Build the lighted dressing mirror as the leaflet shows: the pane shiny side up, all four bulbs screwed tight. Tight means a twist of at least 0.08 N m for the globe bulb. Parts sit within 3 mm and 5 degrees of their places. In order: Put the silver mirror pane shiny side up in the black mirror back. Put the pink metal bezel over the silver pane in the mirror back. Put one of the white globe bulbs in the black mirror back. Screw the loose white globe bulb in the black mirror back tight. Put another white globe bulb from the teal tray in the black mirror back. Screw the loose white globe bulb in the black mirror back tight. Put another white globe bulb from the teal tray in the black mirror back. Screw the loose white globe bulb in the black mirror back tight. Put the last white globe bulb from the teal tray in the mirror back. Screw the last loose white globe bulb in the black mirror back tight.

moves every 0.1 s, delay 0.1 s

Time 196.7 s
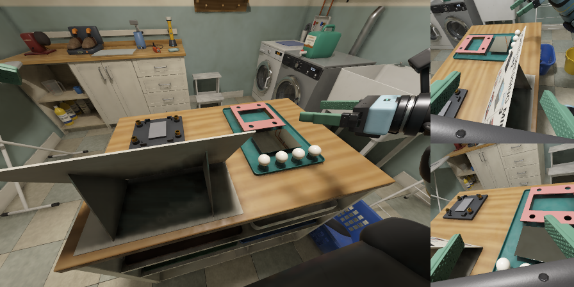C544 R562546326438535570577511562110e629590258 L448520279575546547532537413110e372561232 E485544

hold
B499502498
B498508492
B496516484
B494524477
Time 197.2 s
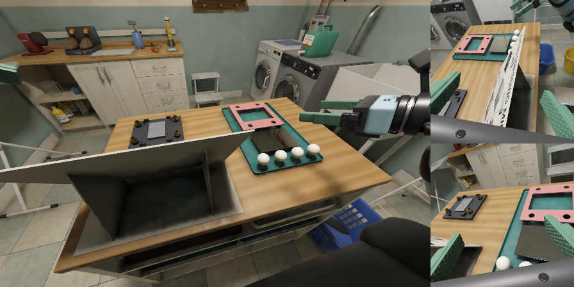C544 R562546326438535570577511562110e629590259 L448520279575546547532537413110e372561232 E485544

B492529473
B491531470
B491532470
B492530471
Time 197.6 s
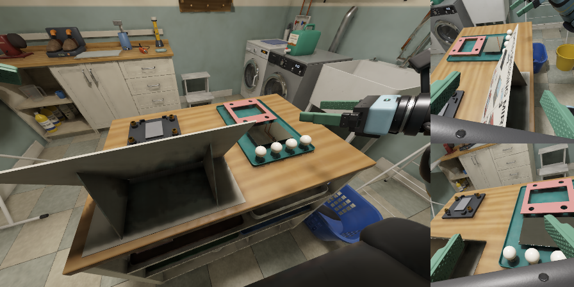C544 R562546326438535570577510562110e630590261 L448520279575546547532537413110e373561232 E485544

B494525475
B495519481
B497512489
hold
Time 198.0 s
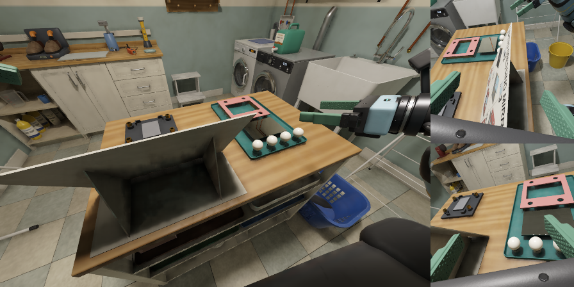C544 R562546326438535571577510562110e630590259 L448520279575546547532537413110e373561232 E485544

hold
hold
hold
hold
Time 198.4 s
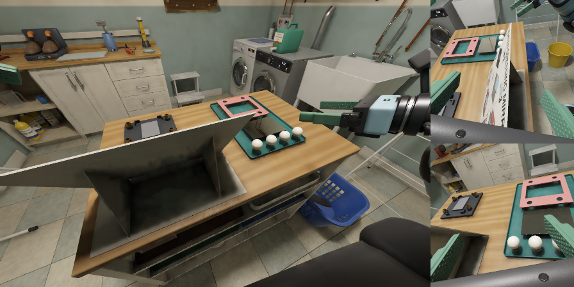C544 R562546326438535570577511562110e629590258 L448520279575546547532537413110e372561232 E485544

hold
hold
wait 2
R498500502498501501500
R497501504496501503500
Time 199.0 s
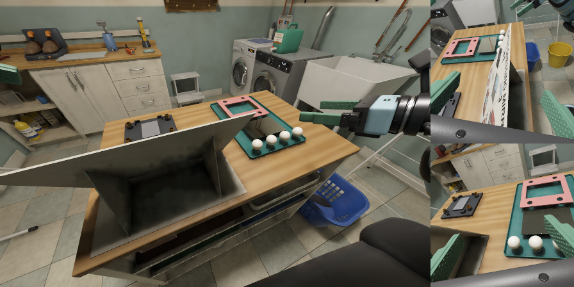C544 R562546326438535570577511562110e629590258 L448520279575546547532537413110e372561232 E485544

R495501507494502505500
R493502509492503507500
R492503511489505509500
R491504513487506510500
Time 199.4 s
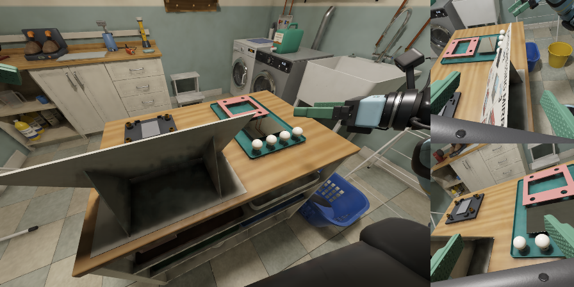C544 R559547329438537569578524558110e629588261 L448520279575546547532537413110e372561232 E485544

R489505515486507510500
R489507516484509511500
R490508517482510512500e499487515
R491509519482512512500e500485514
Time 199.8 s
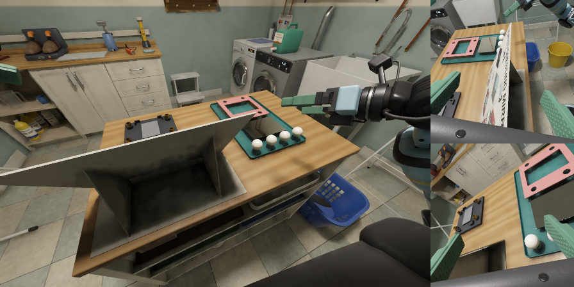C544 R554549336439543567578548540110e629584267 L448520279575546547532537413110e372561232 E485544

R492511520481514512500e500483514
R494512520481515511500e501483513
R496513520482517511500e501482512
R500514521483519511500e502483510
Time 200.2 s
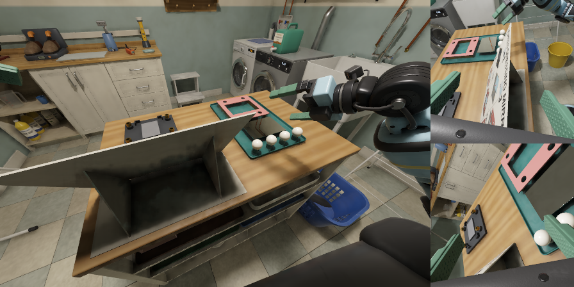C544 R551554345445552565573568507110e629577273 L448520279575546547532537413110e372561232 E485544

R503515520484519511500e502483508
R506515519485519510500e502483507
R508514519486520509500e503483506
R510514518488520509500e502484505
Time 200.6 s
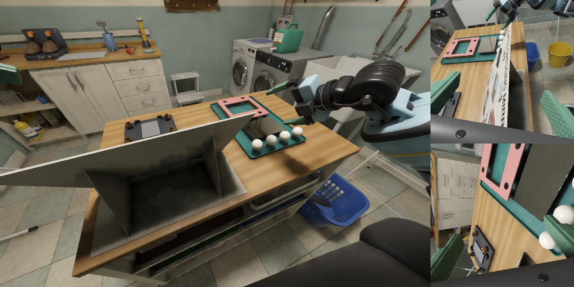C544 R552560353455559567558576471110e630570277 L448520279575546547532537413110e372561232 E485544

R512513516490519508500e503486503
R513511513492517507500e502489502
R513509512493515506500e503489501
R511508510495513505500e502491501
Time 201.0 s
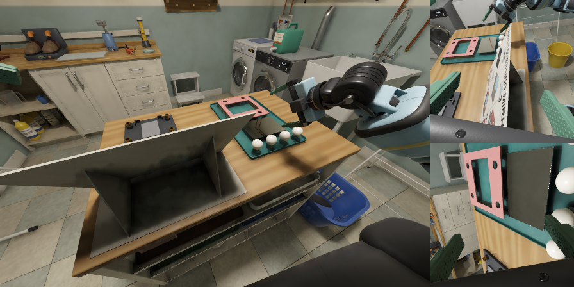C544 R557566360466565568538576447110e631564278 L448520279575546547532537413110e372561232 E485544

R509507507496510504500e501493501
R507505505497507502500e501496500
R505502503499504501500e500498500
Re500499500
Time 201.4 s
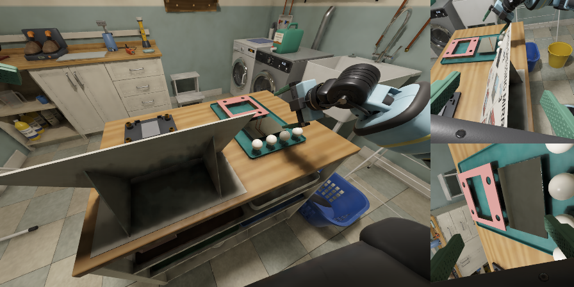C544 R561568363472567569526574438110e631561279 L448520279575546547532537413110e372561232 E485544

R500500500500501500500
hold
hold
R499508501502499501460
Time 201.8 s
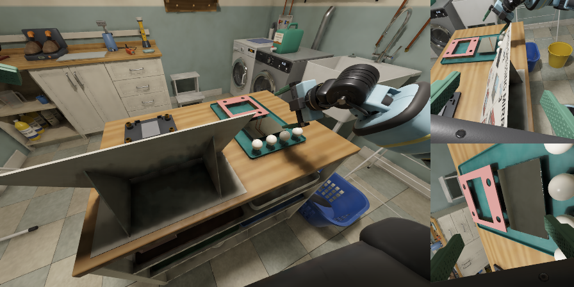C544 R561568363473567569525574438110e631560279 L448520279575546547532537413110e372561232 E485544

R497516501504499502460
R498519501505499502460
R498519500505500502460
R499520499505500502460
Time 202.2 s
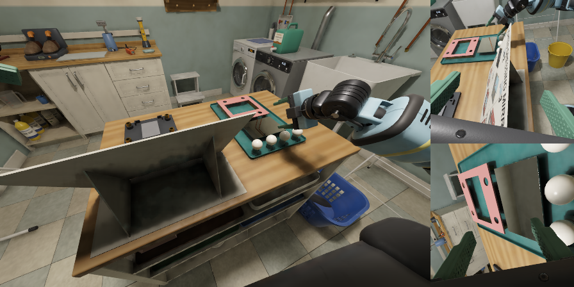C544 R560575364470562572524578443068e633562276 L448520279575546547532537413110e372561232 E485544

R500520499504500502463
R501520499503500501500
R501519499503500501500
R500512499
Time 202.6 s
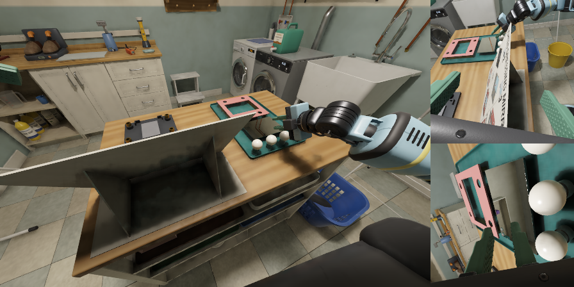C544 R560583363469557576522582447024e635564272 L448520279575546547532537413110e372561232 E485544

R500504499
hold
hold
R500506501501500500500
R500513501
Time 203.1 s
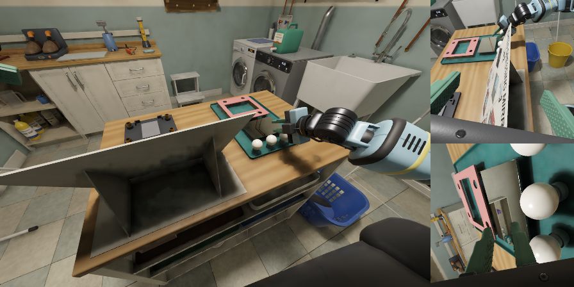C544 R560585363469556576521583448024e636565271 L448520279575546547532537413110e372561232 E485544

R500517500502500501500e502502496
R500516500
R500515502502500501500
R498514504
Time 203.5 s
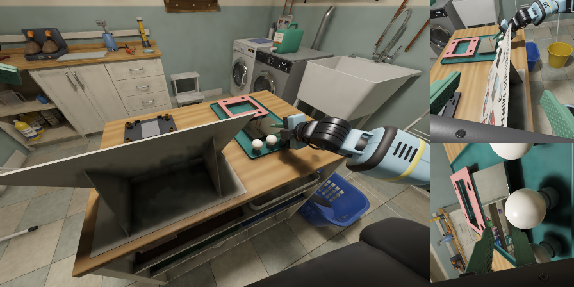C544 R560591363468554578520584450024e636566270 L448520279575546547532537413110e372561232 E485544

R497511507
R496509509
R496508510
R496506509
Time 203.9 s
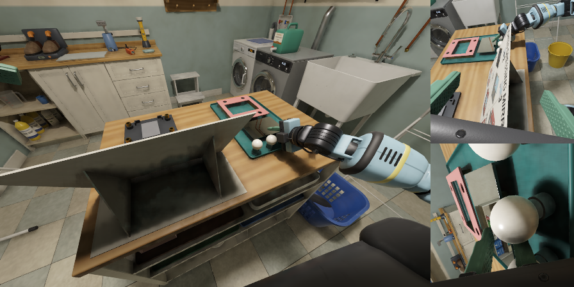C544 R559596366468553578520585451024e634570271 L448520279575546547532537413110e372561232 E485544

R498503506
R499501502
hold
R500500500500500500476
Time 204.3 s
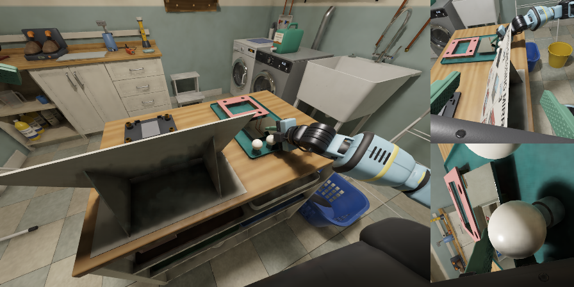C544 R558598369468553578520585451024e632572272 L448520279575546547532537413110e372561232 E485544

hold
R500500500
hold
hold
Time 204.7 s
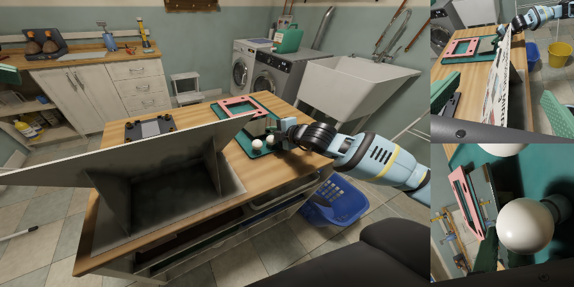C544 R558596369467551580519586453012e632572272 L448520279575546547532537413110e372561233 E485544

hold
hold
R501503498499500499500
R502498497501500500500
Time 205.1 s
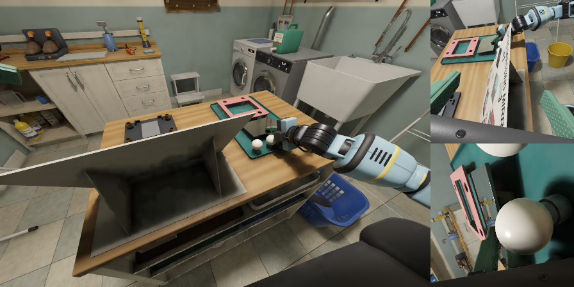C544 R558596369467549580518587454011e632573272 L448520279575546547532537413110e372561232 E485544

R501495497502500501500
R500494498502500501500
R500493501501500500500
R499489502500500499500e500494504
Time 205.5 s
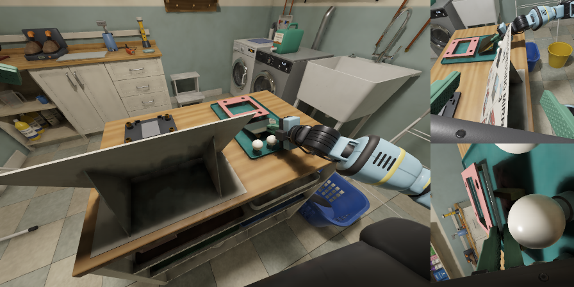C544 R558592369465542584515591461005e633573270 L448520279575546547532537413110e372561232 E485544

R500477501e501486507
R500459501e503480508
R500452500
R500455500
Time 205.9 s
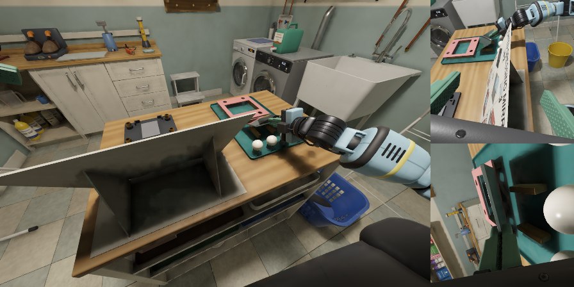C544 R558582370466542584516591461003e633568272 L448520279575546547532537413110e372561232 E485544

R500471500
hold
hold
hold
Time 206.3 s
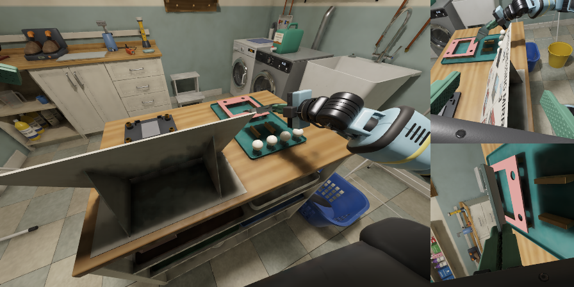C544 R558569369466543584517590461003e633564274 L448520279575546547532537413110e372561232 E485544

hold
R500499500
R500494500e497506500 L500496499e499495498
R499487500501500501500e492510500 L500489499e499487496
R499480500e488509500 L500481499e499479495
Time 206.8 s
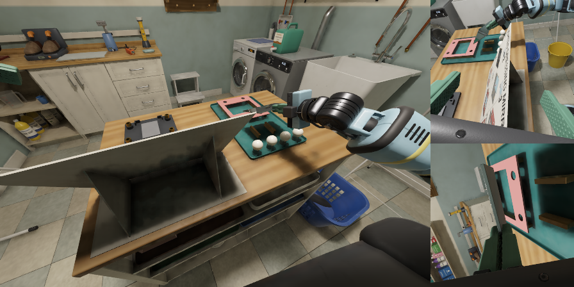C544 R558569370466542584516591461003e633566274 L448520279575546547532537413110e372560232 E485544

R500474500e486506501 L500476499501500500500e499474496
R500472500501500500500e484505502 L500473499e500473499
R499475500e486500501 L500475500e501475499
R500476500e488495501 L501477500e501476497
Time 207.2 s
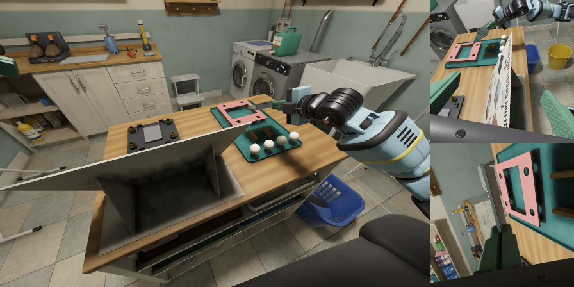C544 R557567372465542584516591462003e627577277 L448518281575545548532537413110e371558233 E485544

R500478500e489494500 L500479500e500477496
R500479500e489493500 L500480499e501479496
R499479500e488492499 L500479499e501478496
R499478500e488491499 L500479500e501478495
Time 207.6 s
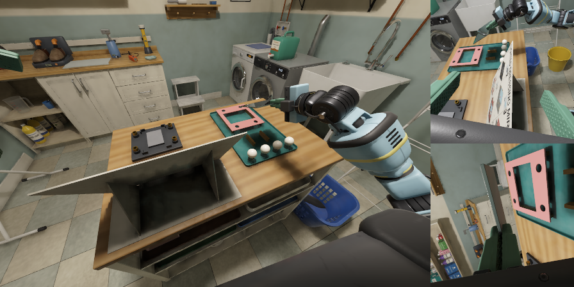C544 R556566374465541584516591462003e621584280 L447518284575545548532537413110e371558234 E485544

R499481500e487492498 L500481500e501478494
R500483500e486493497 L500483501e501480493
R500487500e485494495 L499486501e501481490
R499496500500500500500e485499494 L499494502499500500500e500489491
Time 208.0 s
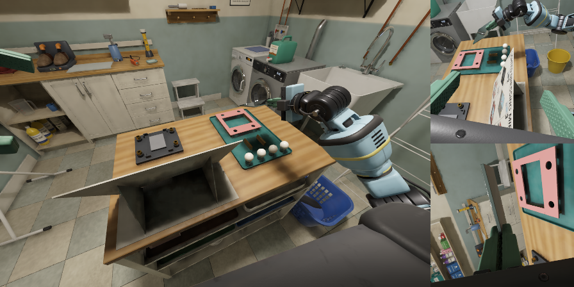C544 R555568378466541584516591462003e614590283 L446519288575545548532538413110e370559236 E485544

R500502500499500500500e489504497 L499501501
L500502501
hold
hold
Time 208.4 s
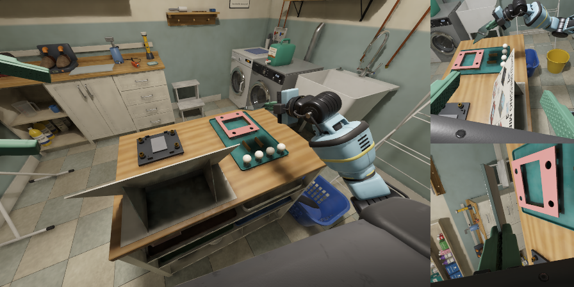C544 R555573381466543584516590460003e609596284 L445524291575546547532537413110e370561235 E485544

hold
B500499503
B501495511
R500499500 B503490524
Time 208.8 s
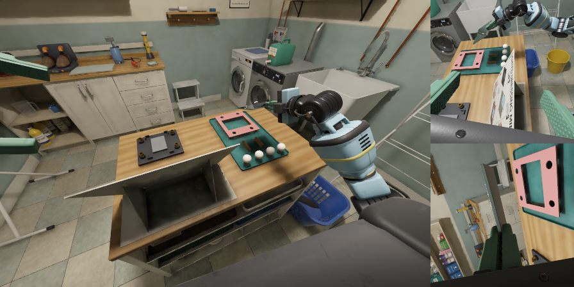C544 R555572381466542584516591461003e609595284 L445523290575546547532537413110e370561236 E485544

B505484536
B506480547
B507476557
B509473565
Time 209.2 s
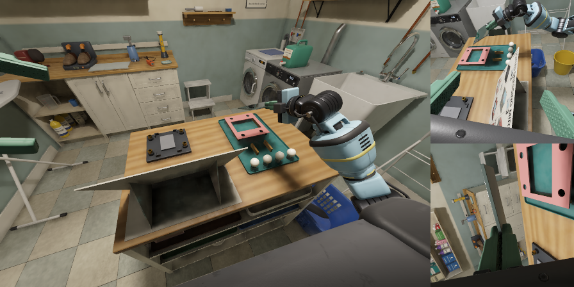C544 R555572381466542584516591461003e609595284 L445523290575545547532537413110e370561236 E485544

B510470571
B510468575
B510467578
B511468578
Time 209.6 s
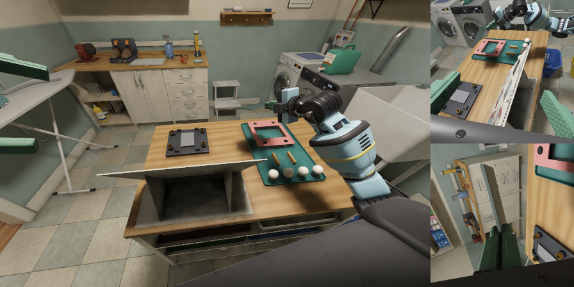C544 R555572381466542584516591461003e609595284 L445523290575545547532537413110e370561236 E485544

R499499499501500500500 B511469575
B510470571
B508473564
B507477556
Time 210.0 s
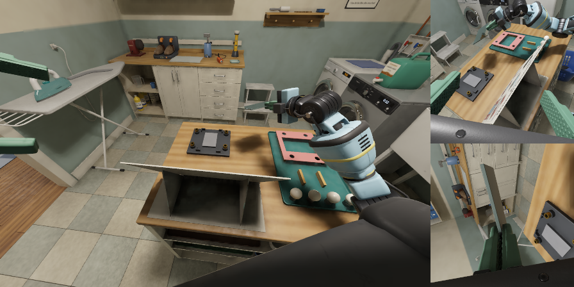C544 R554572381466542584516591461003e609595284 L445523290575545547532537413110e370561235 E485544

B506481546
B504485536
B503490523
B501496511
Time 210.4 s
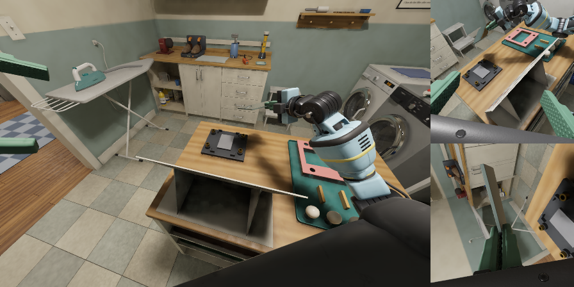C544 R555572381466542584516591461003e609595284 L445523290575546547532537413110e370561235 E485544

hold
L498500499
hold
hold
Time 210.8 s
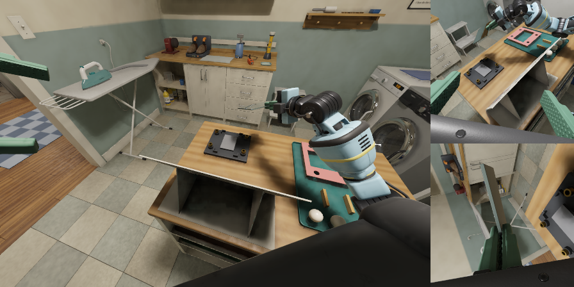C544 R555572381466542584516591461003e609595284 L445523290575545547532537413110e370561236 E485544

R492512503500492500500
R482524504499484499500
R479530505498482498500
R479529505498482498500
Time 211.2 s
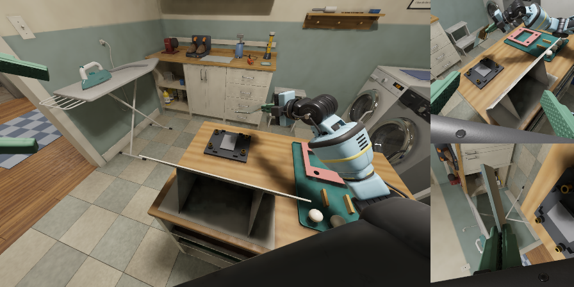C544 R551577382456543579521590462003e610596283 L445523290575546547532537413110e370561236 E485544

R479529505499481499500
R480530505499481499500
R480529504498482499500
R480529504498482498500
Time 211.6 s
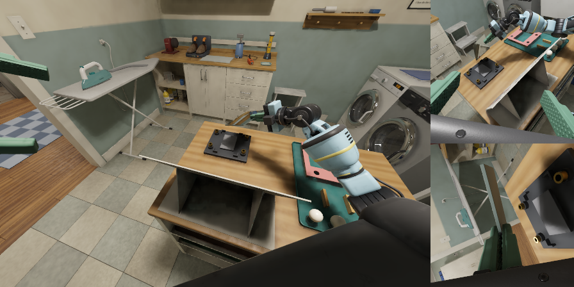C544 R542590384437546563533589468003e607595286 L445523290575546547532537413110e370561236 E485544

R481529504499482498500
R483527504499483499500
R489516502499489499500
hold
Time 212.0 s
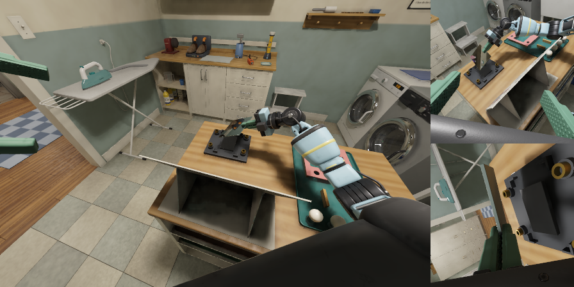C544 R533603386424549543543587476003e600595291 L445523290575546547532537413110e370561236 E485544

R500499499
hold
hold
hold
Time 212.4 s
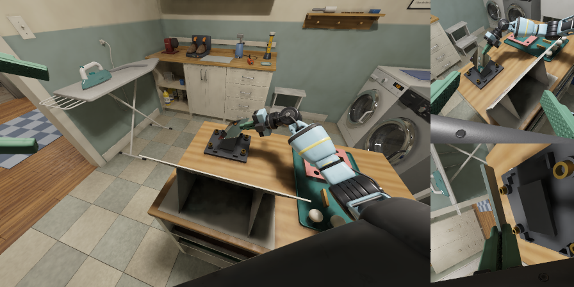C544 R532604386423550540545586477003e598594293 L445523290575546547532537413110e370561236 E485544

R497508500500497503500
R494515499500493504500
R493519498500492505500
R494517499500492505500
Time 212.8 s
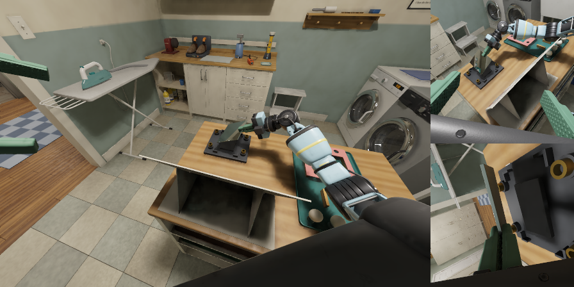C544 R530609386419547534543588480003e596595293 L445523290575546547532537413110e370561236 E485544

R493519499500492504500
R494517500500493504500
R496515499500496502500
R499510499
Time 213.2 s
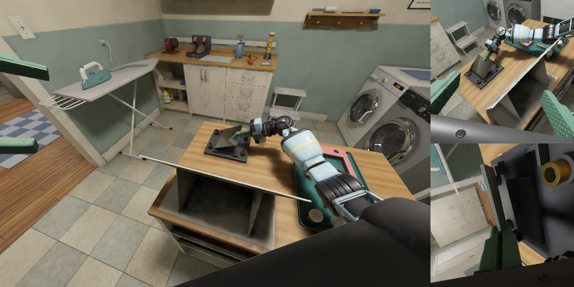C544 R528617385413542525539591484003e590596295 L445523290575546547532537413110e370561236 E485544

R500507500
R500506500
R500504501
R501504502
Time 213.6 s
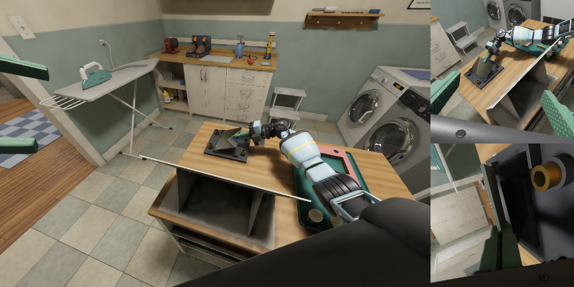C544 R528619386412541525539591484003e589596296 L445523290575546547532537413110e370561236 E485544

R501503504
R501502504
R499502502502500499500
R499501501503500500500
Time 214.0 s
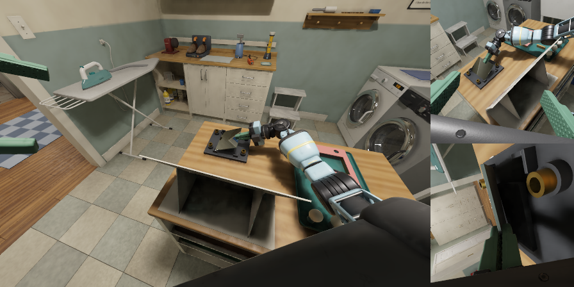C544 R528621386413543524540590485003e588595296 L445523290575546547532537413110e370561236 E485544

R498502500503501500500
R497502499502501500500
hold
hold
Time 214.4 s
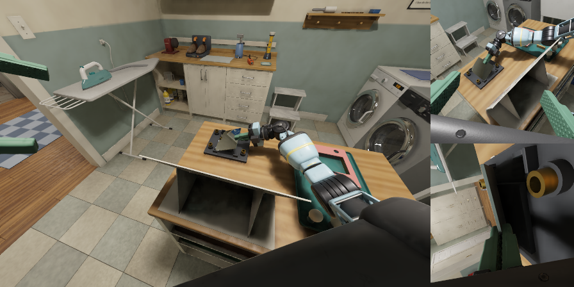C544 R527622386413542526540591487003e588597296 L445523290575546547532537413110e370561236 E485544

R500500500
hold
R500501500500500499508
R501504499500500498500
R503508499499500496500
R503511499498500494500
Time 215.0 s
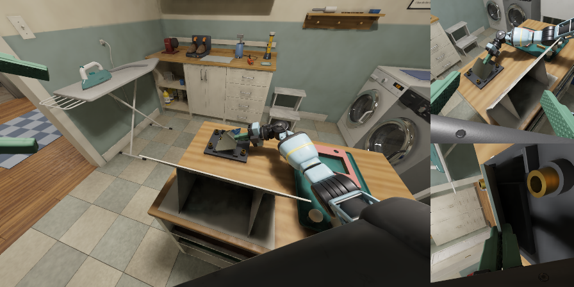C544 R527622386413542526541591488004e588597296 L445523290575546547532537413110e370561236 E485544

R503513499497500491508
R502514499496500490500
R500513500497500490515
hold
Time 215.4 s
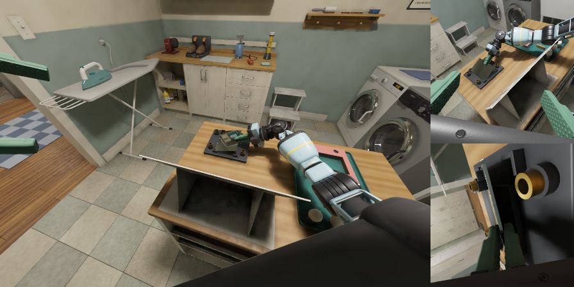C544 R528625386417550525548587485008e588596297 L445523290575546547532537413110e370561236 E485544

R499501501499500497500
hold
R500500500500500499500
R502500500499499496500
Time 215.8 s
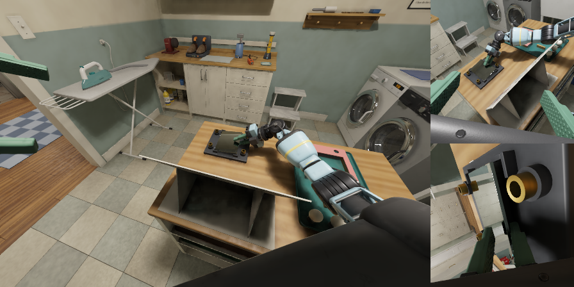C544 R528628386420556524553583483022e588595297 L445523290575546547532537413110e370561236 E485544

R505500499498500493500
R507500498
R507501497
R507500498
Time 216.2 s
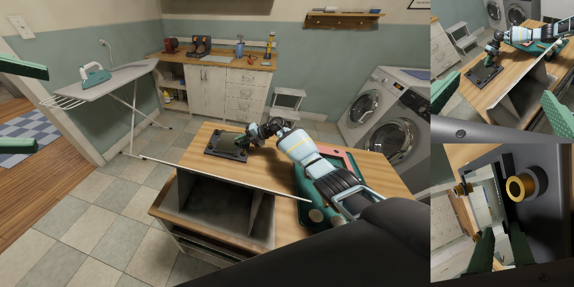C544 R530628385424561523559579482022e589593297 L445523290575546547532537413110e370561236 E485544

R507499498
R508497497
R508495498
R502495500
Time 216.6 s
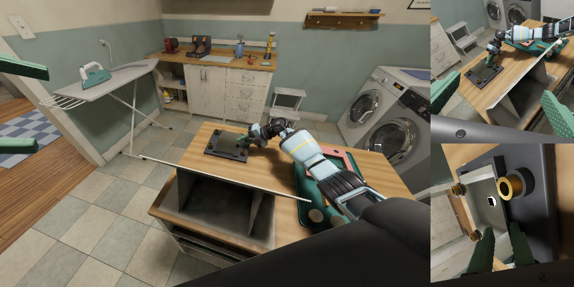C544 R533627384424561523558579482022e592594296 L445523290575546547532537413110e370561236 E485544

R496496501
R492497502
R493499502
R496500501
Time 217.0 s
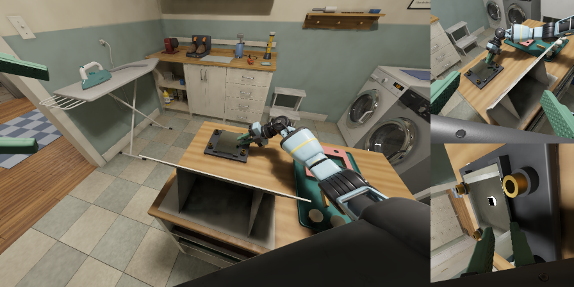C544 R532626384424561523558579482022e592593297 L445523290575546547532537413110e370561236 E485544

hold
hold
R507487500500500497500
R513476500501501494520
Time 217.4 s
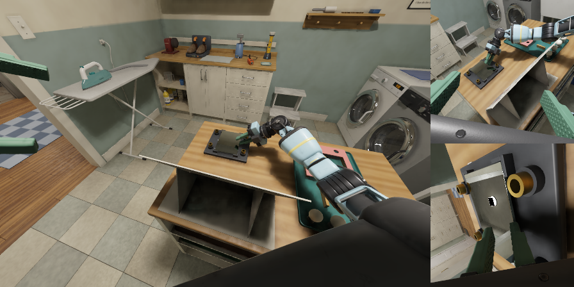C544 R531626385424561523558579482022e591593297 L445523290575546547532537413110e370561236 E485544

R514473503503502489500e513489502
R512479505504503485500
R510479508505504483500
R510480508504504482500
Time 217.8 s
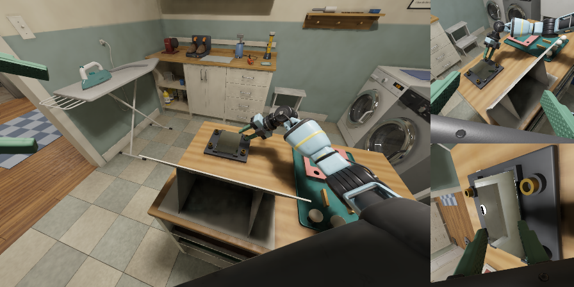C544 R536615386435571528569570483042e596588298 L445523290575546547532537413110e370561236 E485544

R510480508504503482500
R509481507504503484500
R506488504503502490500
hold
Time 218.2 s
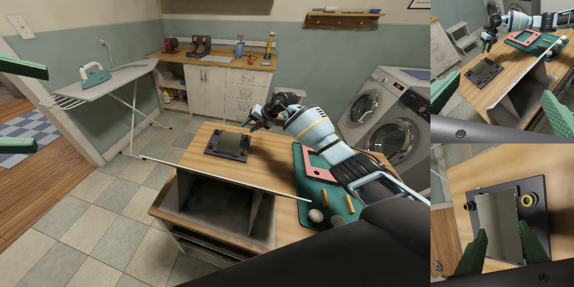C544 R540607389457583536584551483042e597581302 L445523290575546547532537413110e370561236 E485544

hold
hold
R522502490501502495500
R544504480502504490500
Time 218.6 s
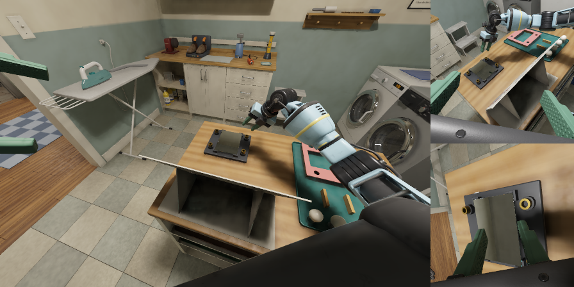C544 R541606389460584537586549483042e597580302 L445523290575546547532537413110e370561236 E485544

R554504475502504488500
R553504474502503488500
R552504475502503488500
R552505475502504488500
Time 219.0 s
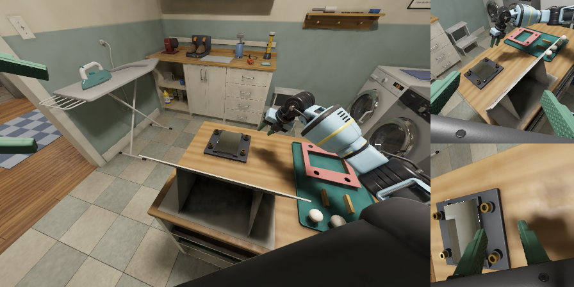C544 R562608380476588542591535479042e614579293 L445523290575545547532537413110e370561236 E485544

R552504475502504488500
R553503475502504487500
R553503475502504487500
R553504475502504488500
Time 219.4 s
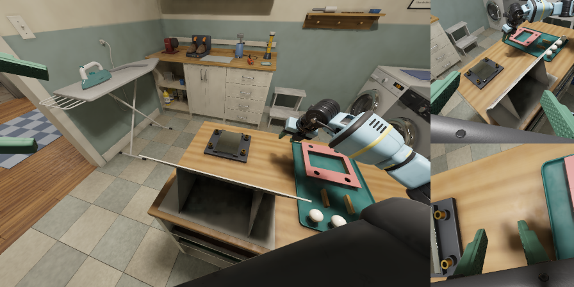C544 R584609369495589546595518475042e629572280 L445523290576545547532537413110e370561236 E485544

R553503475502504488500
R549502476502503489500
R530501485501502493500
hold
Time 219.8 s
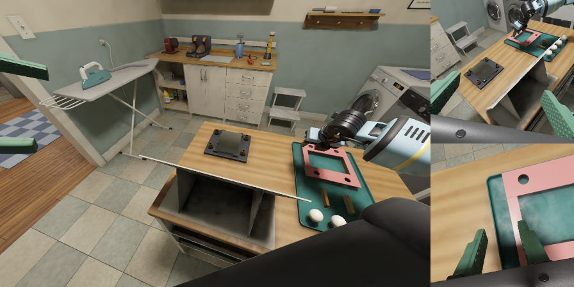C544 R606611358513586549595502470042e641557267 L445523290576545547532537413110e370561236 E485544

hold
R500500501500500500500
hold
hold
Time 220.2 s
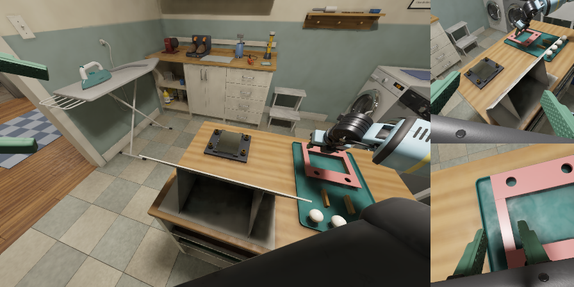C544 R609611357516586549595500469042e642554265 L445523290575546547532537413110e370561236 E485544

R501513503499500500494
R501527506498500500500
R501533507497500501500
R502530506497500501500
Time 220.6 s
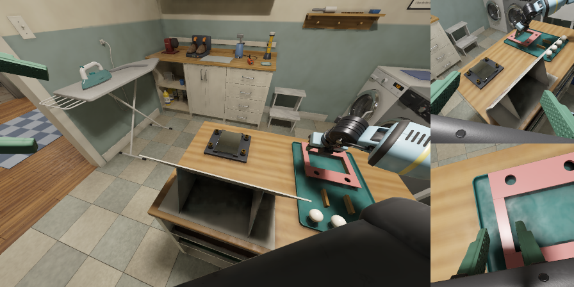C544 R609616358516587547595500469036e641558267 L445523290575546547532537413110e370561236 E485544

R501526504
R501521503499500500500
R501516502
R500512500
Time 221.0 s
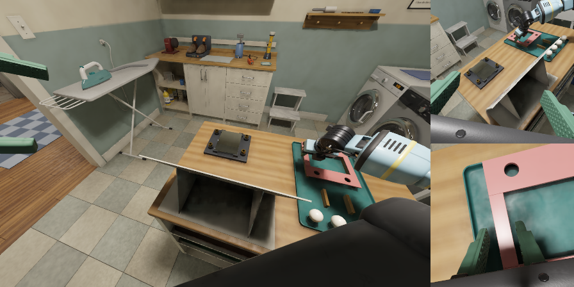C544 R610628360515588545595500469036e638566269 L445523290575546547532537413110e370561236 E485544

hold
R500501500
hold
R500500500500500500464
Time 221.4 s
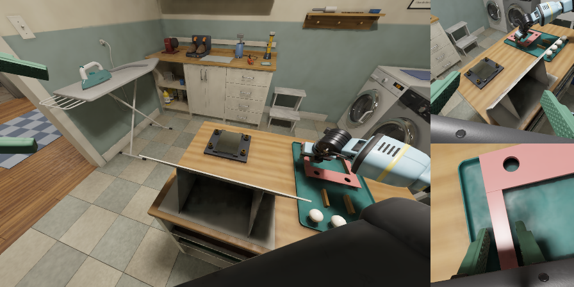C544 R610631361515588545595500469036e638567269 L445523290575546547532537413110e370561236 E485544

hold
R500500500
hold
hold
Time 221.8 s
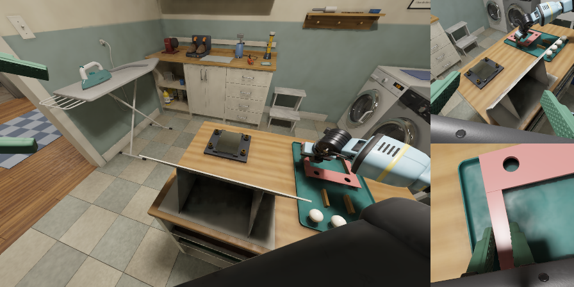C544 R610631360515588545595500469021e638567269 L445523290575546547532537413110e370561236 E485544

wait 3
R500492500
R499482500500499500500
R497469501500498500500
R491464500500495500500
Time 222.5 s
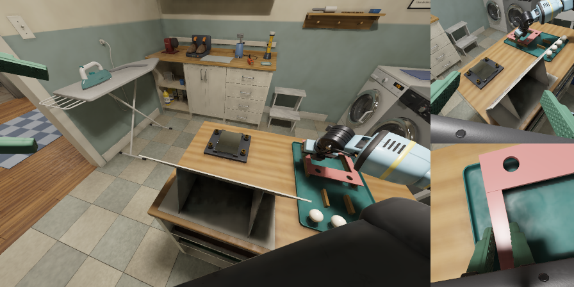C544 R610626360514588545595500470021e638566269 L445523290575546547532537413110e370561236 E485544

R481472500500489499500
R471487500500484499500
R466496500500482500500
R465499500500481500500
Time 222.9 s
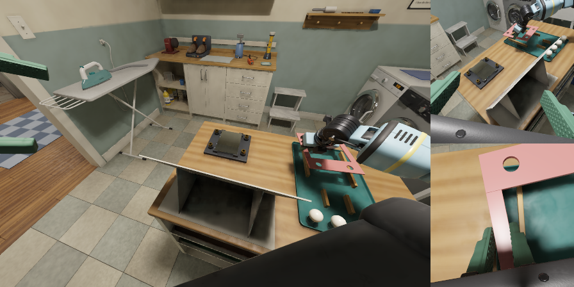C544 R600616361506588547599500487021e639563269 L445523290575546547532537413110e370561236 E485544

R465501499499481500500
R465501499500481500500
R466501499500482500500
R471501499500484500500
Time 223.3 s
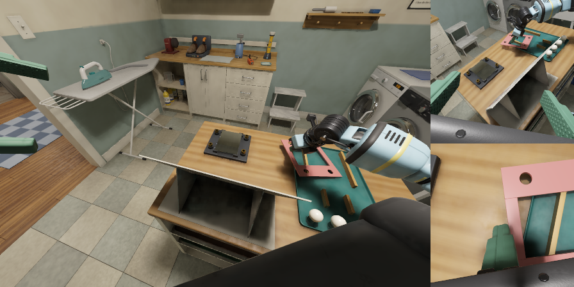C544 R585616360493588547599500516000e636567272 L445523290575546547532537413110e370561236 E485544

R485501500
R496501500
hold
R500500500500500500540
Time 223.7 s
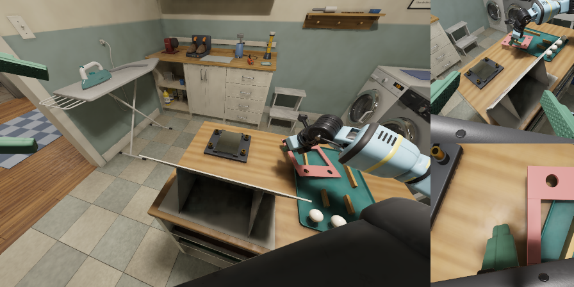C544 R580617360488588546597500526000e634570274 L445523290575546547532537413110e370561236 E485544

R506499498501502501540
R515497496502506504540
R522495494503509506530
R523494494503510506500
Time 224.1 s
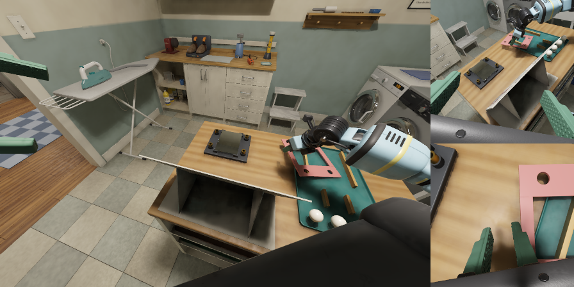C544 R584616359488587548598503521033e636567272 L445523290575546547532537413110e370561236 E485544

R523495494503510506500
R522495494503510506500
R517496495502507504500
R508498497501503502500
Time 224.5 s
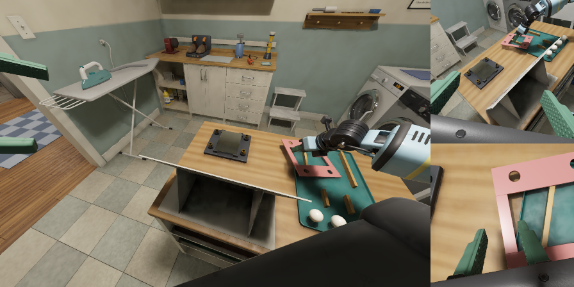C544 R593614356488584554599511506042e642555265 L445523290575545547532537413110e370561236 E485544

hold
hold
R499502501500500500494
R497513506499500499500
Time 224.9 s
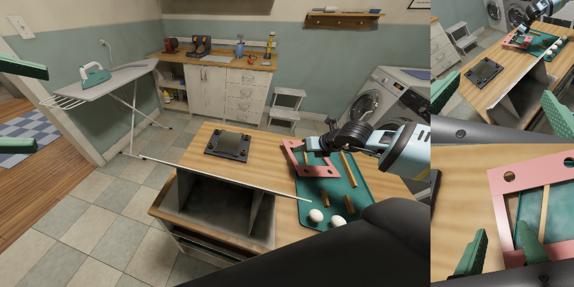C544 R594614356487583554599512505039e643551263 L445523290575546547532537413110e370561236 E485544

R495525510497500499500
R495529511497500500500
R496525509498500500500
R497519504
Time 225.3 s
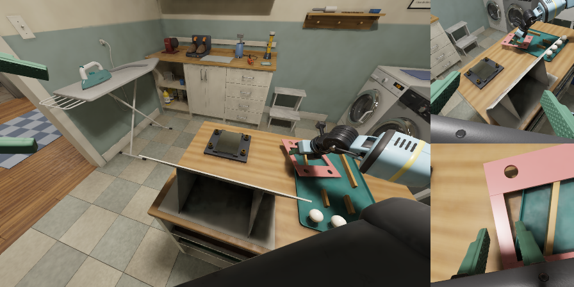C544 R592623360488585551599512505036e640562267 L445523290575546547532537413110e370561236 E485544

R498514501
R499507500
hold
R500500500
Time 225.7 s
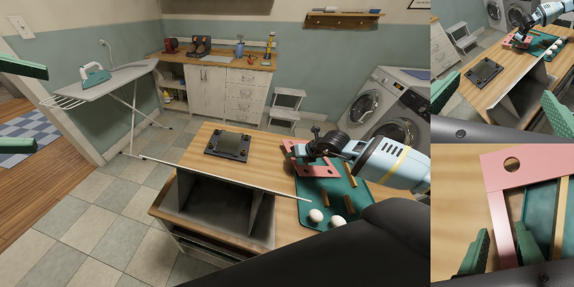C544 R591628361488585551599511505036e638567268 L445523290575546547532537413110e370561236 E485544

R500500500500500500464
hold
hold
hold
hold
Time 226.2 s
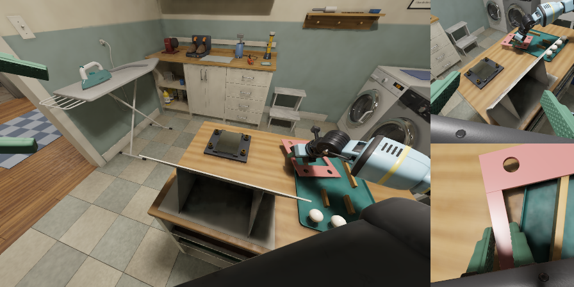C544 R591628361488585551599511505021e638567268 L445523290575546547532537413110e370561236 E485544

hold
R500493500
R500484500
R498471501500498499500
R493464500500496499500
R483470500500491498500
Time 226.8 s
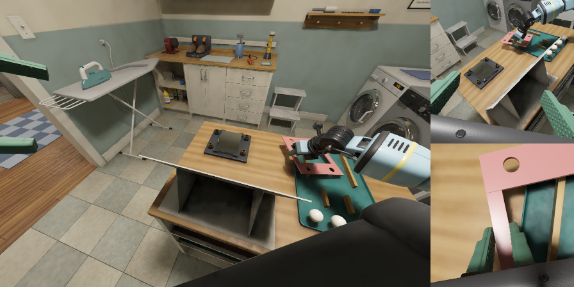C544 R591622360487585550599512506021e639565268 L445523290575546547532537413110e370561236 E485544

R472484499500485498500
R467495499501482498500
R467499499501482498500
R467501498500483498500
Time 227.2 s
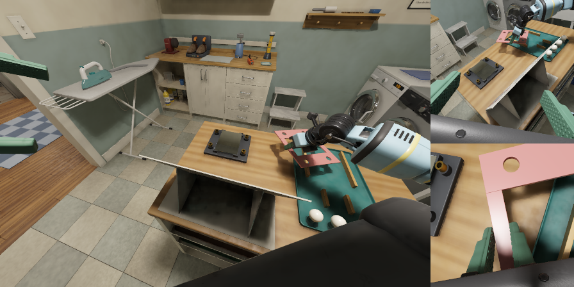C544 R581613360480585548596509525021e637566271 L445523290575546547532537413110e370561236 E485544

R467501498500483498500
R467501499501482498500
R468500499501482498500
R468500498501483498500
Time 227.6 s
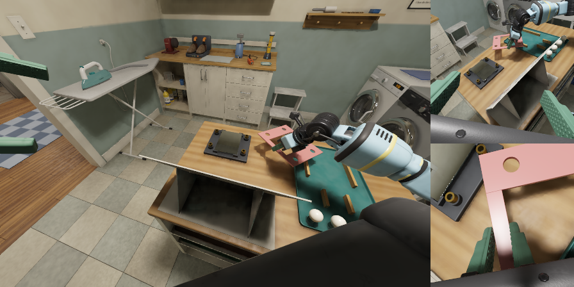C544 R567614360470586542587506549021e631573277 L445523290575546547532537413110e370561236 E485544

R468500498501483498500
R468501497500482498500
R468501498500482498500
R468501498501483498500
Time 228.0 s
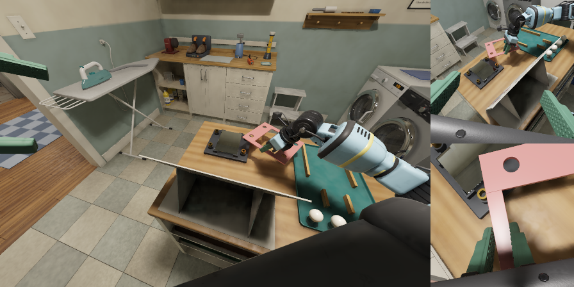C544 R553614359463587533571504571021e624578283 L445523290575546547532537413110e370561236 E485544

R469501497501483498500
R469504497501483498500
R468508498501482498500
R468515498501482498500
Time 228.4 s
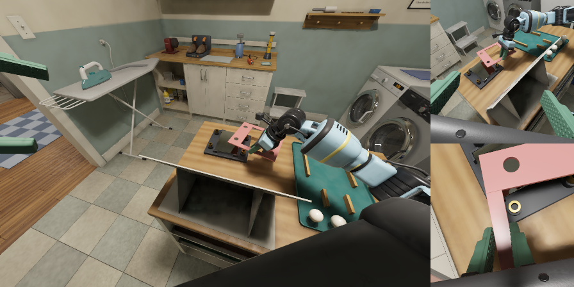C544 R539615358458588523550501587021e615581290 L445523290575546547532537413110e370561236 E485544

R471518497501484499500
R482512498501490499500
hold
hold
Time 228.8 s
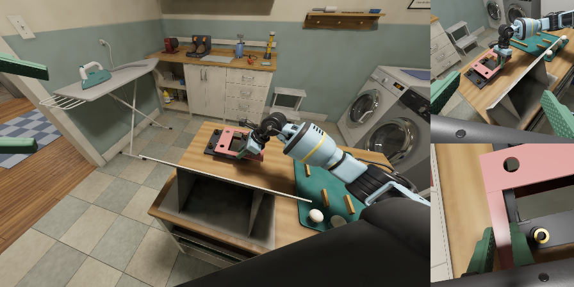C544 R527621356455588514529500596021e606585295 L445523290575546547532537413110e370561236 E485544

hold
R491501507
R481502514
R476503516
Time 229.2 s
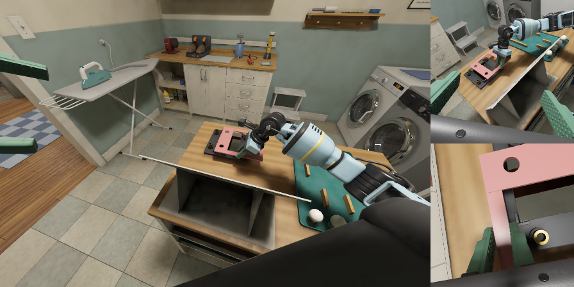C544 R526622358455588514529500596021e604585296 L445523290575546547532537413110e370561236 E485544

R477503516
R480503514
R484505512
R491506507500500501500
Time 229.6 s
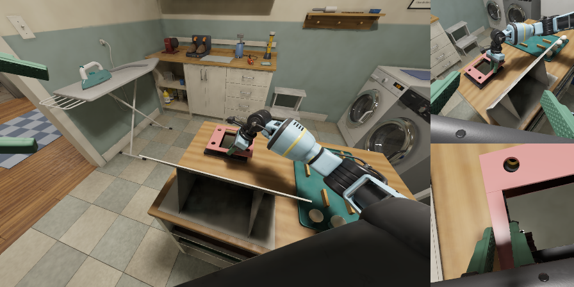C544 R516623364455589513529500596021e594586301 L445523290575546547532537413110e370561236 E485544

R497507503
R500506501501500500500
R500507499
hold
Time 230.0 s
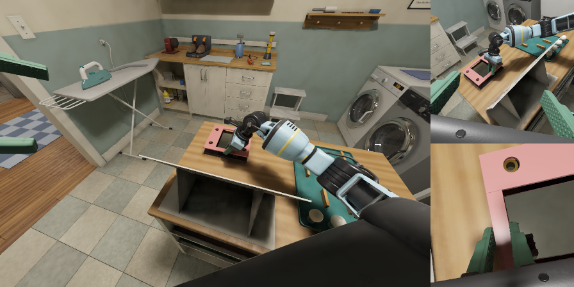C544 R514626367455588515529499596021e591586302 L445523290575546547532537413110e370561236 E485544

hold
R499503499
R498501499
hold
R499501498
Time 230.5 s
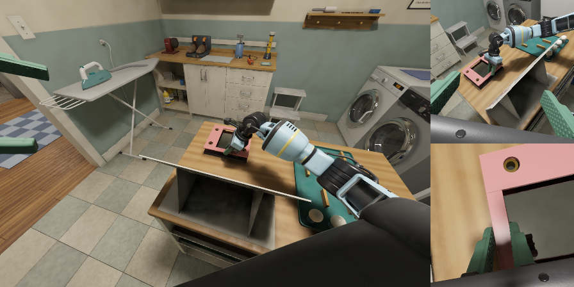C544 R514626367455588515529498596021e590587302 L445523290575546547532537413110e370561236 E485544

R501500498
R502499498
R502499499
R503499500
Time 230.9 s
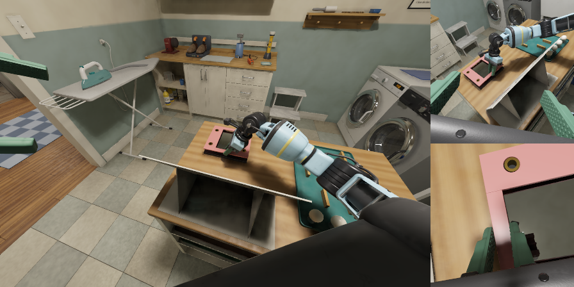C544 R514626366455588514529500596021e591587301 L445523290575546547532537413110e370561235 E485544

R503500501
R503500502
R501500502
R500500502
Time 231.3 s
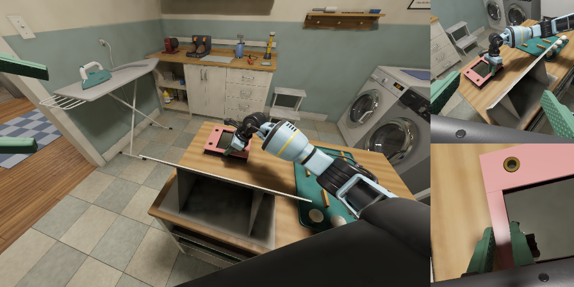C544 R514627366454588513528500596021e590587302 L445523290575545547532537413110e370561236 E485544

R499499501
R499499500
R500500499
R502501499
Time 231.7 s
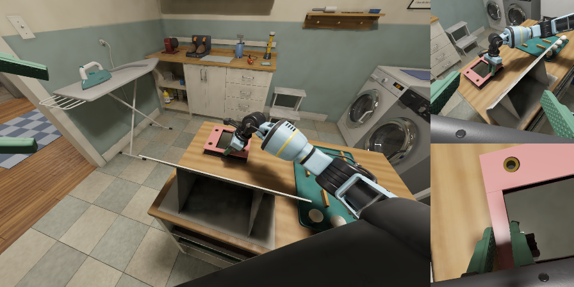C544 R513627366455588514529500596021e590587302 L445523290575546547532537413110e370561236 E485544

hold
hold
R501502500
R501503500
R500503499
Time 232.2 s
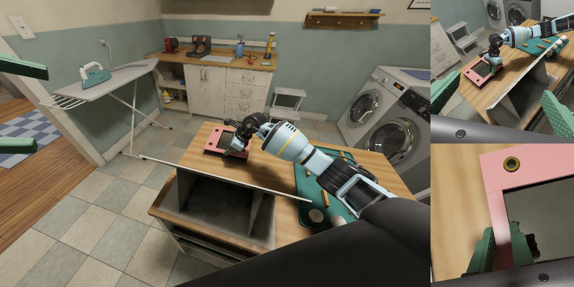C544 R514627366455588514529500596021e590587302 L445523290575546547532537413110e370561236 E485544

hold
hold
R501501500499500500514
R501501500499500500513
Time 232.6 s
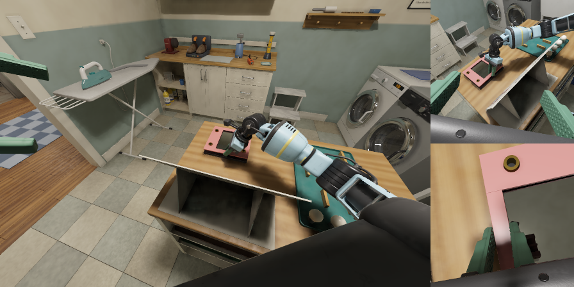C544 R514628366455588514529500596021e590587301 L445523290575546547532537413110e370561236 E485544

hold
hold
hold
hold
R500485500
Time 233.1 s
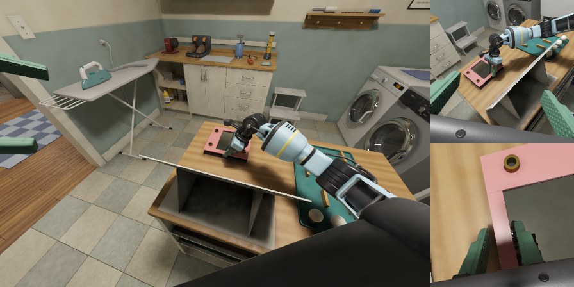C544 R514628366455588513529500596034e590587302 L445523290575546547532537413110e370561236 E485544

R500467499
R501456496502501499500
R505456489503502497500
R510456480504503494500
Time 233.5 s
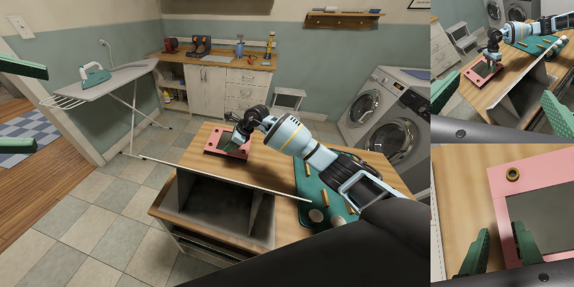C544 R514617365455588514529499596034e592583303 L445523290575546547532537413110e370561236 E485544

R513457472506504492500
R514458468507504491500
R514458467506504491500
R515458467506505491500
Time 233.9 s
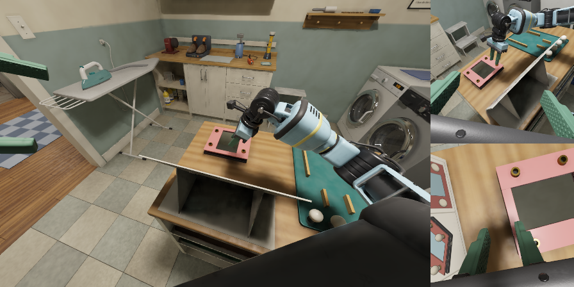C544 R519598354466591524534487593034e600576303 L445523290575545547532537413110e370561236 E485544

R515458467507505491500
R515458467507505491500e509466506
R514460469506505492500e510456506
R509475481503503495500e507470503
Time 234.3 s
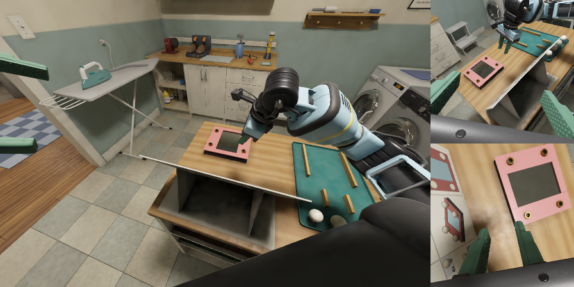C544 R526580340480591537538473588034e604566305 L445523290576545547532537413110e370561236 E485544

R503492493e502489501
hold
hold
hold
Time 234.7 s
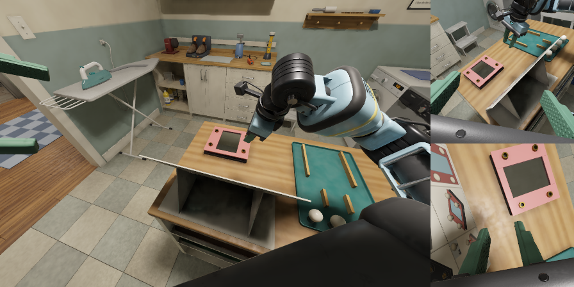C544 R528574335485591540539469586034e606558305 L445523290575546547532537413110e370561236 E485544

hold
hold
R499499500
hold
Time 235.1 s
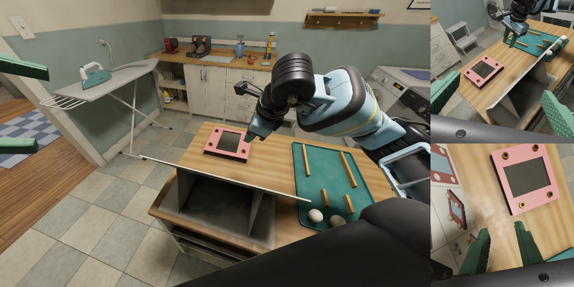C544 R528574335485591539539469587034e606558306 L445523290575546547532537413110e370561236 E485544

hold
hold
R500497500501500500500 L500496499
R500487499e499492498 L501488498501500500500e500488497
R500477499501500500500e498483495 L501478497e501478493
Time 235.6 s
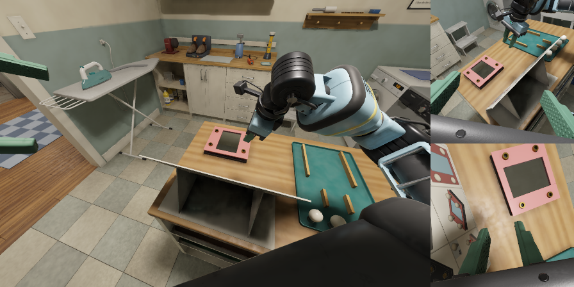C544 R528573335485591540539468586034e605558306 L445522290575546547532537413110e370560236 E485544

R500471499501500500500e499475492 L500472497502500501500e502471491
R501473499501500500500e499475491 L500473498e504472492
R500477500500500500500e500477490 L501477500e504475491
R500485501e500479488 L500485502499500500500e504479488
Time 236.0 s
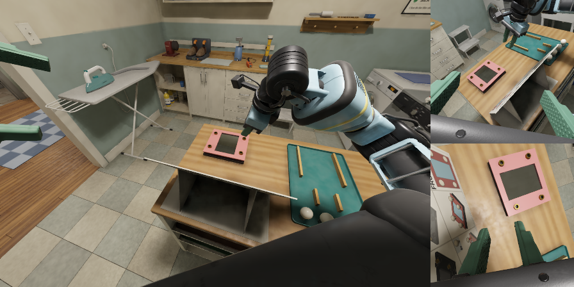C544 R527572341485590542539467586034e603559310 L444521295575545548532539414110e369559240 E485544

R500498501498500500500e501487489 L499497505498500499500e504488487
R500505501498500499500e500497494 L498504505498500499500
R500506501
R500501501500500500500
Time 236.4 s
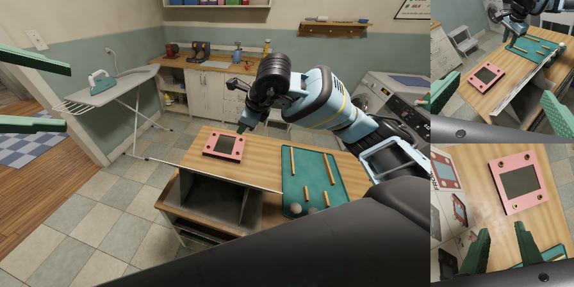C544 R524577349485591540539468587034e601561313 L442526304576545547532537413110e368562242 E485544

hold
R500497499
B500500498
B500500494
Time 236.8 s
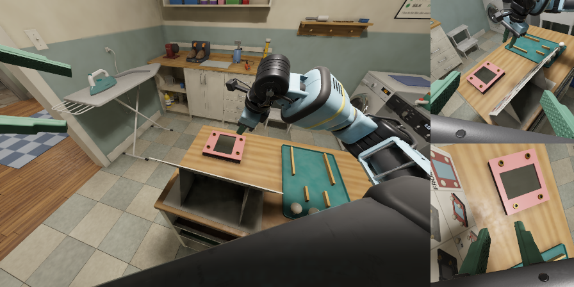C544 R524577349485591539539469587034e601561313 L442526304576545547532537413110e368562242 E485544

B500500487
B499500480
B499500473
B499500467
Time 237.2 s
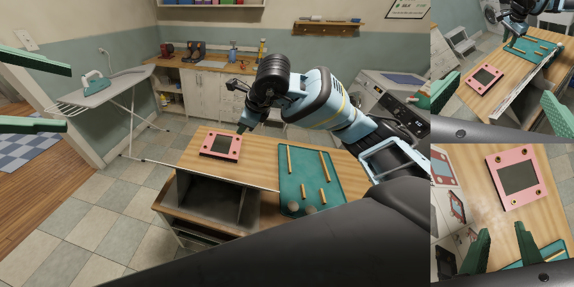C544 R524577348485591539539469587034e601561313 L442526304576545547532537413110e369562242 E485544

B499500460
B498499454
B498499448
B498500443
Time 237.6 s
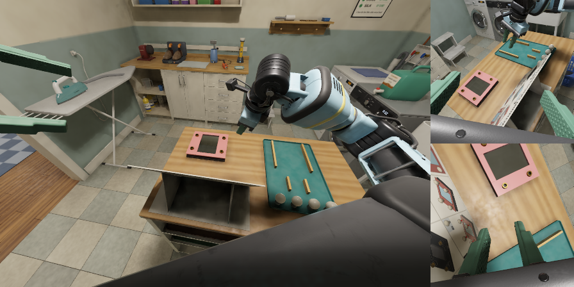C544 R524577348485591540539468587034e601561313 L442526304576545547532537413110e369562242 E485544

B498500438
B498500433
B498500429
B498500426
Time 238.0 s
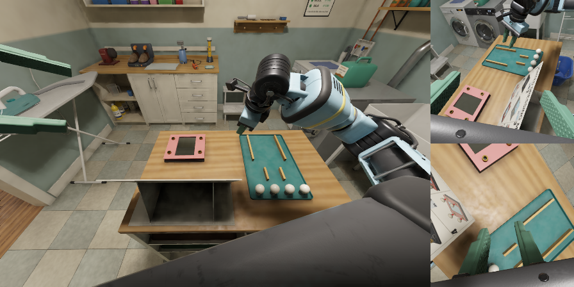C544 R524577349485591540539468587034e601561313 L442526304576545547532537413110e369562242 E485544

B497499422
B497499419
B497499417
B497500416
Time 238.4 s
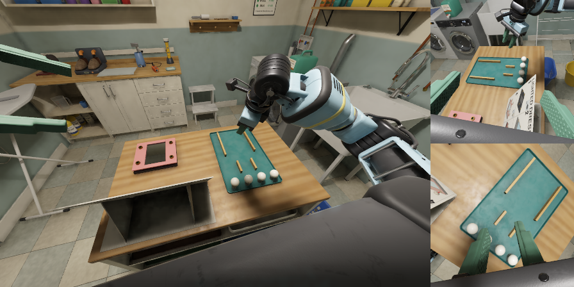C544 R524577348485591540539468587034e601561313 L442526304576545547532537413110e369562242 E485544

B497500416
B498500416
B498500415
B497500416
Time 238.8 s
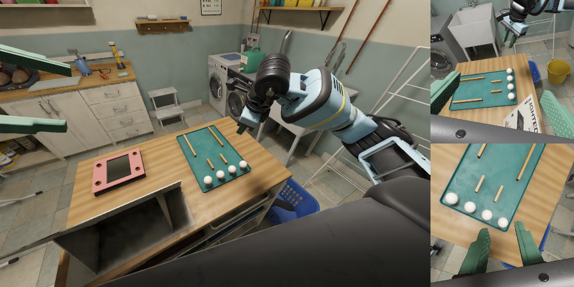C544 R524577349485591540539468587034e601561313 L442526304576545547532537413110e369562242 E485544

B497499417
B497499419
B497500421
B498500424
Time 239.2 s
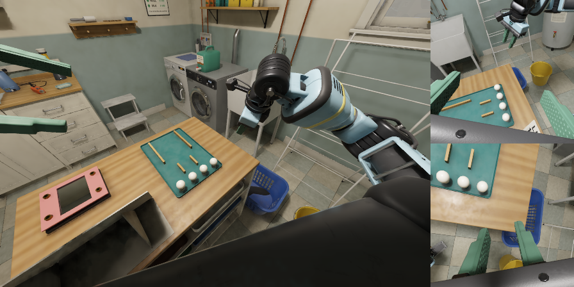C544 R524577349485591540539468587034e601561313 L442526304576545547532537413110e368562242 E485544

B498500429
B498499433
B498499437
B498500442
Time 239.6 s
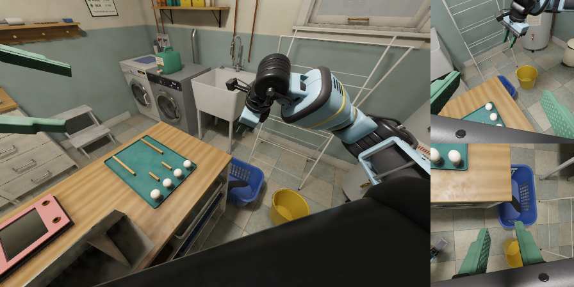C544 R524577348485591540539468587034e601561313 L442526304576545547532537413110e369562242 E485544

B498500447
B498500453
B499500458
B499500465
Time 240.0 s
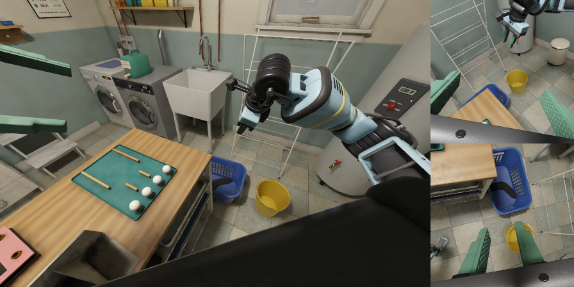C544 R524577349485591540539468587034e601561313 L442526304576545547532537413110e369562242 E485544

B499500472
B499500478
B500500485
B500499492
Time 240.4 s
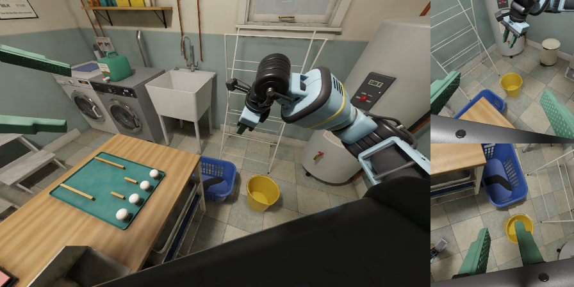C544 R524577348485591540539468587034e601561313 L442526304576545547532537413110e368562242 E485544

hold
hold
hold
hold
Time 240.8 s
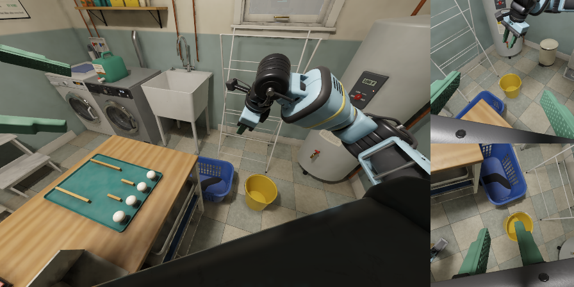C544 R524577348485591540539469587034e601561313 L442526304576545547532537413110e368562242 E485544

hold
hold
E502500
E516499
E544497
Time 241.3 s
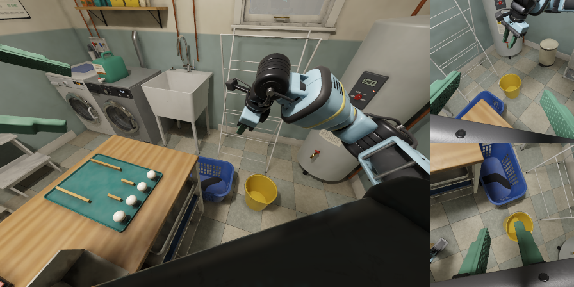C544 R525577348485591540539468587034e601561313 L442526304576545547532537413110e368562242 E485544

E578494
E610491
E632489
E642489
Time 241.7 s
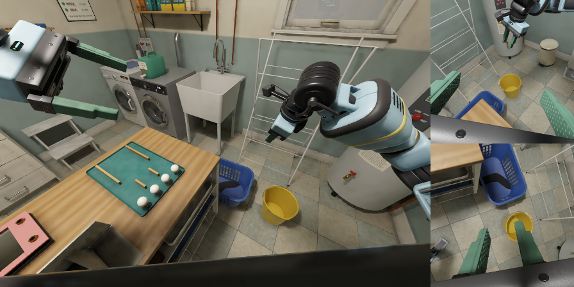C543 R556578338496591542560468573034e620561283 L464527317585545525508537408110e377562277 E500543

E638489
E621491
E592493
E555496
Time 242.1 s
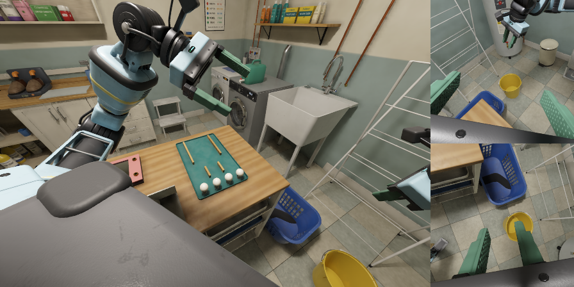C540 R609579288521591537591468527034e631562207 L521528322585545473455537419110e426563338 E534540

hold
hold
hold
hold
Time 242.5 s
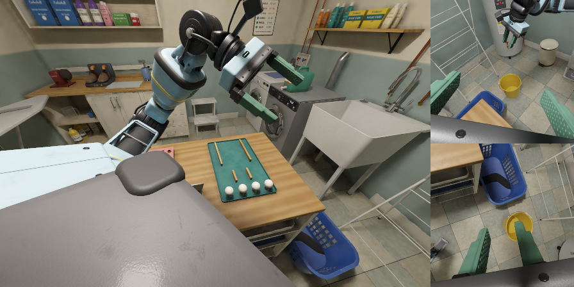C539 R618579267527591532594468509034e625563183 L538528317579545458440537429110e449564350 E545539

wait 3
L501502500
L503506501501500502500
L505512502502499504500
L508518504503499505500e498497500
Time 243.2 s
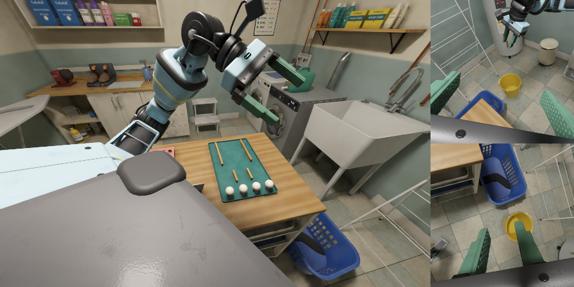C539 R618579267527591532594468509034e625563183 L539529317578546458440537429110e449564350 E545539

L509525505503499507500e497497500
L510530507504498508500e498497501
L510538508505498510500e499497501
L509543509506499512500e499496501
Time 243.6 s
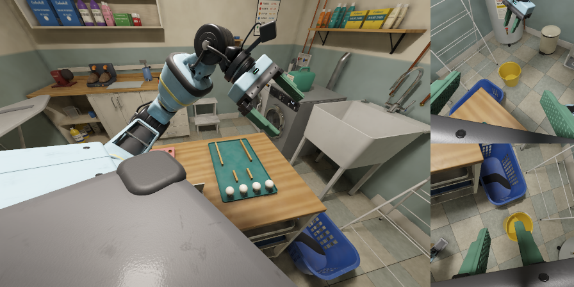C539 R618579267527591532594468509034e625563183 L543539319574556462438534430110e449563350 E545539

L507547510507499513500e499495500
L504553512508498514500e498496500
L500557513509498515500e498497500
L496559514509499516500e498497500
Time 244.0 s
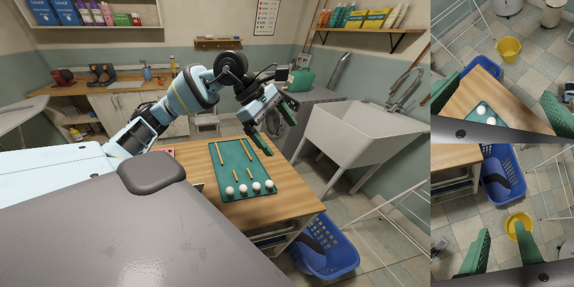C539 R618579267527591532594468509034e625563183 L546560323562572470433529431110e448561350 E545539

L492558515509500516500e497496500
L487558516508500516500e496496500
L482558516508500516500e496497501
L478555516509500516500e496498501
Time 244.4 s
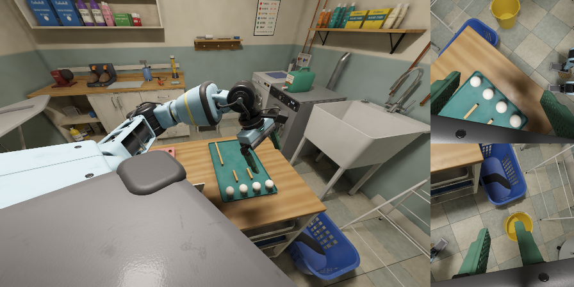C539 R619579267527591532594468509034e625563183 L543586330543588480428521434110e447560350 E545539

L475551516508501515500e496498500
L473546515507501514500e495497499
L473542514506501514500e496497500
L473537512506502513500e497498500
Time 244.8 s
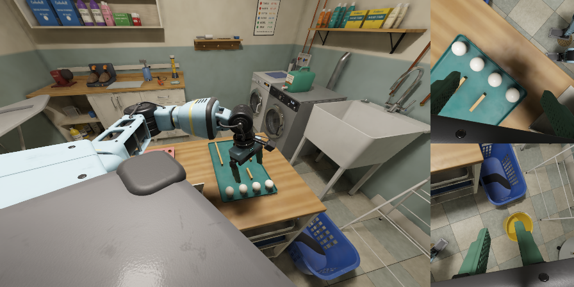C539 R618579267527591532594468509034e625563183 L533608337522597491423511437110e445559350 E545539

L475531510505502511500e497499500
L477525509504501509500e497499500
L481520507503501507500e497500500
L486513505503501505500e498499500
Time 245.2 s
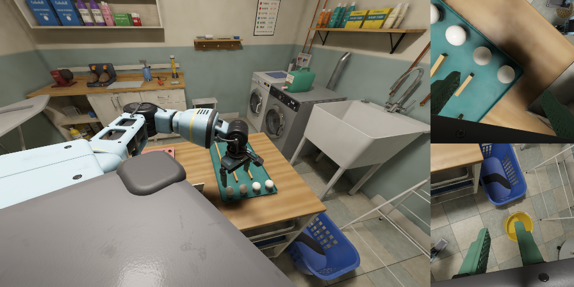C539 R618579267527591532594468509034e625563183 L522622341505600497421503439110e443558350 E545539

L492508503502501503500
L497504501501500502500
L499501500
L500500500
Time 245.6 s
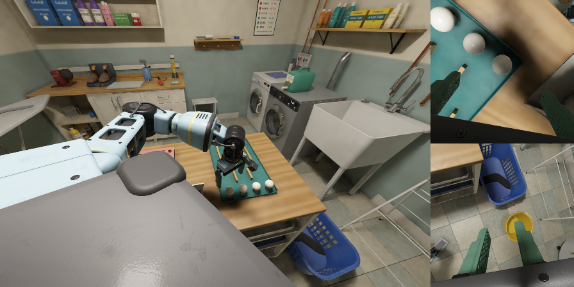C539 R618579267527591532594468509034e625563183 L518626343500600500420500440110e443558350 E545539

hold
L500500500500500500460
L501506499500500500460
L501513499500500500460
L501518499499500500465
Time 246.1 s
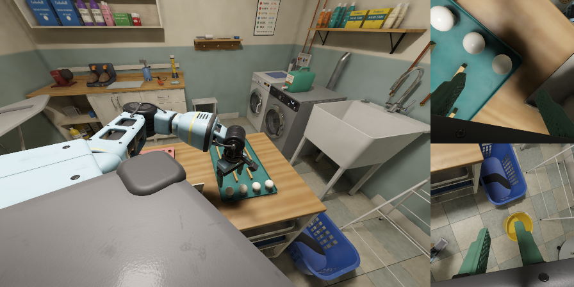C539 R618579267527591532594468509034e625563183 L518627343500600500420500440088e443559350 E545539

L501518500
L501518499
L501518499
L502518499
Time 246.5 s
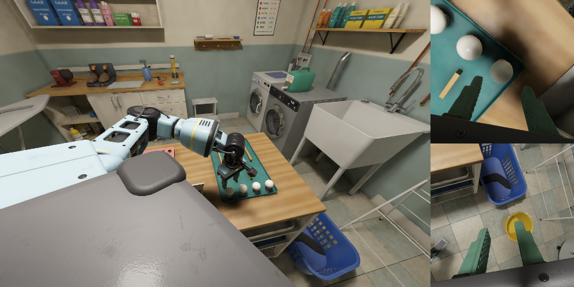C539 R618579267527591532594468509034e625563183 L518635342500600499420499440053e444562350 E545539

L502518499
L501518500
L500518500
L500518499
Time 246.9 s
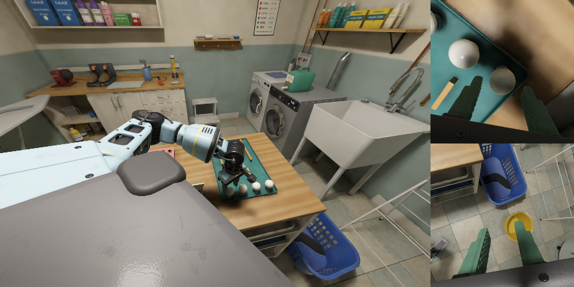C539 R618579267527591532594468509034e625563183 L519643342500600500420499440053e446566349 E545539

L501518499
L500512500
L500505500
hold
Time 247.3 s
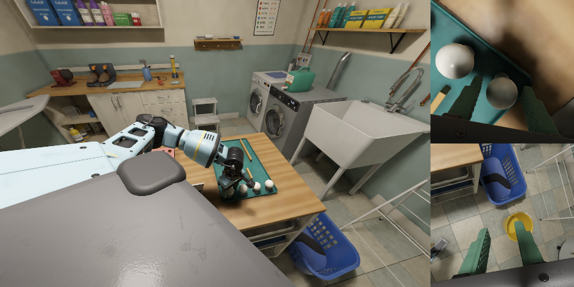C539 R618579267527591532594468509034e625563183 L519650342500600499420499440053e447569348 E545539

L500500500500500499484
hold
hold
hold
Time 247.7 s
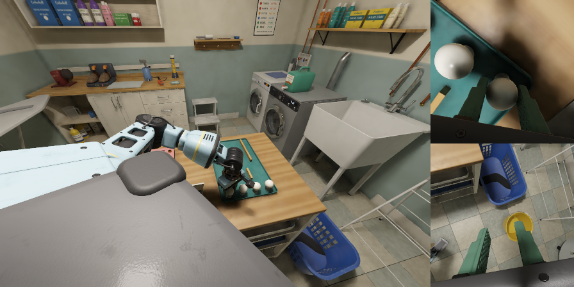C539 R618579267527591532594468509034e625563183 L519650342501600500420500440039e447569348 E545539

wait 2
L500492501500497500500
L500483501500494500500
L499472501500492500500e496485502
L496466501500492501500
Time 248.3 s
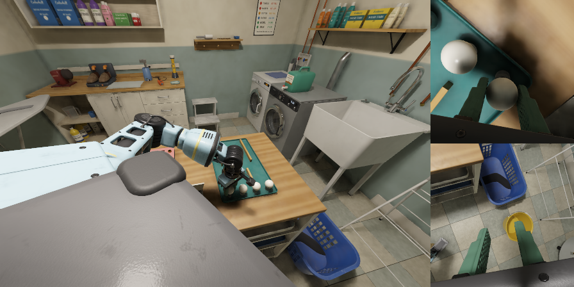C539 R618579267527591532594468509034e625563183 L519646342501600500423500436039e446567349 E545539

L483469508500492501500
L467479514500492500500
L456488520500492500500
L451496523500492500500
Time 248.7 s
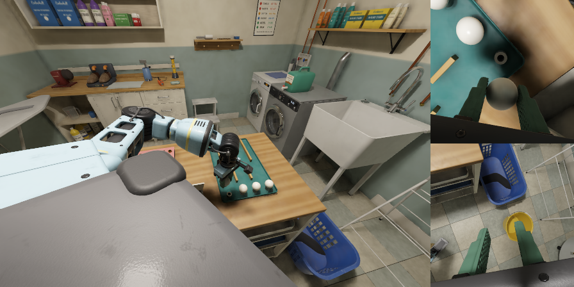C539 R618579267527591532595469509034e625563183 L512635345500600500431500427039e437561349 E545539

L450501523499492500500
L450501522499492500500
L450500523500492501500
L449500524500492501500
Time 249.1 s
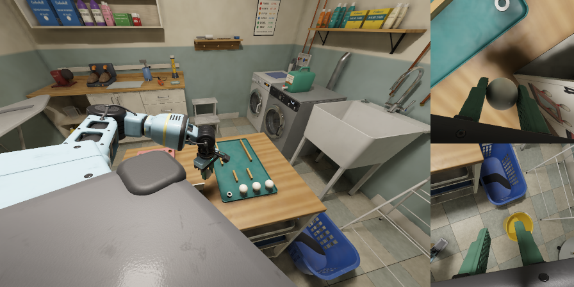C539 R618579267527591532594468509034e625563183 L491634355501600499440500420039e418557343 E545539

L450500523500492500500
L449501523500492500500
L450500523500492501500
L450500523500492501500
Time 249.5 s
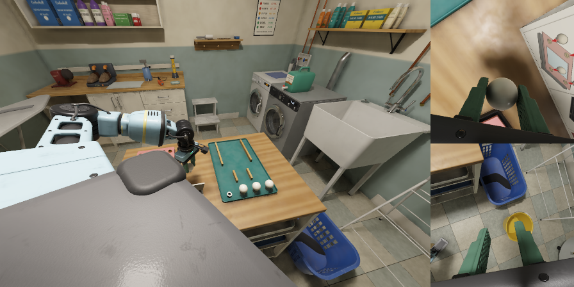C539 R618579267527591532594468509034e625563183 L469634365501600500450500413039e404553334 E545539

L450500523500492500500
L449501523500492500500
L449501523500492500500
L450500523500492500500e489498489
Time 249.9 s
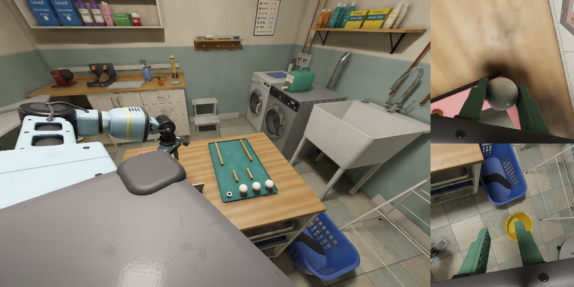C539 R618579267527591532594468509034e625563183 L447634376500600499461500408039e396549327 E545539

L450500523500492500500e492500492
L450500523500492500500e495501495
L450499524501492500500
L449502523500492501500
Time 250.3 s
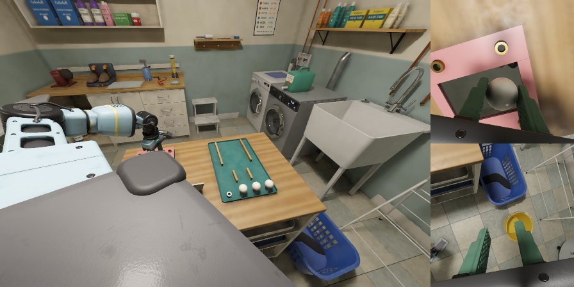C539 R618578267527590533594468509034e625563183 L425633386501600500473500404039e392548324 E545539

L450500523500492501500
L451500523500492501500
L452500522500493500500
L455500521500492500500
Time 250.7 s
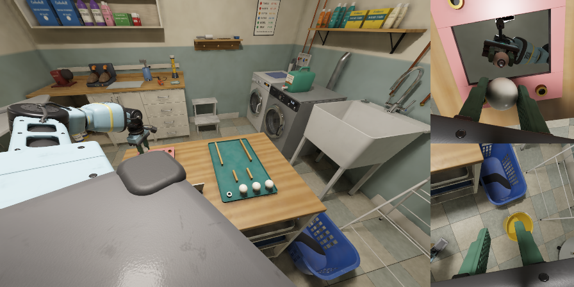C539 R618579267527591532594468509034e625563183 L403634396500600499485499401039e394549326 E545539

L470500514501478501500
L489500506501459502500
L498500501501449502500
L500500500501447501500
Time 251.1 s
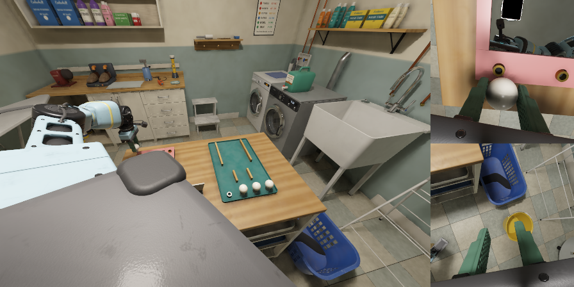C539 R618579267527591532594468509034e625563183 L390634401500600500519500402039e399552330 E545539

L500500500501447501500
L500500500500448501500
L500500500500448501500
L500500500501447501500
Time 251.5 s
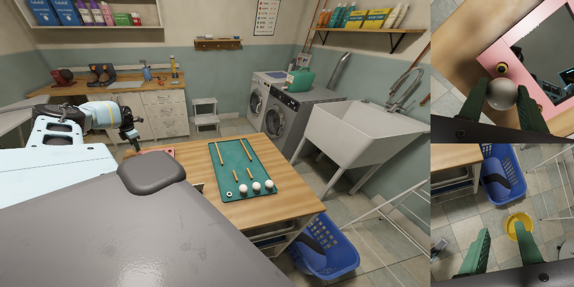C539 R618579267527591532594468509034e625563183 L390634401500600500583500444039e399552330 E545539

L500500500501447501500
L500500500500448500500
L500500500500464500500
hold
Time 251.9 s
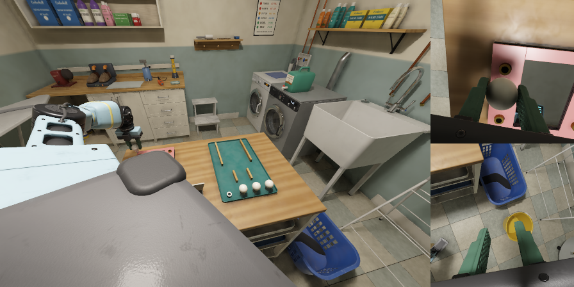C539 R618579267527591532594468509034e625563183 L390634402500600500598500519039e399552330 E545539

L500500500500498500500
L500500500500500500500
hold
hold
L500505503
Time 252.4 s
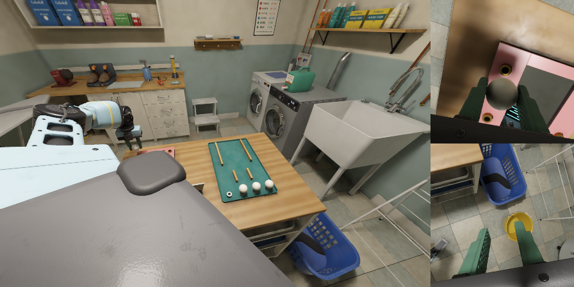C539 R618579267527591532594468509034e625563183 L390634402500600500595500531039e399552330 E545539

L501510507
L502512507
L501511504
L500509501
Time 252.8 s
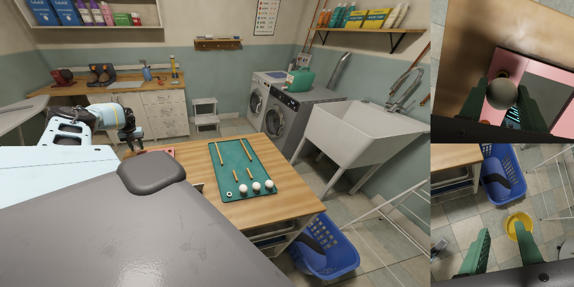C539 R618579267527591532594468509034e625563183 L391638404500600500595500531039e402554333 E545539

L500507500
L500507500
L500507500
L500505500
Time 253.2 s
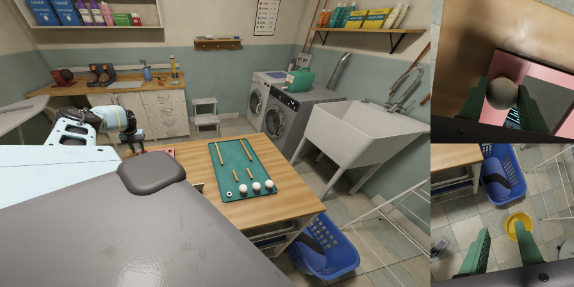C539 R618579267527591532594468509034e625563183 L391641404500600500595500531039e404556334 E545539

hold
hold
hold
L501501501500521500500
L501501501500543499500
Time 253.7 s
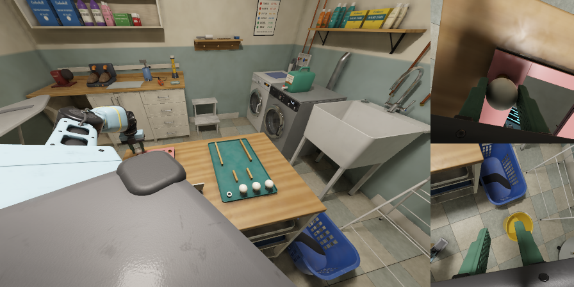C539 R618579267527591532594468509034e625563183 L390641404500600500595500531039e404557335 E545539

L502501500500552499500
L502501500500552499500
L502501500500552499500
L502501500499552499500
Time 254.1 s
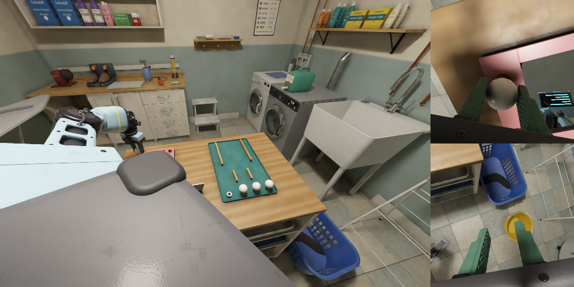C539 R618579267527591532594468509034e625563183 L391641404500600500593500463039e404557334 E545539

L501501499499552499500
L501501499500552499500
L501501499500552499500
L501501499499551499500
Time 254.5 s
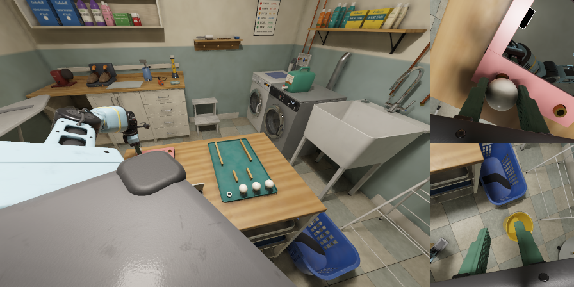C539 R618579267527591532594468509034e625563183 L391642404500600500540500409039e403556334 E545539

L501501499499552499500
L500501499500552499500
L500501499500552499500
L500501499499551499500
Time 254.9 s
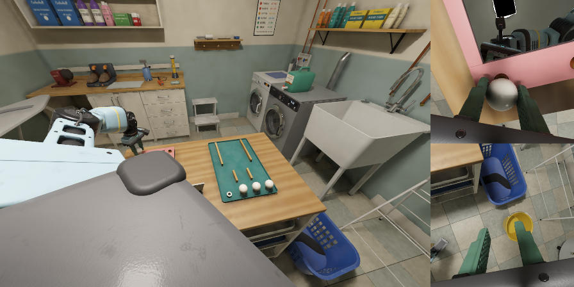C539 R618579267527591532594468509034e625563183 L391642403500600500465500406039e403556333 E545539

L500501499499552499500
L499501499500548499508
L500501499500531500500
L499500500
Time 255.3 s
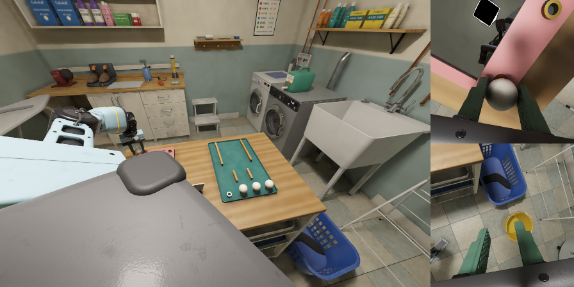C539 R618579267527591532594468509034e625563183 L391642403500600500411500455046e402556333 E545539

hold
hold
hold
L500500500500477500500
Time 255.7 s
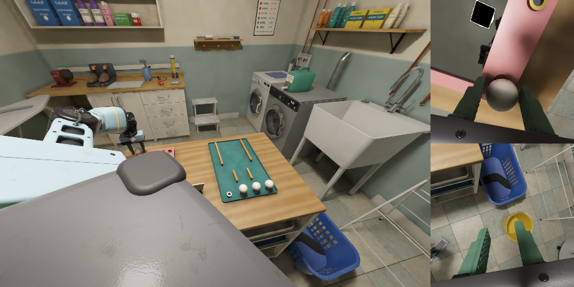C539 R618579267527591532594468509034e625563183 L391642403500600500407500464047e402556333 E545539

L500500500500454500500
L500500500500445501500
L500500500500444501500
L500500500501444501500
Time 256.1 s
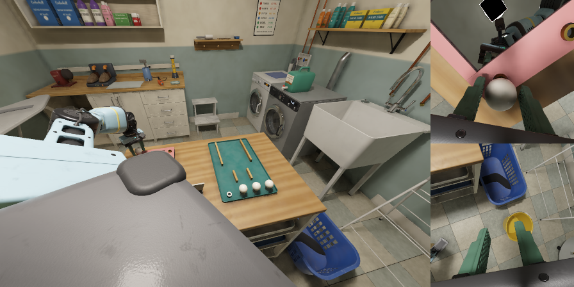C539 R618579267527591532594468509034e625563183 L391642403500600500447500416047e403556333 E545539

L500500500501444501500
L500500501500444501500
L500501501500443500500
L500501500501444500500
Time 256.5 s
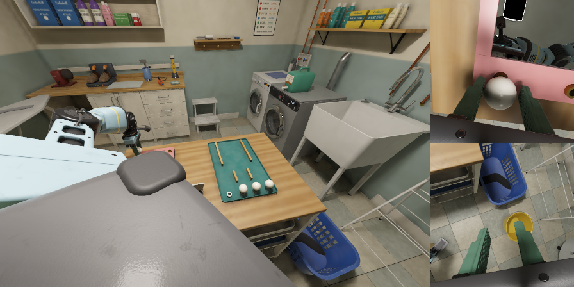C539 R618579267527591532594468509034e625563183 L391642403500600500527500404047e403557333 E545539

L500500500501444501500
L500499500500444501500
L500500500500444501500
L500500500500444501500
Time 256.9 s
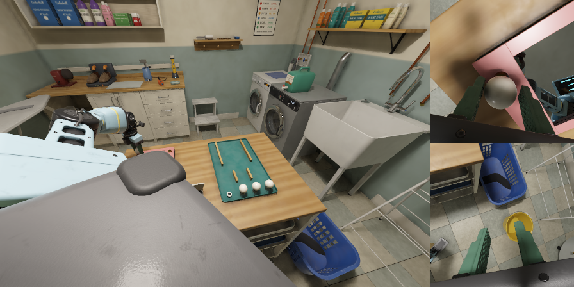C539 R618579267527591532594468509034e625563183 L391642403500600500590500455047e403557333 E545539

L500500500500444501500
L500500501500444501500
L500500501501444501500
L500500500501444501500
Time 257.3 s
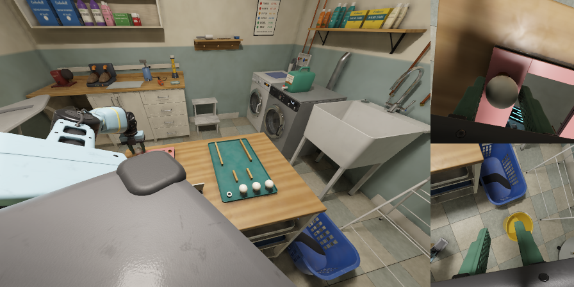C539 R618579267527591532594468509034e625563183 L391642403500600500593500536047e403557333 E545539

L499500500500444501500
L500500500500444501500
L500501500500445501500
L499500500501444501500
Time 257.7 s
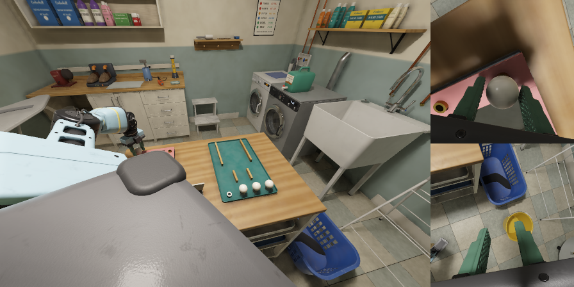C539 R618579267527591532594468509034e625563183 L391642403500600500536500593047e403557333 E545539

L500500500500444501500
L500499500500444501500
L501500501501444500500
L499500501501443501500
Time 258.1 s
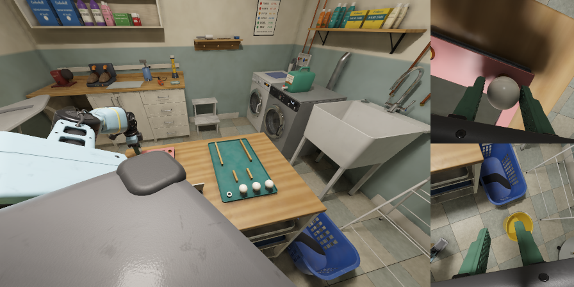C539 R618579267527591532594468509034e625563183 L391642403500600500455500589047e403557333 E545539

L500500500500444501500
L500501500500445501500
L500500500500448501500
L500500500500467500500
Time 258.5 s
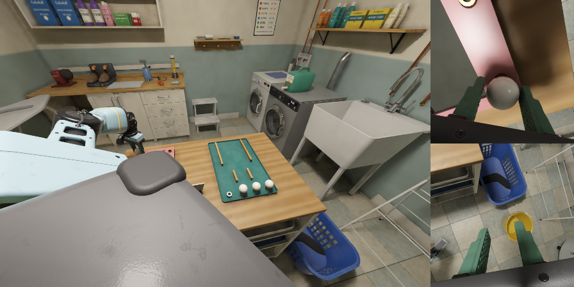C539 R618579267527591532594468509034e625563183 L391642403500600500404500527047e403558334 E545539

L500500500500488500500
hold
L500500500500500500491
hold
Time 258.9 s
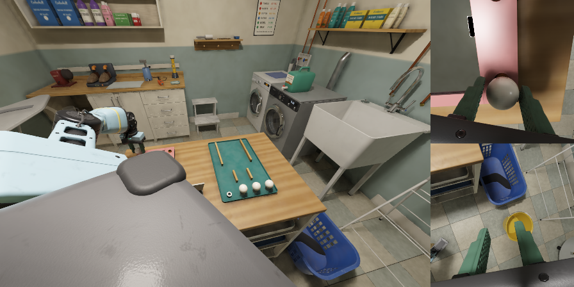C539 R618579267527591532594468509034e625563183 L391642403500600500400500507044e404558334 E545539

hold
hold
L500500500500504500500
L500500500500523499500
L500500500500544499500
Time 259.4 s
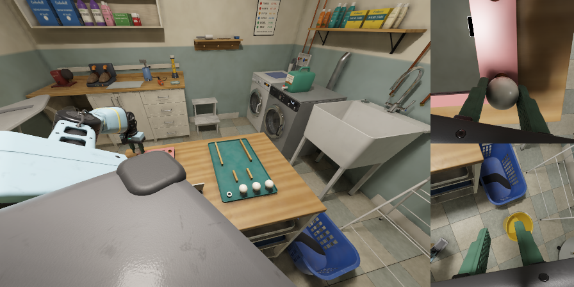C539 R618579267527591532594468509034e625563183 L391642403500600500400500510039e404558334 E545539

L500500500500554499500
L500500500500556499500e501497501
L500500500500556499500
L500500500500557499500
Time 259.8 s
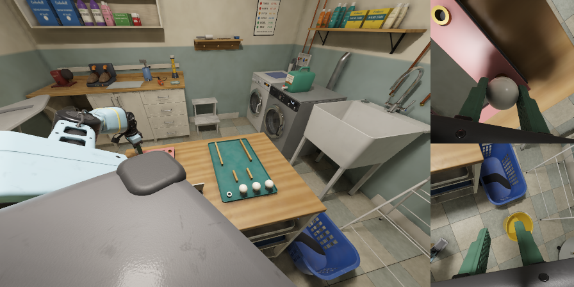C539 R618579267527591532594468509034e625563183 L391642403500600500432500573039e404558334 E545539

L500500500500556500500
L500500500499556500500
L500500500499557499500
L500500500500556499500
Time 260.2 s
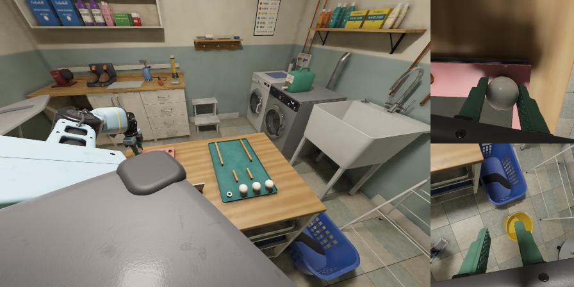C539 R618579267527591532594468509034e625563183 L391643404500600500509500600039e404557334 E545539

L500500500500556499500
L500500500500556499500
L500500500500556499500
L500500500500556499500
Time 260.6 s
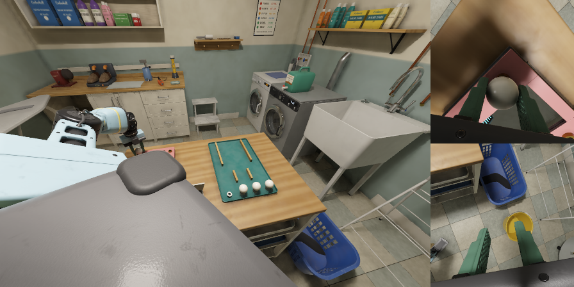C539 R618579267527591532594468509034e625563183 L391643403500600500580500560039e404558334 E545539

L500500500499556499500
L500501500500556499500
L500501501500556499500
L501500500500556499500
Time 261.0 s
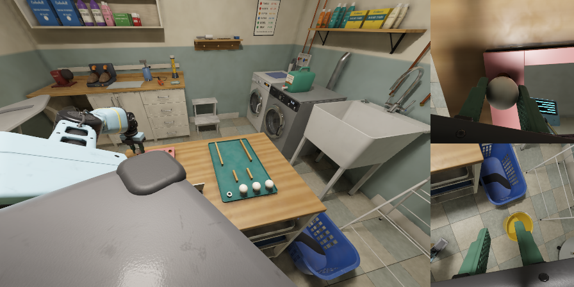C539 R618579267527591532594468509034e625563183 L391643403500600500598500481039e404558334 E545539

L501500500500557499500
L501500500499556499500
L500500500499556499500
L501501500500556499500
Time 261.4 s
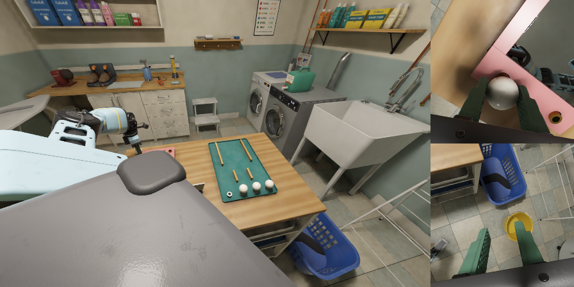C539 R619579267527591532594468509034e625563183 L391643403500600500552500415039e404558334 E545539

L501501500500556499500
L501501500499556499500
L501501500499556499500
L501501500499556499500
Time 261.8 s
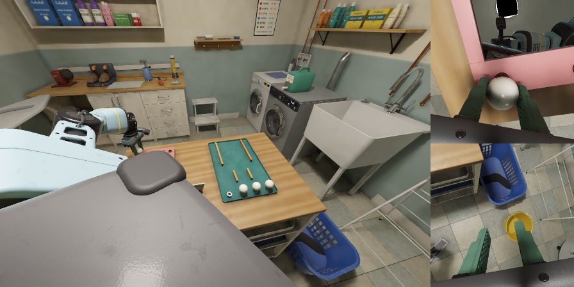C539 R619579267527591532594468509034e625563183 L391643404500600500472500404039e404558334 E545539

L501501500499556499500
L500501500500553499508
L500500500500533499500
L500500500500512500500
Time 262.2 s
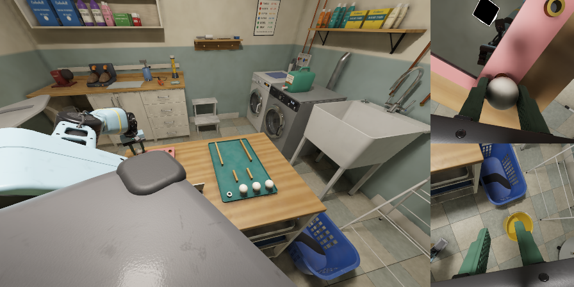C539 R618579267527591532594468509034e625563183 L391643404500600500411500455044e404559334 E545539

hold
hold
hold
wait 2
L499500500
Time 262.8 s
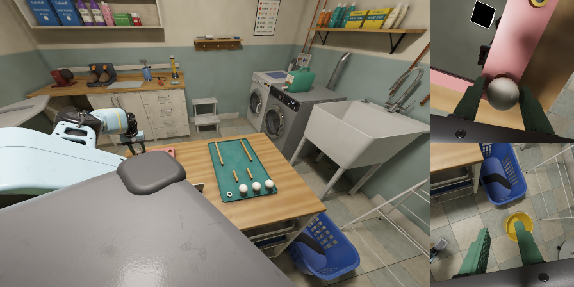C539 R618579267527591532594468509034e625563183 L391643404500600500406500465047e404559334 E545539

hold
hold
hold
L500500500500477500500
L500500500500453501500
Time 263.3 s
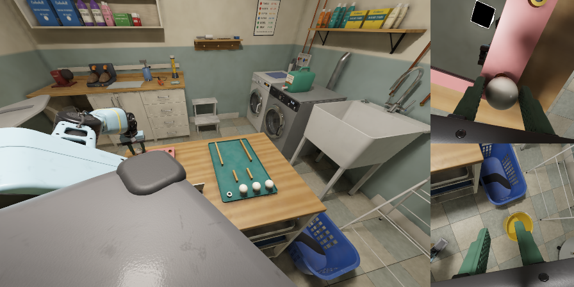C539 R618579267527591532594468509034e625563183 L391643404500600500407500464047e404559334 E545539

L500500500500445501500
L501500500501444501500
L500500500501444501500
L500500500500444500500
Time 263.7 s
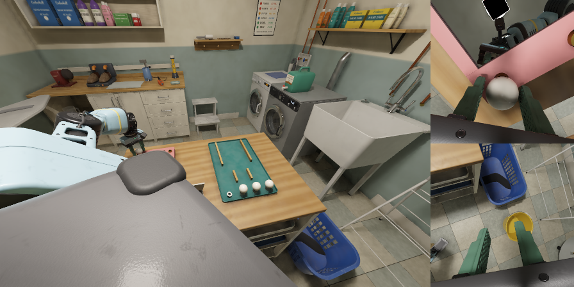C539 R618579267527591532594468509034e625563183 L391643404500600500456500410047e404559333 E545539

L500500500500444500500
L500500500500444501500
L500500500501444501500
L500500500501444501500
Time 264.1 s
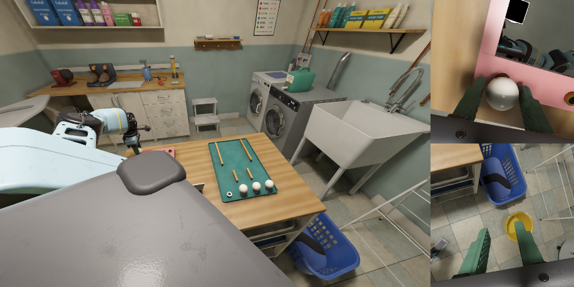C539 R618579267527591532594468509034e625563183 L391643403500600500537500407047e404559334 E545539

L500500500500444501500
L500500500500444501500
L500500500500444501500
L500500500500444501500
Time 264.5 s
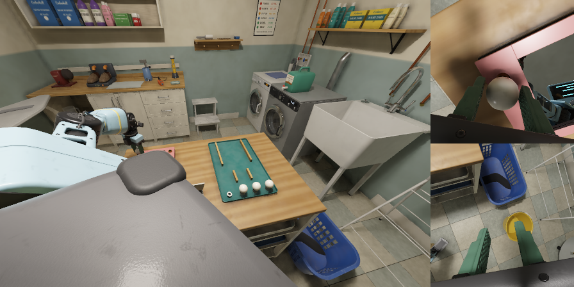C539 R618579267527591532594468509034e625563183 L391643404500600500594500465047e404559334 E545539

L500500500501444501500
L500500500501444501500
L500500500500444501500
L500500500500444501500
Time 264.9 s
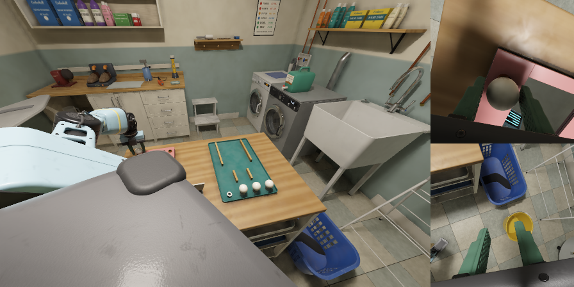C539 R618579267527591532594468509034e625563183 L391643404500600500589500545047e403559333 E545539

L500500500500444501500
L500500500501444501500
L500500500501444501500
L500500500500444501500
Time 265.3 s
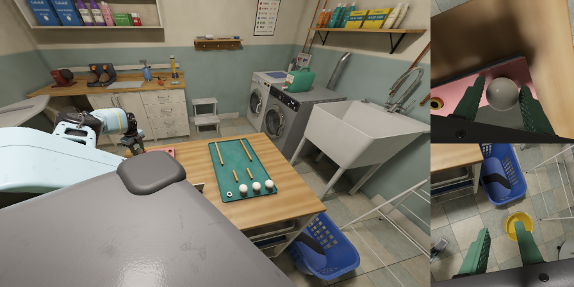C539 R618579267527591532594468509034e625563183 L391643404500600500526500597047e403559333 E545539

L500500500500444500500
L500500500500444500500
L500500500500444501500
L501500500500444501500
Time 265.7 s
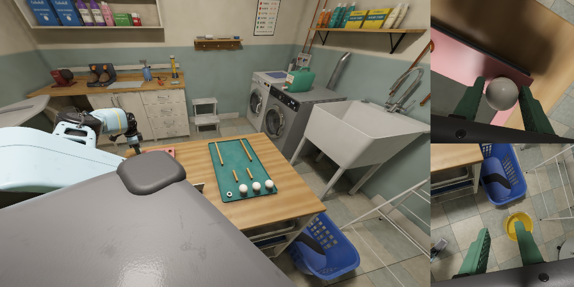C539 R618579267527591532594468509034e625563183 L391643404500600500446500584047e404559333 E545539

L500500500500444501500
L499500500500448501500
L500500500500467501500
hold
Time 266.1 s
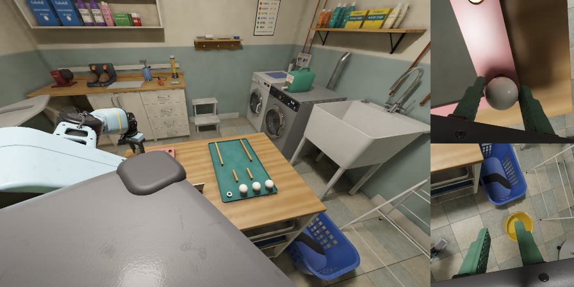C539 R618579267527591532594468509034e625563183 L391643404500600500402500518047e404559334 E545539

hold
L500500499500500500491
hold
L500500500
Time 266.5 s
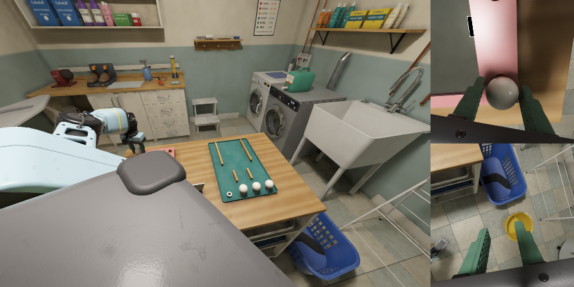C539 R618579267527591532594468509034e625563183 L391643404500600500400500507044e404559334 E545539

hold
L500500500500504500500
L500500500500524499500
L500500500500544499500
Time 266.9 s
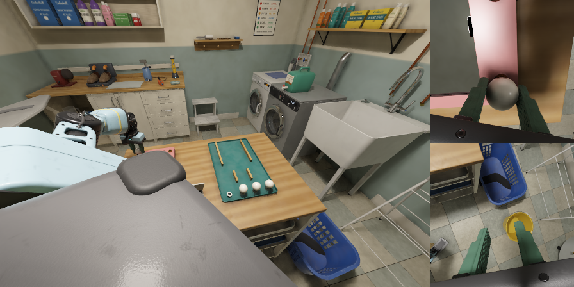C539 R618579267527591532594468509034e625563183 L391643403500600500400500510039e404559334 E545539

L500500500500554499500
L500500500500556499500
L500500500500556499500
L500500500499556499500
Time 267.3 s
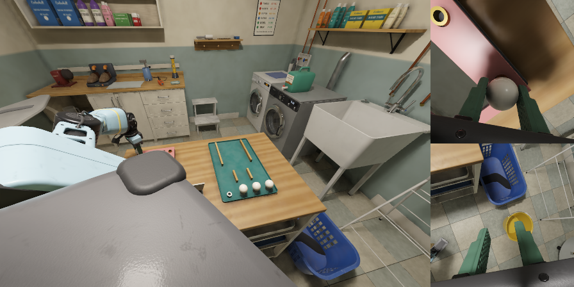C539 R618579267527591532594468509034e625563183 L391643404500600500432500574039e403559333 E545539

L500500500499556499500
L500500500500556499500
L500500500500556499500
L500500500499556499500e503498501
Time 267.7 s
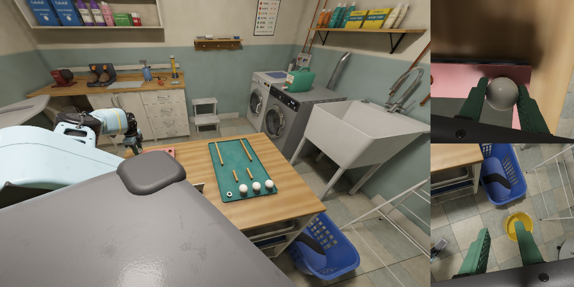C539 R618579267527591532594468509034e625563183 L391643404500600500509500600039e403559333 E545539

L500500500500556499500
L500500500500557499500
L500501499500557500500
L500500499500557500500
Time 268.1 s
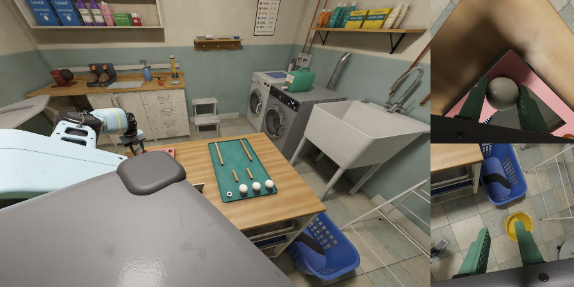C539 R618579267527591532594468509034e625563183 L391643404500600500579500561039e404559334 E545539

L500500499499556499500
L500501499499556499500
L500501499500556499500
L500501499500556499500
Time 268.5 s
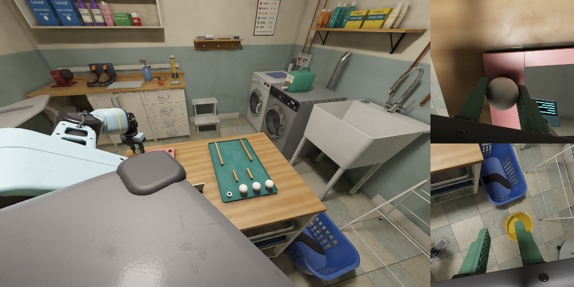C539 R618579267527591532594468509034e625563183 L391643404500600500598500481039e404559333 E545539

L500501499499556499500
L500500499499556499500
L499500499499556499500
L499501500499556499500
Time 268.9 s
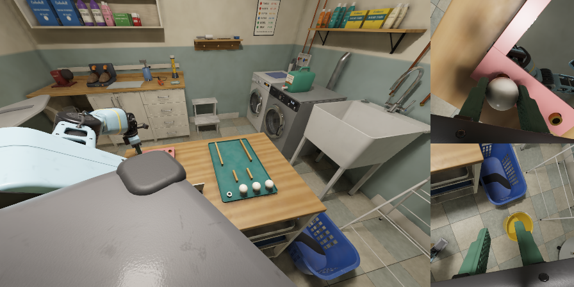C539 R618579267527591532594468509034e625563183 L391643404500600500552500415039e403559333 E545539

L499501500500556499500
L500500500500556499500
L499500500500556500500
L499500500500556500500
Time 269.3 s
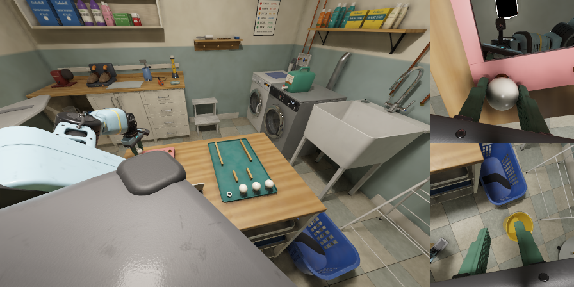C539 R618579267527591532594468509034e625563183 L391643404500600500472500404039e403559333 E545539

L499500500499556499500
L500500500499552499508
L500500500500533500500
L499500500500512500500
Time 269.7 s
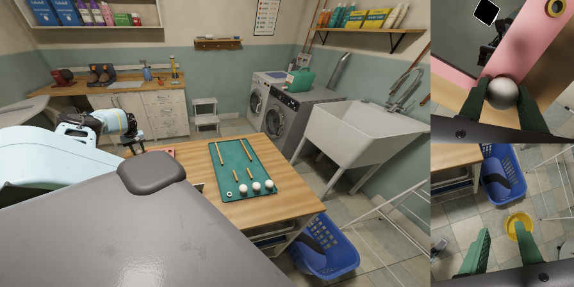C539 R618579267527591532594468509034e625563183 L391643404500600500411500454043e404560333 E545539

hold
L501501500
L501500500500500500500
L500500500
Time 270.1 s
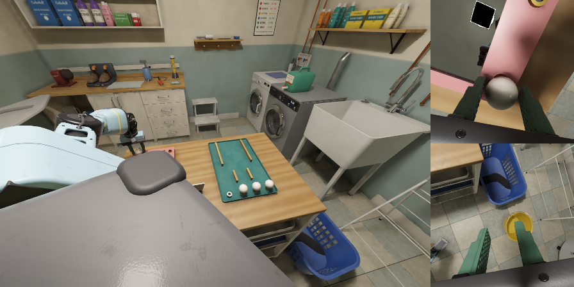C539 R618579267527591532594468509034e625563183 L391643404500600500407500464047e404560333 E545539

hold
hold
L500500500500477500500
L500500500500454501500
L500500500500445501500
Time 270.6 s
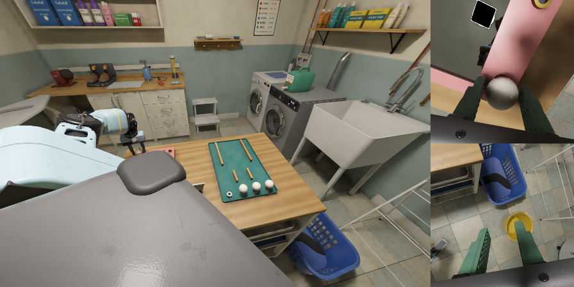C539 R618579267527591532594468509034e625563183 L391643404500600500412500453047e404560333 E545539

L500500500501444501500
L500500500501444501500
L500500500500444501500
L500500500500444501500
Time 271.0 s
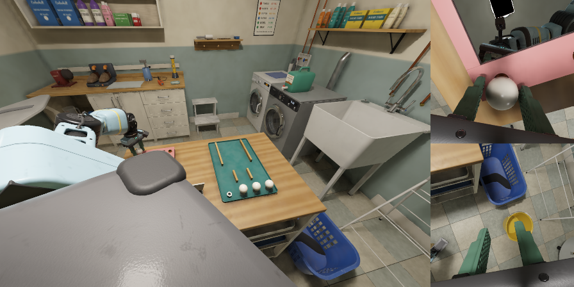C539 R618579267527591532594468509034e625563183 L391643404500600500475500403047e403559333 E545539

L500500500501443501500
L500500500501444501500
L500500500500444500500
L501500500500444500500
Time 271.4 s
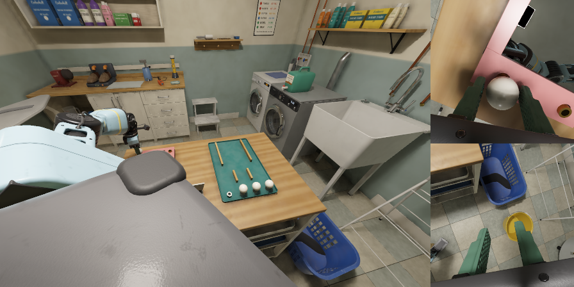C539 R618579267527591532594468509034e625563183 L391643403500600500555500417047e403559333 E545539

L500500500500444501500
L499500500500444502500
L500500500501444501500
L500500500501444501500
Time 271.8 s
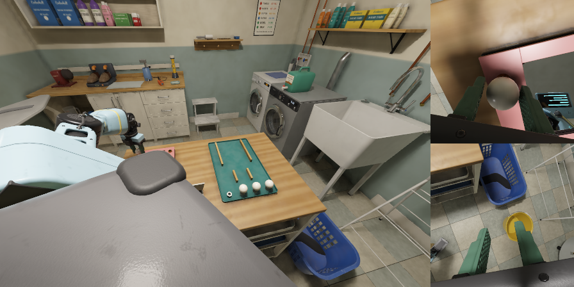C539 R618579267527591532594468509034e625563183 L391643404500600500599500485047e404560333 E545539

L500500500500444501500
L501500500500444501500
L500500500500444501500
L499500500500444501500e502496501
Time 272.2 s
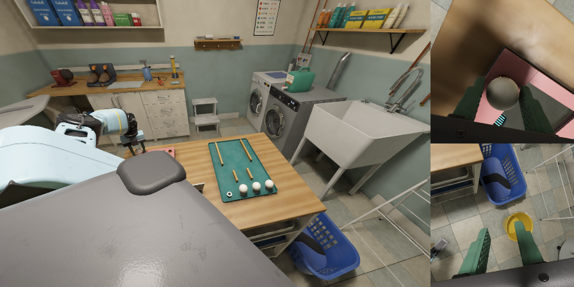C539 R618579267527591532594468509034e625563183 L391643403500600500578500563047e404560333 E545539

L501500500501444501500
L500499501501440501500
L499499500500442500500
L500500499500444500500
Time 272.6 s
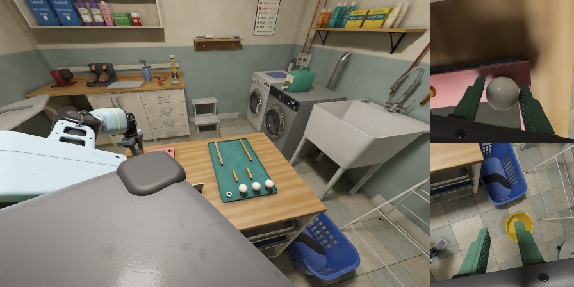C539 R618578267527591532594468509034e625563183 L390643403500600500505500600047e403558333 E545539

L501501499500444501500
L500500500500444501500
L500500500500444501500
L500500500500444501500
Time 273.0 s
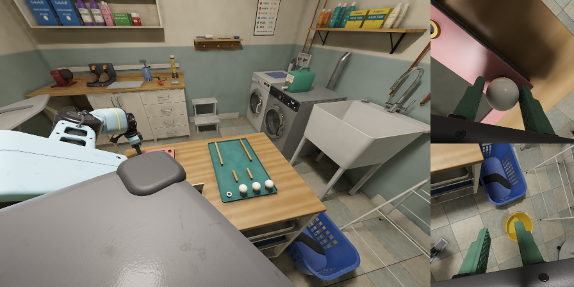C539 R618579267527591532594468509034e625563183 L390643403500600500429500571047e403558333 E545539

L500500500500448501500
L500500500500467500500
L500500500500488500500
hold
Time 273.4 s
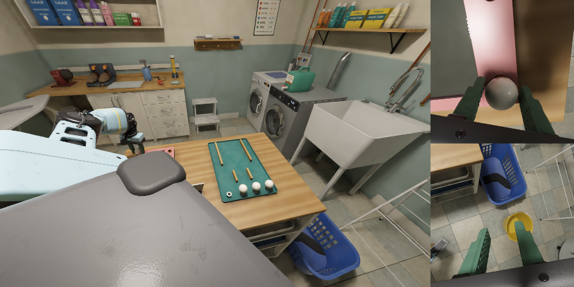C539 R618579267527591532594468509034e625563183 L390643403500600500400500509047e404558334 E545539

L501500500500500500491
hold
hold
hold
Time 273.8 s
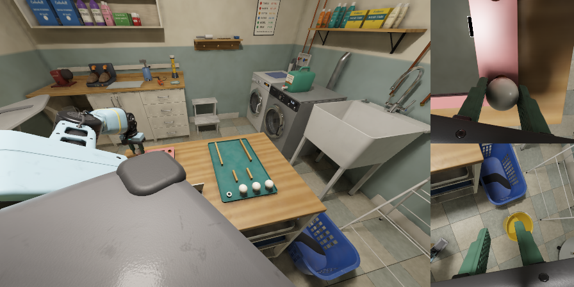C539 R618579267527591532594468509034e625563183 L391643403500600500400500507039e404558334 E545539

L500500500500504500500
L500500500500524500500
L500500500500544499500
L500500500500554499500
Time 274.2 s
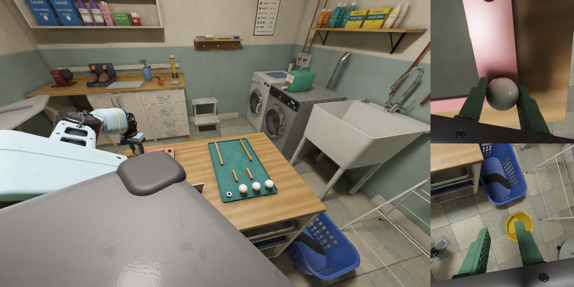C539 R618579267527591532594468509034e625563183 L391643403500600500402500522039e404558334 E545539

L500500500500556499500
L500500500500556499500
L500500500500556499500
L500500500499557499500
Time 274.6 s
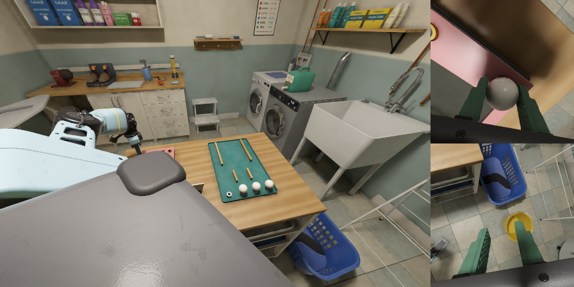C539 R618579267527591532594468509034e625563183 L391643403500600500449500586039e403558333 E545539

L500500500499556499500
L500500500500556499500
L500500500500556499500
L500500500500556500500
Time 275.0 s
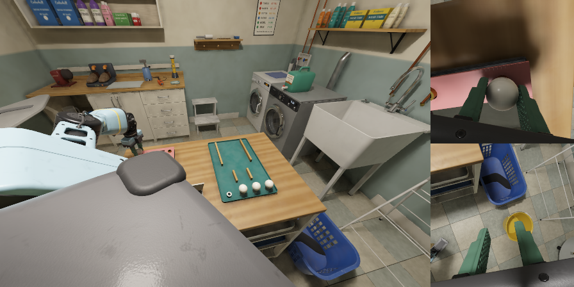C539 R618579267527591532594468509034e625563183 L390643403500600500529500596039e403559333 E545539

L500500500500556500500
L500500499500556499500
L500500499499556499500
L500500499499556499500
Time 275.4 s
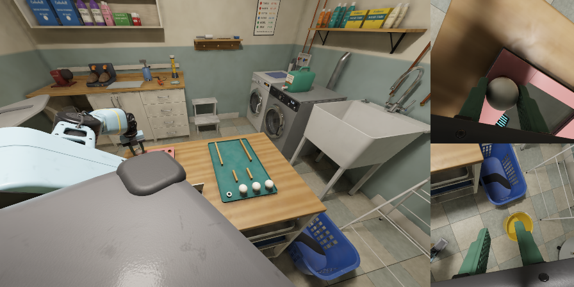C539 R618579267527591532594468509034e625563183 L391643403500600500591500542039e403559333 E545539

L500500499500556499500
L500500500500556499500
L500500500499556499500
L500500499499556499500
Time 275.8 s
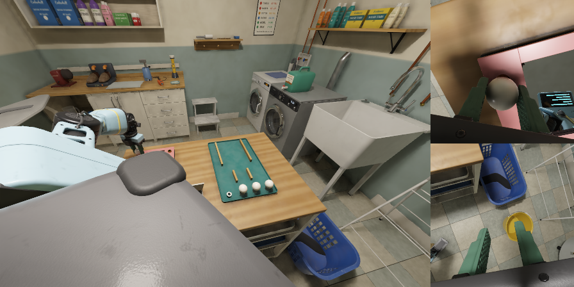C539 R618579267527591532594468509034e625563183 L391643403500600500592500462039e403559333 E545539

L499500499500556499500
L499500500500556499500
L500500500500556499500
L500500500499556499500
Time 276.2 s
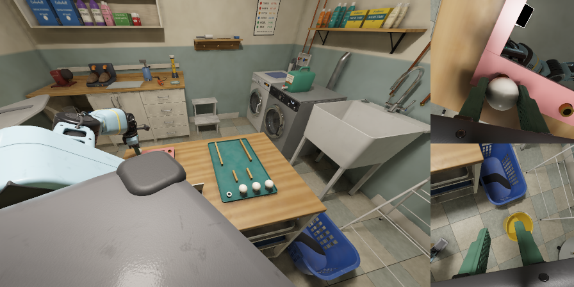C539 R618579267527591532594468509034e625563183 L391643403500600500533500406039e403559333 E545539

L500500500499557499500
L500500500500556499500
L500500499500556499500
L500500499500557499500
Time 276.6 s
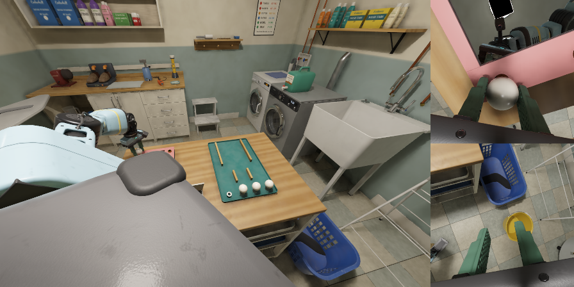C539 R618579267527591532594468509034e625563183 L390643403500600500453500411039e403559333 E545539

L500501500500553500507
L500501500500534500500
hold
L500500500500502500500
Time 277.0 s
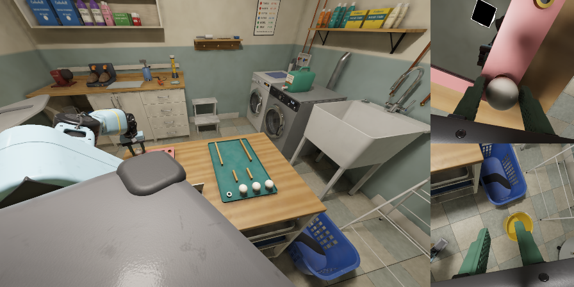C539 R618579267527591532594468509034e625563183 L391644403500600500407500463046e403560333 E545539

hold
hold
L501484499500492500507
L506469498500484500500
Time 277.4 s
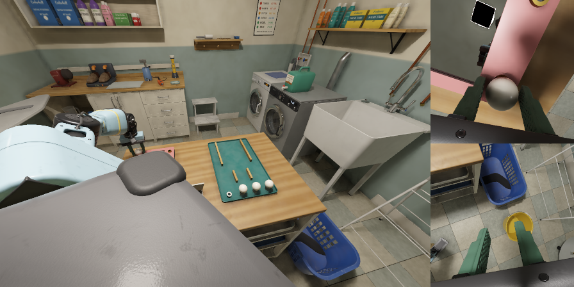C539 R618579267527591532594468509034e625563183 L391644403500600500407500464046e403559333 E545539

L523470494500481500500
L542482489500480500500
L552492486500480500500
L554497486500480500500
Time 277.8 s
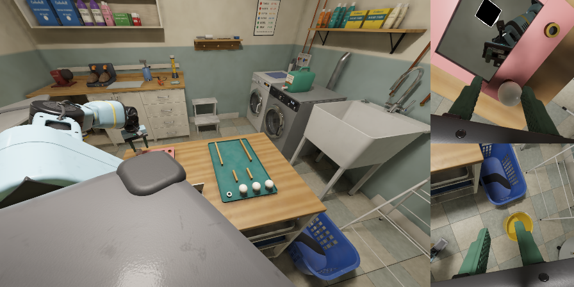C539 R618579267527591532594468509034e625563183 L400633401500600500419500442053e398548330 E545539

L554500485500481500500
L554500485500481500500
L554500484500480500500
L555500484500480500500
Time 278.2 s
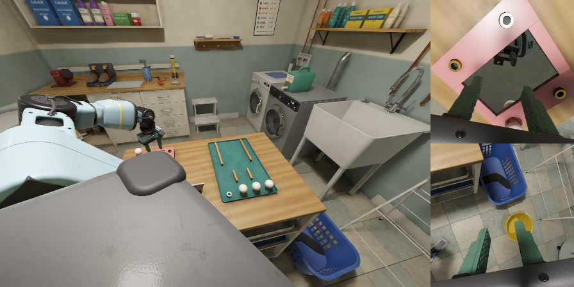C539 R618579267527591532594468509034e625563183 L424632394500600500439500421053e398545329 E545539

L554500484500480500500
L553500483500481500500
L553500482500481500500
L553500481501480500500
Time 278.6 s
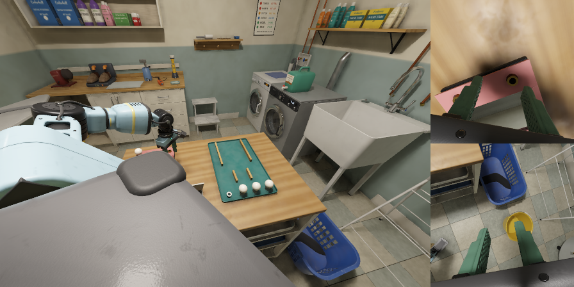C539 R618579267527591532594468509034e625563183 L447632387499600500464500407053e400551332 E545539

L553500480501480500500
L552499480500481499500
L552500479500481499500
L552500478500480500500e527524511
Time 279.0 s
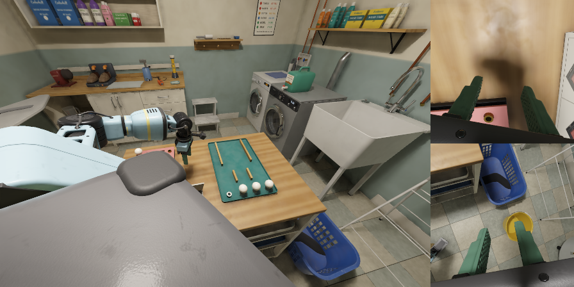C539 R618579267527591532594468509034e625563183 L470632378500600500492500400053e407562336 E545539

L551500477500480500500
L551499476501481500500
L551501475500481500500
L551500475500480500500
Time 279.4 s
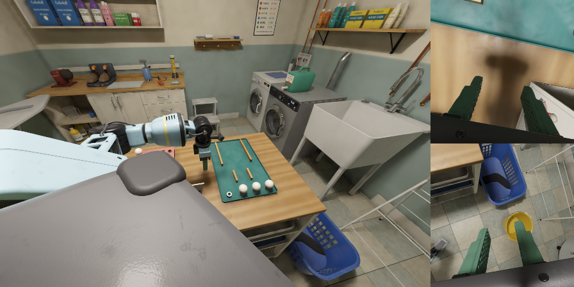C539 R618579267527591532594468509034e625563183 L492632368500600500521500402053e420573340 E545539

L550500475500480500500
L550500474501481500500
L550500473501481500500
L549501474500481500500
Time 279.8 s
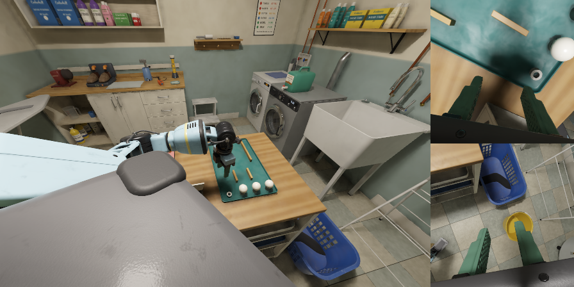C539 R618579267527591532594468509034e625563183 L514632357500600500548500412053e439583342 E545539

L546511475500480499500
L539519478500482499500
L523515486500489500500
L508505495
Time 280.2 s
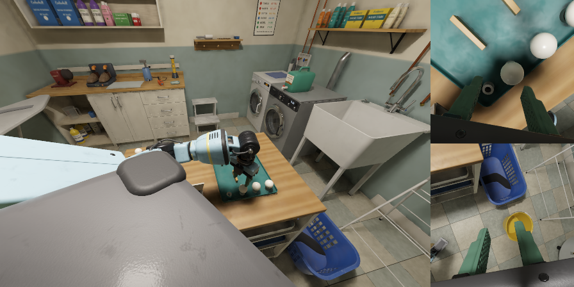C539 R618579267527591532594468509034e625563183 L533637347500600500571500429053e457591340 E545539

hold
L499501500
L500501500
hold
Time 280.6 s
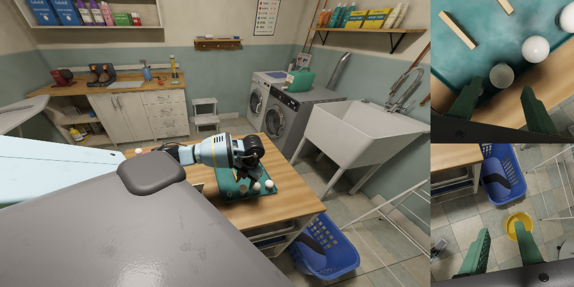C539 R618579267527591532594468509034e625563183 L535638345500600500573500432053e459592339 E545539

L501500501
hold
hold
hold
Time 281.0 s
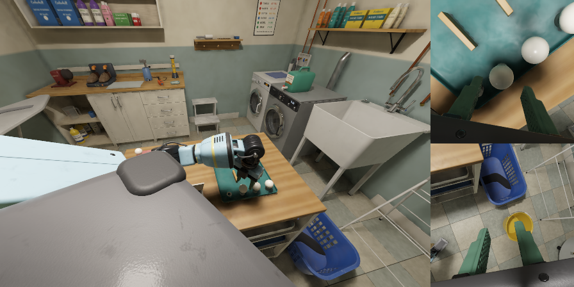C539 R618579267527591532594468509034e625563183 L535638345500600500573500432053e459592339 E545539

Le500495503
Le499486508
Le498480512
Le498478512
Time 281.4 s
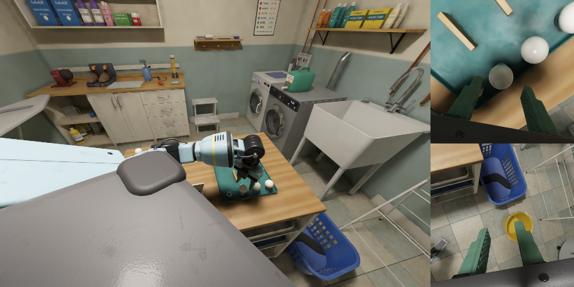C539 R618579267527591532594468509034e625563183 L535638345500600500573500432053e459589340 E545539

Le500478511
Le500477510
L500500500500500500500e501477509
Le502477508
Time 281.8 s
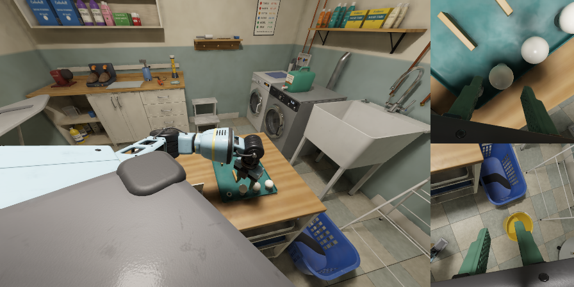C539 R618579266527591532594468509034e625563183 L535638345500600500573500432053e459580345 E545539

L500500500e503477507
Le503478506
Le504478506
Le505477505
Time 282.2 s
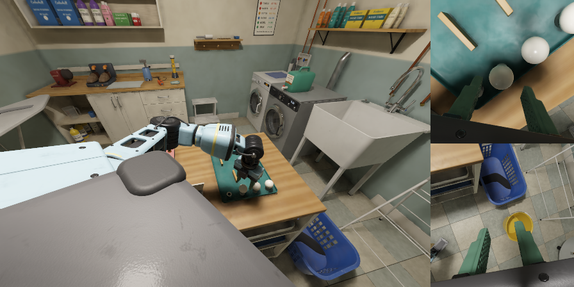C539 R618579267527591532594468509034e625563183 L535638345500600500573500432053e460570348 E545539

Le506477504
L500499501e506478503
Le504485502
hold
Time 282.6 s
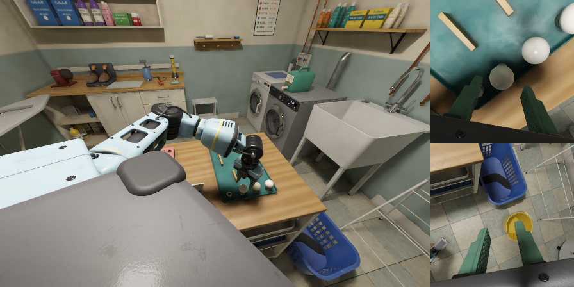C539 R618579267527591532594468509034e625563183 L535638345500600500573500432053e462560350 E545539

hold
hold
L499510499
L499519499
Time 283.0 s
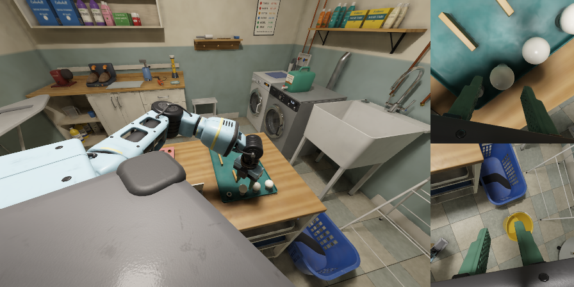C539 R618578266527591532594468509034e625563183 L535638345500600500573500432053e463559350 E545539

L499522499
L500518499
L500517499
L500515500
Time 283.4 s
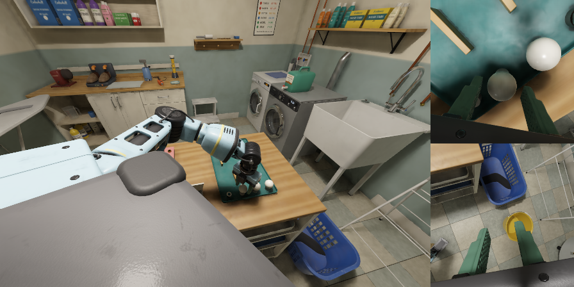C539 R618578266527591532594468509034e625563183 L535647345500600500573500432053e464563349 E545539

L500509500
hold
hold
L500500500500500500484
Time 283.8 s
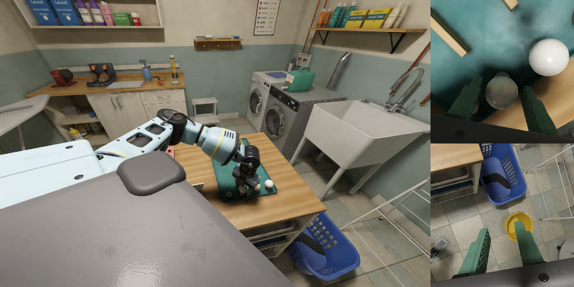C539 R618578266527591532594468509034e625563183 L535650345500600500573500432053e465565349 E545539

hold
hold
hold
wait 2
L500492500501492500500
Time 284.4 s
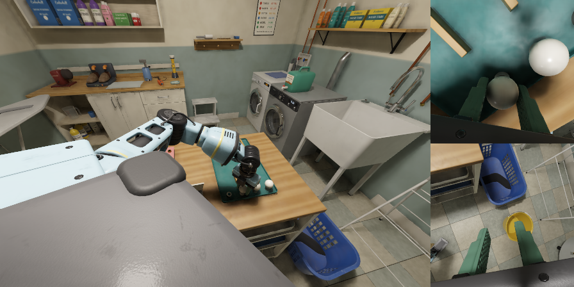C539 R618578266527591532594468509034e625563183 L535650345500600500573500432039e465565349 E545539

L500483500501484500500
L499471501500481500500
L495466502500481500500
L481468510500481500500
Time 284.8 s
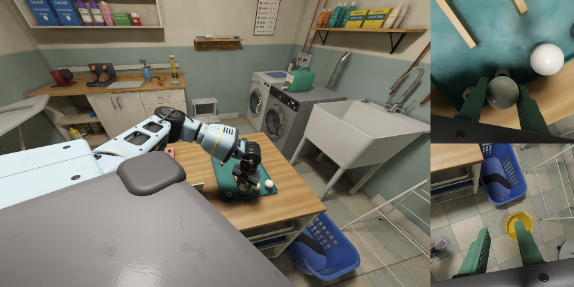C539 R618579266527591532594468509034e625563183 L535643345500600500585500447039e463562350 E545539

L463478519500480500500e461484503
L453488524500480500500
L450496525500481500500
L449500524499481500500
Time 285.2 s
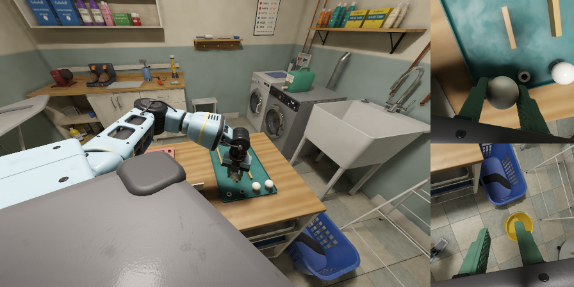C539 R618578266527591532594468509034e625563183 L522633352500600501596500474039e448556351 E545539

L450500523499481500500
L450500522500481501500
L448500521500481501500
L448500519500481500500
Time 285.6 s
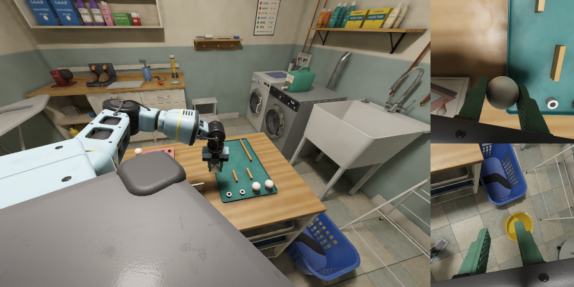C539 R618579266527591532594468509034e625563183 L500633362500600500600500502039e428555347 E545539

L447500518500481500500
L447500516500481501500
L446500514500481501500
L446500512501481500500
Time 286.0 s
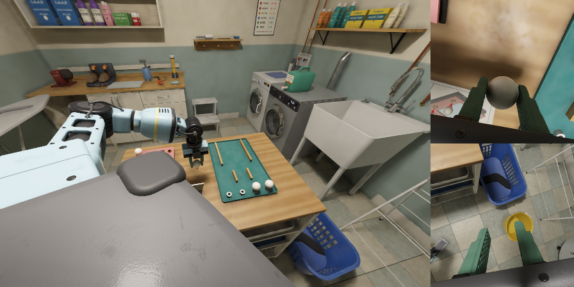C539 R618578266527591532594468509034e625563183 L477633370500600500595500531039e411553339 E545539

L446500510501481500500
L445500508500481500500
L445500507500481500500
L444500505500480500500e475497476
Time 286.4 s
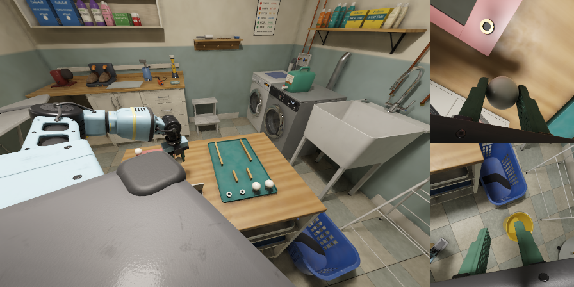C539 R618578266527591532594468509034e625563183 L453633374500600500583500556039e398550329 E545539

L445500502500481501500
L445500501500481500500
L444501499500481500500
L445500499500481500500
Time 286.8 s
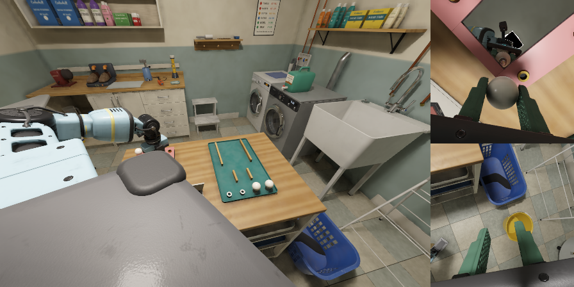C539 R618579267527591532594468509034e625563183 L429633376500600500563500578039e388549318 E545539

L445500498500481501500e486498478
L445500498500481501500e488500480
L448500497500482500500
L468500498500489500500
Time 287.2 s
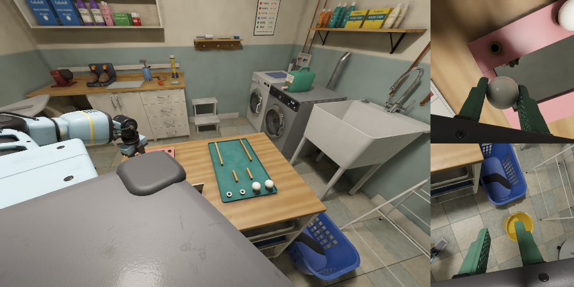C539 R618579267527591532594469509034e625563183 L405633375500600500538500592039e381548309 E545539

L489500499
hold
hold
L501507500
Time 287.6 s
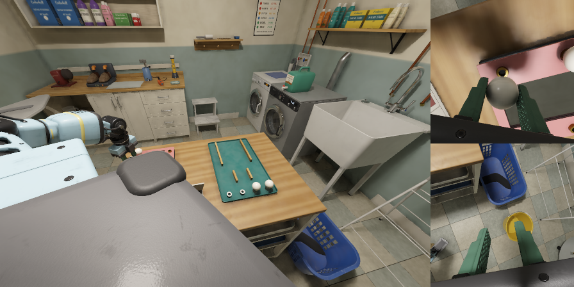C539 R618579267527591532594468509034e625563183 L397633375500600500529500596039e380547306 E545539

L501513500
L501514500
L500511500
L500508500
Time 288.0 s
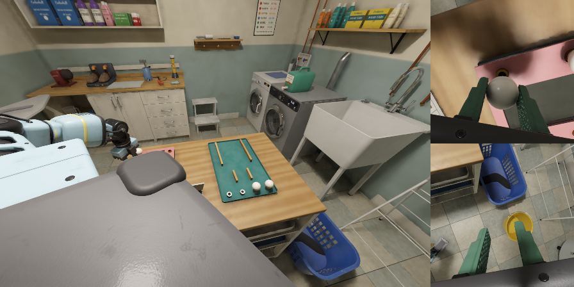C539 R618579267527591532594468509034e625563183 L397637375500600500529500596039e381548308 E545539

L500507500
L500507500
L500507500
hold
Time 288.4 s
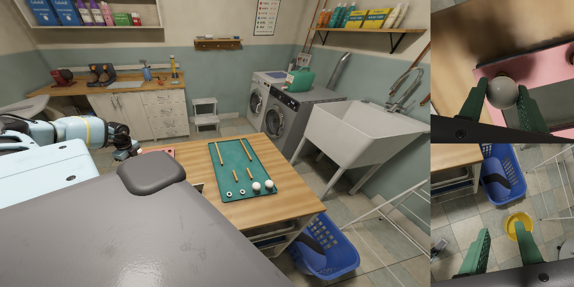C539 R618579267527591532594468509034e625563183 L397641375500600500529500596039e382548310 E545539

hold
hold
L500500501500522500500e499503498
L500500501500545499500
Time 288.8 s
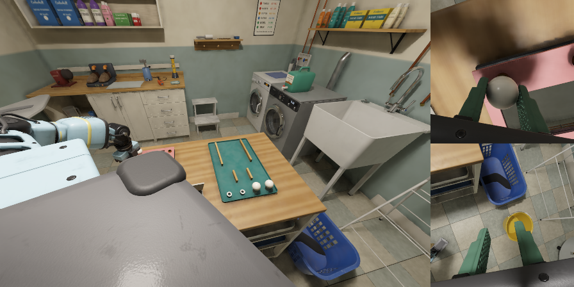C539 R618579267527591532594468509034e625563183 L397642375500600500529500596039e382548310 E545539

L500500501500555499500
L500500501500556499500e499502498
L501500502500555500500
L501500502500555500500
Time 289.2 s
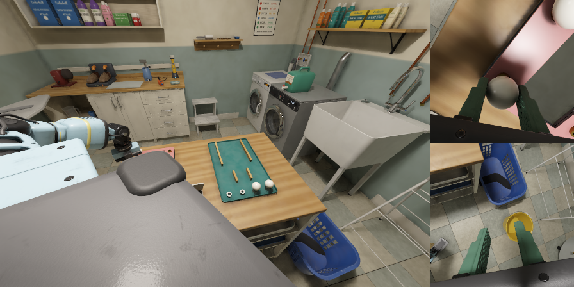C539 R618579267527591532594468509034e625563183 L397642374500600500586500552039e382549310 E545539

L501500502500555499500e500502500
L501500502499556499500
L501500502500556499500e499503498
L501500502500556499500
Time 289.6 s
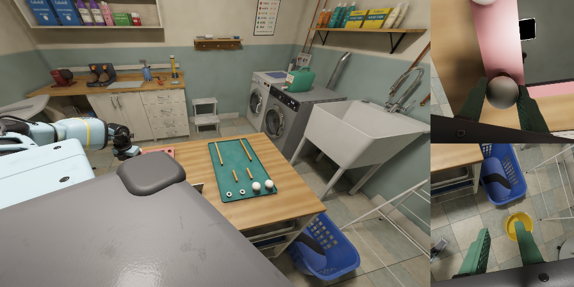C539 R618578266527591532594468509034e625563183 L397642374500600500596500473039e382549310 E545539

L502500502500555499500
L502500501500555499500e500503501
L502500501500555499500
L502499501499555499500
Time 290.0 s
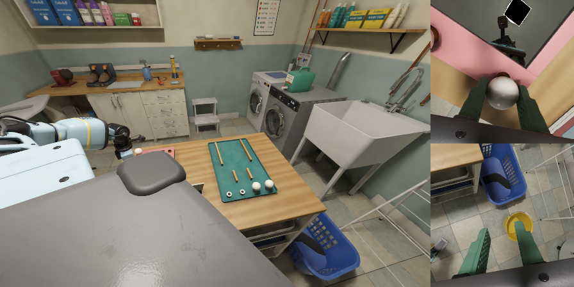C539 R618579267527591532594468509034e625563183 L397642374500600500546500411039e382550309 E545539

L502499501499556500500e500503500
L502500501500556499500
L502500501500556499500
L501500501499555500500e501501502
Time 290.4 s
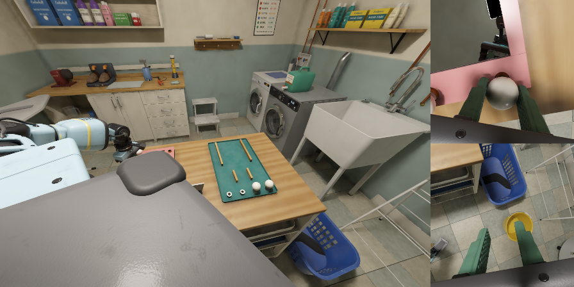C539 R618579267527591532594468509034e625563183 L397642375500600500467500406039e381550309 E545539

L501500501499556500500
L501499501499556499500e500502500
L501499501499556499500
L502499501500551499508
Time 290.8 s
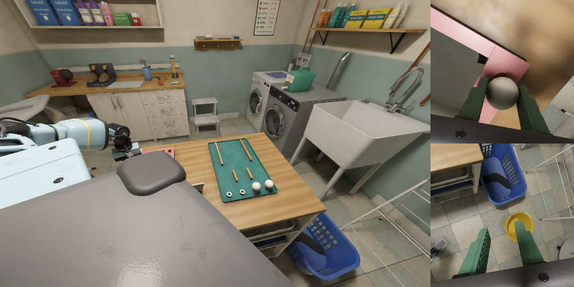C539 R618579267527591532594468509034e625563183 L397642374499600500408499460039e381550309 E545539

L502499501500533499500e499502498
L501500501500512500500
hold
hold
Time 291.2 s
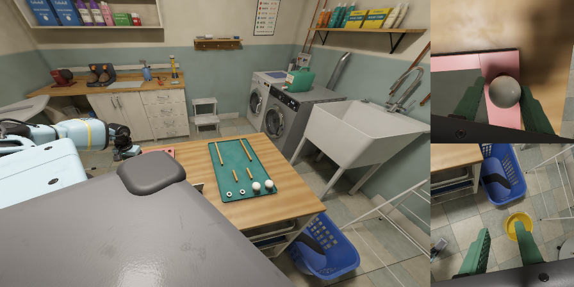C539 R618579267527591532594468509034e625563183 L397642375500600500400500509047e381551309 E545539

hold
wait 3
L499499499
hold
hold
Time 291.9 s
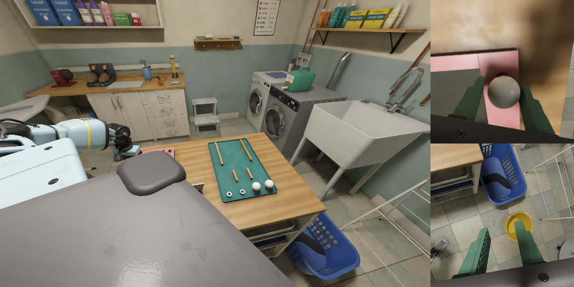C539 R618579267527591532594468509034e625563183 L397642375500600500400500508047e381551309 E545539

hold
L500500500500477500500
L500500500500454500500
L500500501501445500500e500500500
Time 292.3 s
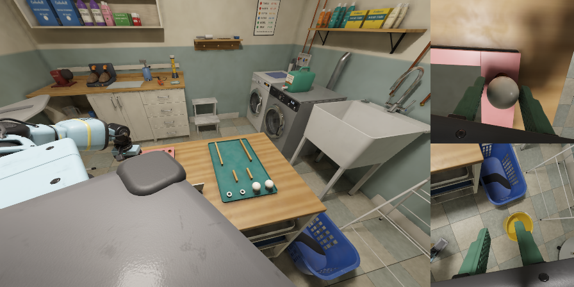C539 R618579267527591532594468509034e625563183 L397642375500600500401500485047e381551309 E545539

L500500501501444501500
L500500500500444501500e500500499
L501500499500444500500
L500501500501444500500
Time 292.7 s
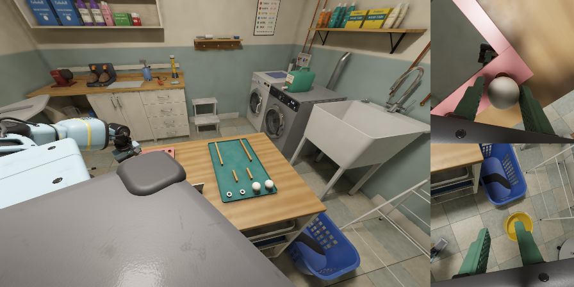C539 R618579267527591532594468509034e625563183 L397642375500600500444500417047e381550309 E545539

L500500500501444501500e500500500
L500500500501443501500
L500500500501444500500
L500500500501444500500e500501501
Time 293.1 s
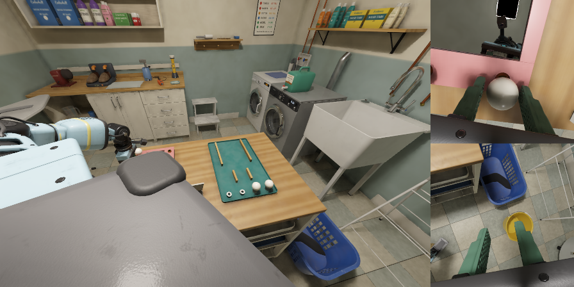C539 R618579266527591532594468509034e625563183 L397642374500600500524500403047e381550309 E545539

L500500500500444500500
L500500500500444500500
L500501500501444501500e500500500
L500500500501444501500
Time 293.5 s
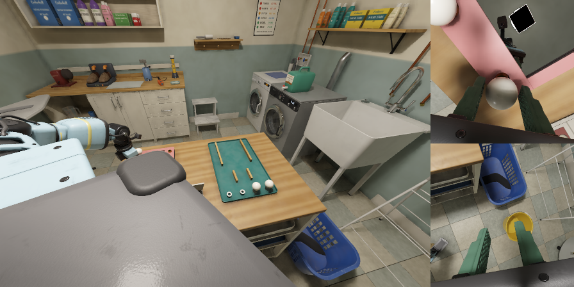C539 R618579267527591532594468509034e625563183 L397642375500600500588500453047e382549310 E545539

L500500500501444500500
L500500500500444500500e500501500
L500500500500444501500
L500500500501444501500
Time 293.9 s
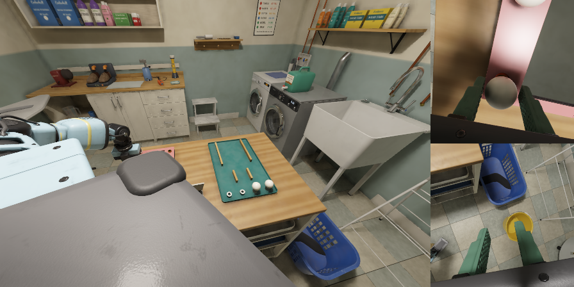C539 R618579267527591532594468509034e625563183 L397642375500600500594500534047e382549310 E545539

L500501500501444501500e500498499
L500500500501444500500
L500500500500444500500
L500500500500444500500e500501500
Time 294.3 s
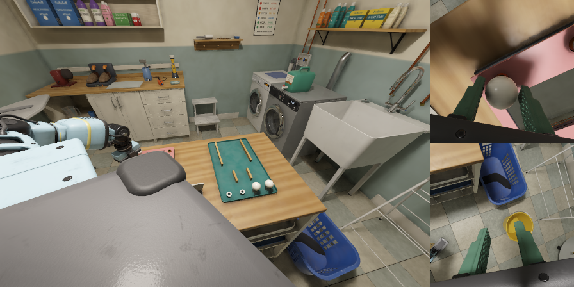C539 R618579267527591532594468509034e625563183 L397642375500600501538500592047e382549310 E545539

L500500500500444501500
L499500500500444501500
L500500500501448500500
L500500500501467500500
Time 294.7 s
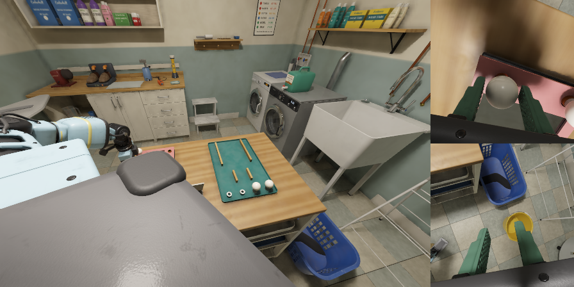C539 R618579267527591532594468509034e625563183 L397642375500600500458500591047e382548310 E545539

L500500500500488500500
Le499504498
L500500500500500500491
hold
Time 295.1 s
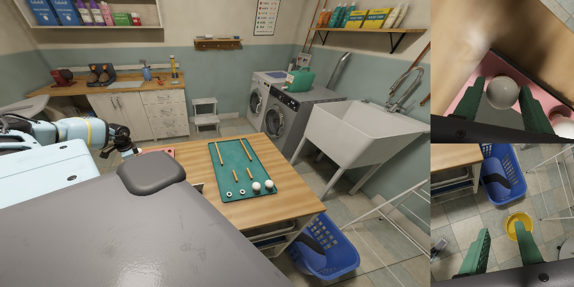C539 R618579267527591532594468509034e625563183 L397642375500600500441500581046e382548310 E545539

hold
hold
L500500500500504500500
L500500500500523500500
L500500500499544500500
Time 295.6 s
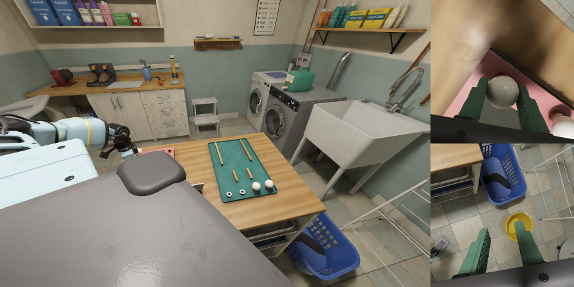C539 R618579267527591532594468509034e625563183 L397642375500600500443500582039e382548310 E545539

L500500500499554500500e500501500
L500500500500556499500
L500500500500556499500e499503499
L499500501499556500500
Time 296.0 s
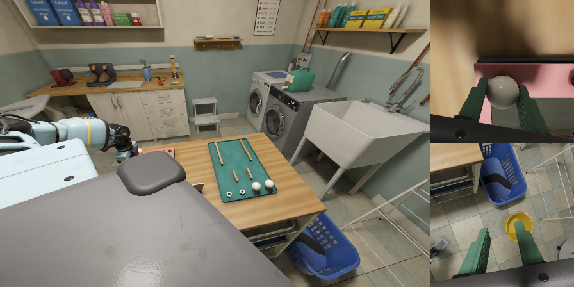C539 R618579267527591532594468509034e625563183 L397642375500600500512500599039e382548310 E545539

L499500501500556500500
L500500501500557500500e499502498
L500500501500557499500
L500500502499556499500
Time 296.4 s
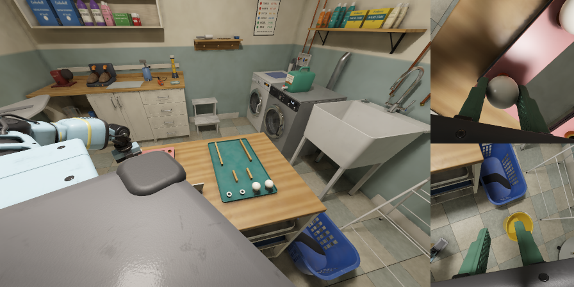C539 R618579267527591532594468509034e625563183 L397643374500600500582500558039e382549310 E545539

L500500502500556500500e500502500
L501500502500556500500
L501500502500556499500
L501500502500556499500e499502498
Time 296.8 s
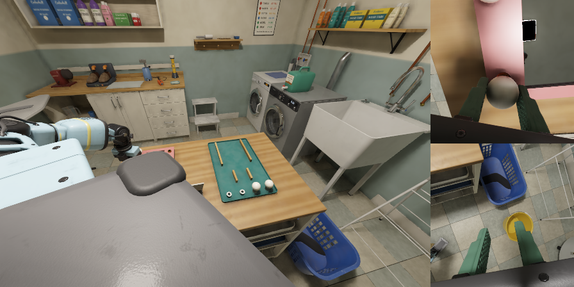C539 R618579266527591532594469509034e625563183 L396642374499600500598501478039e382549310 E545539

L501500501500556499500
L502500501499556499500
L502500501499557499500e500503500
L502500501499557499500
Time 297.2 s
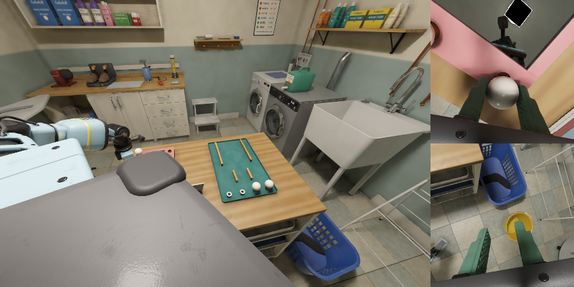C539 R618578267527591532594468509034e625563183 L397643374499600500550500413039e382549310 E545539

L502500501500556499500
L501500501500556499500e500501500
L501500501499556499500
L501500500499556499500e500502500
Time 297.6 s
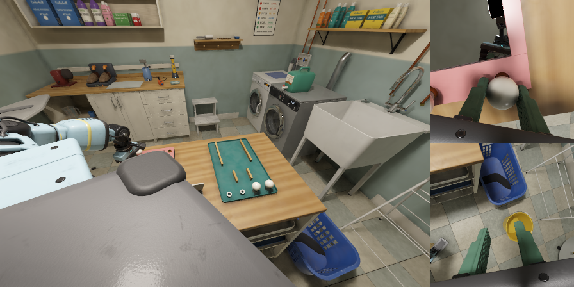C539 R618579267527591532594468509034e625563183 L397643374500600500469500405039e382550309 E545539

L501500500500556499500
L501500500500556500500e499502498
L501500500499556500500
L501500500499552500508
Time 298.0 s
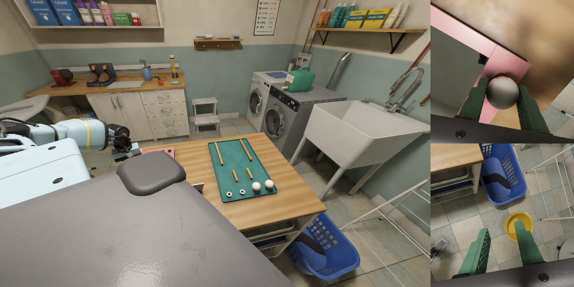C539 R618578266527591532594468509034e625563183 L397643374500600501409500459039e381551309 E545539

L501500500500533500500
L500500500500512500500
hold
hold
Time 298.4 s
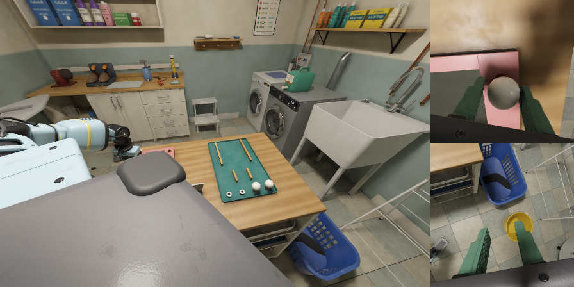C539 R618578266527591532594468509034e625563183 L397643374500600500400500508047e381550309 E545539

L500500500500500500500
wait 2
L500500500500477500500e499503498
L500500500500454500500
L500500500500445500500
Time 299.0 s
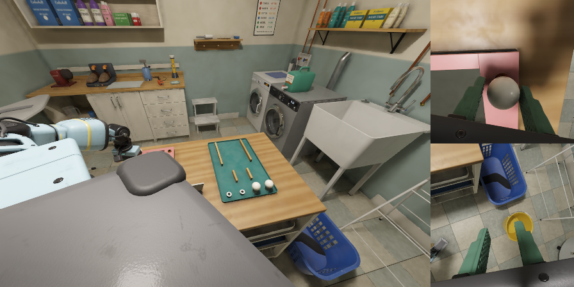C539 R618579266527591532594468509034e625563183 L397643374500600500400500496047e381551309 E545539

L500500500500444501500e500499499
L500500500501443501500
L500500500501444500500
L499500500501444500500e500501501
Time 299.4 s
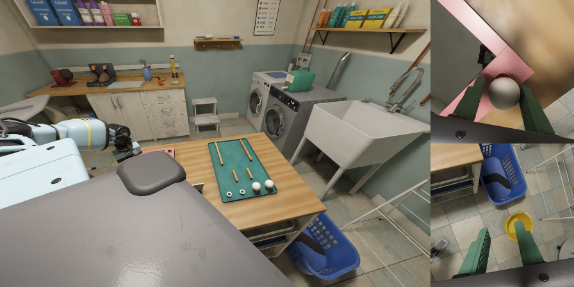C539 R618579267527591532594469509034e625563183 L397643375500600500436500423047e382550309 E545539

L500500500501444500500
L500500500500444501500
L500500500500444501500e501500502
L500500500501444500500
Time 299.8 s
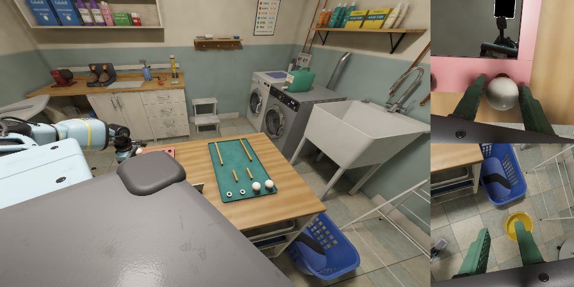C539 R618579267527591532594468509034e625563183 L397643375500600500514500401047e382550310 E545539

L500500499501444500500e499501498
L500500500501444501500
L500500500501444501500
L501500500501444500500e500500501
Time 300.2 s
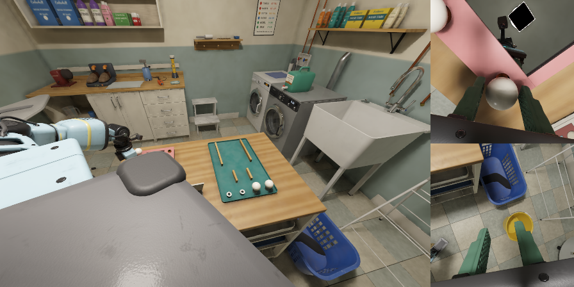C539 R618579266527591532594469509034e625563183 L397643374500600500583500444047e382549310 E545539

L500500500500444500500
L499500500500444500500e500500500
L500500500500444501500
L500500500501444501500e500500500
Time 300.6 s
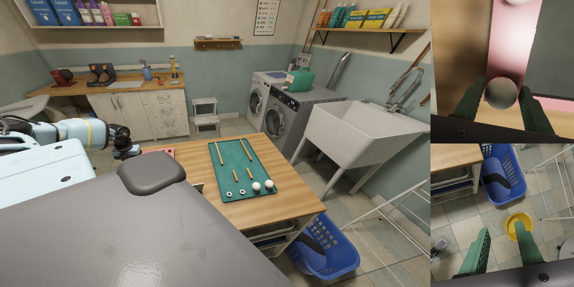C539 R618579267527591532594468509034e625563183 L397643375500600500597500523047e382549310 E545539

L500500500501444501500
L500500500501444500500
L500500500500444500500e500500500
L500500500500444500500
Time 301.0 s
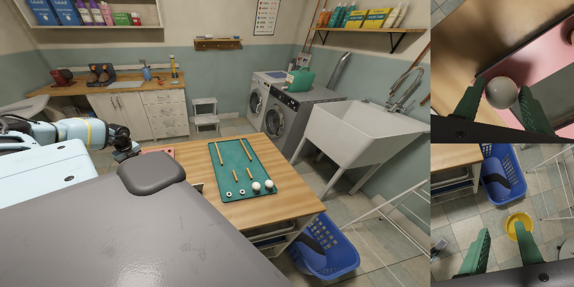C539 R618578266527591532594468509034e625563183 L397643375500600500548500588047e382548310 E545539

L500500500501444501500
L500500500500444501500e500499499
L500500500500448500500
L500500500500467500500
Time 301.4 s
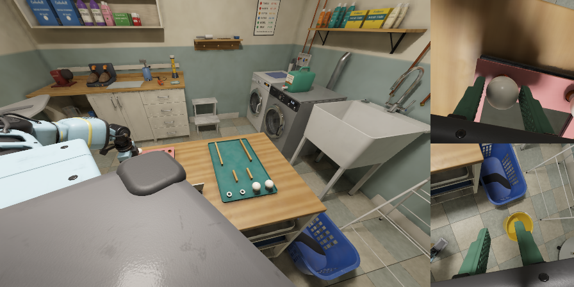C539 R618579267527591532594468509034e625563183 L397643375500600500468500595047e382548311 E545539

L500500500500488500500
hold
L500500500500500500491
hold
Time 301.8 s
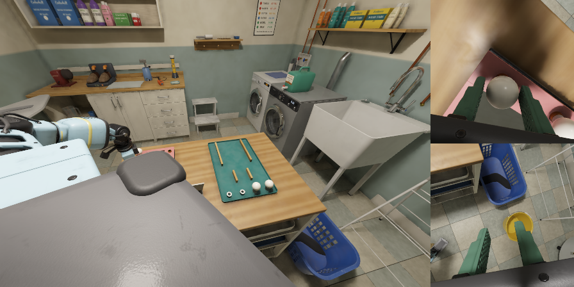C539 R618579267527591532594468509034e625563183 L397643375500600500441500581047e382548311 E545539

hold
hold
L500500500500504500500
L500500500500523500500
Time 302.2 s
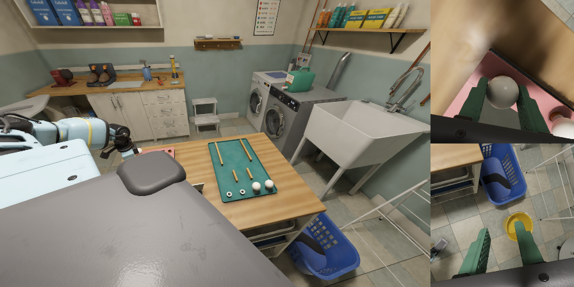C539 R618579267527591532594468509034e625563183 L397643375500600500441500581039e382548311 E545539

L500500500500544500500e499501498
L500500500500554500500
L500500500499556499500e499503498
L500500500499556499500
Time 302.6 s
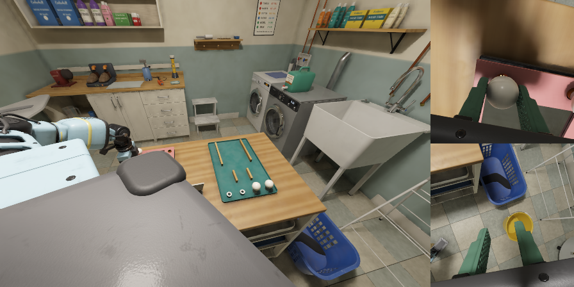C539 R618579267527591532594468509034e625563183 L397643375500600500491500600039e382548310 E545539

L500500501499556500500
L500500501500557500500e500502500
L500500501500556499500
L500500501500556499500
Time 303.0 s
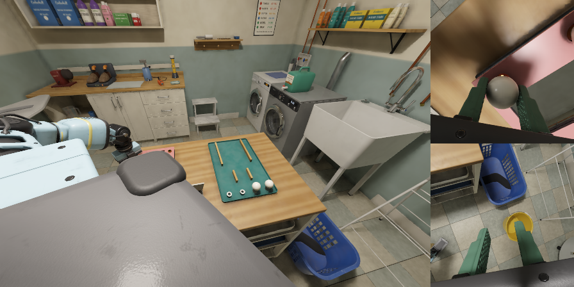C539 R618579267527591532594468509034e625563183 L397643374500600500568500573039e382549310 E545539

L500500501500556500500e499503499
L501500501500556500500
L501500502500556499500
L501500501499557499500e500501499
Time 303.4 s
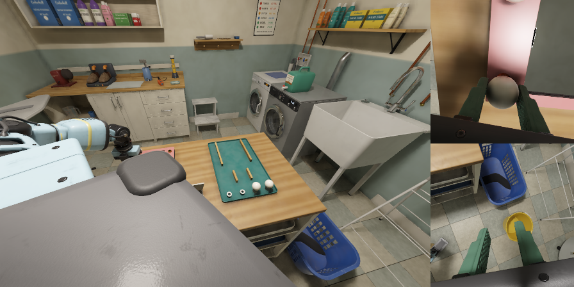C539 R618579267527591532594468509034e625563183 L397643374499600500600501499039e382550310 E545539

L501500501499557499500
L501500501500556499500
L501500501500556499500e499502498
L502500501499556499500
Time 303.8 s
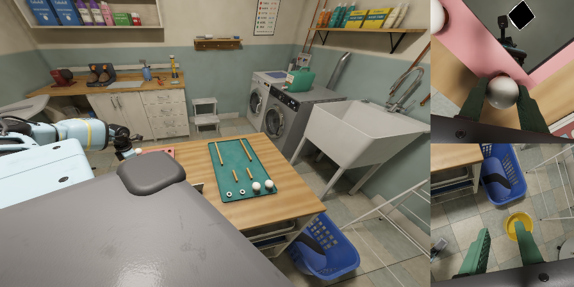C539 R618578266527591532594468509034e625563183 L397643374500600500566500425039e382549310 E545539

L502500501499556499500
L502500501500556499500e500503501
L502500501500556499500
L502500500499556499500
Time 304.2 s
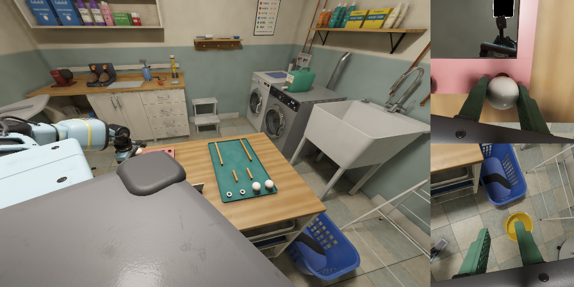C539 R618579267527591532594468509034e625563183 L397643374500600500489500401039e382550309 E545539

L501500500499556500500e500502500
L501500500499556500500
L501500500500556499500
L501500500499556499500e500502500
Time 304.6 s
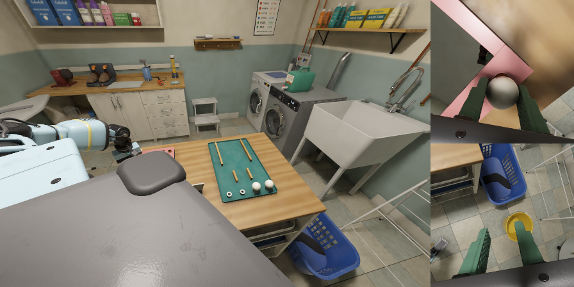C539 R618579267527591532594468509034e625563183 L397643375499600500419500441039e382551309 E545539

L501500500499552500508
L501500500500533500500
L500500500500512500500
hold
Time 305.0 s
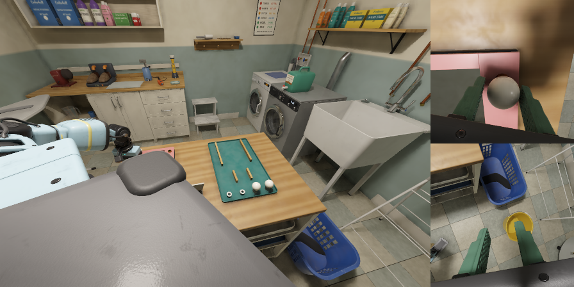C539 R618579267527591532594468509034e625563183 L397643375500600500400500507047e382551309 E545539

hold
L500500500500500500500
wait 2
L500500500500477500500e500501500
L500500500500454500500
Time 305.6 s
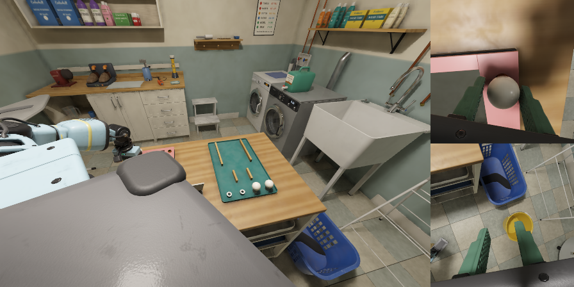C539 R618579267527591532594468509034e625563183 L397643375500600500400500508047e382551309 E545539

L500500500500444500500e500500500
L500500500501444501500
L500500500501444501500e500499500
L500501500501444500500
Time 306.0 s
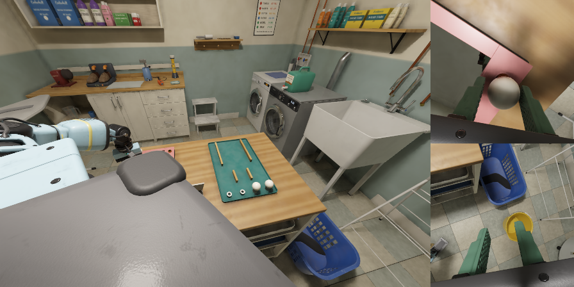C539 R618579267527591532594468509034e625563183 L397643375500600500421500438047e382551310 E545539

L500500500501444500500e500500500
L500500500500443500500
L500500500500443500500e500501500
L500500500501444501500
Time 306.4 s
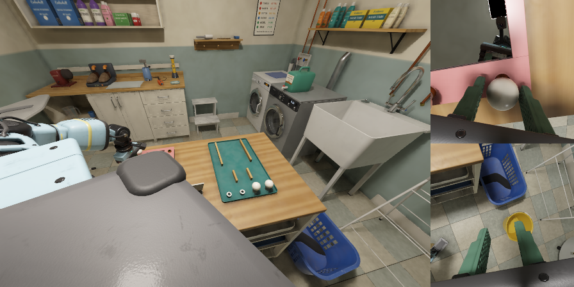C539 R618579266527591532594468509034e625563183 L397643375500600500493500400047e382550310 E545539

L500500500501444501500
L500500500501444500500e500500500
L500500500501444500500
L500500499500444500500e499501498
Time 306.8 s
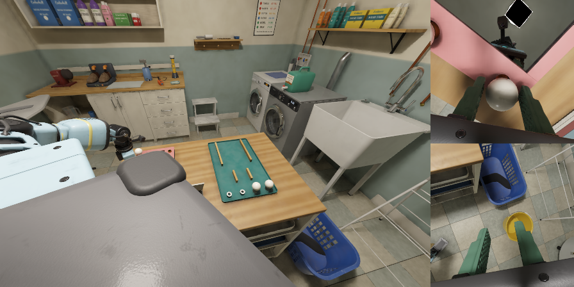C539 R618579267527591532594468509034e625563183 L397643375500600500569500428047e382550310 E545539

L500499500500444500500
L500500500500445501500
L500501500500444501500e501499501
L500500500501444501500
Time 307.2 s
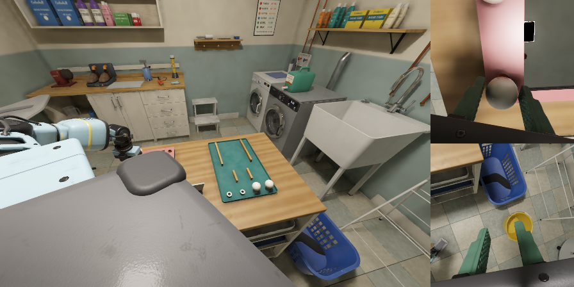C539 R618579267527591532594468509034e625563183 L397643375500600500600500503047e382549310 E545539

L500500500501444501500
L500500500501444500500e500500501
L500500500500444500500
L500500500500444500500e500501500
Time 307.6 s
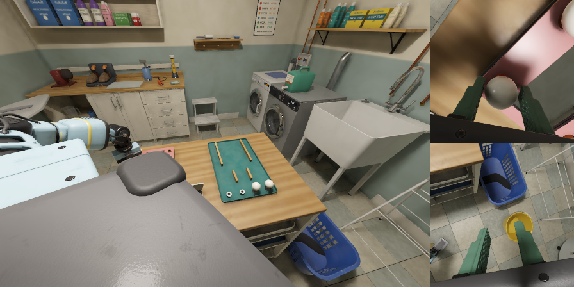C539 R618578266527591532594468509034e625563183 L397643374500600500565500576047e382549310 E545539

L500500500500445501500
L500500500501444501500
L500500500501444501500e500499500
L500500500500448500500
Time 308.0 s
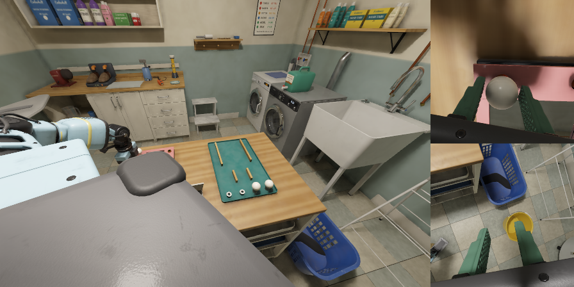C539 R618578266527591532594468509034e625563183 L397643374500600500487500599047e382548311 E545539

L500500500500467500500
L500500500500488500500
hold
L500500500500500500491
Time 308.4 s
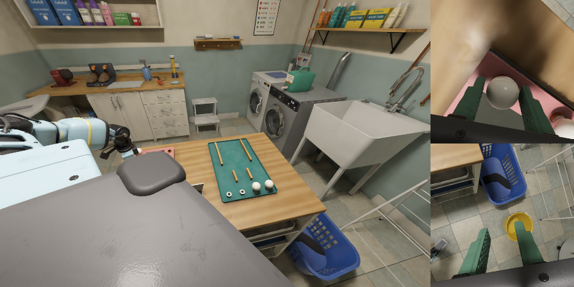C539 R618578266527591532594468509034e625563183 L397643374500600500441500581047e382548311 E545539

hold
hold
hold
L500500500500504500500
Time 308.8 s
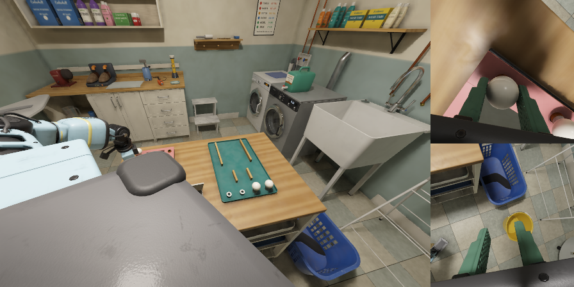C539 R618578266527591532594468509034e625563183 L397643374500600500441500581039e382548311 E545539

L500500500500523500500
L500500500500544500500e499503499
L500500500500555500500
L500500500499556499500e499502498
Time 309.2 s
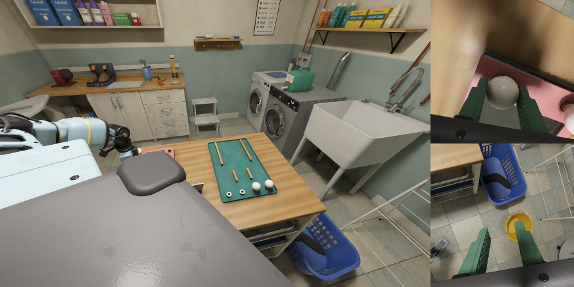C539 R618578266527591532594468509034e625563183 L397643374500600500471500596039e382548311 E545539

L500500500499556499500
L500500501500556500500
L500500501500556500500e500501500
L500500501499556500500
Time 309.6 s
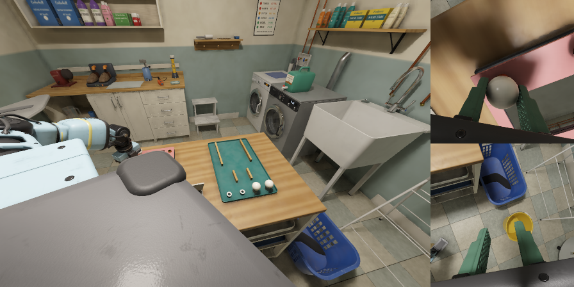C539 R618579267527591532594468509034e625563183 L397643374500600500551500586039e382548311 E545539

L500500501499556499500e499504498
L500500501500557499500
L500500501500556499500
L501500501500556500500e500501500
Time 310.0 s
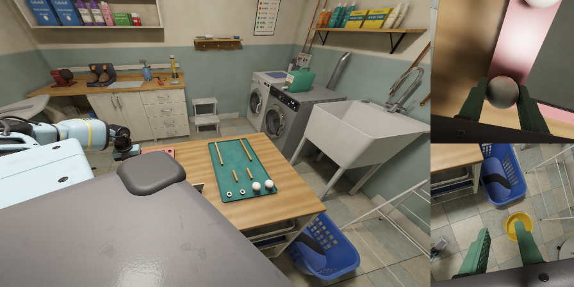C539 R618578267527591532594468509034e625563183 L397644374500600500598500520039e382550310 E545539

L501500501500556500500
L501500501499556499500e500503500
L501500501499556499500
L501500501500556499500
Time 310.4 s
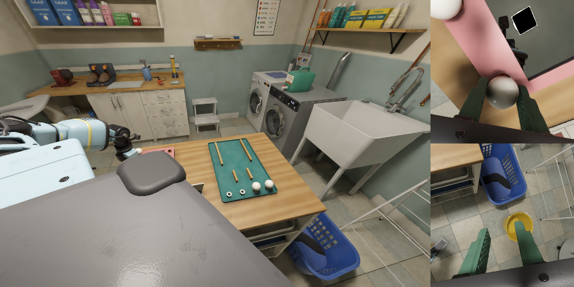C539 R618579267527591532594468509034e625563183 L397644374499600500581500441039e382550310 E545539

L502500501500556499500e499502498
L502500501499556499500
L501500501499556499500
L501500500499556499500e500502500
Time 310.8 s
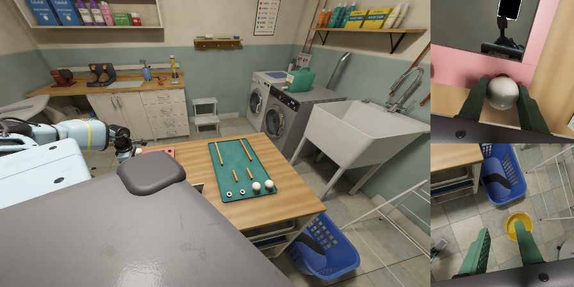C539 R618579267527591532594468509034e625563183 L397644375500600500510500401039e382550310 E545539

L501500500500556500500
L500500501500556500500e499502498
L500500501499557499500
L500500501499557499500
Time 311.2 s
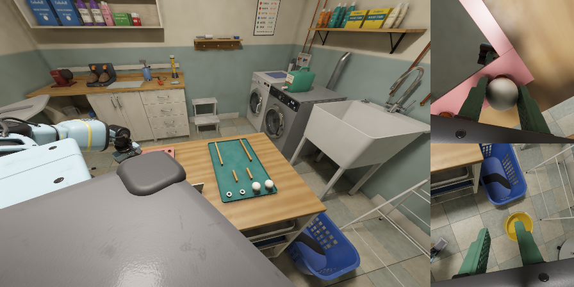C539 R618579267527591532594468509034e625563183 L397644374499600501434500425039e382551309 E545539

L501500501499557500500e500503500
L501500501499553500507
L501500501500534499500
L500500500500513500500
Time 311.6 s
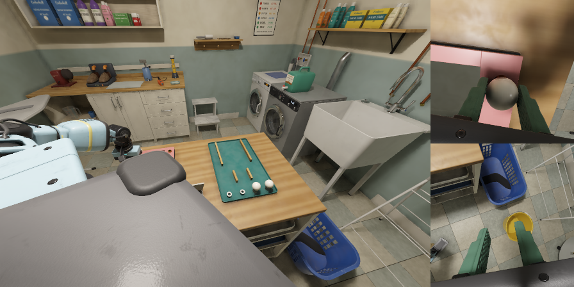C539 R618579267527591532594468509034e625563183 L397644375500600500400500497045e382551310 E545539

hold
L500500500
hold
hold
L500500500500477500500
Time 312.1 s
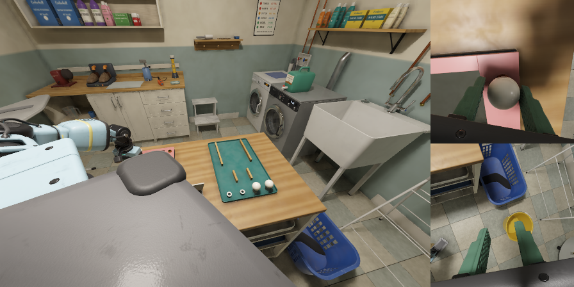C539 R618579267527591532594468509034e625563183 L397644375500600500400500509046e382551310 E545539

L500500500501453500500e500500500
L500500500501444500500
L500500499500444500500e500500500
L500500500500444500500
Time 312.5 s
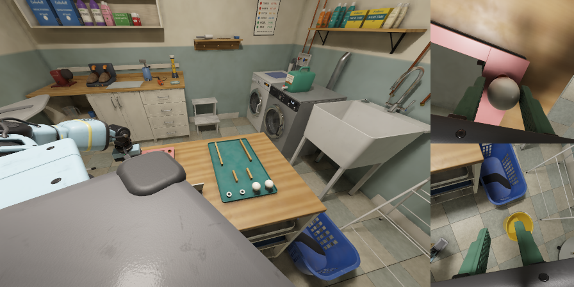C539 R618579266527591532595469509034e625563183 L397644374500600500410500456046e382550309 E545539

L500501500501444501500e500501500
L500500500501444501500
L500500500501448500500
L500500500500467500500
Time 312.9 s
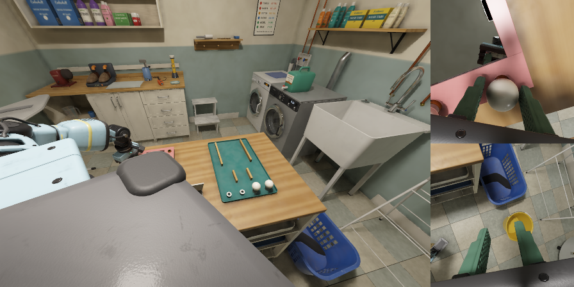C539 R618579266527591532594469509034e625563183 L397644374500600500472500404046e382550309 E545539

L500500500500488500500
hold
L500500500500500500491
hold
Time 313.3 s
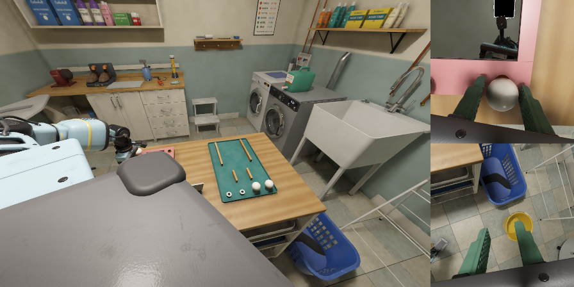C539 R618578266527591532594468509034e625563183 L397644374500600500502500400046e382550310 E545539

L500500500
hold
L500500500500504500500
L500500500500524500500e499504499
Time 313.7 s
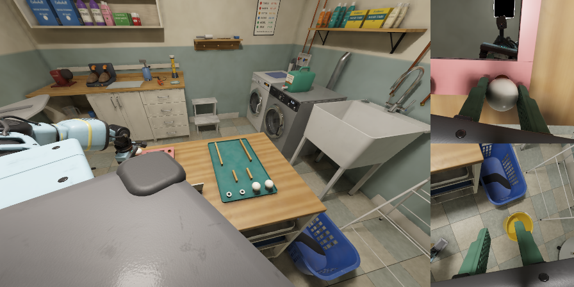C539 R618578266527591532594468509034e625563183 L397644374500600500501500400039e382550310 E545539

L500500500499545500500
L500500500499554499500
L500500500499557499500e500501500
L500500501500557499500
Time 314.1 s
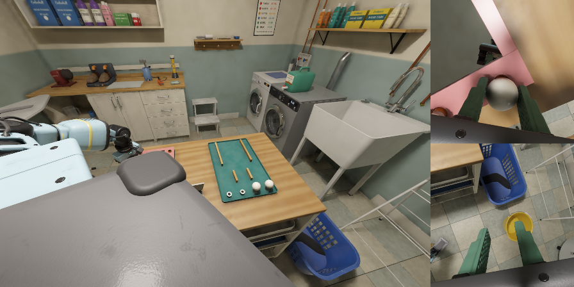C539 R618579267527591532594468509034e625563183 L397644375500600500442500419040e382550310 E545539

L501500501500557500500e499503498
L501500500500557500500
L501500501499553499507
L501500501499534500500
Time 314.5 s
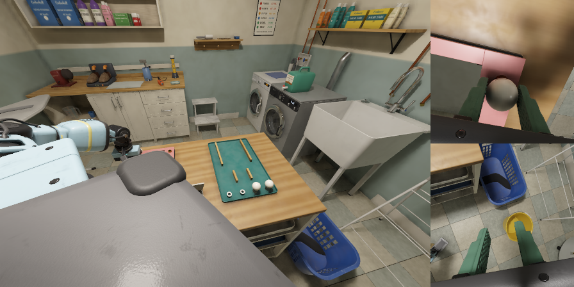C539 R618579267527591532594468509034e625563183 L397644374500600500401500488040e382551309 E545539

L501500501500513500500
hold
hold
hold
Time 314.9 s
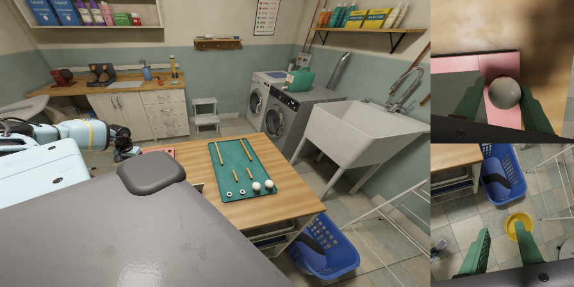C539 R618579267527591532594468509034e625563183 L397644375500600500400500509046e382551310 E545539

hold
L501484499500491500507e495501491
L506470499500483500500
L524472499500481500500
L544482498500481501500
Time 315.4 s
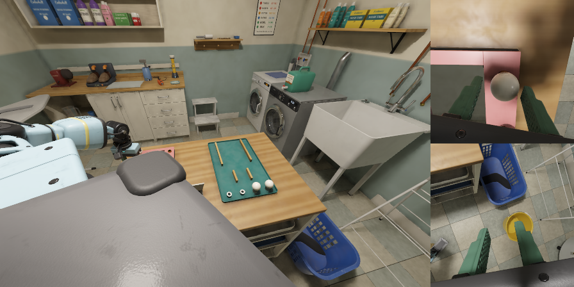C539 R618579267527591532594468509034e625563183 L398637374500600500400500496053e380550307 E545539

L555492498500481501500
L557498498500480500500e510503517
L557500497500480500500
L556500497501481500500
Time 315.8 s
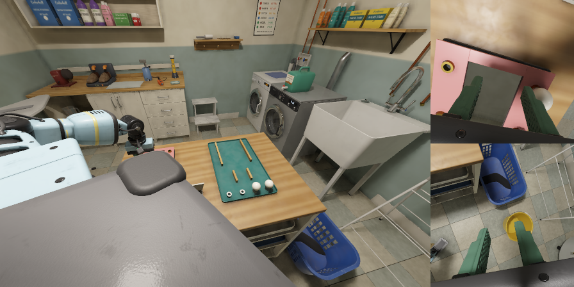C539 R618579267527591532594468509034e625563183 L419633373500600500405500468053e383550312 E545539

L556500496501481500500
L557500495500480499500
L557500494500480499500
L555500494500481500500
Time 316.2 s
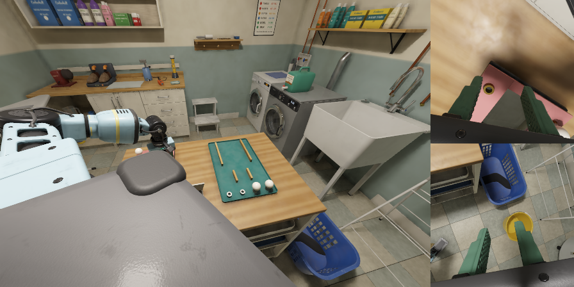C539 R618579267527591532594468509034e625563183 L444633372500600500418500443053e392550323 E545539

L556500493501481500500
L556500493501480500500
L555500492500480500500
L555500491500481499500
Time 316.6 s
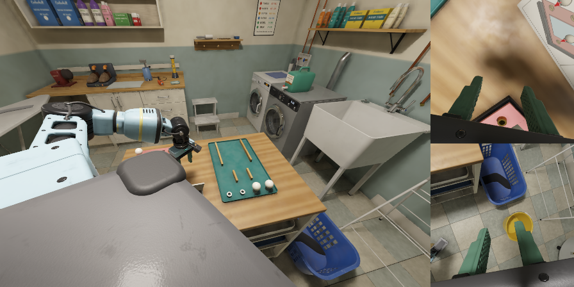C539 R618579267527591532594468509034e625563183 L468633369499600500438500422053e405552335 E545539

L555500490501481499500e541500523
L555500489501480500500
L555499489501480500500
L555500487500481499500
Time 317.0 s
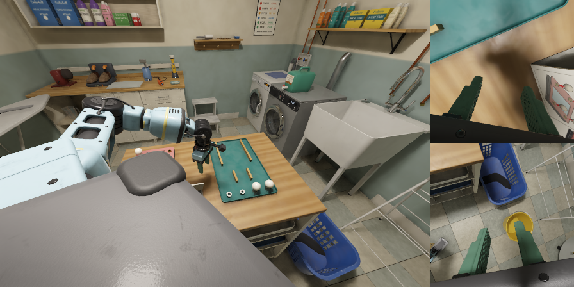C539 R618579266527591532594469509034e625563183 L492633364499600500463500407053e423552345 E545539

L555500487500481499500
L555500486500481500500
L554500485501481500500
L554500485501481499500e551502502
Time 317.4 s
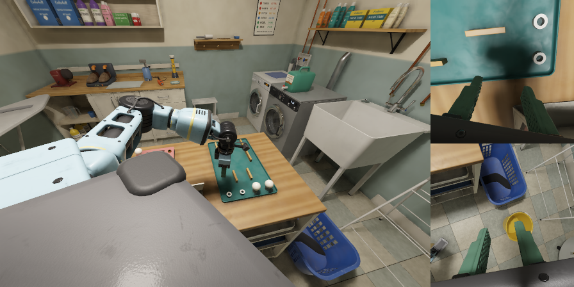C539 R618578266527591532594468509034e625563183 L516633359499600500491500400053e444554350 E545539

L554500485501481499500e551501499
L554501485500481499500e552504495
L550512485500480500500
L544518487501482500500
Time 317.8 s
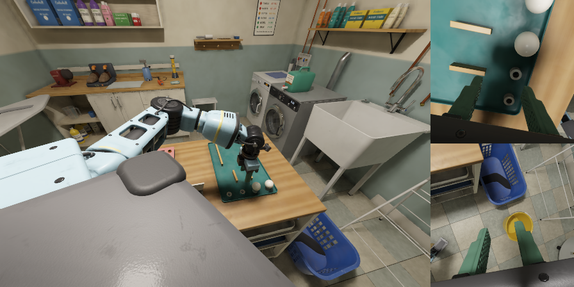C539 R618579267527591532594468509034e625563183 L539633352500600500520500402053e466556350 E545539

L526516491500489500500
L509505497500496499500
hold
hold
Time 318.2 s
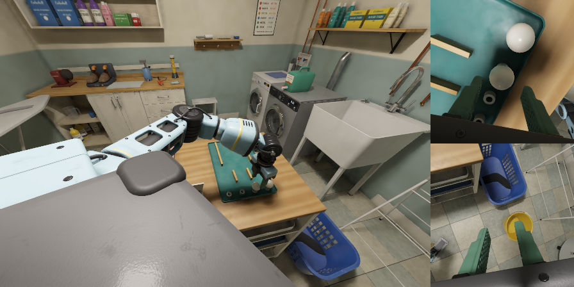C539 R618579267527591532594469509034e625563183 L551639348499600500537500407053e479560347 E545539

hold
hold
L500510500
L500519501
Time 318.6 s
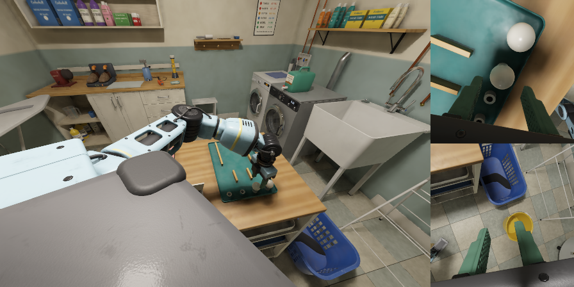C539 R618579267527591532594468509034e625563183 L551639348500600500537500407053e478560347 E545539

L500521500
L500517500
L500516500
L500515500
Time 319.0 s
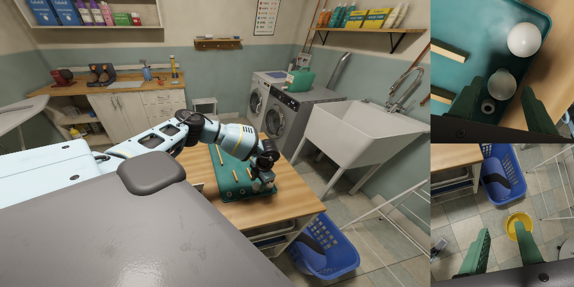C539 R618579267527591532594468509034e625563183 L551646349500600500537500407053e480564346 E545539

L501509500
hold
hold
L499500500500500500484
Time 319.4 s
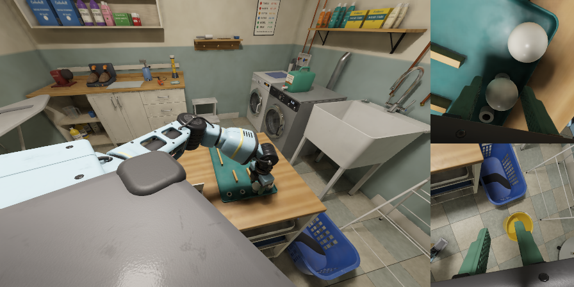C539 R618579267527591532594468509034e625563183 L552650349500600500537500407053e481566345 E545539

hold
hold
hold
hold
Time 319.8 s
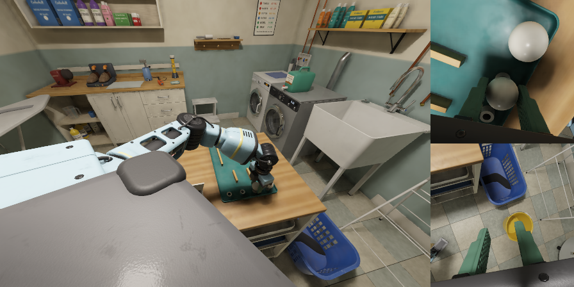C539 R618579267527591532594468509034e625563183 L551651349500600500537500407039e481566345 E545539

hold
L500492500501492500500
L500483500501484500500
L500472501500481499500
L497466501500481500500
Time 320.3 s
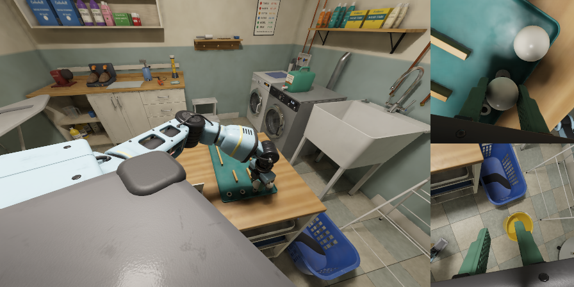C539 R618579267527591532594468509034e625563183 L551646349500600501550501413038e480565345 E545539

L485469508500480500500
L472477515500480500500e470484510
L461488522500481500500e462488509
L455496524500481500500e458493507
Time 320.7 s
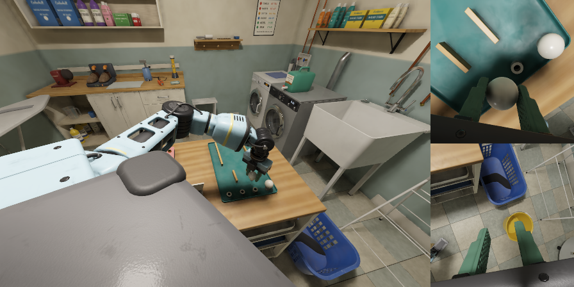C539 R618579267527591532595469509034e625563183 L543634353500600501573500432038e471558349 E545539

L453500525500481500500
L453501524499481500500
L454499525500481500500
L453500525500481501500
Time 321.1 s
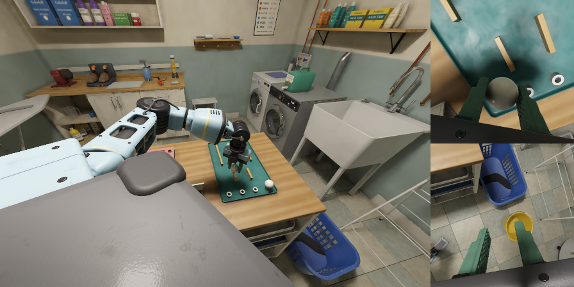C539 R618579267527591532594468509034e625563183 L523633364501600500589500455038e453556351 E545539

L453500525500481501500
L453500525500481500500
L454500525500481500500
L454500525500481500500
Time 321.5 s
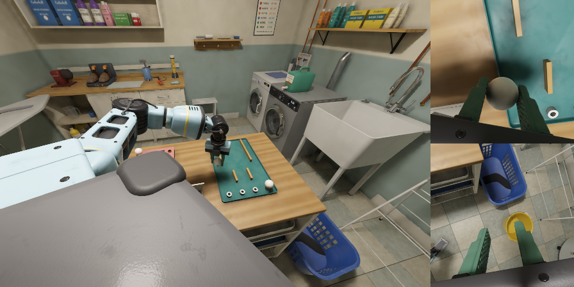C539 R618579267527591532594468509034e625563183 L503633375500600500598500483038e436555349 E545539

L453500525500481500500e471495491
L453500524500481500500e474495491
L453500525500481500500e477497491
L453500525500481501500
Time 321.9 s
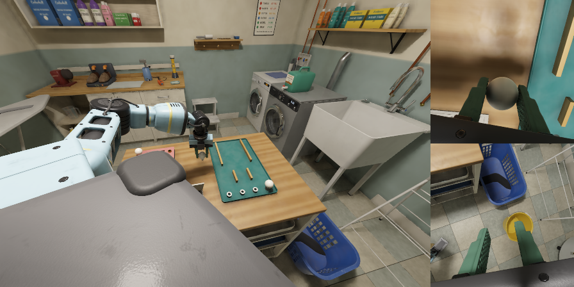C539 R618579267527591532594468509034e625563183 L482633385500600500599500511038e423554345 E545539

L454500525500481501500
L454500525501481500500
L454500525501481500500
L453500525500480500500
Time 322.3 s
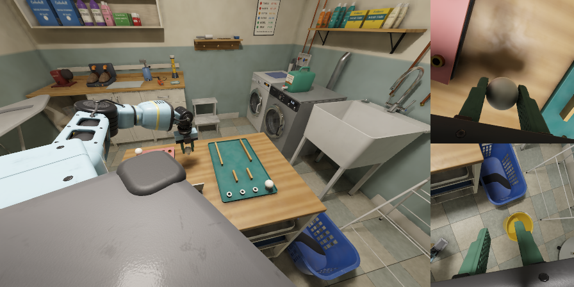C539 R618579267527591532594469509034e625563183 L462633396500600500592500539038e416553342 E545539

L454500525500481500500
L453500525500481501500
L454500525500481500500
L457500523501482500500
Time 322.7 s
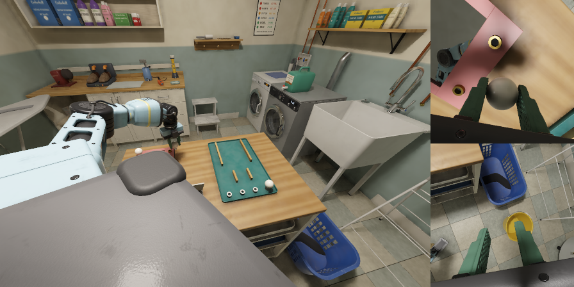C539 R618579267527591532594468509034e625563183 L442633407500600500577500564038e413554340 E545539

L473499514501489500500
L491500505
L500500501
L501500500500500501500
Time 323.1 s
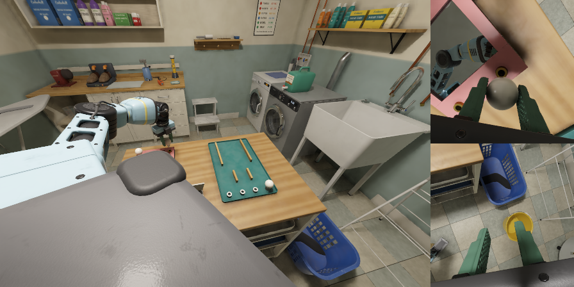C539 R618579267527591532594468509034e625563183 L433633412501600500567499574038e415555341 E545539

hold
hold
L499508500
L499514499
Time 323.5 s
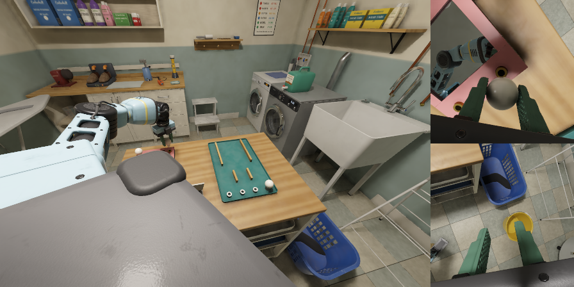C539 R618579267527591532594468509034e625563183 L433634412500600500567500574038e415555341 E545539

L499515499
L499511500
L500509500
L500508500
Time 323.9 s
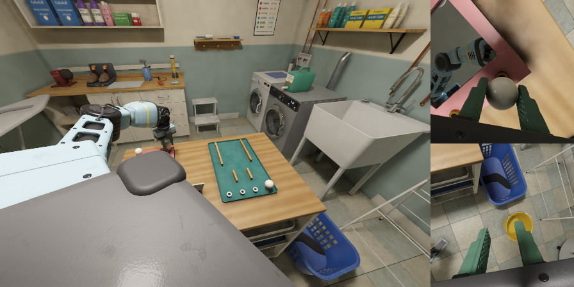C539 R618579267527591532594468509034e625563183 L432639412500600500567500574038e416557342 E545539

L500507500
L500506500
L500504500
hold
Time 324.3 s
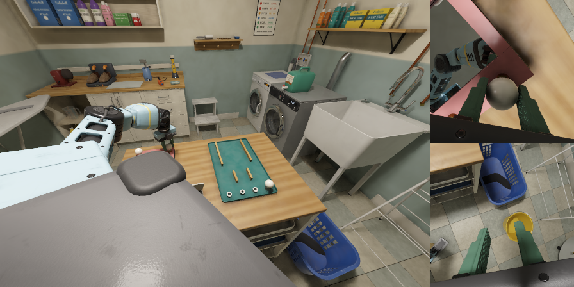C539 R618579267527591532594468509034e625563183 L432642412500600500567500574039e417558342 E545539

hold
L500502501499522499500e503499502
L501502501499545499500
L501502501500554500500
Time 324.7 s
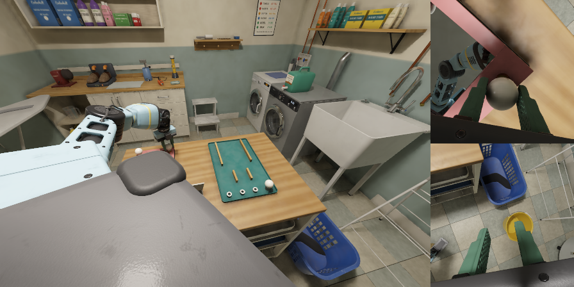C539 R618579267527591532594469509034e625563183 L432642412500600500582500558039e418558343 E545539

L501502501500555500500
L501502501500555499500
L501502501499555499500
L501502501499555499500
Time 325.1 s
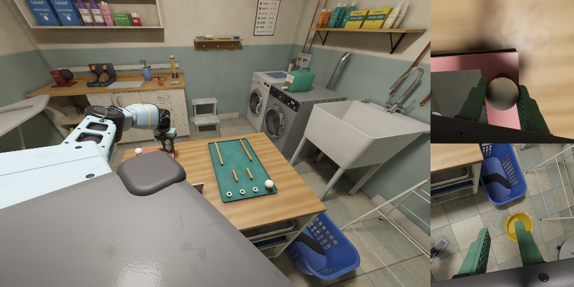C539 R618579267527591532594468509034e625563183 L432642412500600500598500481039e418558343 E545539

L502501500500554499500
L502501500500554499500
L502501500500555500500e501498501
L501501500500554500500
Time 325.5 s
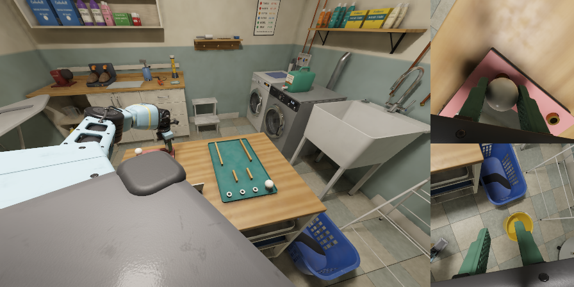C539 R618579267527591532594468509034e625563183 L433642412500600500555500416039e418559342 E545539

L501501500499554499500
L501501500499554499500
L501501500499555499500
L501501499499554499500
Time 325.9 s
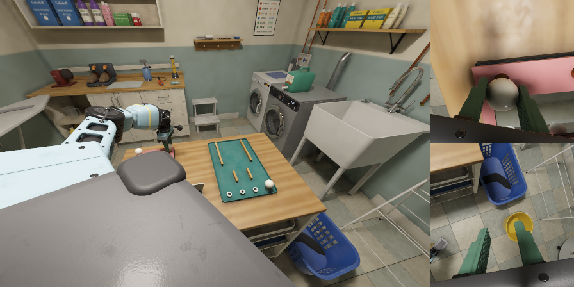C539 R618579267527591532594468509034e625563183 L433643412500600500477500403039e418559342 E545539

L501501499500554500500
L501501500500554500500
L501501500499554499500
L500501500499554499500
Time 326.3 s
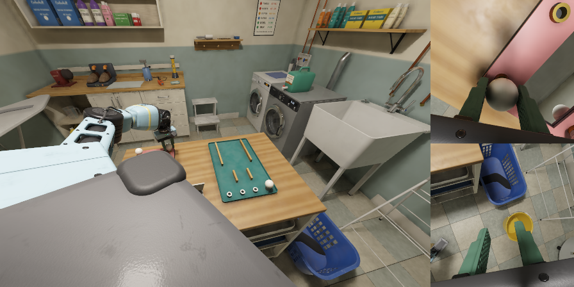C539 R618579267527591532594468509034e625563183 L433643412500600500414500449039e417559342 E545539

L500501500499551499508
L501501500500532500500
L501501500500511500500e501497501
hold
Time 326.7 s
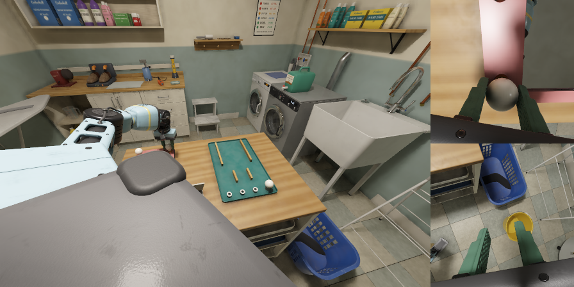C539 R618579267527591532594468509034e625563183 L432643412500600500400500505039e417560342 E545539

hold
hold
hold
hold
hold
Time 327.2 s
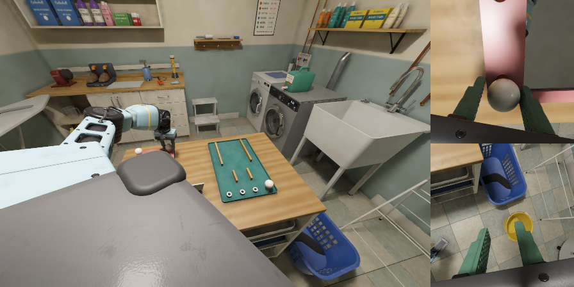C539 R618579267527591532594468509034e625563183 L433643412500600500400500505047e417559342 E545539

L500500500500477500500
L500500500500454500500
L500500500501445501500
L500500500501444501500
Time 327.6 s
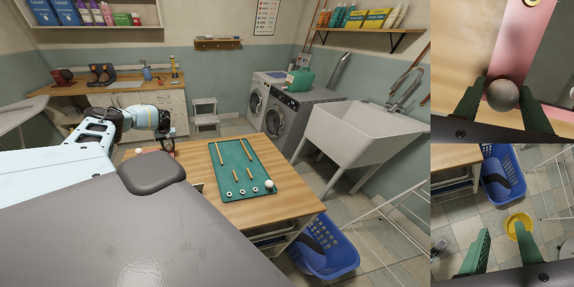C539 R618579267527591532594468509034e625563183 L433643412500600500407500462047e417559342 E545539

L500500500501444500500
L499500500500444500500
L500500500500444500500
L500500501501444501500
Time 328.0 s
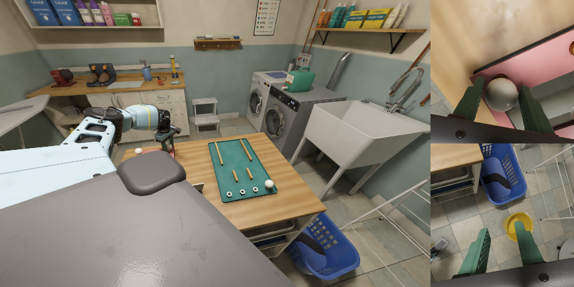C539 R618579267527591532594468509034e625563183 L432643412500600500465500406047e417559342 E545539

L500500500501443501500e501496502
L500500500501444500500
L500499500501444500500
L499500500500444500500
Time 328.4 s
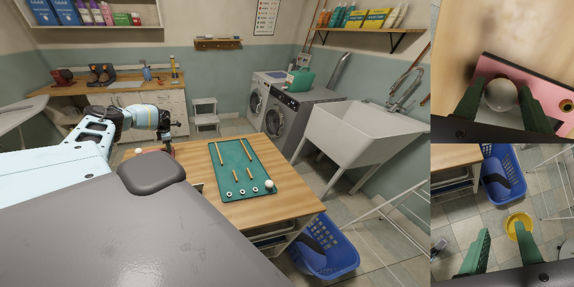C539 R618579267527591532594468509034e625563183 L432643412500600500547500412047e417558342 E545539

L500500500500444500500
L501500500500444501500
L500500500500444501500
L500500500501444501500
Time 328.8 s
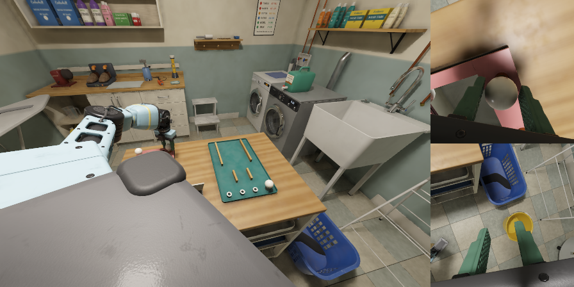C539 R618579267527591532594468509034e625563183 L433643412500600500597500475047e417558342 E545539

L500500500501444501500
L500500500501444500500
L500500500501444500500e501497502
L500500500500444500500
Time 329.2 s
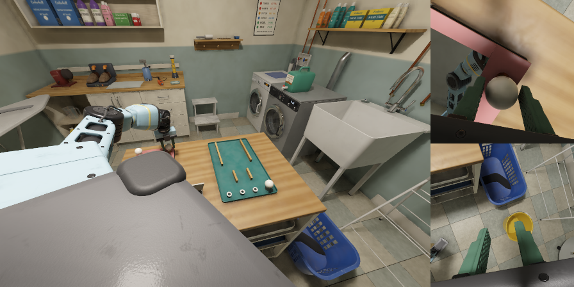C539 R618579267527591532594468509034e625563183 L432643412500600500583500555047e417558342 E545539

L501500501500444500500
L499500500500444501500
L500500500501444501500
L500500500501444501500
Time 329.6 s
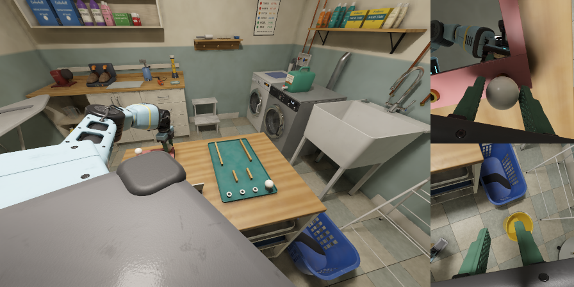C539 R618579267527591532594468509034e625563183 L432643412500600500515500599047e418558342 E545539

L500500500500444500500
L500500501500444500500
L500500501501444501500
L500500500501448501500
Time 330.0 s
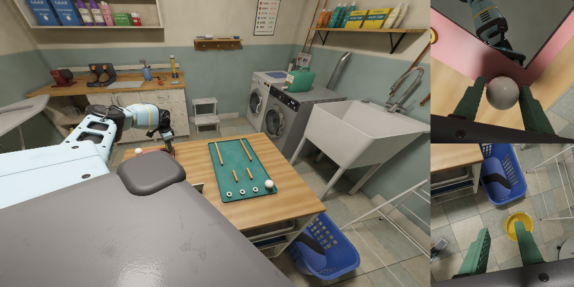C539 R618579267527591532594468509034e625563183 L432643412500600500437500578047e418558343 E545539

L500500499500467500500
L500500500500488499500
L500500500500498500500
L499500500500500500491
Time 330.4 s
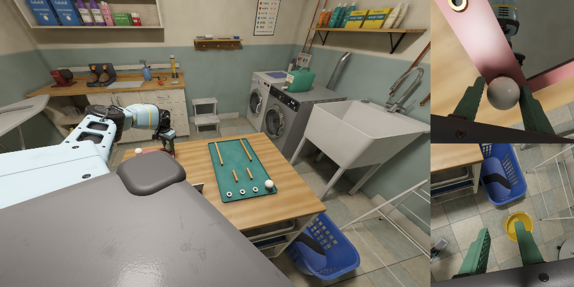C539 R618579267527591532594468509034e625563183 L432643412500600500412500547047e418558342 E545539

L500500500
hold
hold
L500500500500504500500e502496501
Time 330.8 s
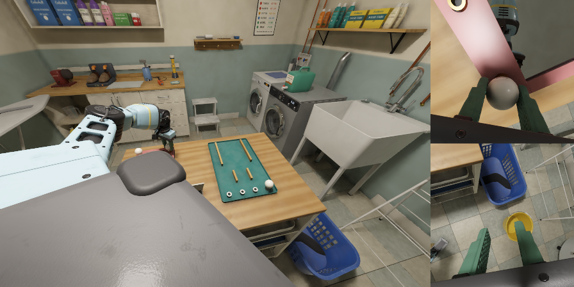C539 R618579267527591532594468509034e625563183 L432643412500600500412500547039e418558342 E545539

L500500500500523500500
L500500500500544500500
L500500500499554500500
L500500500499556500500
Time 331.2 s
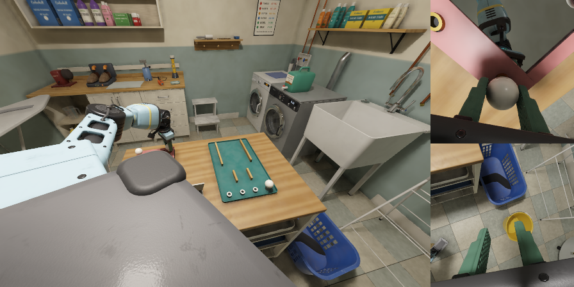C539 R618579267527591532594468509034e625563183 L433643412500600500440500580039e418557343 E545539

L500500500499556499500
L500500500499556499500
L500500500500556500500
L500500500500556500500
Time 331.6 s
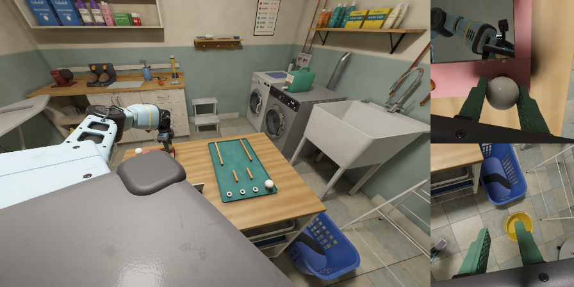C539 R618579267527591532594468509034e625563183 L433643412500600500519500598039e418558343 E545539

L500500500499557499500
L500500501499556499500
L500500501500556500500
L500500501500556500500e500498501
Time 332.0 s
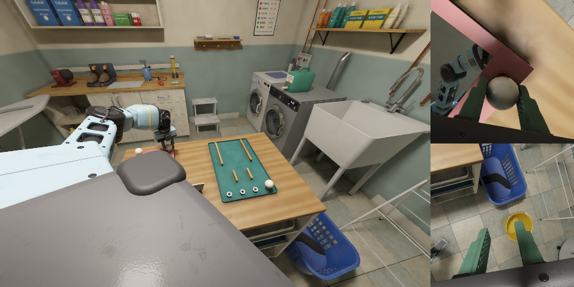C539 R618579267527591532594468509034e625563183 L432643412500600500585500552039e418559343 E545539

L500500501500556499500
L501500501499556499500
L501500501499556500500
L501500501500557499500
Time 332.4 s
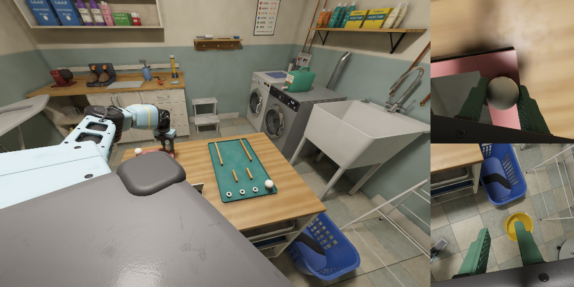C539 R618578266527591532594468509034e625563183 L432643412500600499596500472039e418558342 E545539

L501500501500557499500
L501501501500556499500
L501501501499556499500
L501501500499556499500
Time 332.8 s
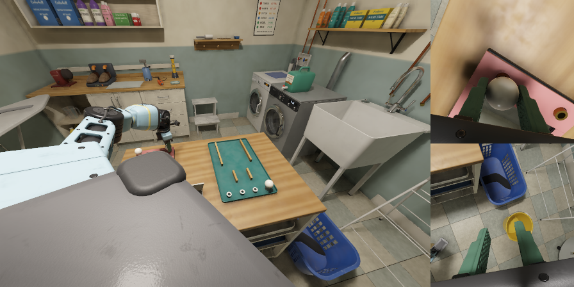C539 R618578266527591532594468509034e625563183 L432643412500600500543500410039e417559342 E545539

L501500500500556499500e500498501
L501500500500556499500
L501500500499556500500
L501500500499556500500
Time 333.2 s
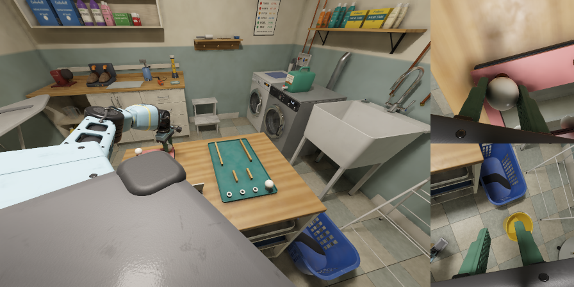C539 R618579267527591532594468509034e625563183 L432643412500600500462500407039e417559342 E545539

L501500500499556499500
L501500500499556499500
L501500500500556499500
L501500500500552500508
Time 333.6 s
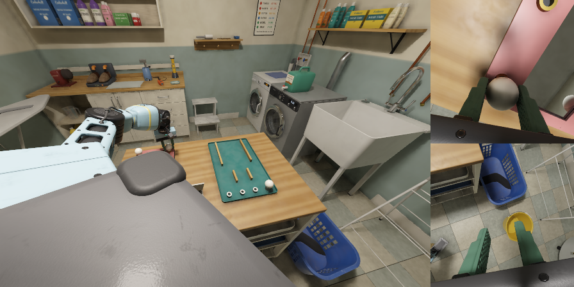C539 R618579267527591532594468509034e625563183 L432643412500600500406500466039e418560342 E545539

L501500500500533500500
hold
hold
L499500500500500500500
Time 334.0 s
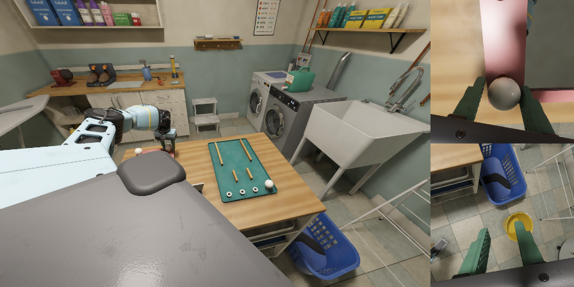C539 R618579267527591532594468509034e625563183 L433643412500600500400500505047e417560342 E545539

hold
hold
hold
L500500500500477500500
L500500500500454500500e502497501
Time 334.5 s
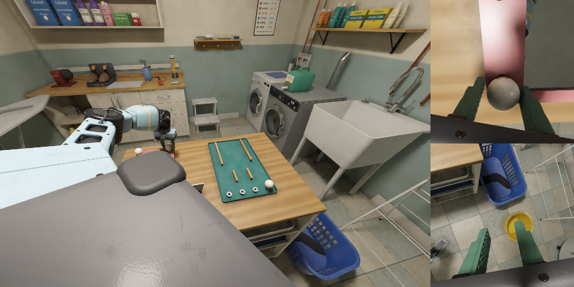C539 R618579267527591532594468509034e625563183 L432643412500600500400500505047e417560342 E545539

L500500500500444500500
L500500500501444501500
L500501500500444501500
L500500500501444500500
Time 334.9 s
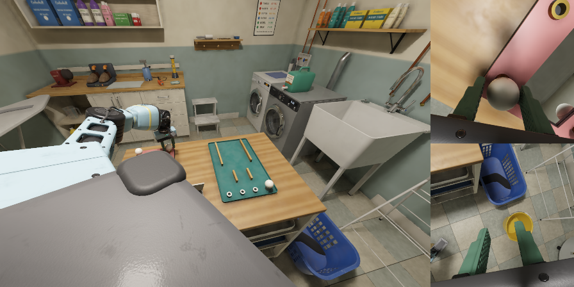C539 R618579267527591532594468509034e625563183 L433643412500600500423500436047e418559342 E545539

L500500500501444500500
L499499500500444501500
L500500500500444500500
L501500500501443500500
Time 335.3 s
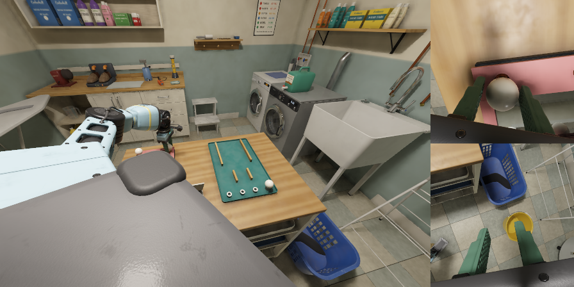C539 R618579267527591532594468509034e625563183 L432643412500600500496500400047e418560342 E545539

L500500500501444501500e500496501
L500500500500444501500
L500500500501444500500
L500500500501444500500
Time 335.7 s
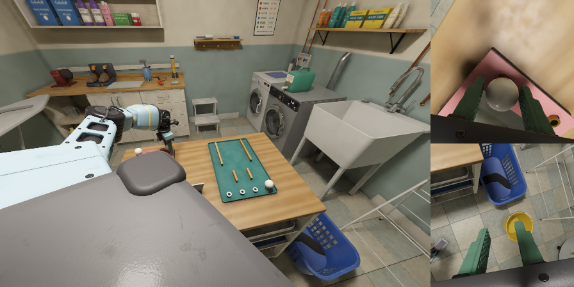C539 R618579266527591532594469509034e625563183 L432643412500600500572500430047e418559342 E545539

L500500500500444501500
L500500500500444501500
L500500500501444501500
L500500500501444500500
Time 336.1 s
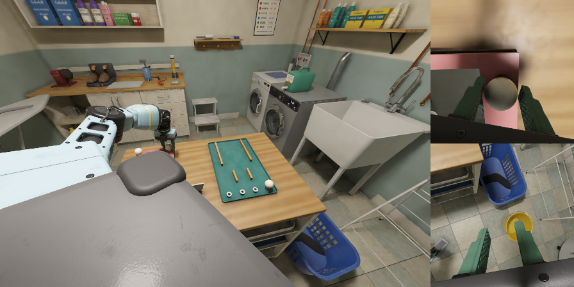C539 R618578266527591532594468509034e625563183 L432643412500600500600500506047e418559342 E545539

L500500500501444500500
L499500500500444500500e502497501
L500500500500444500500
L501499501501444501500
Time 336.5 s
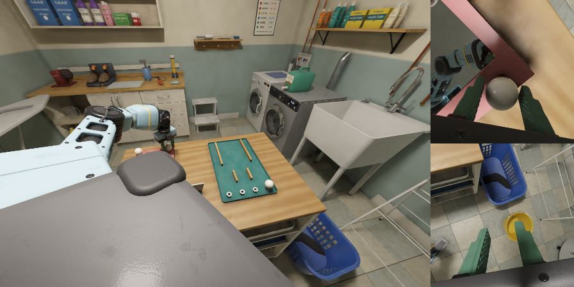C539 R618579267527591532594468509034e625563183 L432643412500600500563500578047e418558342 E545539

L500500500500444501500
L500500500500444500500
L500500500500444500500
L500500500501444501500
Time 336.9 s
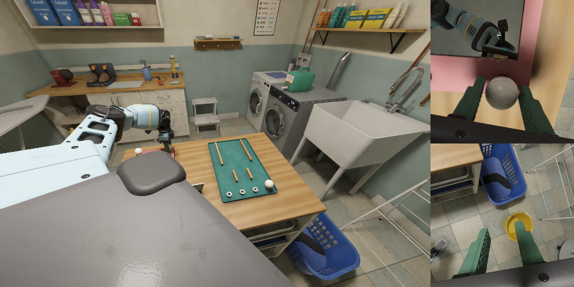C539 R618579267527591532594468509034e625563183 L432643412500600500484500599047e418558343 E545539

L500500500501444501500
L500500500500448500500
L500500500500467500500
L500500500500488500500
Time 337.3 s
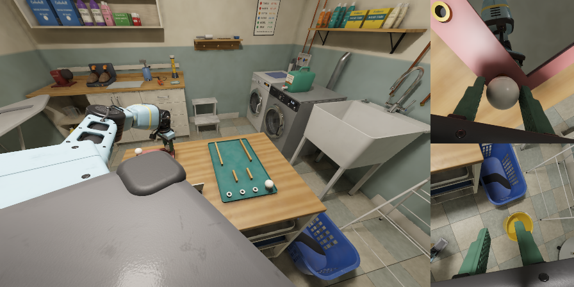C539 R618579267527591532594468509034e625563183 L432643412500600500417500556047e418558343 E545539

hold
L500500499500500500491
hold
L500500500
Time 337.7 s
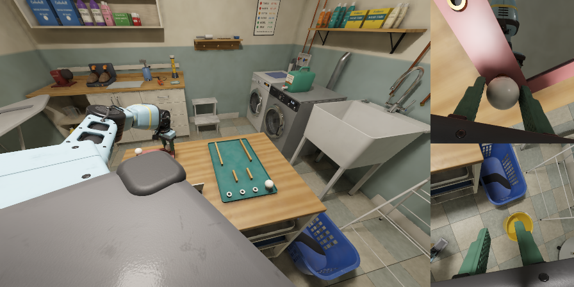C539 R618579267527591532594468509034e625563183 L432643412500600500412500547040e418558343 E545539

hold
L500500500500504500500
L500500500500523500500
L500500500500544500500e501497501
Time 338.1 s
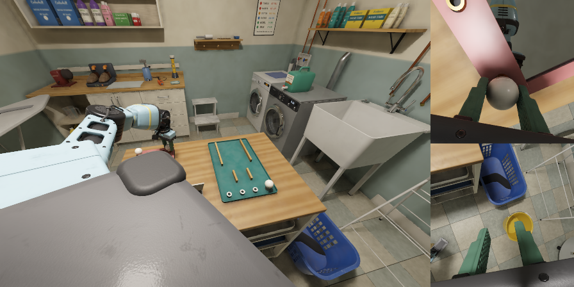C539 R618579267527591532594468509034e625563183 L432643412500600500413500549039e418558343 E545539

L500500500499554500500
L500500500499556500500
L500500500499556499500
L500500500499556499500
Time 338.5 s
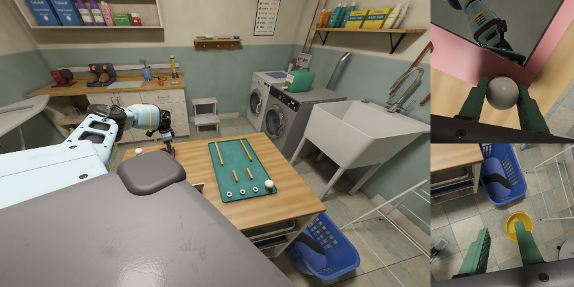C539 R618579267527591532594468509034e625563183 L433643412500600500467500594039e419558343 E545539

L500500500500556499500
L500500500500556500500
L500500501500556500500
L500500501499556500500
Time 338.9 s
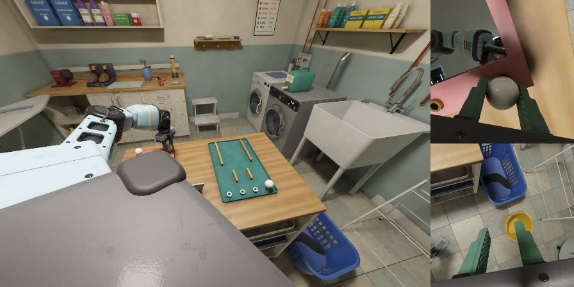C539 R618579267527591532594468509034e625563183 L433643412500600500548500588039e418558342 E545539

L500500501499557499500
L500500501499556499500
L500500501500556499500
L500500501500556499500e500497501
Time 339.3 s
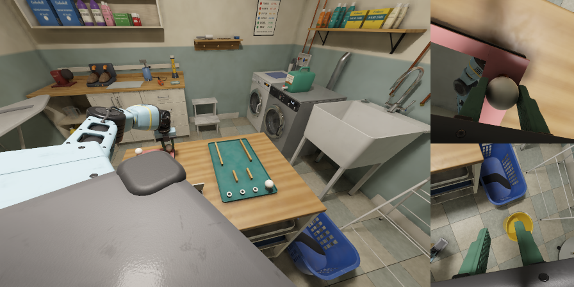C539 R618579267527591532594468509034e625563183 L432643412500600499597500523039e418559343 E545539

L501500501500556499500
L501500501500556500500
L501500501500556499500
L501500501499556499500
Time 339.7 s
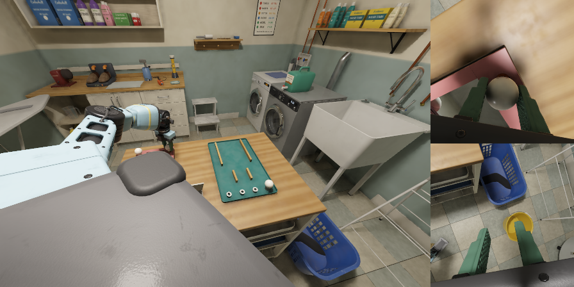C539 R618578266527591532594468509034e625563183 L432643412500600500583500444039e418558342 E545539

L501500500499556499500
L501500500500556499500
L501500500500557499500
L501500500499556499500
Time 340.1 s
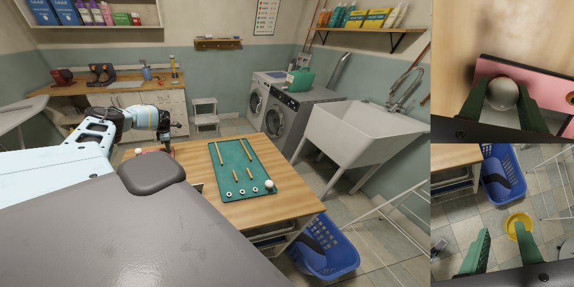C539 R618578266527591532594468509034e625563183 L432643412500600500514500401039e417559342 E545539

L501500500499556500500
L501500500499556500500
L501500500499556499500e502498501
L501500500499556499500
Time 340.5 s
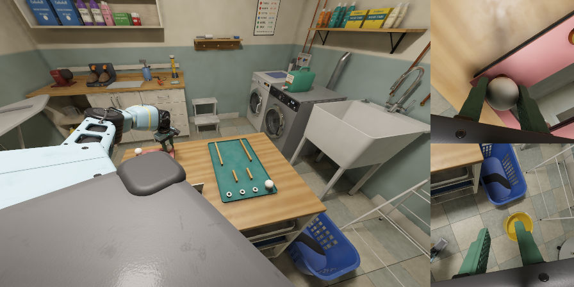C539 R618578266527591532594468509034e625563183 L432643412500600500436500424039e417560342 E545539

L501500500500556499500
L501500500500552500508
L501500500500533500500
L500500500499512500500
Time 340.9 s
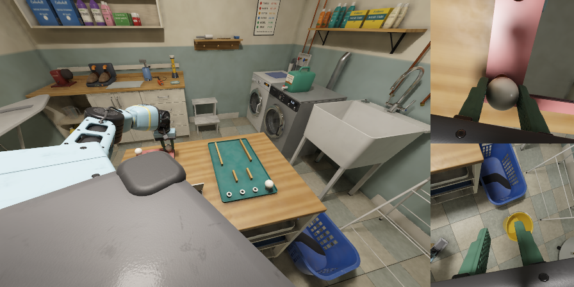C539 R618578266527591532594468509034e625563183 L432643412500600500400500494044e417559342 E545539

hold
L499501500500500500500
hold
L500500500
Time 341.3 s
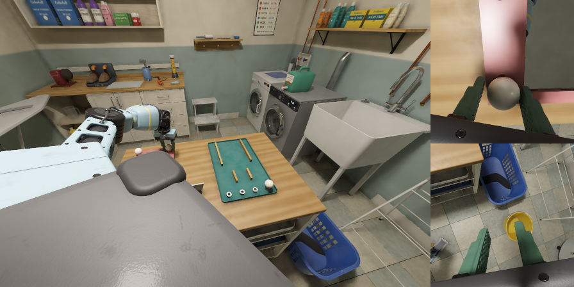C539 R618579266527591532594468509034e625563183 L432644412500600500400500505047e418560342 E545539

hold
hold
L500500500500477500500
L500500500500454500500
L500500500501445501500
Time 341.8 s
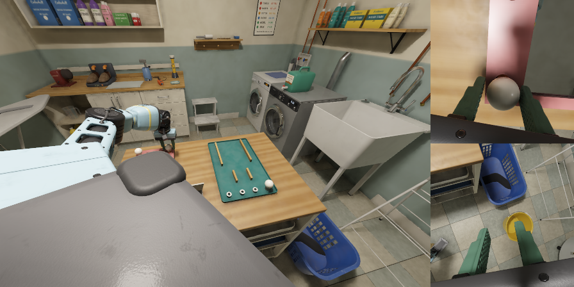C539 R618578266527591532594468509034e625563183 L432644412500600500402500482047e418560342 E545539

L500500500501444501500
L500500500501444500500
L499500500500443500500
L499500500500444500500e502497501
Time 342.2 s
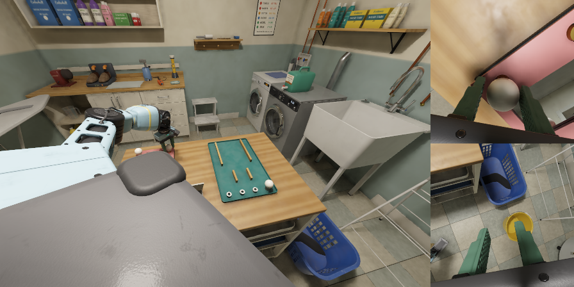C539 R618578266527591532594468509034e625563183 L432644412500600500447500415047e417560342 E545539

L500500500501444501500
L500499500501444501500
L500500499500444500500
L500500500501444500500
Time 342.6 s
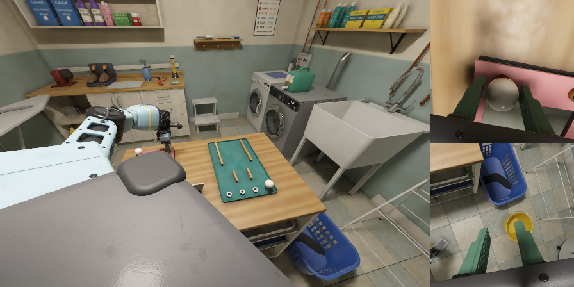C539 R618579267527591532594468509034e625563183 L432644412500600500527500404047e418559342 E545539

L500500500501444501500
L500500500500444501500
L500500500500444500500
L500500500501444500500
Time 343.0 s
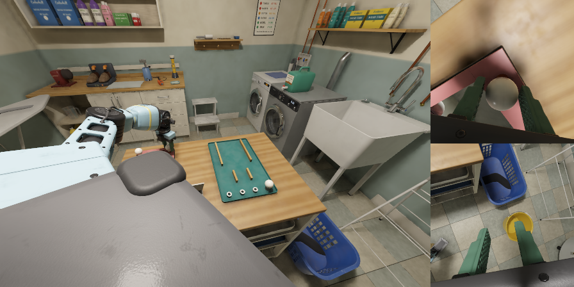C539 R618579267527591532594468509034e625563183 L432644412500600500590500456047e418559342 E545539

L500500500501444501500e501496501
L500500500500444501500
L501500501501444500500
L500500500501444500500
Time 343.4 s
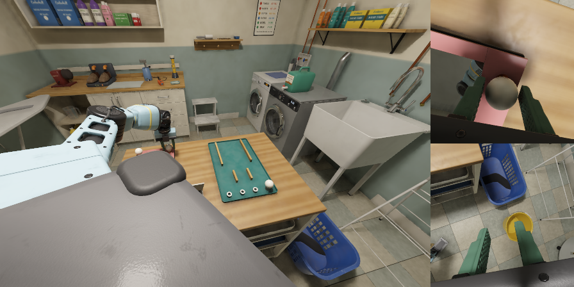C539 R618579267527591532594468509034e625563183 L432644412500600500593500536047e419559343 E545539

L500500500500444501500
L500500500500444501500
L500500500501443500500
L500500500501443500500
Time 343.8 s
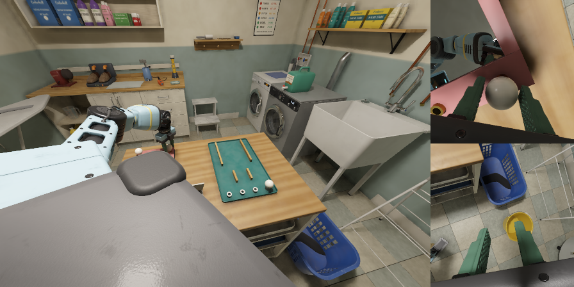C539 R618579267527591532594468509034e625563183 L433644412500600500536500593047e419559343 E545539

L500500500500444500500
L500500500500444501500
L500500500500448501500e502497501
L500500500500467500500
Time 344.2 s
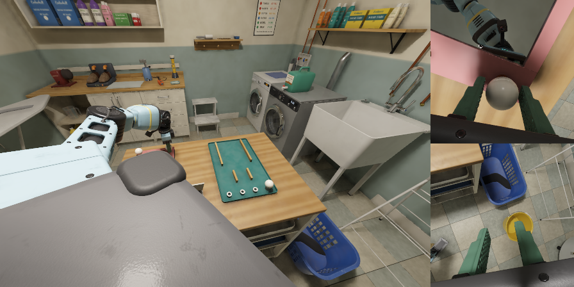C539 R618579267527591532594468509034e625563183 L432644412500600500455500589047e418559343 E545539

hold
L500500500500498500500
L500500500500500500491
hold
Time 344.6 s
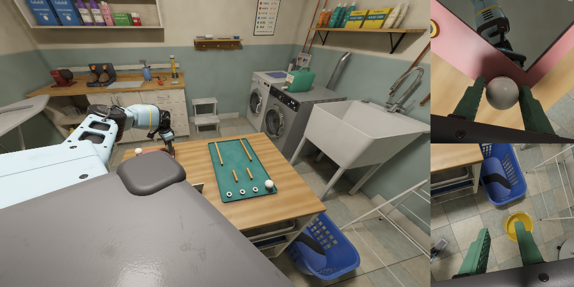C539 R618579267527591532594468509034e625563183 L432644412500600500438500579047e419558343 E545539

hold
hold
L500500500500504500500
L500500500500523500500
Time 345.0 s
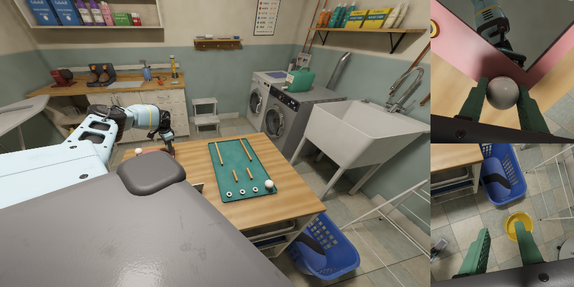C539 R618579267527591532594468509034e625563183 L432644412500600500439500579039e419558343 E545539

L500500500500544500500
L500500500500554500500
L500500500499556499500
L500500500499557499500
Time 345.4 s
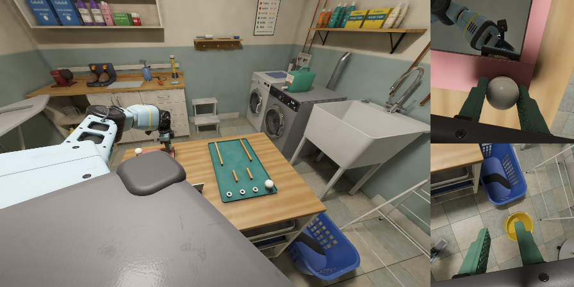C539 R618579267527591532594468509034e625563183 L432644412500600500498500600039e418558343 E545539

L500500500500556500500
L500500501500556500500
L500500501499556500500
L500500501499556499500e502498501
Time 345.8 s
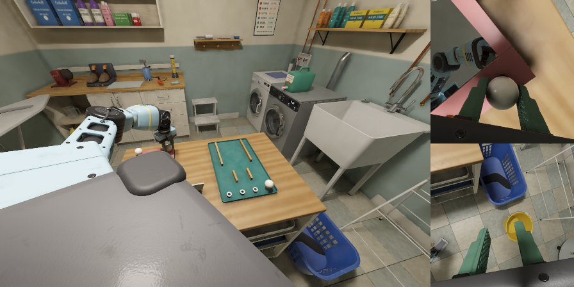C539 R618579267527591532594468509034e625563183 L432644412500600500573500568039e418559342 E545539

L500500501500556499500
L500500501500556499500
L500500501500556499500
L501500501500556500500
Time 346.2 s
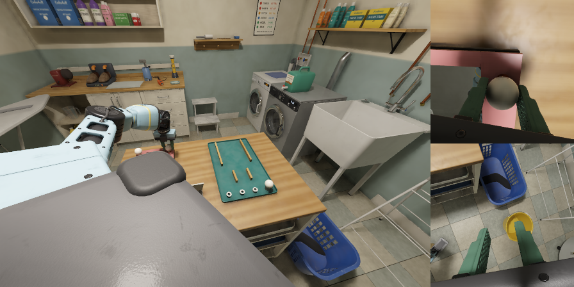C539 R618578266527591532594468509034e625563183 L432644411500600500600500492039e418558342 E545539

L501500501500556500500
L501500501499556499500
L501500501499556499500
L501500500500556499500
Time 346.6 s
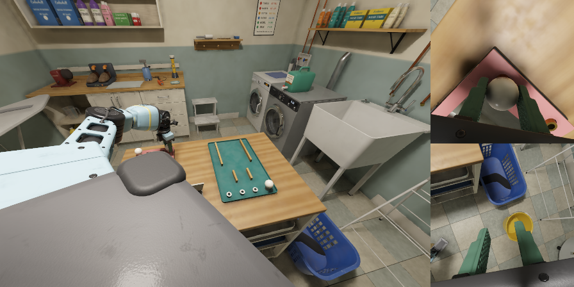C539 R618578266527591532594468509034e625563183 L432644412500600500561500421039e418559342 E545539

L500500500500556499500
L500500500499557500500e502498501
L500500500499556500500
L500500500499556499500
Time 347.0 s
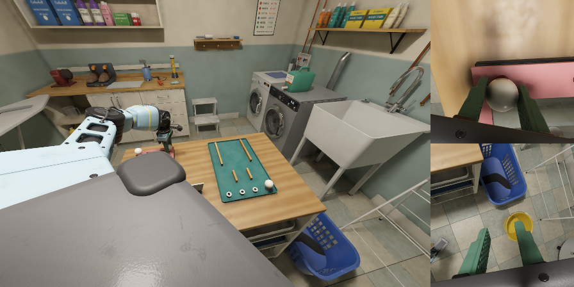C539 R618578266527591532594468509034e625563183 L432644412500600500483500402039e418559342 E545539

L499500501500557499500
L499500501500557500500
L499500501500557500500
L500501500499557500500
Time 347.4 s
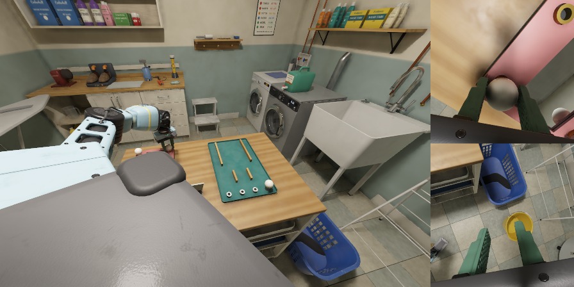C539 R618578266527591532594468509034e625563183 L432644412500600500416500446039e417559342 E545539

L500501500499553500508
L501501500499533500500
L501500500500512499500
hold
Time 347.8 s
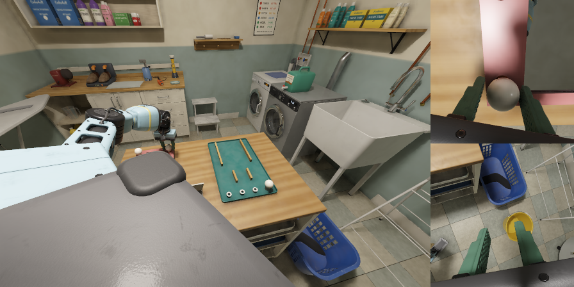C539 R618578266527591532594468509034e625563183 L432644412500600500400500504047e418560342 E545539

L499500500500500500500
hold
hold
hold
L501483499500492500507
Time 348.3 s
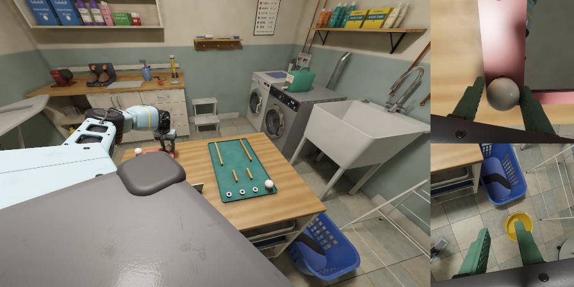C539 R618578266527591532594468509034e625563183 L432644412500600500400500505047e417560342 E545539

L506469497500484500500
L520470491500481500500
L536483484500481501500
L545492481500480501500
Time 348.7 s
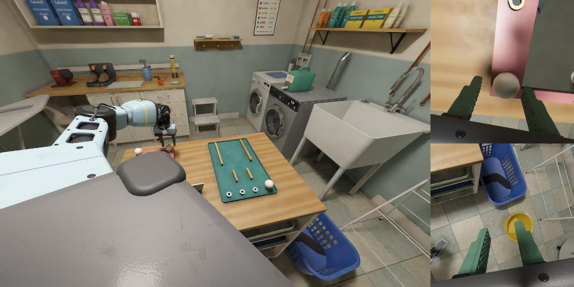C539 R618578266527591532594468509034e625563183 L436635410500600500401500486054e414556340 E545539

L549497479500480500500e504495502
L550500478500481500500
L550500478501481500500
L549501477500480500500
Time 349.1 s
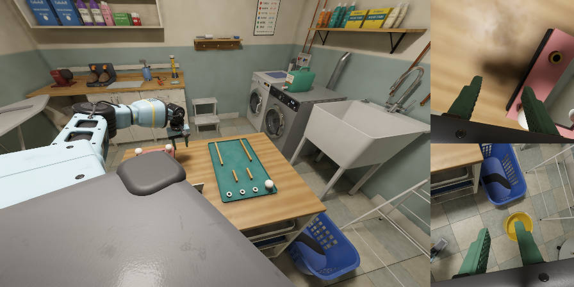C539 R618578267527591532594468509034e625563183 L457633401500600500409500458054e415555341 E545539

L550500478500480499500
L549500479500481499500
L549500478500481500500
L549500478500480500500e526501510
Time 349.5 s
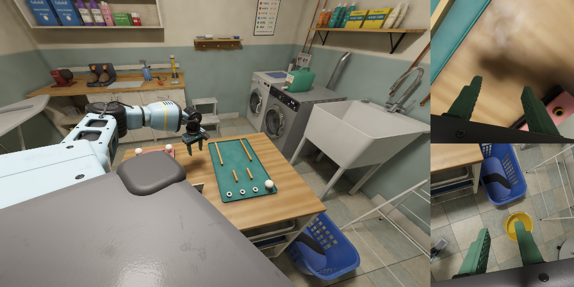C539 R618579267527591532594468509034e625563183 L478633392500600500425500434054e422556344 E545539

L550500478501480500500
L550500478501481500500
L550499478500481499500
L549500478500480499500
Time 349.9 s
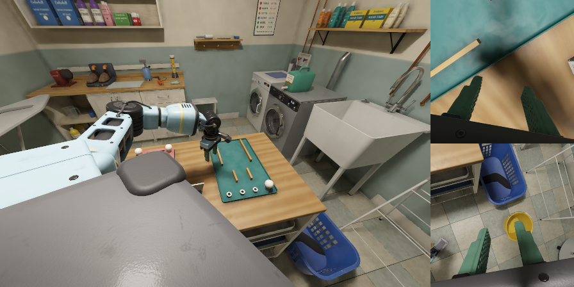C539 R618579267527591532594468509034e625563183 L499633382500600500447500415054e434557348 E545539

L549500478500480500500
L549500478500481500500
L550500478501481500500e542502502
L549500478501481500500e543501499
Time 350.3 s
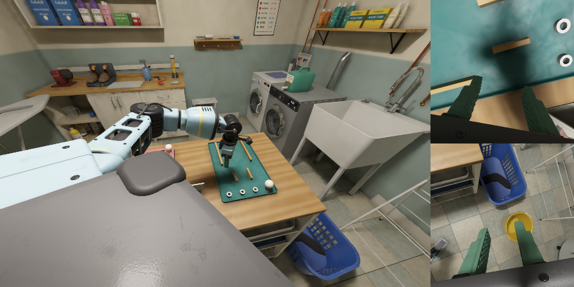C539 R618579267527591532594468509034e625563183 L521633372500600500473500404054e450560350 E545539

L550500478500481499500
L550499478500480499500
L549501478500481500500
L550500478501481500500
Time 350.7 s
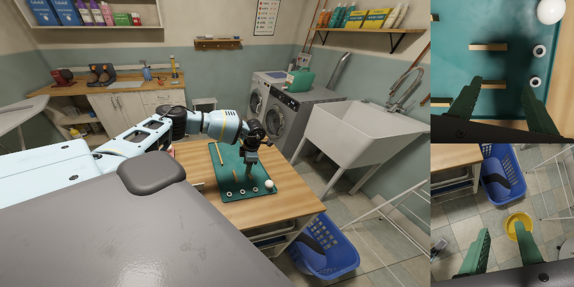C539 R618579267527591532594468509034e625563183 L542633363500600500502500400054e469561349 E545539

L548501478501481500500
L542510481501481499500
L533519485501482499500
L518516492500489500500
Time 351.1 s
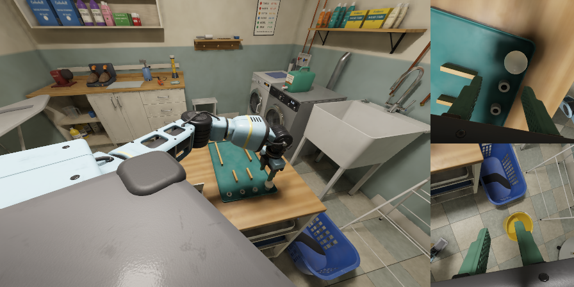C539 R618579267527591532594468509034e625563183 L563634354500600500530500405054e488564342 E545539

hold
L500500500
hold
L500502500
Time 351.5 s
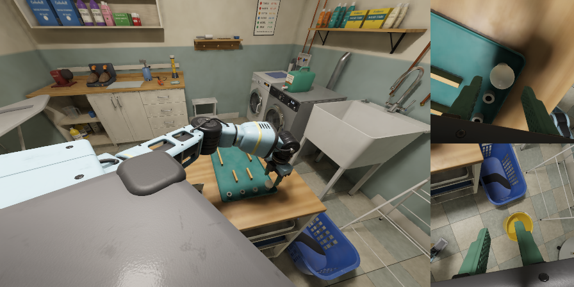C539 R618579267527591532594468509034e625563183 L567638352500600500540500408054e494566339 E545539

L500510501
L500518500
L499520500
L500518500
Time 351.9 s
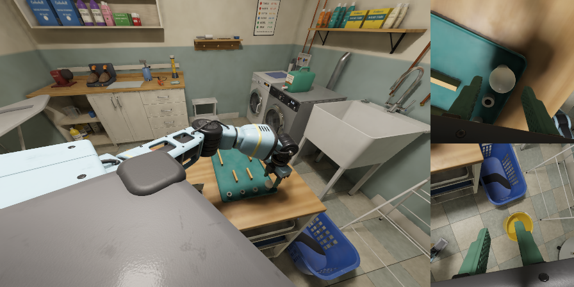C539 R618579267527591532594468509034e625563183 L567643352500600500540500408054e494568338 E545539

L500516500
L500514500
L500509500
hold
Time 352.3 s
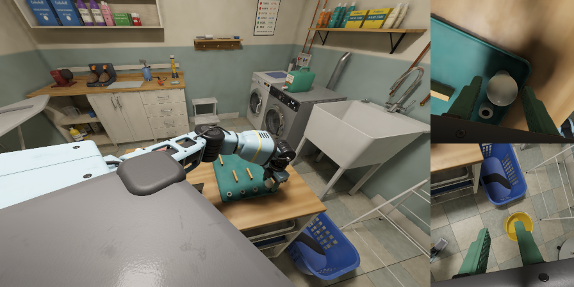C539 R618579267527591532594468509034e625563183 L567650352500600500540500408054e496572336 E545539

hold
L500499500500500499483
hold
hold
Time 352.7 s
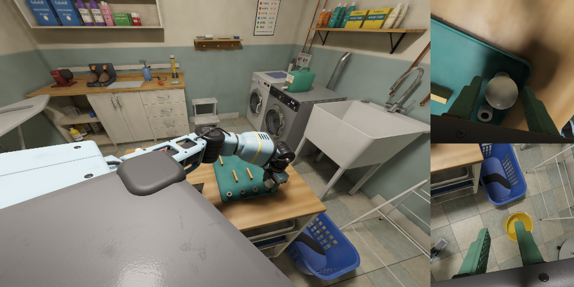C539 R618579267527591532594468509034e625563183 L567650352500600500539500408052e496572336 E545539

hold
hold
hold
L500492500500492500500
L500483500500483500500
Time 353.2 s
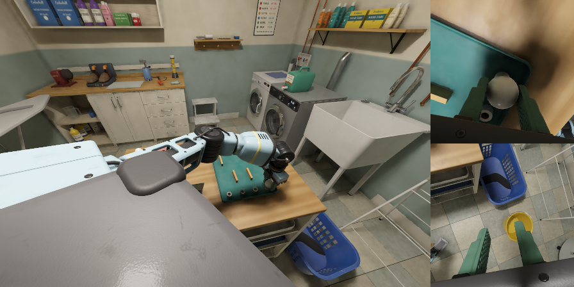C539 R618579267527591532594468509034e625563183 L567650352501600500541500409038e495572336 E545539

L499471501501480500500
L495466501500481500500
L480470505500481500500
L462480510500481501500
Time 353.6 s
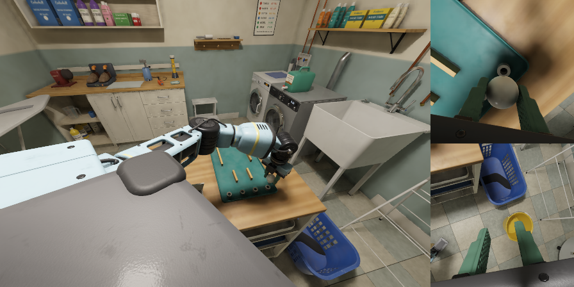C539 R618579267527591532594468509034e625563183 L566638352501600500565500424038e492567340 E545539

L451491513500481500500e452490521
L447497513500481500500
L444500513499480500500
L445500513499480500500
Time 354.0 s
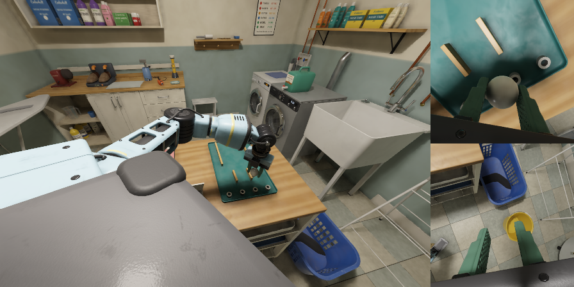C539 R618579266527591532594469509034e625563183 L545634357501600501584500446038e473562348 E545539

L444501514499481500500
L445501514500481500500
L445501513500481501500
L445501513499481501500
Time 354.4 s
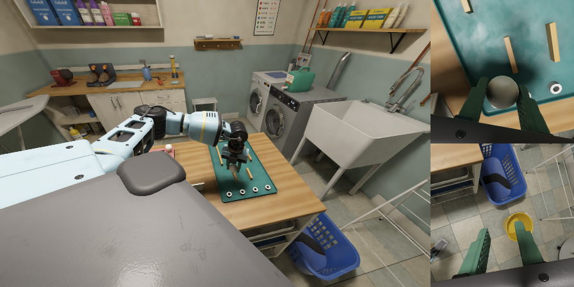C539 R618579267527591532594468509034e625563183 L521634363501600501596499472038e450561350 E545539

L445500514500481500500
L445500514500481500500
L445500513500481500500
L445500513500481500500
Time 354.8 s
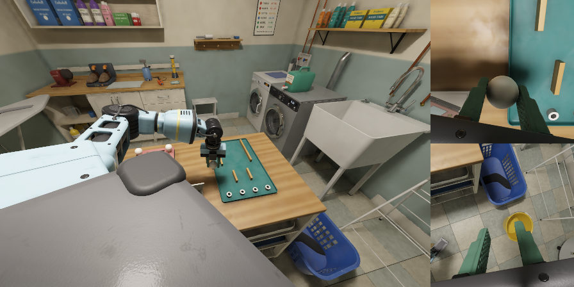C539 R618579267527591532594468509034e625563183 L497634369501600501600499501038e429559347 E545539

L445500513499481501500
L446500513499481501500
L445500514500481500500
L445501514500481500500
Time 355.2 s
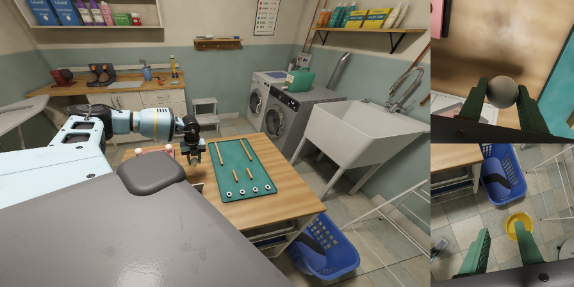C539 R618579266527591532594468509034e625563183 L473634375500600500596500529038e412555339 E545539

L446500513500481500500
L445500513500481500500
L445500513500481501500
L449501512500482501500
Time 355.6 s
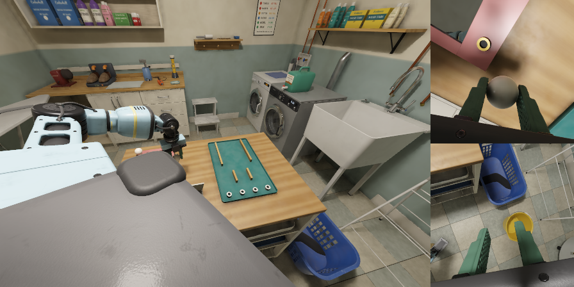C539 R618579267527591532594468509034e625563183 L449634381501600500583499555038e400551331 E545539

L469500508500489500500
L489500503500496500500
L500500500
hold
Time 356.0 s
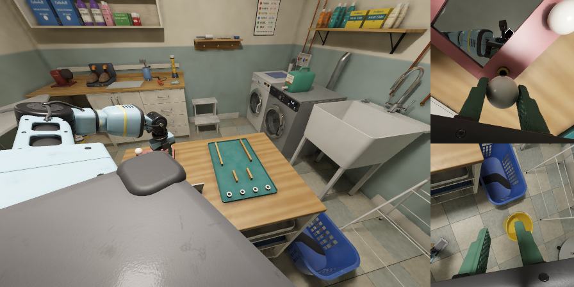C539 R618579266527591532594468509034e625563183 L438634383500600500575500566038e395549327 E545539

hold
hold
L501508500
L501516501
L500516501
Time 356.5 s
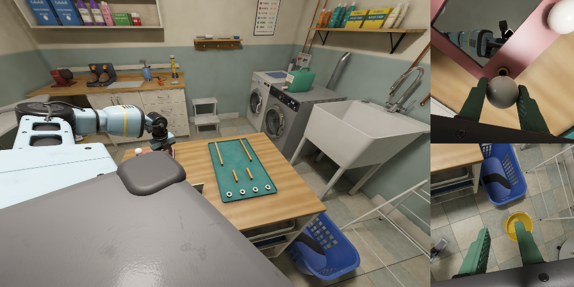C539 R618578267527591532594468509034e625563183 L439635383500600500575500566038e396549328 E545539

L501511500
L500509499
L500508500
L500505500
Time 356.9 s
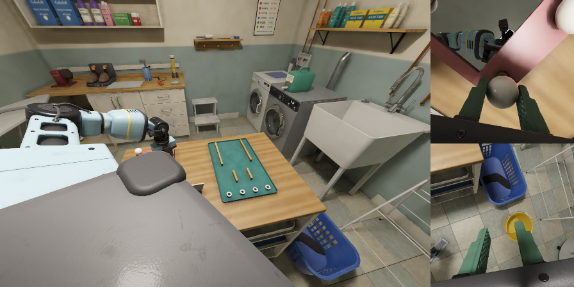C539 R618579267527591532594468509034e625563183 L439641383500600500575500566038e397550329 E545539

hold
hold
L500502500500522500500
L500502500500544499500
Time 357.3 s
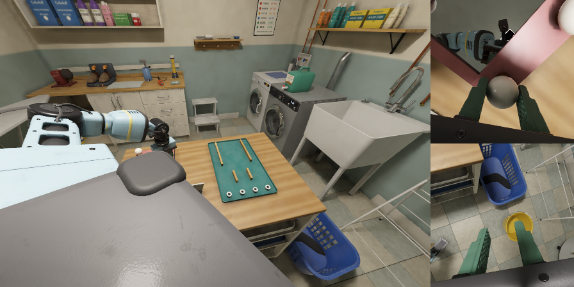C539 R618579267527591532594468509034e625563183 L438642384500600500577500563039e398551330 E545539

L501502500499553499500
L501502500499554500500
L501502501500554500500
L501502501500554499500
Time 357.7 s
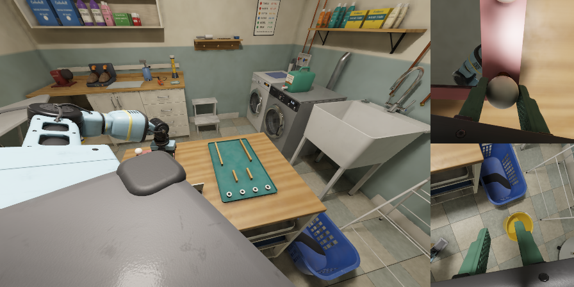C539 R618579267527591532594468509034e625563183 L438642384500600500600500492039e398551330 E545539

L501502501499554499500
L501502501499554500500
L501502500500554500500
L502502500500554499500
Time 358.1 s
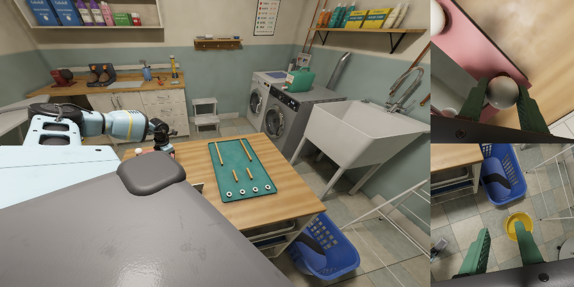C539 R618579267527591532594468509034e625563183 L438642384500600500564500423039e398551330 E545539

L502502500499554499500
L502502500499554499500
L502502500500554500500
L502502500500554500500
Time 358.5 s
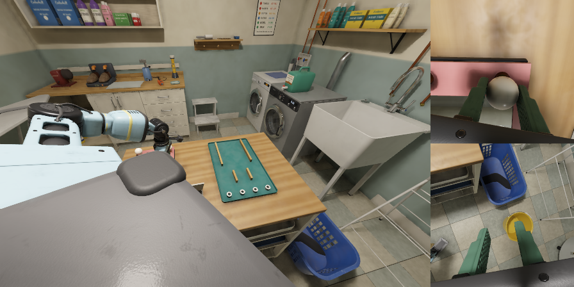C539 R618579267527591532594468509034e625563183 L438642384500600500491500400039e398550330 E545539

L502502500499554500500
L502502500499554499500
L502501500499554499500
L502501500499554500500
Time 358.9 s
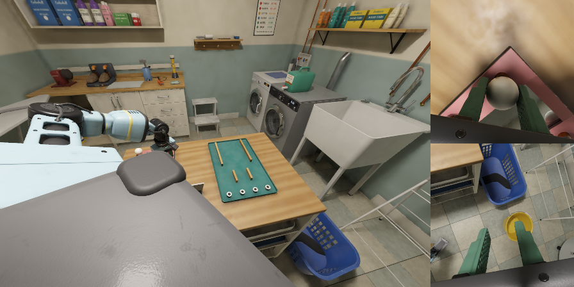C539 R618579267527591532594468509034e625563183 L438642384500600501423500437039e398550330 E545539

L502501500499555500500
L501501500499554499500
L501501499500554499500
L501501499500550500508
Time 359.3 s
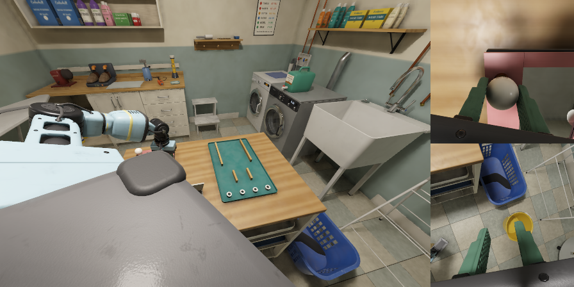C539 R618579267527591532594468509034e625563183 L438642384500600500401500511039e398550330 E545539

L501501499499531500500
L501500500500512500500
L500500501500502500500
hold
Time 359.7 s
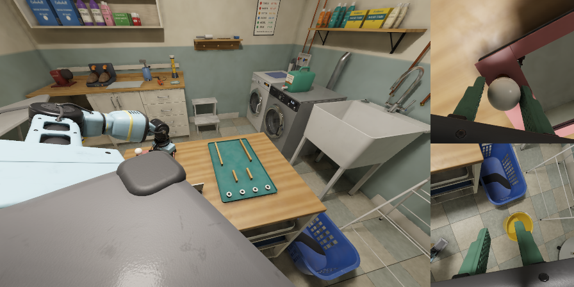C539 R618579266527591532594468509034e625563183 L439642384500600501412500548047e398550330 E545539

L500500500
hold
hold
L500500500500477500500
L500500500501454500500
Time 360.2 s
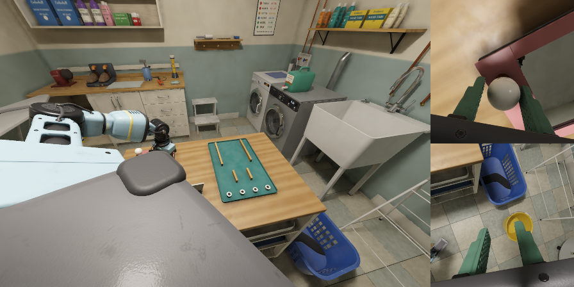C539 R618579267527591532594468509034e625563183 L439642384500600500410500544047e398550330 E545539

L500500500501444500500
L500500500500444500500
L500500500500444500500
L500500500500444500500
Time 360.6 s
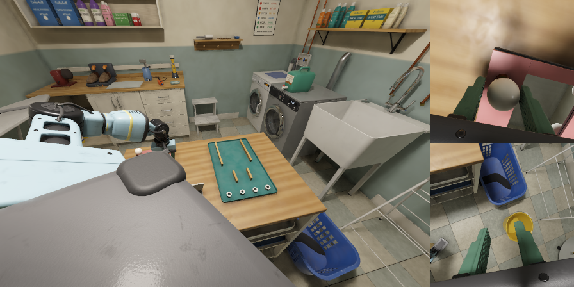C539 R618579267527591532594468509034e625563183 L439642384500600500406500465047e398550330 E545539

L500500500501444500500
L499500500501443501500
L500500500500444500500
L500500500500444500500
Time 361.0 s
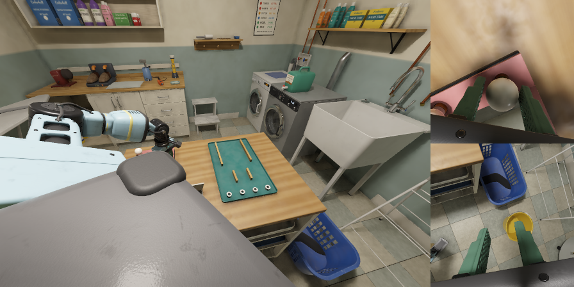C539 R618579267527591532594468509034e625563183 L439642384500600500463500407047e398550330 E545539

L500500500500444500500
L500500500501444500500
L500500500501444501500
L500500500500444501500
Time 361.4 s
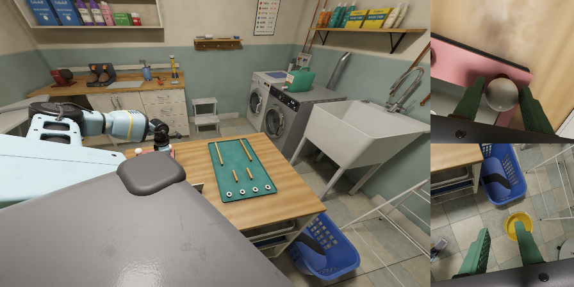C539 R618579267527591532594468509034e625563183 L439642384500600501544500410047e398550330 E545539

L500500500500444500500
L500500500501444500500
L500500500501443500500
L500500500500444500500
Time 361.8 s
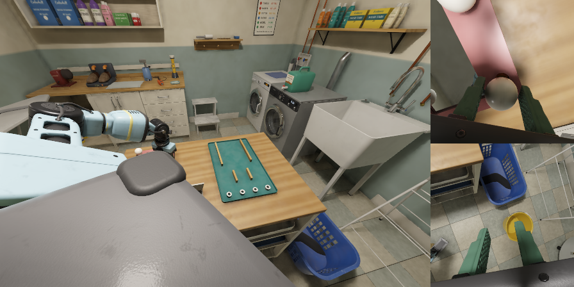C539 R618579267527591532594468509034e625563183 L439642384500600500596500472047e398550330 E545539

L500500500500445500500
L500500500500444501500
L500500500500444501500
L500500500501444500500
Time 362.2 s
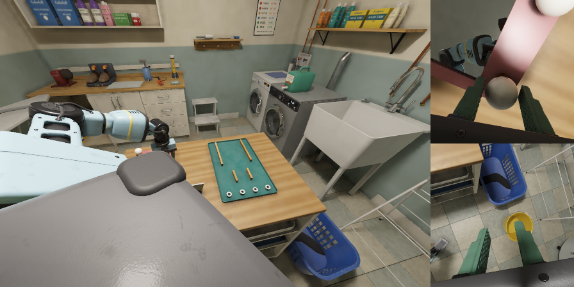C539 R618579267527591532594468509034e625563183 L439642384500600500585500553047e398550330 E545539

L500500500501444500500
L500500500500444500500
L500500500500444500500
L500500500500444501500
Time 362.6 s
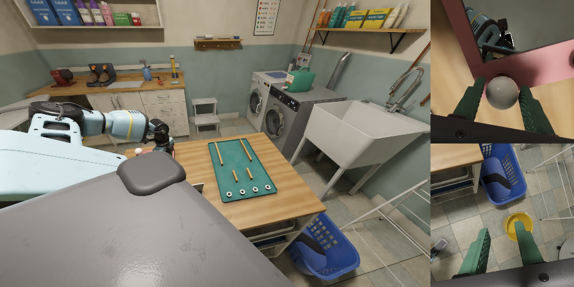C539 R618579267527591532594468509034e625563183 L439642384500600500518500598047e398550330 E545539

L500500500500444501500
L500500500500447500500
L500500500501467500500
L500500500500488500500
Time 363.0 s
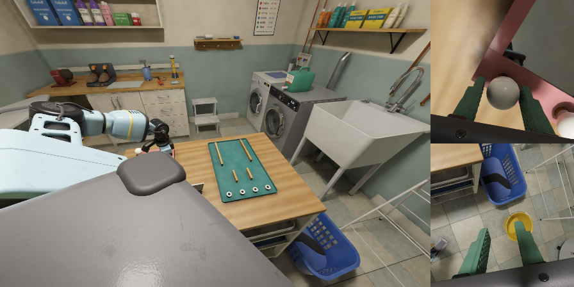C539 R618579267527591532594468509034e625563183 L439642384500600500444500583047e398550330 E545539

hold
L500500500500500500491
hold
hold
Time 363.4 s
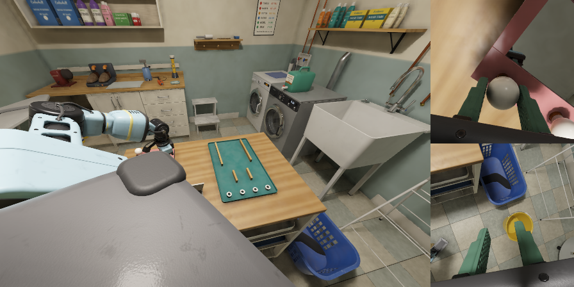C539 R618579266527591532594468509034e625563183 L439642384500600500441500580039e398550330 E545539

hold
L500500499500504500500
L500500499500524500500
L500500499500544500500
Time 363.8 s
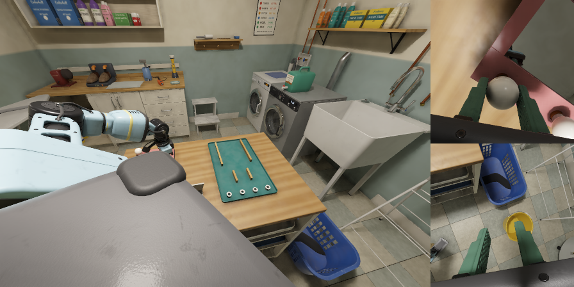C539 R618579266527591532594468509034e625563183 L439642384500600500446500584039e398550330 E545539

L500500499499554500500
L500500500499556500500
L500500500499556500500
L500500500500556500500
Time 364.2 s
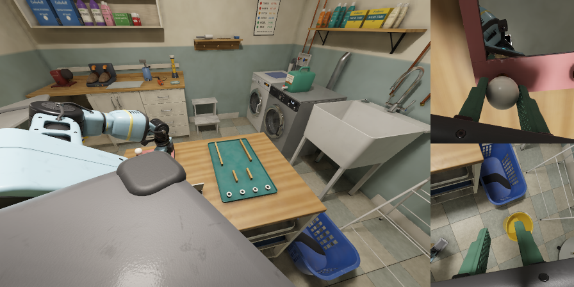C539 R618579267527591532594468509034e625563183 L439642384500600500522500598039e398550330 E545539

L500500500500556499500
L500500500499556499500
L500500500499556500500
L500500501500556500500
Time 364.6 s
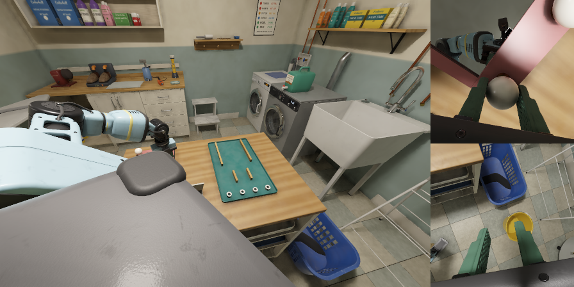C539 R618579267527591532594468509034e625563183 L439642384500600500587500549039e398550330 E545539

L501500501500556500500
L501500501500556500500
L501500501500556499500
L501500501499556499500
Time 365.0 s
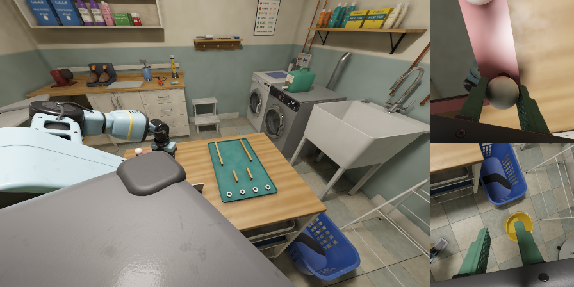C539 R618578267527591532594468509034e625563183 L438642384500600500595501469039e399550330 E545539

L501500501499556499500
L502500501500556499500
L502500500500556499500
L502500500500556499500
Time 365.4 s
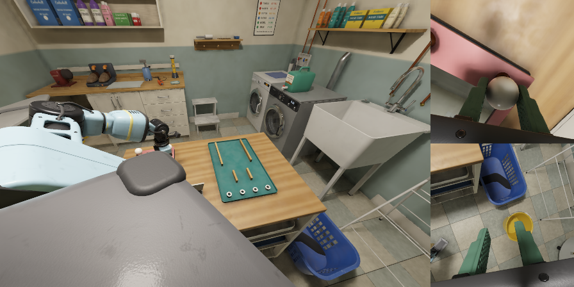C539 R618578267527591532594468509034e625563183 L438642384500600500541500409039e399550330 E545539

L502500500500556500500
L502500500499556500500
L502500500499556499500
L502500500499556499500
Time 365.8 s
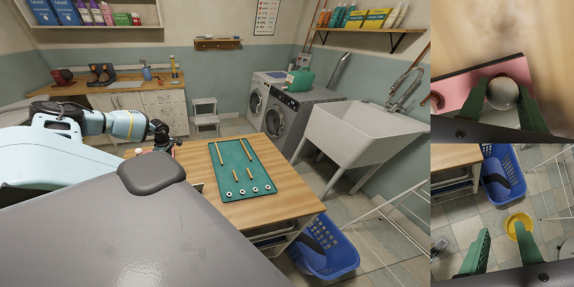C539 R618579267527591532594468509034e625563183 L438643384499600500460500409039e399550330 E545539

L502500500499556499500
Re500499500 L501500499499556500500e499504499
L501500499500556500500
L501500500500564499500
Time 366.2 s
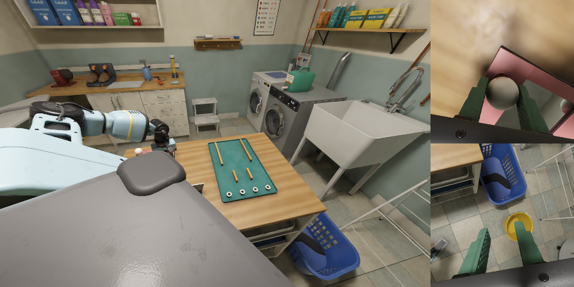C539 R618579266527591532594468509034e625563183 L438643384500600500409500460039e398550330 E545539

L501500499499564499500
L501500499499554500508
L501500500500533500500
L501500500500513500500
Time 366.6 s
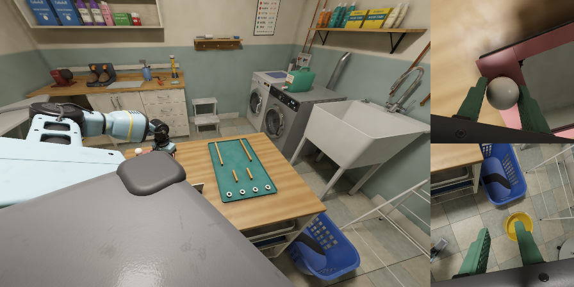C539 R618579266527591532594468509034e625562183 L439643384500600500410500543047e398550330 E545539

hold
hold
hold
L500500500500476500500
L500500500500453500500
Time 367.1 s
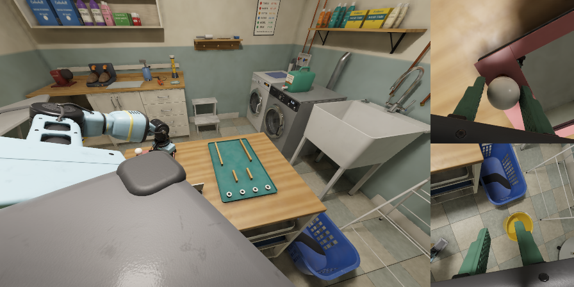C539 R618579266527591532594468509034e625562183 L439643384500600500412500548047e398550330 E545539

L500500500500444500500
L500500500501444501500
L500500500501444501500
L500500499500444500500
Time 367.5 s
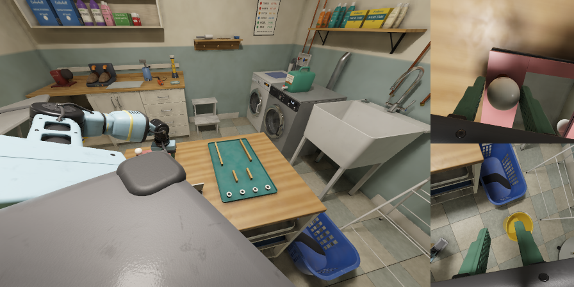C539 R618579266527591532594468509034e625562183 L439643384500600500403500475047e398550330 E545539

L500500500500444500500
L499500500501444500500
L500500500501444500500
L500500500500444500500
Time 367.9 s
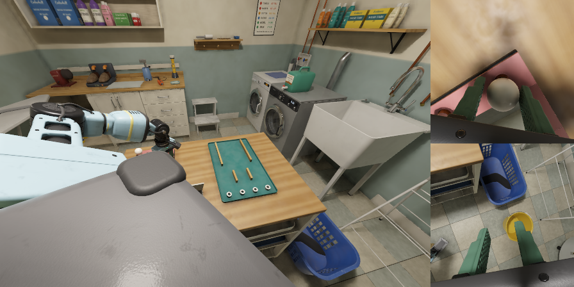C539 R618579266527591532594468509034e625562183 L439643384500600500453500411047e398550330 E545539

L500500500500444500500
L500500500501444501500
L500500500501444501500
L500500500500445500500
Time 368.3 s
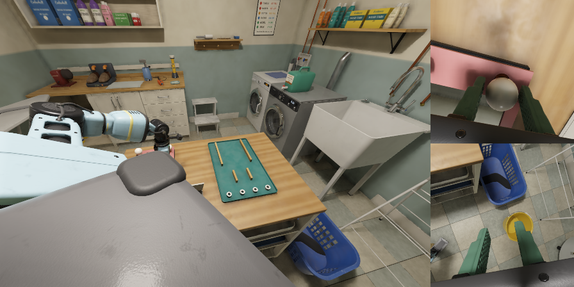C539 R618579266527591532594468509034e625562183 L438643384500600500535500406047e398550330 E545539

L500500500500444500500
L500500500501444500500
L500500500501444500500
L500500500500444500500
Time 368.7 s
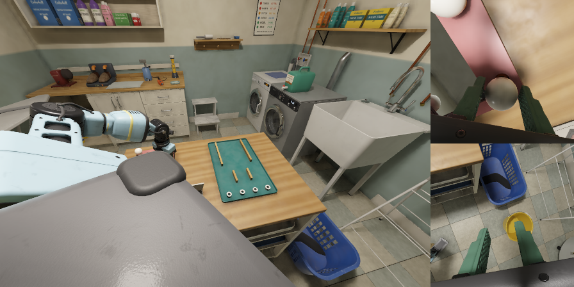C539 R618579266527591532594468509034e625562183 L439643384500600500593500463047e398550330 E545539

L500500500500444500500
L500500500500444501500
L500500500500444501500
L500500500501444500500
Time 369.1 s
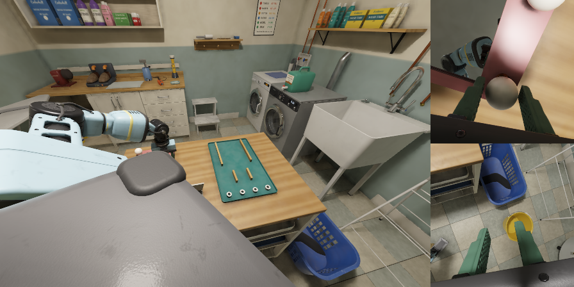C539 R618579267527591532594468509034e625562183 L438643384500600500590500544047e398550330 E545539

L500500500501444500500
L500500500500444500500
L500501500500444501500
L500500500500448501500
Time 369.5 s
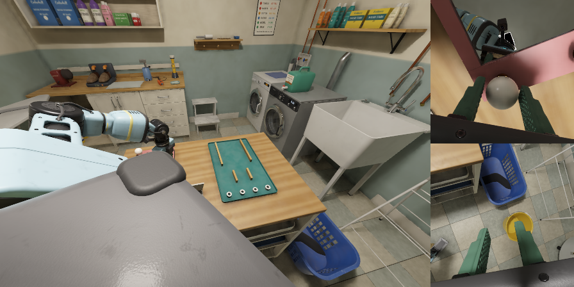C539 R618579267527591532594468509034e625563183 L439643384501600500528499596047e398550330 E545539

L501500500500467500500
hold
L500500500
L500500500500500500491
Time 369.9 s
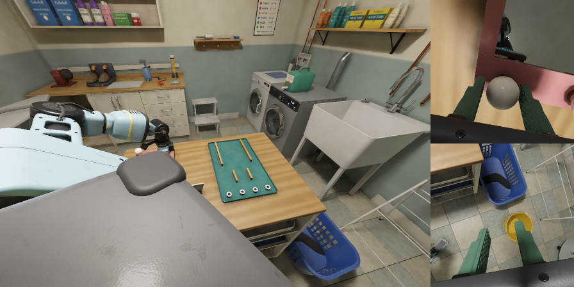C539 R618579267527591532594468509034e625562183 L439643384500600500478500598047e399550330 E545539

hold
hold
hold
L500500500500504500500
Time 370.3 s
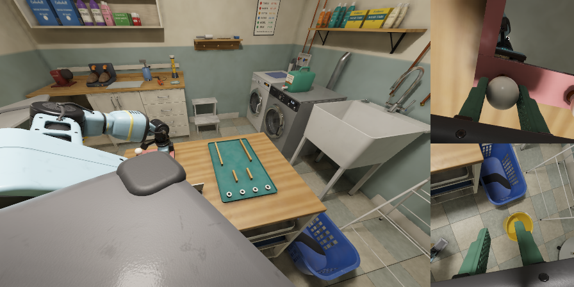C539 R618579266527591532594468509034e625562183 L439643384500600500478500598039e399550330 E545539

L500500500500524500500
L500500500500544500500
L500500500500554500500
L500500500500556500500
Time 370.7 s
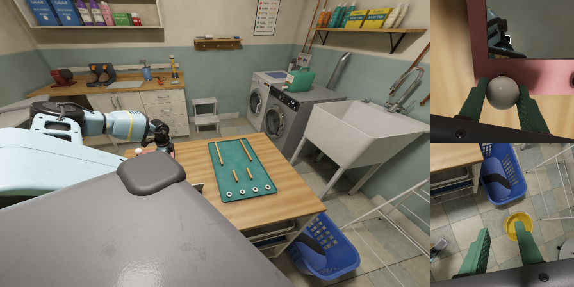C539 R618579267527591532594468509034e625562183 L439643384500600500512500599039e399550330 E545539

L500500500499556500500
L500500500499556500500
L500500501499556499500
L500500501500556499500
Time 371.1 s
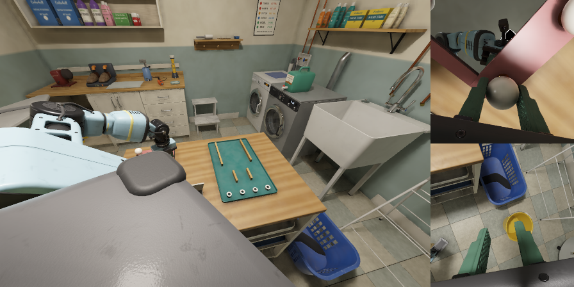C539 R618579267527591532594468509034e625562183 L439643384500600500581500558039e399550330 E545539

L501500501500556500500
L501500501500556500500
L501500501500556499500
L501500501500556499500
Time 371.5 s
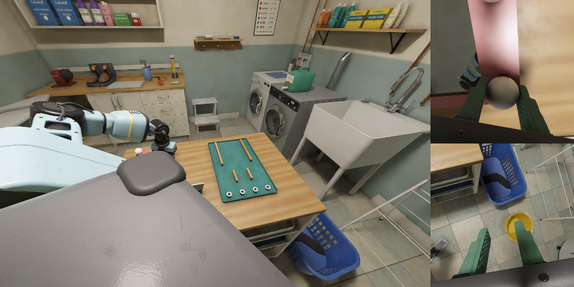C539 R618578267527591532594468509034e625563183 L438643384500600500598501479039e399550330 E545539

L501500501499556500500
L502500501499556500500
L502500500500556499500
L502500500500556499500
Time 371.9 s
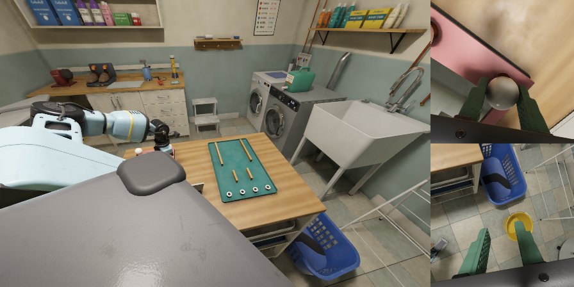C539 R618578267527591532594468509034e625562183 L438643384499600500550500413039e399550330 E545539

L502500500499556499500
L502500500499557499500
L502500500499557499500
L501500500499556500500
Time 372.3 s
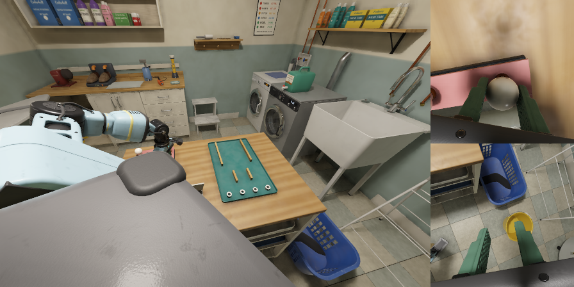C539 R618578267527591532594468509034e625562183 L438643384500600500469500405039e399550330 E545539

L501500500500556500500
L501500500500556499500
L501500500499556500500
L501500500499556500500
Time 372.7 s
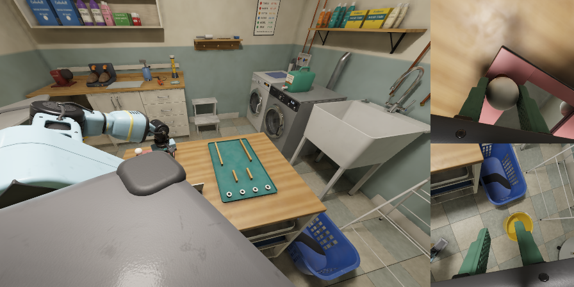C539 R618579267527591532594468509034e625562183 L438643384500600501409500459039e399550330 E545539

L501500500499556500500
L501500500500552499508
L501500500500533499500
L500500499500512500500
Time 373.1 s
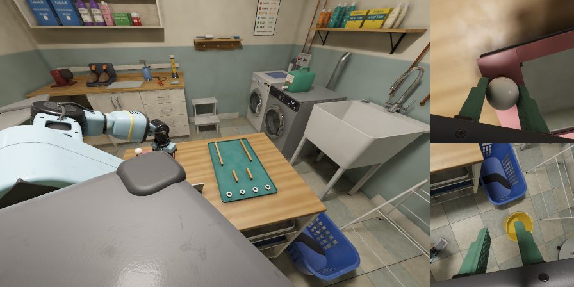C539 R618579266527591532594468509034e625562183 L439643384500600501407500538044e399550330 E545539

hold
hold
hold
hold
hold
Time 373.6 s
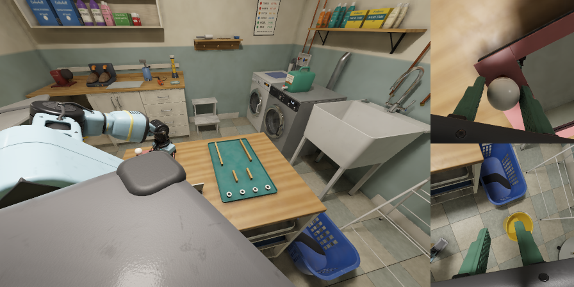C539 R618579267527591532594468509034e625562183 L439643384500600501412500548047e399550330 E545539

L500500500500477500500
L500500500500454500500
L500500500500445500500
L500500500500444500500
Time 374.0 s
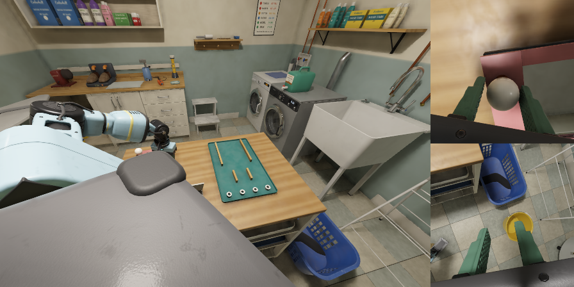C539 R618579267527591532594468509034e625562183 L439643384500600500400500506047e399550330 E545539

L500500500500444501500
L500500500500444501500
L500500500501444500500
L500500500501444500500
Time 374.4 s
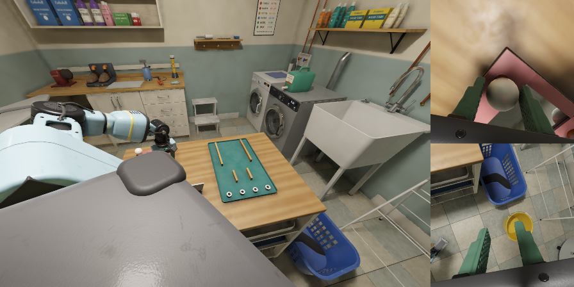C539 R618579266527591532594468509034e625562183 L439643384500600500429500430047e399550330 E545539

L500500500501444500500
L500500500500444500500
L500500500500444500500
L500500500500444500500
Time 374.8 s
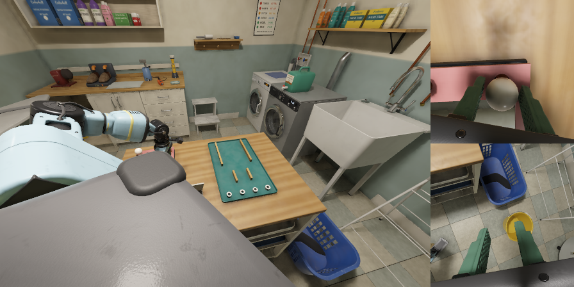C539 R618579267527591532594468509034e625562183 L439643384500600500504500400047e399550330 E545539

L501500500501444501500
L500500500501444501500
L500500500500444500500
L500499500500444500500
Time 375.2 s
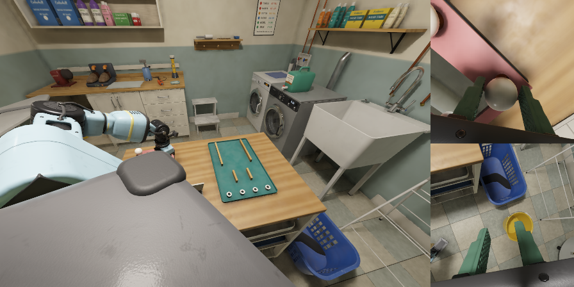C539 R618579267527591532594468509034e625562183 L439643384500600500577500436047e399550330 E545539

L500500500501444500500
L500500500501444501500
L500500500500444500500
L500500500500444500500
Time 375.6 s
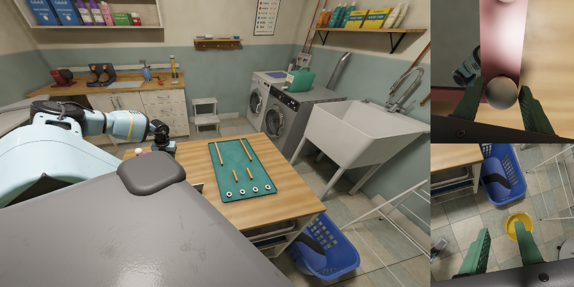C539 R618579267527591532594468509034e625562183 L439643384500600500599500514047e399549330 E545539

L500500500500444500500
L500500500501444501500
L500500500501444501500
L500500500500444500500
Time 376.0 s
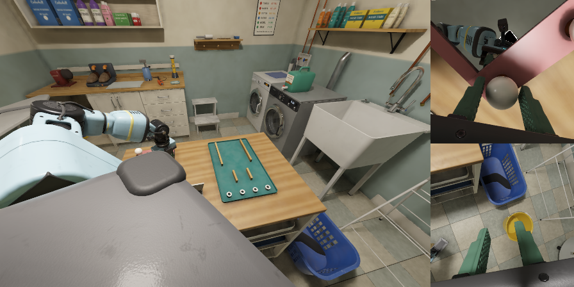C539 R618579266527591532594468509034e625562183 L439643384500600501557500582047e399549330 E545539

L500500500500444500500
L500500500500448500500
L500500500500468500500
L500500500500488500500
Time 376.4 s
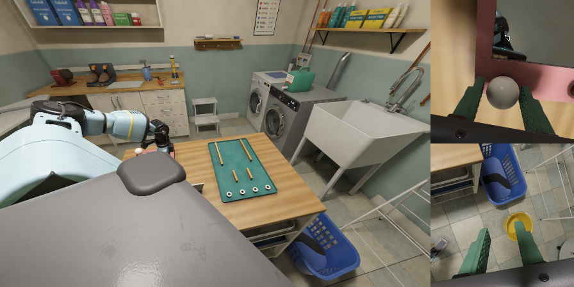C539 R618579266527591532594468509034e625562183 L439643384500600500483500599047e399549330 E545539

hold
L500500500500500500491
L500500500
hold
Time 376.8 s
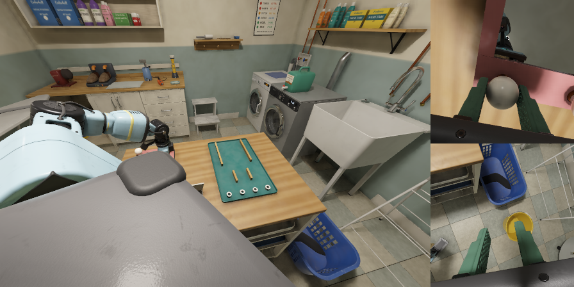C539 R618579266527591532594468509034e625562183 L439643384500600500479500598039e399549330 E545539

hold
L500500500500504500500
L500500500500523500500
L500500500500544500500
L500500500500554500500
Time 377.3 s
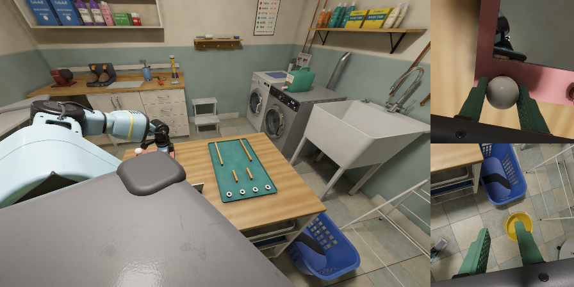C539 R618579267527591532594468509034e625562183 L439643384500600500493500600039e399549330 E545539

L500500500500556500500
L500500500499556500500
L500500500499556500500
L500500501500556500500
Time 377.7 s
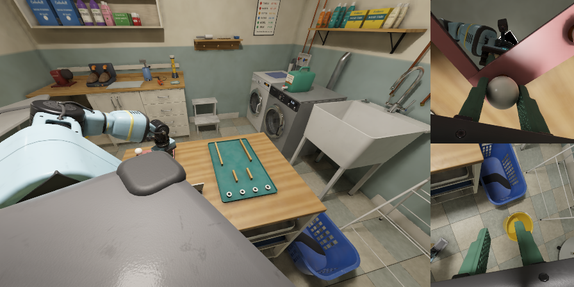C539 R618579267527591532594468509034e625562183 L439643384500600500568500574039e399549331 E545539

L500500501500556499500
L501500501499556499500
L501500501500556500500
L501500501500556500500
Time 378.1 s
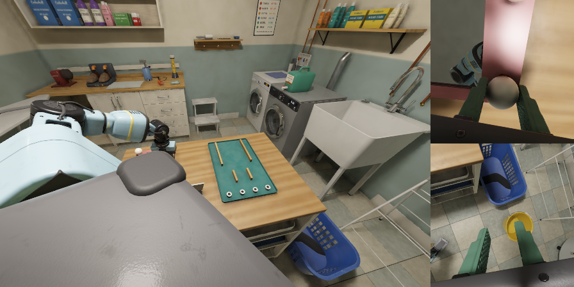C539 R618579267527591532594468509034e625563183 L439643384500600500600500499039e399550331 E545539

L501500501500556499500
L501500501499556499500
L502500501500556499500
L502500501500556499500
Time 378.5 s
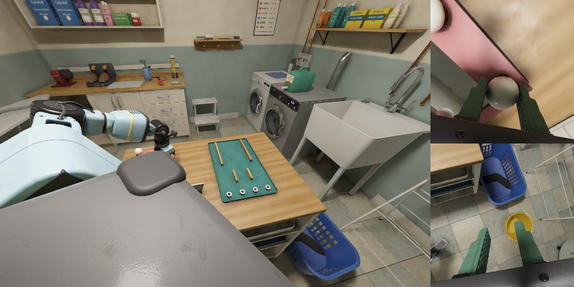C539 R618578267527591532594468509034e625563183 L438643384500600500567500425039e399549331 E545539

L502500500500556499500
L502500500499556500500
L502500500499556500500
L501500500499556499500
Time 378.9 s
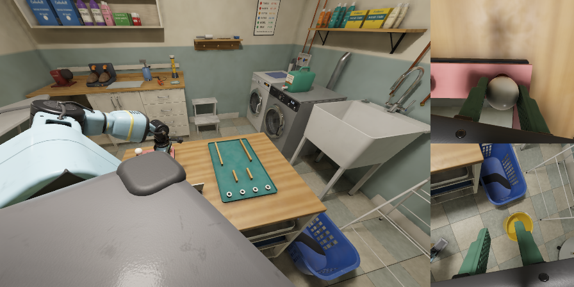C539 R618578266527591532594468509034e625562183 L438643384500600500490500401039e399549331 E545539

L501500500500557499500
L500500501500556500500
L500500501500556500500
L500500501499557499500
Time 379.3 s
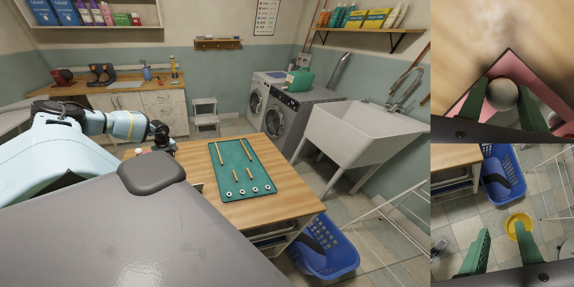C539 R618579267527591532594468509034e625563183 L439643384500600500420500440039e399549331 E545539

L501500501499557499500
L501500500500557500500
L501500500500553499508
L501500499500534499500
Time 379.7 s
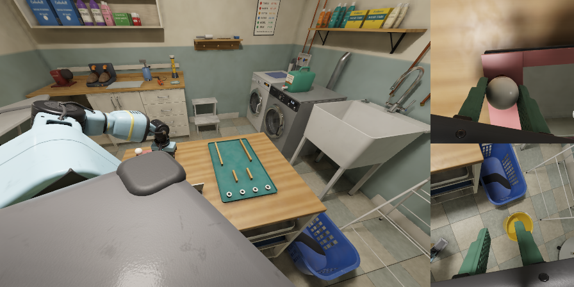C539 R618579266527591532594468509034e625562183 L439643384500600500402500519039e399550331 E545539

L501500500500513500500
hold
hold
hold
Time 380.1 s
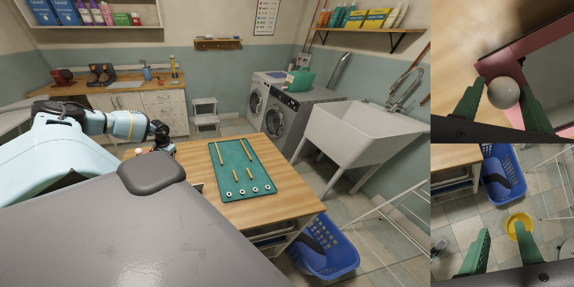C539 R618579267527591532594468509034e625562183 L439643384500600500412500548047e399550331 E545539

L500484500500494500513
L500468499501488500500
L500460497505486500500
L500463492508486500500
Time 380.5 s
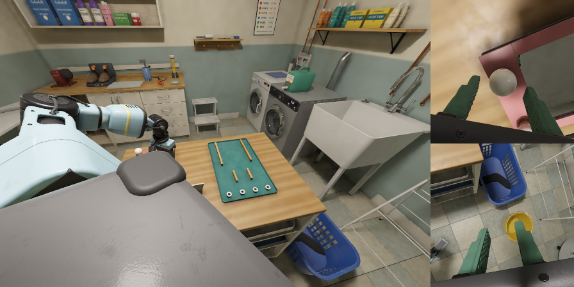C539 R618578266527591532594468509034e625562183 L439635383500600502407499538060e398544330 E545539

L501467490512488500500
L501471488515490500500
L502474486516491500500
L502476486515492500500
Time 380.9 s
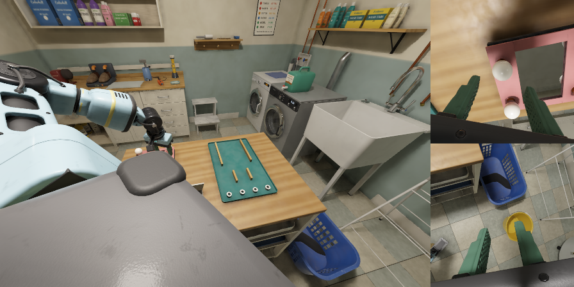C539 R618579267527591532594468509034e625562183 L439621379498598521402493521060e396526323 E545539

L502485491509495500500
hold
hold
hold
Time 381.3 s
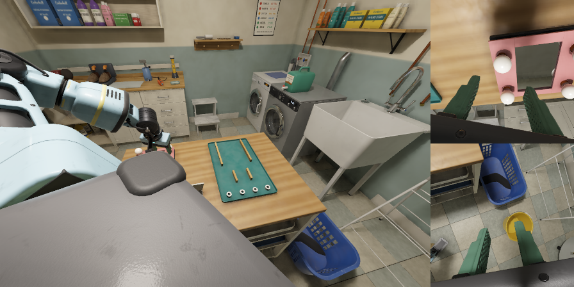C539 R618579267527591532594468509034e625563183 L440615376496595532401491514060e396517319 E545539

hold
hold
hold
hold
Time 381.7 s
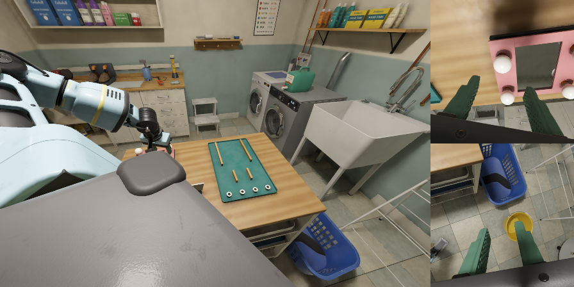C539 R618579267527591532594468509034e625563183 L440616376496595531401491514060e396517319 E545539

hold
hold
hold
hold
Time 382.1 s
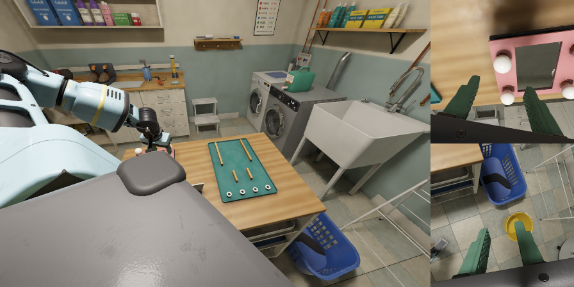C539 R618579267527591532594468509034e625562183 L440616376496595531401491514060e396517319 E545539

hold
hold
hold
hold
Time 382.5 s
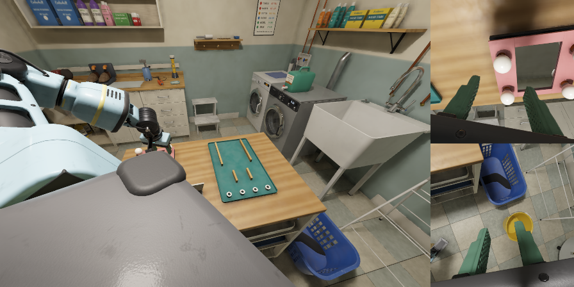C539 R618579267527591532594468509034e625562183 L440616376496595531401491514060e396517319 E545539

done
